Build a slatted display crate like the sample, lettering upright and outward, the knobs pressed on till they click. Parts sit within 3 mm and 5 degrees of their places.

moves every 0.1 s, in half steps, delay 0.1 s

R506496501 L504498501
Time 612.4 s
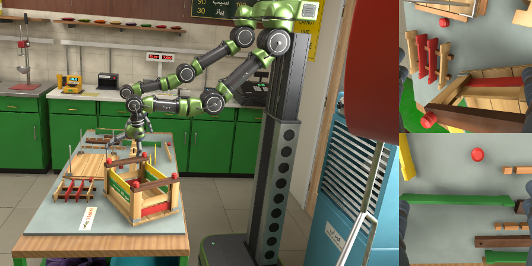C517 R423652723500600500402500480126t500425646i512574647m488574647e486566735 L424643610453588491586548517126t500575645i512426647m488426647e521581629

R501494504502494502500 L498490502496504501500
R494492511503486507500 L490476503491512505500
R485488522505474511500 L481456505485520508500
R478484529506466513500 L477438507478530509500
R472480536508458515500 L477426509474534510500
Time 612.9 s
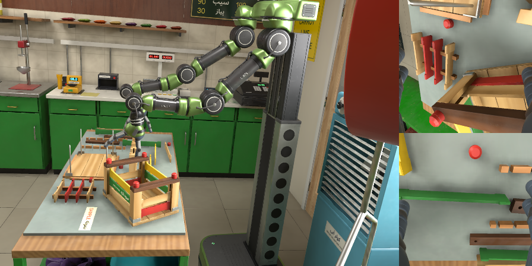C517 R421651724498600501403498474126t500425646i512574647m488574647e487567735 L423641610451587490586550511126t500575645i512426647m488426647e520581630

R472474538510456518500 L482418510472538512500
R476472541512454518500 L491418505472540512500
R480466540512454518500 L500422498472540510500
R484460540512454518500 L512428488471540508500
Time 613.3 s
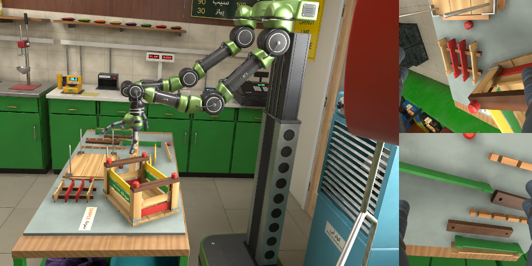C517 R416648730488599504413491452126t500425646i512574647m488574647e491572736 L419628611444582488582555486126t500575645i512426647m488426647e522582633

R490454541512454518500t500501500i500499500m500499500 L522434475471540506500t500499500i500501500m500501500
R494448542512454518500t500509500i500491500m500491500 L534442462469540506500t500491500i500509500m500509500
R500444542514454518500t500512500i500488500m500488500 L541446451469540504500t500488500i500512500m500512500
R504442543514454518500t500511500i500489500m500489500 L550450445469538504500t500489500i500511500m500511500
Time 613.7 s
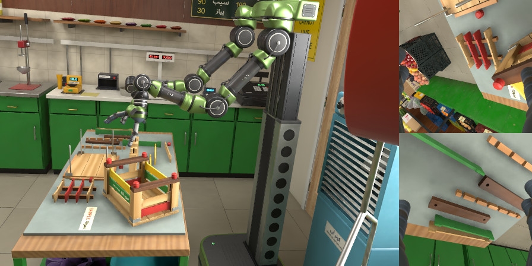C517 R413641737477597505429487430126t500428646i512571647m488571647e499581738 L421617608438577489574554459126t500572646i512429647m488429647e526586634

R506440545514456518500t500510499i500490499m500490499 L553452441469538502500t500489500i500511500m500511500
R508438546514456518500t500511500i500489500m500489500 L558454438467538501500t500489500i500511500m500511500
R508436546514456518500t500511500i500489500m500489500 L558454436467538501500t500489500i500511500m500511500
R510436544514454518500t500512500i500488500m500488500 L560456434467538501500t500489500i500511500m500511500
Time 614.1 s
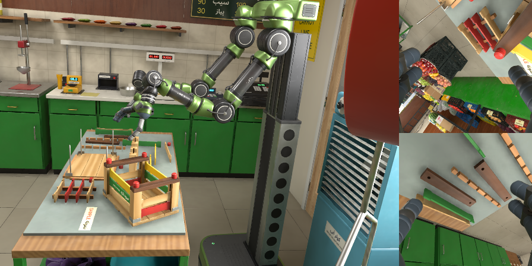C517 R413632744466594505451487414096t500443646i512556647m488556647e508588741 L429609599434575490561545435096t500557646i512444647m488444647e534591632

R512434544514454518500t500511500i500489500m500489500 L562456434467536501500t500489500i500511500m500511500
R512434544516456518500t500511500i500489500m500489500 L562456432465536501500t500489500i500511500m500511500
R514432544516456518500t500512500i500488500m500488500 L562456432465536501500t500489500i500511500m500511500
R514432544515456520500t500501500i500499500m500499500 L564456433466536499500t500493500i500506500m500506500
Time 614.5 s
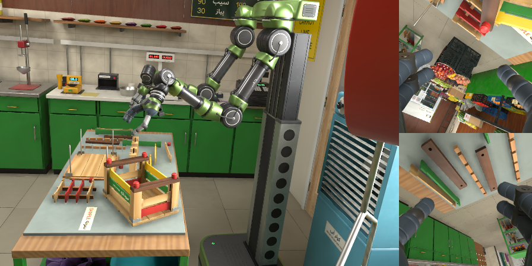C517 R414621751456590501476490404068t500457646i512542647m488542647e517594744 L438602588432573491545532417069t500544646i512457647m488457647e542595630

R514432544515456520500t500513498i500490499m500490499 L564456433466536499500t500488498i500509499m500509499
R514432544515456520500t500504500i500496500m500496500 L564454433464536499500t500496500i500504500m500504500
R514432544516456518500t500513497i500489498m500489498 L564456433464534499500t500489498i500509499m500509499
R516432545516456518500t500526492i500478495m500478495 L564456433464534499500t500477493i500519496m500519496
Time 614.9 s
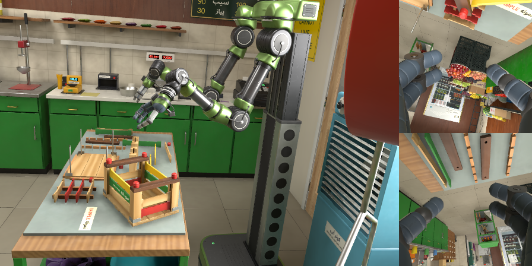C517 R415610758447585497501497400049t500467645i512533646m488533646e524598748 L448595577431571491527515405048t500532645i512467646m488467646e550598628

R516432545517458519500t500498500i500501500m500501500 L566456433464534499500t500502500i500500501m500500501
R516432545517458521500t500490503i500507502m500507502 L566456433464534499500i500494501m500494501
R514432542517458521500 L566456435462534499500
R516430543517458521500 L564456435462532499500
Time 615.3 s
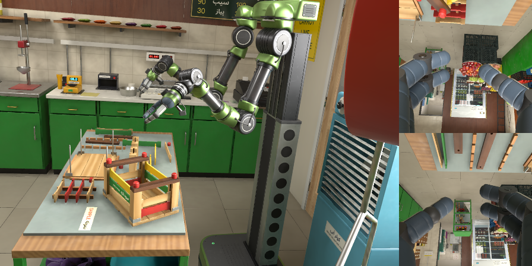C517 R417599765440580490525507403037t500473644i512527646m488527646e530600751 L458588566429570491508495400038t500527644i512472646m488472646e556600625

R516430543519458523500 L564456435462532499500
R516432543519458523500 L559460440466528499500
R516432543519460523500 L552466451470524500500
R515438538517464521500 L537474467478516501500
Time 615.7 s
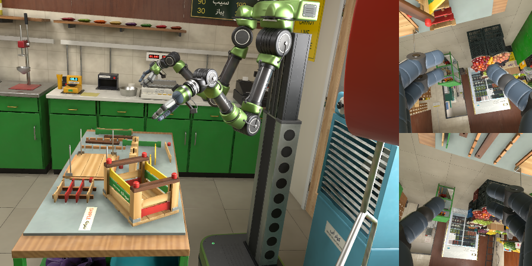C517 R420588772435574483546521413047t500467646i512532647m488532647e533601755 L468581555428569490489474404048t500533645i512468647m488468647e561601623

R514446532516470518500 L521486481
R509462523512478514500 L509494493
hold
hold
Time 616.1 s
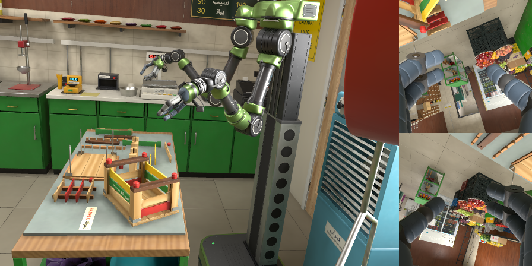C517 R421579777431569477558533426047t500467646i512532647m488532647e534601758 L473578551428568488483465408048t500533645i512468647m488468647e563601622

hold
hold
R504498501
hold
hold
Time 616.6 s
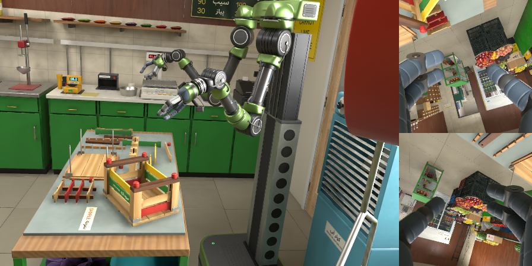C517 R421578778430568477559535427047t500467646i512532647m488532647e534601758 L473578551428568488483465408048t500533645i512468647m488468647e563601622

R506498501 L504498503
hold
hold
L504498501
hold
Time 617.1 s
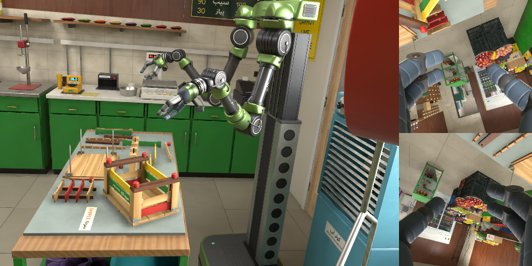C517 R422578778430568477559535427047t500467646i512532647m488532647e535601758 L473578551428568488483465408048t500533645i512468647m488468647e563601622

hold
L501500504
L492508525503498496500
L481520550505496493500
L466534582508494487500
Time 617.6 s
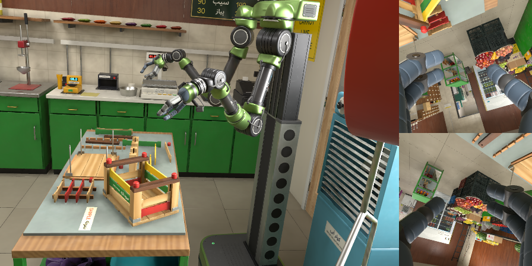C517 R422578777430568477559535427047t500467646i512532647m488532647e535601758 L472579553428568488483466408048t500533645i512468647m488468647e563601622

L456546607511492483500
L450550622513490482500
L449552626513490480500
L449554626513490480500
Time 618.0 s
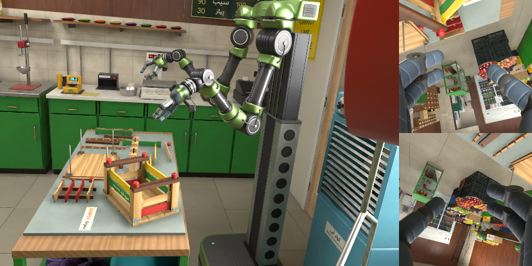C517 R422578778430568477559535427047t500467646i512532647m488532647e535601758 L465586569435575489485473405048t500533645i512468647m488468647e562602628

L449556626513490480500
L449556626513488482500
L449554626513488482500
L449554628511488481500
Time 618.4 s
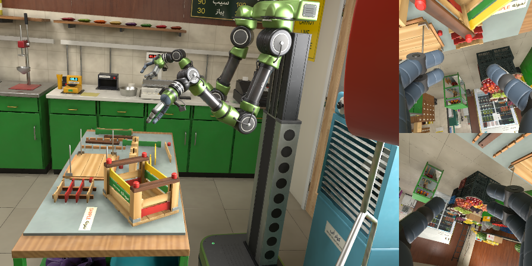C517 R422578778430568477559535427047t500467646i512532647m488532647e535601758 L457596590444583491488481402048t500533645i512468647m488468647e558602633

L449554628511488481500
L451554628511488481500
L451554628511486483500
L453554627511486483500
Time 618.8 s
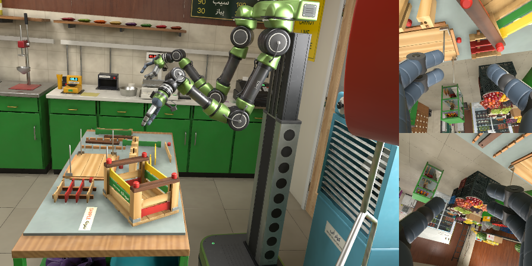C517 R422578778430568477559535427047t500467646i512532647m488532647e535601758 L448605611454588492494488401048t500533645i512468647m488468647e552600638

L453556627509486483500
L453554627509486483500
L453554629509488483500
L453554627509486483500
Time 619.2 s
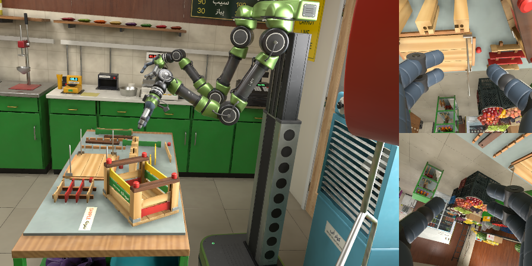C517 R422578778430568477559535427047t500467646i512532647m488532647e535601758 L440614631463593493501493400048t500533645i512468647m488468647e542596645

L455558627509488483500
L458560625509486483500
L462566622508488485500
L468574613508488487500
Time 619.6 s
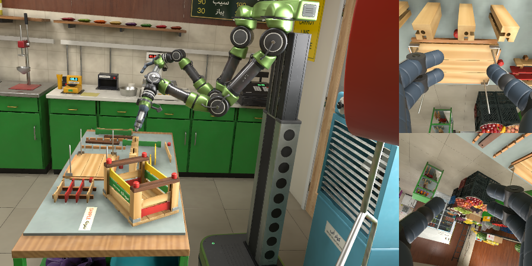C517 R422578778430568477559535427047t500467646i512532647m488532647e535601758 L433624652473596494508497400048t500533645i512468647m488468647e531589653

L474582597508492489500
L484582566507494493500
L495570536
L502548512
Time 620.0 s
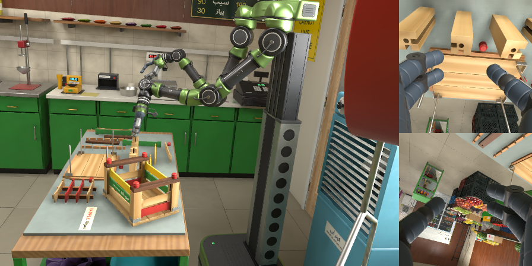C517 R422578778430568477559535427047t500467646i512532647m488532647e535601758 L428637667479598497513499401048t500533645i512468647m488468647e521580661

hold
hold
hold
hold
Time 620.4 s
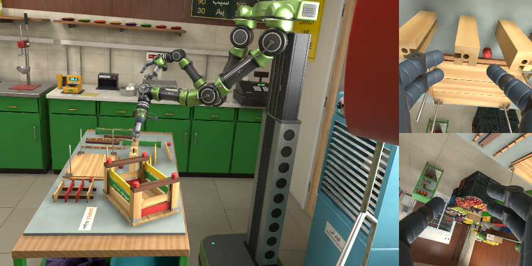C517 R422578778430568476559535427047t500467646i512532647m488532647e535601758 L428642668479598497513500401048t500533645i512468647m488468647e520578662

hold
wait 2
L501496496
hold
L503498496
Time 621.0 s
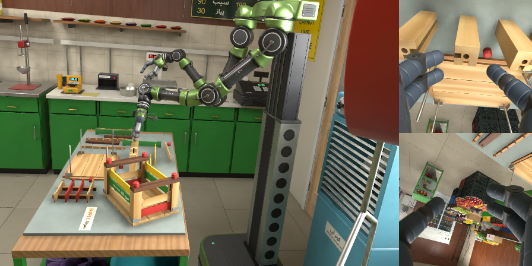C517 R422578778430568476559535427047t500467646i512532647m488532647e535601758 L428642668479598497513500401048t500533645i512468647m488468647e520578662

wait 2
L502498498
L502500498
L502514498
L500532498t500496500i500504500m500504500
L500546498i500505500m500505500
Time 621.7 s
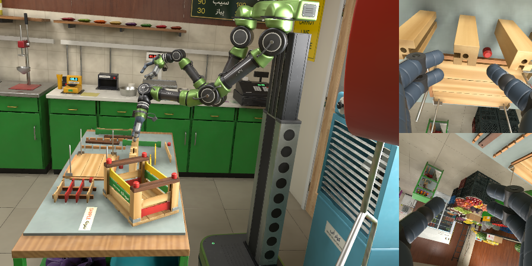C517 R422578778430568476559535427047t500467646i512532647m488532647e535601758 L428643668479598497513500401048t500533645i512468647m488468647e520578662

L500550498t500496500i500505500m500505500
L502546498t500496500i500505500m500505500
L504538499500500500500t500496500i500505500m500505500
L504526499t500496500i500505500m500505500
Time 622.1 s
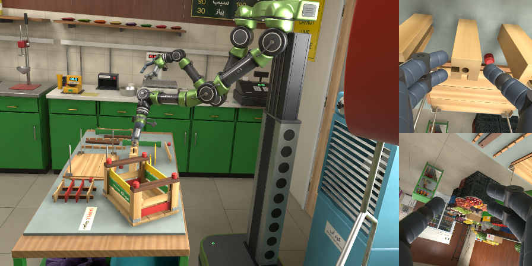C517 R422578778430568476559535427047t500467646i512532647m488532647e535601758 L427651668479598497513500401038t500528645i512473647m488473647e518576662

L505516497t500496500i500505500m500505500
L505510497t500496500i500505500m500505500
Lt500501500i500502500m500502500
Lt500494498i500505498m500505498
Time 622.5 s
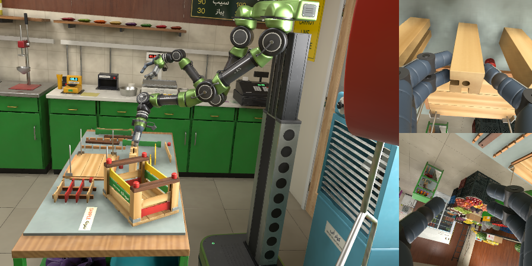C517 R422578778430568476559535427047t500467646i512532647m488532647e535601758 L427654668479598497513500401029t500525645i512478647m488478647e516574663

Lt500486495i500510496m500510496
L502500498t500480493i500514495m500514495
hold
hold
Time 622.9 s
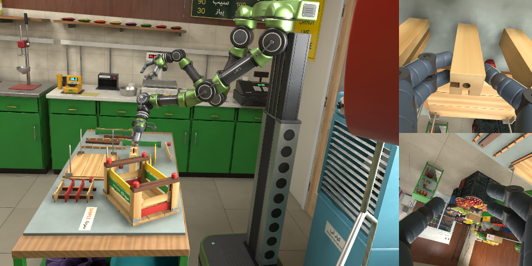C517 R422578778430568476559535427047t500467646i512532647m488532647e535601758 L427655668479598497513500401027t500523644i512479646m488479646e516574663

Lt500483494
L502488498
L502468498
L503444496
L503422494498500498500
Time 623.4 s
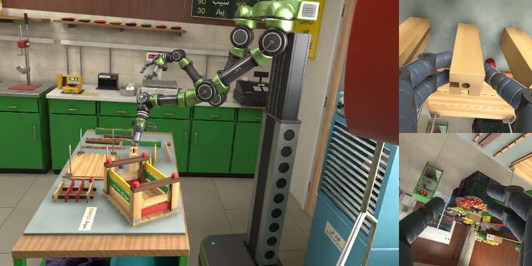C517 R422578778430568476559535427047t500467646i512532647m488532647e535601758 L427654668479598497513500401026t500523644i512479646m488479646e516575662

L504404488
L503390482
L506384475
L509380469498500500500
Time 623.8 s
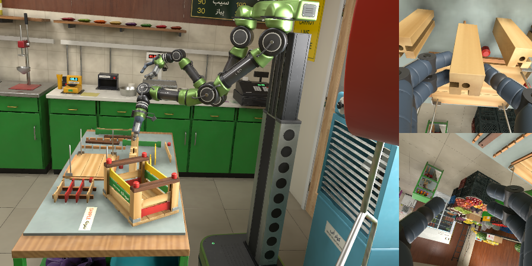C517 R422578778430568476559535427047t500467646i512532647m488532647e535601758 L427640667480598497513499401026t500523644i512479646m488479646e519578661

L509390467
L511408469498502502500
L510438475
L506464485
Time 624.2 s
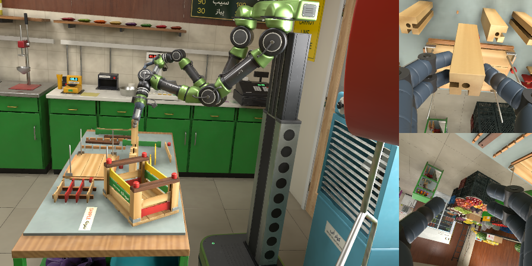C517 R422578778430568476559535427047t500467646i512532647m488532647e535601758 L428622662480598496513499401026t500523644i512479646m488479646e520579659

L505484493498500500500
hold
L502498498
hold
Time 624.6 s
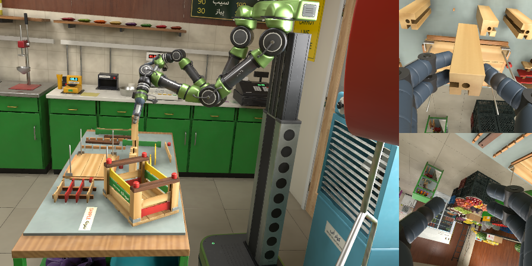C517 R422578778430568476559535427047t500467646i512532647m488532647e535601758 L429618660480598495513498401026t500523644i512479646m488479646e520580659

B500501499
B502506493
B505517482
B508530467
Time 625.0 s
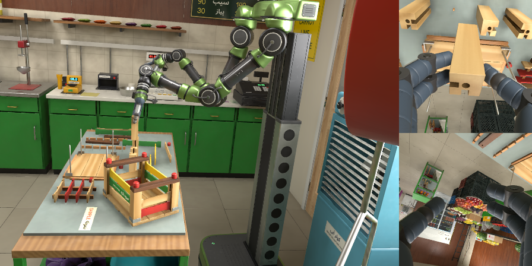C517 R422578779430568477558535427047t500467646i512532647m488532647e535601758 L428618661480598495512497401026t500523644i512479646m488479646e520579658

B512542454
B515551444
B518558437
B520562431
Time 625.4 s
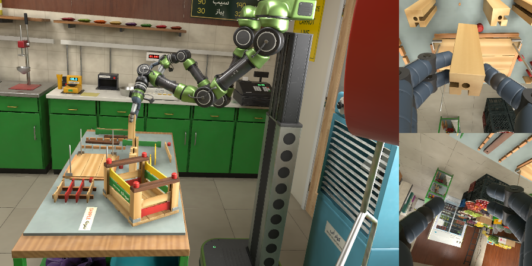C517 R431578782428568485549535420047t500467646i512532647m488532647e541601748 L423617665479598497500497400026t500523644i512479646m488479646e514580651

B521564428
B520564428
B519560432
B517555438
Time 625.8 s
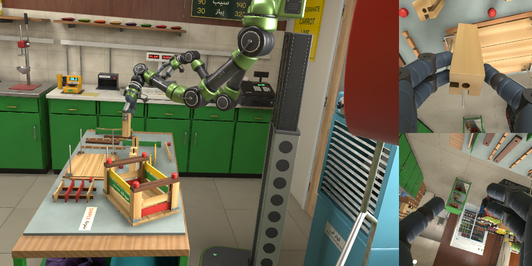C517 R447578785427568500532535412047t500467646i512532647m488532647e547601730 L415618671479598502480498402026t500523644i512479646m488479646e501579641

B515547447
B511537459
B507525472
L506498504500500500500 B503512486
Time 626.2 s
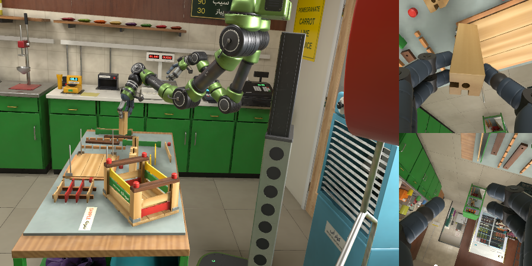C517 R459578785427568512518536408047t500467646i512532647m488532647e550601716 L410618678480598505465498406026t500523644i512479646m488479646e491579635

hold
hold
hold
hold
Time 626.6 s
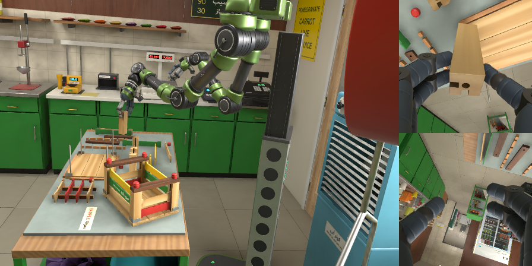C517 R461578786428568513516535408047t500467646i512532647m488532647e551601714 L410618680480598506463498407026t500523644i512479646m488479646e489580634

hold
hold
hold
hold
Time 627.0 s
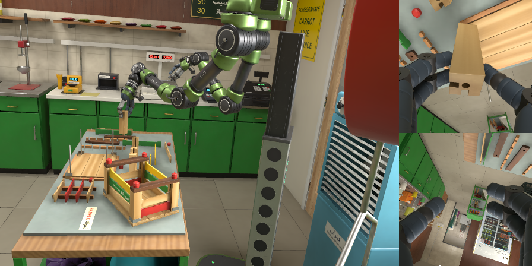C517 R461578786428568513516535408047t500467646i512532647m488532647e551601714 L410618680480598506463498407026t500523644i512479646m488479646e489580634

hold
R504500499 L504500499
R501510497e498512501 L501510497e496510501
R500524494e498526501 L500524496e496524501
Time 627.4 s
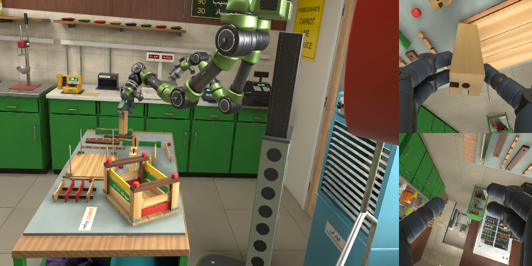C517 R461578786428568513516535408047t500467646i512532647m488532647e550601714 L410618680480598506463498407026t500523644i512479646m488479646e489580634

R500534494e496536501 L500534494e496534501
R500530496e497532503 L500530496e496530501
hold
hold
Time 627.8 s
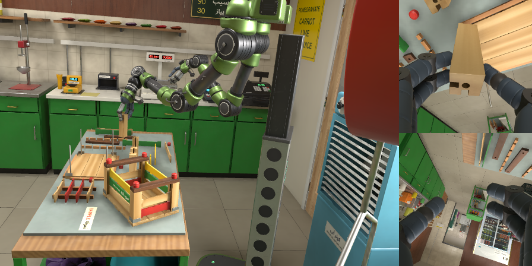C517 R461583786428568513516535408047t500467646i512532647m488532647e551606714 L410622680480598506463498407026t500523644i512479646m488479646e489584634

hold
hold
hold
hold
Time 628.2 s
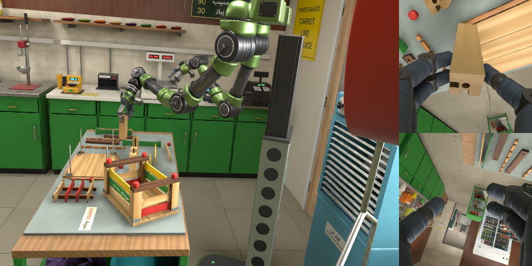C517 R461584786428568513516535408047t500467646i512532647m488532647e550607714 L410623680480598506463498407026t500523644i512479646m488479646e489585634

L485492478500510500500
L469484458501520497500
L448474430501532497500
L434468412503540497500
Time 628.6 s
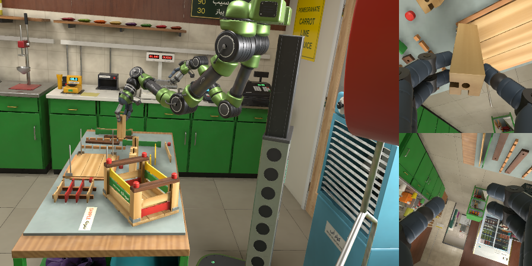C517 R461584786428568513516535408047t500467646i512532647m488532647e550607714 L407622677481598507457498410026t500523644i512479646m488479646e489586632

L425464398501546497500
L423464394501548497500
L423462393502550499500
L423462394502550499500
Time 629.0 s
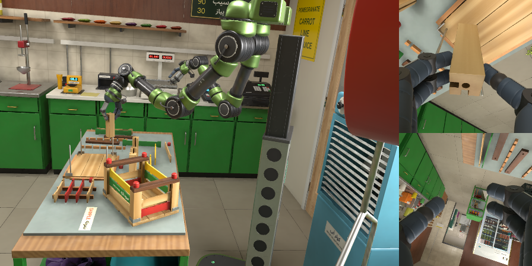C517 R461584786428568513516535408047t500467646i512532647m488532647e551607714 L395617662486598512436500423026t500523644i512479646m488479646e485588624

L425462394502550499500
L425462394501548502500
L427464393501548502500
L427466393501550502500
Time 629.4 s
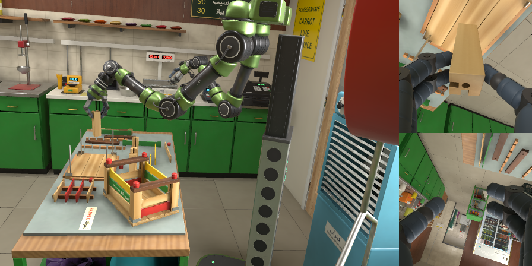C517 R461584786428568513516535408047t500467646i512532647m488532647e551607714 L383611645491598516417501444026t500523644i512479646m488479646e478587615

L428470395501550502500
L430476394501550504500
L433490397501548504500
L438506404502544506500
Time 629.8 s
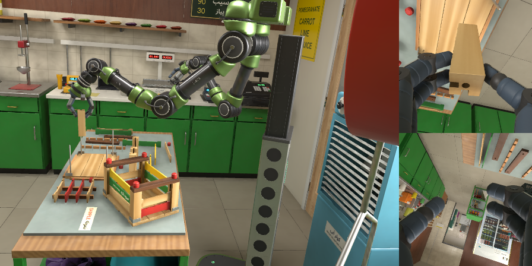C517 R461584786428568513516535408047t500467646i512532647m488532647e551607714 L371607628495598519405501469026t500523644i512479646m488479646e471583606

L455526427501534504500
L473540452
L490534478501510502500
L499520492
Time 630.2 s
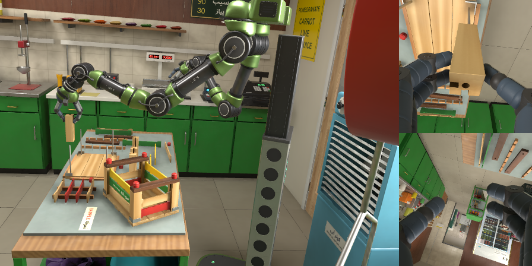C517 R461583786428568513516535408047t500467646i512532647m488532647e551607714 L363611617497598520401500487026t500523644i512479646m488479646e466579598

hold
hold
hold
hold
hold
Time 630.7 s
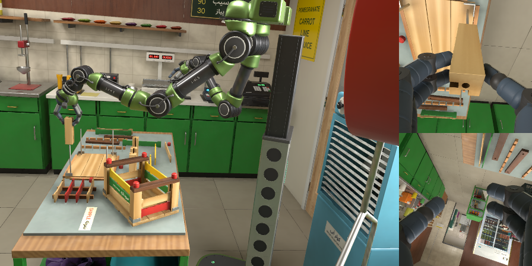C517 R461584786428568513516535408047t500467646i512532647m488532647e551607714 L363613616497598520401499488026t500523644i512479646m488479646e466580597

hold
L504498500
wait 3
L502498499
hold
hold
L502500499
L500502500499500498500
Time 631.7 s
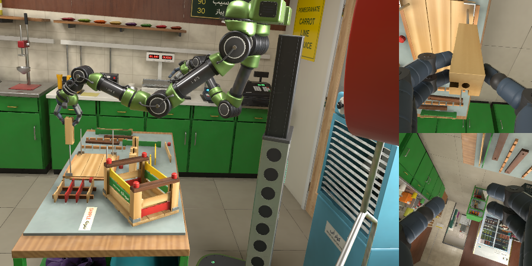C517 R461584786428568513516535408047t500467646i512532647m488532647e551607714 L363613617497598520401499488026t500523644i512479646m488479646e466580597

L498506501
L498510501
L500514500
L502514499
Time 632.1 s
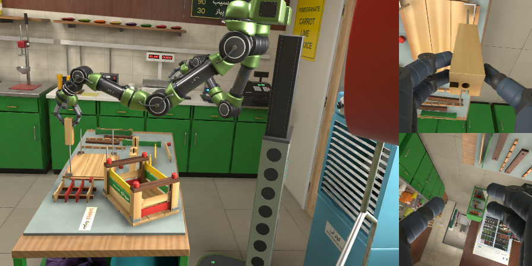C517 R461584786428568513516535408047t500467646i512532647m488532647e551607714 L363614617498598520401500488026t500523644i512479646m488479646e465579597

L504514499
hold
L504504499
hold
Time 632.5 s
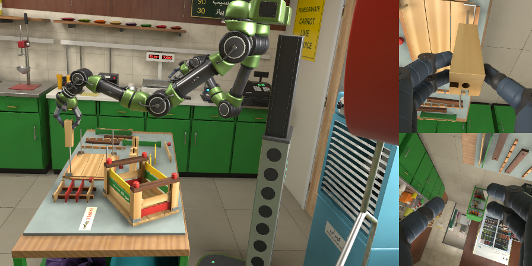C517 R461584786428568513516535408047t500467646i512532647m488532647e551607714 L363617617498598520401500488026t500523644i512479646m488479646e466579597

hold
hold
L502522499502498499500
L502550499
L504580499
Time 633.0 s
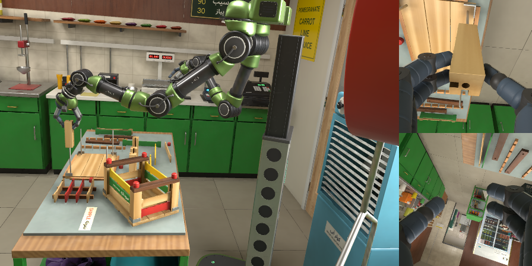C517 R461584786428568513516535408047t500467646i512532647m488532647e551607714 L363617617498598520401500488026t500523644i512479646m488479646e466580597

L504596499
L504606500
L504606500
L507596502
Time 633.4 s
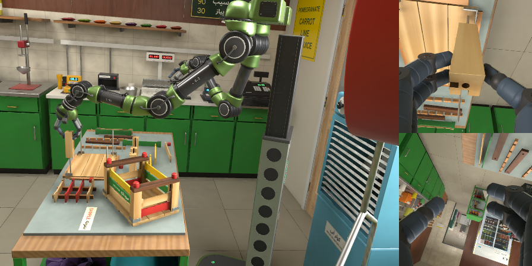C517 R461584786428568513516535408047t500467646i512532647m488532647e551607714 L363632617498598521401501487026t500523644i512479646m488479646e467581597

L504578500502500499500
L504550500
hold
hold
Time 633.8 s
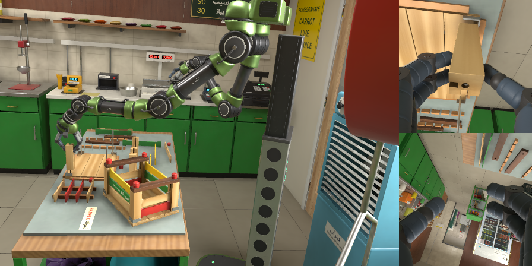C517 R461584786428568513516535408047t500467646i512532647m488532647e551607714 L363646617499598521401502487026t500523644i512479646m488479646e467580597

L504500500
hold
hold
L504502500
L504506500
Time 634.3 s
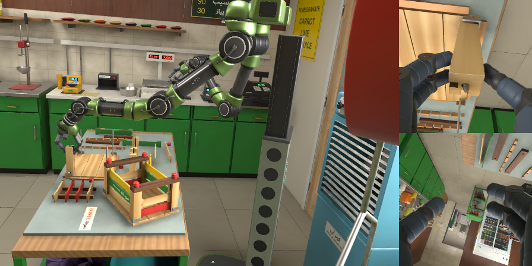C517 R461584786428568513516535408047t500467646i512532647m488532647e551607714 L363647617499598522401501487026t500523644i512479646m488479646e467580597

L504510500
L504512500
L503514501498500501500
L502514499
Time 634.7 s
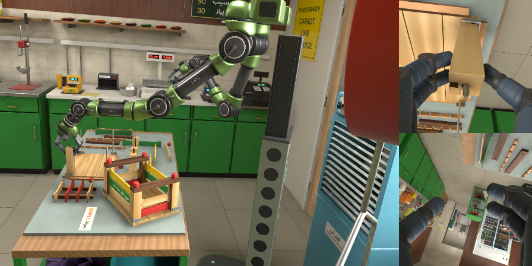C517 R461584786428568513516535408047t500467646i512532647m488532647e551607714 L363649617499598522401501487026t500523644i512479646m488479646e467580597

L502514499
L501512497499500503500
L501510497
L501506497
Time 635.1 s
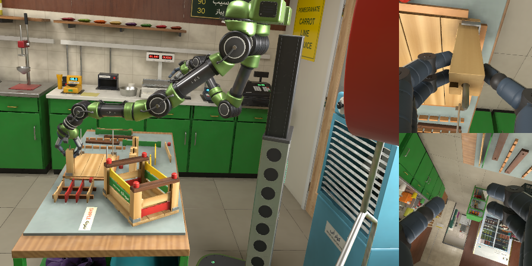C517 R461584786428568513516535408047t500467646i512532647m488532647e551607714 L363651617498598521401501487026t500523644i512479646m488479646e466580597

hold
hold
hold
Lt500485495i500513496m500513496
L503500497t500493498i500506498m500506498
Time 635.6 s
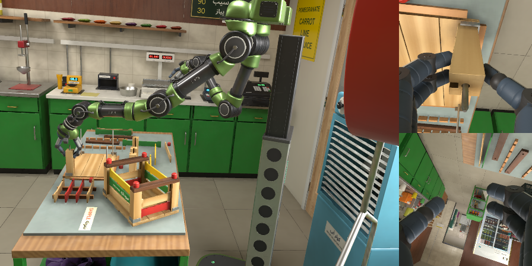C517 R461584786428568513516535408047t500467646i512532647m488532647e551607714 L363651617497598520401500487026t500523644i512479646m488479646e466579597

Lt500501500i500499500m500499500
L503494497t500502500i500498500m500498500
L504472499t500503500i500497500m500497500
L504444499t500504500i500497500m500497500
L509412501498500501500t500508500i500492500m500492500
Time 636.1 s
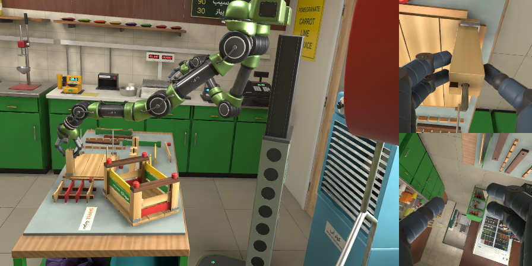C517 R461584786428568513516535408047t500467646i512532647m488532647e550607714 L363651617498598520401500487032t500525644i512477646m488477646e466580597

L520396503496500501500t500506500
L551398510494500500500t500504501
L584412517492500501500i500497500m500497500
L617440522489500500500
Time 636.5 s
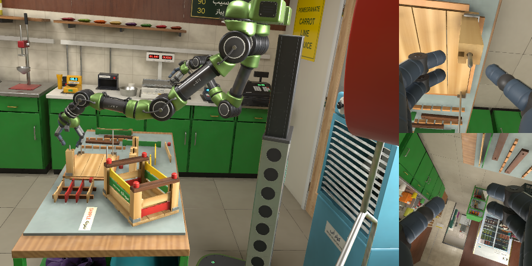C517 R461584786428568513516535408047t500467646i512532647m488532647e551607714 L365636617497598519401499487045t500532645i512469646m488469646e471584597

L636464525487500499500
L649484525488500496500
L651496526488500496500
L651506526490500495500
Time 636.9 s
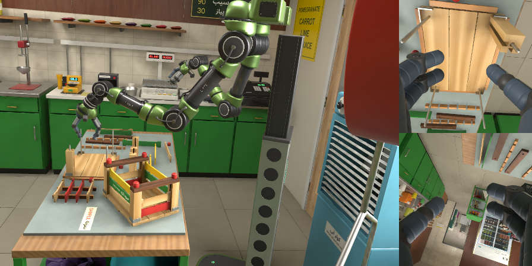C517 R461584786428568513516535408047t500467646i512532647m488532647e551607714 L385628621496599512401498487047t500533645i512468646m488468646e486596599

L650512524488500496500
L650518524490500495500
L648526523490500495500
L641538521490500495500
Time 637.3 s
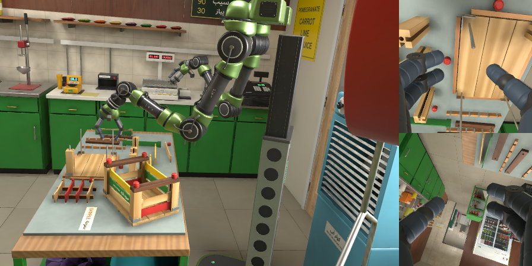C517 R461584786428568513516535408047t500467646i512532647m488532647e550607714 L409629625497600506401498487047t500533645i512468646m488468646e505605599

L627552518490500495500
L592560512
L556560506
L524544502
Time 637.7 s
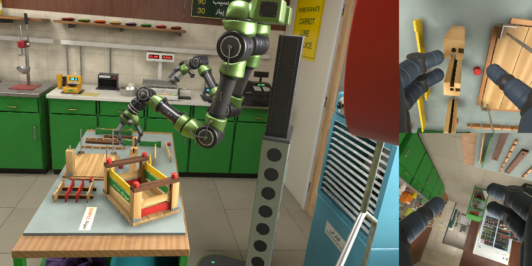C517 R461584786428568513516535408047t500467646i512532647m488532647e550607714 L430637628499600501401499487047t500533645i512468646m488468646e521610596

hold
hold
hold
hold
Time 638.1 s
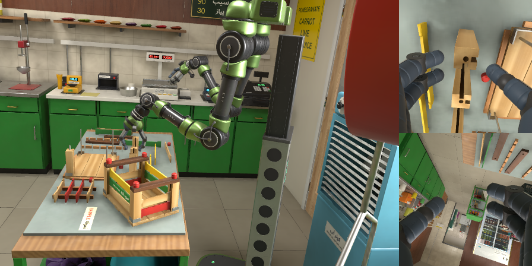C517 R461584786428568513516535408047t500467646i512532647m488532647e550607714 L432642629500600500401500487047t500533645i512468646m488468646e525610594

hold
L501516497
L501534497t500496500i500504500m500504500
L501548497t500495500
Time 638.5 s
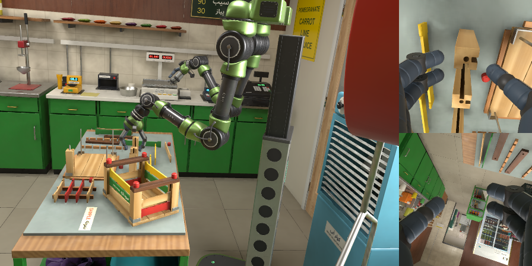C517 R461584786428568513516535408047t500467646i512532647m488532647e550607714 L432643629500600500401500487047t500533645i512468646m488468646e525610594

L502550499t500495500i500504500m500504500
L502544499t500495500i500504500m500504500
L502538499t500495500i500504500m500504500
L502528499t500495500i500504500m500504500
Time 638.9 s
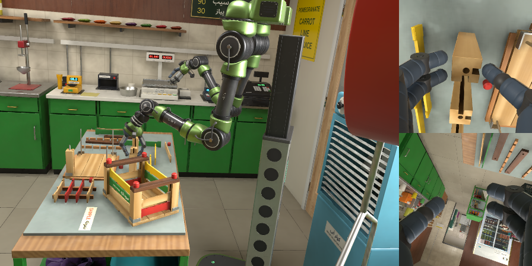C517 R461584786428568513516535408047t500467646i512532647m488532647e550607714 L432651629500600500401500487037t500527645i512472646m488473646e526610593

L501518497t500495500i500504500m500504500
L501510497t500495500i500504500m500504500
L501506497t500501500i500504500m500499500
Lt500496499i500502500m500502500
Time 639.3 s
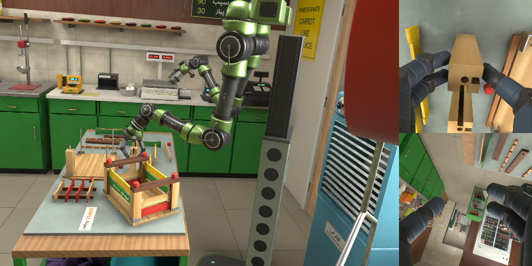C517 R461584786428568513516535408047t500467646i512532647m488532647e550607714 L432654629500600500401500487029t500522646i512476646m488476646e527610593

Lt500488496i500507498m500508498
Lt500481492i500512496m500514496
Lt500481492i500514495m500515495
Li500515495m500516495
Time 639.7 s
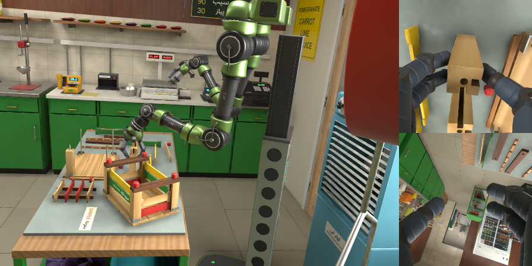C517 R461584786428568513516535408047t500467646i512532647m488532647e550607714 L432655629500600500401500487026t500520645i512477646m488477646e527610593

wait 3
L501500497
hold
hold
L501478497
L499454498
L490424497
L481404494
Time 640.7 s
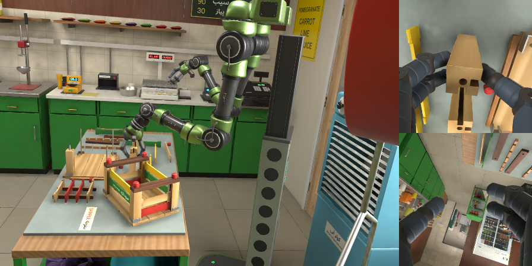C517 R461584786428568513516535408047t500467646i512532647m488532647e550607714 L432653628500600500401500487026t500520644i512477646m488477646e527610593

L466390489499498498500
L452382486
L440378482499498496500
L435380480
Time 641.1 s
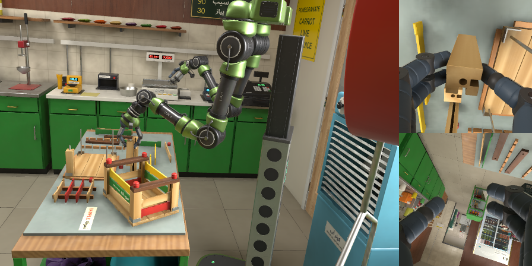C517 R461584786428568513516535408047t500467646i512532647m488532647e550607714 L428636627500600500401500486026t500520644i512477646m488477646e519609596

L429384478500498496500
L426390479
L417408478
L414434482501500502500
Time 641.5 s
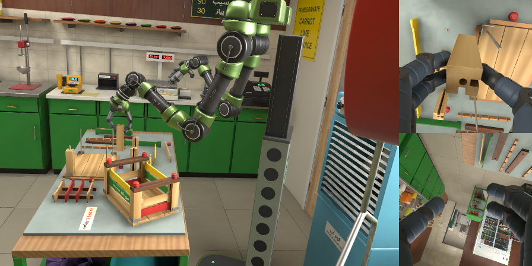C517 R461584786428568513516535408047t500467646i512532647m488532647e550607714 L416618624503600500401503485026t500520644i512477646m488477646e503604601

L430476484
L453510490
L478522493
hold
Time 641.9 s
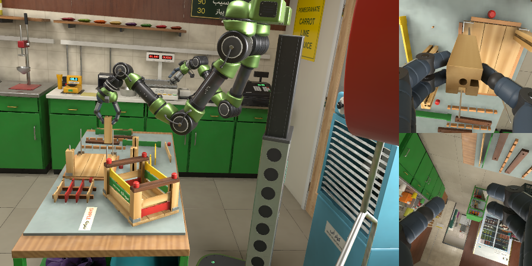C517 R461584786428568513516535408047t500467646i512532647m488532647e550607714 L404611622502600500401502485026t500520644i512477646m488477646e491599602

hold
hold
hold
L502500499
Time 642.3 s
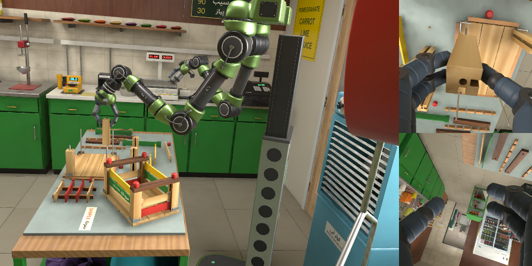C517 R461584786428568513516535408047t500467646i512532647m488532647e551607714 L403613622502600500401502486026t500520644i512477646m488477646e492599602

hold
Lt500483494i500516495
L504502500
L504506500499500498500
L504510500
L502512499
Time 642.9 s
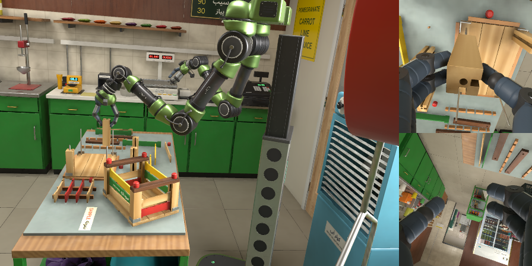C517 R461584786428568513516535408047t500467646i512532647m488532647e550607714 L403614622502600500401502485026t500520645i512477646m488477646e492599602

L502514499
L502514499
L502512499
L502508499
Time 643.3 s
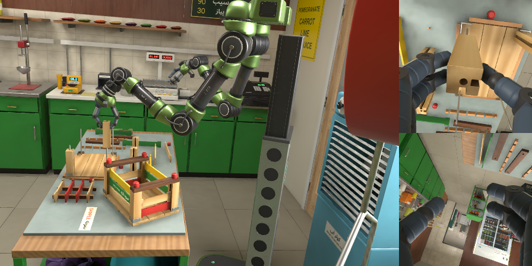C517 R461584786428568513516535408047t500467646i512532647m488532647e550607714 L403616622503600500401503485026t500520645i512478646m488477646e492599602

hold
hold
hold
L501522497
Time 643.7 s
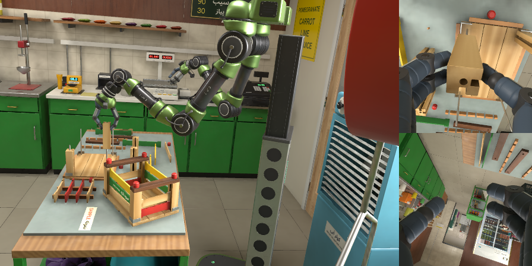C517 R461584786428568513516535408047t500467646i512532647m488532647e550607714 L403617622503600500401503485026t500520645i512478646m488477646e493600602

L501548497
L501580497502500499500
L502596499503500501500
L502606499
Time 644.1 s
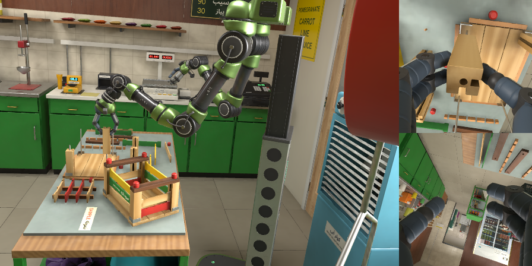C517 R461584786428568513516535408047t500467646i512532647m488532647e550607714 L403625622503600500401503485026t500520645i512478646m488477646e495601601

L502606499
L502596499
L500580500501500502500
L500552500
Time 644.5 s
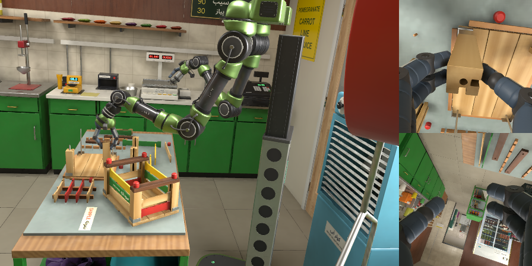C517 R461584786428568513516535408047t500467646i512532647m488532647e550607714 L403642622503600501401503486026t500520645i512477646m488477646e499603600

hold
hold
hold
hold
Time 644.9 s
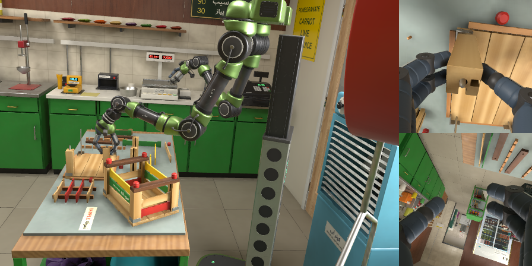C517 R461584786428568513516535408047t500467646i512532647m488532647e550607714 L403647622502600501401502486026t500520645i512477646m488477646e501604599

L500502500
L500506500
L500510500
L500514500
L502514499
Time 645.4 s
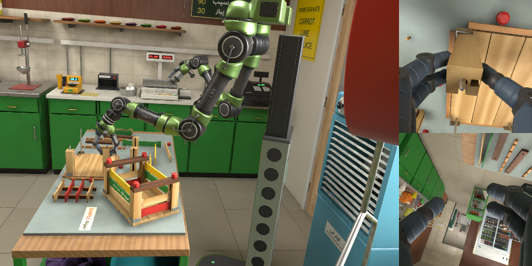C517 R461584786428568513516535408047t500467646i512532647m488532647e550607714 L403648622502600501401502486026t500520645i512477646m488477646e501604599

L502514499
L504512499499500498500
L504514499
L504512499
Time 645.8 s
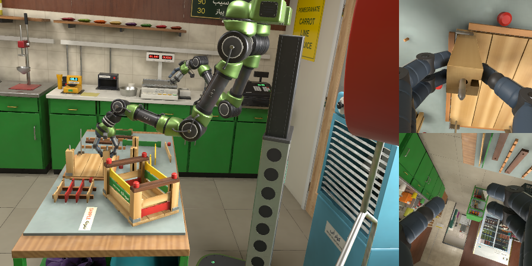C517 R461584786428568513516535408047t500467646i512532647m488532647e550607714 L403651622503600501401503486026t500520645i512478646m488477646e501604599

hold
L502498499t500484494i500516494
hold
L501498497
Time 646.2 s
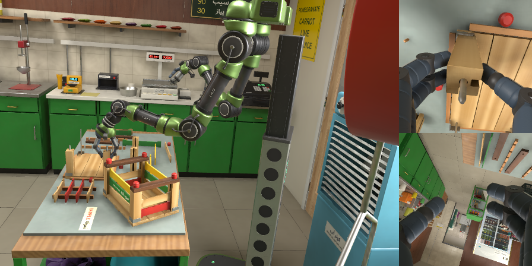C517 R461584786428568513516535408047t500467646i512532647m488532647e550607714 L403651622503600501401503486026t500520645i512478646m488477646e501604599

hold
hold
hold
Lt500488496i500512496m500512496
L502496499t500496499i500504499m500504499
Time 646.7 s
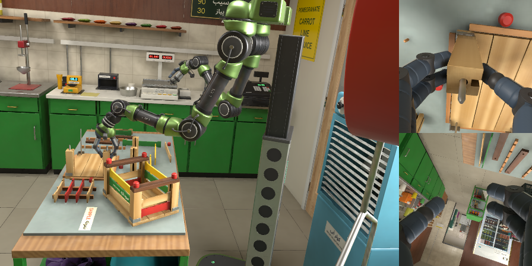C517 R461584786428568513516535408047t500467646i512532647m488532647e550607714 L403651622503600501401503486026t500520645i512478646m488477646e501604599

Lt500501500i500499500m500499500
L502490499t500502500i500498500m500498500
L502470499t500503500i500497500m500497500
L503446501t500503500i500496500m500496500
L505424513501500502500t500510500i500492500m500492500
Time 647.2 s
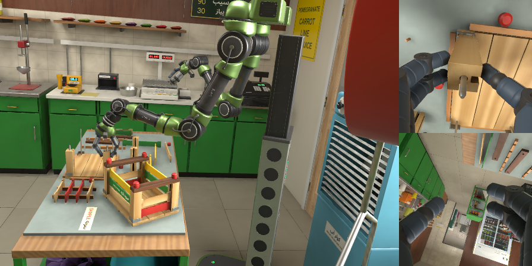C517 R461584786428568513516535408047t500467646i512532647m488532647e550607714 L403649622503600500401503485032t500524645i512475646m488474646e501604599

L512416532501502502500i500494500m500495500
L535424559500502504500
L559442582500504504500m500499500
L589468592
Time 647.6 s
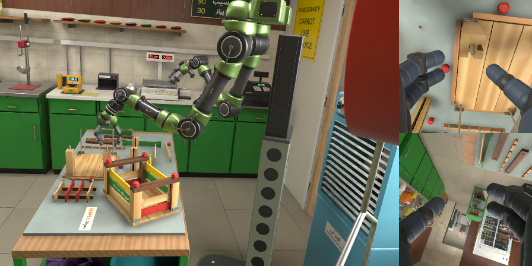C517 R461584786428568513516535408047t500467646i512532647m488532647e550607714 L405637628501600501401501486047t500533645i512468646m488469647e500603601

L606488592
L613510583
L606526571500500500500
L579542551
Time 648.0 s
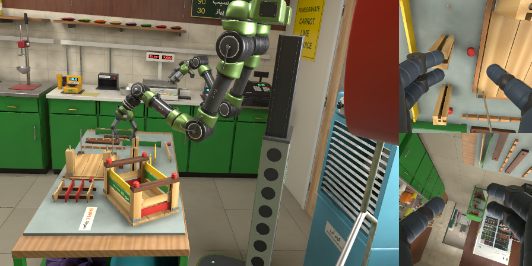C517 R461584786428568513516535408047t500467646i512532647m488532647e550607714 L422635643500600500401500487048t500533645i512468646m488468647e509606604

L549548528
L521538511
L507522502500500500500
hold
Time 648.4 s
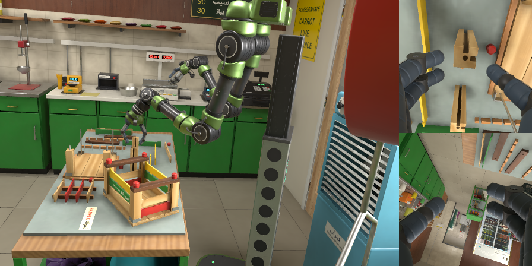C517 R461584786428568513516535408047t500467646i512532647m488532647e550607714 L430642648500600500401500487048t500533645i512468646m488468646e516608603

hold
hold
hold
L502514499
L502532499500502500500t500496500i500504500m500504500
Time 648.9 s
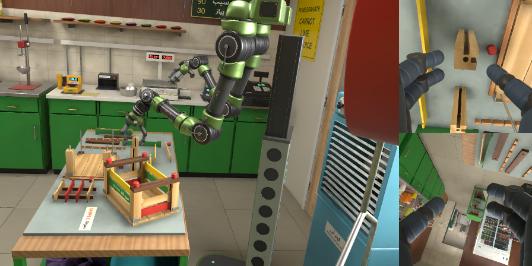C517 R461584786428568513516535408047t500467646i512532647m488532647e550607714 L430642648500600500401500487048t500533645i512468646m488468647e516608603

L502546499i500505500m500505500
L502550499t500496500m500505500
L501546497t500496500i500505500m500505500
L501538497t500496500i500504500m500505500
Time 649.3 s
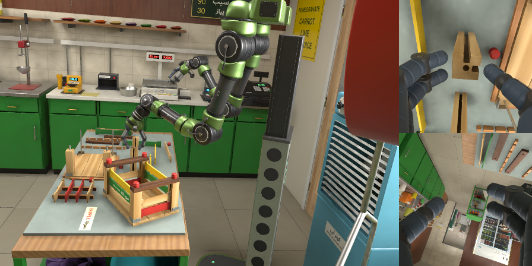C517 R461584786428568513516535408047t500467646i512532647m488532647e550607714 L430649649500600500401500488039t500529645i512473646m488473646e517608602

L501526497t500496500i500504500m500505500
L501518497t500496500i500504500m500505500
L502510499t500496500i500504500m500505500
Lt500501500i500504500m500500501
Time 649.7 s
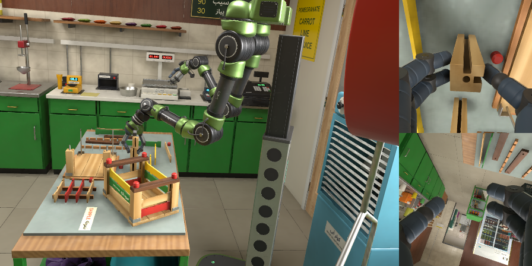C517 R461584786428568513516535408047t500467646i512532647m488532647e550607714 L430654649500600500401500488030t500525645i512477646m488478647e518608601

Lt500499500i500501500m500501500
L501502497t500492498i500505499m500506498
Lt500484495i500510497m500512496
Lt500480492i500514495m500515494
Lt500482493
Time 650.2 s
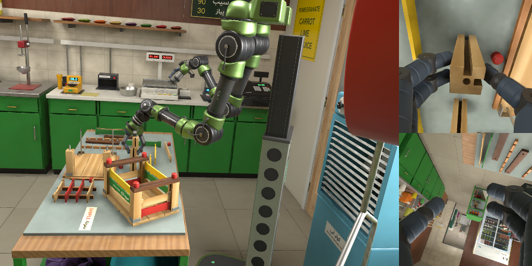C517 R461584786428568513516535408047t500467646i512532647m488532647e550607714 L430655649500600500401500488026t500522645i512479646m488479647e518608601

Lt500482493i500515495m500516494
L504486499m500516495
L504466499
L497438503
L486416514
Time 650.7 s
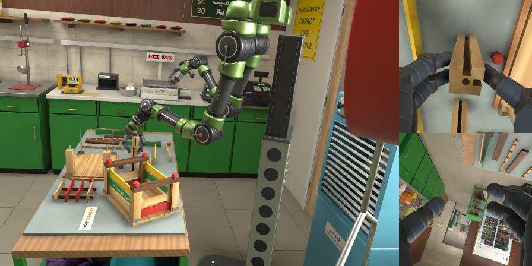C517 R461584786428568513516535408047t500467646i512532647m488532647e550607714 L430653649500600500401500488026t500522644i512479646m488479646e518608601

L470402528
L454396543
L442396556
L432398564
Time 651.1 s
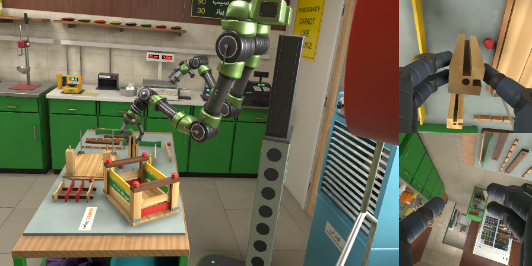C517 R461584786428568513516535408047t500467646i512532647m488532647e550607714 L426639652500600500401500488026t500522644i512479646m488479646e512606606

L429402568
L428404570500498500500
L427408573
L426410575
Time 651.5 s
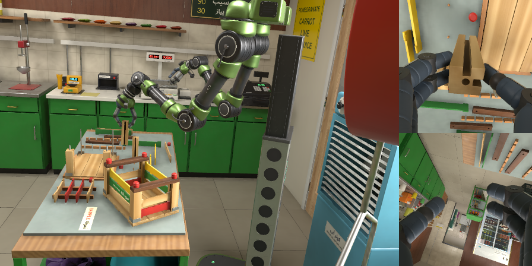C517 R461584786428568513516535408047t500467646i512532647m488532647e550607714 L415623663500600500401500488026t500522644i512479646m488479646e497598617

L424422576500500500500
L424438576
L435470565
L455504545
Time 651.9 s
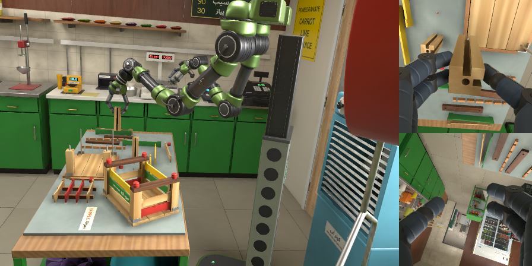C517 R461584786428568513516535408047t500467646i512532647m488532647e551607714 L402611676501600499401501487026t500522644i512479646m488479646e484584629

L477524524
hold
hold
hold
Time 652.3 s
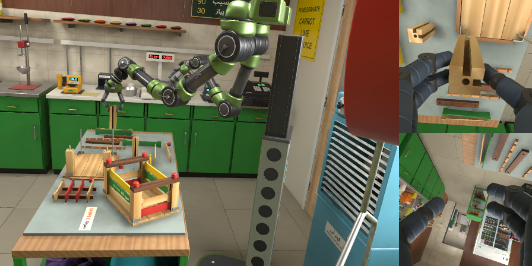C517 R461584786428568513516535408047t500467646i512532647m488532647e551607714 L396612683501600499401501487026t500522644i512479646m488479646e479578633

hold
hold
L501502497
L500506496502500499500
L500510496503500497500
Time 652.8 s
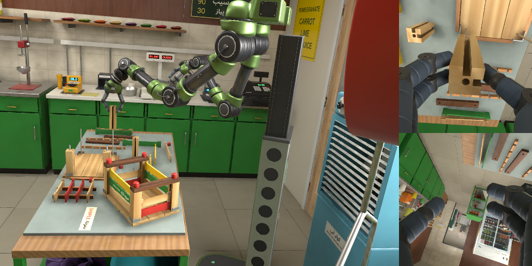C517 R461584786428568513516535408047t500467646i512532647m488532647e551607714 L396613683500600499401500488026t500522644i512479646m488479646e480578633

L500512496
L501512497
L501512497
L501514497
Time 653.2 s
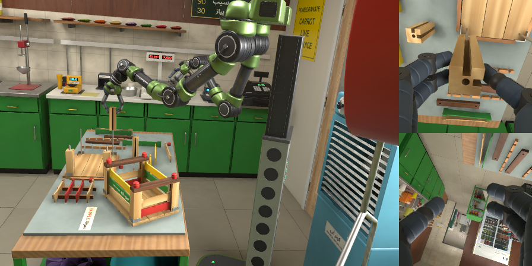C517 R461584786428568513516535408047t500467646i512532647m488532647e551607714 L396615682502600500401502488026t500522644i512479646m488479646e479578633

L501512497
hold
hold
hold
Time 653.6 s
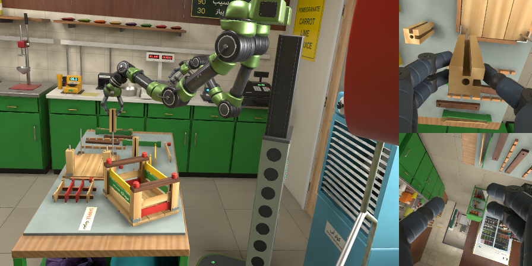C517 R461584786428568513516535408047t500467646i512532647m488532647e551607714 L396617683502600500401502488026t500522644i512479646m488479646e479579632

L503522497
L501550497
L501580497498500501500
L500596496
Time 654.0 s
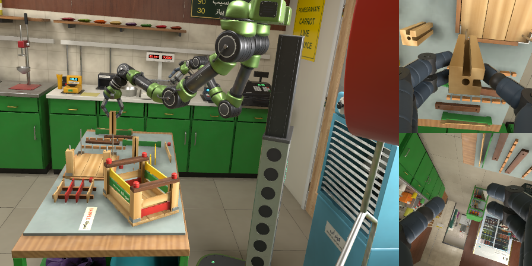C517 R461584786428568513516535408047t500467646i512532647m488532647e551607714 L396622683502600500401502487026t500522644i512479646m488479646e480579632

L500604496
L500606496
L500596496
L500580496501500502500
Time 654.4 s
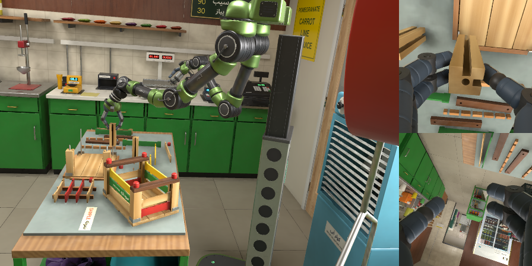C517 R461584786428568513516535408047t500467646i512532647m488532647e551607714 L395638683502600499401502487026t500522644i512479646m488479647e481580632

L500550496
Lt500483494i500516494
hold
hold
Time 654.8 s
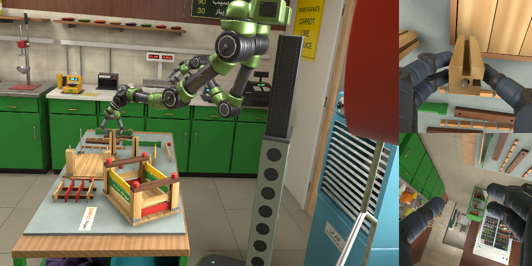C517 R461584786428568513516535408047t500467646i512532647m488532647e551607714 L395647682501600500401501488026t500522644i512479646m488479647e480580632

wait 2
L503500497
L503506497
L503510497
L503512497
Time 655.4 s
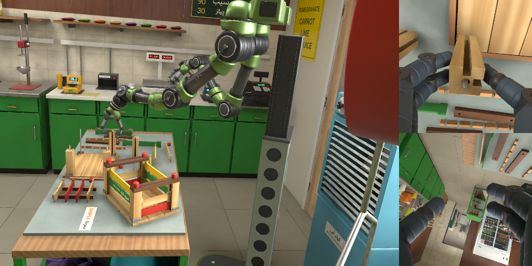C517 R461584786428568513516535408047t500467646i512532647m488532647e551607714 L395647682501600500401501488026t500522644i512479646m488479647e480580632

L503512497
L504512499
L504514499502500499500
L504514500
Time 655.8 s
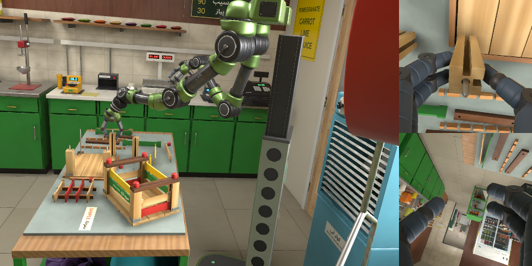C517 R461584786428568513516535408047t500467646i512532647m488532647e551607714 L395650682501600500401501488026t500522644i512479646m488479647e480579632

L504512499
hold
hold
L501498497
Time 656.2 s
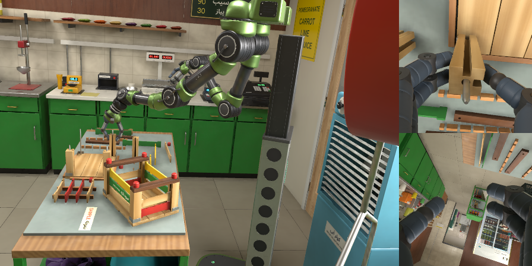C517 R461584786428568513516535408047t500467646i512532647m488532647e551607714 L395651683501600500401501488025t500522644i512479646m488479646e480578632

hold
hold
hold
hold
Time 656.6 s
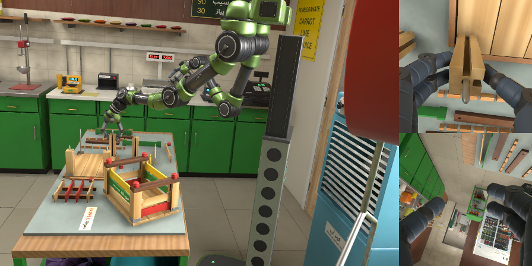C517 R461584786428568513516535408047t500467646i512532647m488532647e550607714 L395651683502600500401502488025t500522644i512479646m488479646e479578633

hold
L503498497t500489497i500510497m500510497
L503496497t500497499i500503499m500503499
Lt500501500i500499500m500499500
L503490497t500502500i500498500m500498500
L503470497t500503500i500497500m500497500
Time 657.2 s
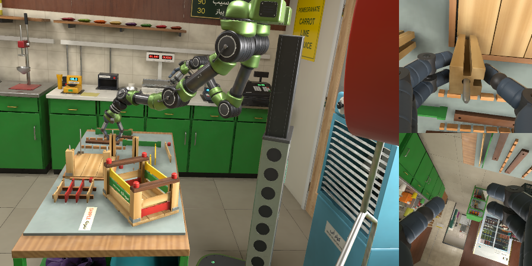C517 R461584786428568513516535408047t500467646i512532647m488532647e551607714 L395651683502600500401502488028t500524645i512478646m488478647e480579632

L504444499t500505500i500494500m500493500
L507416506t500509500i500492500m500491500
L515402516t500497501i500504501m500505500
L540410532t500492501i500504501m500505500
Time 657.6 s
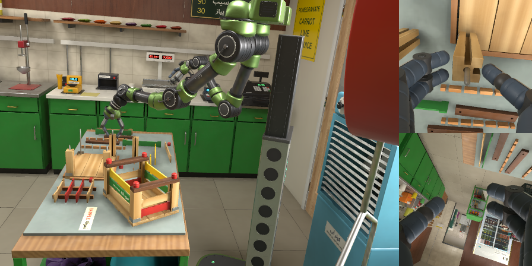C517 R461584786428568513516535408047t500467646i512532647m488532647e551607714 L396644683501600500401502488040t500529645i512473646m488472647e481580632

L569432546499498498500t500492500i500506500m500507500
L602466553499496498500t500495499i500506499m500505499
L621494552499494496500t500496500m500504500
L632518548500494496500t500495499i500504499m500504499
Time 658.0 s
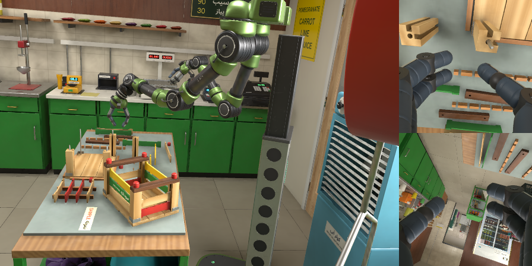C517 R461584786428568513516535408047t500467646i512532647m488532647e551607714 L404632690502600500401502487027t500522645i512478647m488478647e486582634

L637530544500494494500t500488496i500508497m500509497
L635538539500494494500t500497499i500502499m500503499
L636542536500494494500t500494498i500506499m500506499
L635546534502494495500t500506503i500497502m500497502
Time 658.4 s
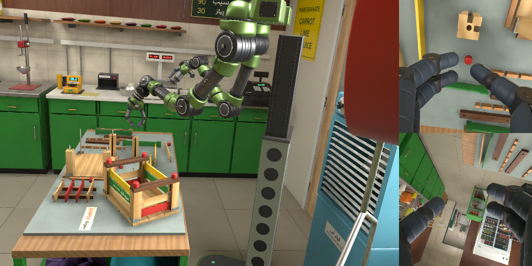C517 R461584786428568513516535408047t500467646i512532647m488532647e550607714 L426636698504600500401504483011t500513643i512485645m488485645e497589635

L635550534502494495500
L632554533502494495500
L630558532
L621568526500496496500
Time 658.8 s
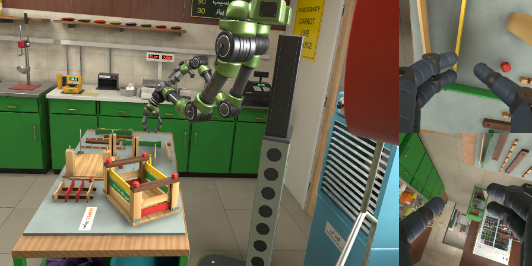C517 R461584786428568513516535408047t500467646i512532647m488532647e550607714 L447644704506600501402507480019t500519646i512483646m488483647e507595634

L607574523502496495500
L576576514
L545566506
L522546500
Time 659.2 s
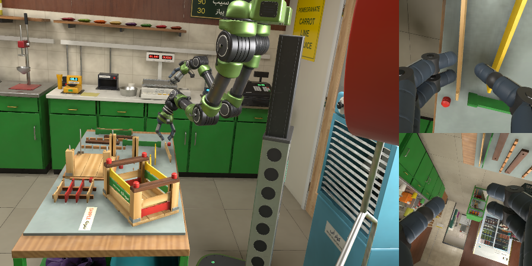C517 R461584786428568513516535408047t500467646i512532647m488532647e550607714 L465656708509600502403509478020t500519646i512482647m488483647e515597633

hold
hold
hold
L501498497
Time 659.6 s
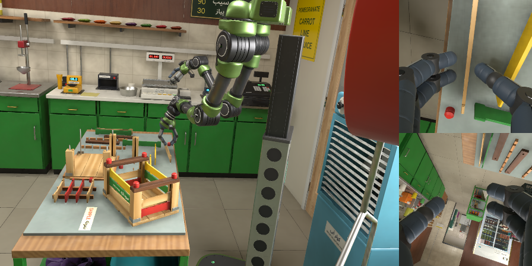C517 R461584786428568513516535408047t500467646i512532647m488532647e550607714 L468662709509600502403510478020t500519646i512482647m488483647e516598633

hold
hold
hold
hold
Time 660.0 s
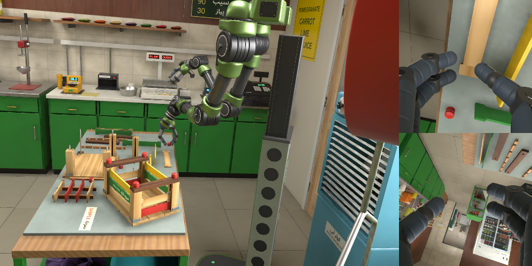C517 R461584786428568513516535408047t500467646i512532647m488532647e550607714 L468662709509600502403510478020t500519646i512482647m488483647e516598633

L498512494
L495526493
L495540493
L498542494t500495500i500504500m500504500
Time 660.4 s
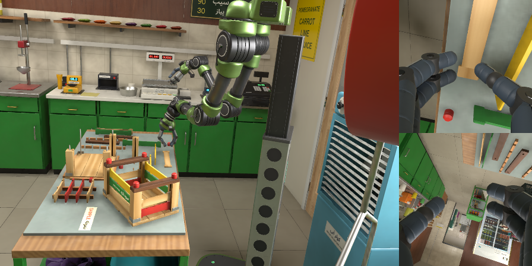C517 R461584786428568513516535408047t500467646i512532647m488532647e550607714 L467664708509600502403510478020t500519646i512482647m488483647e516598633

L499538496t500494500i500505500m500505500
L500530496500500500500t500494500i500505500m500505500
L500522496t500494500i500505500m500505500
L501514497t500494500i500505500m500505500
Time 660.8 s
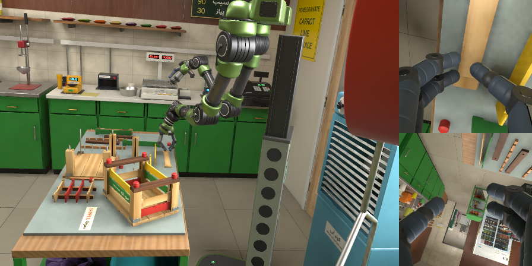C517 R461584786428568513516535408047t500467646i512532647m488532647e550607714 L467670708510600502403510478009t500513646i512487647m488487647e515597633

L501508497t500494500i500505500m500505500
L501504497t500495500i500505500m500505500
L501502497i500505500m500505500
Lt500496498i500502499m500502499
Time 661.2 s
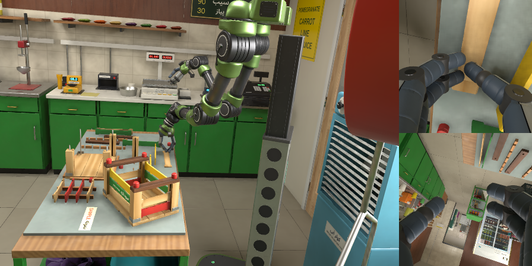C517 R461584786428568513516535408047t500467646i512532647m488532647e550607714 L467672708510600502403510478000t500507646i512492647m488493647e515597634

Lt500491496i500506497m500507497
Lt500487493i500510495m500510495
Lt500486492i500511495m500512495
Lt500493497i500506498m500506498
Lt500500501i500500501m500501500
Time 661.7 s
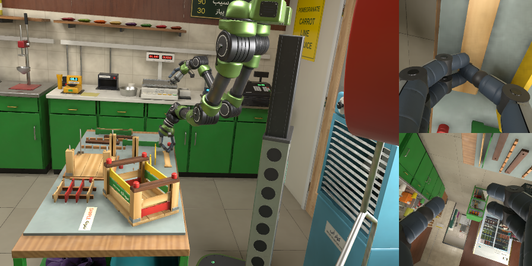C517 R461584786428568513516535408047t500467646i512532647m488532647e550607714 L467672708509600502403510478000t500503645i512495646m488496646e515597634

hold
Lt500500499i500499500m500500499
Lt500500499m500500499
Li500501499
Lt500499500i500502500m500502500
Lt500498500i500502500
hold
Lt500498499
Lt500502500i500498500m500498500
Lt500510500i500492500m500492500
Lt500514501i500488500m500488500
Lt500513500i500489500m500489500
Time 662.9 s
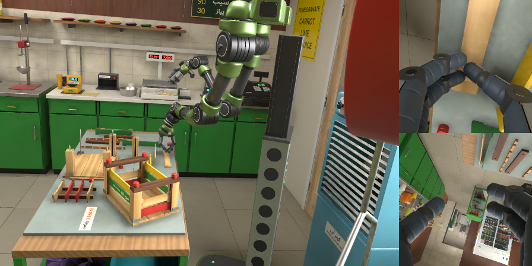C517 R461584786428568513516535408047t500467646i512532647m488532647e550607714 L467672708509600502403510478001t500509645i512491646m488491646e515597634

hold
Lt500503500
hold
L501494497
L501476497
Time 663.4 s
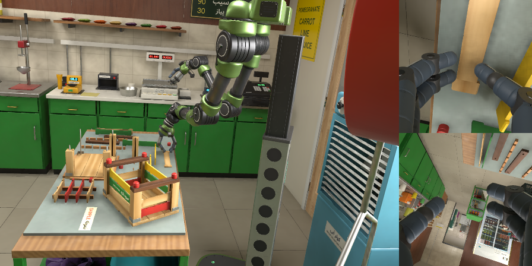C517 R461584786428568513516535408047t500467646i512532647m488532647e550607714 L467672708509600502403510478020t500519645i512482646m488482646e515597634

L503456497
L505440496
L506440493
L506456493
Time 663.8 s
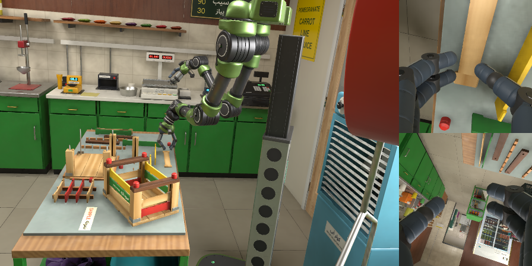C517 R461584786428568513516535408047t500467646i512532647m488532647e550607714 L467667708509600502403510478020t500519645i512482646m488482646e515598633

hold
hold
hold
hold
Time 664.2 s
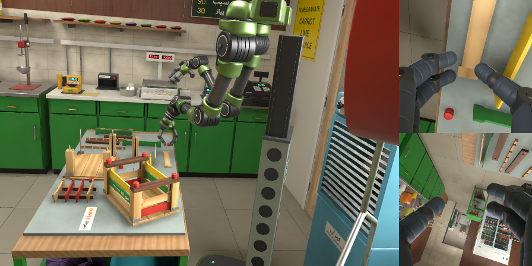C517 R461584786428568513516535408047t500467646i512532647m488532647e550607714 L468662708509600502403510478020t500519645i512482646m488482646e516598632

hold
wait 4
L487486477503500503500
L472472455505498507500
L454456423508494510500
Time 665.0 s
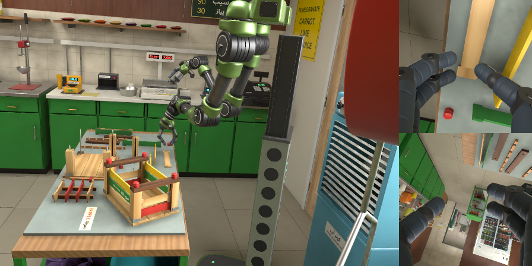C517 R461584786428568513516535408047t500467646i512532647m488532647e550607714 L467661706509600503403509478020t500519645i512482646m488482646e516598631

L444444404509492512500
L436438389509490514500
L435434386510490515500
L434432384511490517500
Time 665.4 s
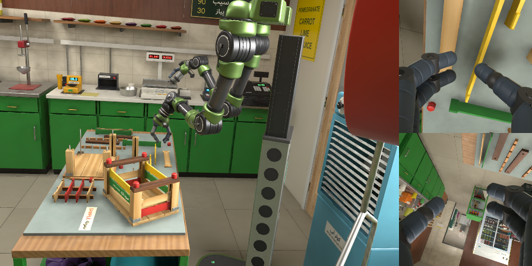C517 R461584786428568513516535408047t500467646i512532647m488532647e550607714 L457652692502600508404504474020t500519645i512482646m488482646e518604620

L437432385513490517500
L437432385513490517500
L437432385511490517500
L436432383511490517500
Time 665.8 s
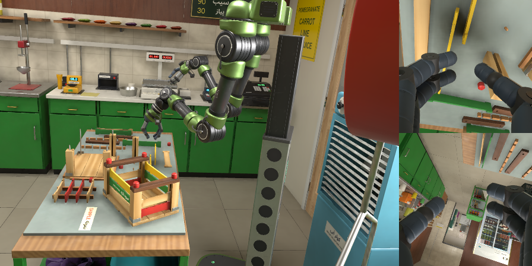C517 R461584786428568513516535408047t500467646i512532647m488532647e550607714 L446641674493599515405498469020t500519645i512482646m488482646e521608607

L437432385511490517500
L437432385512490519500
L439434384512488519500
L439432384512488519500
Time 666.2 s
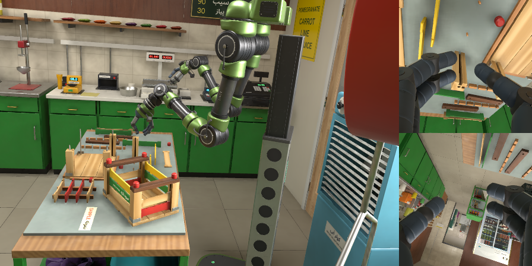C517 R461584786428568513516535408047t500467646i512532647m488532647e550607714 L435630655482596521408491463020t500519645i512482646m488482646e524610599

L441432384512488519500
L439432384510488520500
L441432384510488520500
L441432384510488520500
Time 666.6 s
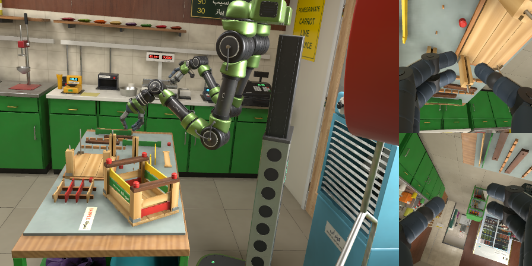C517 R461584786428568513516535408047t500467646i512532647m488532647e550607714 L425619637471592526412484456020t500519645i512482646m488482646e525610595

L441432384510488522500
L441432385510488522500
L441432385510488522500
L443430385510488522500
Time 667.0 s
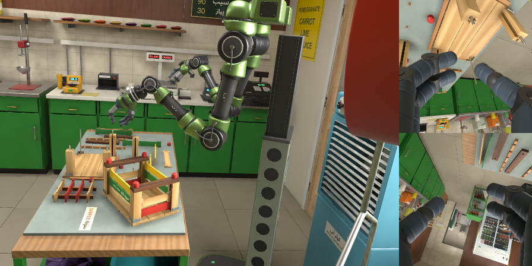C517 R461584786428568513516535408047t500467646i512532647m488532647e550607714 L415608618459586529417477449020t500519645i512482646m488482646e524610592

L442430383510488522500
L442432383510488522500
L442432383510488522500
L443432385510488522500
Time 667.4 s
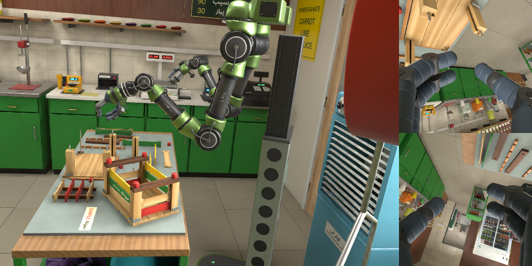C517 R461584786428568513516535408047t500467646i512532647m488532647e550607714 L405597600447579531423471443020t500519645i512482646m488482646e518609590

L446434386510488522500
L453442400510490520500
L462452418508492516500
L478470448504494511500
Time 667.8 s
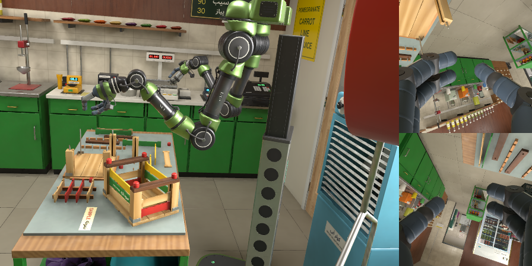C517 R461584786428568513516535408047t500467646i512532647m488532647e550607714 L396587582437571532430467437020t500519645i512482646m488482646e511607586

L490482474
hold
hold
hold
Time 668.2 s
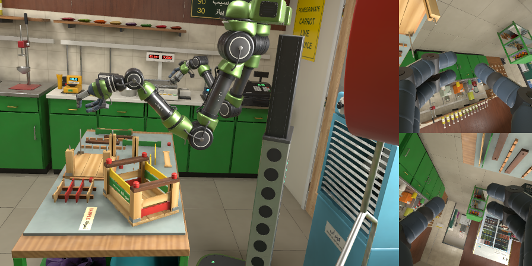C517 R461584786428568513516535408047t500467646i512532647m488532647e550607714 L393584578434568532433465435020t500519645i512482646m488482646e508607584

hold
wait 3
L504500500
hold
hold
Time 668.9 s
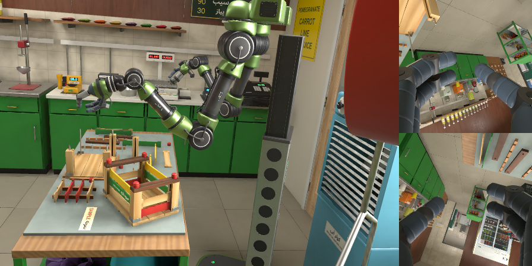C517 R461584786428568513516535408047t500467646i512532647m488532647e550607714 L393584578434568532433465435020t500519645i512482646m488482646e508607584

L502498499
L502498499
hold
B501497504
B504489515
B508478531
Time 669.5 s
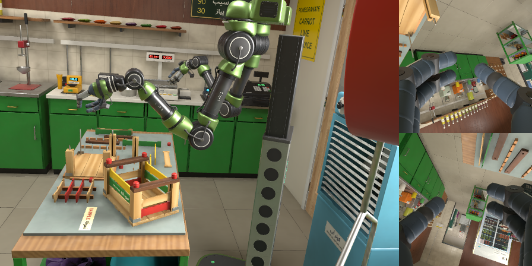C517 R460583785428568513517535408047t500467646i512532647m488532647e550607714 L394584577434568531433465434020t500519645i512482646m488482646e508607584

B513466547
B517457559
B520450568
B522448573
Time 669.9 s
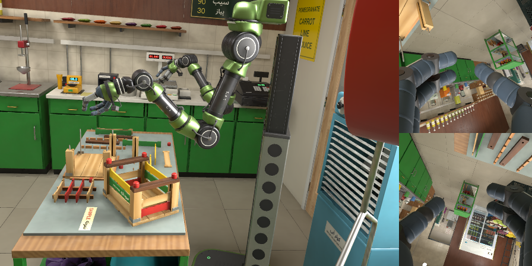C517 R439583784427568503529535411047t500467646i512532647m488532647e540607724 L402584568430568522443465426020t500519645i512482646m488482646e514607590

B522448574
B521451571
B518456563
B514464551
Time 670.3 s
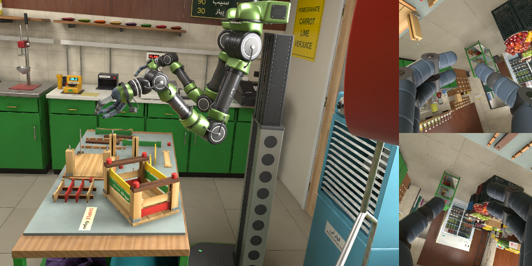C517 R408584777428568487547535419047t500467646i512532647m488532647e519607739 L417584558427568507460465416020t500519645i512482646m488482646e522607602

B509475536
B505487519
hold
hold
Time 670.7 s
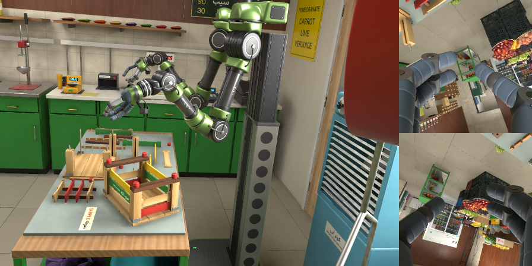C517 R395584772429568481554535424047t500467646i512532647m488532647e507607744 L423584555427568500467465412020t500519645i512482646m488482646e525607608

hold
hold
hold
hold
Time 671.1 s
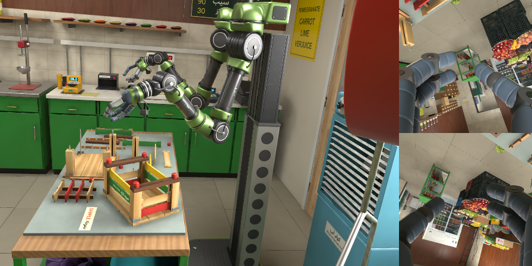C517 R396583770429568481554535424047t500467646i512532647m488532647e507607744 L424584553427568500467465412020t500519645i512482646m488482646e525607608

hold
hold
hold
hold
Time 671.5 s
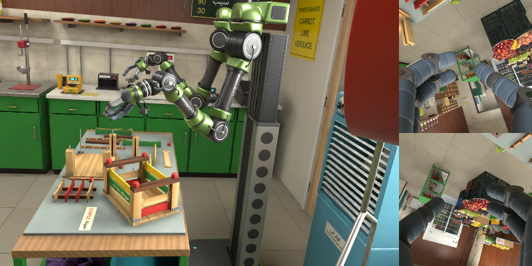C517 R396584771429568481554535424047t500467646i512532647m488532647e507607744 L423584554427568500467465412020t500519645i512482646m488482646e525607608

hold
hold
R502502502
R500518506499506492500
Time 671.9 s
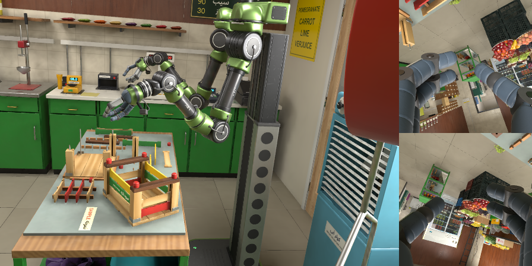C517 R396584771429568481554535424047t500467646i512532647m488532647e507607744 L424584554427568500467465412020t500519645i512482646m488482646e525607608

R497540512499510484500
R492568519498518474500
R490588525499522466500t500505500i500495500m500495500
R488600527497526462500
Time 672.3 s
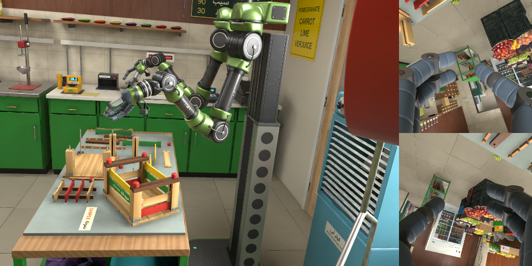C517 R395591773435574485552530420047t500467646i512532647m488532647e506607744 L424584554427568500467465412020t500519645i512482646m488482646e525607608

R488604529497528458500t500505500i500495500m500495500
R488606529499528458500t500506500i500494500m500494500
R488604529499528458500t500506500i500495500m500495500
R490606527499528460500t500506500i500494500m500494500
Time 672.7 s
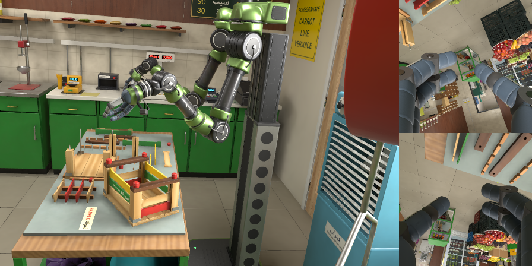C517 R393608778451587492545517412033t500474646i512525647m488525647e501605744 L424584554427568500467465412020t500519645i512482646m488482646e525607608

R490606529499528460500t500506500i500494500m500494500
R490608529499530460500t500506500i500494500m500494500
R490612527499530460500t500506500i500494500m500494500
R492616527499530460500t500506500i500494500m500494500
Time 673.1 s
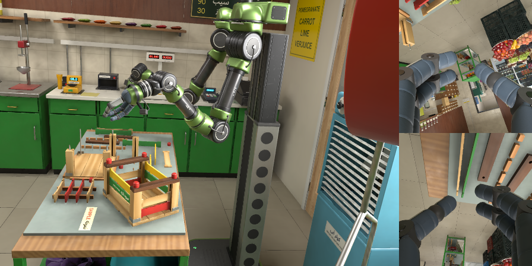C517 R391626782472596498533507406019t500482646i512518647m488518647e493601745 L424584554427568500467465412020t500519645i512482646m488482646e525607608

R494622528499528460500t500506500i500494500m500494500
R496624524501524464500i500494500m500494500
R500624520500520470500t500508497i500493498m500493498
R503606512502514480500t500502499i500499499m500499499
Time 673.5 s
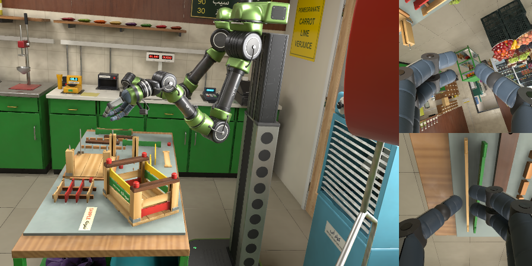C517 R390646787493600500519501402006t500488646i512511647m488511647e482595748 L424584554427568500467465412020t500519645i512482646m488482646e525607608

R506584506t500499500i500499500m500499500
R506550502500504496500i500501501m500501501
hold
hold
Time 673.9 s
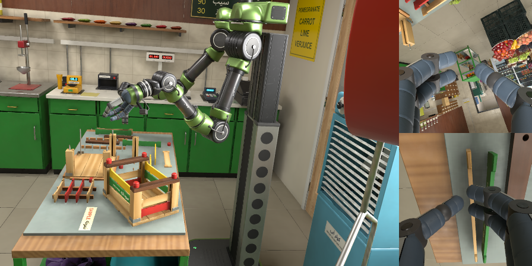C517 R390660788500600500514500401004t500489645i512510647m488510647e476590749 L424584554427568500467465412020t500519645i512482646m488482646e525607608

hold
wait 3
R500498500
hold
hold
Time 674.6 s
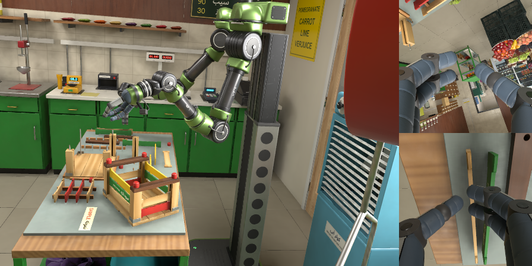C517 R390660788500600500514500401004t500489645i512510647m488510647e476590749 L424584554427568500467465412020t500519645i512482646m488482646e525607608

hold
R502514500
R504528502
R504540502
R504538502
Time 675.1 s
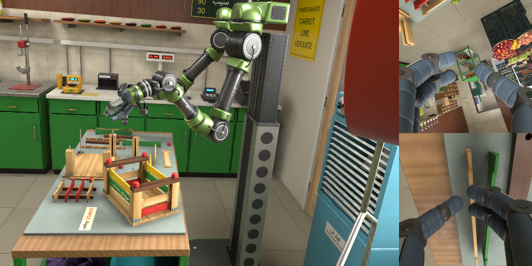C517 R390662788500600500514500401004t500489645i512510647m488510647e475589749 L424584554427568500467465412020t500519645i512482646m488482646e525607608

R512528501
R520514502
R530504504
R538498505
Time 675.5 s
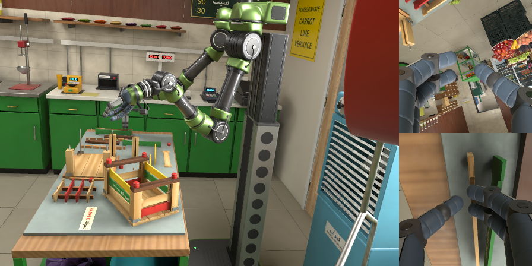C517 R391667788500600500514500401004t500489645i512510647m488510647e475589750 L423584554427568500467465412020t500519645i512482646m488482646e525607608

R542496505
R544498505
R542498505
R542500505
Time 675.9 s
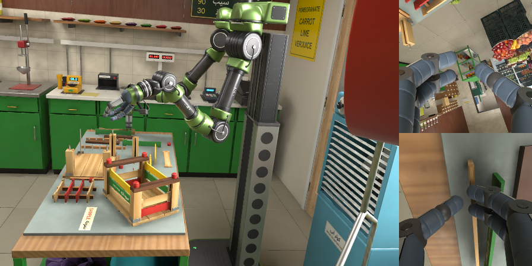C517 R397667789500600500514500401004t500489645i512510647m488510647e482594749 L424584554427568500467465412020t500519645i512482646m488482646e525607608

R542500505
R544500505
R544498507
R544498507
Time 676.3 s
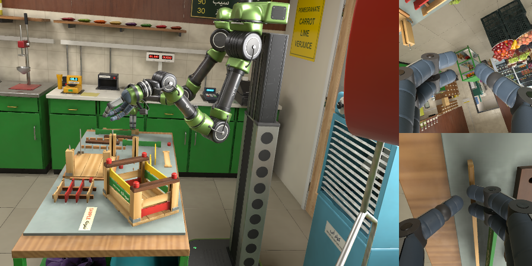C517 R404668790500600500514500401004t500489645i512510647m488510647e488598748 L424584554427568500467465412020t500519645i512482646m488482646e525607608

R544498505
R542498505
R542498505
R542498505
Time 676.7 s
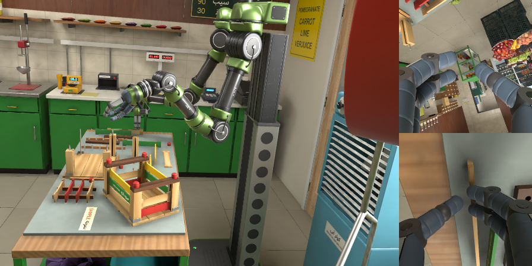C517 R410667791500600500514500401004t500489645i512510647m488510647e495602747 L424584554427568500467465412020t500519645i512482646m488482646e525607608

R544498505
R544500505
R542500507
R542500505
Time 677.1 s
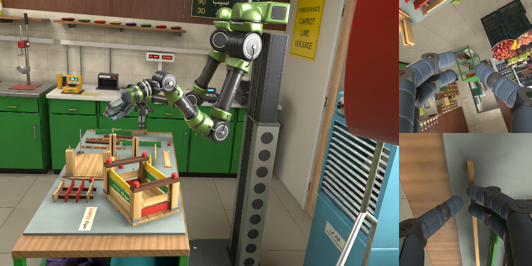C517 R417667792500600500514500401004t500489645i512510647m488510647e501605746 L424584554427568500467465412020t500519645i512482646m488482646e525607608

R542498505
R544498505
R544498507
R542500507
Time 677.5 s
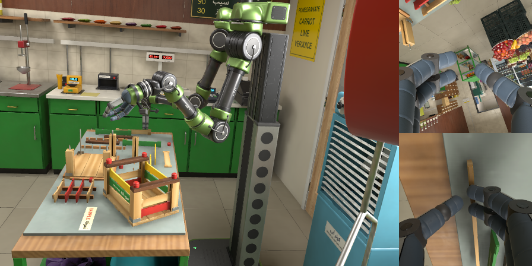C517 R423667793500600500514500401004t500489645i512510647m488510647e507607744 L424584554427568500467465412020t500519645i512482646m488482646e525607608

R540500505
R536498505
R526498504
hold
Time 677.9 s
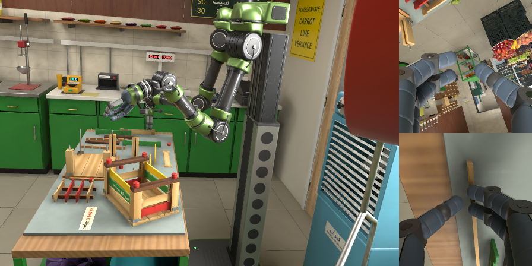C517 R430667794500600500514500401004t500489645i512510647m488510647e512608743 L424584554427568500467465412020t500519645i512482646m488482646e525607608

hold
hold
R494478498
R482458495498500500500t500496501i500505500m500505500
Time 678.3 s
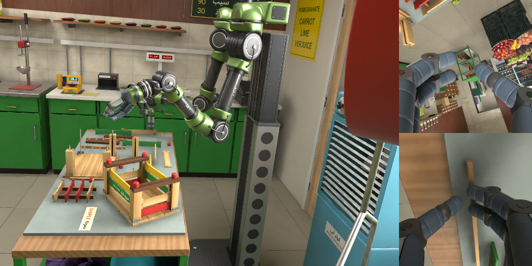C517 R431667794500600500514500401004t500489645i512510647m488510647e513608743 L424584554427568500467465412020t500519645i512482646m488482646e525607608

R449454486492500499500t500492501i500508500m500508500
R422470478486500499500t500493500
R410486475484500497500
R420498478486500497500
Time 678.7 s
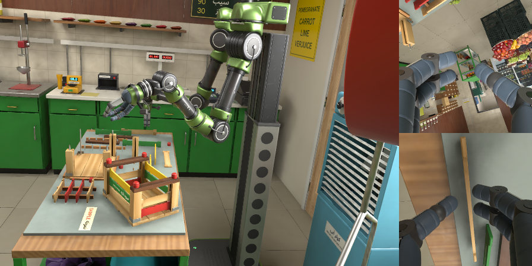C517 R423662792500600496514496401018t500482646i512517647m488517647e507607745 L424584554427568500467465412020t500519645i512482646m488482646e525607608

R447500486
hold
R494498498498500502500
hold
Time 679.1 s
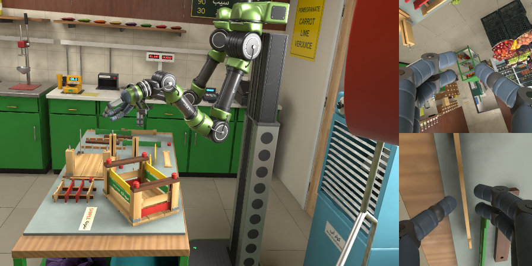C517 R414662790502600491514491401020t500481645i512518647m488518647e497603748 L423584554427568500467465412020t500519645i512482646m488482646e525607608

hold
hold
hold
hold
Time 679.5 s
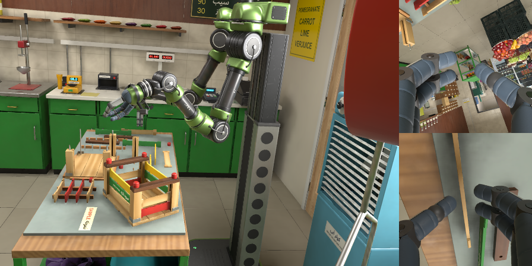C517 R414662789501600490514490401020t500481645i512518647m488518647e497603748 L424584554427568500467465412020t500519645i512482646m488482646e525607608

R502500500
hold
hold
R500514500
R496528502500498500500
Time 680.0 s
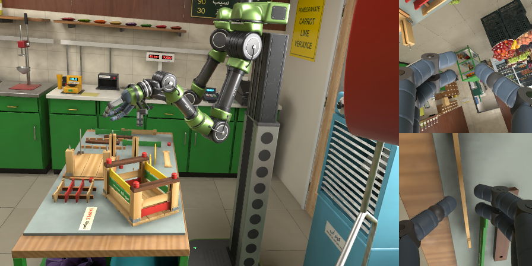C517 R414662789501600490514490401020t500481645i512518647m488518647e497603748 L424584554427568500467465412020t500519645i512482646m488482646e525607608

R496538502
R496540502t500504500i500495500m500495500
R500534500t500505500
R500528500i500494500m500494500
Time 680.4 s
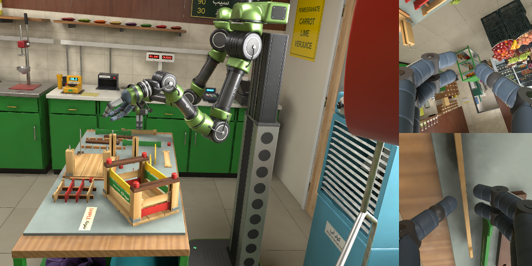C517 R413668790502600490515490402016t500483645i512516647m488516647e496602748 L424584554427568500467465412020t500519645i512482646m488482646e525607608

R502520498t500505500i500494500m500494500
R502514500t500505500i500494500m500494500
R502510500t500505500i500494500m500494500
R502506500t500502500i500494499m500494499
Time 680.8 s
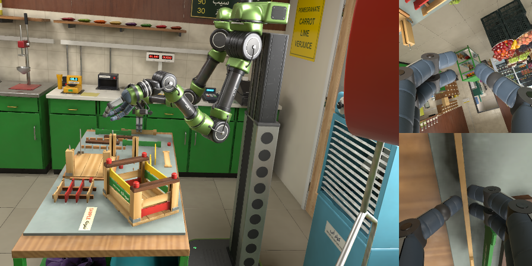C517 R413672789502600490515490402004t500488646i512510647m488510647e495602748 L424584554427568500467465412020t500519645i512482646m488482646e525607608

Rt500506497i500495497m500495497
Rt500513493i500490495m500490495
Rt500519490i500486493m500486493
hold
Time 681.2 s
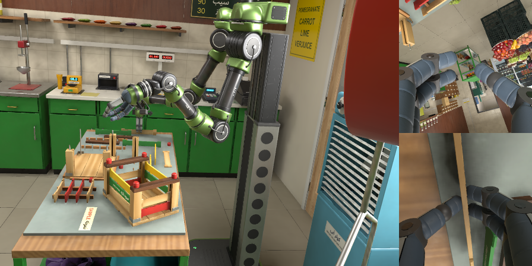C517 R413672789501600490515490402001t500490645i512508647m488508646e495602748 L424584554427568500467465412020t500519645i512482646m488482646e525607608

hold
hold
hold
R504498500
hold
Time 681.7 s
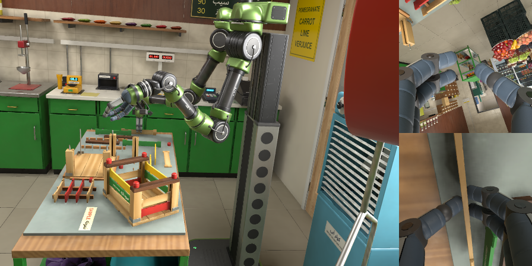C517 R413672789501600490515490402000t500491644i512508646m488508646e495602748 L424584554427568500467465412020t500519645i512482646m488482646e525607608

hold
hold
hold
R502474500
R500446498
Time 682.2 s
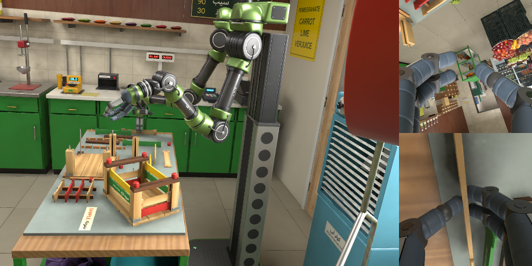C517 R413672790502600490515490402000t500491644i512508646m488508646e496602748 L424584554427568500467465412020t500519645i512482646m488482646e525607608

R495416486500494502500
R489398467500488502500
R483398432500476502500
R479408404500468502500
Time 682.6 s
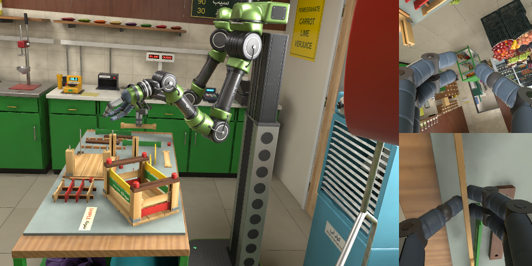C517 R412659787501600491519491402000t500491644i512508646m488508646e497603747 L424584554427568500467465412020t500519645i512482646m488482646e525607608

R479424380498462502500
R478436368498458500500
R479444362498456500500
R481448360498456500500
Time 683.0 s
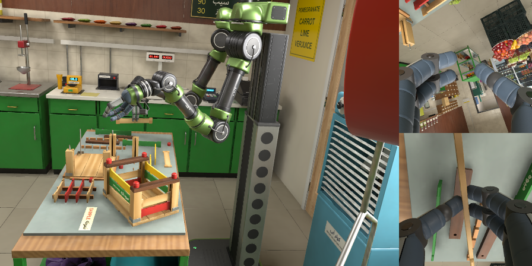C517 R408647768502600491539491408000t500491644i512508646m488508646e498604742 L424584554427568500467465412020t500519645i512482646m488482646e525607608

R483452360496456500500
R483454358496456500500
R483454358496454500500
R483454358498454502500
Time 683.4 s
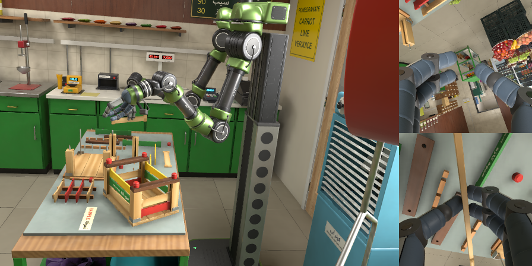C517 R405639745505599491560490421000t500491644i512508646m488508646e497604736 L424584554427568500467465412020t500519645i512482646m488482646e525607608

R485454358498454502500
R485456358498454502500
R487458357498454500500t500516492i500485493m500485493
R487460357498454500500
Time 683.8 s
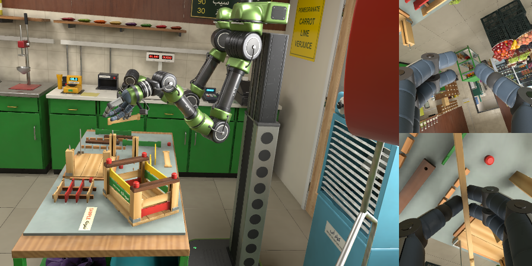C517 R402632722507599492579490439000t500491644i512508646m488508646e494602729 L424584554427568500467465412020t500519645i512482646m488482646e525607608

R489464355498454500500
R491466355498454500500
R494472353500452500500
R494476353500452500500
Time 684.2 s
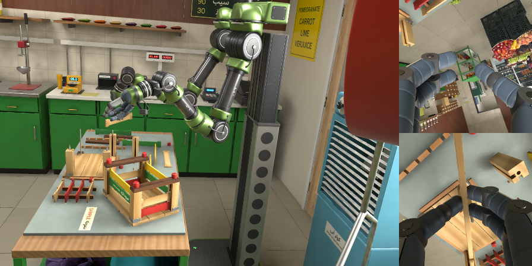C517 R400627698509599493592489462000t500490644i512508646m488508646e489599721 L424584554427568500467465412020t500519645i512482646m488482646e525607608

R496484351502452500500
R498490351502452500500
R500498352502450500500
R501510358502452500500
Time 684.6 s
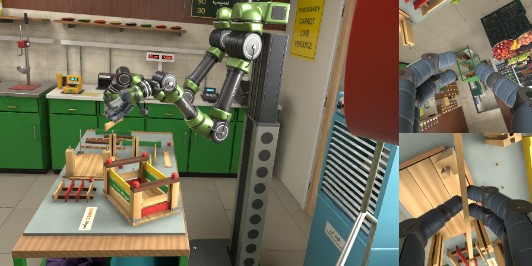C517 R399624674511599498599489488000t500490644i512508646m488508646e485594711 L424584554427568500467465412020t500519645i512482646m488482646e525607608

R503530380500458500500
R503552408500468500500
R504562446
R502560478
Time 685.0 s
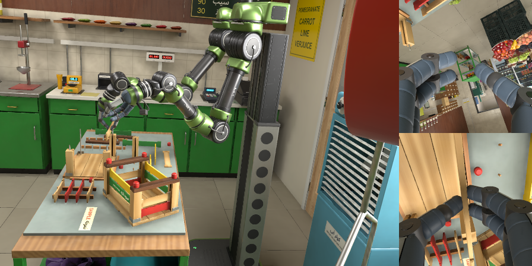C517 R399630654511599502599489510000t500490644i512508646m488508646e482589702 L424584553427568500467465412020t500519645i512482646m488482646e525607608

R502542496498496502500
hold
hold
hold
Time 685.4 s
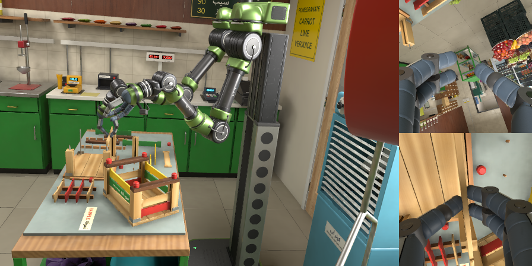C517 R399637652511599502599489513000t500490644i512508646m488508646e482589701 L424584554427568500467465412020t500519645i512482646m488482646e525607608

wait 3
R502498504
hold
hold
R502498504
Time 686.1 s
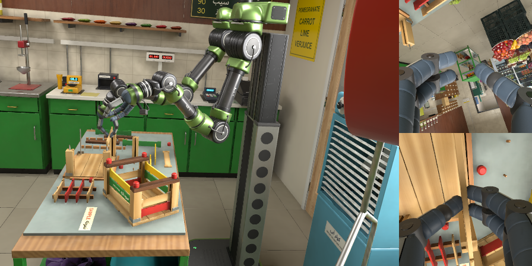C517 R399637653511599501599489513000t500490644i512508646m488508646e483589701 L424584554427568500467465412020t500519645i512482646m488482646e525607608

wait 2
R504500502
R506502502502502500500
R506506502
R506510502
R504512504
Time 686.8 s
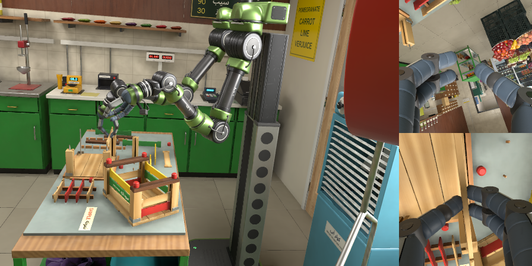C517 R399637653511599502599489512000t500490644i512508646m488508646e483589701 L424584554427568500467465412020t500519645i512482646m488482646e525607608

R502512504500500502500
R502512504
R502510502
hold
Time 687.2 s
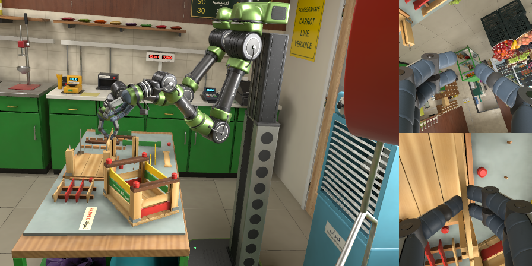C517 R399639653510599502599490512000t500490644i512508646m488508646e483590701 L424584554427568500467465412020t500519645i512482646m488482646e525607608

hold
hold
R502482504
R502470504
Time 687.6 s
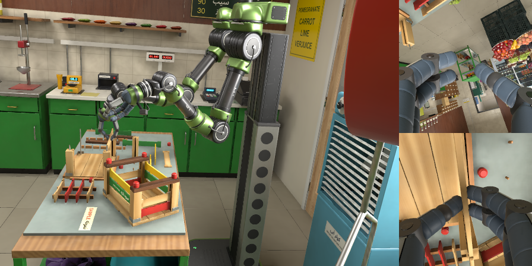C517 R399640653510599502599490512000t500490644i512508646m488508646e484590701 L424584553427568500467465412020t500519645i512482646m488482646e525607608

R502470504
R502480502
hold
hold
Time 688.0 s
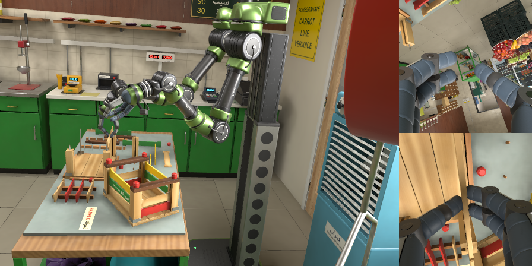C517 R399637653510599502599490512000t500490644i512508646m488508646e483590701 L424584554427568500467465412020t500519645i512482646m488482646e525607608

Rt500515493
hold
R502500502
R502504500498500502500
R502508500
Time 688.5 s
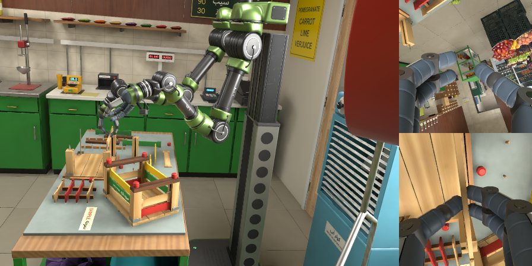C517 R399636653510599502599490512000t500490644i512508646m488508646e483590701 L424584554427568500467465412020t500519645i512482646m488482646e525607608

R504512500
R502514502
R502514502
R502514502
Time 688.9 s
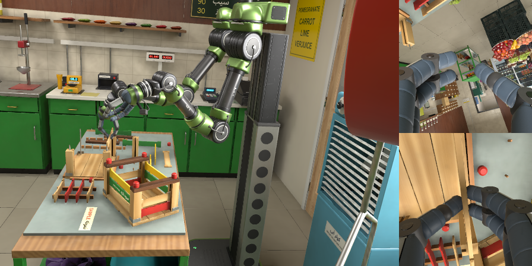C517 R399639652509600501599491512000t500490644i512508646m488508646e484590702 L424584554427568500467465412020t500519645i512482646m488482646e525607608

R502510502
hold
hold
hold
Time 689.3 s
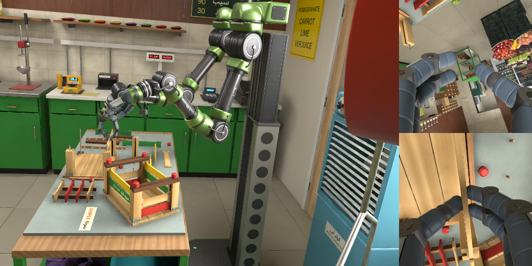C517 R399640652509600501599491512000t500490644i512508646m488508646e484590702 L424584554427568500467465412020t500519645i512482646m488482646e525607608

R502520504
R502542504
R502566504
R502576502
R502582502
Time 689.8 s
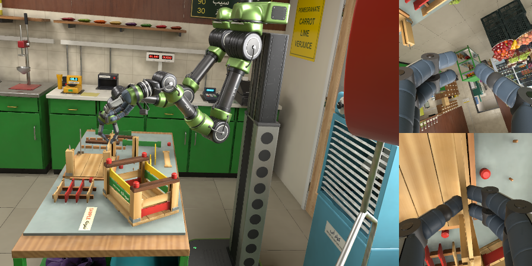C517 R399646653509600501599491512000t500490644i512508646m488508646e484590702 L424584554427568500467465412020t500519645i512482646m488482646e525607608

R504584502
R504580502
R504574502
R502560502
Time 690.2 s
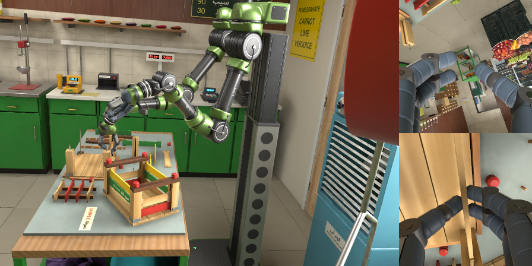C517 R399660653510600502599490512000t500490644i512508646m488508646e483590701 L424584554427568500467465412020t500519645i512482646m488482646e525607608

R502546502
R502526502
hold
hold
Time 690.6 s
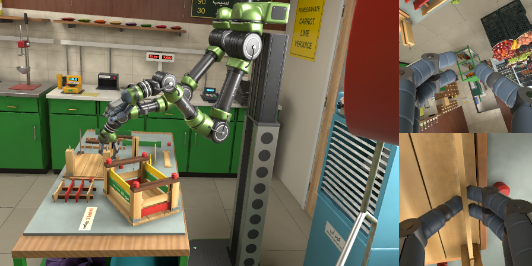C517 R399668652509600501599490512000t500490644i512508646m488508646e481588700 L424584554427568500467465412020t500519645i512482646m488482646e525607608

hold
Rt500511495i500488494m500488494
Rt500504498i500496498m500496498
R502496502t500499500i500501500m500501500
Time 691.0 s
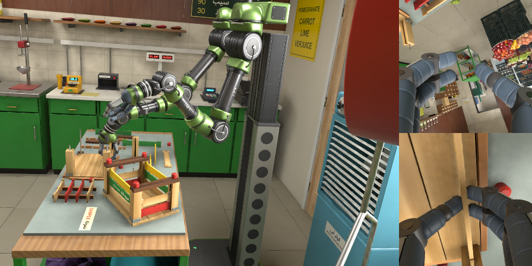C517 R399669652509600501599491512000t500490644i512508646m488508646e481588700 L424584554427568500467465412020t500519645i512482646m488482646e525607608

R502492502t500498500i500502500m500502500
R502470504t500497500i500503500m500503500
R502446506498502502500t500496500i500504500m500504500
R498416520498506504500t500492500i500509500m500509500
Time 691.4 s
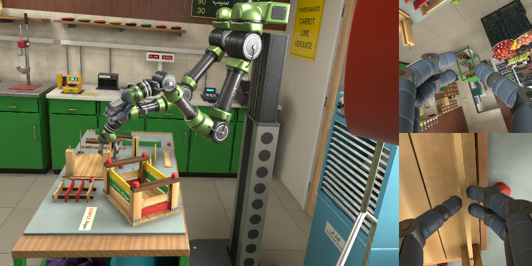C517 R399668652509600501599491512006t500487645i512510646m488510647e482588700 L424584554427568500467465412020t500519645i512482646m488482646e525607608

R497396538496510506500t500494500
R495388564491516509500t500496501
R496388582489520513500
R496394598487522515500
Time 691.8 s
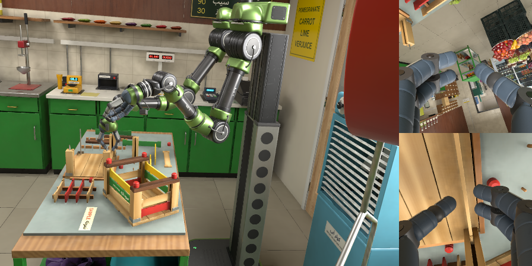C517 R398653657506600499600494508020t500480645i512518646m488518647e486593705 L424584553427568500467465412020t500519645i512482646m488482646e525607608

R498398606485524517500
R497406612484526519500
R499414616484526519500
R499420620484526519500
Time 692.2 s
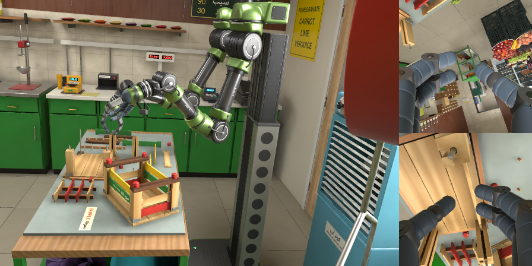C517 R397636673496599490600504495022t500480646i512519647m488519647e493600715 L424584554427568500467465412020t500519645i512482646m488482646e525607608

R498424624484526521500
R498428628484526521500
R500432628484528521500
R500434630484528521500
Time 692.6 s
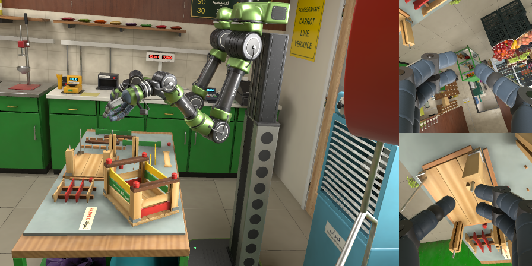C517 R396624692482597482597514479022t500480646i512519647m488519647e500604723 L424584554427568500467465412020t500519645i512482646m488482646e525607608

R502436629484528521500
R502436631484528521500
R502436629486528521500
R502436629486528523500
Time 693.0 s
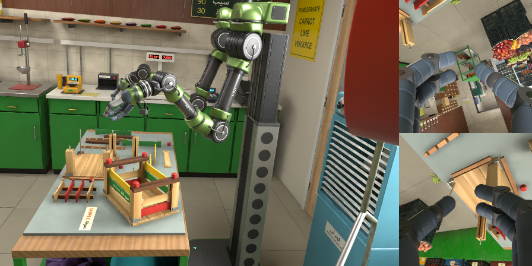C517 R396613713468592477590522463022t500480646i512519647m488519647e505606730 L424584554427568500467465412020t500519645i512482646m488482646e525607608

R502436629486528523500
R502438629484528523500
R502436629484528523500
R504436629486528523500
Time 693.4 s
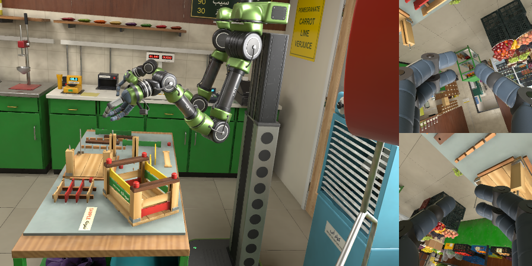C517 R395603733453585476580529447022t500480646i512519647m488519647e508607735 L424584554427568500467465412020t500519645i512482646m488482646e525607608

R504436629486528523500
R504436627486526523500
R504438625486526523500
R503446609488524519500
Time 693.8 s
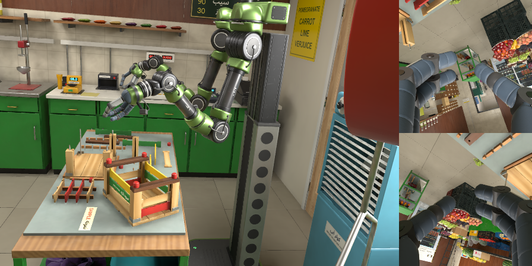C517 R395592754439576477567533433022t500480646i512519647m488519647e508607740 L424584554427568500467465412020t500519645i512482646m488482646e525607608

R503458589491520515500
R504472554493512509500
hold
R503494508
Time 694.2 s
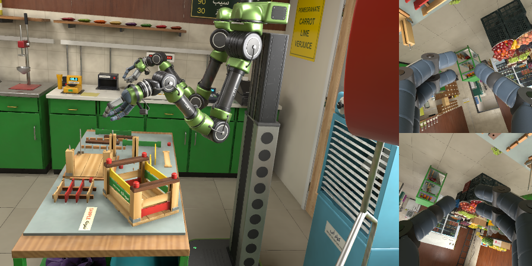C517 R395585770430569480555535424022t500480646i512519647m488519647e507607744 L424584554427568500467465412020t500519645i512482646m488482646e525607608

hold
R502498500
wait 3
R502498498
hold
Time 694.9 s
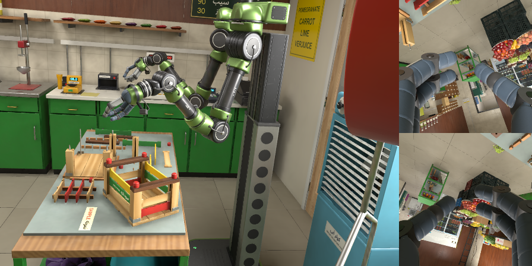C517 R395584771430568480555535424022t500480646i512519647m488519647e506607745 L424584554427568500467465412020t500519645i512482646m488482646e525607608

hold
hold
hold
B500500497
B499501489
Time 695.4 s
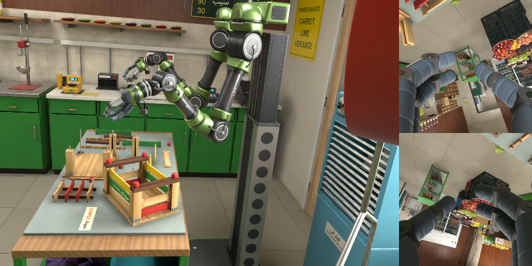C517 R395584771430568480555535424022t500480646i512519647m488519647e506607744 L424584554427568500467465412020t500519645i512482646m488482646e525607608

B498502476
B497503463
B497503451
B496504441
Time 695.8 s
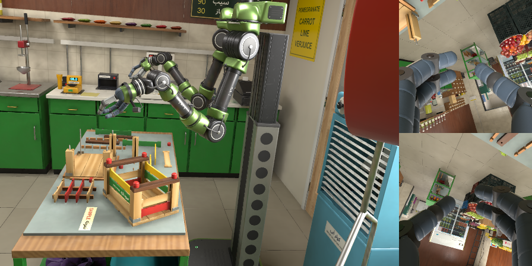C517 R403584782428568486549535420022t500480646i512519647m488519647e511607747 L415584564427568506460465415020t500519645i512482646m488482646e521607610

B495505432
B495505426
B495506421
B494506419
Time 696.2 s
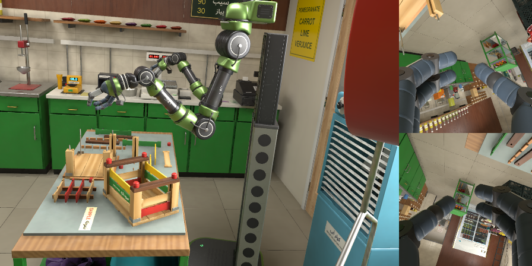C517 R428584810427568500532535412022t500480646i512519647m488519647e526607753 L397584593429568520445465424020t500519645i512482646m488482646e511607617

B494506419
B494505421
B495505425
R502500499 B495505432
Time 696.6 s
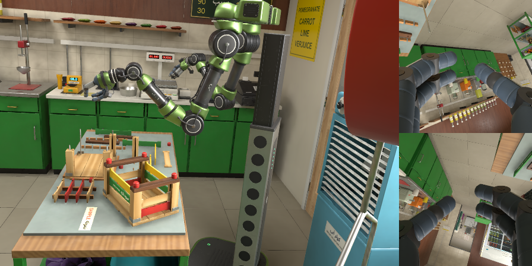C517 R463584834429568517511535407022t500480646i512519647m488519647e546607757 L383584631436568536429465439020t500519645i512482646m488482646e500607628

B496505441
B496504450
B497503462
B498502475
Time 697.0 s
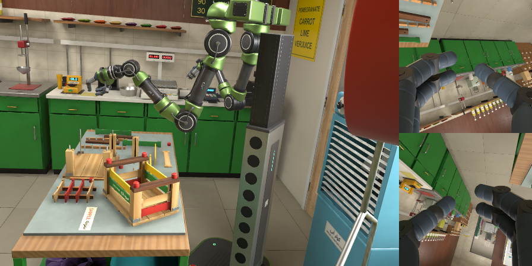C517 R491584846432568528496535406022t500480646i512519647m488519647e561607757 L379584659443568546420465452020t500519645i512482646m488482646e493607638

B500501488
hold
hold
hold
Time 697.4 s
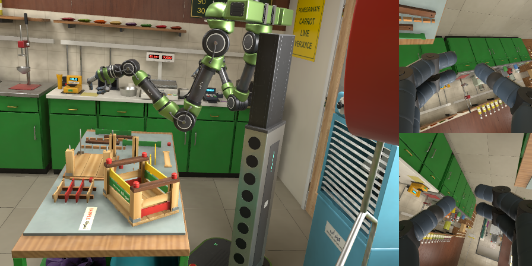C517 R497584848433568530493535406022t500480646i512519647m488519647e565607756 L379584664444568548418465454020t500519645i512482646m488482646e491607640

hold
hold
L512514516501494494500
L518534536502486486500
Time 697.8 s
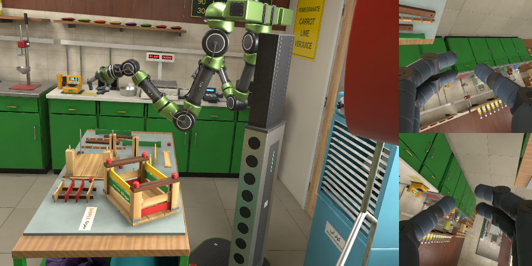C517 R497584848434568530493535406022t500480646i512519647m488519647e565607756 L379584664444568548418465454020t500519645i512482646m488482646e491607640

L528558563505476477500
L538574581506468471500
L544584592507462468500
L548588594507460468500
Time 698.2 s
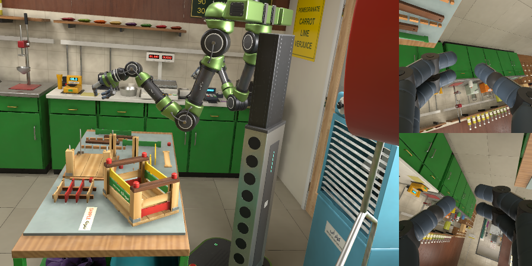C517 R496584848434568530493535406022t500480646i512519647m488519647e565607756 L383594674447574542421477443020t500519645i512482646m488482646e494607643

L548588594507460468500
L548588594507460468500
L546588595505460469500
L546590595505458469500
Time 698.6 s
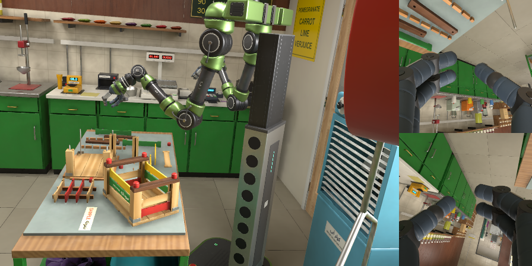C517 R497584848434568530493535406022t500480646i512519647m488519647e565607756 L391608689452581534434492426020t500519645i512482646m488482646e496607649

L548590594505458469500
L550590594505458469500
L550588594503456470500
L550588594502456472500
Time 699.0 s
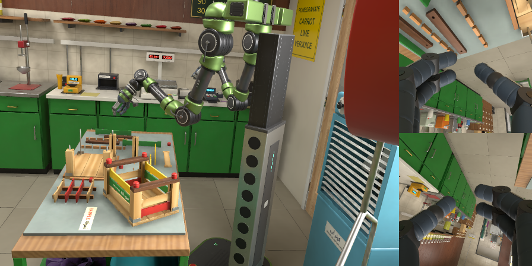C517 R497584848434568530493535406022t500480646i512519647m488519647e565607756 L398624705459588526453504412020t500519645i512482646m488482646e494606656

L552588593502456472500
L553588590502456472500
L554590589502456472500
L553590585500456473500
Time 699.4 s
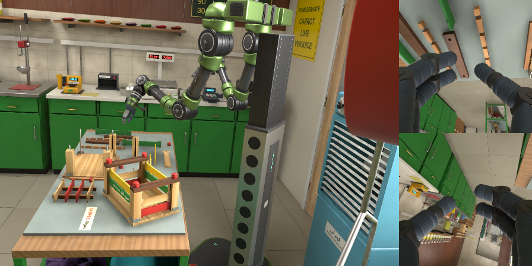C517 R497584848434568530493535406022t500480646i512519647m488519647e565607756 L407638720468593517478510403020t500519645i512482646m488482646e490602667

L555594576499458474500
L554594565497460475500
L544588540498470480500
L530572521
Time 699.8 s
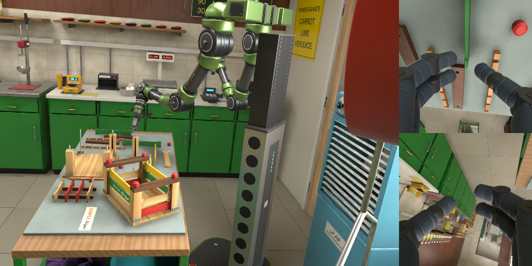C517 R497584849434568530493535406022t500480646i512519647m488519647e565607756 L415654733479597510502510401020t500519645i512482646m488482646e484595678

L515548504501492494500
hold
hold
L500500497500500500500
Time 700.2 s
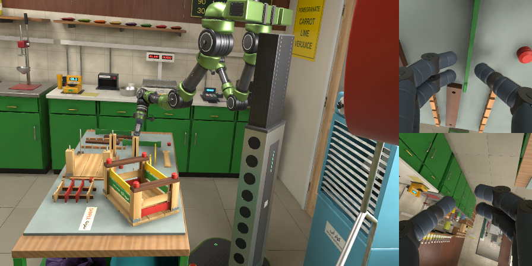C517 R497584848433568530493535406022t500480646i512519647m488519647e565607756 L418662735482598508509510401020t500519645i512482646m488482646e482592682

hold
hold
hold
L499512496
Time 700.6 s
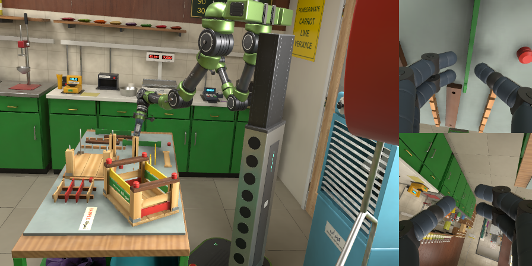C517 R497584848433568530493535406022t500480646i512519647m488519647e565607756 L418662735482598508509510401020t500519645i512482646m488482646e482591682

L498526494
L500538493
L501542494t500496500i500504500m500504500
L502538496t500495500m500505500
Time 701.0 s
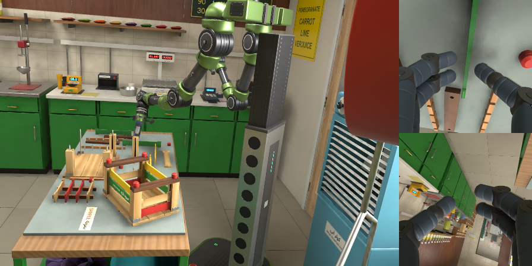C517 R497584848433568530493535406022t500480646i512519647m488519647e565607756 L418666734482598508508510401020t500519645i512482646m488482646e481591683

R500498497 L500530497t500495500i500505500
L500520497t500495500i500505500m500505500
L500514497t500495500i500505500m500505500
Lt500495500i500505500m500505500
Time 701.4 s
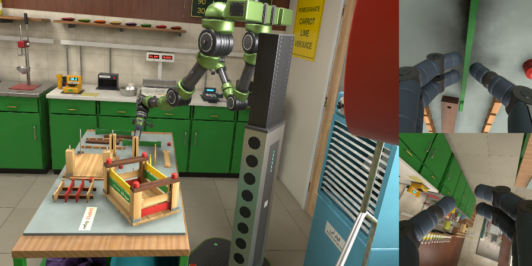C517 R497584849433568530493535406022t500480646i512519647m488519647e565607756 L418672734482598508508510401008t500513645i512488647m488488647e480589684

L502506496t500495500i500505500m500505500
Lt500501500i500505500m500500499
L502502496t500493497i500505498m500506498
Lt500486493i500509495m500511495
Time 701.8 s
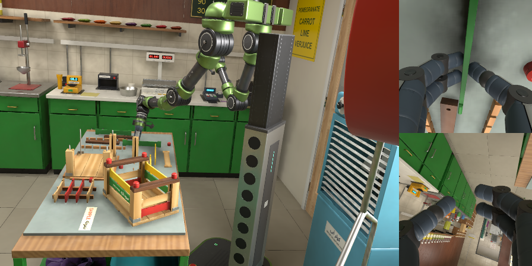C517 R497584848433568530493535406022t500480646i512519647m488519647e565607756 L418673734482598508508510401003t500511646i512491647m488490647e480589684

Lt500480490i500513493m500515494
hold
Li500514493m500515493
hold
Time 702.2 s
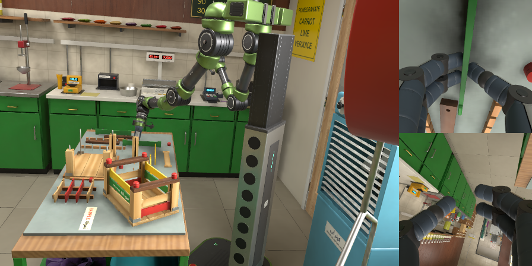C517 R497584849433568530493535406022t500480646i512519647m488519647e565607756 L418673734482598508508510401000t500509645i512491646m488491646e480589684

hold
L500496497
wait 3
L502474496
L500448493500504500500
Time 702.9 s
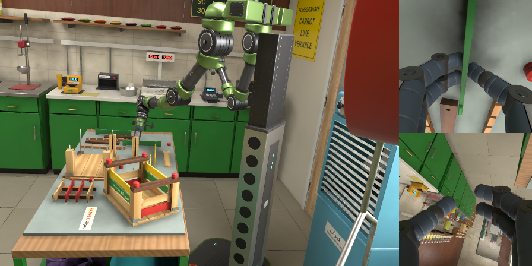C517 R497584849433568530493535406022t500480646i512519647m488519647e565607756 L418673734482598508508510401000t500509645i512491646m488491646e480589684

L492418479500514497500
L484400460501526494500
L478398439501538494500
L476406426501546494500
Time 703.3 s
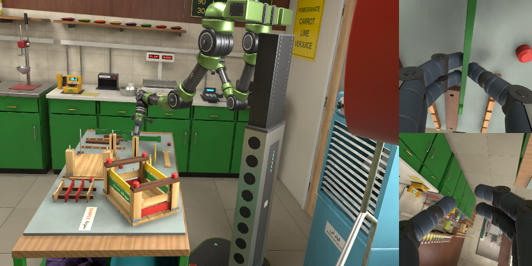C517 R497584849433568530493534406022t500480646i512519647m488519647e565607756 L417662732483598509503510401000t500509645i512491646m488491646e482593680

L475416417501550494500
L474424413501552494500
L476430411502552496500
L476436411502552496500
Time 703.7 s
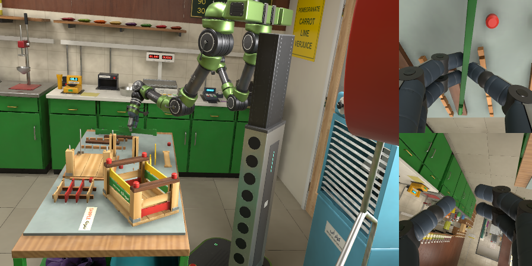C517 R497584848433568530493535406022t500480646i512519647m488519647e565607756 L413648720490599514477511403000t500509645i512492646m488491646e485599670

L477442410503552498500
L478446408502552499500
L478450408503552500500
L478454408503552500500
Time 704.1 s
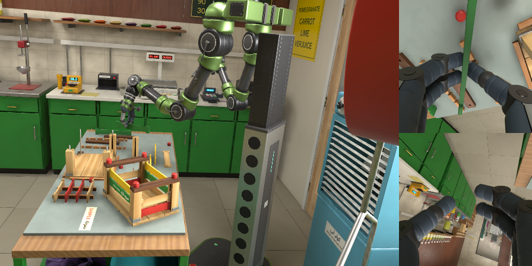C517 R497584848433568530493535406022t500480646i512519647m488519647e565607756 L409638706496598518450514414000t500509645i512492646m488491646e487602662

L480458406503552500500
L480462406502552503500
L480464406502552503500
L480468406502552506500
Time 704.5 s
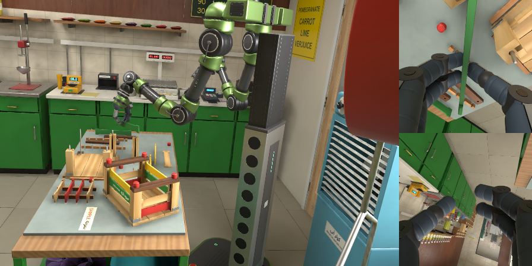C517 R497584848433568530493535406022t500480646i512519647m488519647e565607756 L405631691502598520428515433000t500509645i512492646m488491646e489604654

L478472405502552506500
L480480406502552506500
L480488406502552506500
L480498411502552506500
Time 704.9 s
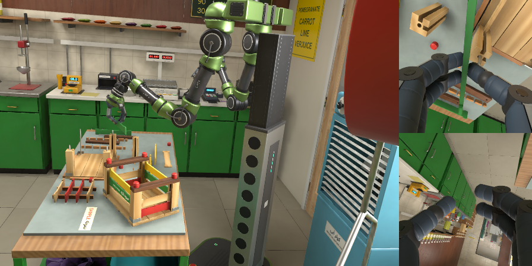C517 R497584848433568530493535406022t500480646i512519647m488519647e565607756 L402626676505598520411514457000t500509645i512492646m488491646e489606648

L483520421501546504500
L486542436501538504500
L492558459500524503500
L496558478
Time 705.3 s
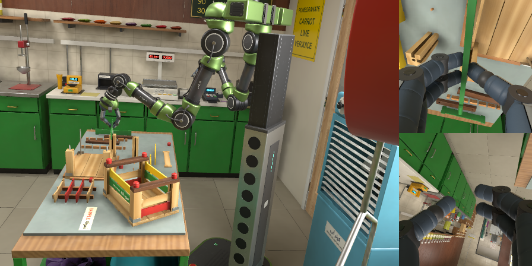C517 R496584848433568530493535406022t500480646i512519647m488519647e565607756 L398629663508598519402511482000t500509645i512492646m488491646e490606643

L501542492
hold
hold
hold
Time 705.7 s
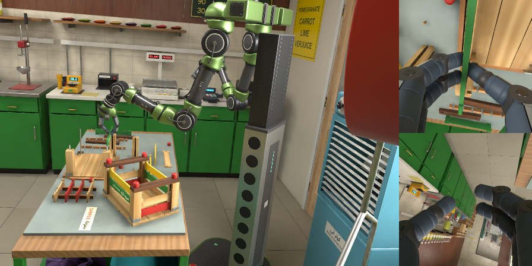C517 R496584848434568530493535406022t500480646i512519647m488519647e565607756 L398636661508598519401511488000t500509645i512492646m488491646e492607642

hold
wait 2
L501498502
hold
hold
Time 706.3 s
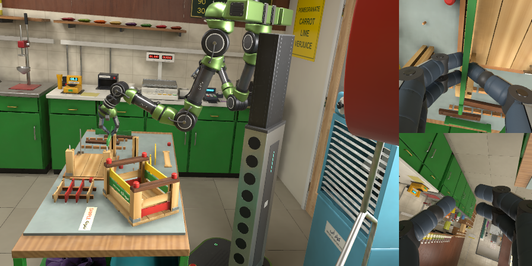C517 R496584848434568530493535406022t500480646i512519647m488519647e565607756 L398637661508598519401511487000t500509645i512492646m488491646e492607642

hold
hold
L502502499
L503506500498502501500
L503510500
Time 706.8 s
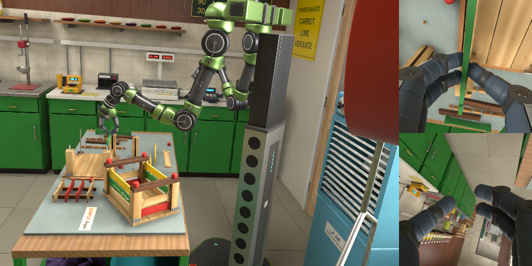C517 R496584848434568530493535406022t500480646i512519647m488519647e565607756 L398637661508598519401511487000t500509645i512492646m488491646e492607642

L503512500
L503514500
L502514499
L502514499
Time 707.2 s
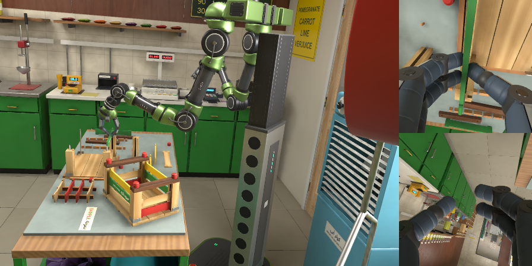C517 R496584848434568530493535406022t500480646i512519647m488519647e565607756 L398639661508598518401510488000t500509645i512492646m488491646e493607642

L502512499
L502508499
hold
hold
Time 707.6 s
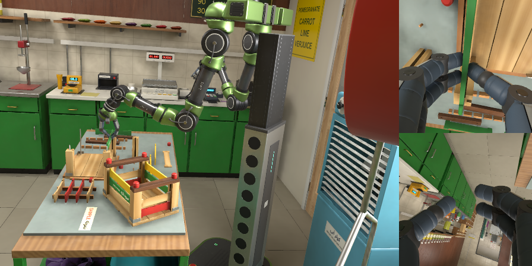C517 R496584848434568530493535406022t500480646i512519647m488519647e565607756 L398641661508598518401510488000t500509645i512491646m488491646e494607642

hold
L502516499
L502536499
L502558499
L502568499
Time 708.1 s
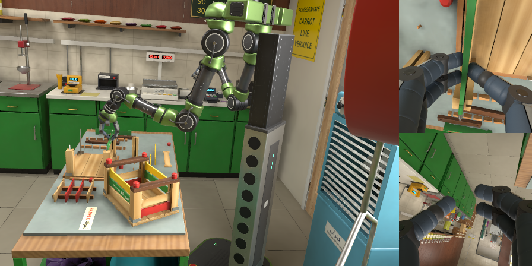C517 R496584848434568530493535406022t500480646i512519647m488519647e565607756 L398644661508598518401510488000t500509645i512491646m488491646e494607642

L502568499
L502564499
L502552499
L502540499t500483492i500515493
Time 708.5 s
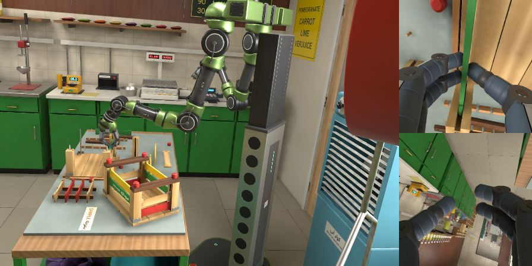C517 R496584848434568530493535406022t500480646i512519647m488519647e565607756 L398655661508598518401510488000t500509645i512491646m488491646e496608641

L502522499
hold
L502502499
hold
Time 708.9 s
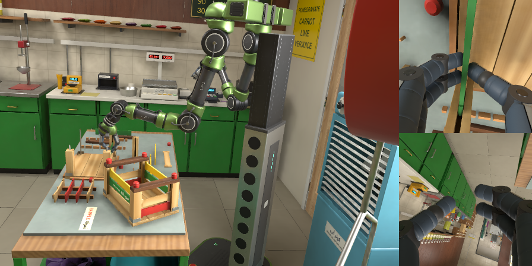C517 R497584848434568530493535406022t500480646i512519647m488519647e565607756 L398659661508598518401510488000t500509645i512492646m488491646e496608641

hold
L502500499t500491496i500508497m500507497
L502498499t500501500i500501500m500501500
Lt500502500i500499500m500499500
L502492499t500502500i500497500m500497500
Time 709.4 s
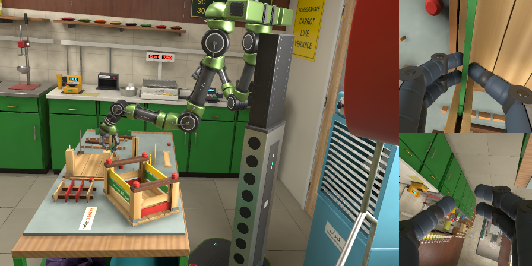C517 R497584848434568530493535406022t500480646i512519647m488519647e565607756 L398659661508598518401510488003t500511645i512491647m488491647e496608641

L502474499t500503500i500496500m500496500
L506450501t500508500i500492500m500492500
L522430514t500508500m500493500
L547422528501500502500t500503500i500497500m500497500
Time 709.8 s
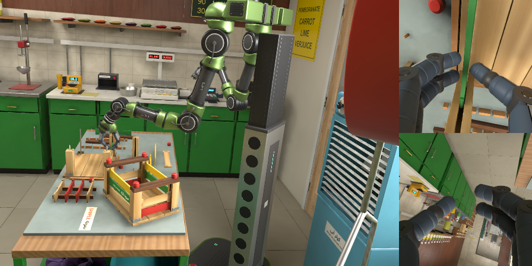C517 R496584848434568530493535406022t500480646i512519647m488519647e565607756 L398655661508598518401510488014t500516645i512485647m488485646e496608641

L575428547t500501500i500498500m500498500
L596438559500500503500
L607452566t500501500
L612462570
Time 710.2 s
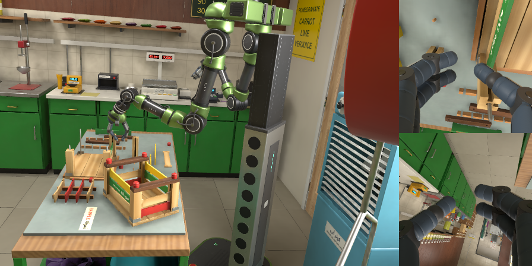C517 R496584848434568530493535406022t500480646i512519647m488519647e565607756 L410644669506598518401509488019t500518645i512482647m488482647e503610642

L615474570501500502500
L616484572
L615502570
L610518571502500499500
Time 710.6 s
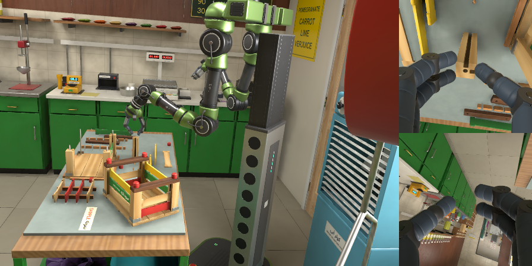C517 R497584848434568530493535406022t500480646i512519647m488519647e565607756 L428640681505598517401507488020t500519645i512482647m488482647e516611640

L603544569502500496500
L593564564
L578584554502500496500
L560594543
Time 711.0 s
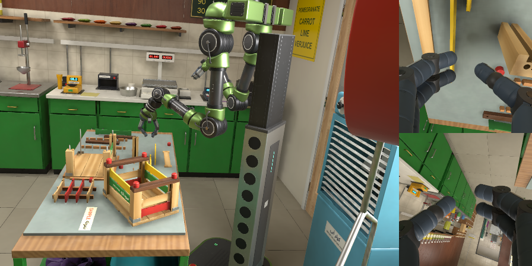C517 R497584848434568530493535406022t500480646i512519647m488519647e565607756 L444647692506598518401508488020t500519645i512482647m488482647e525611634

L541588527
L522572514
L511544505502500499500
L504522499
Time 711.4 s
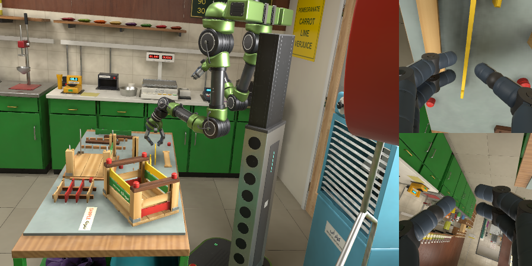C517 R497584848434568530493535406022t500480646i512519647m488519647e565607756 L451660697507598518401509488020t500519645i512482647m488482647e528610631

hold
hold
hold
L502514499
L500528500
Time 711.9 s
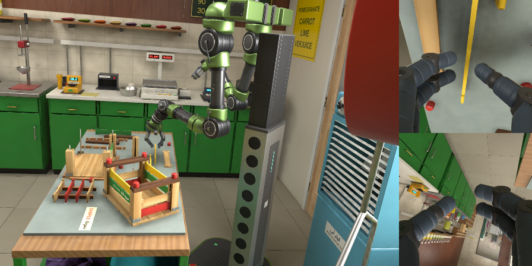C517 R497584848433568530493535406022t500480646i512519647m488519647e565607756 L451662697507598519401510488020t500519645i512482647m488482647e528610630

L500540500
L499542498t500496500i500504500m500504500
L500538497500500500500t500495500i500505500m500505500
L500532497i500505500m500505500
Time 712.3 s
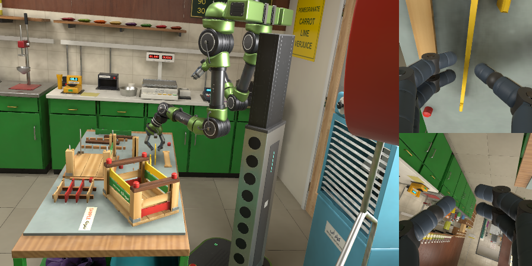C517 R497584848434568530493535406022t500480646i512519647m488519647e565607756 L451667697507598519401510488019t500518645i512483647m488482647e528610630

L502522499t500495500i500505500m500505500
L502514499t500495500i500505500m500505500
L502508499t500495500i500505500m500505500
L500506497t500495500i500506500m500505500
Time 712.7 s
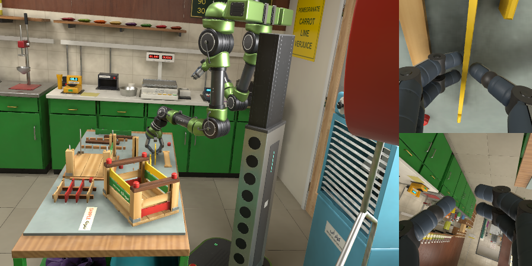C517 R497584848434568530493535406022t500480646i512519647m488519647e565607756 L451672697507598518401510488006t500512645i512489647m488489647e528610631

Lt500499500i500501500m500501500
Lt500493496i500506497m500506497
Lt500486492i500511494m500511494
Lt500482490i500515493m500515493
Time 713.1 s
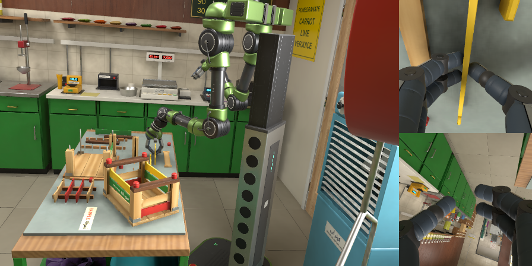C517 R497584848433568530493535406022t500480646i512519647m488519647e565607756 L451672697507598518401510488002t500510646i512491647m488490647e528610631

hold
Lt500484492
L502486499
L502464499
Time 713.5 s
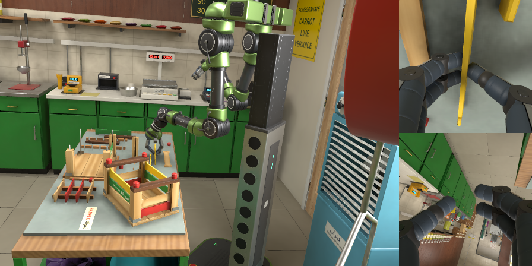C517 R497584848434568530493535406022t500480646i512519647m488519647e565607756 L451673697507598518401510488000t500509644i512491646m488491646e528610631

L501434494
L498408484500498497500
L485392469
L466386453502496496500
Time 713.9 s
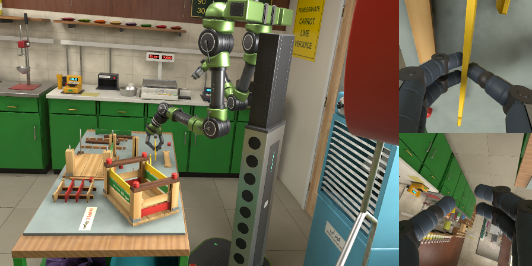C517 R497584848433568530493535406022t500480646i512519647m488519647e565607756 L451665696507598518401510488000t500509644i512491646m488491646e528610630

L444390439
L430398430
L418408423
L412418418
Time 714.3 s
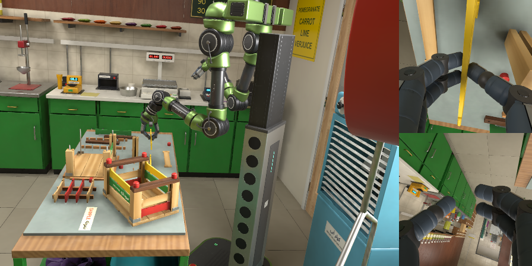C517 R497584848433568530493535406022t500480646i512519647m488519647e565607756 L444647688509598520402512486000t500509644i512491646m488491646e526611634

L405428416500502500500
L401436414
L397446414
L394454411500502503500
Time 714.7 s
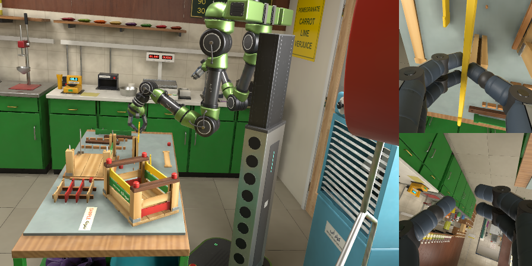C517 R497584848433568530493535406022t500480646i512519647m488519647e565607756 L428634675509598520402512487000t500509644i512491646m488491646e516611639

L391464411
L390474409497502502500
L399494417
L419518432
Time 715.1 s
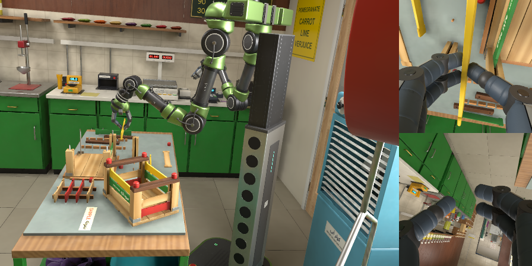C517 R496584848433568530493535406022t500480646i512519647m488519647e565607756 L411628661509598520401511488000t500509644i512491646m488491646e500609641

L446540455
L473552475
L490546490
L500530497
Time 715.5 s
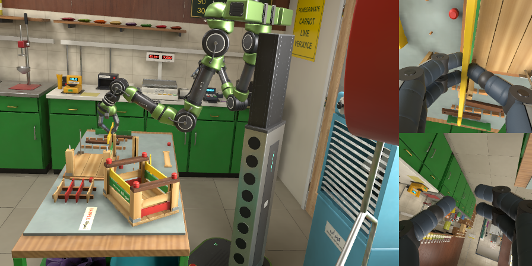C517 R496584848434568530493535406022t500480646i512519647m488519647e565607756 L399633652509598519401512488000t500509644i512491646m488491646e492607640

Li500515493
L502502499
hold
hold
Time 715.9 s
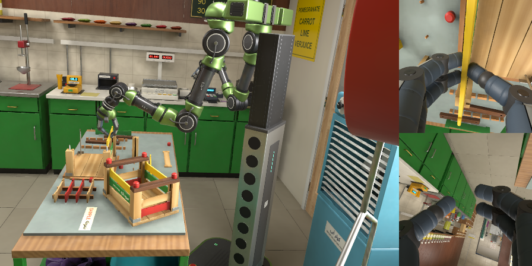C517 R497584848434568530493535406022t500480646i512519647m488519647e565607756 L399637652509598519401511488000t500509644i512492646m488491646e494607639

L502500499
L501506502499500498500
L501510502500502497500
L501512502
L501514502
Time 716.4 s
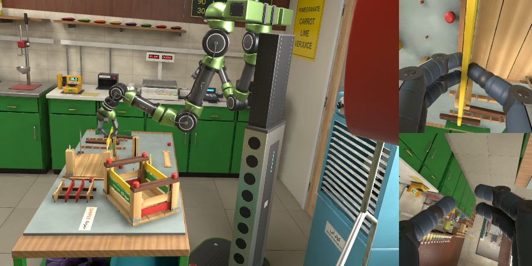C517 R497584848434568530493535406022t500480646i512519647m488519647e565607756 L399638652510598518401512488000t500509644i512492646m488491646e493607640

L502514499
L502514499
L502512499
hold
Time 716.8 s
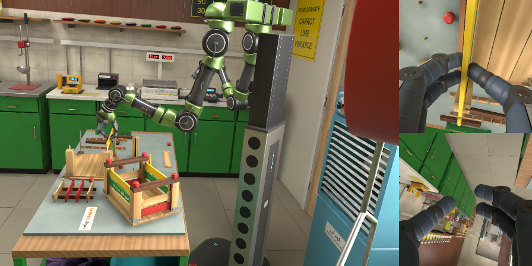C517 R496584848434568530493535406022t500480646i512519647m488519647e565607756 L399640652510598519401512489000t500509644i512492646m488491646e494607640

hold
Lt500485493i500515492m500515493
hold
hold
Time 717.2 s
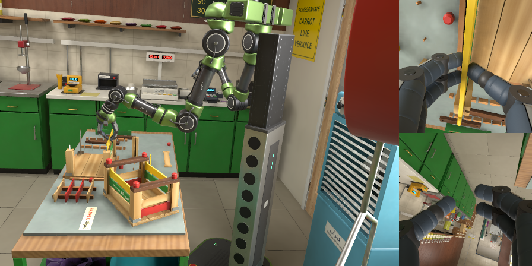C517 R496584848434568530493535406022t500480646i512519647m488519647e565607756 L399641652510598519401512489000t500509644i512492646m488491646e494608640

hold
L502518499
L502538499
L503548498
L503544498
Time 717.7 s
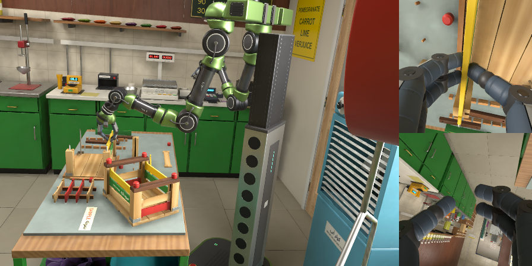C517 R496584848434568530493535406022t500480646i512519647m488519647e565607756 L399643652510598519401512489000t500509644i512492646m488491646e495608640

L503530498
hold
hold
hold
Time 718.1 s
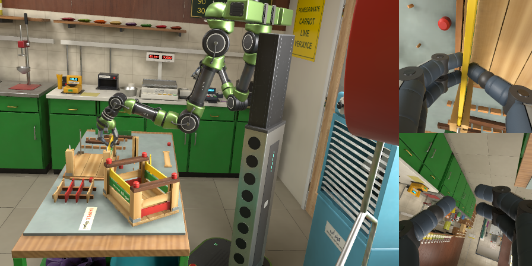C517 R496584848434568530493535406022t500480646i512519647m488519647e565607756 L399649652510598519401512489000t500509644i512492646m488491646e496608639

Lt500489495i500511495m500511495
L500498500t500496499i500504499m500504499
Lt500501500i500499500m500499500
L502492499t500502500i500498500m500498500
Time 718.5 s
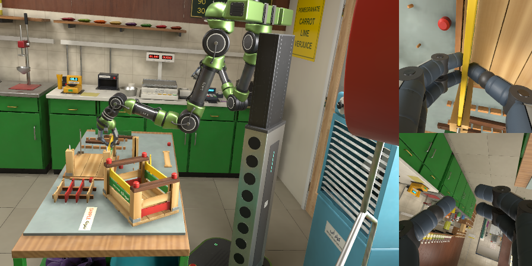C517 R497584848434568530493535406022t500480646i512519647m488519647e565607756 L399649652510598519401512489002t500510645i512491646m488491646e496608639

L503472500t500503500i500497500m500497500
L506448505t500499500i500501500m500501500
L520432528505498504500t500504500i500496500m500496500
L538428554510498507500t500513500i500487500m500487500
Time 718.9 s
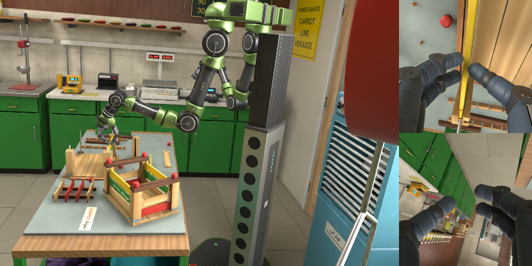C517 R496584848434568530493535406022t500480646i512519647m488519647e565607756 L399645653510598519401512489005t500512645i512489647m488489647e495608640

L561444582515498511500t500521501i500479500m500480500
L576458598519498513500i500483500m500483500
L588476609522498514500t500510500
L590488612522498514500
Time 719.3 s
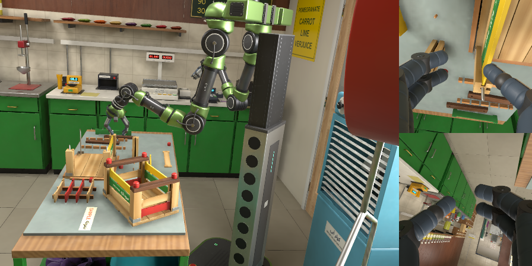C517 R496584848434568531493535406022t500480646i512519647m488519647e565607756 L408636666503596526401507488043t500531646i512471647m488471647e503609641

L590504608522498514500
L582520597521498512500i500499500
L560536570516500508500
L536544540511500505500
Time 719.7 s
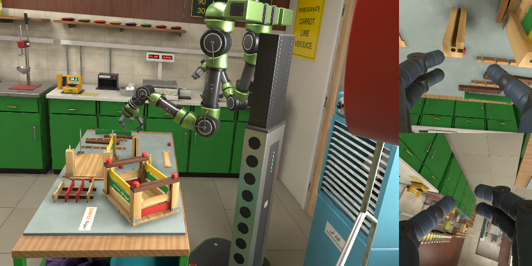C517 R497584848434568530493535406022t500480646i512519647m488519647e565607756 L422637683496593537401501487048t500533645i512468647m488468647e518611639

L516536518
L506522505
hold
hold
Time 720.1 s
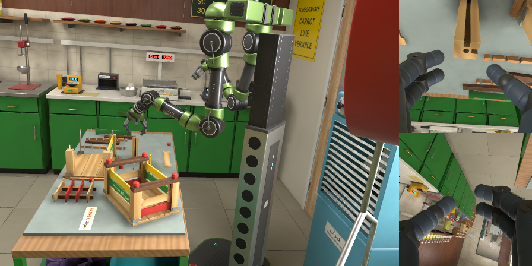C517 R496584848434568530493535406022t500480646i512519647m488519647e565607756 L425642687495591540401500487048t500533645i512468647m488468647e524611637

hold
hold
L500516497
L500534497t500496500i500504500m500504500
L500550497t500495500i500505500m500505500
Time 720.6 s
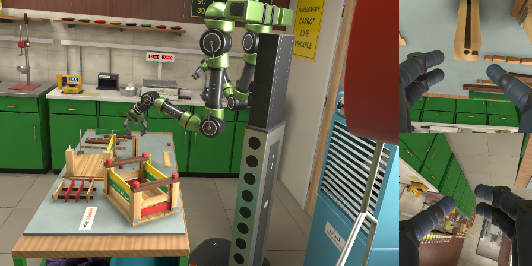C517 R497584848433568530493535406022t500480646i512519647m488519647e565607756 L425643687495591540401500487048t500533645i512468647m488468647e524611636

L502552499i500505500m500505500
L502546499t500495500i500505500m500505500
L502538499t500495500i500505500m500505500
L500528497t500495500i500505500m500505500
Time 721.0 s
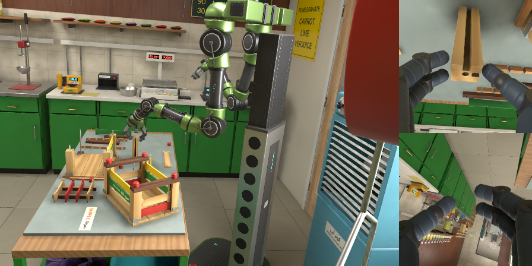C517 R497584848434568530493535406022t500480646i512519647m488519647e565607756 L425651687495591540401500487036t500527645i512474647m488474647e525611636

L500520497t500495500i500505500m500505500
Lt500495500i500505500m500505500
L502506499t500497499i500502499m500502499
Lt500490496i500507497m500507497
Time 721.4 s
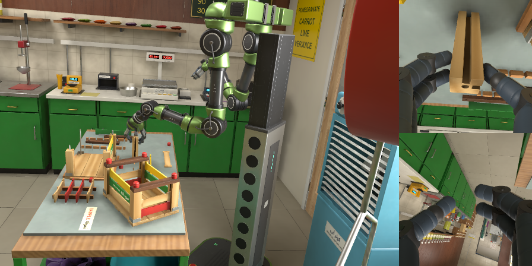C517 R497584848433568530493535406022t500480646i512519647m488519647e565607756 L425654687495591540401500487028t500523646i512478647m488478647e526611636

Lt500483493i500513495m500513495
Lt500482492i500514495m500514495
Lt500483494i500514496m500514496
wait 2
L500476497
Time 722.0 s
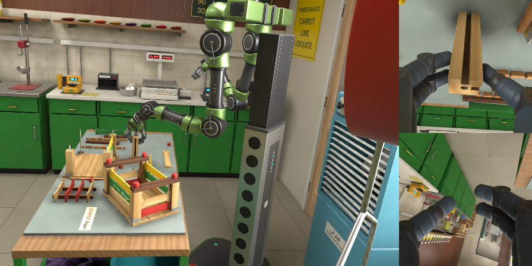C517 R497584848433568530493535406022t500480646i512519647m488519647e565607756 L425655687495591540401500487026t500521644i512479646m488479646e526611636

L499450498
L485416503503490498500
L471396508504478495500
L455390513505466494500
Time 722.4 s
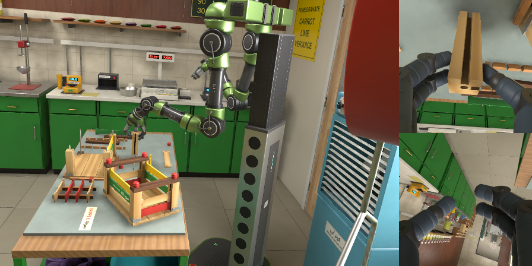C517 R497584848434568530493535406022t500480646i512519647m488519647e565607756 L424647688494591541401501485026t500521644i512479646m488479646e525611636

L447392516507456493500
L440402516509452491500
L436412514507448490500
L433420513506448491500
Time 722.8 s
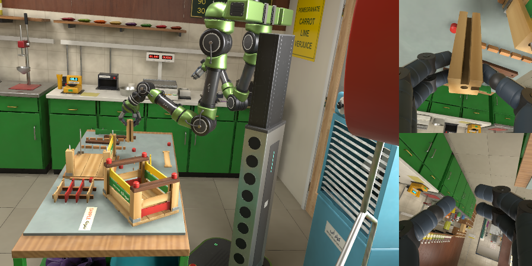C517 R496584848434568530493535406022t500480646i512519647m488519647e565607756 L415630690488590542408506462026t500521644i512479646m488479646e513611641

L431426510504448492500
L430434506504448495500
L427440501502448496500
L425448495500448497500
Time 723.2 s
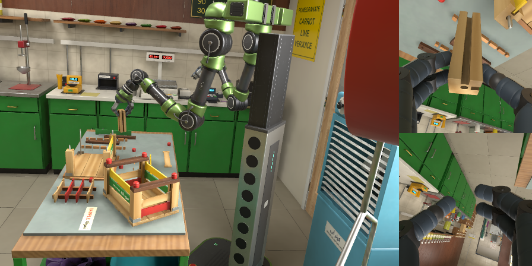C517 R496584848434568530493535406022t500480646i512519647m488519647e565607756 L403619692480589540423511437026t500521644i512479646m488479646e499608648

L420452488498448497500
L418460482496448498500
L418464478494448499500
L417470473493448500500
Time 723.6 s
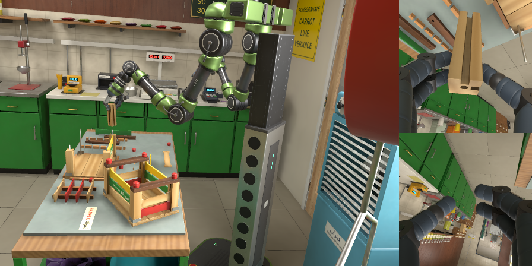C517 R497584848434568530493535406022t500480646i512519647m488519647e565607756 L390611690471590532445511418026t500521644i512479646m488479646e485603654

L416472472493448500500
L416476469493448500500
L416478469493450500500
L417482466491450501500
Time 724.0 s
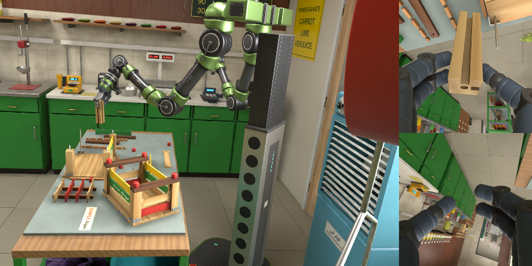C517 R496584848434568530493535406022t500480646i512519647m488519647e565607756 L376607686464591519471508405026t500521644i512479646m488479646e473596660

L418486465491448501500
L418498465491448501500
L424510466492452503500
L443530472494464502500
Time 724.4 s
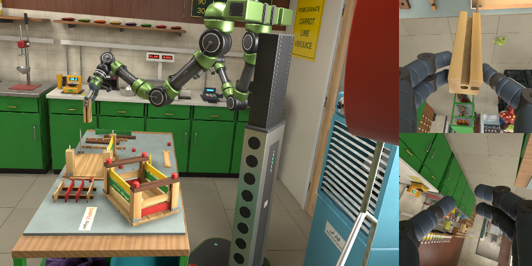C517 R496584848434568530493535406022t500480646i512519647m488519647e565607756 L362606680460592503499503400026t500521644i512479646m488479646e460586664

L464542481494476502500
L485536489
L497520495498494501500
hold
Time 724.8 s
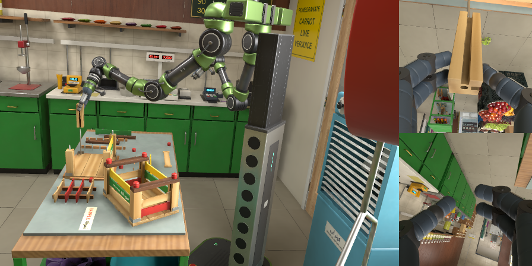C517 R496584848434568530493535406022t500480646i512519647m488519647e565607756 L355612677460591495513500401026t500521644i512479646m488479646e454579665

hold
Li500515495m500515495
hold
L502502499
L500506497503500500500
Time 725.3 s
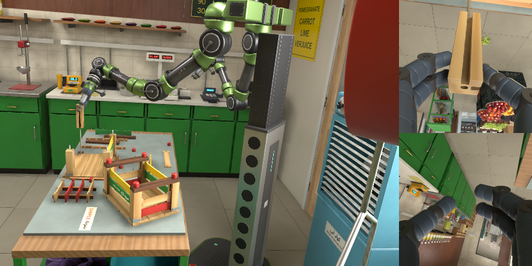C517 R496584848434568530493535406022t500480646i512519647m488519647e565607756 L355612677460591495514500401026t500521644i512479646m488479646e454579665

L500510500504502499500
L502512499
L502512499
L502512499
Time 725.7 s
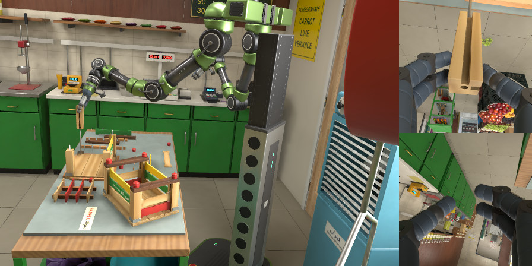C517 R496584848434568530493535406022t500480646i512519647m488519647e565607756 L355614677460592497513502401026t500521644i512479646m488479646e454580665

L502512499501500502500
L502512499
hold
hold
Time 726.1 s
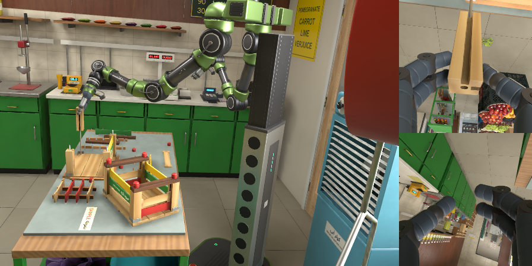C517 R496584848434568530493535406022t500480646i512519647m488519647e565607756 L355617677459591497513503401026t500521644i512479646m488479646e455580664

hold
hold
L503522498
L503548498
L503580498499500498500
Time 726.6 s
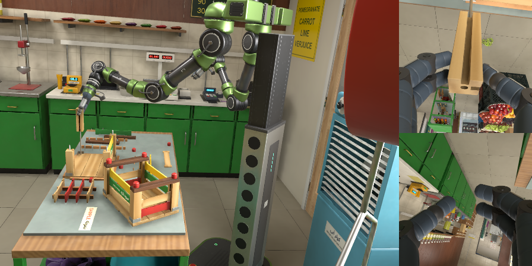C517 R496584848434568530493535406022t500480646i512519647m488519647e565607756 L355618677459591497513503401026t500521644i512479646m488479646e455580664

L503596498
L504606499
L506606498
L506594498
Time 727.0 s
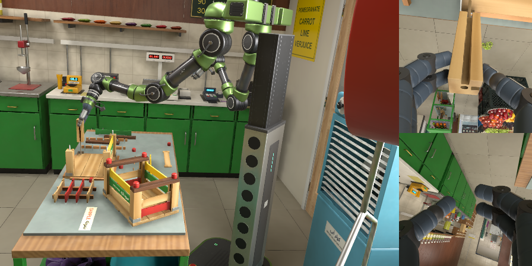C517 R496584848434568530493535406022t500480646i512519647m488519647e565607756 L355634677460592497513502401026t500521644i512479646m488479646e456581664

L505578497500500500500
L503548498
L503524498
hold
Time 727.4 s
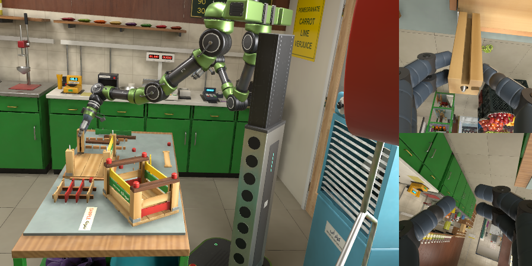C517 R496584848434568530493535406022t500480646i512519647m488519647e565607756 L355646677460592496513502401026t500521644i512479646m488479646e455580664

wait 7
L503500498
L503504498
L503508498
L503512498t500485495
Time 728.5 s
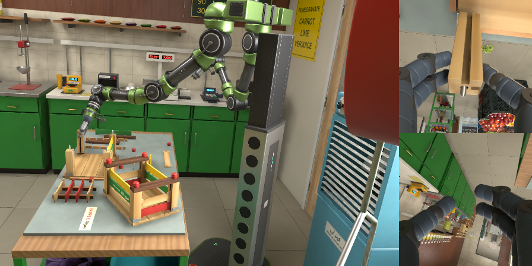C517 R496584848434568530493535406022t500480646i512519647m488519647e565607756 L355647677460592497513502401026t500521644i512479646m488479646e455580664

L503514498
L502514499
L502512499501500502500
L500512500
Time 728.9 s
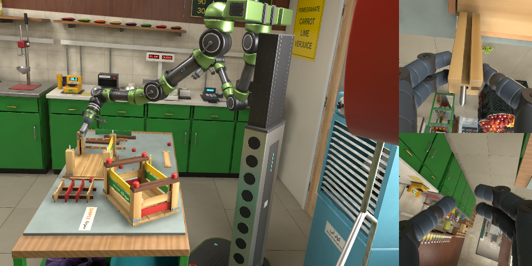C517 R496584848434568530493535406022t500480646i512519647m488519647e565607756 L355650677460592496513502401026t500522644i512479646m488479646e454579665

L501510502502500503500
hold
L503504500
hold
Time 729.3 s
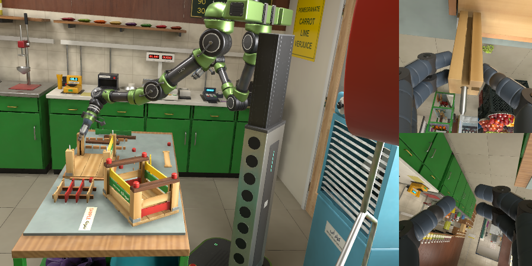C517 R497584848433568530493535406022t500480646i512519647m488519647e565607756 L355651677459591497513503401026t500522644i512479646m488479646e454579665

hold
L502502499t500486495i500513495m500514495
Lt500494498i500506498m500506498
L502500499t500501500i500499500m500499500
L502496499t500501500i500498500m500498500
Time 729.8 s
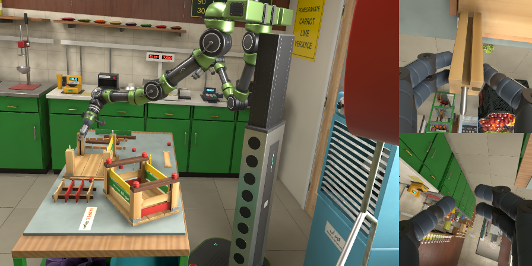C517 R497584848433568530493535406022t500480646i512519647m488519647e565607756 L355651677459591497513503401027t500523644i512479646m488479646e454579665

L502480499t500502500i500497500m500497500
L503460498t500503500i500496500m500496500
L503444498t500509500i500492500m500492500
L503444498
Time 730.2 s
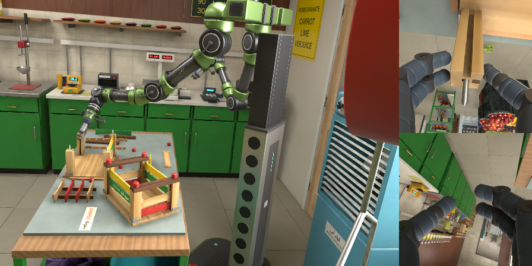C517 R496584848434568530493535406022t500480646i512519647m488519647e565607756 L355648678459591497513503401034t500526645i512475646m488475646e454580664

L503460498t500505500i500494500m500495500
Lt500502501
L502490499
Lm500499500
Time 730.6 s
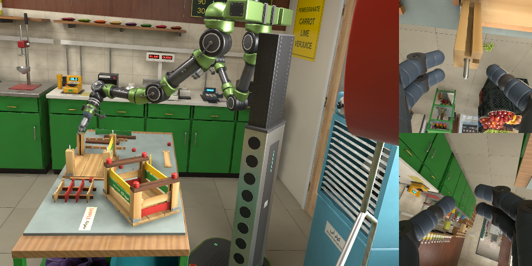C517 R497584848433568530493535406022t500480646i512519647m488519647e565607756 L355642677459591497513503401047t500533645i512468646m488469646e456582664

hold
hold
L503498498t500502501i500498501m500497501
Lt500512503i500488503m500488503
Lt500526503i500476503m500473503
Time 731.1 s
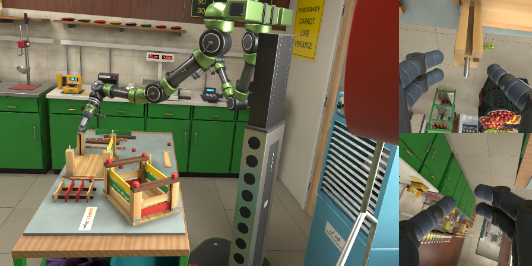C517 R496584848434568530493535406022t500480646i512519647m488519647e565607756 L355642677459591497513503401051t500535646i512467647m488467647e456582664

Lt500534500i500465500m500469501
Lt500530497m500470497
Li500481497
hold
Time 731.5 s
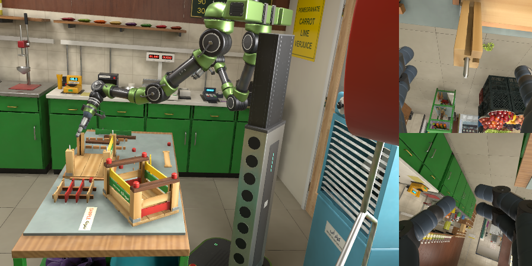C517 R496584848434568530493535406022t500480646i512519647m488519647e565607756 L355642677459591497513503401122t500571647i512432648m488432648e456582664

hold
hold
L520496510498508497500
L539496526494518495500
L566494544490530493500
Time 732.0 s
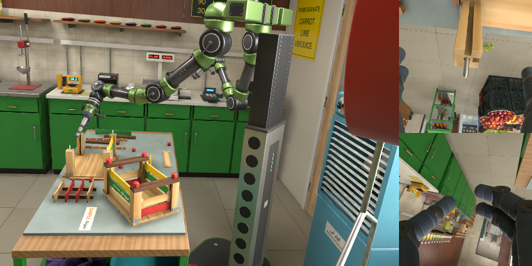C517 R496584848434568530493535406022t500480646i512519647m488519647e565607756 L355642678459591497512503401126t500575646i512426647m488426647e456582664

L584494555487538489500
L594492563486544491500
L599492562485546489500t500496500i500504500m500504500
L600492561485548489500t500488500i500512500m500512500
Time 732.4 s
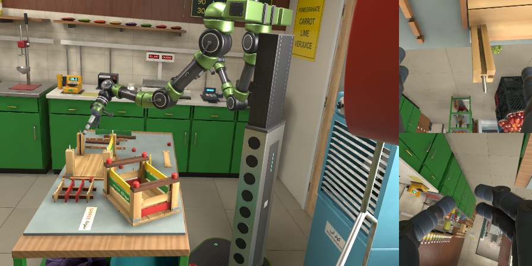C517 R496584848434568530493535406022t500480646i512519647m488519647e565607756 L367641686463593499493496400126t500575646i512426647m488426647e466590665

L602492560486548491500m500512500
L601494558487548489500t500490499i500510499m500511499
L604496556487548489500t500490499i500510499m500511499
L606498552487548489500t500489500i500511500m500512500
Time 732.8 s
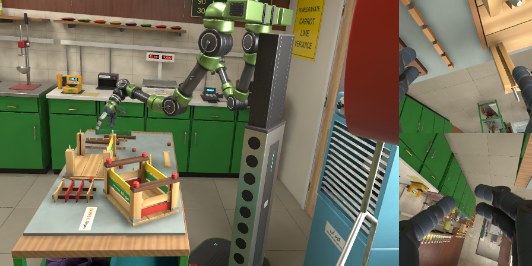C517 R497584848434568530493535406022t500480646i512519647m488519647e565607756 L383640696469595500467489406106t500563646i512439647m488440647e479598665

L611502548487548489500t500488500i500512500m500513500
L618508541489546488500t500488499i500512498m500513496
L624516532491546487500t500489495i500512494m500512491
L631524524492548486500t500488488i500513487m500513485
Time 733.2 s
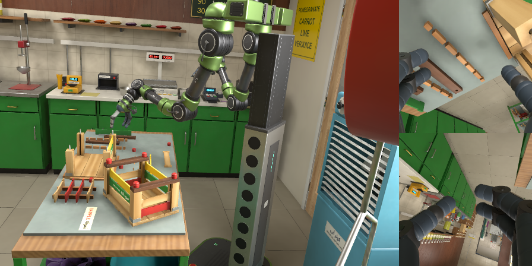C517 R497584848434568530493535406022t500480646i512519647m488519647e565607756 L401640705475597501442486420077t500549645i512453646m488455646e490603663

L635530516492548486500t500487485i500512486m500511488
L639534511494548485500t500489489i500509490m500504493
L639538509494548485500t500496495i500503496m500503498
L640540506494548485500t500502500i500498500
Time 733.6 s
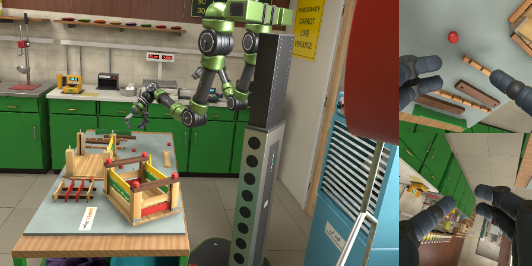C517 R497584848433568530493535406022t500480646i512519647m488519647e565607756 L423645709482598502422487439046t500532631i512469632m488470631e504608655

L638544504494546485500t500499500i500501500
L637548502494546485500t500498499
L633554500494546485500
L623564500497542485500
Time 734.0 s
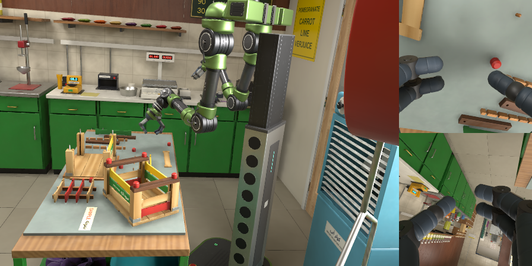C517 R497584848433568530493535406022t500480646i512519647m488519647e565607756 L445652710491600502408492462044t500531630i512470631m488471631e515611645

L606574500498538487500
L575576498497526490500
L545568497
L520546498499506496500
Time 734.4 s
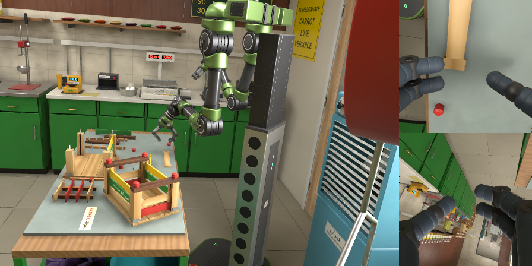C517 R497584848433568530493535406022t500480646i512519647m488519647e565607756 L463663710498600500401498483042t500530629i512471631m488471631e521611636

hold
hold
hold
hold
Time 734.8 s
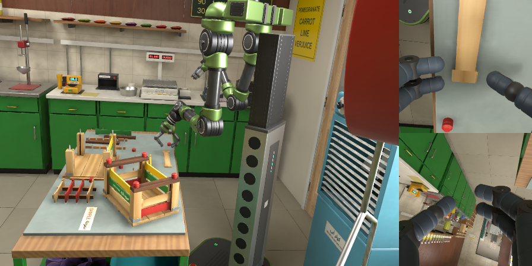C517 R496584849434568530493535406022t500480646i512519647m488519647e565607756 L466669710500600500401500486042t500530629i512471631m488471631e521611635

hold
L499498498
L499506498
L497520500501500502500
L497536500
L497546500
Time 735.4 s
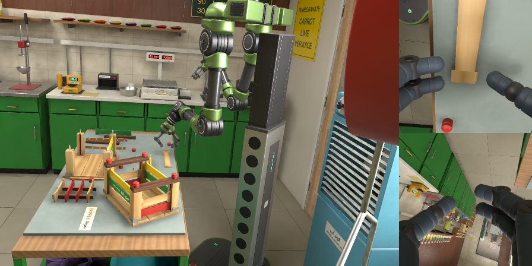C517 R497584848433568530493535406022t500480646i512519647m488519647e565607756 L466670710500600500401500486042t500530629i512471631m488471631e521611635

L499548498
L500544497
L500534497
hold
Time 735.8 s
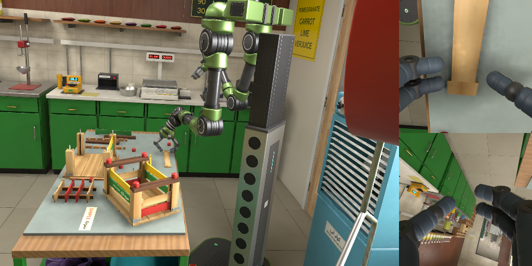C517 R497584848434568530493535406022t500480646i512519647m488519647e565607756 L465677710500600500401500486042t500530629i512471631m488471631e521611636

hold
hold
hold
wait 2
L500500497
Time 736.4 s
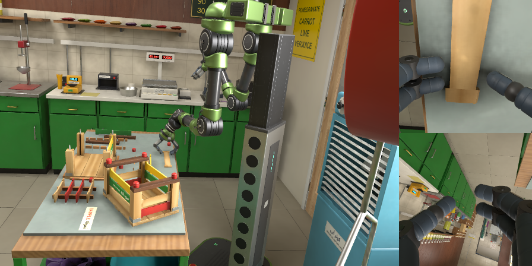C517 R497584848433568530493535406022t500480646i512519647m488519647e565607756 L465680710500600500401500486042t500530629i512471631m488471631e520611636

L499502498
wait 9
L500500497
hold
hold
Lt500495500i500505500m500505500
hold
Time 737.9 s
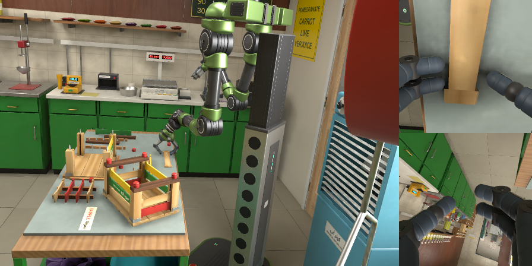C517 R497584848433568530493535406022t500480646i512519647m488519647e565607756 L465680710500600500401500486042t500530629i512471631m488471631e520611636

Lt500495500i500505500m500505500
Lt500495500i500505500m500505500
Lt500495500i500505500m500505500
Lt500495500i500505500m500505500
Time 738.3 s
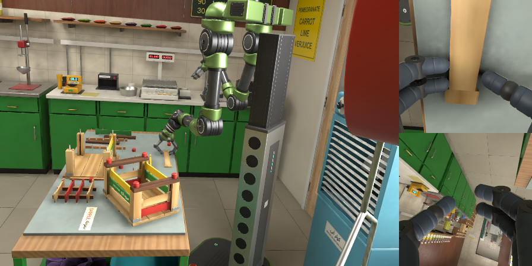C517 R497584848433568530493535406022t500480646i512519647m488519647e565607756 L465680710500600500401500486030t500524629i512477631m488477631e520611636

Lt500495500i500506500m500505500
L502500499t500499499i500501499m500501499
Lt500498498i500502498m500502498
Lt500497498i500503498
Lm500502499
Lt500497499
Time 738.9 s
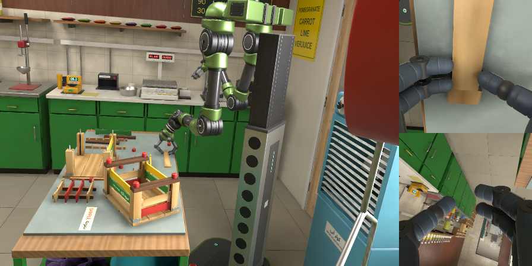C517 R497584848433568530493535406022t500480646i512519647m488519647e565607756 L465680710499600500401499486023t500520629i512480630m488481630e520611636

hold
L500500497m500502500
hold
L500500497
hold
Lt500498500m500502499
hold
Li500503499
Lm500503499
Lt500498499
Lt500497499i500504499m500504499
L500498497t500496499
L500496497t500496498
L500492497t500495498i500505498m500505498
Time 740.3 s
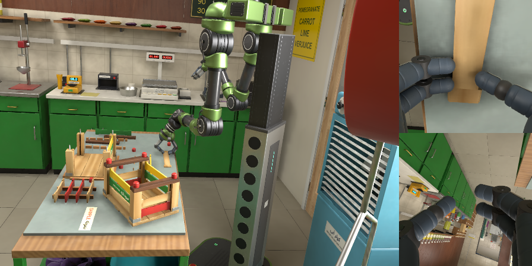C517 R497584848433568530493535406022t500480646i512519647m488519647e565607756 L465680710499600500401499486020t500518628i512481631m488481630e520611636

L500488497
L500488497
hold
L502496499
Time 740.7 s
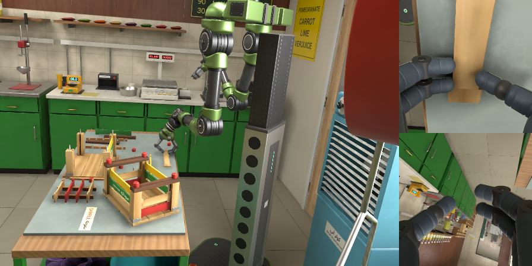C517 R497584848433568530493535406022t500480646i512519647m488519647e565607756 L465679710500600500401500486020t500519629i512482631m488482630e520611636

hold
L502498499
hold
L502488499
L500470497
L498448501503500500500
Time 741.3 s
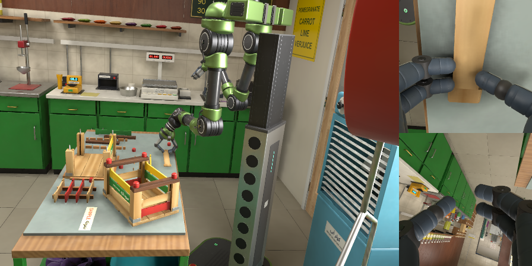C517 R497584848434568530493535406022t500480646i512519647m488519647e565607756 L465678710500600500401500486020t500519629i512482631m488482630e521611636

L496428508506498501500
L488414524516492501500
L480402544527486503500
L472400560537480503500
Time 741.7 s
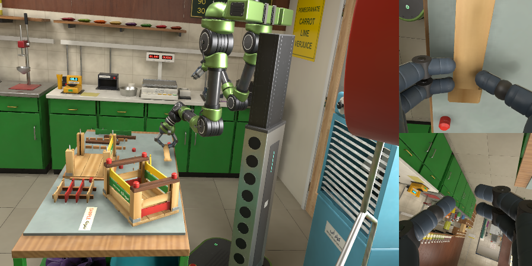C517 R497584848433568530493535406022t500480646i512519647m488519647e565607756 L464668712499600503401500484020t500519629i512482631m488482630e521611635

L467402568541478502500
L467410571544476503500
L466416573544476503500
L465420572544476503500
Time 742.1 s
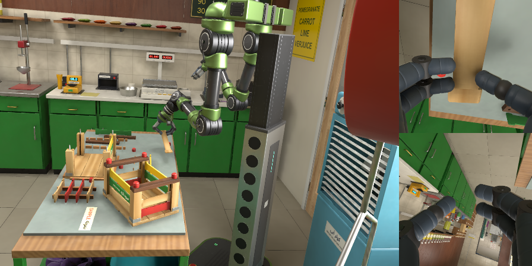C517 R497584848433568530493535406022t500480646i512519647m488519647e565607756 L459653723496597524404503473020t500519629i512482631m488482630e519611639

L465422572546476502500
R494502485497498502500 L465422574546478502500
R482512464491494504500 L466424573546478502500t500494497m500504499
R465522437482488506500t500501500i500499500m500499500 L465424574546478502500
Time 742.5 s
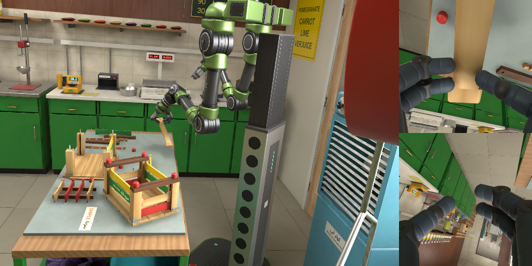C517 R496584848433568530493534406022t500480646i512519647m488519647e565607756 L453640735490588546408510462020t500519629i512482631m488482630e516611643

R449534411474482509500 L465424572546476502500
R439540394468478511500 L464424573546476502500
R434544385464476511500 L465424574546476502500
R432544381464476511500 L465424574547478501500
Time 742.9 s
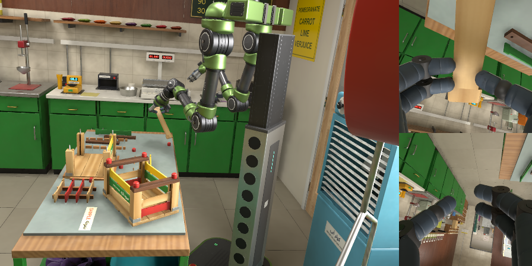C517 R489589836429568516499522403020t500481646i512518646m488518647e566608752 L447627748482574565413520454020t500519629i512482631m488482631e513610649

R432546381464476511500 L465424574547478501500
R432546381464476511500 L466424573547478501500
R434546380463476510500 L465424574546478502500
R433544379463476510500 L469430569542480500500
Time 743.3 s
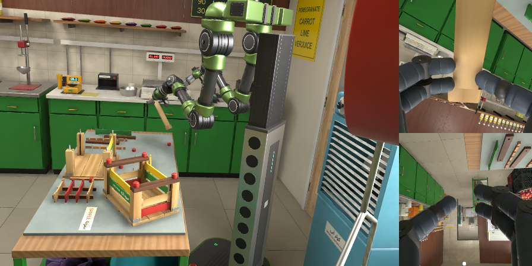C517 R478597817424564493511503401020t500481646i512518646m488518647e567609747 L441615761472555579420532450020t500519629i512482631m488482631e510609655

R433544379463478510500 L473438559536484499500
R431544380463478510500 L482456540527488500500
R432544381463478510500 L491474521
R438540389465478510500
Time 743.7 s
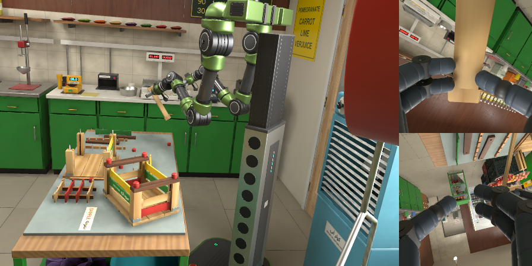C517 R466604797423556471524483404020t500481646i512518646m488518647e568610742 L436604772464537586425543450020t500519629i512482631m488482631e507607662

R448534404471482508500
R464524430479488505500
R481514460488492504500
R492504481494496502500
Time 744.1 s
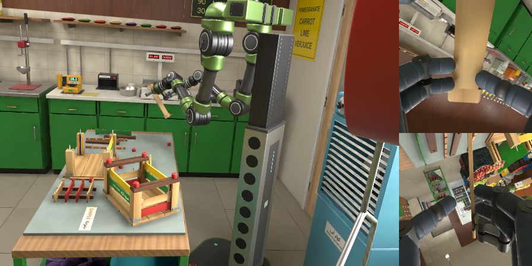C517 R457610781424546454535469412020t500481646i512518646m488518647e568610740 L435603773463534586425544450020t500519629i512482631m488482631e507607662

hold
R500498497
L500498497
R500500497
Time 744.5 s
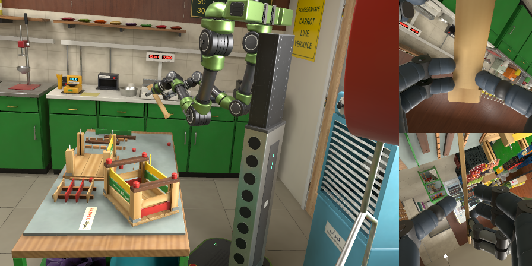C517 R456611779425544451537466413020t500481646i512518646m488518647e568610740 L436603773463534586425544450020t500519629i512482631m488482631e507607662

R494506492500502500500
R484512484499502498500
R475518479
R468520476
R464520474
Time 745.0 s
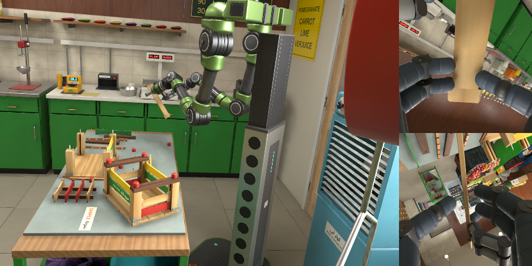C517 R454612777425545451536466413020t500481646i512518646m488518647e567610740 L435603773463534586425544450020t500519629i512482631m488482631e507607662

R465520476
R477514482
hold
R498500494
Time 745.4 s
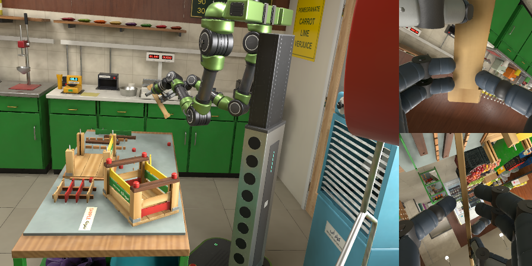C517 R448616774425545451536465413020t500481646i512518646m488518647e566610740 L435603773463534586425544450020t500519629i512482631m488482631e507607662

Rt500505500i500496500m500496500
Ri500495500m500495500
Rt500506500i500495500m500495500
Rt500506500i500495500m500495500
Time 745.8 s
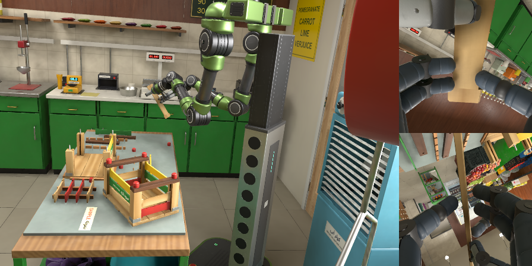C517 R448616773425545451536466413014t500484646i512515647m488515647e566610740 L435603773463534586425544450020t500519629i512482631m488482631e507607662

Rt500506500i500495500m500495500
Rt500506500i500495500m500495500
Rt500504500i500495500m500495500 Lt500493496i500504499
Rt500504498i500497499m500497499
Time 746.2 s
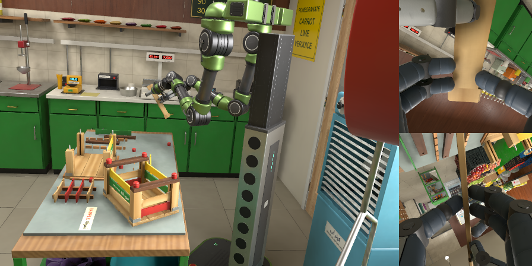C517 R448616773425545451536466413004t500490646i512511647m488510647e566610740 L435603773463534586425544450020t500519629i512482631m488482631e507607662

Rt500511494i500492496m500492496
Rt500518490i500487494m500487494
Rt500520489i500486493m500486493
Ri500485493
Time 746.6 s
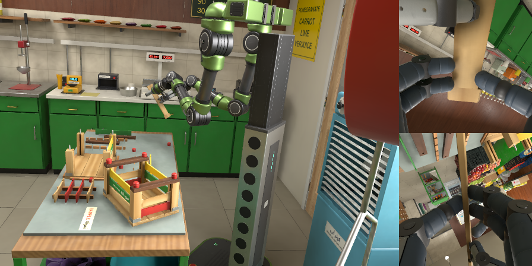C517 R448616773425545451536466413000t500492645i512509646m488509646e566610740 L435603773463534586425544450020t500518628i512481631m488481631e507607662

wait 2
Lt500497498i500502499m500503498
Lt500501500i500501500m500501500
Lt500502500i500498500m500498500
Lt500503500i500497500m500496500
Lt500504500i500495500m500495500
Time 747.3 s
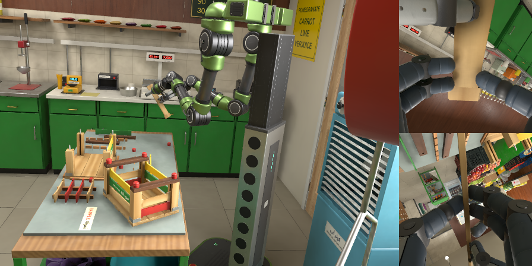C517 R448616773425545451536466413000t500492645i512509646m488509646e565610740 L435603773463534586425544450021t500519628i512481631m488481631e507607662

Lt500508500i500492500m500492500
Lt500510501i500490500m500490500
hold
Rt500518491m500485493 Lt500505501
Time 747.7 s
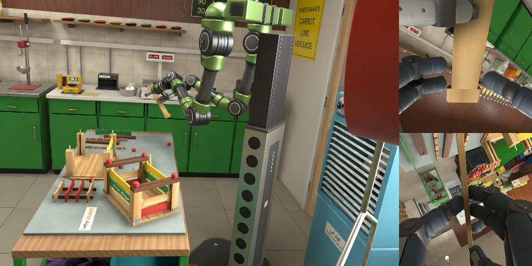C517 R448616773425545451536466413000t500492645i512509646m488509646e566610740 L435603773463534586425544450039t500528629i512472631m488472631e507607662

hold
L507494485
L516486464
L519470444
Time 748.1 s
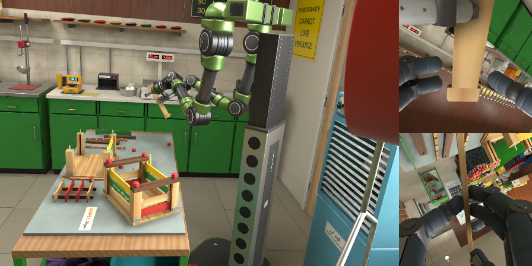C517 R448616773425545451536466413000t500492645i512509646m488509646e566610740 L436602773463534586425544450046t500532629i512469631m488469631e507607662

L515452435498500501500
L494442423494502505500
L466440408487502509500
R504496495494500499500 L443450393481504514500
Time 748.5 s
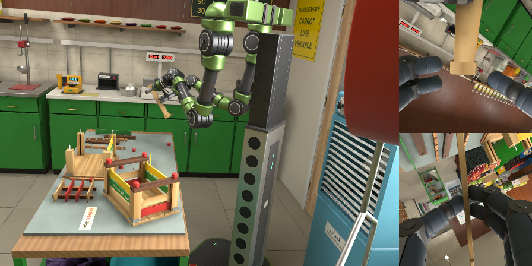C517 R448616773425545451536466413000t500492645i512509646m488509646e566610740 L437595762463536586424542450046t500532629i512469631m488469631e509608657

R508490487490502497500 L429462381476504517500
R514482475483502493500 L426474376473504517500
R520474463476502490500 L425480372471502518500
R524472461473502490500 L427484370471502518500
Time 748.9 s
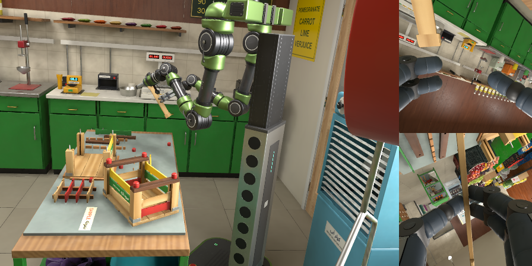C517 R449614771425543449534460415000t500492645i512509646m488509646e566610740 L426590743461544581420528447046t500532629i512469631m488469631e508609653

R523474464474500491500 L427486370471502518500
R517480473481500494500 L425488372472502515500
R511488485489500495500 L425488372472502515500
L425490372470502517500
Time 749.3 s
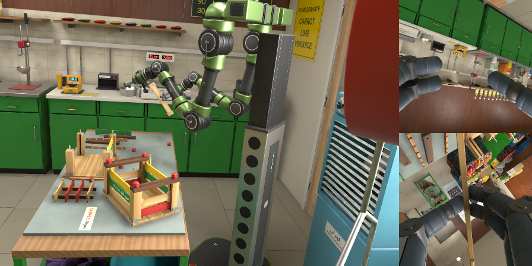C517 R452611765427540444531447421000t500492645i512509646m488509646e566610739 L413588722458552574417512445046t500532629i512469631m488469631e506609649

L425490372471502518500
L427490370471502518500
R502498499 L427490370471502518500
L429490371470502517500
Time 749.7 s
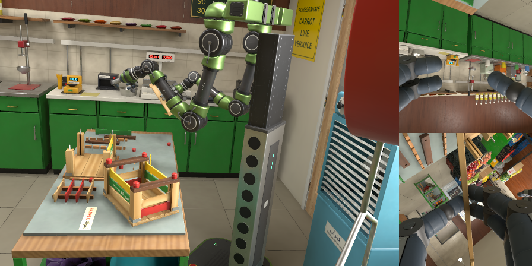C517 R452610765427540444531446422000t500492645i512509646m488509646e566610739 L401587702454559566416495446046t500532629i512469631m488469631e502609647

Rt500517492 L428490372470502517500
L428490372470500517500
L428490372471500518500
L435490382473500517500
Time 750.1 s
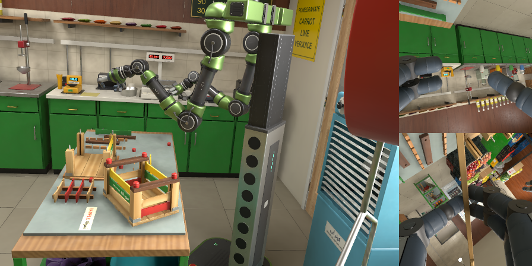C517 R452610765427540444531446422000t500492645i512509646m488509646e566610739 L389585681450565556416479450046t500532629i512469631m488469631e497608644

L445492396476502515500
L462492426483500510500
L480494458490500507500
hold
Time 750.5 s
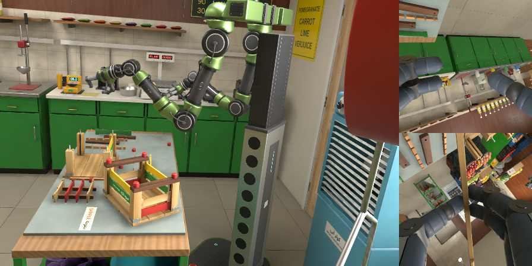C517 R452610765427540444531446422000t500492645i512509646m488509646e566610739 L379584664445568548418466454046t500532629i512469631m488469631e492607641

L501498494
hold
hold
L503498500
hold
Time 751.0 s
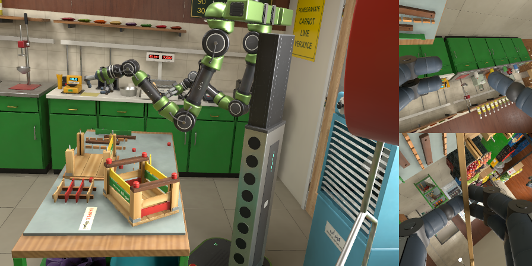C517 R452610765427540444531446422000t500492645i512509646m488509646e566610739 L379584663444568548418465454046t500532629i512469631m488469631e491607640

L504498502
L505496504
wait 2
L503498500
hold
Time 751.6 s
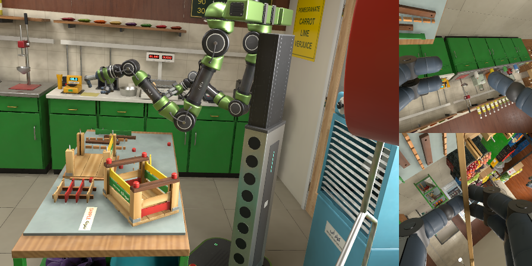C517 R452610765427540444531446422000t500492645i512509646m488509646e566610739 L379584664444568548418465454046t500532629i512469631m488469631e492607640

hold
B500500502
B500499507
B500499514
B500498522
B500498530
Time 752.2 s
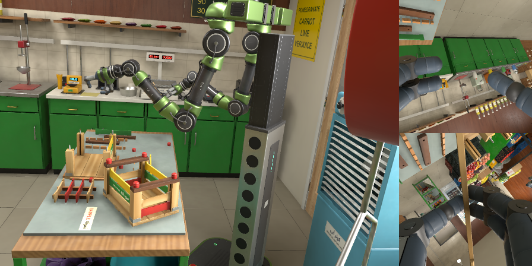C517 R451610763428540443532446422000t500492645i512509646m488509646e565610739 L379584661443568547419465452046t500532629i512469631m488469631e492607639

B500497538
B500497546
Rt500517492i500484492 B500496553
B500496559
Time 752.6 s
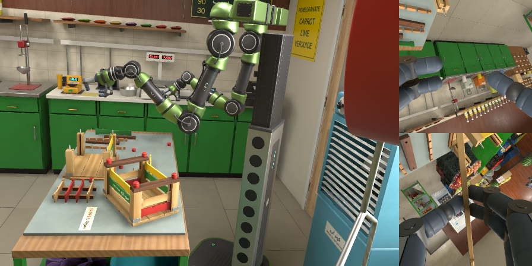C517 R443610752435540436540446426000t500492645i512509646m488509646e559610740 L382584642439568540425465444046t500532629i512469631m488469631e497607633

B500495564
B500495569
B500495574
B501495578
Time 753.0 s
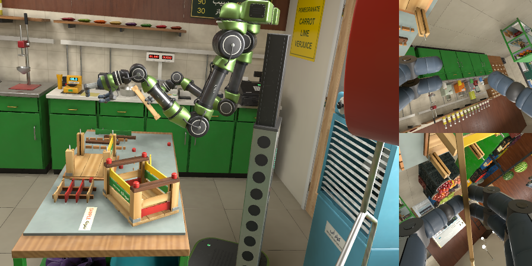C517 R432610730447540425553446434000t500492645i512509646m488509646e548610739 L392584611432568529436465432046t500532629i512469631m488469631e506607623

B501494582
B500493585
B500493587
B500494588
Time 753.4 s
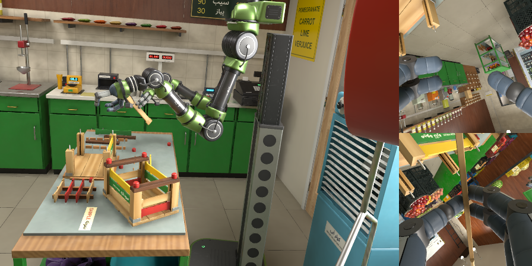C517 R423610699466540415567446448000t500492645i512509646m488509646e535610736 L412584575428568513453465419046t500532629i512469631m488469631e521607612

B501494589
B500494589
B500493587
B500494585
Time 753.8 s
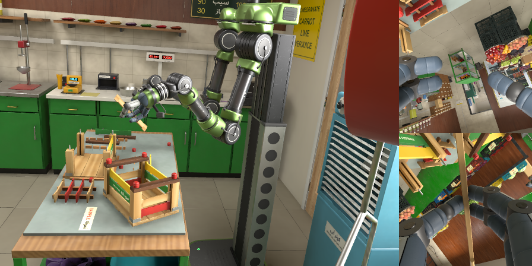C517 R423610665489540409577446467000t500492645i512509646m488509646e521610728 L443584542427568494475465410046t500532629i512469631m488469631e539607605

B501494583
B501494581
B500494577
B500495573
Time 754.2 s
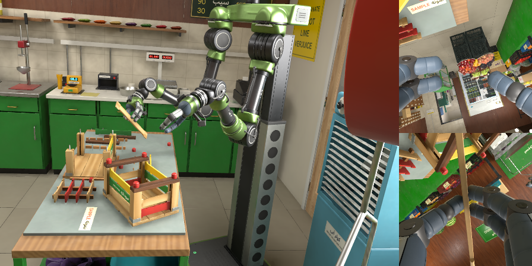C517 R430610634511540409583446486000t500492645i512509646m488509646e511610718 L479584519430568477497465406046t500532629i512469631m488469631e557607603

B500495567
B500496562
B500496555
B500497549
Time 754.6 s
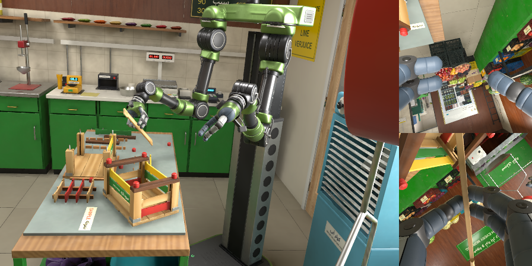C517 R442610610528540413584446503000t500492645i512509646m488509646e504610709 L512584507436568464516465408046t500532629i512469631m488469631e572607605

B500497542
B500497535
Rt500516492m500484492 B500498527
B500498519
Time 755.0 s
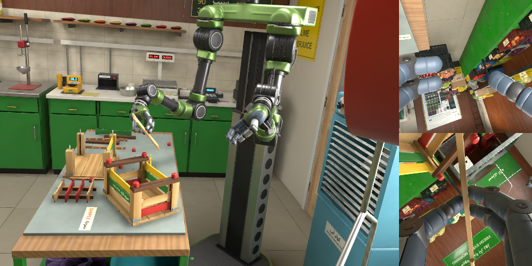C517 R452610596539540417583446513000t500492645i512509646m488509646e501610702 L535584502441568456527465410046t500532629i512469631m488469631e582607607

B500499511
hold
hold
hold
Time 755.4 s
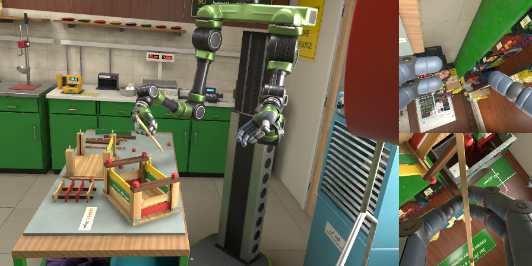C517 R455610592542540419583446516000t500492645i512509646m488509646e500610700 L541584502443568454531465411046t500532629i512469631m488469631e584607608

hold
hold
R500506503e499508499 L500506503e499508499
R500522503e499522499 L500522503e499522499
R500542503e499540499 L500540503e500540500
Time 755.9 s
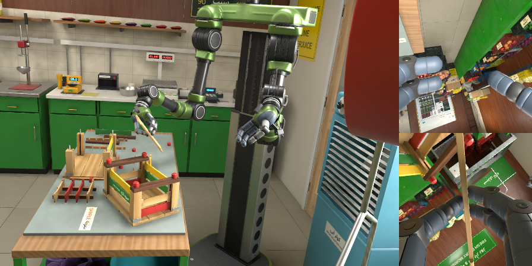C517 R455611592542540418583446516000t500492645i512509646m488509646e500610700 L541585502443568454531465411046t500532629i512469631m488469631e584607608

R501554501e500552500 L500554503e500552503
R501558501e500556500 L501558501e501556501
R501550501e499556499 L501552501e500554497
R500534503e497542497 L503534503e499542496
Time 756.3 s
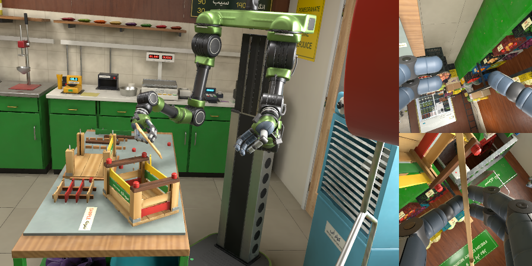C517 R455620592542540419583446516000t500492645i512509646m488509646e501617700 L541593502443568454531465411046t500532629i512469631m488469631e584614609

hold
hold
hold
R500498506
R490486521508498500500 L500500503
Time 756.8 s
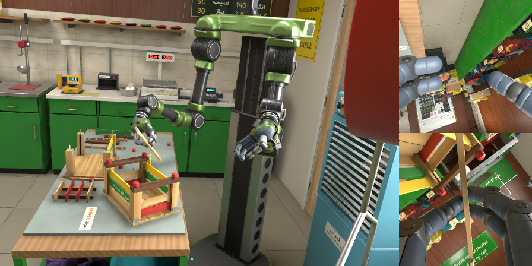C517 R454623592542540418583446516000t500492645i512509646m488509646e500622700 L541596502443568454531465411046t500532629i512469631m488469631e584619608

R475472540518494501500
R450460560530492504500
R425458575537488508500
R404466579538488512500
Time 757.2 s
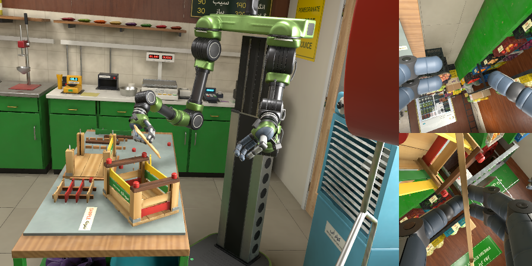C517 R451620597543546423583445514000t500492645i512509646m488509646e497622697 L541597502443568454531465411046t500532629i512469631m488469631e584619608

R390478580538486515500
R381490574537486519500
R377496570534486522500
R375500566533486523500
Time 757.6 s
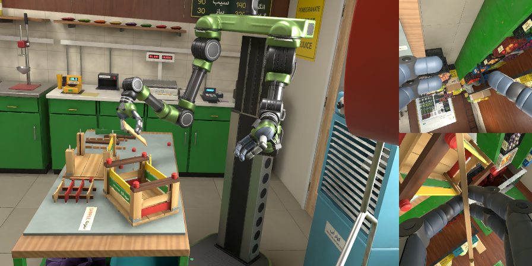C517 R435616609544564438586449509000t500492645i512509646m488509646e483617690 L541597502443568454531465411046t500532629i512469631m488469631e584619608

R375502563532488525500
R374506562532488525500
R375508560530488524500
R375508560530486524500
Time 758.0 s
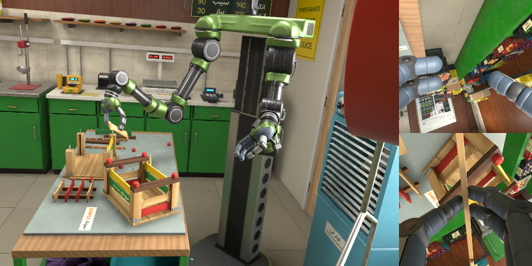C517 R414617620539580454591460507000t500492645i512509646m488509646e471611686 L541597502443568454531465411046t500532629i512469631m488469631e584619608

R375508560530486524500
R375510560532486525500
R375512560532488525500
R377514559532488525500
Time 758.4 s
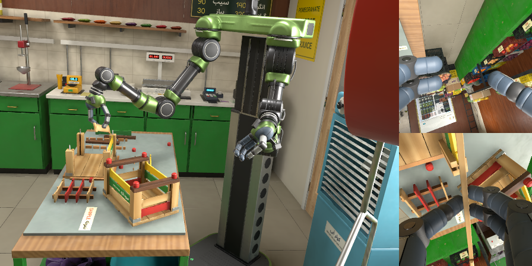C517 R393619630531590471595470509000t500492645i512509646m488509646e460604683 L541597502443568454531465411046t500532629i512469631m488469631e584619608

R378518560532488525500
R379526559530486526500
R386536557529486525500
R407550547524488521500
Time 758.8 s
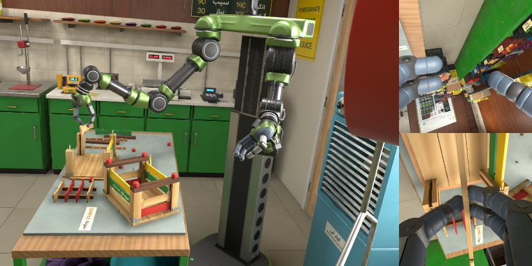C517 R373622640521597490597481511000t500492645i512509646m488509646e451597682 L541597502443568454531465411046t500532629i512469631m488469631e584619608

R433562535519492515500
R462566522
R485560510504498507500
R497540503
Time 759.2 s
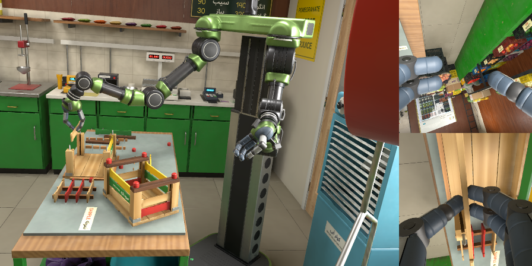C517 R359631646512599502598488515000t500492645i512509646m488509646e447593682 L541597502443568454531465411046t500532629i512469631m488469631e584619608

R503520500
hold
hold
hold
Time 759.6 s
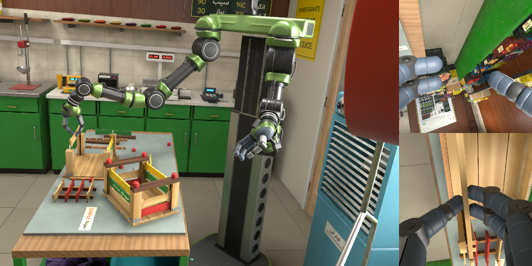C517 R358636647511599503598489515000t500492645i512509646m488509646e448594683 L541597502443568454531465411046t500532629i512469631m488469631e584619608

Lt500501500
Lt500506506i500495505m500495505
Lt500520514i500482513m500482513
Lt500533515i500467515m500468515
Lt500532510i500465510m500465509
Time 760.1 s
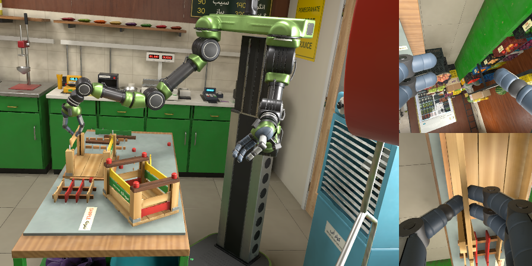C517 R358637647510599503598489515000t500492645i512509646m488509646e448594683 L541597502443568454531465411071t500545640i512457641m488456641e584619608

Lm500477503
Lt500512500i500489500m500489500
hold
hold
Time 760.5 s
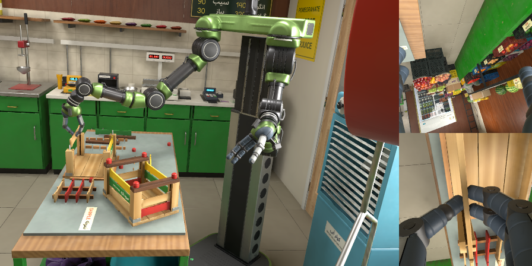C517 R358637647510599503598489515000t500492645i512509646m488509646e448594683 L541597502443568454531465411126t500573646i512426647m488426647e584619608

hold
R503502503500502500500
R503506503500502503500
R503510503
R501512501500502503500
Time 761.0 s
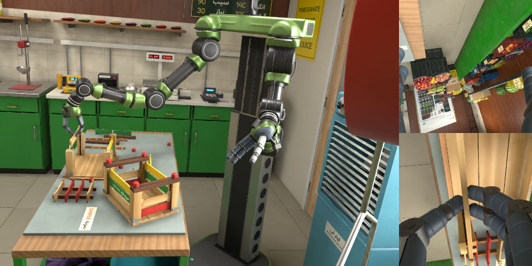C517 R358637647510599503598490515000t500492645i512509646m488509646e448594683 L541597502443568454531465411126t500575646i512426647m488426647e584619608

R501512501
R504514501
R504512501
R504508501
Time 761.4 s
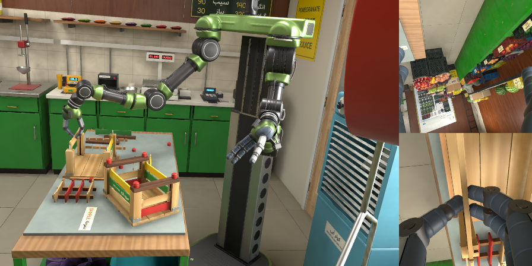C517 R358639647509600503599491514000t500492645i512509646m488509646e449595683 L541597502443568454531465411126t500575646i512426647m488426647e584619608

R501504501
hold
hold
hold
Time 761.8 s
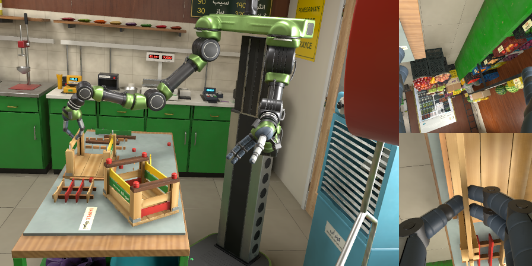C517 R358641647509600503599491514000t500492645i512509646m488509646e449595683 L541597502443568454531465411126t500575646i512426647m488426647e584619608

R503518503
R503542503t500515493i500484492
R503566503
R501578501
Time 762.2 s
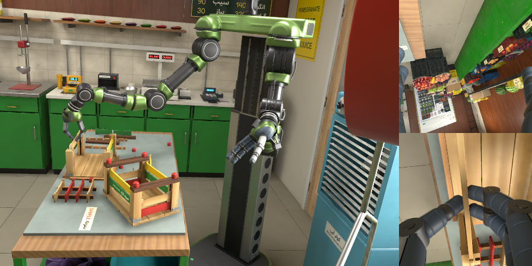C517 R358644647509600503599491514000t500491645i512509646m488509646e449596683 L541597502443568454531465411126t500575646i512426647m488426647e584619608

R501582501
R503584500
R503580500
R503574500
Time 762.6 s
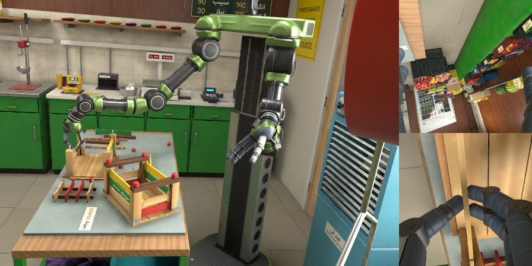C517 R358658647509600503599490514000t500491645i512509646m488509646e450596683 L541597502443568454531465411126t500575646i512426647m488426647e584619608

R501560501
R503546503
R503526503
hold
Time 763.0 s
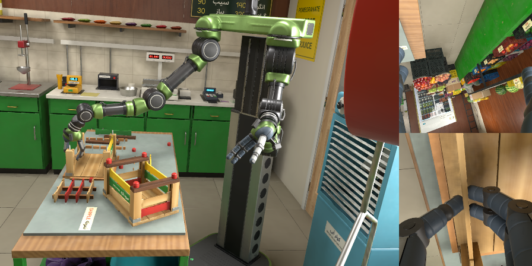C517 R358668647509600503599490514000t500491645i512509646m488509646e449595683 L541597502443568454531465411126t500575646i512426647m488426647e584619608

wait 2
Rt500512495i500487494m500488494
Rt500504498i500496498m500496498
R501496501t500499500i500501500m500501500
R501492501t500498500i500502500m500502500
R501470501t500497500i500503500m500503500
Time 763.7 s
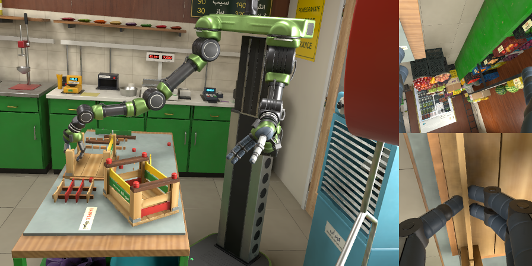C517 R358669647509600503599491514003t500490645i512510647m488510646e449595683 L541597502443568454531465411126t500575646i512426647m488426647e584619608

R500444506500502500500t500496500i500504500m500504500
R496414518500508500500t500491500i500508500m500508500
R491394538501518499500i500506500m500506500
R487384560500528497500t500495500
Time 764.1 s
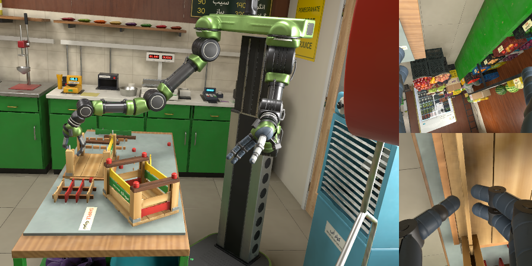C517 R358660648509600502599491512016t500483645i512516646m488516646e449596683 L541597502443568454531465411126t500575646i512426647m488426647e584619608

R484382577500534497500t500499500i500501500
R483390592499540499500
R486398603500544500500
R489416618500548500500
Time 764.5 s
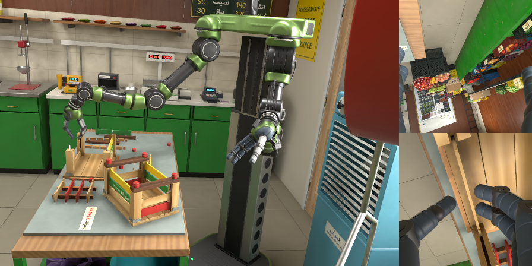C517 R355642660510599500599490493020t500481645i512518646m488518646e448596687 L541597502443568454531465411126t500575646i512426647m488426647e584619608

R497434625501548499500
R504460634500550497500
R511480638500550497500
R518498643501550499500
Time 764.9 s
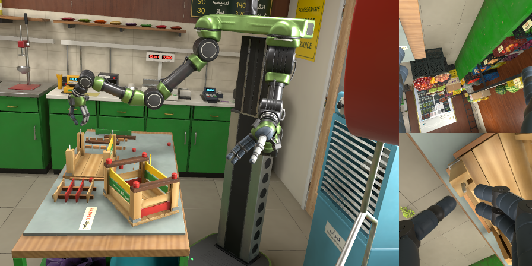C517 R354632680510599497593490466020t500481645i512518646m488518646e446596694 L541597502443568454531465411126t500575646i512426647m488426647e584619608

R522510644501548499500
R525518644501548499500
R527522642501548499500
R528526641501548499500
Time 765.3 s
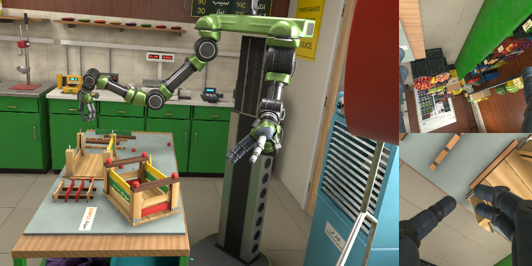C517 R357633703510599494580489442020t500481645i512518646m488518646e448600703 L541597502443568454531465411126t500575646i512426647m488426647e584619608

R529528640501546499500
R532530639501546501500
R532532639501546501500
R534532641501546501500
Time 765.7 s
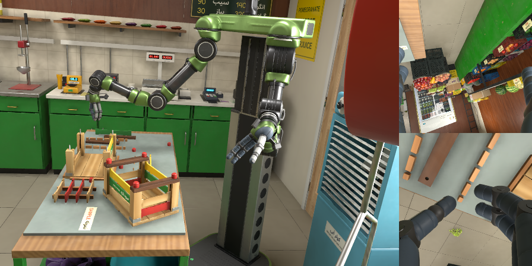C517 R362638726508599492562489423020t500481645i512518647m488518646e451602712 L541597502443568454531465411126t500575646i512426647m488426647e584619608

R532532639500546500500
R534534638501546501500
R535536637501546501500
R536540635501546501500
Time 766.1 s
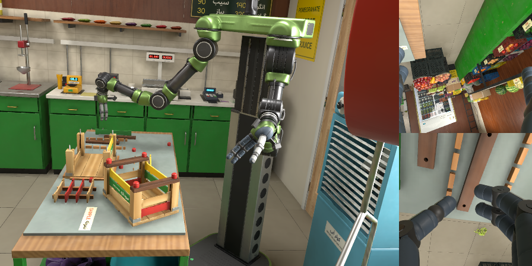C517 R366644749505599490540489409020t500481645i512518646m488518646e453604721 L541597502443568454531465411126t500575646i512426647m488426647e584619608

R536544632501544501500
R533554624501542501500
R532566608501536501500
R524568576501526501500
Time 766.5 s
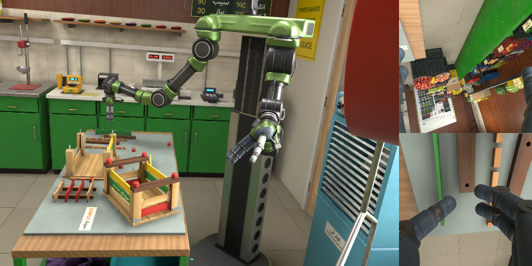C517 R372652770503599489517489402020t500481645i512518646m488518646e454603729 L541597502443568454531465411126t500575646i512426647m488426647e584619608

R516562544
R509542517501506501500
hold
R504506501
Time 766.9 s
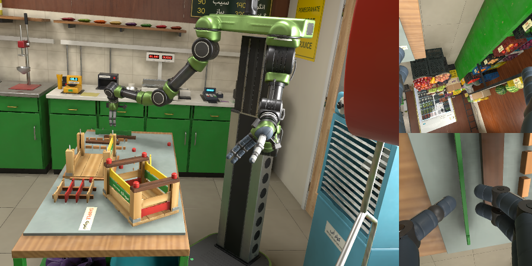C517 R374662777501599490508490401020t500481645i512518646m488518646e455602733 L541597502443568453531465411126t500575646i512426647m488426647e584619608

hold
hold
hold
R503510500501500501500
R503524497
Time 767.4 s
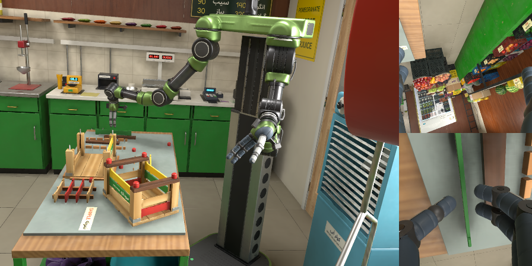C517 R374662778501599490508490401020t500481645i512518646m488518646e455602733 L541597502443568453531465411126t500575646i512426647m488426647e584619608

R503536497
R503538497t500504500i500496500m500496500
R503534500t500505500i500495500
R503528500t500505500i500495500m500496500
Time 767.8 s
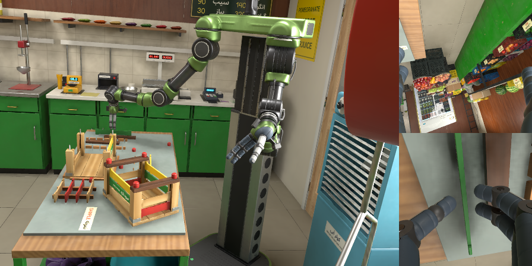C517 R374667777501600490508490401019t500481645i512518647m488518646e455602733 L541597502443568454531465411126t500575646i512426647m488426647e584619608

R503520500t500505500i500495500m500496500
R501512501500502500500t500505500i500495500m500496500
R503508500t500505500i500495500m500496500
Rt500505500i500495500m500495500
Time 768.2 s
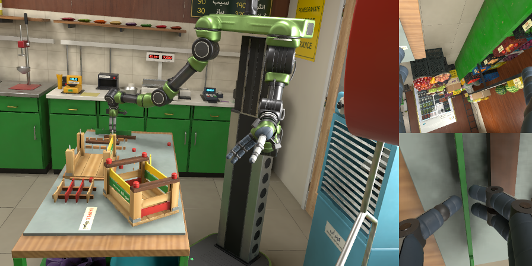C517 R374671777501600490508490401007t500488645i512511647m488513646e454602733 L541597502443568453531465411126t500575646i512426647m488426647e584619608

R503502500t500501500i500499500m500495500
Rt500502499i500498499m500499500
Rt500508496i500493497m500495498
Rt500516492i500488495m500490495
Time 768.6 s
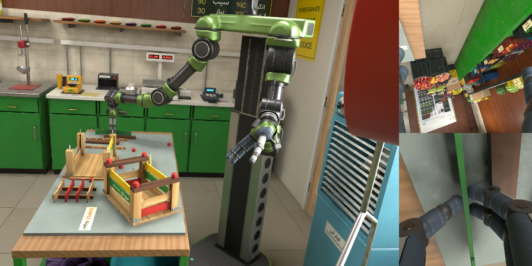C517 R374672777501600490507490401003t500490646i512510647m488510647e454601733 L541597502443568453531465411126t500575646i512426647m488426647e584619608

Rt500519490i500484493m500486493
hold
hold
hold
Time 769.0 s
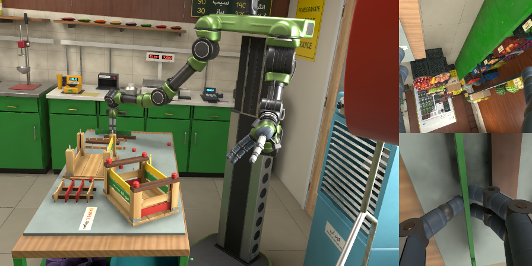C517 R374672777501600490507490401000t500492645i512509647m488509646e454601733 L541597502443568453531465411126t500575646i512426647m488426647e584619608

R504496499
hold
hold
hold
R503476500
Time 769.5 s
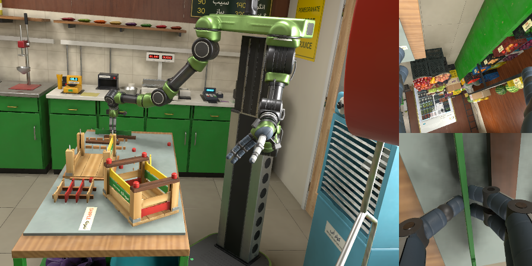C517 R374672777501600490507490401000t500492645i512509647m488509646e454601733 L541597502443568453531465411126t500575646i512426647m488426647e584619608

R503450497500498500500
R495424479500492500500
R491410452500482500500
R482410421499472499500
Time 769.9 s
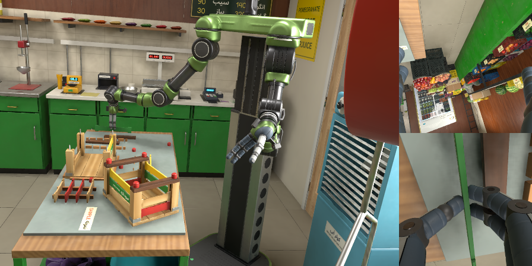C517 R374664776501600491509490401000t500492645i512509647m488509646e455602732 L541597502443568453531465412126t500575646i512426647m488426647e584619608

R480416397499464499500
R478426382497458500500
R478434376497456500500
R478438373497454500500
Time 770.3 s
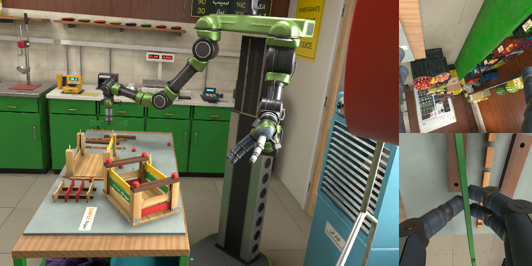C517 R370651759503600491529490405000t500492645i512509647m488509646e456604726 L541597502443568453531465411126t500575646i512426647m488426647e584619608

R478442370497454500500
R479444369497454500500
R481446367496454501500t500517492m500486493
R481446367496452501500
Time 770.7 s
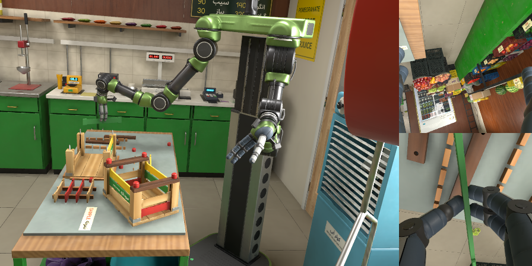C517 R366642738506599491552489415000t500492645i512509647m488509646e455605719 L541597502443568453531465411126t500575646i512426647m488426647e584619608

R482448366496452501500
R481448367496452501500
R482450366497452503500
R483452365497452503500
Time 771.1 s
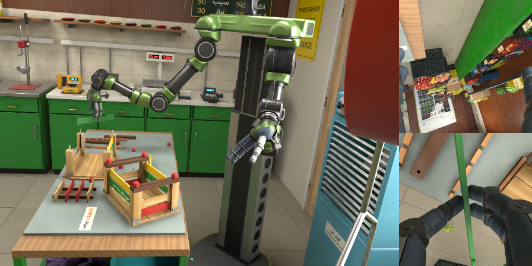C517 R362634717507599491573488433000t500492645i512509647m488509646e454604711 L541597502443568453531465411126t500575646i512426647m488426647e584619608

R486456364499452501500
R489462362500452500500
R492466362500452500500
R493474360500450500500
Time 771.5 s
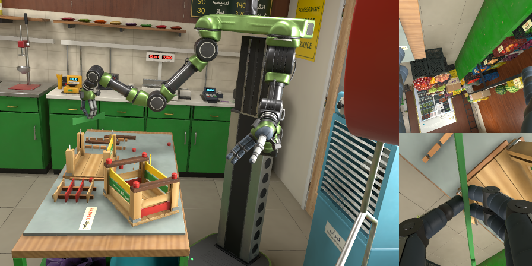C517 R360627694509599493588489455000t500492645i512509647m488509646e450602703 L541597502443568453531465411126t500575646i512426647m488426647e584619608

R495478361501450501500
R498484361501450501500
R499490363503450500500
R499500363503450500500
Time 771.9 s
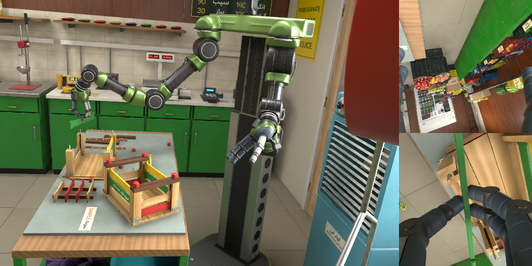C517 R358624672511599497598489481000t500492645i512509647m488509646e448598694 L541597502443568453531465411126t500575646i512426647m488426647e584619608

R502514368503452500500
R504534390501460501500
R504552418501470501500
R503560453499482501500
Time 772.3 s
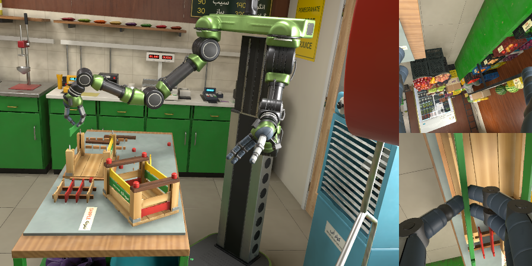C517 R358627651511599502599489506000t500492645i512509647m488509646e446593684 L541597502443568454531465411126t500575646i512426647m488426647e584619608

R502558480
R501540496
hold
R501506501
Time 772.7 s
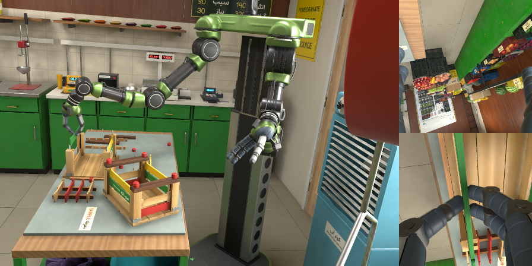C517 R358636647511599502599489512000t500492645i512509647m488509646e448594683 L541597502443568454531465411126t500575646i512426647m488426647e584619608

hold
hold
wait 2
R503502503501500499500
R503506503504498499500
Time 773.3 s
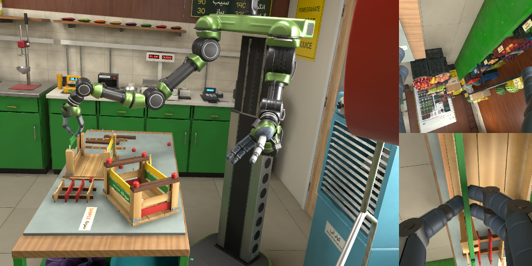C517 R358637647511599502599489512000t500492645i512509647m488509646e448594683 L541597502443568454531465411126t500575646i512426647m488426647e584619608

R501510501
R503512500
R503514500500500500500
R504514501t500516492i500484492
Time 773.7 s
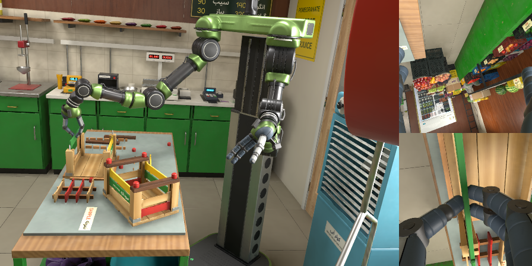C517 R358638647511599504599488512000t500492645i512509647m488509646e448594682 L541597502443568454531465411126t500575646i512426647m488426647e584619608

R503510503
hold
hold
hold
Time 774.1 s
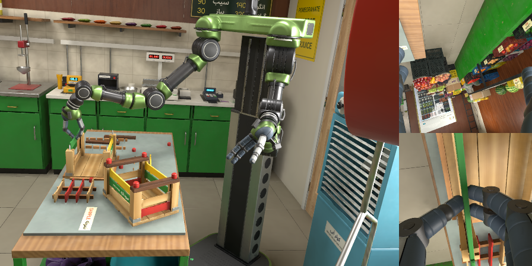C517 R359640647512599503599488512000t500492645i512509646m488509646e448594683 L541597502443568454531465411126t500575646i512426647m488426647e584619608

R501516501
R501536501
R501558501
R503568500
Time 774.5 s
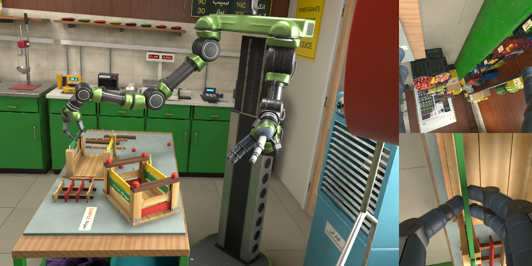C517 R358644647512599503599488512000t500492645i512509646m488509646e448594683 L541597502443568454531465411126t500575646i512426647m488426647e584619608

R503568500
R503562500
R503550503
R503538503
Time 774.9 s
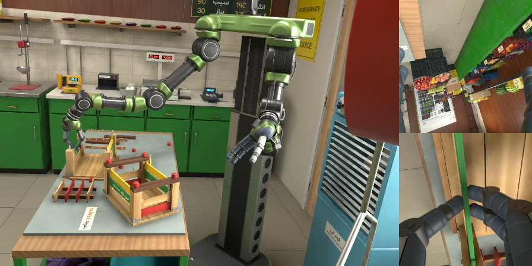C517 R358655647512599503599488512000t500492645i512509646m488509646e448595683 L541597502443568454531465411126t500575646i512426647m488426647e584619608

R503522503
hold
hold
hold
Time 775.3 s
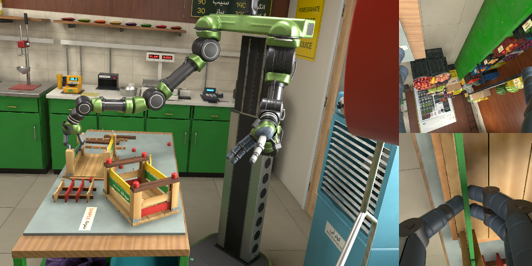C517 R358659647511599503599488512000t500492645i512509646m488509646e448595683 L541597502443568454531465411126t500575646i512426647m488426647e584619608

Rt500508497i500492497m500493497
R501498501t500499500i500499500m500499500
Rt500498500i500501500m500501500
R501494501t500498500i500503500m500503500 L501498501
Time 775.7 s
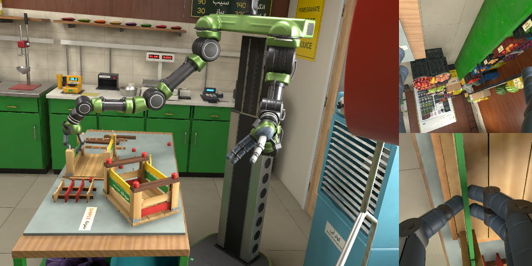C517 R358659647511599503599488512003t500490645i512509647m488510646e448595683 L541597502443568454531465411126t500575646i512426647m488426647e584619608

R503474500t500497500i500504500m500504500
R507448501t500492500i500509500m500508500
R530424501503500500500t500492500
R559416502506500500500t500496500i500503500m500503500
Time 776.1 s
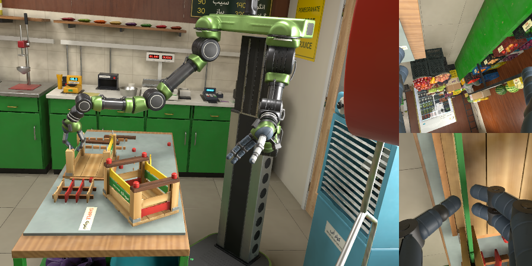C517 R359654647511599503599488512014t500484645i512516647m488515646e449595683 L541597502443568454531465411126t500575646i512426647m488426647e584619608

R595424503508500500500t500498500i500501500m500501500
R617436502508500500500
R633452503508500500500
R639462506508500500500
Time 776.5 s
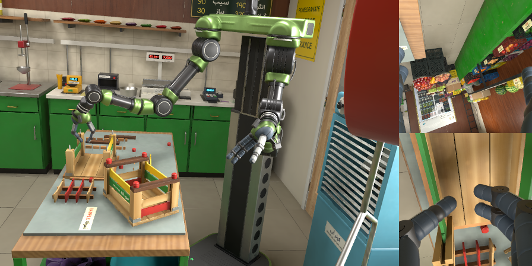C517 R373642647511599507599488512019t500481645i512518647m488517646e458603684 L541597502443568454531465411126t500575646i512426647m488426647e584619608

R642472509510500501500
R643480510510500501500
R643492510508500500500
R644504512508498500500
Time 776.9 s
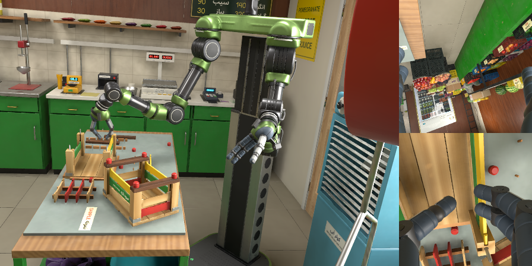C517 R395638648509599512599490511020t500481645i512518647m488517646e473612687 L541597502443568454531465411126t500575646i512426647m488426647e584619608

R643516510
R642526512506498500500
R637534513506498500500
R636542515506496500500
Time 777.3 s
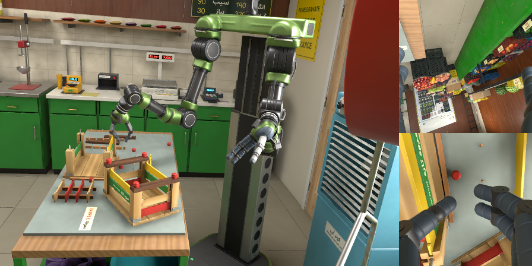C517 R418640650508598515599490512020t500481645i512518647m488517646e489619693 L541597502443568454531465411126t500575646i512426647m488426647e584619608

R632550516504496501500
R629558516503496500500
R616570515503496500500
R601578514
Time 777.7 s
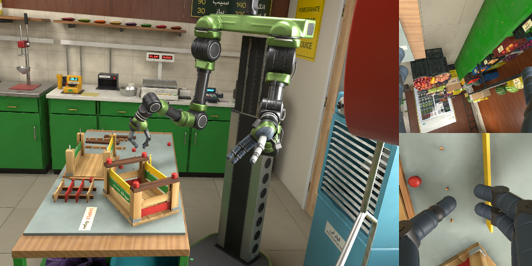C517 R440649652507598518599490514020t500481645i512518647m488517646e504623704 L541597502443568454531465411126t500575646i512426647m488426647e584619608

R570576512500496500500
R540566508500498500500
R517544505
hold
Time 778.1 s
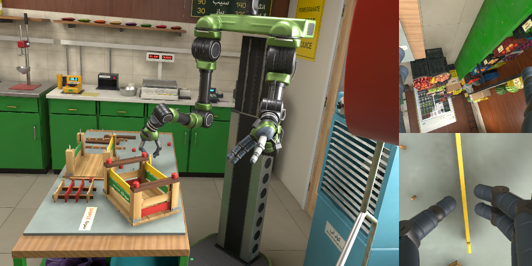C517 R451660653506598519598491515020t500481645i512518647m488517646e513623714 L541597502443568454531465411126t500575646i512426647m488426647e584619608

hold
hold
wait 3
R500500503
R497500503
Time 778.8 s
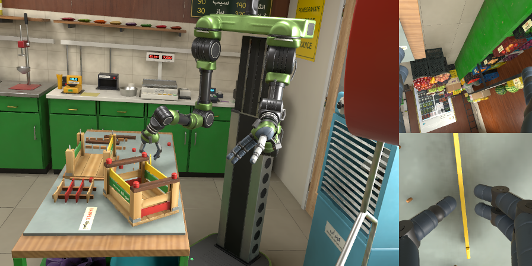C517 R451662654507598519598490515020t500481645i512518647m488517646e514623715 L541597502443568454531465411126t500575646i512426647m488426647e584619608

hold
hold
hold
hold
R501514501
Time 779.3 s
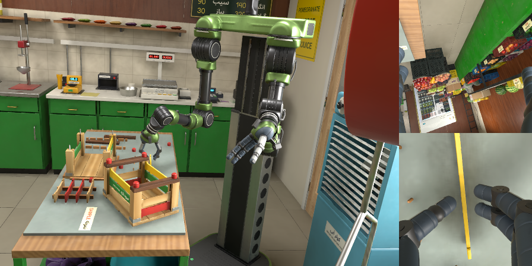C517 R451662654507598519598490515020t500481645i512518647m488517646e514623715 L541597502443568454531465411126t500575646i512426647m488426647e584619608

R501528501
R501540501
R500542503t500503500i500495500m500497500
R499536501t500504500m500496500
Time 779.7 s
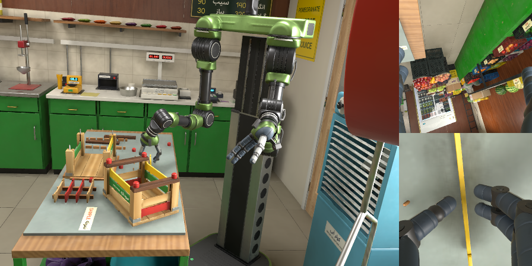C517 R451667653507598519598490515020t500481645i512518647m488517646e514623715 L541597502443568454531465411126t500575646i512426647m488426647e584619608

R500530503t500504500i500494499m500496500
R501520501t500504500i500494499m500496500
R501514501t500504500i500495500m500496500
R500508500t500504500i500496500m500496500
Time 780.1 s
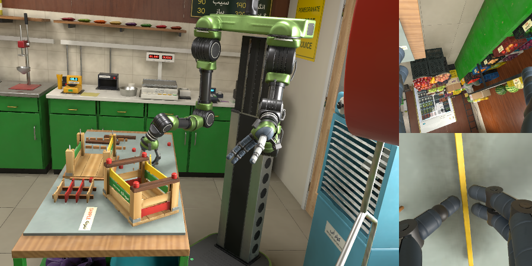C517 R451672654507598519598490515009t500486645i512511646m488513646e514623716 L541597502443568454531465411126t500575646i512426647m488426647e584619608

R501506501t500504500i500496500m500496500
Rt500499500i500499500m500496500
Rt500499500m500495500
Rt500501500m500500499
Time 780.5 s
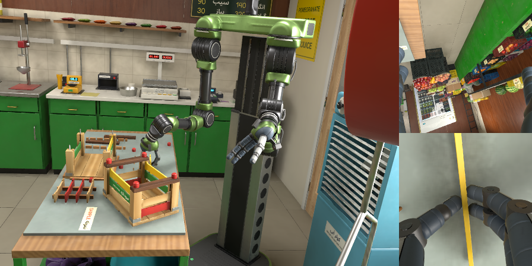C517 R451673653507598519598491515004t500487646i512509647m488509647e514623716 L541597502443568454531465411126t500575646i512426647m488426647e584619608

Rt500509497i500494498m500496498
Rt500516493i500488495m500491496
Rt500519490i500485493m500487494
R500486503i500485493m500486494
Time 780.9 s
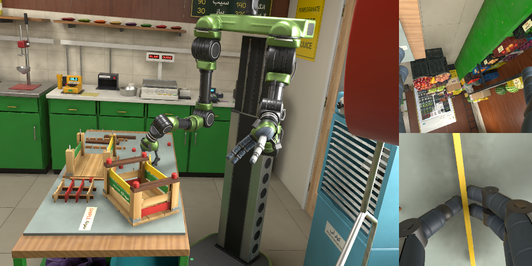C517 R451673653507598519598490515001t500490645i512508647m488508646e514623716 L541597502443568454531465411126t500575646i512426647m488426647e584619608

R500464503t500517492
R489438500t500516492m500486493
R472414498499500499500
R448402494
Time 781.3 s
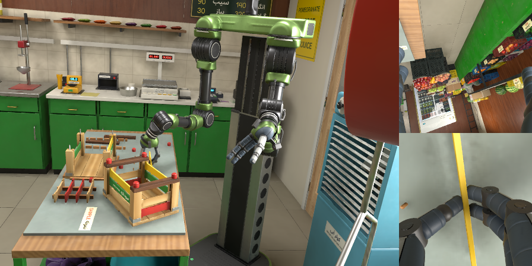C517 R450667653507598519598491515000t500491644i512508646m488508646e514623716 L541597502443568454531465411126t500575646i512426647m488426647e584619608

R425398491499500496500
R406402490
R395406491499500496500
R388412492497500497500
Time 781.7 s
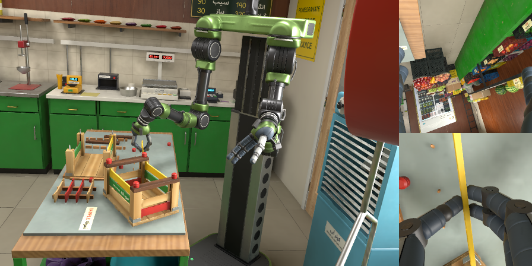C517 R438651652508598518598489515000t500491644i512508646m488508646e507623706 L541597502443568454531465411126t500575646i512426647m488426647e584619608

R384416494496500496500
R383420495
R381424494496500499500
R378432494496500499500
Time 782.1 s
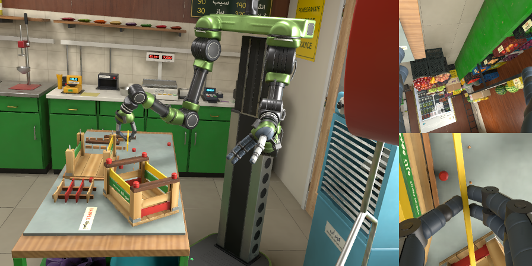C517 R419638650511598516598487516000t500491644i512508646m488508646e492620695 L541597502443568454531465411126t500575646i512426647m488426647e584619608

R373440494
R367450494500500500500
R364462494501502501500
R363472492503502503500
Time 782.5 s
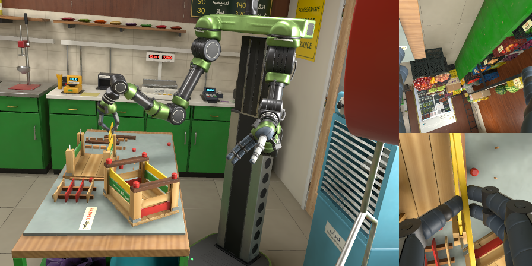C517 R398628649512598515598486516000t500491644i512508646m488508646e475613686 L541597502443568454531465411126t500575646i512426647m488426647e584619608

R361482494504502504500
R361492494506502506500
R363504495504502507500
R378522496504502507500
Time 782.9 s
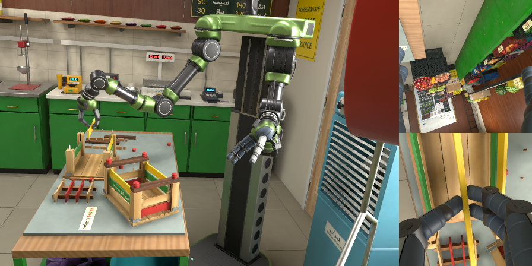C517 R375626647511598517598486514000t500491644i512508646m488508646e458602681 L541597502443568454531465411126t500575646i512426647m488426647e584619608

R404542499
R436556500i500484492
R468560502
R489548500
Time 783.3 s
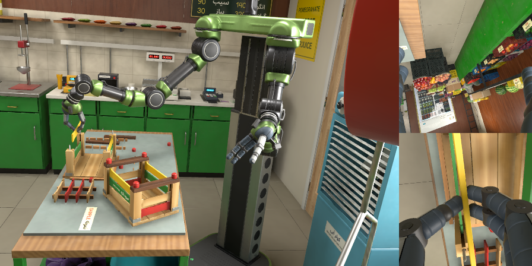C517 R360632647510598519598488513000t500491644i512508646m488508646e448592678 L541597502443568454531465411126t500575646i512426647m488426647e584619608

R500530500
hold
hold
R504500501
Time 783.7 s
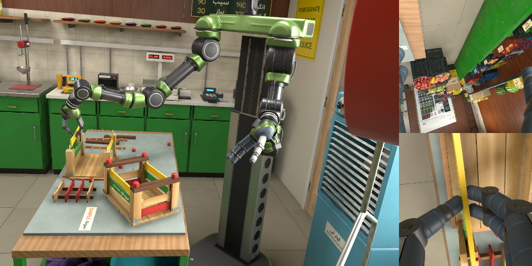C517 R359637647509598519598489513000t500491644i512508646m488508646e448592678 L541597502443568454531465411126t500575646i512426647m488426647e584619608

hold
hold
hold
R501502501500504500500
R501506499501508499500
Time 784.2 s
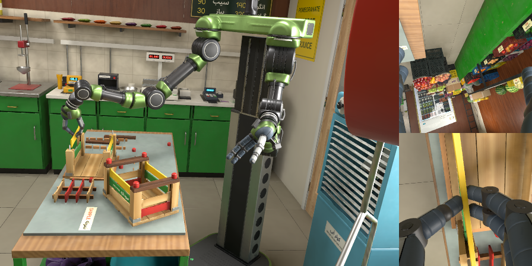C517 R359638647509598519599489513000t500491644i512508646m488508646e448592678 L541597502443568454531465411126t500575646i512426647m488426647e584619608

R501508499
R501510499
R501514501
R503514503
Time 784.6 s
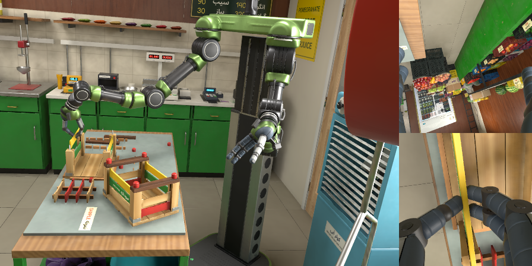C517 R359639647510598519599488510000t500491644i512508646m488508646e447591678 L541597502443568454531465411126t500575646i512426647m488426647e584619608

R503512503
R503508503t500515493
hold
hold
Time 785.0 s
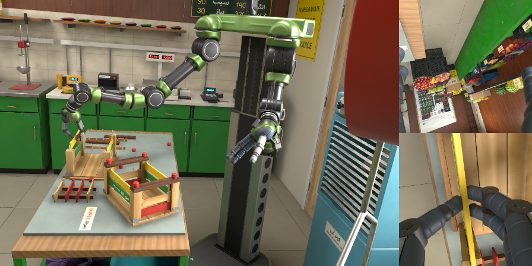C517 R359641647510598519599488510000t500491644i512508646m488508646e448591678 L541597502443568454531465411126t500575646i512426647m488426647e584619608

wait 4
R503496500
hold
hold
hold
R503518503
R503536503
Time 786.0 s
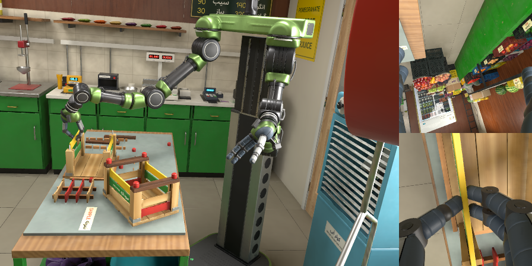C517 R359641646510598519599488510000t500490644i512508646m488508646e448591678 L541597502443568454531465411126t500575646i512426647m488426647e584619608

R503548503
R501544501
R501530501
hold
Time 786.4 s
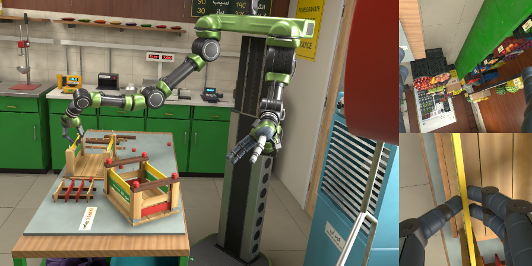C517 R359648647510598519599488510000t500490644i512508646m488508646e448592678 L541597502443568454531465411126t500575646i512426647m488426647e584619608

hold
R504500501
hold
hold
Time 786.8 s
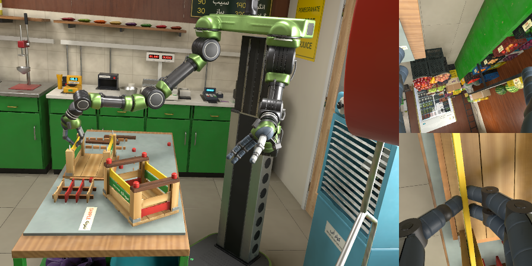C517 R359650647510598519599488510000t500490644i512508646m488508646e448592678 L541597502443568454531465411126t500575646i512426647m488426647e584619608

R501498501t500508497i500492496m500493497
Rt500501500i500499500m500499500
R501496501t500499500i500501500m500501500
R503492503t500497500i500503500m500503500
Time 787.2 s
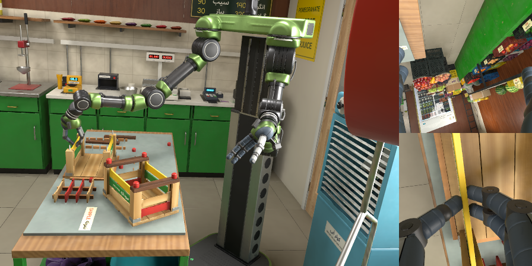C517 R359649647510598519599488510002t500489645i512509647m488509646e448592678 L541597502443568454531465411126t500575646i512426647m488426647e584619608

R503476503t500496500i500504500m500504500
R501454501t500492500i500509500m500508500
R500426497500502500500
R498408493501502501500m500506500
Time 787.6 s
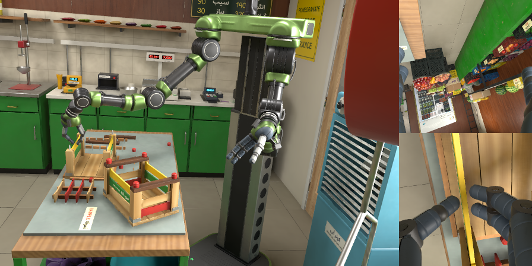C517 R359645647510598519599488510014t500483645i512515647m488515646e448592678 L541597502443568454531465411126t500575646i512426647m488426647e584619608

R497406489
R500420489503502503500
R500448492
hold
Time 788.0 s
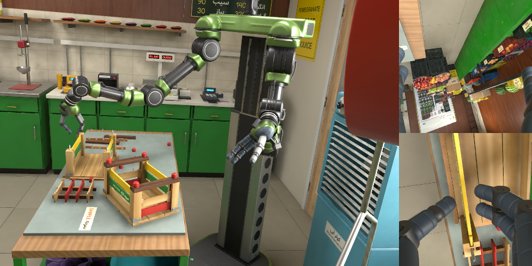C517 R358632645509598520599489508021t500480645i512518647m488519646e446589676 L541597502443568454531465411126t500575646i512426647m488426647e584619608

hold
R501496501
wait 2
B502502500
B508509500
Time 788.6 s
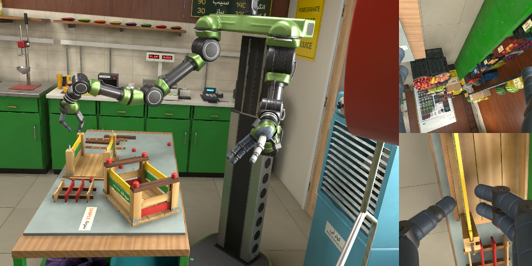C517 R358630644509598520599489508021t500480645i512519647m488519646e446588675 L541597502443568454531465411126t500575646i512426647m488426647e584619608

B516519500
B525530500
R505498489 B532538501
B538545501
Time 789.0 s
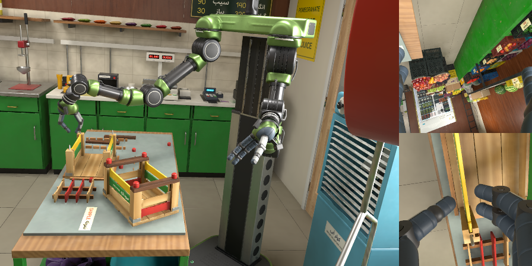C517 R359630637509598519599489508021t500480645i512519647m488519646e447588667 L541596495443568453531464412126t500575646i512426647m488426647e585619599

B542549501
B543551500
B543550500
B540547501
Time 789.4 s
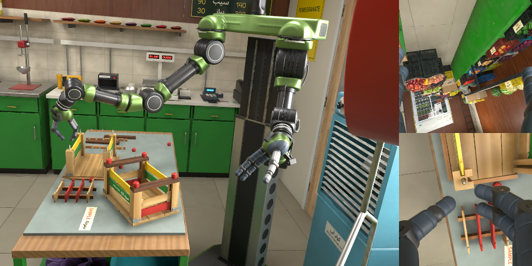C517 R362630609509598520599489508021t500480645i512519647m488519646e450588641 L545597467443568454531465411126t500575646i512426647m488426647e589619574

B536542501
B530536501
B524528500
B515518500
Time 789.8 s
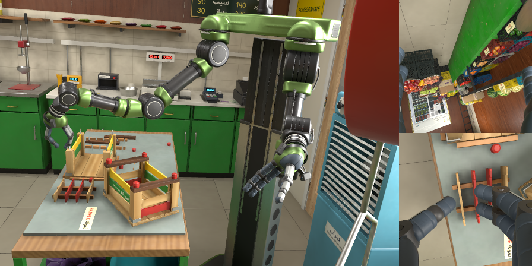C517 R365630585509597520599489508021t500480645i512519647m488519646e453589618 L549597443443568454531465411126t500575646i512426647m488426647e592619551

B507507500
hold
hold
hold
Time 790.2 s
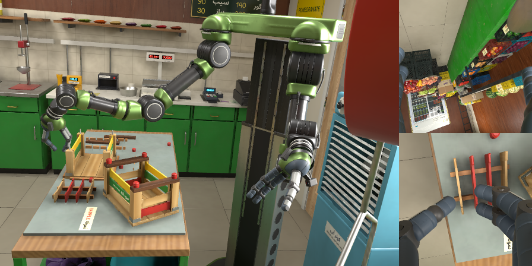C517 R366629579509598520599490508021t500480645i512519647m488519646e454589612 L550597438443568453531465412126t500575646i512426647m488426647e592619545

hold
hold
hold
hold
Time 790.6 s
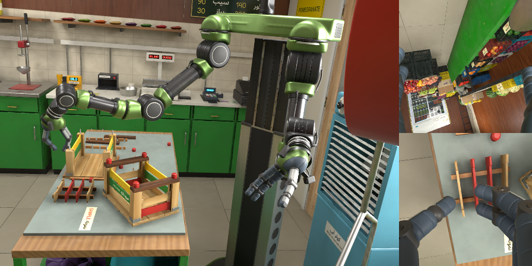C517 R366630580509598520599489508021t500480645i512519647m488519646e453588612 L549597439443568453531465412126t500575646i512426647m488426647e592619545

hold
hold
hold
hold
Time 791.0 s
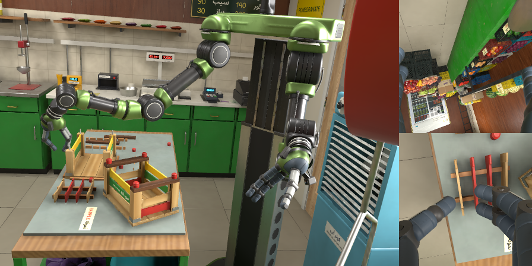C517 R366630580509598520599489508021t500480645i512519647m488519646e453588611 L549597438443568453531465412126t500575646i512426647m488426647e592619545

hold
R513522496t500503500i500496500m500496500
R524550493500498500500t500502499i500497499m500498499
R537586488499496501500t500508497i500493497m500494498
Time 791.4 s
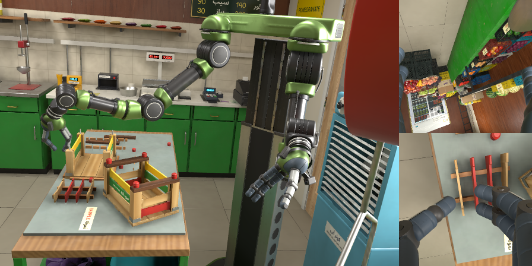C517 R366630580509598520599489508020t500481645i512518647m488518646e453589612 L549597438443568453531465412126t500575646i512426647m488426647e592619545

R545608485497496500500t500501500i500498500m500499500
R548620485496496501500t500506499i500495499m500495499
R544620487497496500500t500498502i500502501m500500501
R534604491t500503499i500498499m500498499
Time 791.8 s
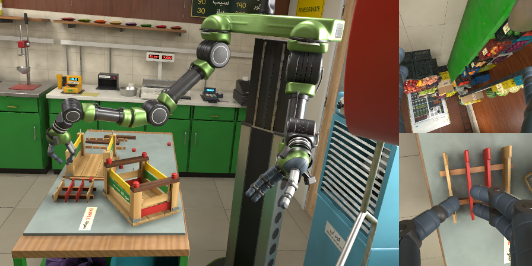C517 R372646578508598519599490510011t500485644i512513646m488514645e460595613 L549597438443568453531465412126t500575646i512426647m488426647e592619545

R521580495499498501500t500497501i500503501m500502501
R511548500t500498501i500502501
R504524501
hold
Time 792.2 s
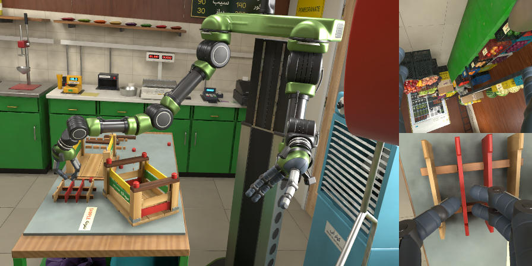C517 R376661576508598519599490512012t500485645i512514646m488514646e463598613 L549597438443568453531465412126t500575646i512426647m488426647e592619545

hold
hold
R501512501
R501526501
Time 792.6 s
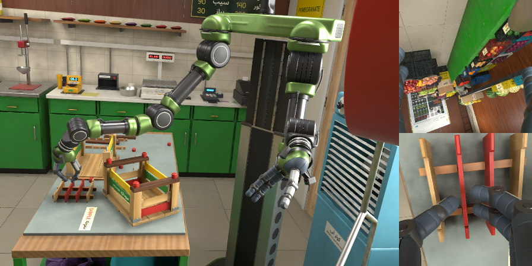C517 R376662576507598519599490512014t500484645i512515646m488515646e463598613 L549597438443568453531465412126t500575646i512426647m488426647e592619545

R501538501
R500540500
R501536501
R501528501t500504500i500496500m500497500
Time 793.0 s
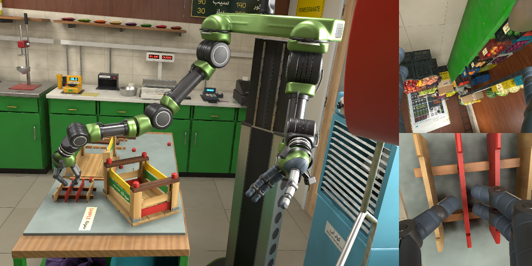C517 R376668576508598519599490512014t500484645i512515646m488515646e462598613 L549597438443568453531465412126t500575646i512426647m488426647e592619545

R503520503m500496500
R503512503t500504500i500495500
R501508501t500504500i500495500m500496500
R501504501t500504500i500495500m500496500
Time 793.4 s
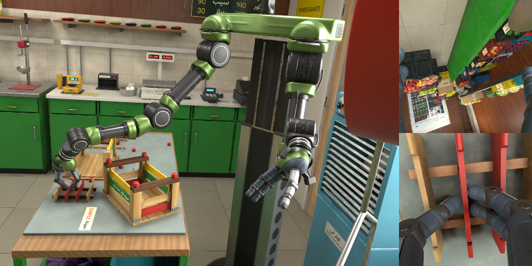C517 R376671576508598519599490512006t500488645i512511647m488511646e462597612 L549597438443568453531465412126t500575646i512426647m488426647e592619545

R501502501t500499500i500499500m500496500
Rt500499500m500498500
Rt500508497i500494497m500496498
Rt500516493i500488495m500492496
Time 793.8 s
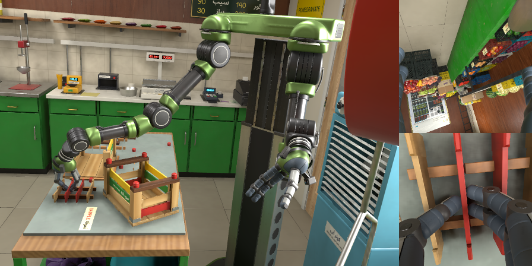C517 R376672576507598519599490512004t500488646i512509647m488509647e461596612 L549597438443568453531465412126t500575646i512426647m488426647e592619545

Rt500520490i500485493m500487494
Ri500485493m500487494
R501484501t500517491
R501462501
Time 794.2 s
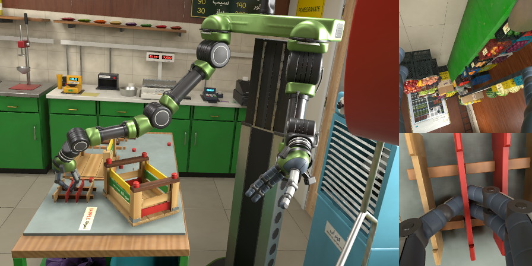C517 R376672576507598519599490512000t500491644i512508646m488509646e461597612 L549597438443568453531465412126t500575646i512426647m488426647e592619545

R502434513499504499500
R499412533499514499500
R499400558499526499500
R500398583497538497500
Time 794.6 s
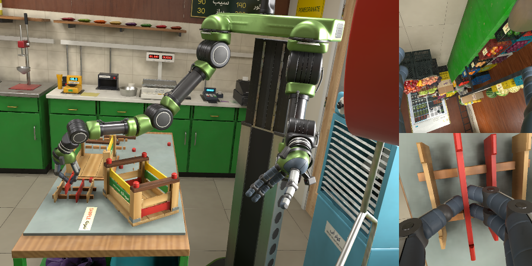C517 R376662578508598518599490508000t500491644i512508646m488509646e463598614 L549597438443568453531465412126t500575646i512426647m488426647e592619545

R501404599497546497500
R503412609496550496500
R503418612497550497500
R504424616497550497500
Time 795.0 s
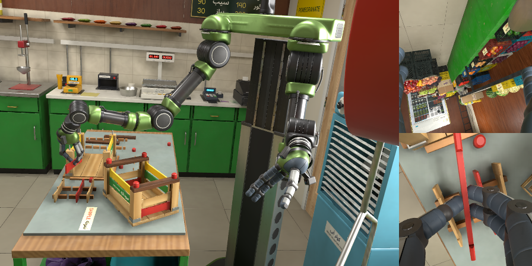C517 R376647594513598513598489484000t500491644i512508646m488509646e463601620 L549597438443568453531465412126t500575646i512426647m488426647e592619545

R506428617497550497500
R506432617497550497500
R504436616497550497500
R504442616499550499500
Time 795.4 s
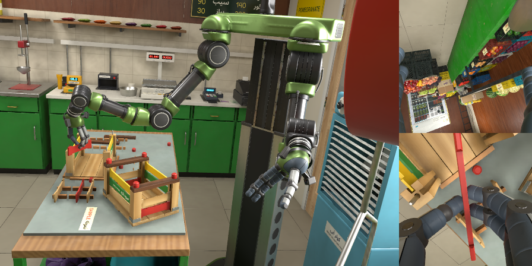C517 R376635612517598506590487457000t500491644i512508646m488509646e462603627 L549597438443568453531465412126t500575646i512426647m488426647e592619545

R503448617499550499500
R502456619499550499500
R500464620501550499500
R499474619503550497500
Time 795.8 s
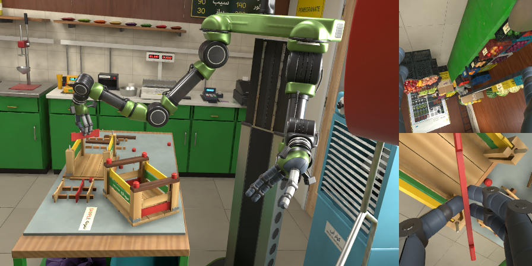C517 R376627631518598499574486434000t500491644i512508646m488509646e459602634 L549597438443568453531465412126t500575646i512426647m488426647e592619545

R499482619504550496500t500516492m500486493
R497486620506550497500
R497490620506550497500
R497494620504550499500
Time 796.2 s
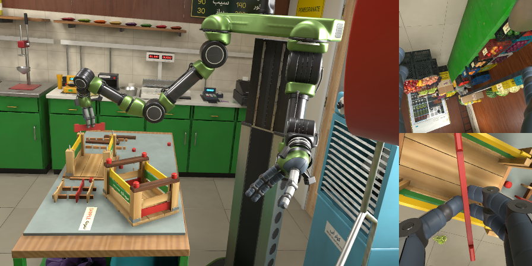C517 R376624650520598496552486416000t500491644i512508646m488508646e455599642 L549597438443568453531465412126t500575646i512426647m488426647e592619545

R497500620504550499500
R497510620506550497500
R499524610506546497500
R500542592504538499500
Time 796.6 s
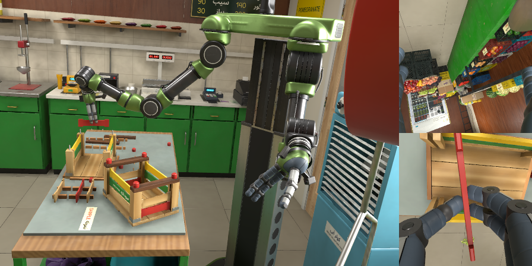C517 R375625670519598493526487404000t500491644i512508646m488508646e451596650 L549596438443568453531465412126t500575646i512426647m488426647e592619545

R502556564503528500500
R503560534
R504548513
R504528504
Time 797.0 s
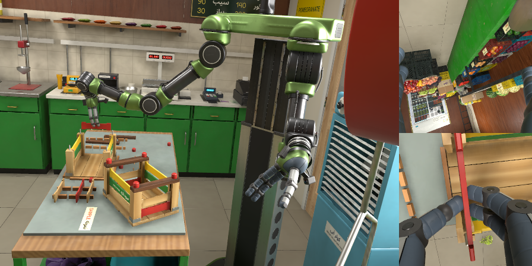C517 R375634680519598491511489401000t500491644i512508646m488508646e450594656 L549596439443568453531465412126t500575646i512426647m488426647e592619545

hold
R503502500501500501500
hold
R503498500
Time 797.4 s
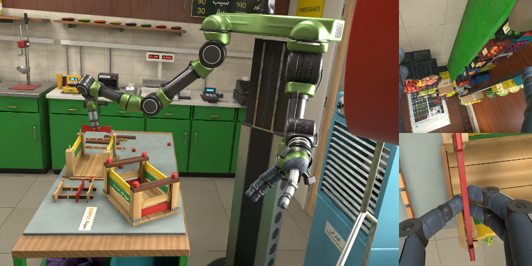C517 R375637680519598491511489401000t500491644i512508646m488508646e451595656 L549597438443568453531465412126t500575646i512426647m488426647e592619545

hold
R503500500501500499500
R501504501
R501508501
R503512503
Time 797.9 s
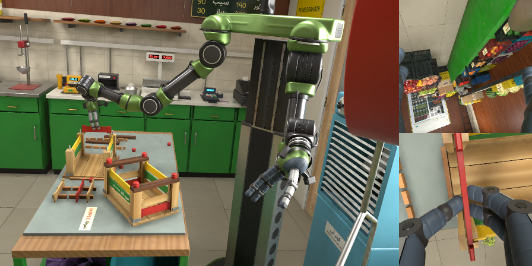C517 R375637680519598492511490401000t500491644i512508646m488508646e451595656 L549597438443568453531465412126t500575646i512426647m488426647e592619545

R504512501
R504514501
R503512500
hold
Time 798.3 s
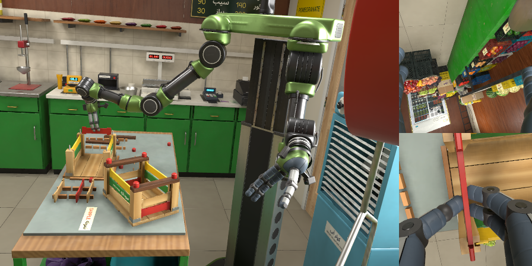C517 R375640680519598492511490401000t500491644i512508646m488508646e451595656 L549596438443568453531465412126t500575646i512426647m488426647e592619545

hold
hold
hold
R504518501
R504540501
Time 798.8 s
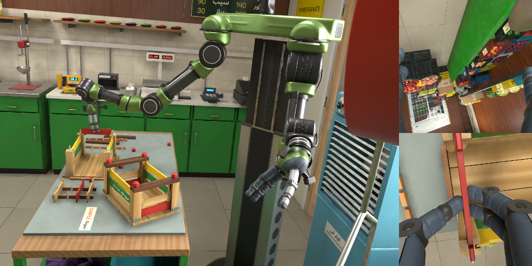C517 R375641680519598492511490401000t500491644i512508646m488508646e451595656 L549597438443568453531465412126t500575646i512426647m488426647e592619545

R506564500t500515493i500484493
R503576500
R503584500
R503584500500500500500
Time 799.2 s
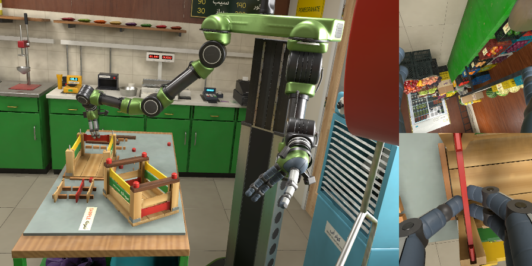C517 R375651680519598492511490401000t500491645i512508646m488508646e452596656 L549597438443568453531465412126t500575646i512426647m488426647e592619545

R503580500
R503572500
R503560500
R503544500
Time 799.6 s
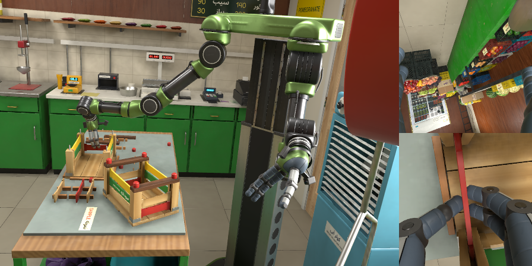C517 R375664680520598492511490401000t500491645i512508646m488508646e451595656 L549597438443568453531465412126t500575646i512426647m488426647e592619545

R503526500
hold
hold
hold
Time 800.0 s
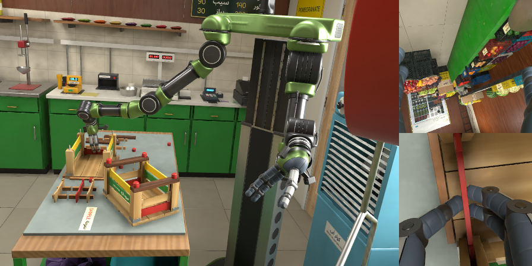C517 R375669680520598492511490401000t500491645i512508646m488508646e449594656 L549596438443568453531465412126t500575646i512426647m488426647e592619545

hold
hold
R503500500
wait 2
Rt500512495i500488495m500489496
Rt500504498i500496498m500496498
R503498500t500499500i500501500m500501500
R503494500t500498500i500502500m500502500
R503472500t500497500i500503500m500503500
R501448496500498500500t500496500i500504500m500504500
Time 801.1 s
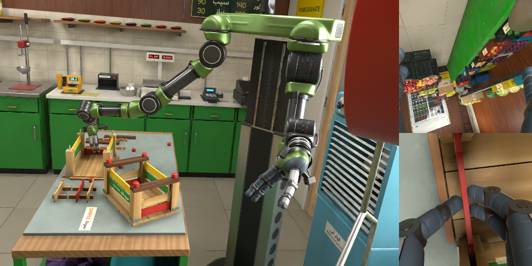C517 R375669680520598492511490401005t500488645i512510647m488510646e450594656 L549597438443568453531465412126t500575646i512426647m488426647e592619545

R495420476497490500500t500492500i500508500m500508500
R491404452496480501500
R486402422492468503500
R482410401490460504500t500499500i500502500m500501500
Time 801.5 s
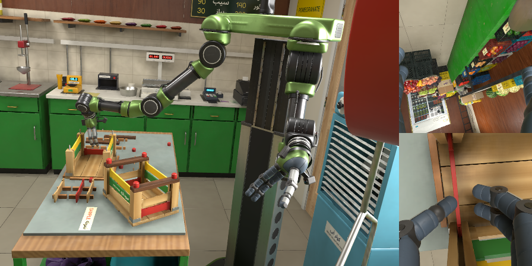C517 R373657676520598492517489402019t500481645i512517647m488517646e451596654 L549596439443568453531465412126t500575646i512426647m488426647e592619545

R477422391489456506500
R476432387487454507500
R476438387489452509500
R476444387489452509500
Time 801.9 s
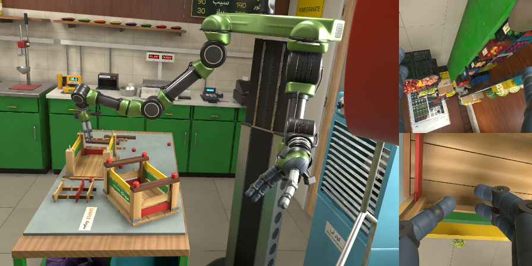C517 R369644658519598491541484410020t500481645i512518647m488518646e452597648 L549597438443568453531465412126t500575646i512426647m488426647e592619545

R474448389489452509500
R473452387489454509500
R476456387489454509500
R477462386489454509500
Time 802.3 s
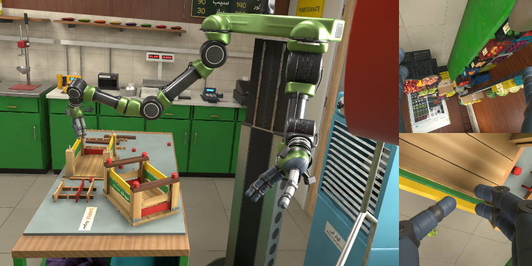C517 R365636640516598490564482425020t500481645i512518647m488518646e452596641 L549597438443568453531465412126t500575646i512426647m488426647e592619545

R482472387489452509500
R484480387489452509500
R489494388489452509500
R493506387489454509500
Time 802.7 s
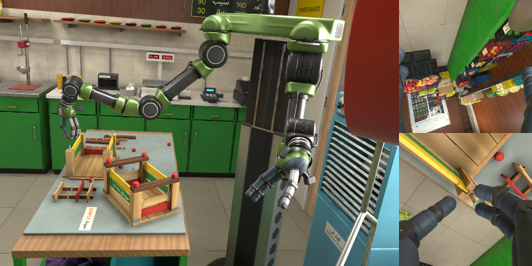C517 R361632621515598489582481446020t500481645i512518647m488518646e450594635 L549597438443568453531465412126t500575646i512426647m488426647e592619545

R500524388489454509500
R506536388490454510500
R513550387490452510500
R515558387490452510500
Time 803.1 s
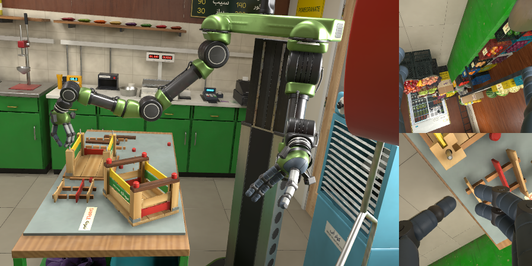C517 R361636603514598487594483471020t500481645i512518647m488518646e451594629 L549597438443568453531465412126t500575646i512426647m488426647e592619545

R520566388489452509500
R521574392489454509500
R523584402490458507500
R522592418492464509500
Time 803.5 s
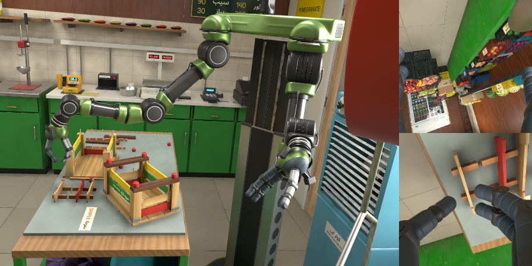C517 R363647585513598486599487498020t500481645i512518647m488518646e454595624 L549597438443568453531465412126t500575646i512426647m488426647e592619545

R518584445493476507500
R512572467496486504500
R508544489
R504522499499498501500
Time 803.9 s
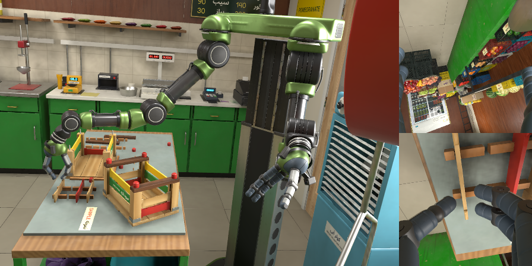C517 R366661575512598485599490512020t500481645i512518647m488518646e456595620 L549597438443568453531465412126t500575646i512426647m488426647e592619545

hold
hold
hold
hold
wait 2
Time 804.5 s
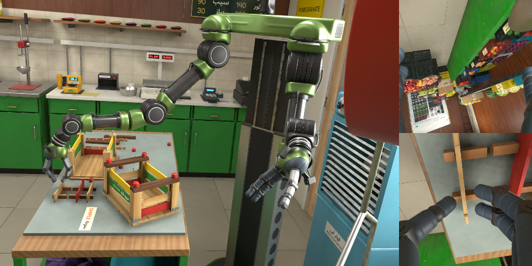C517 R366663575512598484599490512020t500481645i512518647m488518646e456595620 L549597438443568453531465412126t500575646i512426647m488426647e592619545

R501496501
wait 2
R501510501
R501524501
R500536503
R500538503t500503501i500496500m500497501
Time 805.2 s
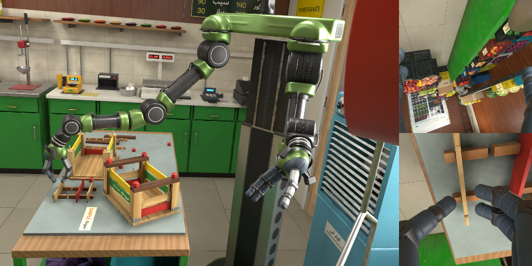C517 R366664575512598484599490512020t500481645i512518647m488518646e455595620 L549597438443568453531465412126t500575646i512426647m488426647e592619545

R500534503t500504501i500495500m500496501
R503528503t500504500i500495500m500496500
R504520501t500506500i500495500m500494500
R504512501t500506500i500495500m500494500
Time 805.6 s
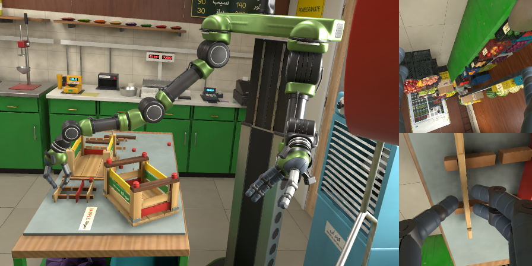C517 R365670575512598484599490512013t500484646i512514647m488515647e454593620 L549597438443568453531465412126t500575646i512426647m488426647e592619545

R503508500t500505500i500495500m500495500
R501504501t500506500i500495500m500494500
Rt500501500i500497500m500499500
Rt500507496i500495497m500494497
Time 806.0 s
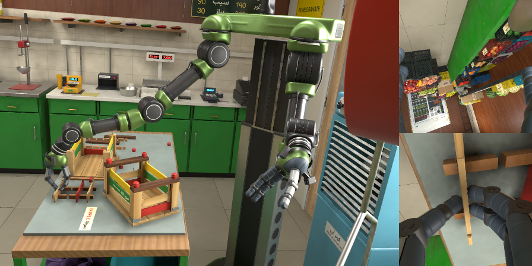C517 R365672575512598484599490512003t500489646i512510647m488510647e453592619 L549597438443568453531465412126t500575646i512426647m488426647e592619545

Rt500514492i500489494m500488494
Rt500519489i500485492m500485492
Rt500518491m500485493
hold
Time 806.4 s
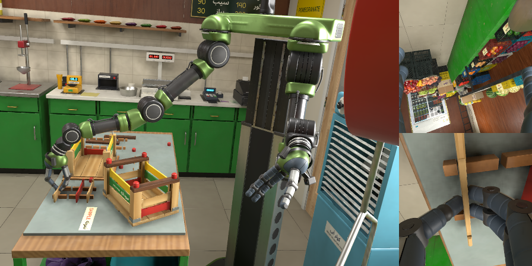C517 R365673575512598484599490512000t500491644i512509646m488509646e453592619 L549597438443568453531465412126t500575646i512426647m488426647e592619545

R504484501t500517492i500486494
R504462501
R504434510500506500500
R507412527500514497500
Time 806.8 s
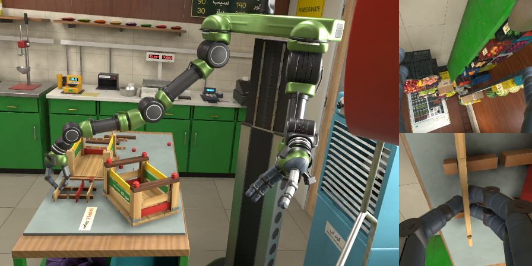C517 R365671575512598484599490512000t500491645i512509646m488509646e454593620 L549597438443568453531465412126t500575646i512426647m488426647e592619545

R513400552499526496500
R521398576497536494500
R527402593496544496500
R528410603496548496500
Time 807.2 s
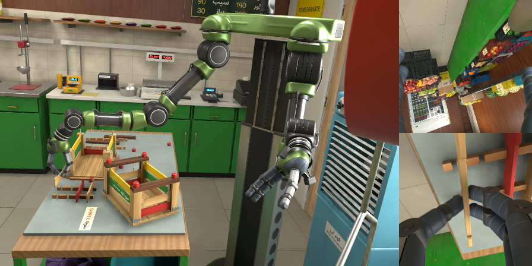C517 R367656582511598482599489501000t500491645i512509646m488509646e459599624 L549597438443568453531465412126t500575646i512426647m488426647e592619545

R527416610496550496500
R526422614497550497500
R524426618497550497500
R523430620497550497500
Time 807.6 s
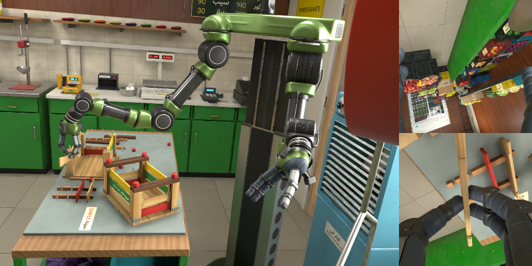C517 R371642598507597477596487475000t500491645i512509646m488509646e465606631 L549597438443568453531465412126t500575646i512426647m488426647e592619545

R520434623497550497500
R519442624499550499500
R514448626500550500500
R510458624501550499500
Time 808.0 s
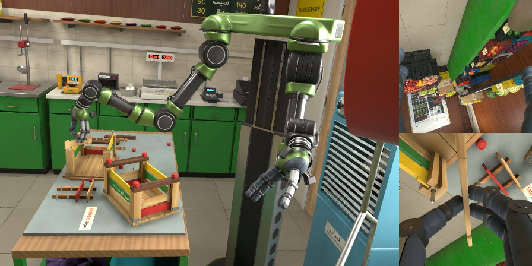C517 R374631618501597474585486449000t500491645i512509646m488509646e467608638 L549597438443568453531465412126t500575646i512426647m488426647e592619545

R507468624501550499500
R506476623503548497500
R506482623503548497500
R504488622504548499500
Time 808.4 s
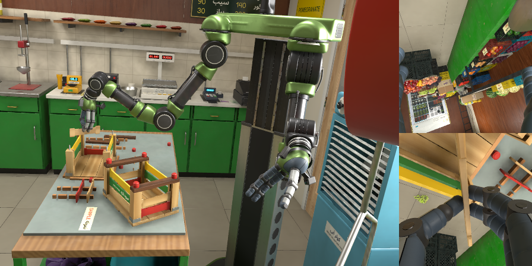C517 R375626638494597475568486428000t500491645i512509646m488509646e467609644 L549597438443568453531465412126t500575646i512426647m488426647e592619545

R503492623504550499500
R504496622506550497500
R503502623506550497500
R503512620507550498500
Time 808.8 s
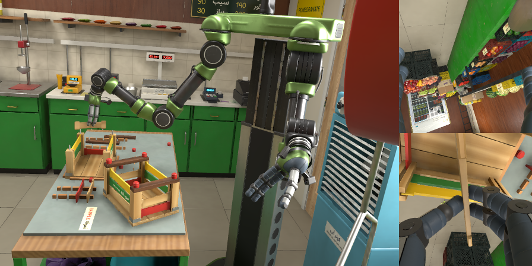C517 R375624658489597479545486412000t500491645i512509646m488509646e466608650 L549597438443568453531465412126t500575646i512426647m488426647e592619545

R503526609506544500500
R504544590504536499500
R504556562503526500500
R505560535
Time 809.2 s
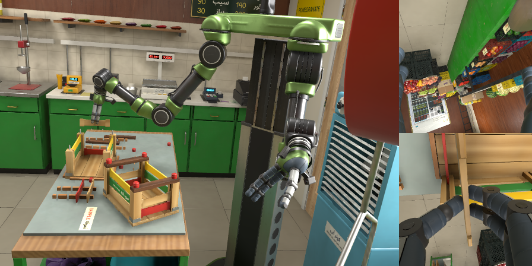C517 R375628676485598485521488403000t500491645i512509646m488509646e465607655 L549597438443568453531465412126t500575646i512426647m488426647e592619545

R503550514
hold
hold
hold
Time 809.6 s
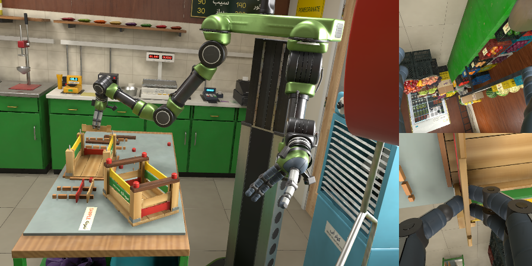C517 R375637680484598487515489402000t500491645i512509646m488509646e467608656 L549597438443568453531465412126t500575646i512426647m488426647e592619545

hold
R503500500t500516492i500485493m500485493
R504502499
R506506500500498500500
R506510500
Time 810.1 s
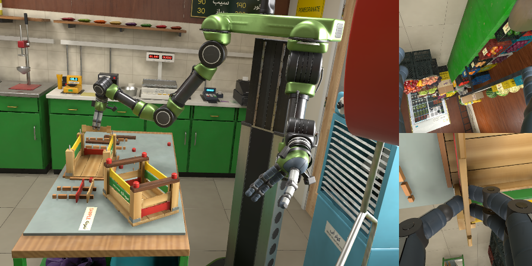C517 R375637680484598487515489402000t500491645i512509646m488509646e467608656 L549597438443568453531465412126t500575646i512426647m488426647e592619545

R503512500
R503514500
R503514500
R503512500
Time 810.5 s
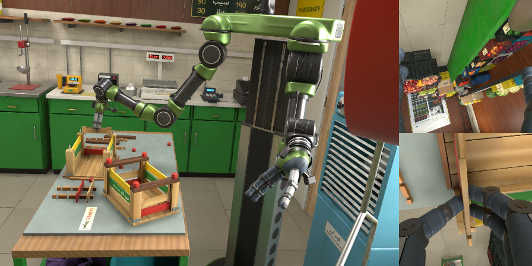C517 R375639680484598487515489402000t500491645i512509646m488509646e468609656 L549597438443568453531465412126t500575646i512426647m488426647e592619545

hold
R503502500
R503500500500500500500
hold
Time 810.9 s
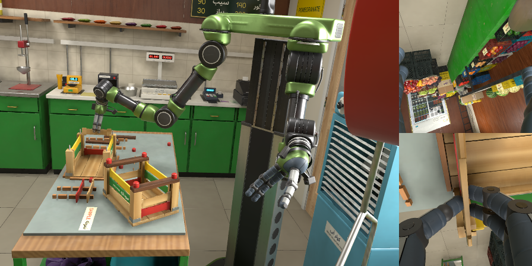C517 R375641680484598487515489402000t500491645i512509646m488509646e468609656 L549597438443568453531465412126t500575646i512426647m488426647e592619545

hold
R501514501
R501534501
R503556500
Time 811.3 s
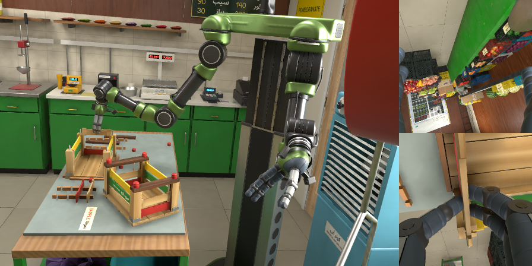C517 R375642680484598487515489402000t500491645i512509646m488509646e468609656 L549597438443568453531465412126t500575646i512426647m488426647e592619545

R503568500
R503568500
R504562501
R504550501
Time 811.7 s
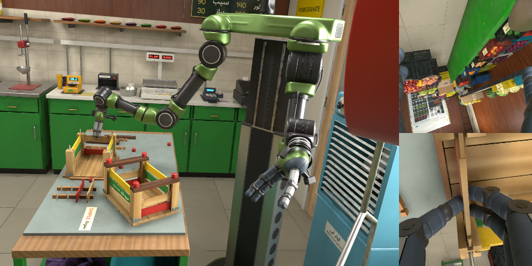C517 R375652680485598487515489402000t500491645i512509646m488509646e470610655 L549597438443568453531465412126t500575646i512426647m488426647e592619545

R504538501
R503524500
hold
hold
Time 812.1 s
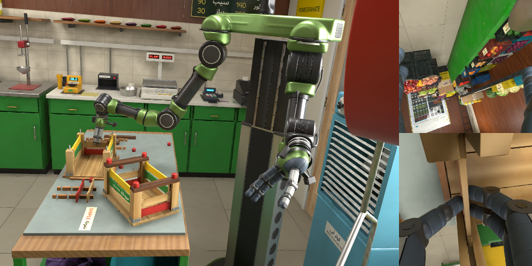C517 R375659680485598487515489402000t500491645i512509646m488509646e471611655 L549597438443568453531465412126t500575646i512426647m488426647e592619545

hold
hold
R501500501t500512495i500488495m500488495
Rt500504498i500496498m500496498
R501498501t500499500i500501500m500501500
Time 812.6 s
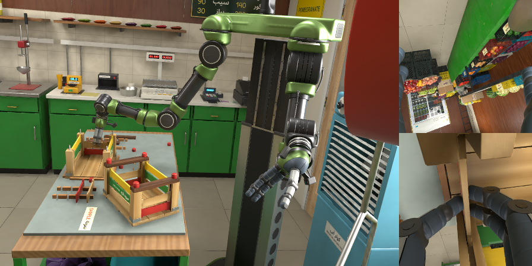C517 R375659680484598487515489402000t500491645i512509646m488509646e472611655 L549597438443568453531465412126t500575646i512426647m488426647e592619545

R503494500t500498500i500502500m500502500
R501472499t500497500i500503500m500503500
R503448491500498500500t500496500i500504500m500504500
R504434465501492499500t500492500i500508500m500508500
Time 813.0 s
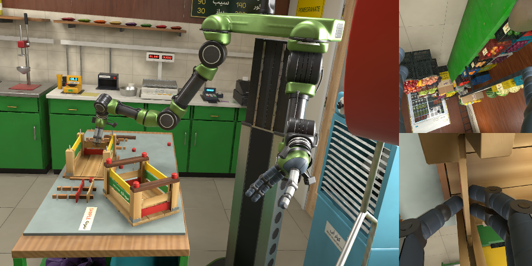C517 R375658680485598487515489402005t500488645i512511646m488511647e471611655 L549597438443568453531465412126t500575646i512426647m488426647e592619545

R506442433501484499500
R509472416501480496500
R510502421500480497500
R508514446
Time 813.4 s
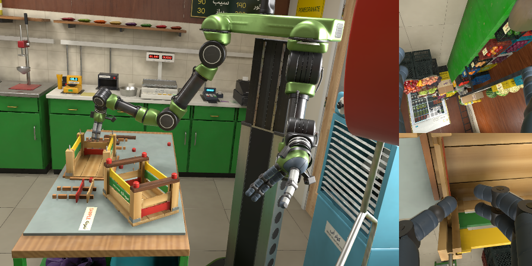C517 R376650672486598487522490403020t500481645i512518646m488518647e471611652 L549596438443568453531465412126t500575646i512426647m488426647e592619545

Rt500499501
hold
R503500500
hold
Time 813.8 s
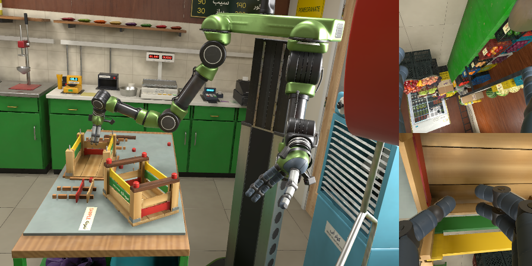C517 R376652665488598486527490404022t500480646i512519646m488519647e473612650 L549597438443568453531465412126t500575646i512426647m488426647e592619545

hold
R503494500 L503496500
R503480500e497482500 L503482500e499482499
R501462501e497464500 L503462500e499464499
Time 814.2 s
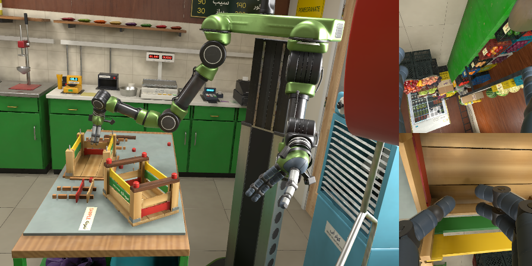C517 R377651665488598486527489404022t500480646i512519646m488519647e473612650 L549596438443568453531465412126t500575646i512426647m488426647e592619545

R501444501e497448500 L504444501e500448497
R503440503e497442500 L504440501e499444496
R504444501e499444499 L503444503e499444499
R503456500e499452499 L501458501e500452503
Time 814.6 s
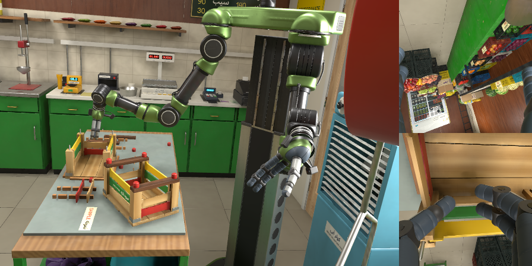C517 R377643665488598486527489404022t500480646i512519646m488519647e473605650 L549588438443568453531465412126t500575646i512426647m488426647e592613544

R503476500
hold
L503498500
hold
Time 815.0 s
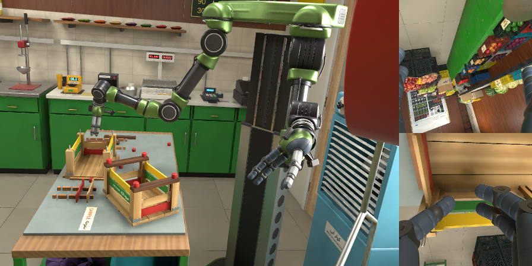C517 R377639665488598486527489404022t500480646i512519646m488519647e473599650 L549584438443568453531465412126t500575646i512426647m488426647e592607545

hold
R504498482501490499500
R507502459503480497500
R508504429503468497500
R510508409504460496500t500504500i500496500m500496500
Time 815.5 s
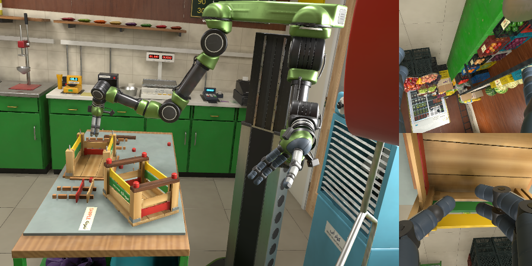C517 R377640662490598486533490406022t500480646i512519646m488519647e473600649 L549584438443568453531465412126t500575646i512426647m488426647e592607545

R511508397504456496500t500506498i500497499m500496499
R513510390504452496500t500504500i500497500m500497500
R514510388504452496500t500506498i500497499m500496499
R513508390503452497500t500510496i500492498m500492498
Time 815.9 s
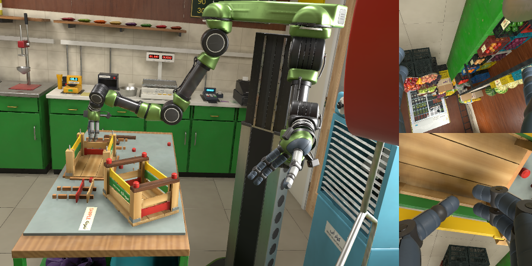C517 R379641645496599487554491417014t500484645i512516646m488515646e475601644 L549584438443568453531465412126t500575646i512426647m488426647e592607545

R514508391503452497500t500499500i500500501m500500501
R514508391503452497500m500502501
R514510391504452496500
R513510390504452496500t500497501i500501500
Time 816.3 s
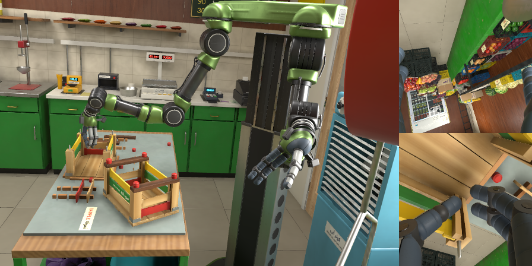C517 R381643627501599489575492434011t500486645i512514647m488514646e477601639 L549584438443568453531465412126t500575646i512426647m488426647e592607545

R513510390503452497500
R514510391503452497500
R516512389503452497500
R516512389503452497500
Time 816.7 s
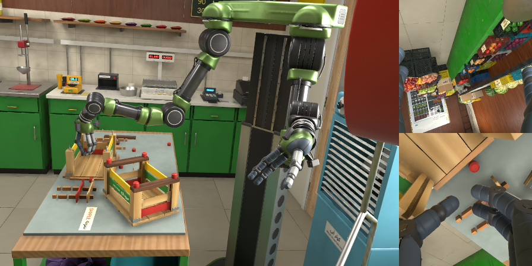C517 R382645609506600492589491456013t500484645i512515646m488515647e476600634 L549584438443568453531465412126t500575646i512426647m488426647e592607545

R514514391503452497500
R514516391503452500500
R516520392503450500500
R516526392503452500500
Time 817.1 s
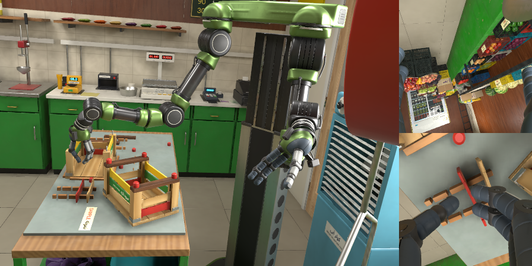C517 R385648591509600497598491482013t500484645i512515646m488515647e475599627 L549584438443568453531465412126t500575646i512426647m488426647e592607545

R516538398503454500500
R516552409501458499500
R513558435500470500500
R509558465500482500500
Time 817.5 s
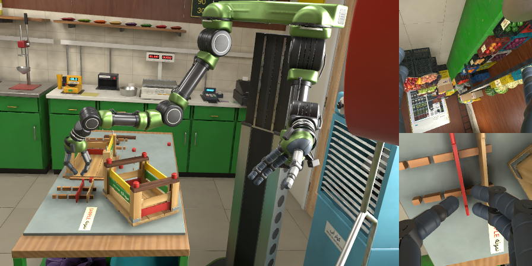C517 R387655575510599501599490507013t500484645i512515646m488515647e473596621 L549584438443568453531465412126t500575646i512426647m488426647e592607545

R505540486
hold
hold
R503500503
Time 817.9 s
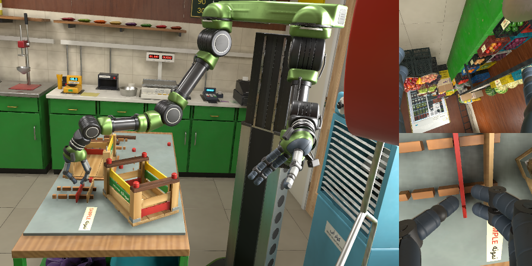C517 R387661572510599502599490512013t500484645i512515646m488515647e473595619 L549584438443568453531465412126t500575646i512426647m488426647e592607545

hold
hold
R500512503
R499528501
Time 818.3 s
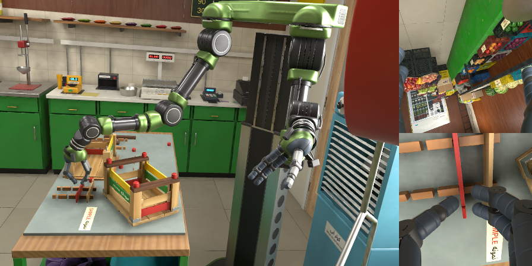C517 R388661572510600502599490512013t500484645i512515646m488515647e473595619 L549584438443568453531465412126t500575646i512426647m488426647e592607545

R497540503
R500542503
R500536503
R501528501499500501500t500503500i500496500m500496500
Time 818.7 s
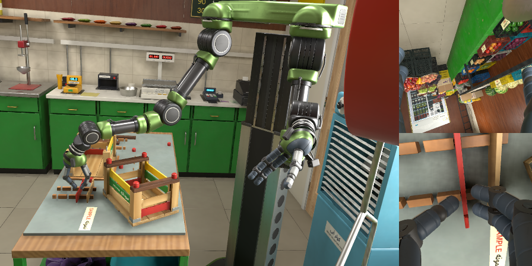C517 R387667572510599502599490512013t500484645i512515646m488515647e472594618 L549584438443568453531465412126t500575646i512426647m488426647e592607545

R501520501t500504500m500495500
R501514501t500504500i500495500m500495500
R501508501t500504500i500495500m500495500
R501504501t500504500i500495500m500495500
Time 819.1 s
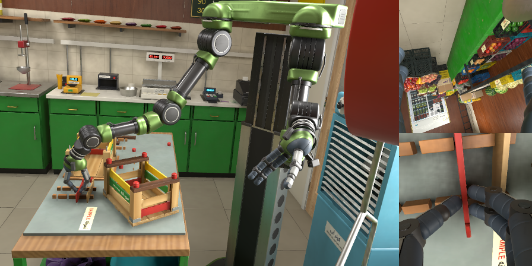C517 R387671572510600501599490512005t500488645i512510646m488510647e471593618 L549584438443568453531465412126t500575646i512426647m488426647e592607545

Rt500499500i500495500m500497500
Rt500506498i500496498m500495498
Rt500513494i500491495m500490495
Rt500519490i500487493m500486493
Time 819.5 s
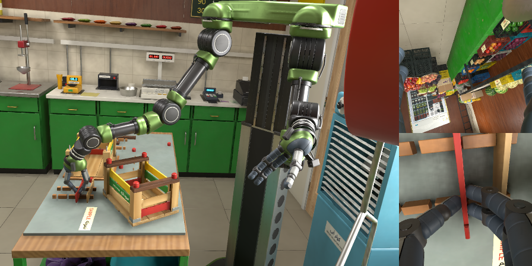C517 R387671572509600501599490512002t500489645i512508647m488508647e471593618 L549584438443568453531465412126t500575646i512426647m488426647e592607545

hold
Ri500486494m500486493
R501484501t500517492
R500462503
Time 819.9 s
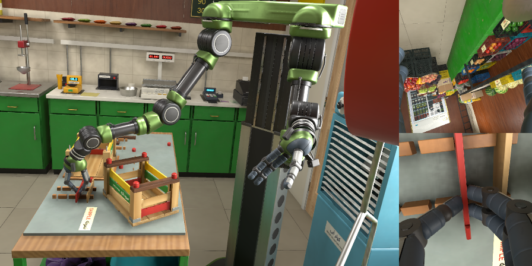C517 R387672572510600501599490512000t500490644i512508646m488508647e471593618 L549584438443568453531465412126t500575646i512426647m488426647e592607545

R497436509500508500500
R492418523501522499500
R486412534500536497500
R484418545500546497500
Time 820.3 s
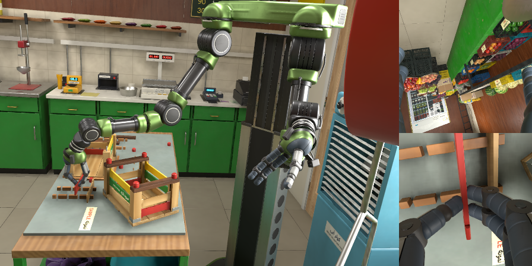C517 R386662573510600501599490506000t500490644i512508646m488508646e472594619 L549584438443568453531465412126t500575646i512426647m488426647e592607545

R482426550500550497500
R482436553501552499500
R482440555501552499500
R484444554501552499500
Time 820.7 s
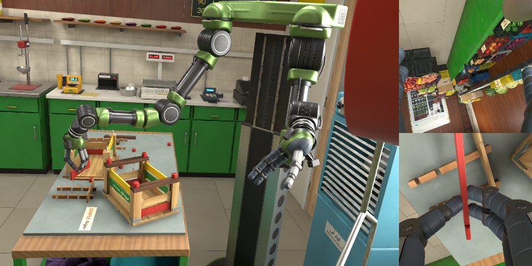C517 R383650581511599498597489479000t500490644i512508646m488508646e471594620 L549584438443568453531465412126t500575646i512426647m488426647e592607545

R484446554501552499500
R485448555501552499500
R485448555501552499500
R487450557501552499500
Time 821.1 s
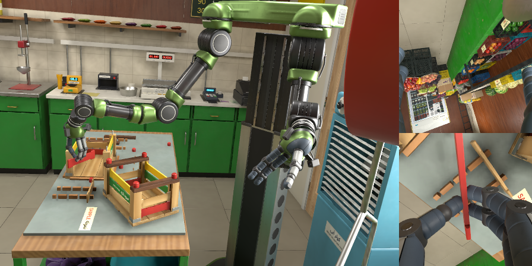C517 R380642590510599495587489451000t500490644i512508646m488508646e468593622 L549584438443568453531465412126t500575646i512426647m488426647e592607545

R487452557501552499500
R488454555501552499500
R489458557501552499500
R492460557500552500500
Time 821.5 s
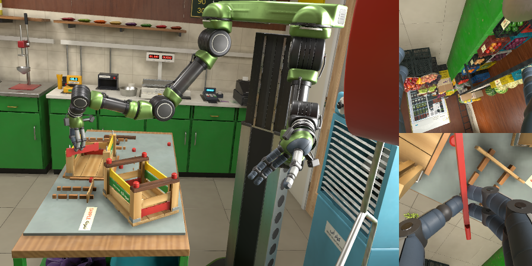C517 R378634598509599492569488428000t500490644i512508646m488508646e464591624 L549584438443568453531465412126t500575646i512426647m488426647e592607545

R494464558501552501500
R497468558501552501500
R498474559501552501500
R502484561501552501500
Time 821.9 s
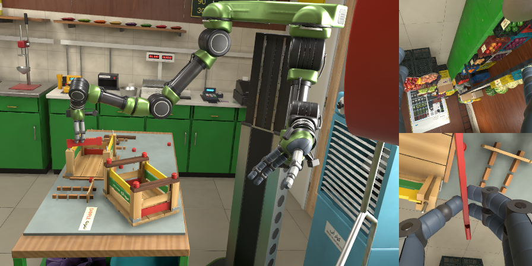C517 R377629608506599490545489411000t500490644i512508646m488508646e461589626 L549584438443568453531465412126t500575646i512426647m488426647e592607545

R505498558501548501500
R506516554501544501500
R508534541500532500500
R506548525500520500500
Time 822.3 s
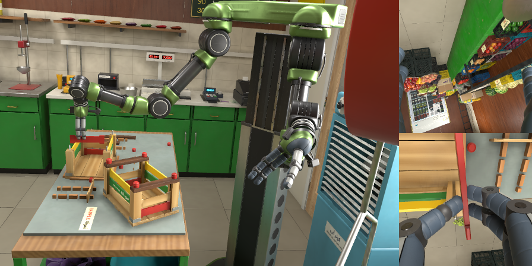C517 R377629617502599490520490402000t500490644i512508646m488508646e460590629 L549584438443568453531465412126t500575646i512426647m488426647e592607545

R503546511
hold
Rt500516493i500485493m500485493
R503502500
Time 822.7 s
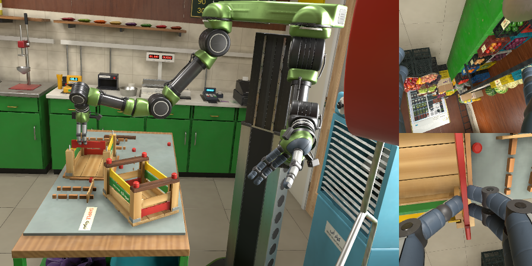C517 R377636619502599490514489402000t500490644i512508646m488507646e461590631 L549584438443568453531465412126t500575646i512426647m488426647e592607545

hold
hold
hold
R501502501
R500506500499500501500
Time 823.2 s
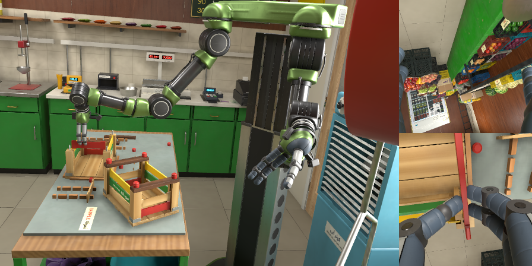C517 R377636619501599490514490402000t500490645i512508646m488507646e461591631 L549584438443568453531465412126t500575646i512426647m488426647e592607545

R500510500
R501512501
R503514503
R503514503
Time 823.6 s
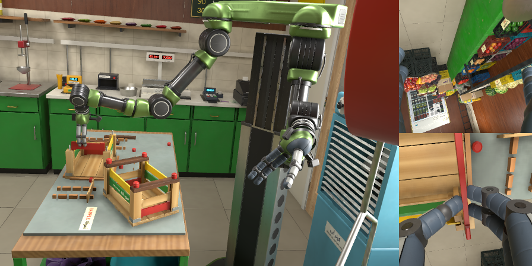C517 R377638619501599489514489402000t500490645i512508646m488507646e462591631 L549584438443568453531465412126t500575646i512426647m488426647e592607545

R501512501
R501508501
hold
hold
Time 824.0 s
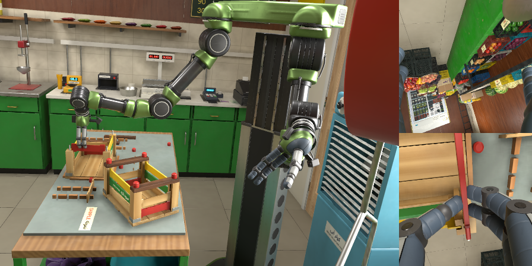C517 R377640619501599489514489402000t500490645i512508646m488507646e462591631 L549584438443568453531465412126t500575646i512426647m488426647e592607545

hold
R503518500
R503540500
R503566500
R501578501
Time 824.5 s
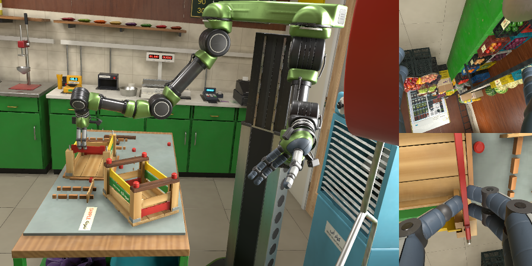C517 R377643619501599489514489402000t500490645i512508646m488507646e462591631 L549584438443568453531465412126t500575646i512426647m488426647e592607545

R501584501
R503584503
R504580501
R504572501
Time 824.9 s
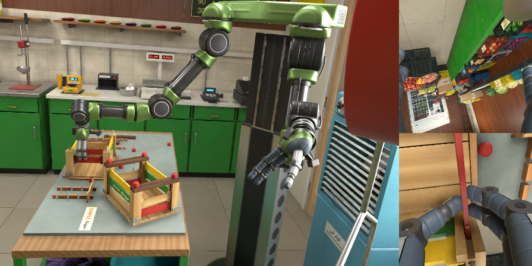C517 R377656619501599489514489402000t500490645i512508646m488507646e462591631 L549584438443568453531465412126t500575646i512426647m488426647e592607545

R503560500
R501544501
R501526501
hold
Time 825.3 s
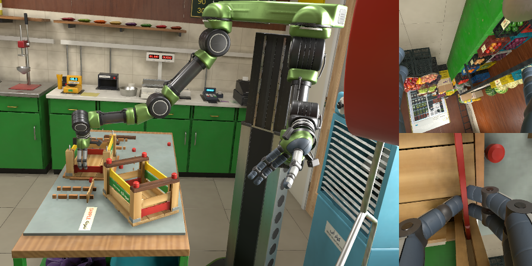C517 R377667619501599489514489402000t500490645i512508646m488507646e460590630 L549584438443568453531465412126t500575646i512426647m488426647e592607545

hold
hold
hold
Rt500512495i500489495m500489495
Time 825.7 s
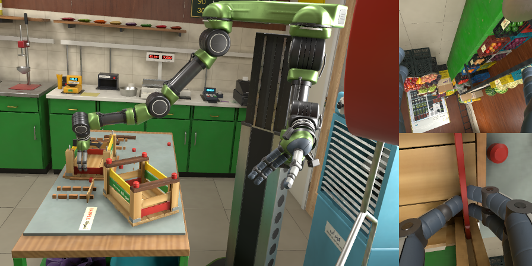C517 R377668619501599489514489402001t500490645i512508646m488508647e460589630 L549584438443568453531465412126t500575646i512426647m488426647e592607545

R501498501t500504498i500496498m500496498
Rt500499500i500501500m500501500
R501494501t500498500i500502500m500502500
R503472500t500497500i500503500m500503500
R504450499500496500500t500496500i500504500m500504500
R510438487500484500500t500491500i500509500m500509500
R517440474501470499500t500496500i500505500m500505500
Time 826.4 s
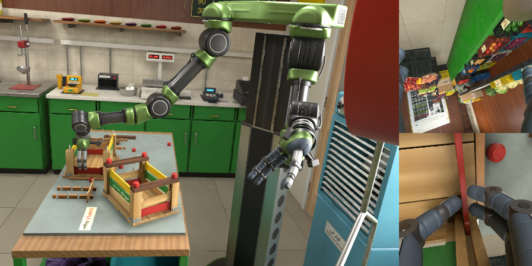C517 R377665619501599489514489402008t500486645i512511646m488511647e461590631 L549584438443568453531465412126t500575646i512426647m488426647e592607545

R525454463501458499500t500497500i500504500m500505500
R528466457500454497500i500502500
R528476454499452499500
R526482456499450499500
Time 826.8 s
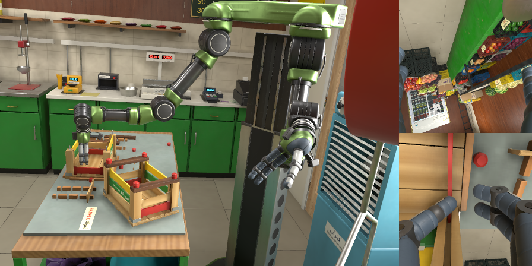C517 R380657614504599490533490406019t500481645i512517647m488517647e466594630 L549584438443568453531465412126t500575646i512426647m488426647e592607545

R525486454500450500500
R523490456500450500500
R525490454500450500500
R523492456500450500500
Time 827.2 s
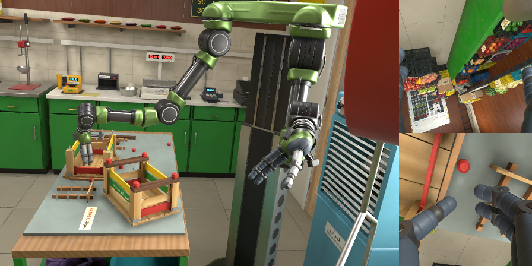C517 R384655606507599492557489419020t500481645i512518647m488518647e471596628 L549584438443568453531465412126t500575646i512426647m488426647e592607545

R522492454499450501500
R521494456499450501500
R521496456497450500500
R521496456499450499500
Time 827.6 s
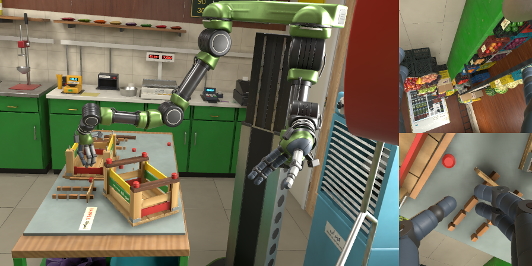C517 R387654599509599494578489438020t500481645i512518647m488518647e475598627 L549584438443568453531465412126t500575646i512426647m488426647e592607545

R521498456500450500500
R521498456500450500500
R521500456499450501500
R521500456499450501500
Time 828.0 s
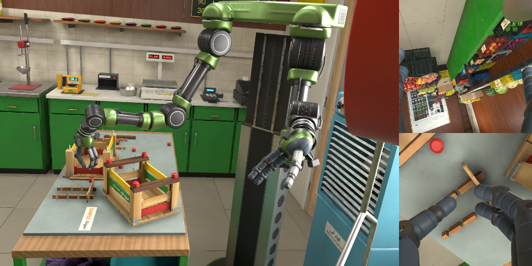C517 R390653591511599497592489462020t500481645i512518647m488518647e478600626 L549584438443568453531465412126t500575646i512426647m488426647e592607545

R522504457499452501500
R522508460499452501500
R524514462499452501500
R525524466499454501500
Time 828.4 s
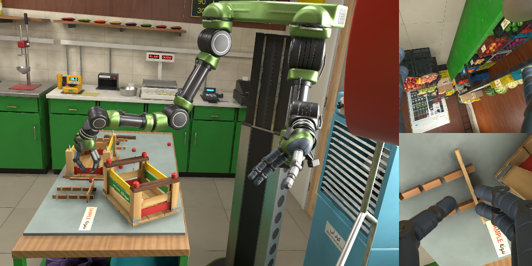C517 R394654584511599499599489489020t500481645i512518647m488518647e480601625 L549584438443568453531465412126t500575646i512426647m488426647e592607545

R521534476499466501500
R517542486499478501500
R510534493
hold
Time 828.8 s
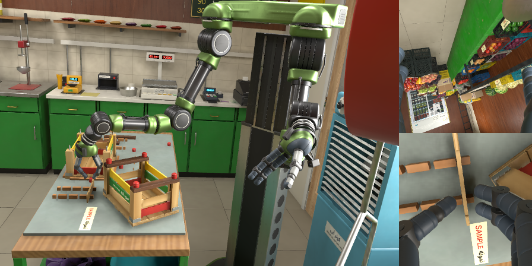C517 R397659579510599501599490510020t500481645i512518647m488518647e483602626 L549584438443568453531465412126t500575646i512426647m488426647e592607545

R501506501500498500500
hold
hold
hold
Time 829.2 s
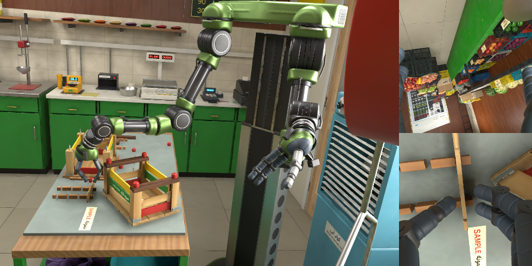C517 R397662579510599501599490513020t500481645i512518647m488518647e483602626 L549584438443568453531465412126t500575646i512426647m488426647e592607545

R500512503
R499526501499502501500
R499538501
R499540501t500503501i500496500m500495500
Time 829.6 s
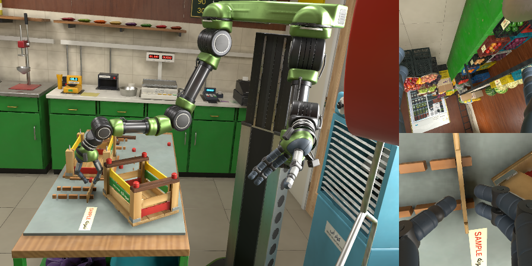C517 R397664579510600501599490512020t500481645i512518647m488518647e483602626 L549584438443568453531465412126t500575646i512426647m488426647e592607545

R500536503t500504501i500495500
R501530501t500504500i500495500m500494500
R501522501t500506500i500495500m500494500
R501516501t500506500i500495500m500494500
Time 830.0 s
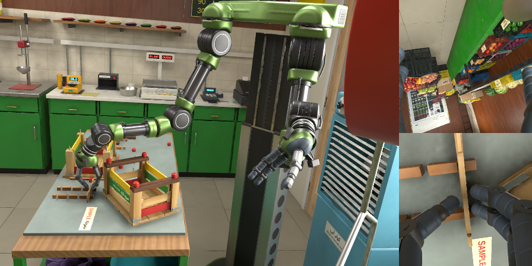C517 R397670579510600501599490512011t500485646i512513647m488513647e482602625 L549584438443568453531465412126t500575646i512426647m488426647e592607545

Rt500505500i500495500m500494500
R501504501t500506500i500495500m500494500
Rt500500499i500497500m500499500
Rt500508496i500495497m500493496
Rt500514493i500490495m500488494
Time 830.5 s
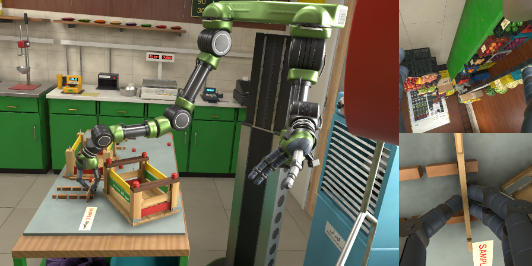C517 R397672579509600501599491512003t500489646i512509647m488509648e482601625 L549584438443568453531465412126t500575646i512426647m488426647e592607545

Rt500520490i500486493m500484492
hold
Rt500518491
R501486501
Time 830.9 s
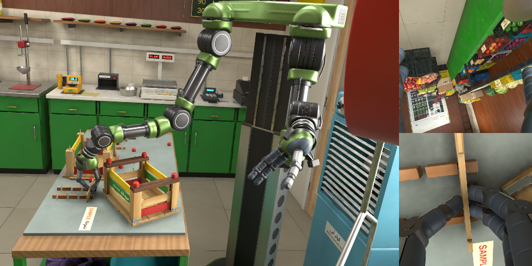C517 R397672579510600501599490512000t500491645i512508646m488508647e482601625 L549584438443568453531465412126t500575646i512426647m488426647e592607545

R501462501
R496436507500508500500
R487418516501522499500
R479416524500536497500
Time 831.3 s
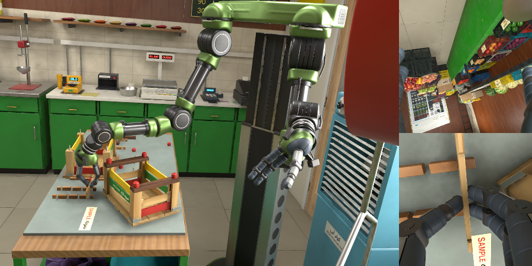C517 R396666579509600501599491510000t500491645i512509646m488508647e483602625 L549584438443568453531465412126t500575646i512426647m488426647e592607545

R475422531500546497500
R475430537500550497500
R478438540500552497500
R481444543500552497500
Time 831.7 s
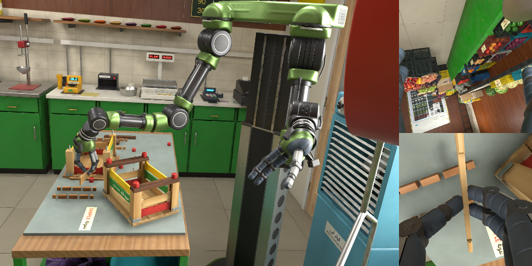C517 R393654584511599498598489486000t500491645i512509646m488508647e480600625 L549584438443568453531465412126t500575646i512426647m488426647e592607545

R482446541501552499500
R484448543501552499500
R484450543501552499500
R485452544500552500500
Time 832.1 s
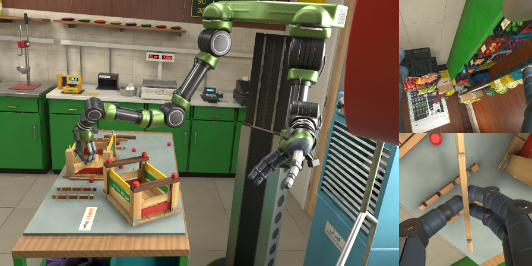C517 R389645591511599495590488458000t500491645i512509646m488508647e476599625 L549584438443568453531465412126t500575646i512426647m488426647e592607545

R484452545500552500500
R485454547500552500500
R485456547501552499500
R486456548501552499500
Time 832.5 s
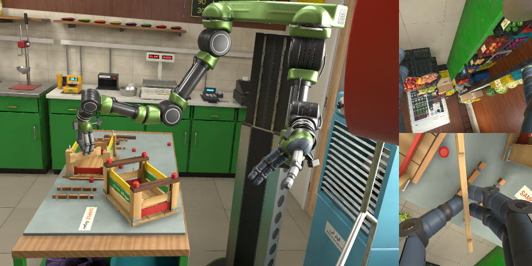C517 R387638598509599492574488433000t500491645i512509646m488508647e473597626 L549584438443568453531465412126t500575646i512426647m488426647e592607545

R489460551501552499500
R491462552500552500500
R492466557500552500500
R494472558501552501500
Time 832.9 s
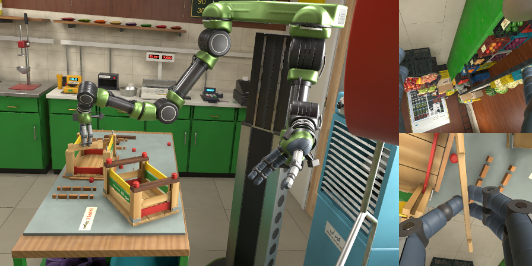C517 R384631605506599490551488415000t500491645i512509646m488508647e469595627 L549584438443568453531465412126t500575646i512426647m488426647e592607545

R497480564503552500500
R498492562503548500500
R499510558503544500500
R501528545501532501500
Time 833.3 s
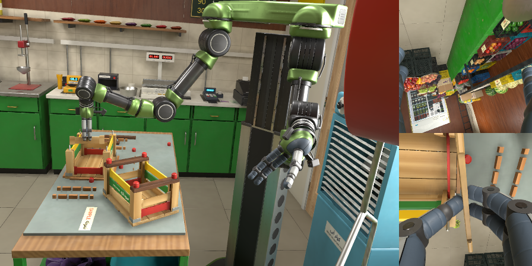C517 R383629615503599489525489404000t500491645i512509646m488508647e466594630 L549584438443568453531465412126t500575646i512426647m488426647e592607545

R502544527500520500500
R502542513
R503530503
Rt500517492i500486493m500484492
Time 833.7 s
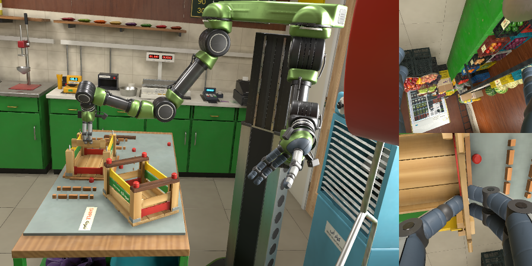C517 R383635620502599489513489402000t500491645i512509646m488508647e466594632 L549584438443568453531465412126t500575646i512426647m488426647e592607545

hold
hold
R503498503
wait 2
R501500501501500501500
R501504501
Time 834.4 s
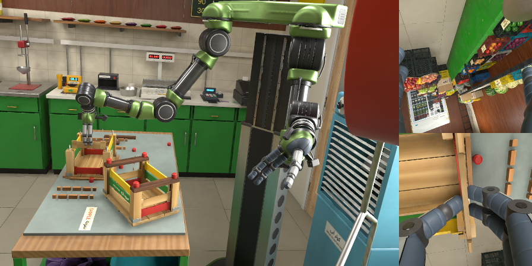C517 R383636620502599489513489402000t500491645i512508646m488508647e467595632 L549584438443568453531465412126t500575646i512426647m488426647e592607545

R501508501501498501500
R501510501
R501512501
R501512501
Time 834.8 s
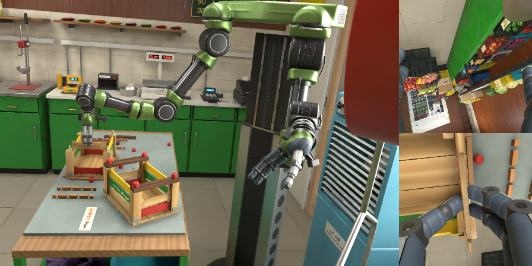C517 R383637620501599490514490402000t500491645i512508646m488508647e467595632 L549584438443568453531465412126t500575646i512426647m488426647e592607545

R503514503
hold
hold
R503500500
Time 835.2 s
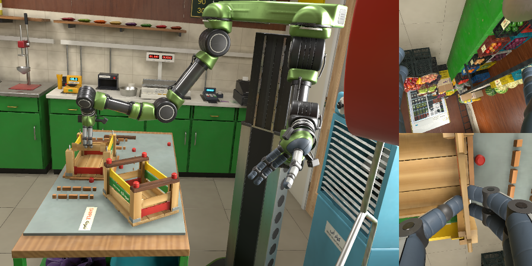C517 R383640620501599490514490402000t500491645i512508646m488508647e467595632 L549584438443568453531465412126t500575646i512426647m488426647e592607545

hold
hold
hold
R501518501
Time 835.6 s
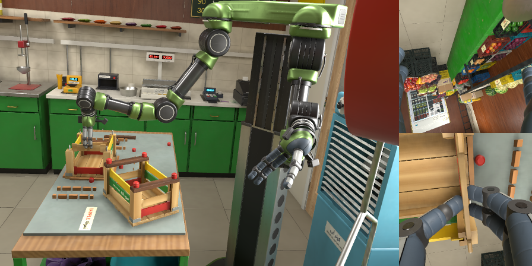C517 R383640620501599490514490402000t500491645i512508646m488508647e468595632 L549584438443568453531465412126t500575646i512426647m488426647e592607545

R501536501
R501558501
R501566501
R503568503
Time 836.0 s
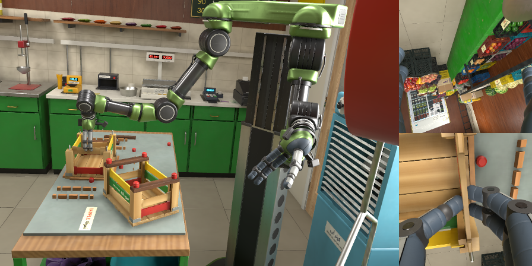C517 R383645620501599490514490402000t500491645i512508646m488508647e468595632 L549584438443568453531465412126t500575646i512426647m488426647e592607545

R503562503
R504550501
R503540500
R503524500
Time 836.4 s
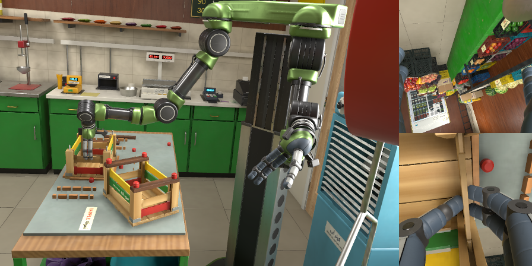C517 R383655620501599490514490402000t500491645i512508646m488508647e468596632 L549584438443568453531465412126t500575646i512426647m488426647e592607545

hold
hold
hold
Rt500512494i500489495m500487494
R501496501t500504498i500496498m500496498
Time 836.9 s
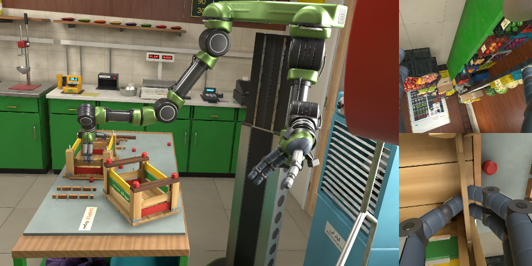C517 R383658620501599490514490402000t500491645i512508646m488508647e468596632 L549584438443568453531465412126t500575646i512426647m488426647e592607545

Rt500499500i500501500m500501500
R501492501t500498500i500502500m500502500
R501476501t500497500i500503500m500503500
R503456506t500496500i500504500m500504500
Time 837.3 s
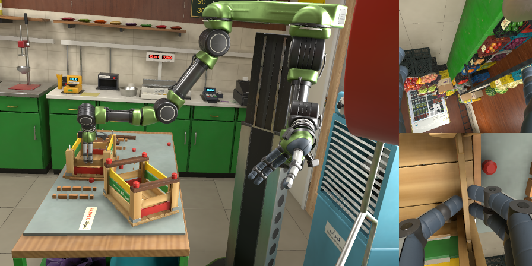C517 R383658620501599490514490402005t500488645i512511646m488510647e468596632 L549584438443568453531465412126t500575646i512426647m488426647e592607545

R500442523501502499500t500492500i500508500m500509500
R499442544503502497500
R498458559501504496500
R499478561501504496500
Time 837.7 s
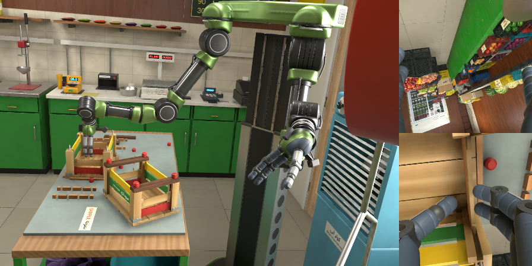C517 R383650624502600491513491401020t500481645i512517646m488518647e468596633 L549584438443568453531465412126t500575646i512426647m488426647e592607545

R501492545
hold
hold
hold
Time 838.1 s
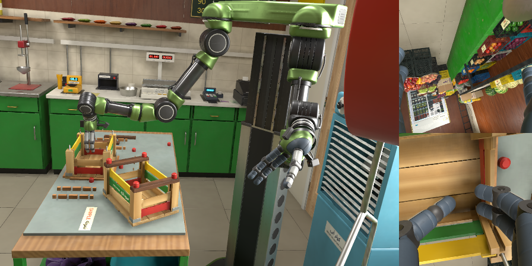C517 R383648631503600491512491401022t500480645i512519646m488519647e468596636 L549584438443568453531465412126t500575646i512426647m488426647e592607545

hold
B497497500
B490489500
B480477500
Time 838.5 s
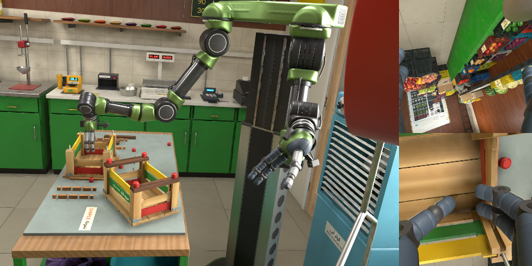C517 R383648631503600491512491401022t500480645i512519646m488519647e468596637 L549585439443568453531465411126t500575646i512426647m488426647e592607545

B470466501
B463458501
B461455501
B462457500
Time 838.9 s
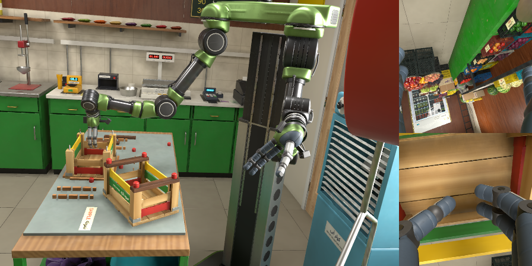C517 R381648650503600491512491401022t500480645i512519646m488519647e466596653 L548584458443568453531465412126t500575646i512426647m488426647e591607562

B468464500
B477474501
B488487501
hold
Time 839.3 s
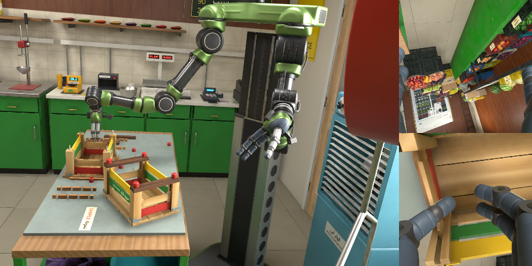C517 R378648669503599490512490401022t500480645i512519646m488519647e463596673 L545583478444568453531464412126t500575646i512426647m488426647e588607582

hold
R503498497
hold
hold
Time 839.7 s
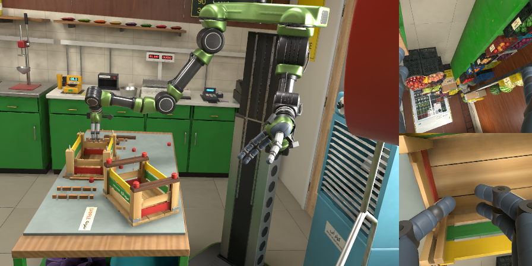C517 R379648666503600492512491401022t500480645i512519646m488519647e464596673 L546585475443568453531466412126t500575646i512426647m488426647e589607583

L502492513
hold
hold
hold
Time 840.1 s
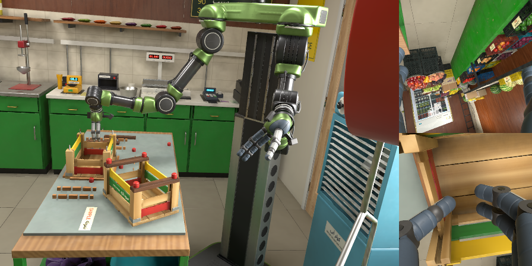C517 R379648669503600491512490401022t500480645i512519646m488519647e464596674 L546584477444568453531465412126t500575646i512426647m488426647e589607583

hold
hold
hold
R501498507
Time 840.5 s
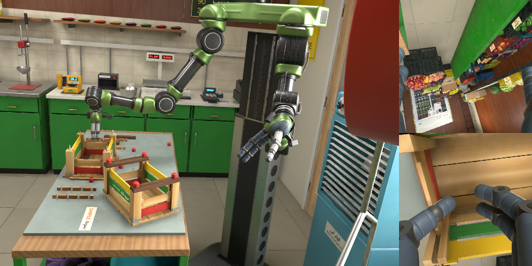C517 R379648668503600491512491401022t500480645i512519646m488519647e464596674 L546584476443568453531465412126t500575646i512426647m488426647e589607583

R500496528
R501494557503500500500
R499494592
R501496619504502501500t500495500i500505500m500504499
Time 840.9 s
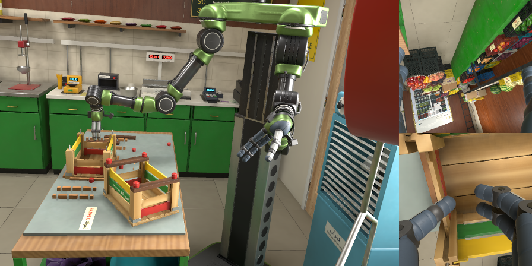C517 R379648673503600492512491401022t500480645i512519646m488519647e464596675 L546584476443568453531465412126t500575646i512426647m488426647e589607583

R503500637504502501500t500487500i500513500m500513499
R506504643m500512500
R508508646503500500500
R511510643503500500500
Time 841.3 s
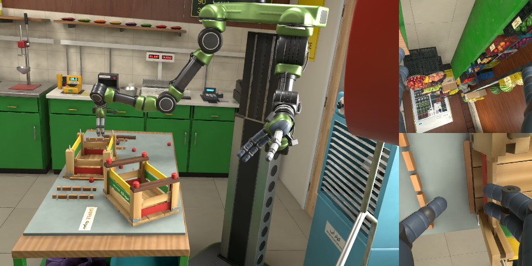C517 R379648695503600493511493401044t500469645i512530647m488530646e465597682 L546584477443568453531465412126t500575646i512426647m488426647e589607583

R514512643506500500500
R517512643i500501500
R518512644506500503500
R520512643
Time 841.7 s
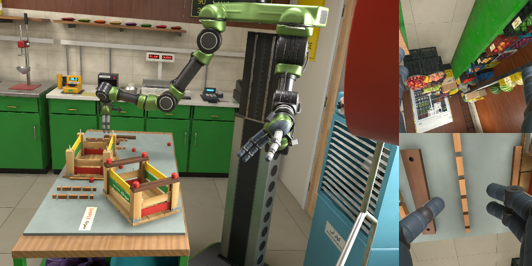C517 R381650718503600495511495401047t500467645i512532646m488532647e466598690 L546584476443568453531465412126t500575646i512426647m488426647e589607583

R520514643506500503500
R521516641
R521520641506500503500
R523526640
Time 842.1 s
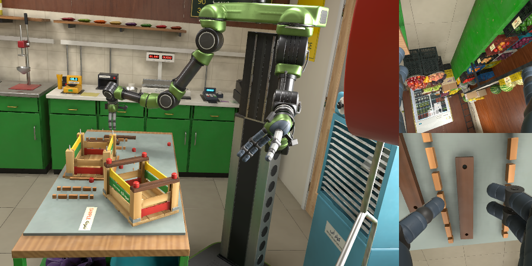C517 R383653741502600497511497401048t500467645i512532646m488532647e467597698 L546584477443568453531465412126t500575646i512426647m488426647e589607583

R524538630504498504500
R522552614
R518558579503498503500
R512556545503500503500
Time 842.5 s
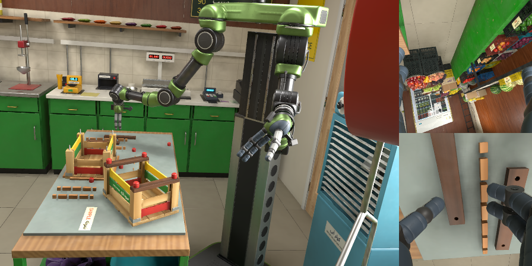C517 R386660762501600499512499401048t500467645i512532646m488532647e466595707 L546584477443568453531465412126t500575646i512426647m488426647e589607583

R509540517
hold
hold
R503500500
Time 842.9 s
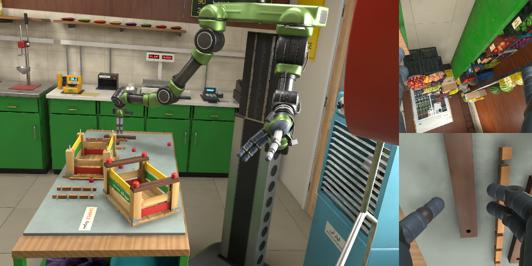C517 R387666765500600500512500401048t500467645i512532646m488532647e465593710 L546584477444568453531465412126t500575646i512426647m488426647e588607583

hold
hold
R501512504
R501526504t500504500i500496500m500496500
R501536504t500505500i500495500m500495500
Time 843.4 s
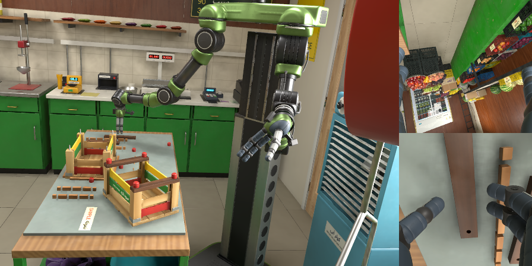C517 R387667765500600500512500401048t500467645i512532646m488532647e465593710 L546584477444568453531465412126t500575646i512426647m488426647e588607583

R503538503i500495500m500495500
R501534501t500505500i500495500m500495500
R503528500t500505500i500495500m500495500
R503520500i500495500m500495500
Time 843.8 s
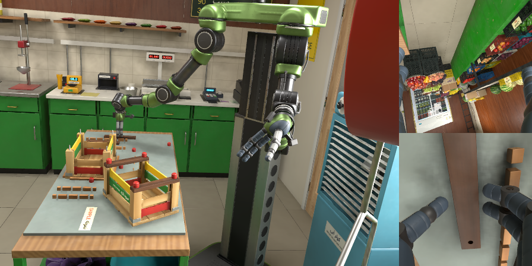C517 R387673766500600500512500401037t500472645i512527646m488526647e463592711 L546584477444568453531465412126t500575646i512426647m488426647e588607583

R503514500t500504500i500495500m500495500
R503508500t500504500i500495500m500499500
Rt500503499i500497499m500497499
R503502500t500511496i500492497m500490497
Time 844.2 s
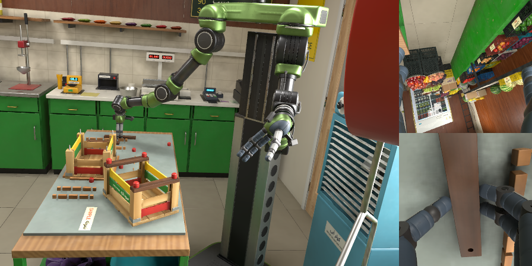C517 R387676766500600500512500401029t500476645i512522647m488523647e461590712 L546584476444568453531465412126t500575646i512426647m488426647e589607583

Rt500519493i500486495m500484495
Rt500520492i500484495m500483495
Rt500520492i500484495m500483494
hold
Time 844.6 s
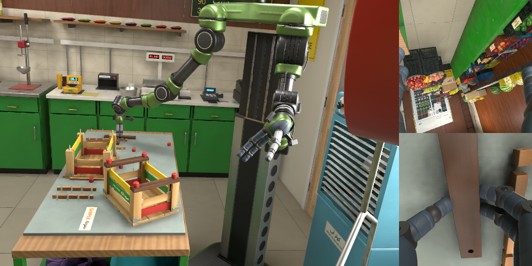C517 R387676766500600500512500401026t500478645i512521646m488521646e461590712 L546584477444568453531465412126t500575646i512426647m488426647e588607583

hold
R501474499
R498448490
R491420463501500499500
R487408434
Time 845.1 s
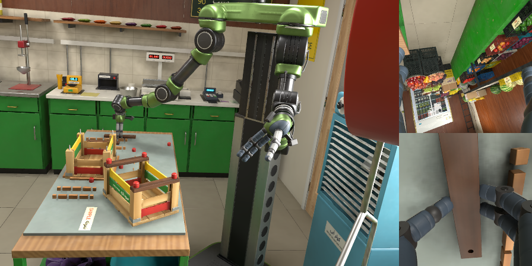C517 R387674766500600500512500401026t500478644i512521646m488521646e463591711 L546584477444568453531465412126t500575646i512426647m488426647e588607583

R482406404500500497500
R482412387
R482422376
R482428370
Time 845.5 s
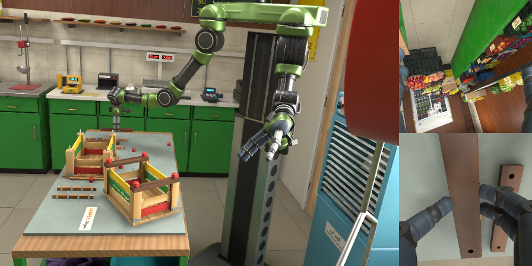C517 R384659753501600500512500401026t500478644i512521646m488521646e466596704 L546584476444568453531465412126t500575646i512426647m488426647e588607583

R483432369
R483432369499500499500
R485434367
R485436367
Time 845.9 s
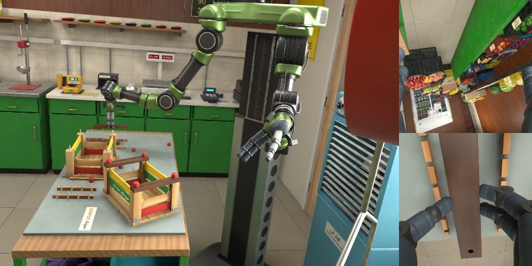C517 R381648732501600501512500401026t500478644i512521646m488521646e466598695 L546584477444568453531465412126t500575646i512426647m488426647e588607583

R486436366
R487436367499500501500
R486440366
R487444364499498501500
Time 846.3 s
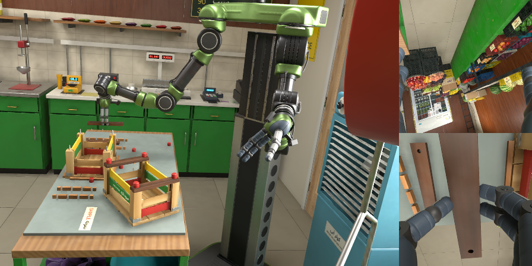C517 R378638710501600500512500401026t500478644i512521646m488521646e464597688 L546584476444568453531465412126t500575646i512426647m488426647e589607583

R489456366499498501500
R490474373499498501500
R493504404
R497526438
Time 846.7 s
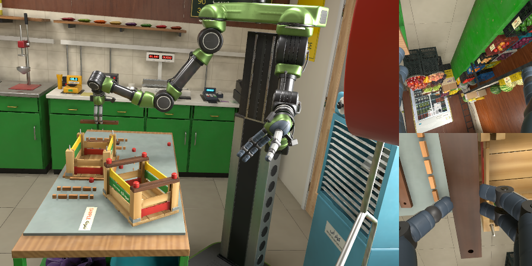C517 R376631688500600500513500401026t500478644i512522646m488521646e461595679 L546584476444568453531465412126t500575646i512426647m488426647e589607583

R501530470
hold
R503506500
hold
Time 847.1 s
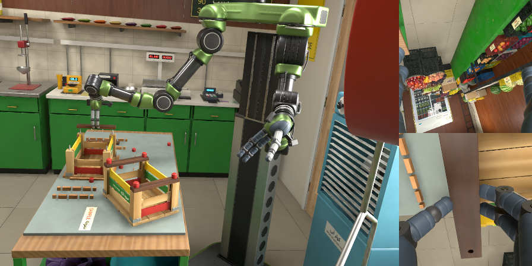C517 R375634680500600500513500401026t500478644i512522646m488521646e461595676 L546584476443568453531465412126t500575646i512426647m488426647e589607583

hold
hold
R503500500499500501500
R501502501
R501506501
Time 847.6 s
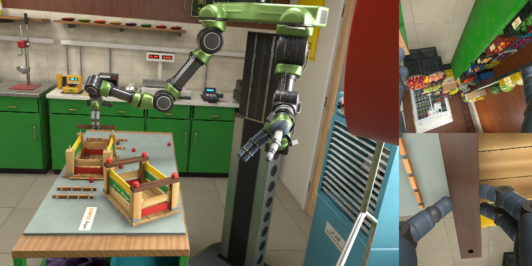C517 R375635680500600500513500401026t500478644i512522646m488521646e461595676 L546584476443568453531465412126t500575646i512426647m488426647e589607583

R501510501
R501512501
R503514500
R503512500
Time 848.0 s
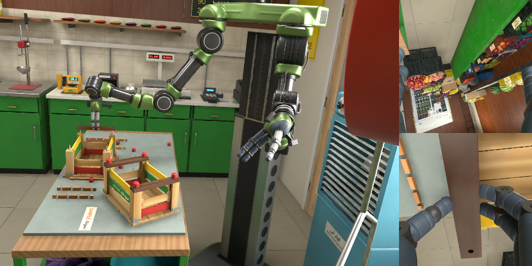C517 R375637680500600499513499401026t500478644i512522646m488521646e462595677 L546584476443568453531465412126t500575646i512426647m488426647e589607583

R503512500
R501512501
R501514501
R501514501
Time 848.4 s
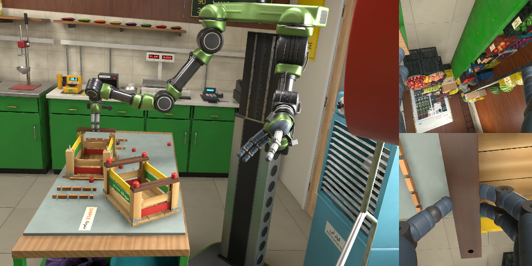C517 R375639680500600499513499401026t500478644i512522646m488521646e462595677 L546584476443568453531465412126t500575646i512426647m488426647e589607583

R503514500
R503512500
R503512500
R503510500
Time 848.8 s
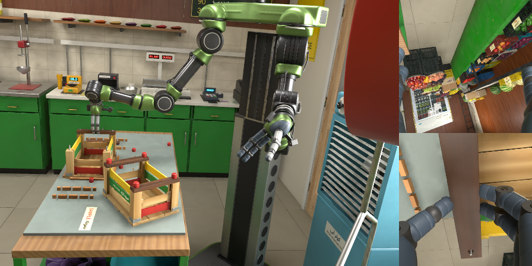C517 R375642680500600499513499401026t500478644i512522646m488521646e462595677 L546584476443568453531465412126t500575646i512426647m488426647e589607583

R501508501
hold
hold
hold
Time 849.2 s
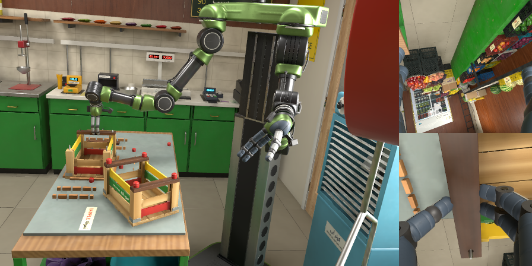C517 R375643680500600499513499401026t500478644i512521646m488521646e462595677 L546584476443568453531465412126t500575646i512426647m488426647e589607583

Rt500518493i500483494
Rt500516494i500486495m500485495
Rt500507498i500494498m500494498
R503500503t500499500i500501500m500501500
Rt500498500i500502500m500502500
R501496501t500497500i500503500m500503500
R501478499499498499500t500497500i500504500m500504500
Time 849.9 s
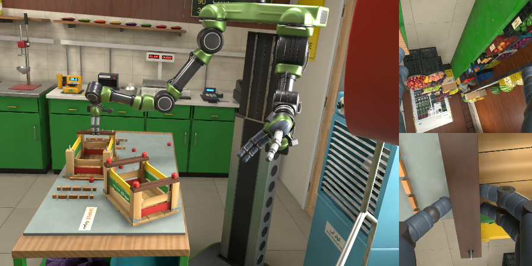C517 R375643680500600499513499401031t500476645i512523646m488523646e462595677 L546584476443568453531465412126t500575646i512426647m488426647e589607583

R504452493500496500500t500493500i500507500m500507500
R505440466500486500500
R509444431500474500500t500501501i500498500m500497500
R512464397500462500500m500495500
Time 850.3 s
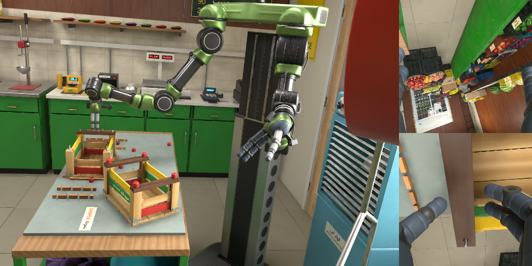C517 R375636677500600499517499401043t500469645i512530646m488530647e462595676 L546584477444568453531465412126t500575646i512426647m488426647e589607583

R513484378500454500500
R514504371500450500500t500505500i500496500m500495500
R517514368500448500500t500505500i500496500m500495500
R519520370500448500500t500505500i500496500m500495500
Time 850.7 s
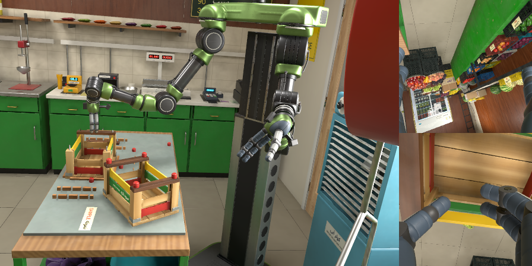C517 R377634658500600499541499409031t500475645i512524646m488523646e464595670 L546584476444568453531465412126t500575646i512426647m488426647e589607583

R519524370499448501500t500505500i500496500m500495500
R520528371499450501500t500505500i500496500m500495500
R521530373499450501500t500505500i500496500m500495500
R524534375499450501500t500505500i500496500m500495500
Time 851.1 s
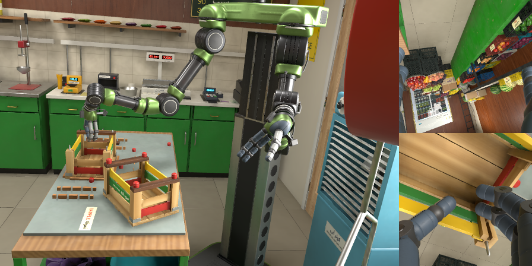C517 R379638637500600500565500424020t500481645i512519646m488517647e467596663 L546584476444568453531465412126t500575646i512426647m488426647e589607583

R526538380499448501500t500505500i500496500m500495500
R531546388499448501500t500505500i500496500m500495500
R534556399500448503500t500504500i500496500
R536574423499454501500i500496500
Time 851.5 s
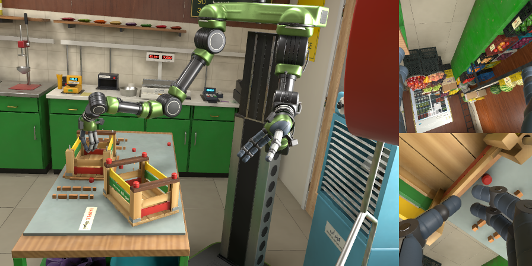C517 R383645617500600500584500446009t500487645i512515646m488512647e470595656 L546584476444568453531465412126t500575646i512426647m488426647e589607583

R533592449500458500500i500496500
R525594474500470500500t500502499i500499500m500498499
R515584493500482500500t500506498i500498499m500495499
R507556501t500500501i500498500m500500501
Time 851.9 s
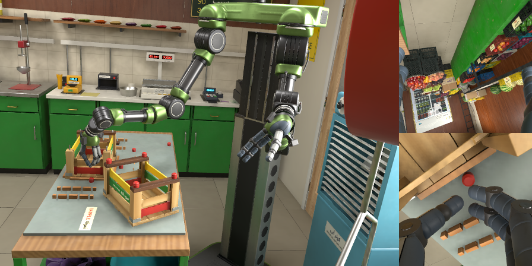C517 R388659608500600501594500466004t500490645i512512646m488510646e474596654 L546584476443568453531465412126t500575646i512426647m488426647e589607583

Rt500498501m500501501
Ri500499501
R503500503m500501500
hold
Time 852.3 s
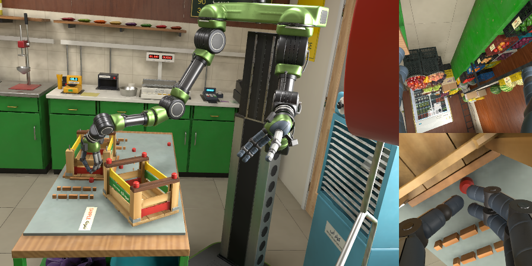C517 R389665608500600500595500468003t500489646i512510646m488509647e474597654 L546584476443568453531465412126t500575646i512426647m488426647e589607583

hold
R501516501
R500532503
R500544503499498499500
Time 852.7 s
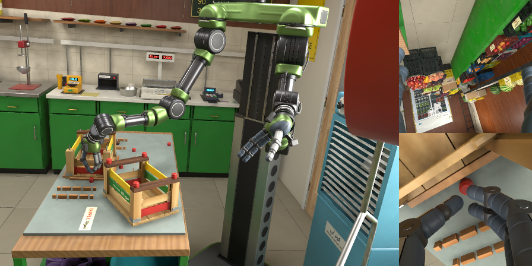C517 R389666608500600500595500468004t500489646i512510647m488510647e474597655 L546584476443568453531465412126t500575646i512426647m488426647e589607583

R500542500
R499530496
R497516489499500501500
R496504482
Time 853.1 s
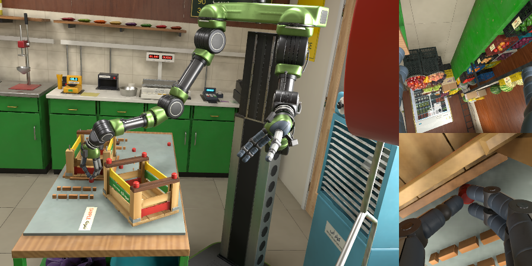C517 R389672608501600500595499469004t500489646i512510647m488510647e473596654 L546584476443568453531465412126t500575646i512426647m488426647e589607583

R496500479
R496500484
hold
hold
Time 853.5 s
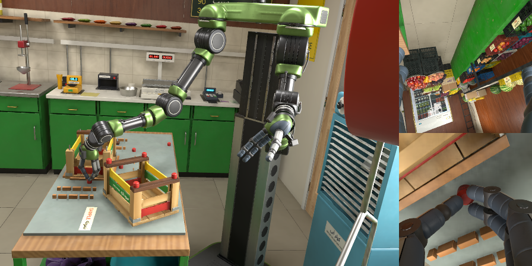C517 R388672605500600500595500468004t500489646i512510647m488510647e471593651 L546584476443568453531465412126t500575646i512426647m488426647e589607583

hold
hold
R501484501
R501470501t500497500i500504500m500504500
R501458504t500488500i500513500m500513500
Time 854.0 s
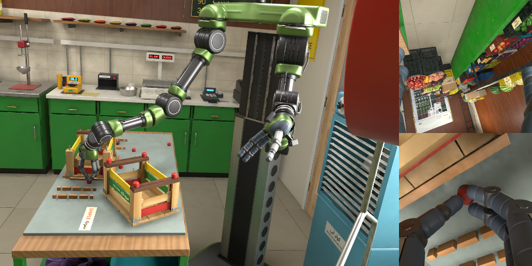C517 R388672605500600500595500468004t500489646i512510647m488510647e470593651 L546584476443568453531465412126t500575646i512426647m488426647e589607583

R503458506t500485500i500516500m500516500
R503468506i500512500
hold
hold
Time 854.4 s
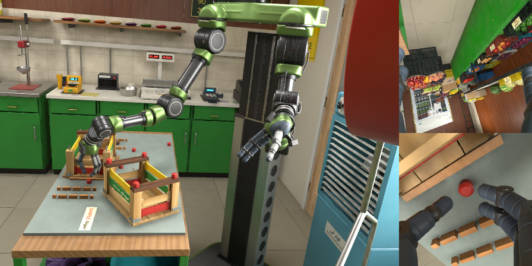C517 R388666605500600499595500468031t500475646i512524647m488524647e472595652 L546584476443568453531465412126t500575646i512426647m488426647e589607583

hold
hold
R499514501501502499500
R499528501t500505500i500495500m500495500
R499540501
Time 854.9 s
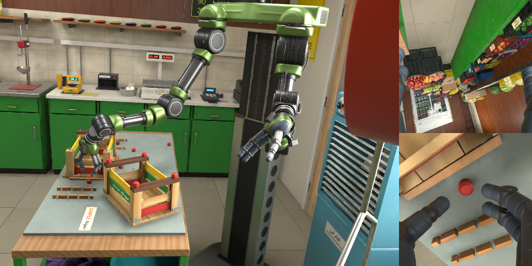C517 R388666605500600500595500468036t500473646i512526647m488526647e472595652 L546584476443568453531465412126t500575646i512426647m488426647e589607583

R499542501t500505500i500495500m500494500
R499536501t500506500i500495500m500494500
R501530501t500505500i500495500m500494500
R503522503t500506500i500495500m500494500
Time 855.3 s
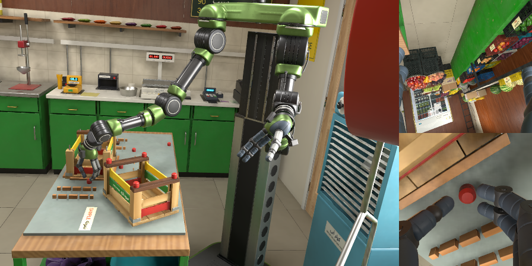C517 R387672605501600500595499468024t500479646i512520647m488520647e469592650 L546584476443568453531465412126t500575646i512426647m488426647e589607583

R501514501t500506500i500495500m500494500
R501508501t500506500i500495500m500494500
Rt500503499i500498499m500497499
R503504503501500501500t500507496i500494497m500494497
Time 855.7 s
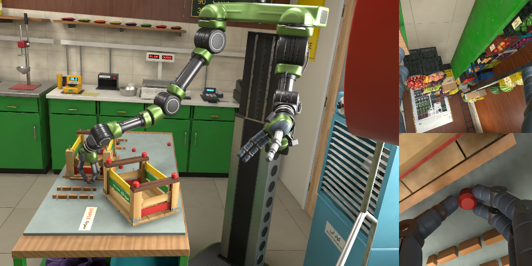C517 R387675605500600500595500468014t500484646i512516647m488515647e468592650 L546584476443568453531465412126t500575646i512426647m488426647e589607583

Rt500512494i500490496m500492496
Rt500513494m500491496
Rt500512495
Ri500490496
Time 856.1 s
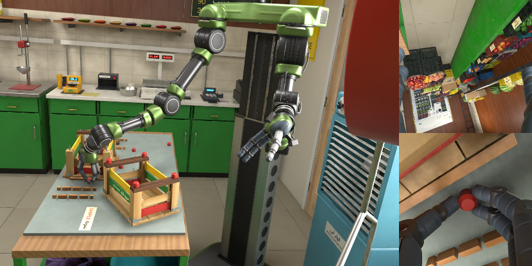C517 R387676605500600501595500468012t500486645i512516646m488514646e468591649 L546584476443568453531465412126t500575646i512426647m488426647e589607583

hold
R500486503
R500462503
R499426507
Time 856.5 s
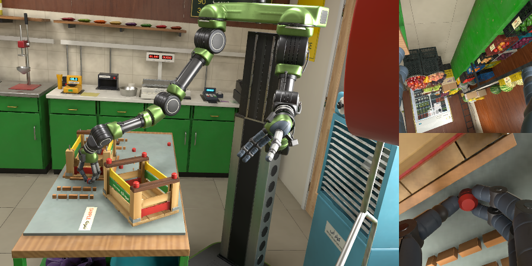C517 R387675605500600501595500468012t500486645i512516646m488514646e469592649 L546584476443568453531465412126t500575646i512426647m488426647e589607583

R497392514501502501500
R492374531503502503500
R482370552
R470384577503504500500
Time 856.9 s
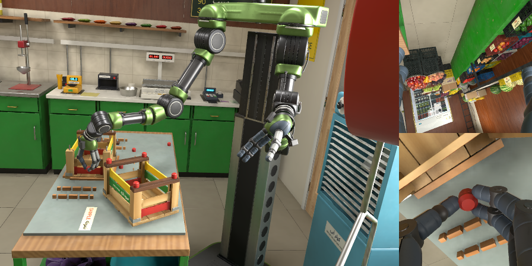C517 R386659608499600502594502467012t500486645i512516646m488514646e472595653 L546584476443568453531465412126t500575646i512426647m488426647e589607583

R456400597
R449420612501504499500
R443434621
R440442626501504499500
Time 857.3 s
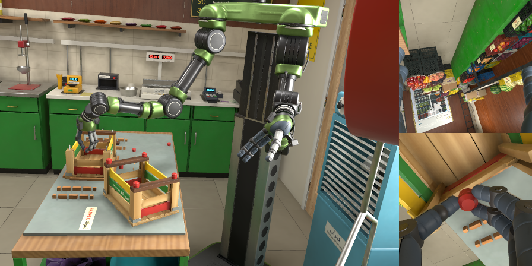C517 R379643623499600502594502465012t500486645i512516646m488514646e471596658 L546584476443568453531465412126t500575646i512426647m488426647e589607583

R440448629
R440450629500504497500
R440456632
R440458632
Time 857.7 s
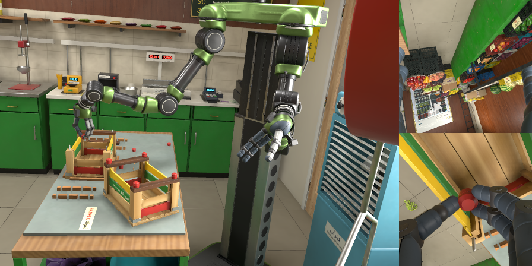C517 R369635643500600502593501463012t500486645i512516646m488514646e466596665 L546584476443568453531465412126t500575646i512426647m488426647e589607583

R440462635500502500500
R445472633
R445486631499504501500
R456508611
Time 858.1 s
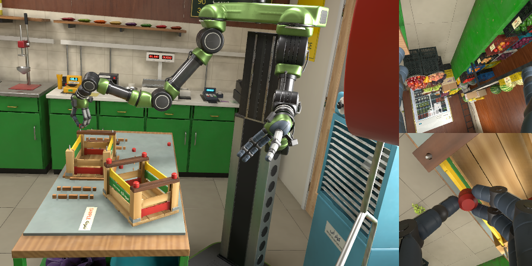C517 R359629665501600502593500462012t500486645i512516646m488514646e459592673 L546584476443568453531465412126t500575646i512426647m488426647e589607583

R470528579
R485536544
R496526518
R500512506500500500500
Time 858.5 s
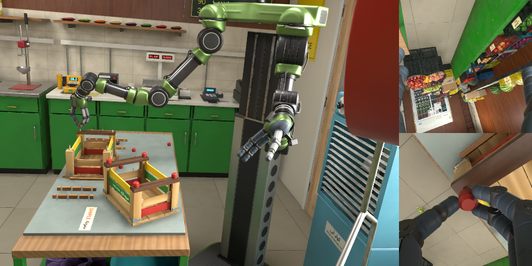C517 R354634677501600501592500461012t500486645i512516646m488514646e455590679 L546584477443568453531465412126t500575646i512426647m488426647e589607583

hold
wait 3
R503498500
R503500497501500499500
R503506497
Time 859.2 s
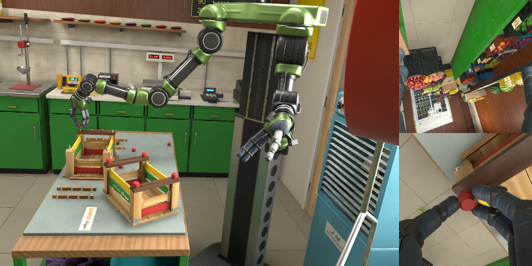C517 R354635678501600501592500461012t500486645i512516646m488514646e455590679 L546584477443568453531465412126t500575646i512426647m488426647e589607583

R503510497
R503512500
R503512500
R504512501
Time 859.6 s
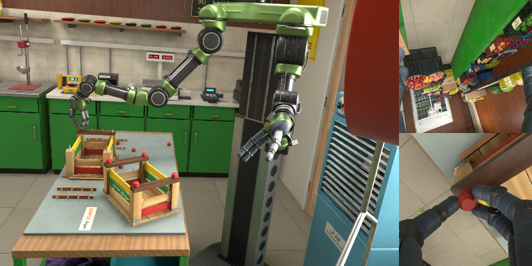C517 R354636677502600502592499461012t500486645i512516646m488514646e455590679 L546584476443568453531465412126t500575646i512426647m488426647e589607583

R503510500
hold
hold
R501498501
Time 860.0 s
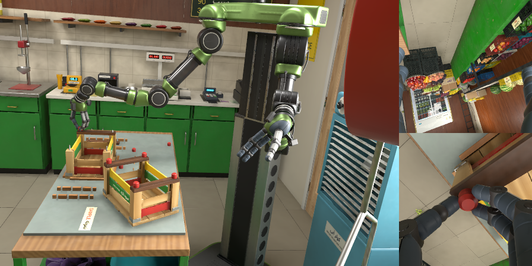C517 R354638677502600502592499461012t500486645i512516646m488514646e455590679 L546584476443568453531465412126t500575646i512426647m488426647e589607583

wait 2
Rt500508497i500492497m500494498
R503496500t500502499i500498499m500498499
R503494500t500499500i500501500m500501500
R504492501t500498500i500502500m500502500
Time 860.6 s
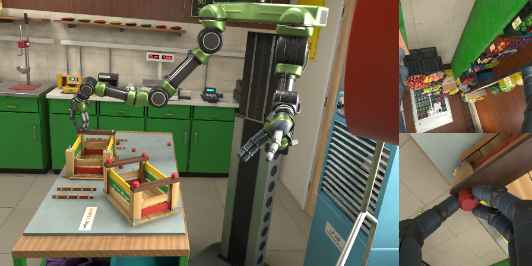C517 R354638677502600502592499461013t500485645i512516646m488514646e455590679 L546584476443568453531465412126t500575646i512426647m488426647e589607583

R504480501497500503500t500497500i500503500m500503500
R506468503496500504500t500496500i500504500m500505500
R506470503t500494500i500506500m500507500
Ri500503500
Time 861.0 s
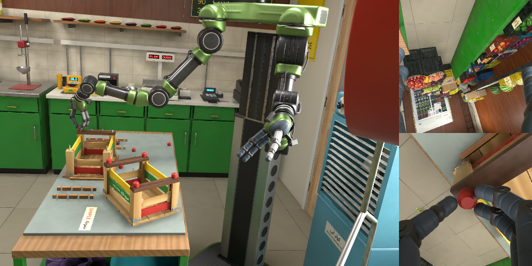C517 R354636677501600501592500461019t500482645i512519646m488517646e455591679 L546584476444568453531465412126t500575646i512426647m488426647e589607583

R504492501m500503500
Rt500504500i500496500m500496500
Rt500504500i500495500
hold
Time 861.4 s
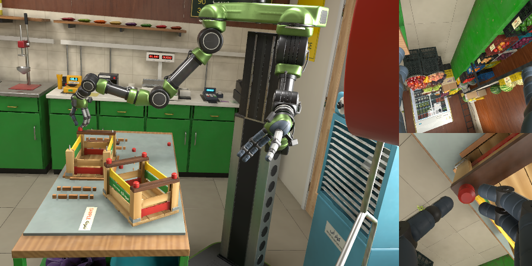C517 R354634677500600500592500461026t500478645i512522646m488522646e456591679 L546584476443568453531465412126t500575646i512426647m488426647e589607583

Rt500504500i500495500m500495500
Ri500495500
Rt500504500i500495500m500495500
Rt500504500i500495500m500495500
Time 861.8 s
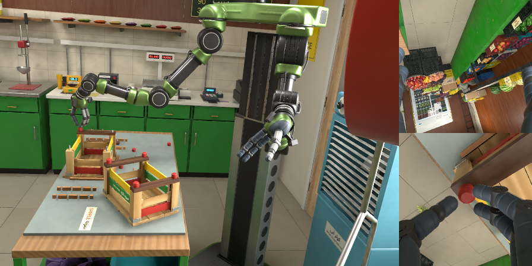C517 R354634677500600500592500461015t500483645i512516647m488516646e456591679 L546584476443568453531465412126t500575646i512426647m488426647e589607583

Rt500504500i500496500m500495500
Rt500501500i500499500m500499500
Rt500504499i500496499m500496499
R501500501t500501500i500499500m500499500
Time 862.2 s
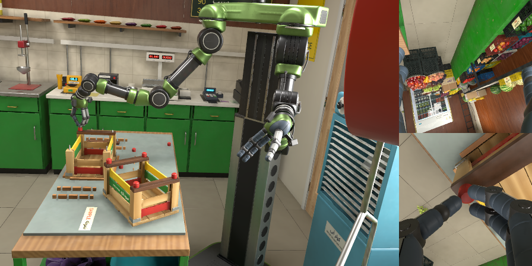C517 R354634677500600500592500461006t500488645i512511646m488511646e456591679 L546584476443568453531465412126t500575646i512426647m488426647e589607583

R501508501t500505498i500495498m500495498
R501518501t500500501i500500501m500501501
R503526500t500502499i500498499m500498499
R504530501t500506498i500495499m500495499
R503532500t500499501i500502502m500503502
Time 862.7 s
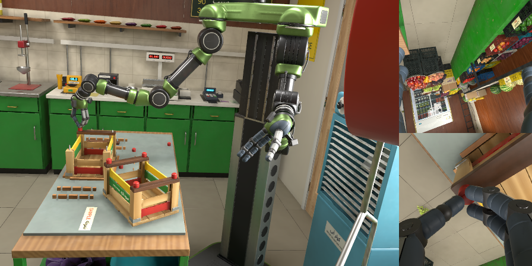C517 R354635677500600500592500461001t500490645i512508645m488508645e456591679 L546584476443568453531465412126t500575646i512426647m488426647e589607583

Ri500504502m500504502
Rt500501500i500501501m500501501
Rt500502499
hold
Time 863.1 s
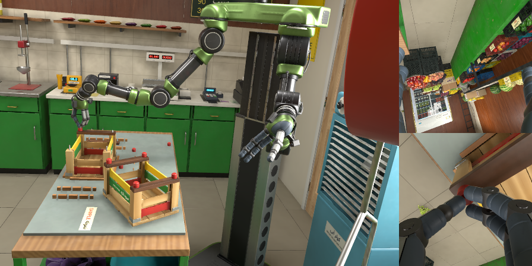C517 R355635677499600500592501461000t500492644i512507645m488507645e456591679 L547584476443568453532465412126t500575646i512426647m488426647e589607583

R500528503
R500514503t500501500
R500492503t500496501i500505502m500505502
R502468510499504499500t500491501i500509502m500509502
R506446523499512499500t500489502i500511502m500511502
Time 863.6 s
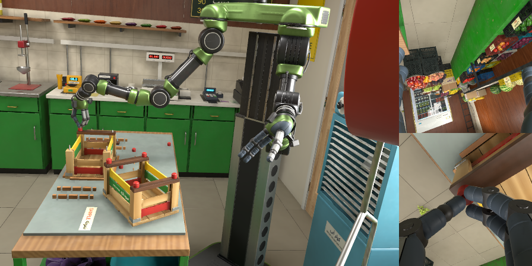C517 R355635677500600500592500461000t500491644i512507645m488507645e456591679 L547584476443568453531465412126t500575646i512426647m488426647e588607583

R513442544500522500500t500491501i500509501m500509501
R523464565500534500500t500487500i500514500m500514500
R529494579500542500500t500489500
R529518585501546499500t500492500
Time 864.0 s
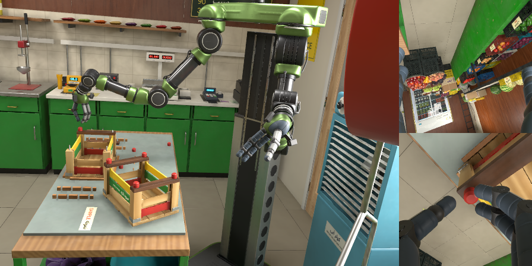C517 R355628683500600500588500452024t500479645i512520647m488520647e455591681 L546584476444568453531465412126t500575646i512426647m488426647e588607583

R529534587500548497500m500504500
R529540587500548497500
R529544590501548499500
R531544589501546499500
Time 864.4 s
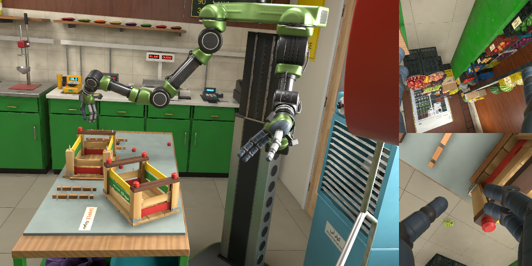C517 R360632697501600499572499431040t500471645i512528646m488528646e457592685 L546584476443568453531465412126t500575646i512426647m488426647e589607583

R532546590501548499500
R535548590500548500500
R533550589501548501500
R533554589501548501500
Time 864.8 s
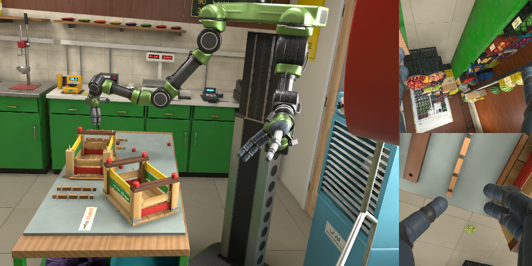C517 R364640711502600499551498414040t500471645i512528646m488528646e458593689 L546584477443568453531465412126t500575646i512426647m488426647e589607583

R533556589503548500500
R533560589503548500500
R535568585501546501500
R535578579501542501500
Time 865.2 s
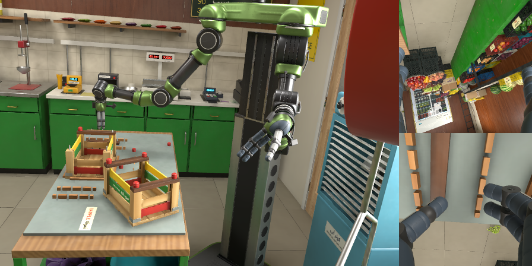C517 R370649725501600500527499404040t500471645i512528646m488528646e459593694 L546584477443568453531465412126t500575646i512426647m488426647e589607583

R530580563500532503500
R522572541500522503500
R513554521
hold
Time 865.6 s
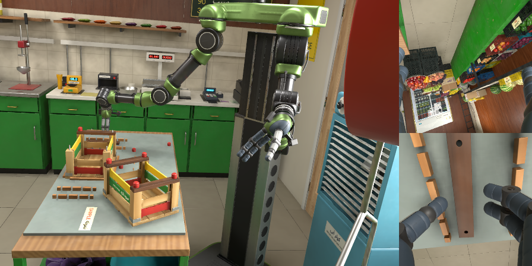C517 R374662737500600499507499400040t500471645i512528646m488528646e458591699 L546584477443568453531465412126t500575646i512426647m488426647e589607583

hold
hold
hold
hold
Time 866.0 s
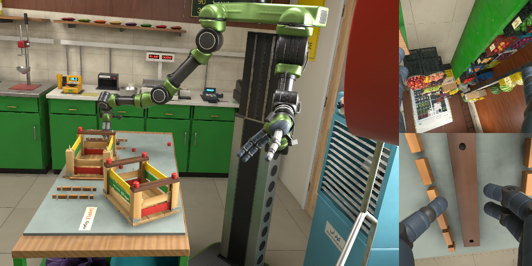C517 R375666737500600500505500400040t500471645i512528646m488528646e457591699 L546584476444568453531465412126t500575646i512426647m488426647e589607583

hold
R503512497501500499500
R503526497
R504538496
R503540497
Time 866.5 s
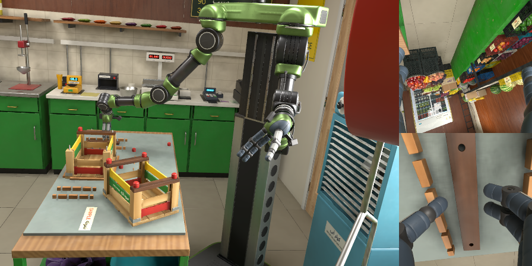C517 R375669737500600500505500400040t500471645i512528646m488528646e457590699 L546584477443568453531465412126t500575646i512426647m488426647e589607583

R503536500
R503528500t500504500i500496500m500496500
R503520500t500505500m500495500
R503512500t500505500i500495500
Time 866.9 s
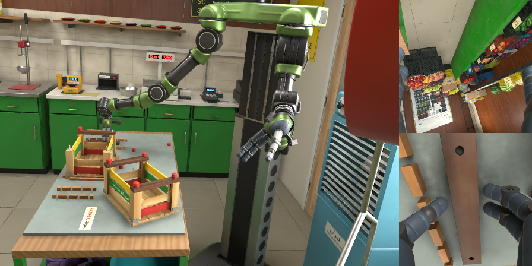C517 R375675737501600500505500400037t500473645i512527646m488527646e454588700 L546584477444568453531465412126t500575646i512426647m488426647e589607583

R503508500t500505500i500496500m500495500
Rt500505500i500496500m500495500
R503502500t500499500i500499500m500499500
Rt500507497i500495498m500495498
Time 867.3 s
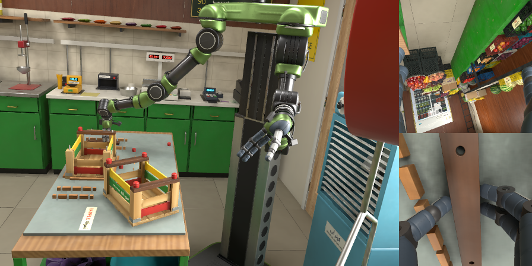C517 R375676737500600500505500400029t500477646i512523647m488523647e453587700 L546584477443568453531465412126t500575646i512426647m488426647e589607583

Rt500516494i500489496m500489496
Rt500522491i500484495m500484495
hold
Rm500484495
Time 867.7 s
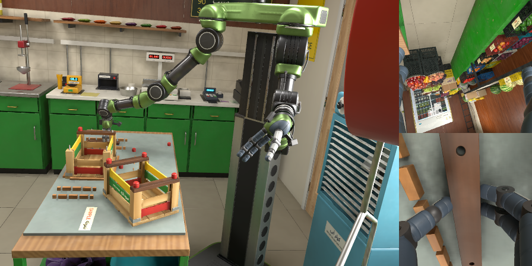C517 R375677737500600500505500400026t500479644i512522646m488522646e453587700 L546584477444568453531465412126t500575646i512426647m488426647e589607583

Rt500519493
Ri500484495
hold
R504498499
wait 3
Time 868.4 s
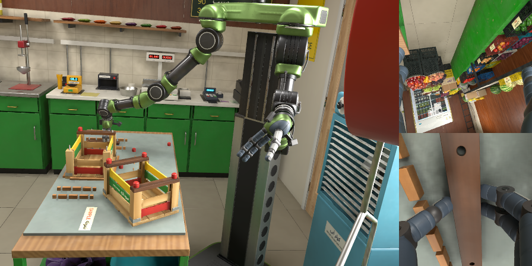C517 R375677737500600500505500400026t500479644i512522646m488522646e453587700 L546584477444568453531465412126t500575646i512426647m488426647e589607583

R501474496
R503452486500498500500
R507436453499496499500
R515438419496492499500
R520450405494492497500
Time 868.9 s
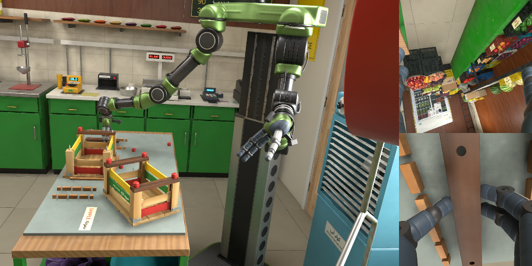C517 R375671735501600500505500400026t500479644i512522646m488522646e456590698 L546584477444568453531465412126t500575646i512426647m488426647e589607583

R519462412496492499500
R515478442
hold
R504496490
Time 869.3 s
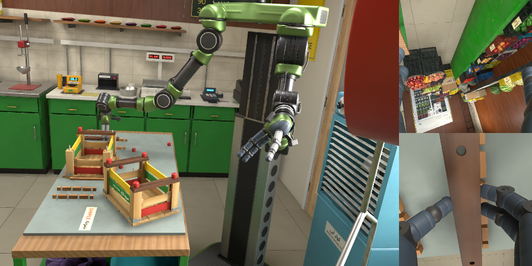C517 R377664721501600498510498400026t500479644i512522646m488522646e463596692 L546584476444568453531465412126t500575646i512426647m488426647e589607583

hold
hold
hold
B501502496
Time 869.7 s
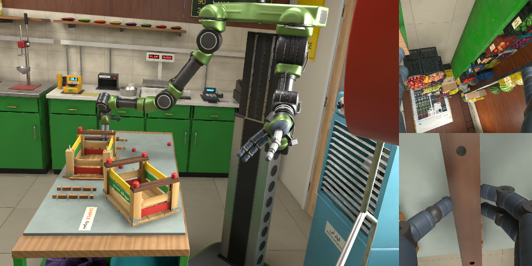C517 R378664719502600498510498401026t500479644i512522646m488522646e464596691 L546584477444568453531465412126t500575646i512426647m488426647e589607583

B505507486
B510514470
B515522454
B519528441
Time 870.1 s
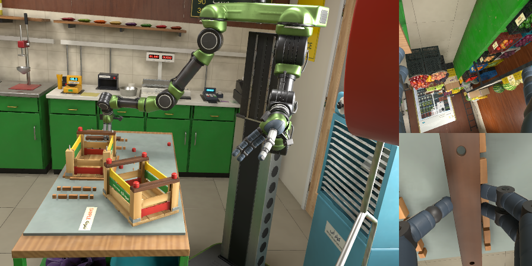C517 R381665724502600498506497400026t500479644i512522646m488522646e465596692 L539584475442568455528465411126t500575646i512426647m488426647e586607579

B523532432
B526534427
B526535425
B525534427
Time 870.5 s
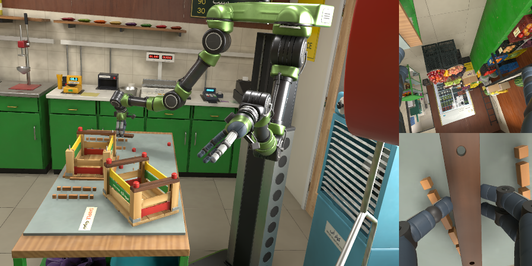C517 R398664742501600498488498401026t500479644i512522646m488522646e475596696 L508584467434568467511465407126t500575646i512426647m488426647e573607562

B522531433
B519526443
B514520456
B509513471
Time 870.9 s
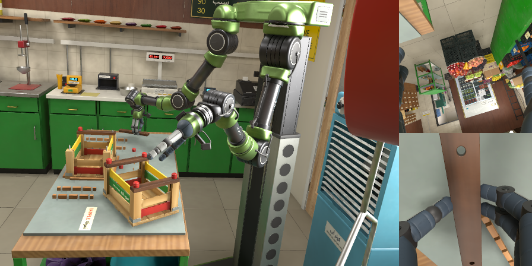C517 R419664757501600498469498405026t500479644i512522646m488522646e486596697 L474584467429568480493465407126t500575646i512426647m488426647e557607547

R503500503
hold
hold
hold
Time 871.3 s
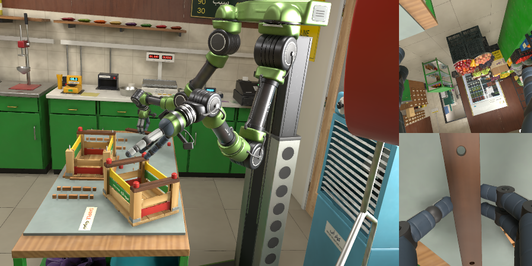C517 R425664760500600497464498407026t500479644i512522646m488522646e489596697 L465584468428568484488465407126t500575646i512426647m488426647e552607544

Rt500518494m500483494
hold
hold
hold
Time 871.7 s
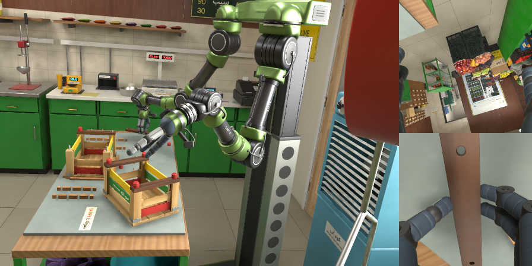C517 R425664761501600497464498407026t500479644i512522646m488522646e489596698 L466584469428568484488465407126t500575646i512426647m488426647e552607544

hold
hold
hold
hold
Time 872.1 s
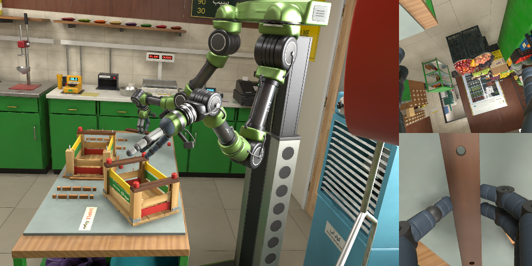C517 R425664761501600497464498407026t500479645i512522646m488522646e489596697 L466584468428568484488465407126t500575646i512426647m488426647e552607544

hold
R491486474500498500500
R482472450500494500500
R468456416499492497500
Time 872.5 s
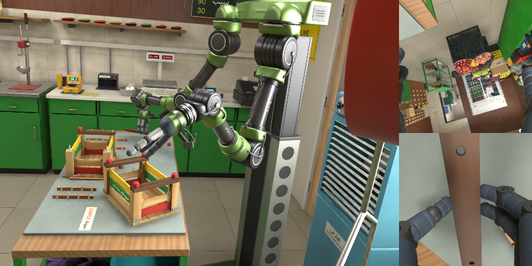C517 R425664759501600497464498407026t500479645i512522646m488522646e489596697 L465584468428568484488465407126t500575646i512426647m488426647e552607544

R460444395499488497500
R454436380497488497500
R453434376496486499500
R453432376496486499500
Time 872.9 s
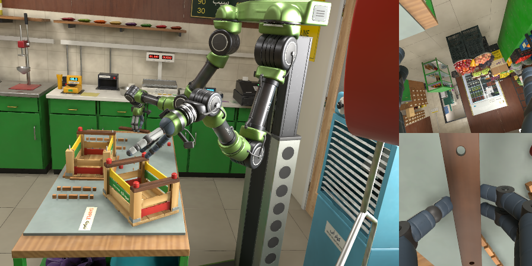C517 R418655743502600497470498405026t500479645i512522646m488522646e489598690 L466584468428568484488465407126t500575646i512426647m488426647e552607544

R454432374498486499500
R456434375498486499500
R456434373498486499500
R459436372498486499500
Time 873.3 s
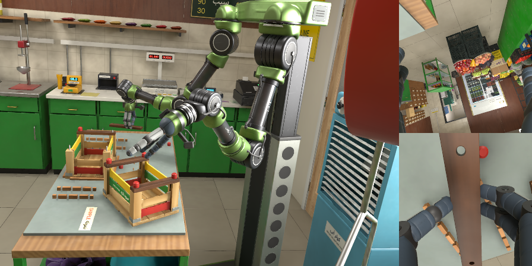C517 R410644723503600496478497403026t500479645i512522646m488522646e487599683 L466584468428568484488465407126t500575646i512426647m488426647e552607544

R460438370497486501500
R462440368497486501500
R463446366497484501500
R465454365497484501500
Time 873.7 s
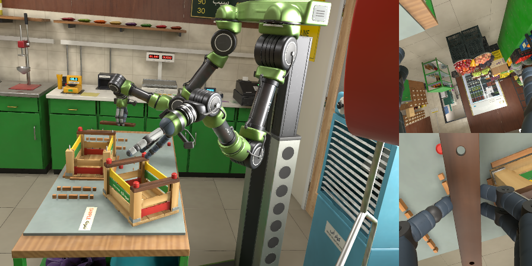C517 R403635702503600496486496401026t500479645i512522646m488522646e483598676 L466584468428568484488465407126t500575646i512426647m488426647e552607544

R466464361499484502500
R470472358499484502500
R473478355499484502500
R475484356501484503500
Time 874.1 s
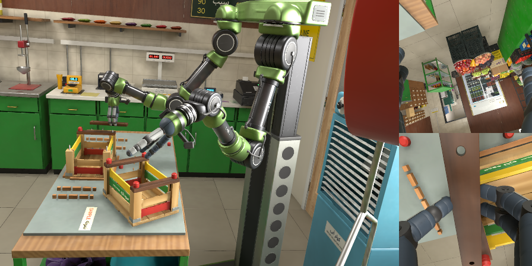C517 R397629679503600496495496400026t500479645i512522646m488522646e479595668 L466584468428568484488465407126t500575646i512426647m488426647e552607544

R477486354501484503500
R479490355501484504500
R481490354501484504500
R484494352501486503500
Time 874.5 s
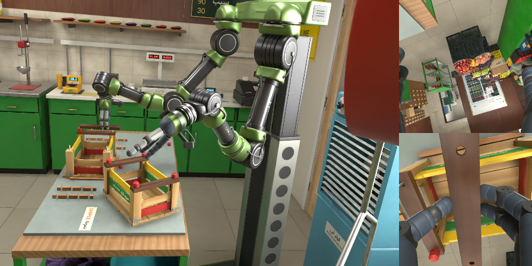C517 R393627655501600497504497400026t500479645i512522646m488522646e476592658 L466584468428568484488465407126t500575646i512426647m488426647e552607544

R488496353501488503500
R491508357500488500500
R496522368500490500500
R499538403
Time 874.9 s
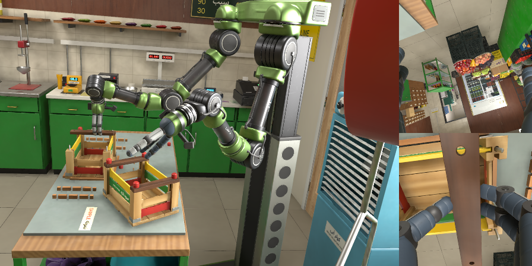C517 R390628631501600499511499401026t500479645i512522646m488522646e472587647 L466584468428568484488465407126t500575646i512426647m488426647e552607544

R502546440499496502500
R503538476
hold
hold
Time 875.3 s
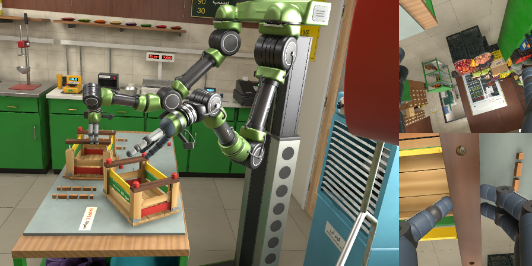C517 R390634621501600499514499401026t500479645i512522646m488522646e471584641 L466584468428568484488465407126t500575646i512426647m488426647e552607544

R501500503
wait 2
R502500501
R499504502
R499508502
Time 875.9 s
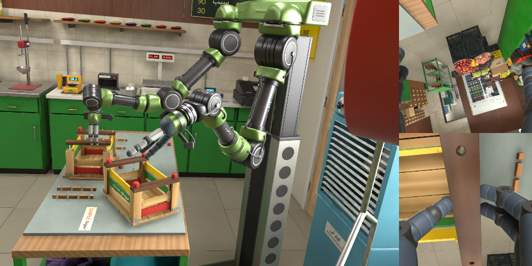C517 R390635621500600499514499401026t500479645i512522646m488522646e471584641 L466584468428568484488465407126t500575646i512426647m488426647e552607544

R499510502
R499512502
R502512501
R502514501
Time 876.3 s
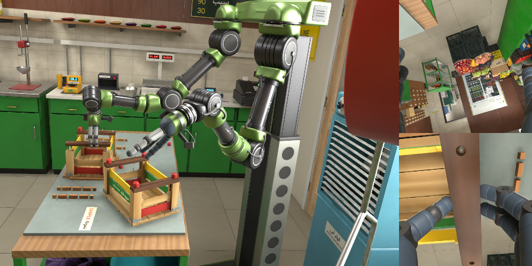C517 R390637621500600499514499401026t500479645i512522646m488522646e471584641 L466584468428568484488465407126t500575646i512426647m488426647e552607544

R504514501
R503514503
R503514503499500502500
R501512503
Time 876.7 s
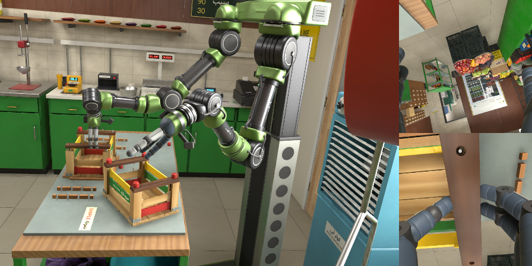C517 R390639620500600499514499401026t500479645i512522646m488522646e471584641 L466584468428568484488465407126t500575646i512426647m488426647e552607544

R501514503
R501512503t500517494i500483494
R501514503
R501512503
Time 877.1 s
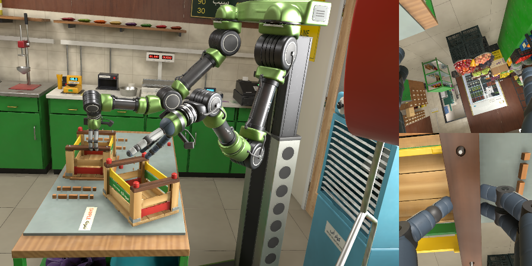C517 R390642620500600498514498401026t500479645i512522646m488522646e471584641 L466584468428568484488465407126t500575646i512426647m488426647e552607544

hold
hold
hold
hold
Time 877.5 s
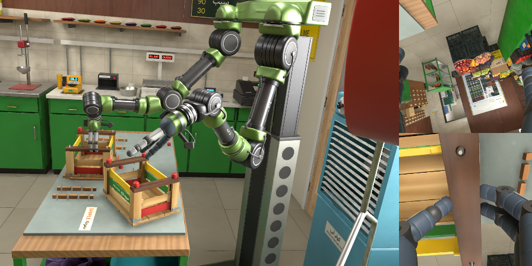C517 R390643621500600498514498401026t500478645i512522646m488522646e471584641 L466584468428568484488465407126t500575646i512426647m488426647e552607544

Rt500515495i500486495m500485495
R504500501t500506498i500494498m500494498
R504498501t500499500i500501500m500501500
R503494503t500498500i500502500m500502500
R503474505t500498500i500503500m500503500
R507450513t500500499i500501500m500501500
R522434536499494497500t500499500
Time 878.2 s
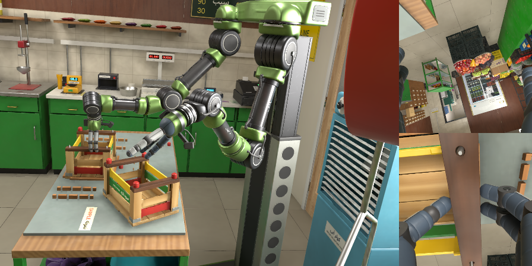C517 R390642621500600498514499401031t500476645i512524646m488524646e471584641 L466584468428568484488465407126t500575646i512426647m488426647e552607544

R545436565499490497500m500501500
R566462590499484496500t500498501i500501500
R581494603499480497500t500498501i500501501
R585532603501478498500
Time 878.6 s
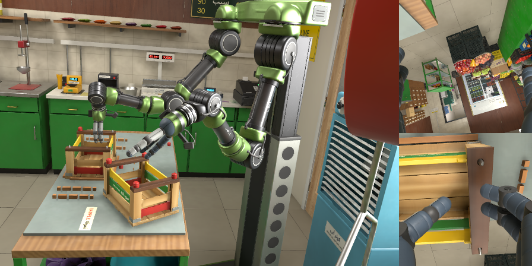C517 R395633628501600498518498402033t500475645i512525646m488525646e477590646 L466584468428568484488465407126t500575646i512426647m488426647e552607544

R585562594502476501500
R575588582504476501500
R561606572503474503500
R541618557503476503500
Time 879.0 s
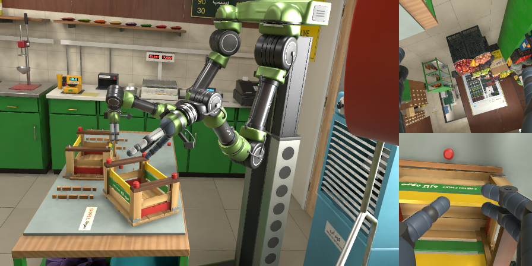C517 R408640644501600498531498405035t500474645i512526647m488525646e493602656 L466584468428568484488465407126t500575646i512426647m488426647e552607544

R523620545503478503500
R512606529501484503500
R505584516
R502552507500494500500
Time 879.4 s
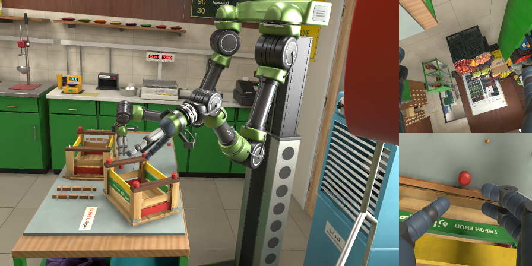C517 R413659652500600500542500409035t500474646i512526647m488525646e503607661 L466584468428568484488465407126t500575646i512426647m488426647e552607544

R501524504500498500500
R501508503
hold
hold
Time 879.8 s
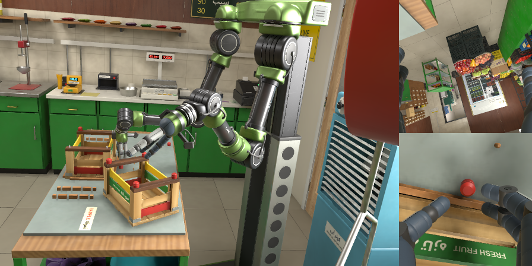C517 R413666653500600500544500410035t500474646i512526647m488525646e504607661 L466584468428568484488465407126t500575646i512426647m488426647e552607544

hold
hold
hold
R499498502
R499498504
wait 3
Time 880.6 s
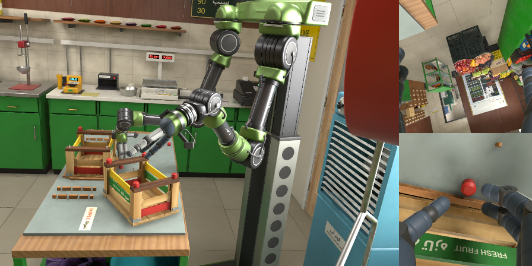C517 R413666653500600500544500410035t500474646i512526647m488525646e504607661 L466584468428568484488465407126t500575646i512426647m488426647e552607544

R503512499
R503526497t500504500i500495500m500497500
R505536497t500505500m500496500
R504540499t500505500i500494500m500496500
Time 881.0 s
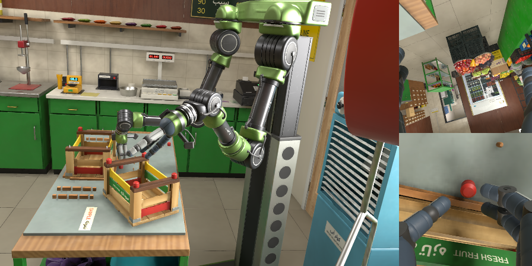C517 R413668653500600500544500410031t500475646i512524647m488524646e504607661 L466584468428568484488465407126t500575646i512426647m488426647e552607544

R502534501t500505500i500494500m500496500
R502528501t500505500i500494500m500496500
R502520501t500505500i500494500m500496500
R502514501t500505500i500494500m500496500
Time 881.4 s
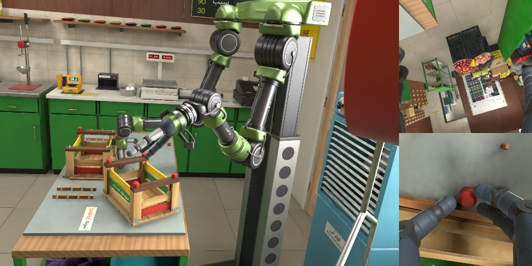C517 R413674653500600500544500410019t500482646i512517647m488519646e503607661 L466584468428568484488465407126t500575646i512426647m488426647e552607544

R502510501t500505500i500494500m500496501
Rt500499500i500499500m500496501
Rt500504498i500496498m500497499
Rt500510496i500493497m500494497
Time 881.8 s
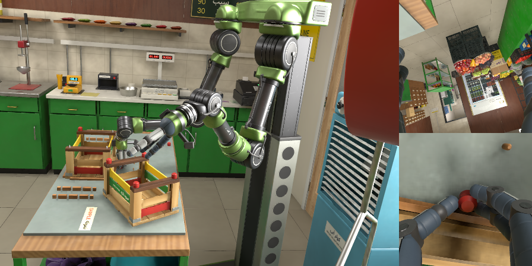C517 R413675652500600500544500410015t500483646i512514647m488517647e503606661 L466584468428568484488465407126t500575646i512426647m488426647e552607544

Rt500514494i500490496m500492496
hold
Rt500512495m500491496
hold
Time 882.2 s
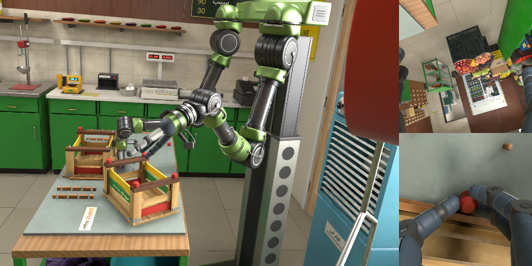C517 R413676653500600500544500410012t500486644i512512646m488517646e503606661 L466584468428568484488465407126t500575646i512426647m488426647e552607544

R502488501t500511496m500490497
R503466499
R504436495500502500500
R505406485500504500500
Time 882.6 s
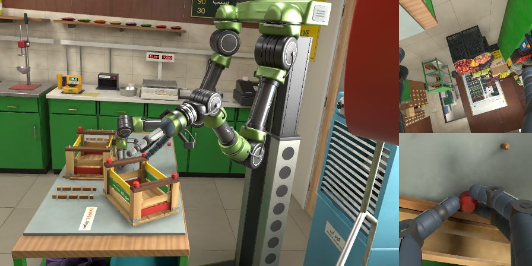C517 R413673652500600500544500410012t500486644i512512646m488517646e503607661 L466584468428568484488465407126t500575646i512426647m488426647e552607544

R505386472
R500376460500504500500
R492374451499504497500
R484376445499506497500
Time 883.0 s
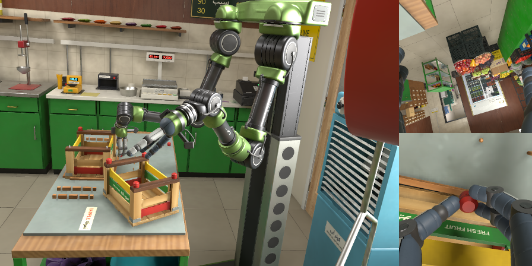C517 R413655648500600500542500409012t500486645i512512646m488517646e503607660 L466584468428568484488465407126t500575646i512426647m488426647e552607544

R476384436
R469392427499504497500
R466410416499504497500
R465434407
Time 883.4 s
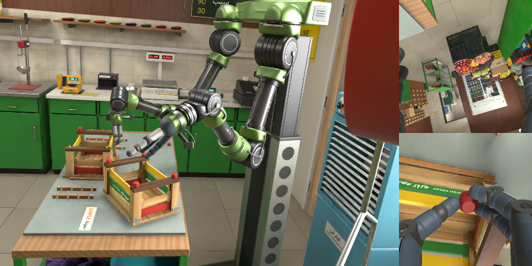C517 R409637637501600499540499408012t500486645i512512646m488517646e495603654 L466584468428568484488465407126t500575646i512426647m488426647e552607544

R468468414
R478504438501502498500
R488522467m500489496
R497522489
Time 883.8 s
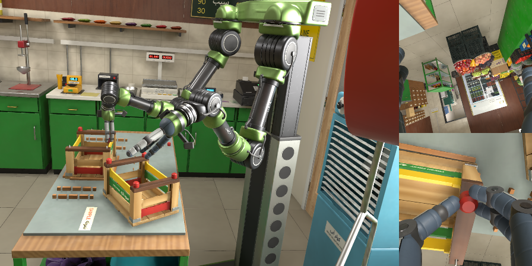C517 R404632624502600500539499408012t500486645i512512646m488517646e486596646 L466584468428568484488465407126t500575646i512426647m488426647e552607544

hold
R501502503
hold
hold
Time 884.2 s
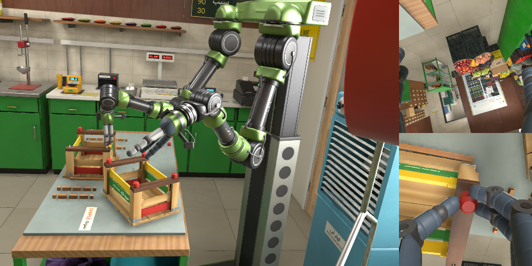C517 R404634623502600500538499408012t500486645i512512646m488517646e485596645 L466584468428568484488465407126t500575646i512426647m488426647e552607544

hold
R499502502498500499500
R499504502
R499508502
R501510503
R501514503
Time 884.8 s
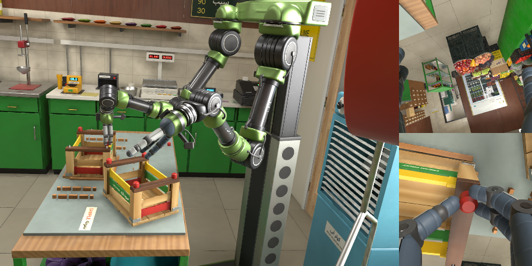C517 R403635623502600499538498408012t500486645i512512646m488517646e485596645 L466584468428568484488465407126t500575646i512426647m488426647e552607544

R501514503
R501514503
R501510503
hold
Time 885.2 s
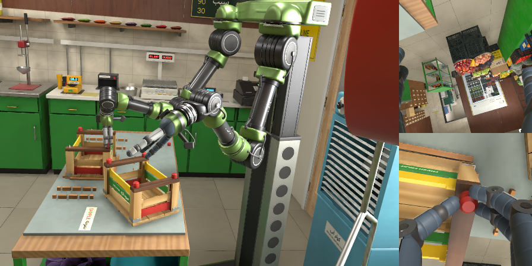C517 R403637623503600499538498408012t500486645i512512646m488517646e485596646 L466584468428568484488465407126t500575646i512426647m488426647e552607544

hold
hold
hold
Rt500510497
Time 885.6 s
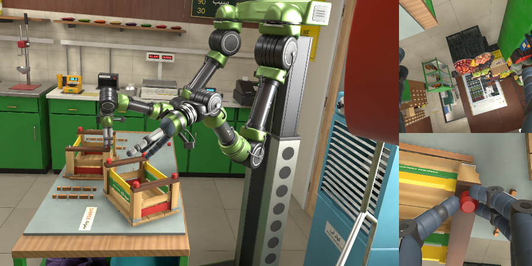C517 R403638623502600499538498408012t500486645i512512646m488517646e485596646 L466584468428568484488465407126t500575646i512426647m488426647e552607544

Rt500505499i500496499m500495498
Rt500500499i500501500m500501500
R501498503t500499499i500502500m500502500
R502494501t500498500i500503500m500503500
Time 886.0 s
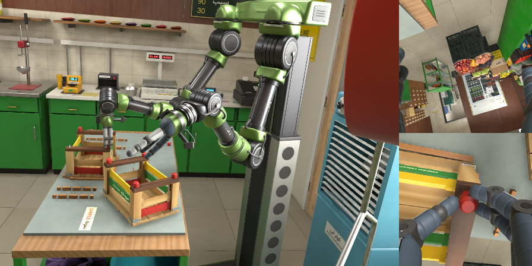C517 R403638623502600499538498408014t500484645i512514647m488518646e485596646 L466584468428568484488465407126t500575646i512426647m488426647e552607544

R500482500501500503500t500496500i500504500m500504500
R499470497503500505500t500500501i500498500m500499500
R501470498t500506498i500493498m500494498
Rt500511496i500489496m500490497
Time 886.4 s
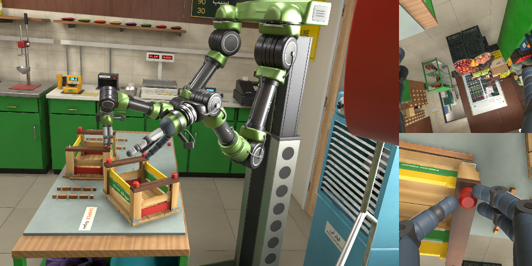C517 R403635623501600500538499408018t500482645i512515647m488520646e485596645 L466584468428568484488465407126t500575646i512426647m488426647e552607544

R502492501t500503500i500496500m500496500
Rt500500503m500499502
Rt500499503i500502502m500500502
Rm500497501
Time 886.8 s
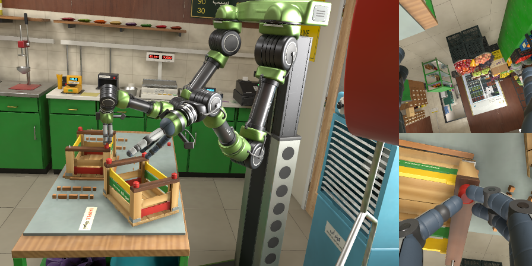C517 R403634622500600500538500408007t500488645i512509646m488514646e485596645 L466584468428568484488465407126t500575646i512426647m488426647e552607544

Rt500502499i500499500m500499500
R501500503499500502500t500507497i500495498m500495498
R501510503t500501500i500501500m500497500
R503520503t500498501i500501501
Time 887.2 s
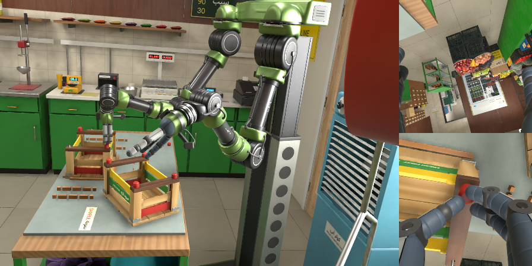C517 R403634622500600500538500408000t500492644i512508646m488511646e485596645 L466584468428568484488465407126t500575646i512426647m488426647e552607544

R503528503m500500501
R501532503i500502501
R501532504
Ri500503502
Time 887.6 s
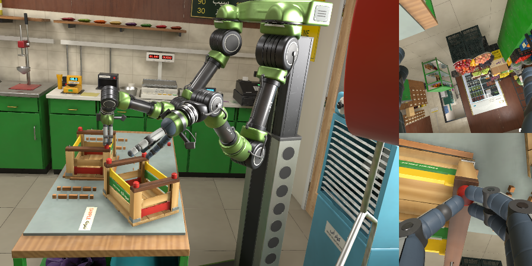C517 R403635622499600500538500408002t500489645i512508645m488509646e486596645 L467584468428568484488465407126t500575646i512426647m488426647e552607544

Ri500504503
hold
Rt500499501i500505504m500502502
hold
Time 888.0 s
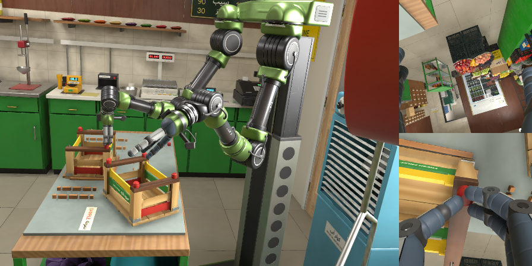C517 R403635622499600499538500408002t500489645i512508645m488509645e485596645 L466584468428568484488465407126t500575646i512426647m488426647e552607544

R498514506t500490501i500515504m500511502
R498490506t500488501i500517504m500513502
R503462516t500488500i500518503
R513428531500500500500t500495500i500503500m500503500
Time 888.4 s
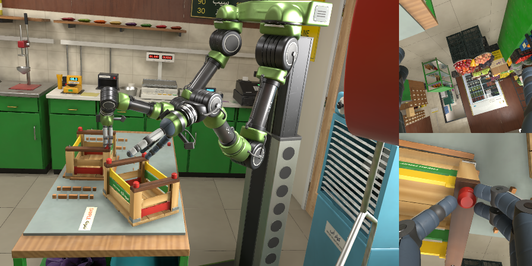C517 R403636623500600500538500408022t500480646i512520648m488519647e485596645 L465584468428568484488465407126t500575646i512426647m488426647e552607544

R533430561t500501499i500496498m500499499
R550454594498498499500t500504500m500497499
R559484617499498497500t500496500i500504499m500506500
R559508630499496497500t500494500m500507500
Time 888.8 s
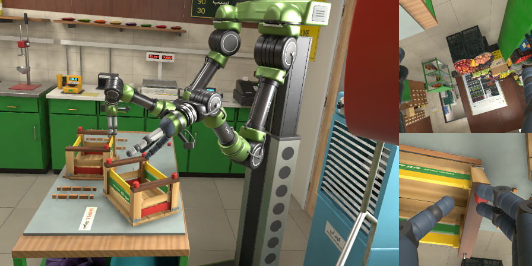C517 R407626632500600499539499408023t500479646i512520647m488519647e488598649 L466584468428568484488465407126t500575646i512426647m488426647e552607544

R558522634
R559528632
R561530631501498498500
R564530629
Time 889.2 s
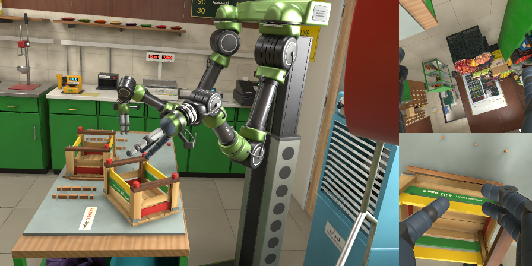C517 R417629654501600498540498408036t500473646i512526647m488526647e499605659 L466584468428568484488465407126t500575646i512426647m488426647e552607544

R566530630501496498500
R566530628
R564530629
R564532627500498500500
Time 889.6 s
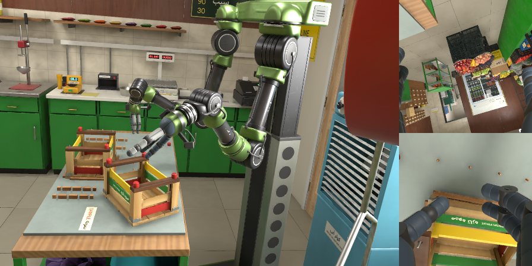C517 R427634674502600498542498409036t500473645i512526647m488526647e512609666 L466584468428568484488465407126t500575646i512426647m488426647e552607544

R564532627
R566532628500498500500
R566530628
R566532628
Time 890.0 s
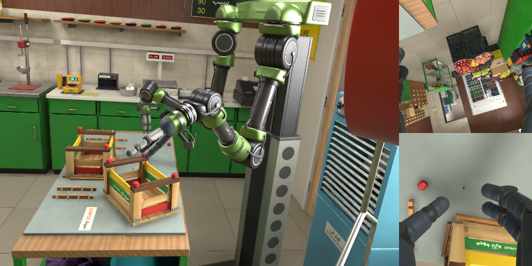C517 R437640695502600498543497410036t500473645i512526647m488526647e524611669 L466584468428568484488465407126t500575646i512426647m488426647e552607544

R567532626502498501500
R567534626
R568534624504498501500
R568536624
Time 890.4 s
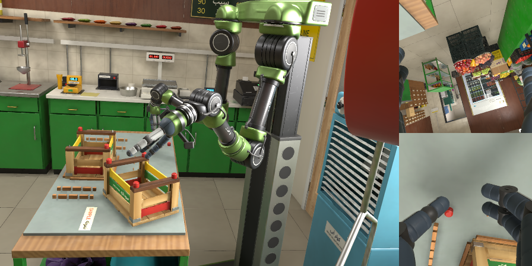C517 R448645716502600498544497410036t500473645i512526647m488526647e531611669 L466584468428568484488465407126t500575646i512426647m488426647e552607544

R568538624503500503500
R568542624503500503500
R566550617
R560562607
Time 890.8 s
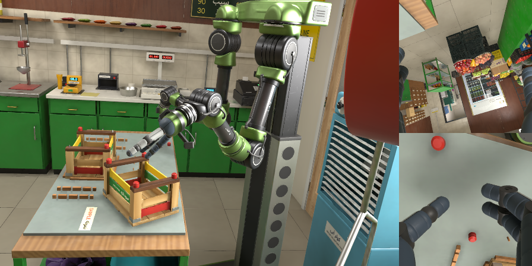C517 R458652736501600499544498410036t500473645i512526647m488526647e532611668 L466584468428568484488465407126t500575646i512426647m488426647e552607544

R547570584504500501500
R531570554
R517556526
R508534509
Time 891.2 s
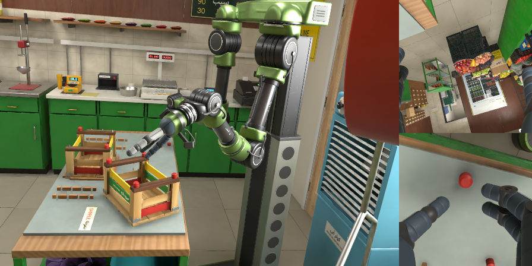C517 R465662749500600500544500410036t500473645i512526647m488526647e531611669 L466584468428568484488465407126t500575646i512426647m488426647e552607544

hold
hold
hold
hold
R503512499
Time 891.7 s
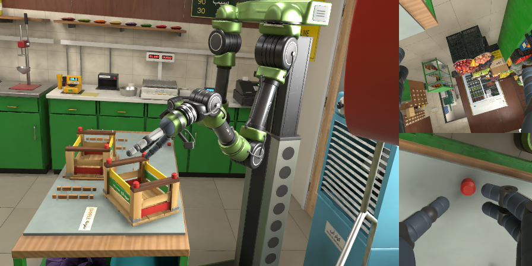C517 R466666749500600500544500410036t500473645i512526647m488526647e531611669 L466584468428568484488465407126t500575646i512426647m488426647e552607544

R503528499t500504500i500495500m500495500
R503540497t500505500m500494500
R503542499500498500500t500505500i500494500
R503536499t500505500i500494500m500494500
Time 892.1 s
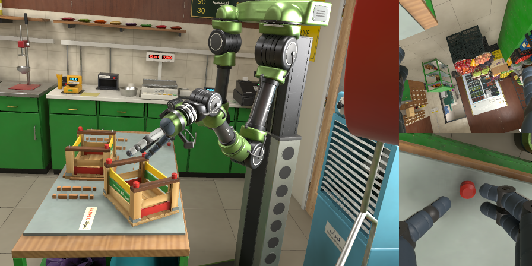C517 R466669749500600500544500410030t500476645i512523647m488523647e531611669 L466584468428568484488465407126t500575646i512426647m488426647e552607544

R502530501t500505500i500494500m500494500
R502522501t500505500i500494500m500494500
R502516501t500505500i500494500m500494500
R502510501t500505500i500494500m500494500
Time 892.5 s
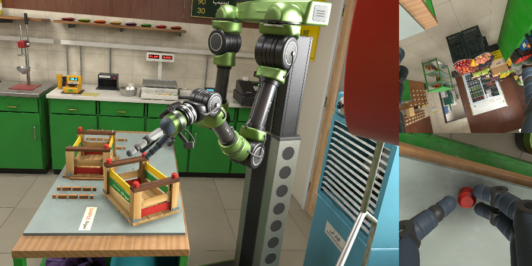C517 R466674749500600500545500411017t500482645i512516647m488516647e531611669 L466584468428568484488465407126t500575646i512426647m488426647e552607544

Rt500502499i500498499m500498499
R502504501t500507497i500495497m500495497
Rt500512495i500492496m500491496
Rt500513495i500491497m500490496
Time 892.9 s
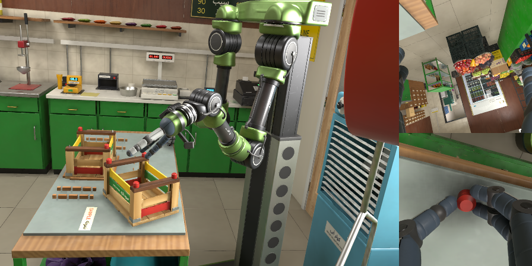C517 R466676749500600500545500411013t500483645i512513647m488514647e531611669 L466584468428568484488465407126t500575646i512426647m488426647e552607544

Rt500512495i500493497
Rm500489496
hold
hold
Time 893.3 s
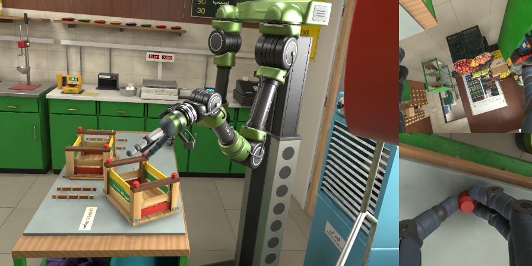C517 R466676749500600500545500411011t500485645i512512646m488515647e531611669 L466584468428568484488465407126t500575646i512426647m488426647e552607544

hold
hold
hold
R501478498
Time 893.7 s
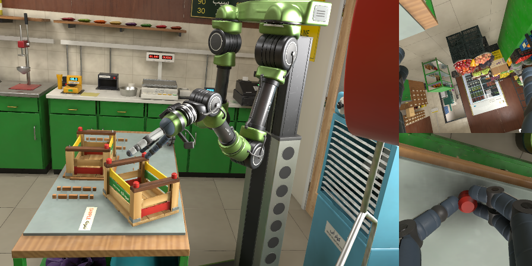C517 R466676749500600500545500411011t500485644i512512646m488515647e531611669 L466584468428568484488465407126t500575646i512426647m488426647e552607544

R494452494
R474424477
R453412458498500499500
R430412438
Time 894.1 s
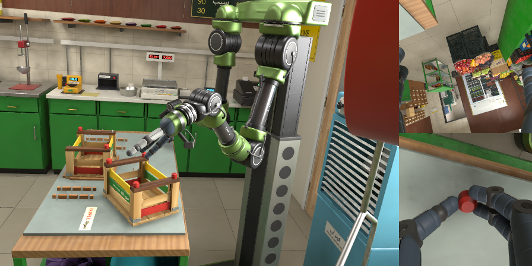C517 R464668747500600500545500411011t500485644i512512646m488515647e531611669 L466584468428568484488465407126t500575646i512426647m488426647e552607544

R417418425498502499500
R408428418
R406434413496502499500
R404438413496502501500
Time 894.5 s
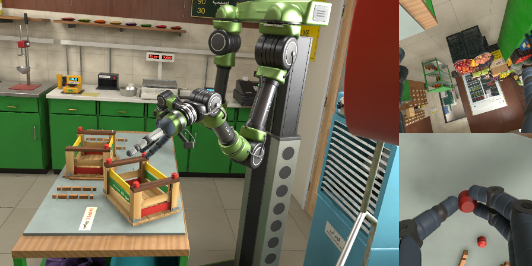C517 R450655735501600500544500410011t500485644i512512646m488515647e529611670 L466584468428568484488465407126t500575646i512426647m488426647e552607544

R404440411t500510496i500494498m500487495
R404442411497502501500
R404442411498502499500
R405444409498504499500
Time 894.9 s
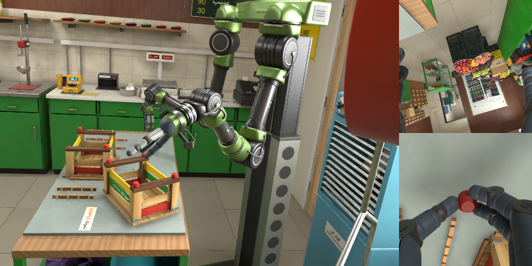C517 R435646721501600499543499410011t500485644i512512646m488515647e521610673 L466584468428568484488465407126t500575646i512426647m488426647e552607544

R405444409
R404446406
R404446406500504500500
R404448406
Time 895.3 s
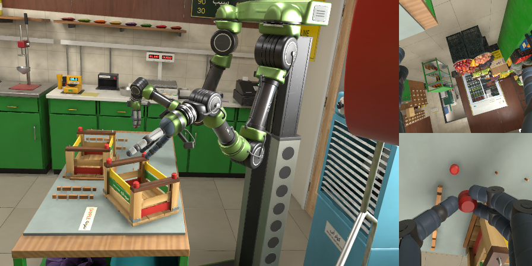C517 R419637706501600498542498409011t500485644i512512646m488515647e508608674 L466584468428568484488465407126t500575646i512426647m488426647e552607544

R404452405500504500500
R408466408
R413482411500504500500
R435510433
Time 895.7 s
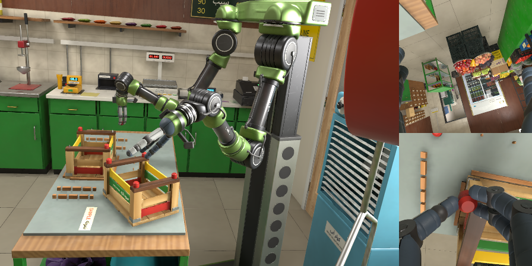C517 R403630691501600499540498408011t500485644i512512646m488515647e493603671 L466584468428568484488465407126t500575646i512426647m488426647e552607544

R461530458
R485532481
hold
hold
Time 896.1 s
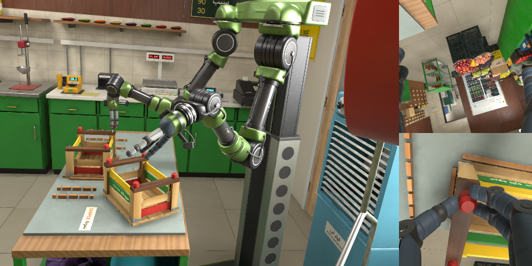C517 R396634683502600499539498408011t500485644i512512646m488515647e486599668 L465584468428568484488465407126t500575646i512426647m488426647e552607544

hold
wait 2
R500500500
R499502502498500499500
R499506502496500499500
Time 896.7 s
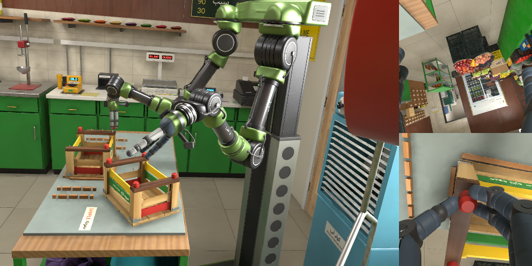C517 R396635683501600499539498408011t500485644i512512646m488515647e486600668 L466584468428568484488465407126t500575646i512426647m488426647e552607544

R501510503
R501512503
R502514501
R502514501
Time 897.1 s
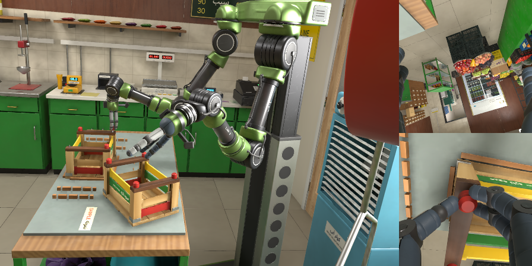C517 R395636683502600497539497408011t500485644i512512646m488515647e485599669 L466584468428568484488465407126t500575646i512426647m488426647e552607544

R502512501
R502508501
Ri500494498m500486494
hold
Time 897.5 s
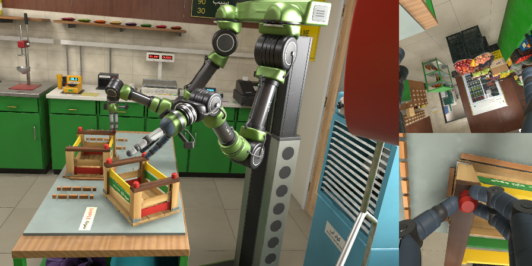C517 R395638683502600497539497408011t500485644i512512646m488515647e486600669 L466584468428568484488465407126t500575646i512426647m488426647e552607544

hold
Rt500507498i500496499m500491497
R502498501t500502499i500499499m500498499
R502496501t500499500i500501500m500501500
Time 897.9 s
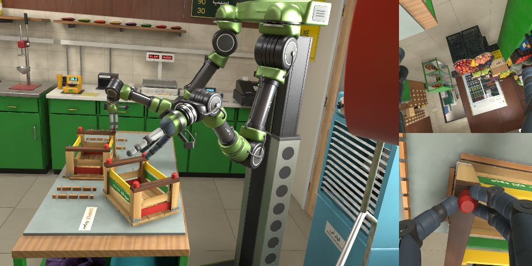C517 R395638683502600497539497408012t500485645i512513646m488514646e486600669 L466584468428568484488465407126t500575646i512426647m488426647e552607544

R502494501t500498500i500502500m500502500
R500480500503500503500t500497500i500503500m500503500
R500468500507500504500t500496500i500506500m500505500
R501470498t500494500i500508500m500507500
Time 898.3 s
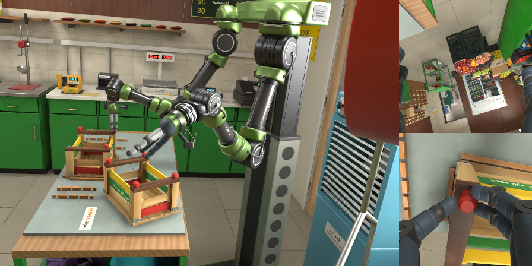C517 R395638683502600497539497408017t500482645i512515646m488517647e486600669 L466584468428568484488465407126t500575646i512426647m488426647e552607544

Rt500496500m500505500
R503492499m500502500
Rt500503501i500496501m500495500
Ri500496501m500495500
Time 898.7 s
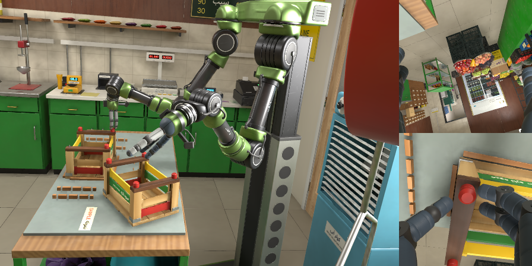C517 R395634683500600500539500408028t500477645i512522646m488523647e486600668 L466584468428568484488465407126t500575646i512426647m488426647e552607544

Rt500504500i500495500m500495500
Rt500505500i500494500m500495500
Rt500505500i500494500m500495500
Rt500505500i500495500m500495500
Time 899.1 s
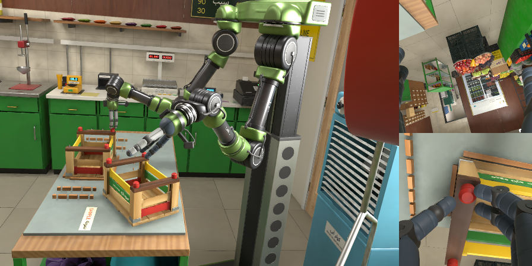C517 R395634683500600500539500408018t500481645i512517647m488517647e486599668 L466584468428568484488465407126t500575646i512426647m488426647e552607544

Rt500505500i500495500m500495500
Rt500503499i500497499m500498499
Rt500506498i500494498m500495498
Rt500502499i500498499m500498499
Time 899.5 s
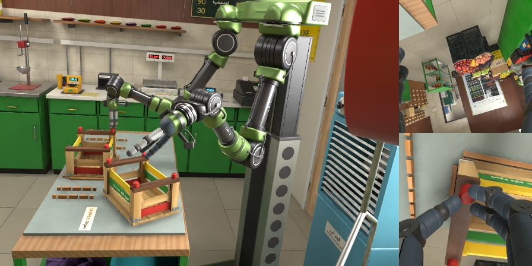C517 R395634683500600500539500408007t500487645i512511647m488512647e486599668 L466584468428568484488465407126t500575646i512426647m488426647e552607544

Rt500506498i500495499m500495499
Rt500509497i500493498m500493498
R502500501t500509496i500492497m500493497
R502510501t500495503i500504502m500503502
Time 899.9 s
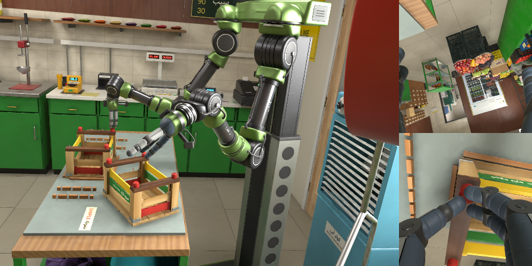C517 R395634683500600500539500408000t500494643i512506645m488506645e486599668 L466584468428568484488465407126t500575646i512426647m488426647e552607544

R502520501t500493503
R502528501i500505502
R502534501i500506502m500503501
R501534503i500507503m500504502
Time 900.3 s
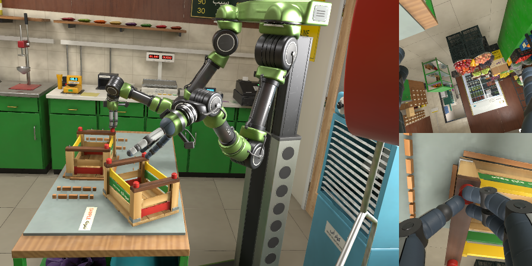C517 R395635683500600500539500408000t500490645i512505644m488507645e486599668 L466584468428568484488465407126t500575646i512426647m488426647e552607544

Ri500510505m500506503
Rm500507503
R503528505i500512506m500508503
Ri500513507m500508504
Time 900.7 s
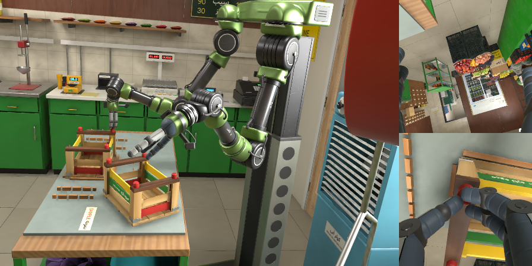C517 R395635683499600500539501408000t500489645i512504642m488506644e486599668 L466584468428568484488465407126t500575646i512426647m488426647e552607544

Rt500501499i500508504m500504502
R503514503t500501500i500509505m500505503
R503488503t500497500i500511504m500507502
R511466512498496499500t500493500i500513504m500510502
R527448527498492499500t500492501i500513504m500510502
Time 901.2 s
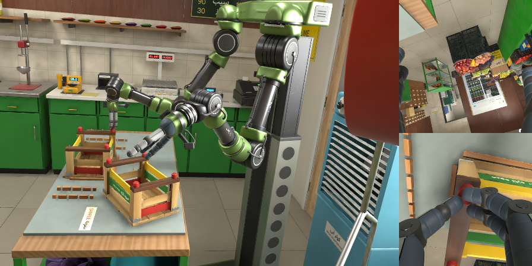C517 R395635683500600500539500408004t500488645i512507644m488510646e485599668 L466584468428568484488465407126t500575646i512426647m488426647e552607544

R547458551498486499500t500492501i500510502m500508501
R567496572498478499500t500489500i500511500m500511500
R575542587500474500500i500509500
R572576590500472500500
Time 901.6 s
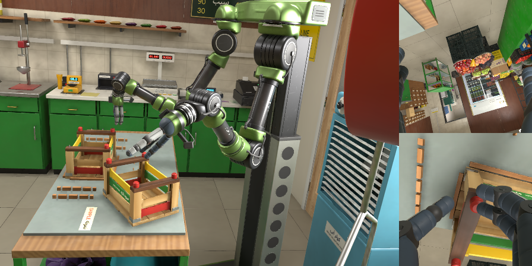C517 R402631691500600499546499411028t500476646i512522646m488522647e490602670 L466584468428568484488465407126t500575646i512426647m488426647e552607544

R565594588502474501500t500498500
R557606583502476501500
R554610576502478501500
R550614568501480503500
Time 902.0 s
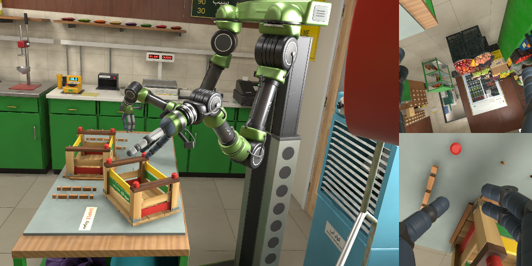C517 R412646705501600500559499419036t500473645i512526646m488526646e504607674 L466584468428568484488465407126t500575646i512426647m488426647e552607544

R541606551501484503500
R530592532
R516564516
R506536506500498500500
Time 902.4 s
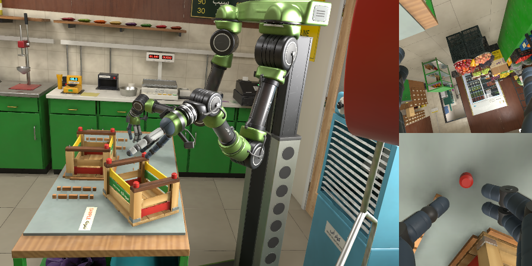C517 R418662713500600500566500424036t500473645i512526646m488526646e512609674 L466584468428568484488465407126t500575646i512426647m488426647e552607544

hold
hold
hold
hold
hold
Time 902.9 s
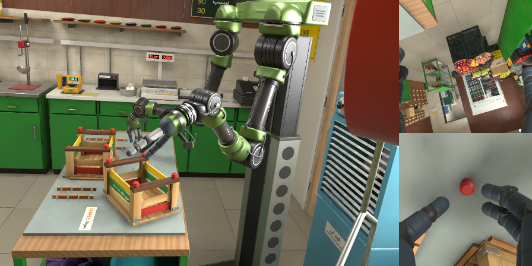C517 R418666714500600500566500425036t500473645i512526646m488526646e512609674 L466584468428568484488465407126t500575646i512426647m488426647e552607544

hold
R502514501
R502528501t500504500i500496500m500496500
R502538501t500505500i500495500m500495500
R502540501t500505500
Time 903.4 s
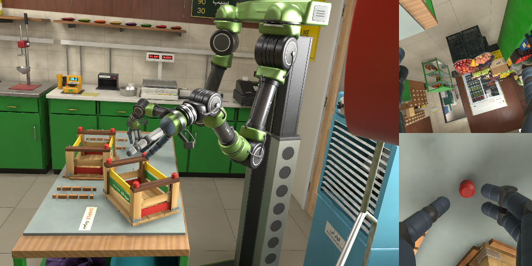C517 R418668714500600500566500425033t500475645i512524646m488524646e512609674 L466584468428568484488465407126t500575646i512426647m488426647e552607544

R502536501t500505500i500495500m500495500
R502530501t500505500i500495500m500495500
R502522501t500505500i500495500m500495500
R502514501t500505500i500495500m500495500
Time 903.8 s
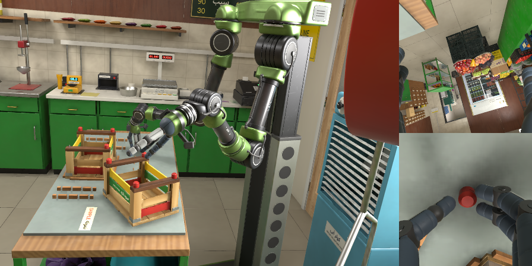C517 R418674714500600500566500425021t500481645i512519646m488518646e512609675 L466584468428568484488465407126t500575646i512426647m488426647e552607544

R502508501t500505500i500495500m500495500
R502504501t500500501i500495500m500495500
R502504501t500503499i500498499m500498499
Rt500508497i500496498m500495498
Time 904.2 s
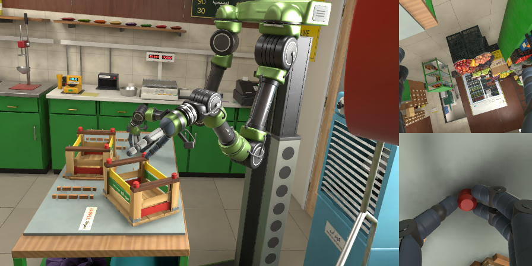C517 R418675714500600500566500425015t500483646i512515647m488515647e512609675 L466584468428568484488465407126t500575646i512426647m488426647e552607544

Rt500513494i500493497m500493497
Rt500513494i500492497m500492497
Rt500513495i500491497m500491497
hold
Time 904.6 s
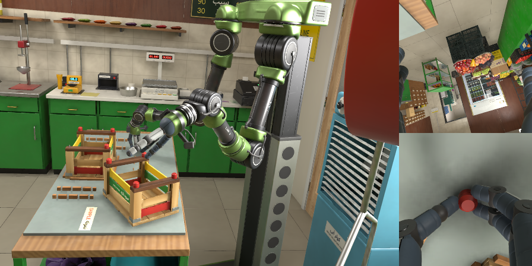C517 R418676714500600500566500425012t500485645i512515646m488515646e512609675 L466584468428568484488465407126t500575646i512426647m488426647e552607544

R503488499
R502464494
R500436481502498501500
R497412457502496501500
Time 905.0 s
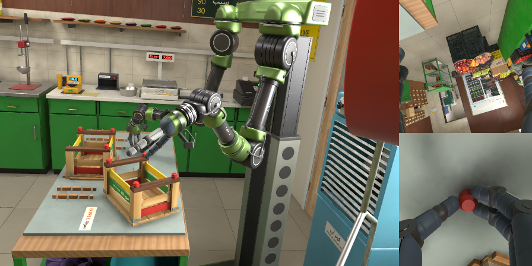C517 R418673713500600500566500425012t500486645i512515646m488515647e512609675 L466584468428568484488465407126t500575646i512426647m488426647e552607544

R495402429502492501500
R494400408500490500500
R493406395500488500500
R490412388500488500500
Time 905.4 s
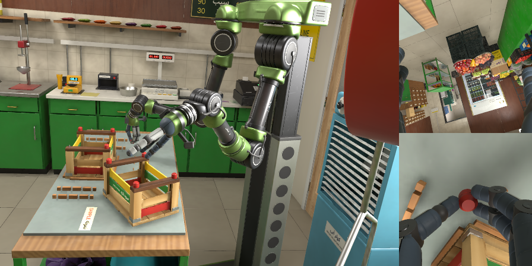C517 R417658702500600501569501428012t500486645i512515646m488515647e514609672 L466584468428568484488465407126t500575646i512426647m488426647e552607544

R486420384500488500500
R481424381500488500500
R471430380500486500500t500511496i500490496m500490496
R460436380501486498500
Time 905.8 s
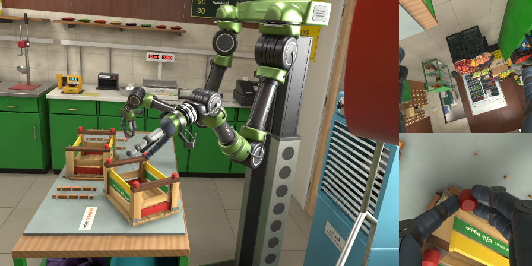C517 R414645683499600502574502433012t500486645i512515646m488515647e513609669 L466584468428568484488465407126t500575646i512426647m488426647e552607544

R445444382499484497500
R433452386499484497500
R421460391499484497500
R416464394499484497500
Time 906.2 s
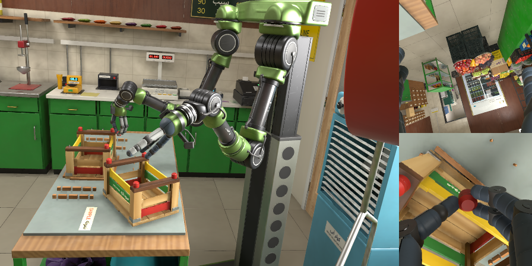C517 R405636664500600502580501439012t500485645i512514646m488515646e503607665 L466584468428568484488465407126t500575646i512426647m488426647e552607544

R411468396498484499500
R409470398500484500500
R406472399500484500500
R404474398500484500500
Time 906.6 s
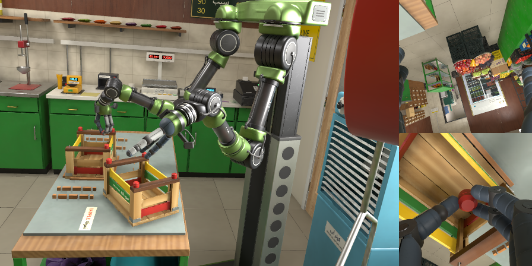C517 R390631647501600502585500447012t500485645i512514646m488515646e488600658 L466584468428568484488465407126t500575646i512426647m488426647e552607544

R404478398498484499500
R404480398498484499500
R406490401497484501500
R409502404499484504500
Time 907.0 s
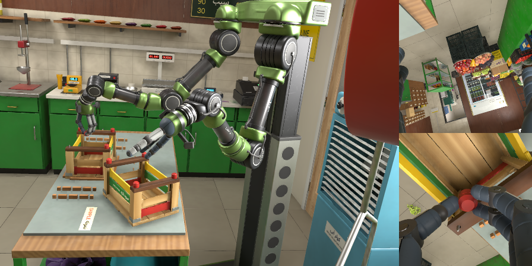C517 R374628630502600502589499454012t500485645i512514646m488515646e472588649 L466584468428568484488465407126t500575646i512426647m488426647e552607544

R427520420497486503500
R454538448
R479540472497494503500
R494530492
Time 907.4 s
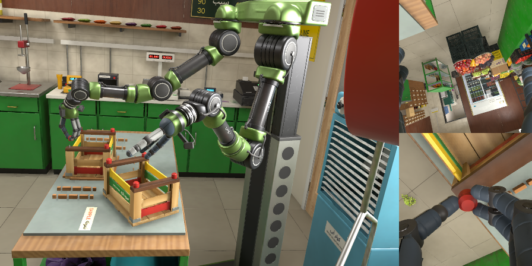C517 R363632618502600502592499461012t500485645i512514646m488515646e460572641 L466584468428568484488465407126t500575646i512426647m488426647e552607544

hold
hold
hold
hold
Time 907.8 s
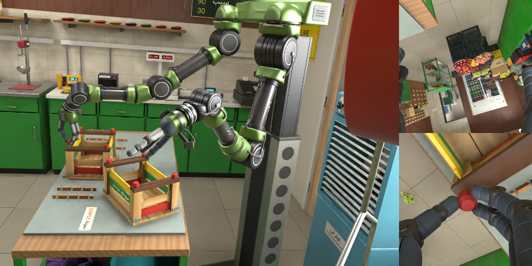C517 R362634617500600501592500462012t500485645i512514646m488515646e459571641 L466584468428568484488465407126t500575646i512426647m488426647e552607544

hold
hold
R503496503
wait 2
R503498503
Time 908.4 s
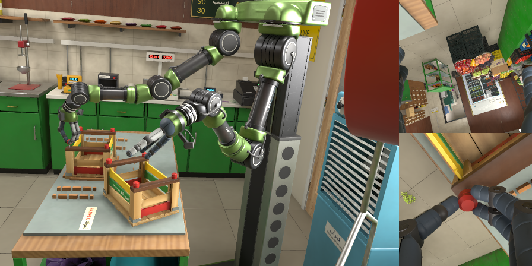C517 R362634617500600501592500462012t500485645i512514646m488515646e459571641 L466584468428568484488465407126t500575646i512426647m488426647e552607544

R503498503
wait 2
R503498503
R503500503501502498500
R501504503499502497500
R501506503
R501510503
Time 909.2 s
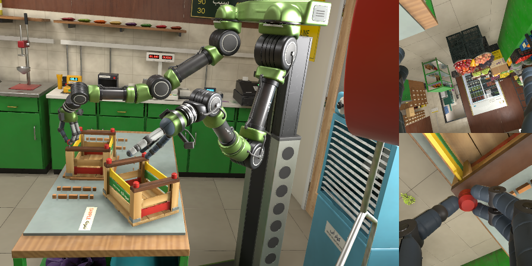C517 R362635617501600501592499461012t500485645i512514646m488515646e459571641 L466584468428568484488465407126t500575646i512426647m488426647e552607544

R503512503
R503514503
R503512503
R503510503
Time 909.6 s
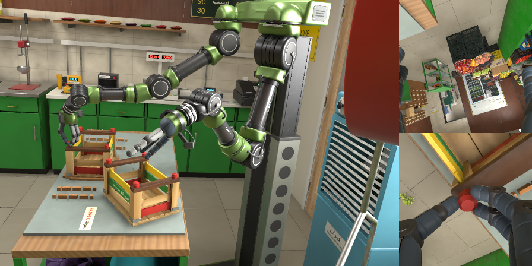C517 R362637617501600501592499461012t500485645i512514646m488515646e458570641 L466584468428568484488465407126t500575646i512426647m488426647e552607544

hold
hold
hold
hold
Rt500511496i500491497
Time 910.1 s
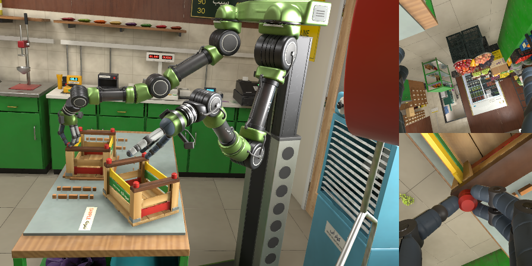C517 R362638617501600501592499461012t500485645i512514646m488514646e458569641 L466584468428568484488465407126t500575646i512426647m488426647e552607544

Rt500505498i500496498m500495498
R503496503t500499500i500501500m500501500
Rt500498500i500502500m500502500
R503492503t500498500i500503500m500503500
R504480501499500502500t500497500i500504500m500504500
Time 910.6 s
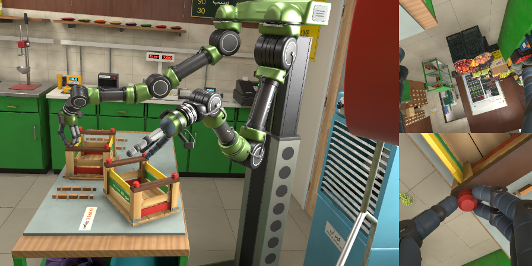C517 R362638617502600501592499461016t500483645i512516646m488516646e458569641 L466584468428568484488465407126t500575646i512426647m488426647e552607544

R504468501499500504500t500494500i500505500m500506500
R506470502
Ri500503500
hold
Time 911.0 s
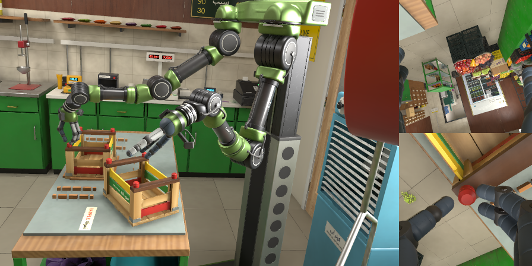C517 R362634617500600500592500461027t500478645i512521646m488522646e459572641 L466584468428568484488465407126t500575646i512426647m488426647e552607544

Rt500504500i500496500m500496500
hold
Rt500504500m500496500
Rt500504500i500496500m500496500
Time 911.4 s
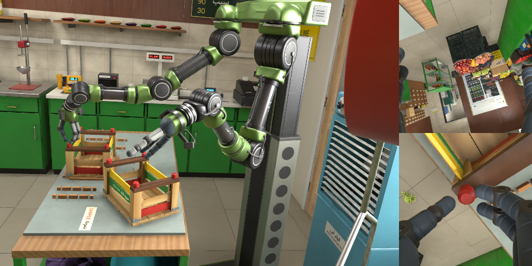C517 R362634617500600500592500461021t500480645i512519646m488519646e460572641 L466584468428568484488465407126t500575646i512426647m488426647e552607544

Rt500504500i500496500m500496500
Rt500504500i500496500m500496500
Rt500504500i500496500m500496500
Rt500504500i500496500m500496500
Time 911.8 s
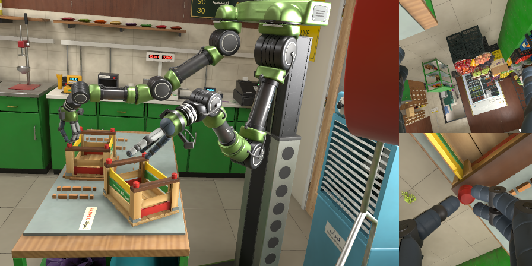C517 R362634617500600500592500461012t500485645i512514646m488515646e460572641 L466584468428568484488465407126t500575646i512426647m488426647e552607544

Ri500496500m500496500
Rt500503499i500498499m500498499
Rt500501500i500499500m500498500
Rt500503499i500498499m500498499
Rt500507497i500494498m500494498
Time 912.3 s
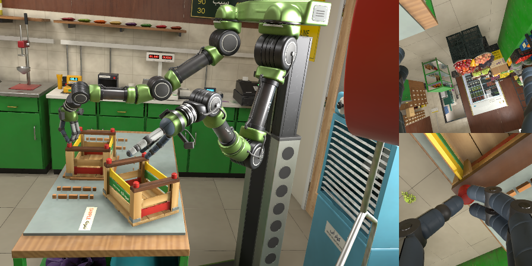C517 R362634617500600500592500461004t500489645i512510646m488511646e460572641 L466584468428568484488465407126t500575646i512426647m488426647e552607544

Rt500500501i500500501m500499501
R502500501t500501500i500499500m500499500
R502510501t500496502i500503501m500502501
R502520501
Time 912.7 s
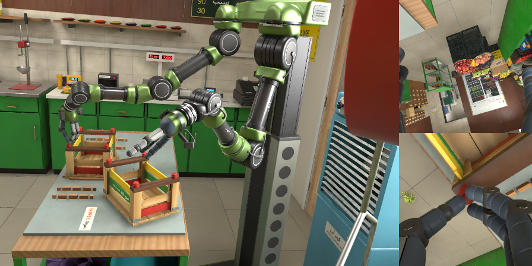C517 R362634617500600500592500461000t500492644i512508646m488508646e460572641 L466584468428568484488465407126t500575646i512426647m488426647e552607544

R503526503
R503530503i500500501m500501501
R503530505
hold
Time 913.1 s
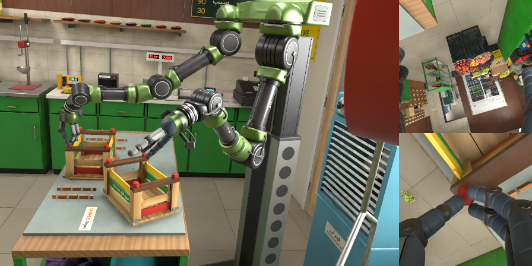C517 R362635617499600500592501461003t500490645i512511646m488510646e459571641 L467584468428568484488465407126t500575646i512426647m488426647e552607544

Rt500499501
Rt500499501
hold
Rt500498501m500501502
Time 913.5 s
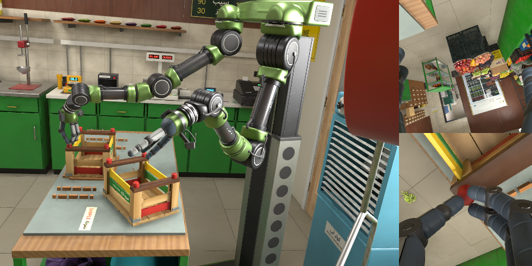C517 R362635617500600500592500461003t500490645i512511646m488510646e458569641 L466584468428568484488465407126t500575646i512426647m488426647e552607544

R503512505t500489501i500508502m500510502
R503486505t500487501i500509502m500512502
R501454517500502500500t500488500i500510501m500512501
R496412539497506503500t500495499i500503499m500503499
R498404573494514506500t500496499i500505499m500504499
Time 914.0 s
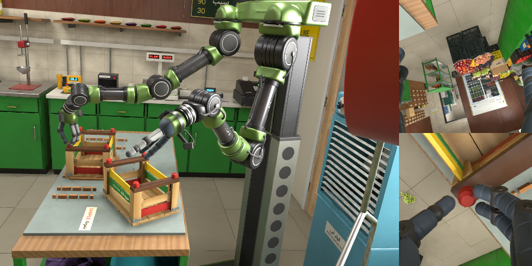C517 R362635617500600500592500461024t500478646i512518648m488520648e459571641 L465585468429568484488465407126t500575646i512426647m488426647e552607544

R498420606490520512500t500490500i500513500m500511500
R496444633488524513500
R493464647485526514500m500508500
R491474653484526516500
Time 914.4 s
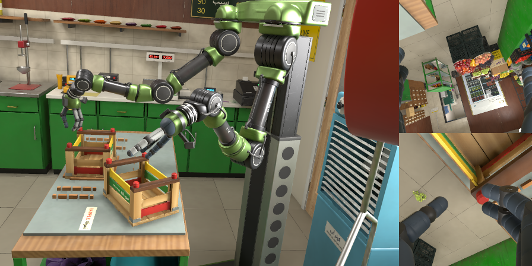C517 R361621631495600496588503453042t500469646i512529647m488528647e462578649 L466584468428568484488465407126t500575646i512426647m488426647e552607544

R493478653484526518500
R498480652484526518500
R502480654484526518500
R504480652486526519500
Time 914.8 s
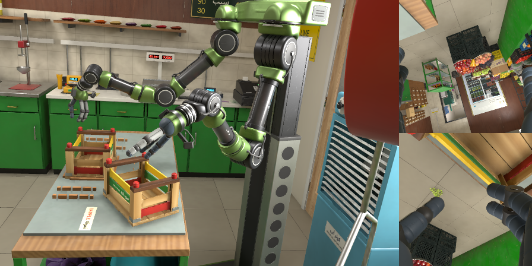C517 R359617655485598488580505440048t500467646i512532647m488532647e466584661 L465584468428568484488465407126t500575646i512426647m488426647e552607544

R504482652486526519500
R504482640486524519500
R504486621489520515500
R502488587492514512500
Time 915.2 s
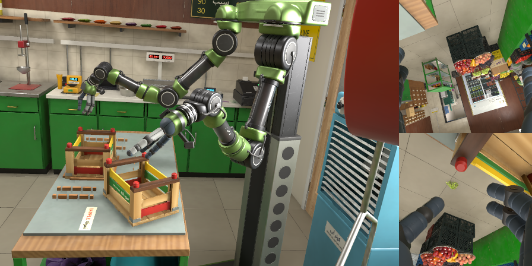C517 R359614680473595483569507428048t500467646i512532647m488532647e469588672 L466584468428568484488465407126t500575646i512426647m488426647e552607544

R503492551
R502496520499504504500
hold
hold
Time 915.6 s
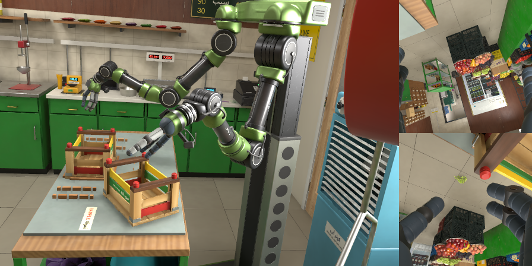C517 R359613691467592481565508424048t500467646i512532647m488532647e471589677 L466584468428568484488465407126t500575646i512426647m488426647e552607544

hold
hold
hold
hold
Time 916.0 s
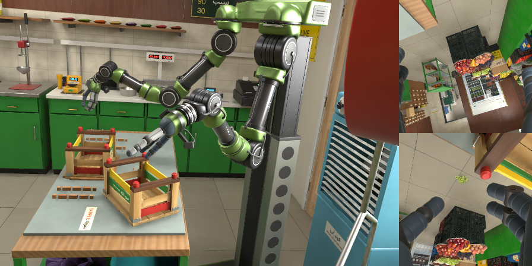C517 R359613691466592482564508424048t500467646i512532647m488532647e471589677 L466584468428568484488465407126t500575646i512426647m488426647e552607544

hold
R503498499
hold
hold
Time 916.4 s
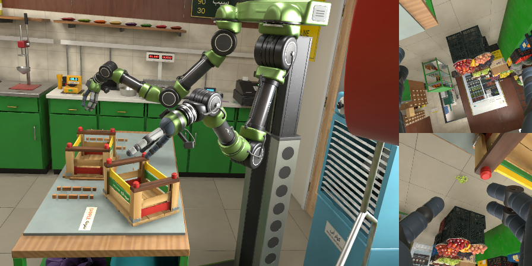C517 R359613691466592482564508424048t500467646i512532647m488532647e471589677 L466584468428568484488465407126t500575646i512426647m488426647e552607544

hold
hold
hold
hold
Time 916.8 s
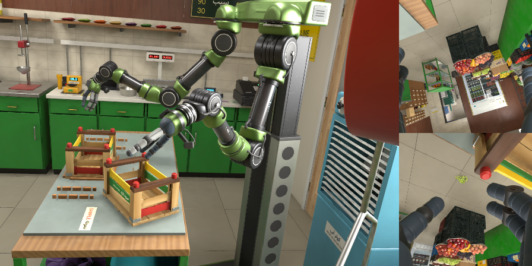C517 R359613691466592482564508424048t500467646i512532647m488532647e471589677 L466584468428568484488465407126t500575646i512426647m488426647e552607544

done
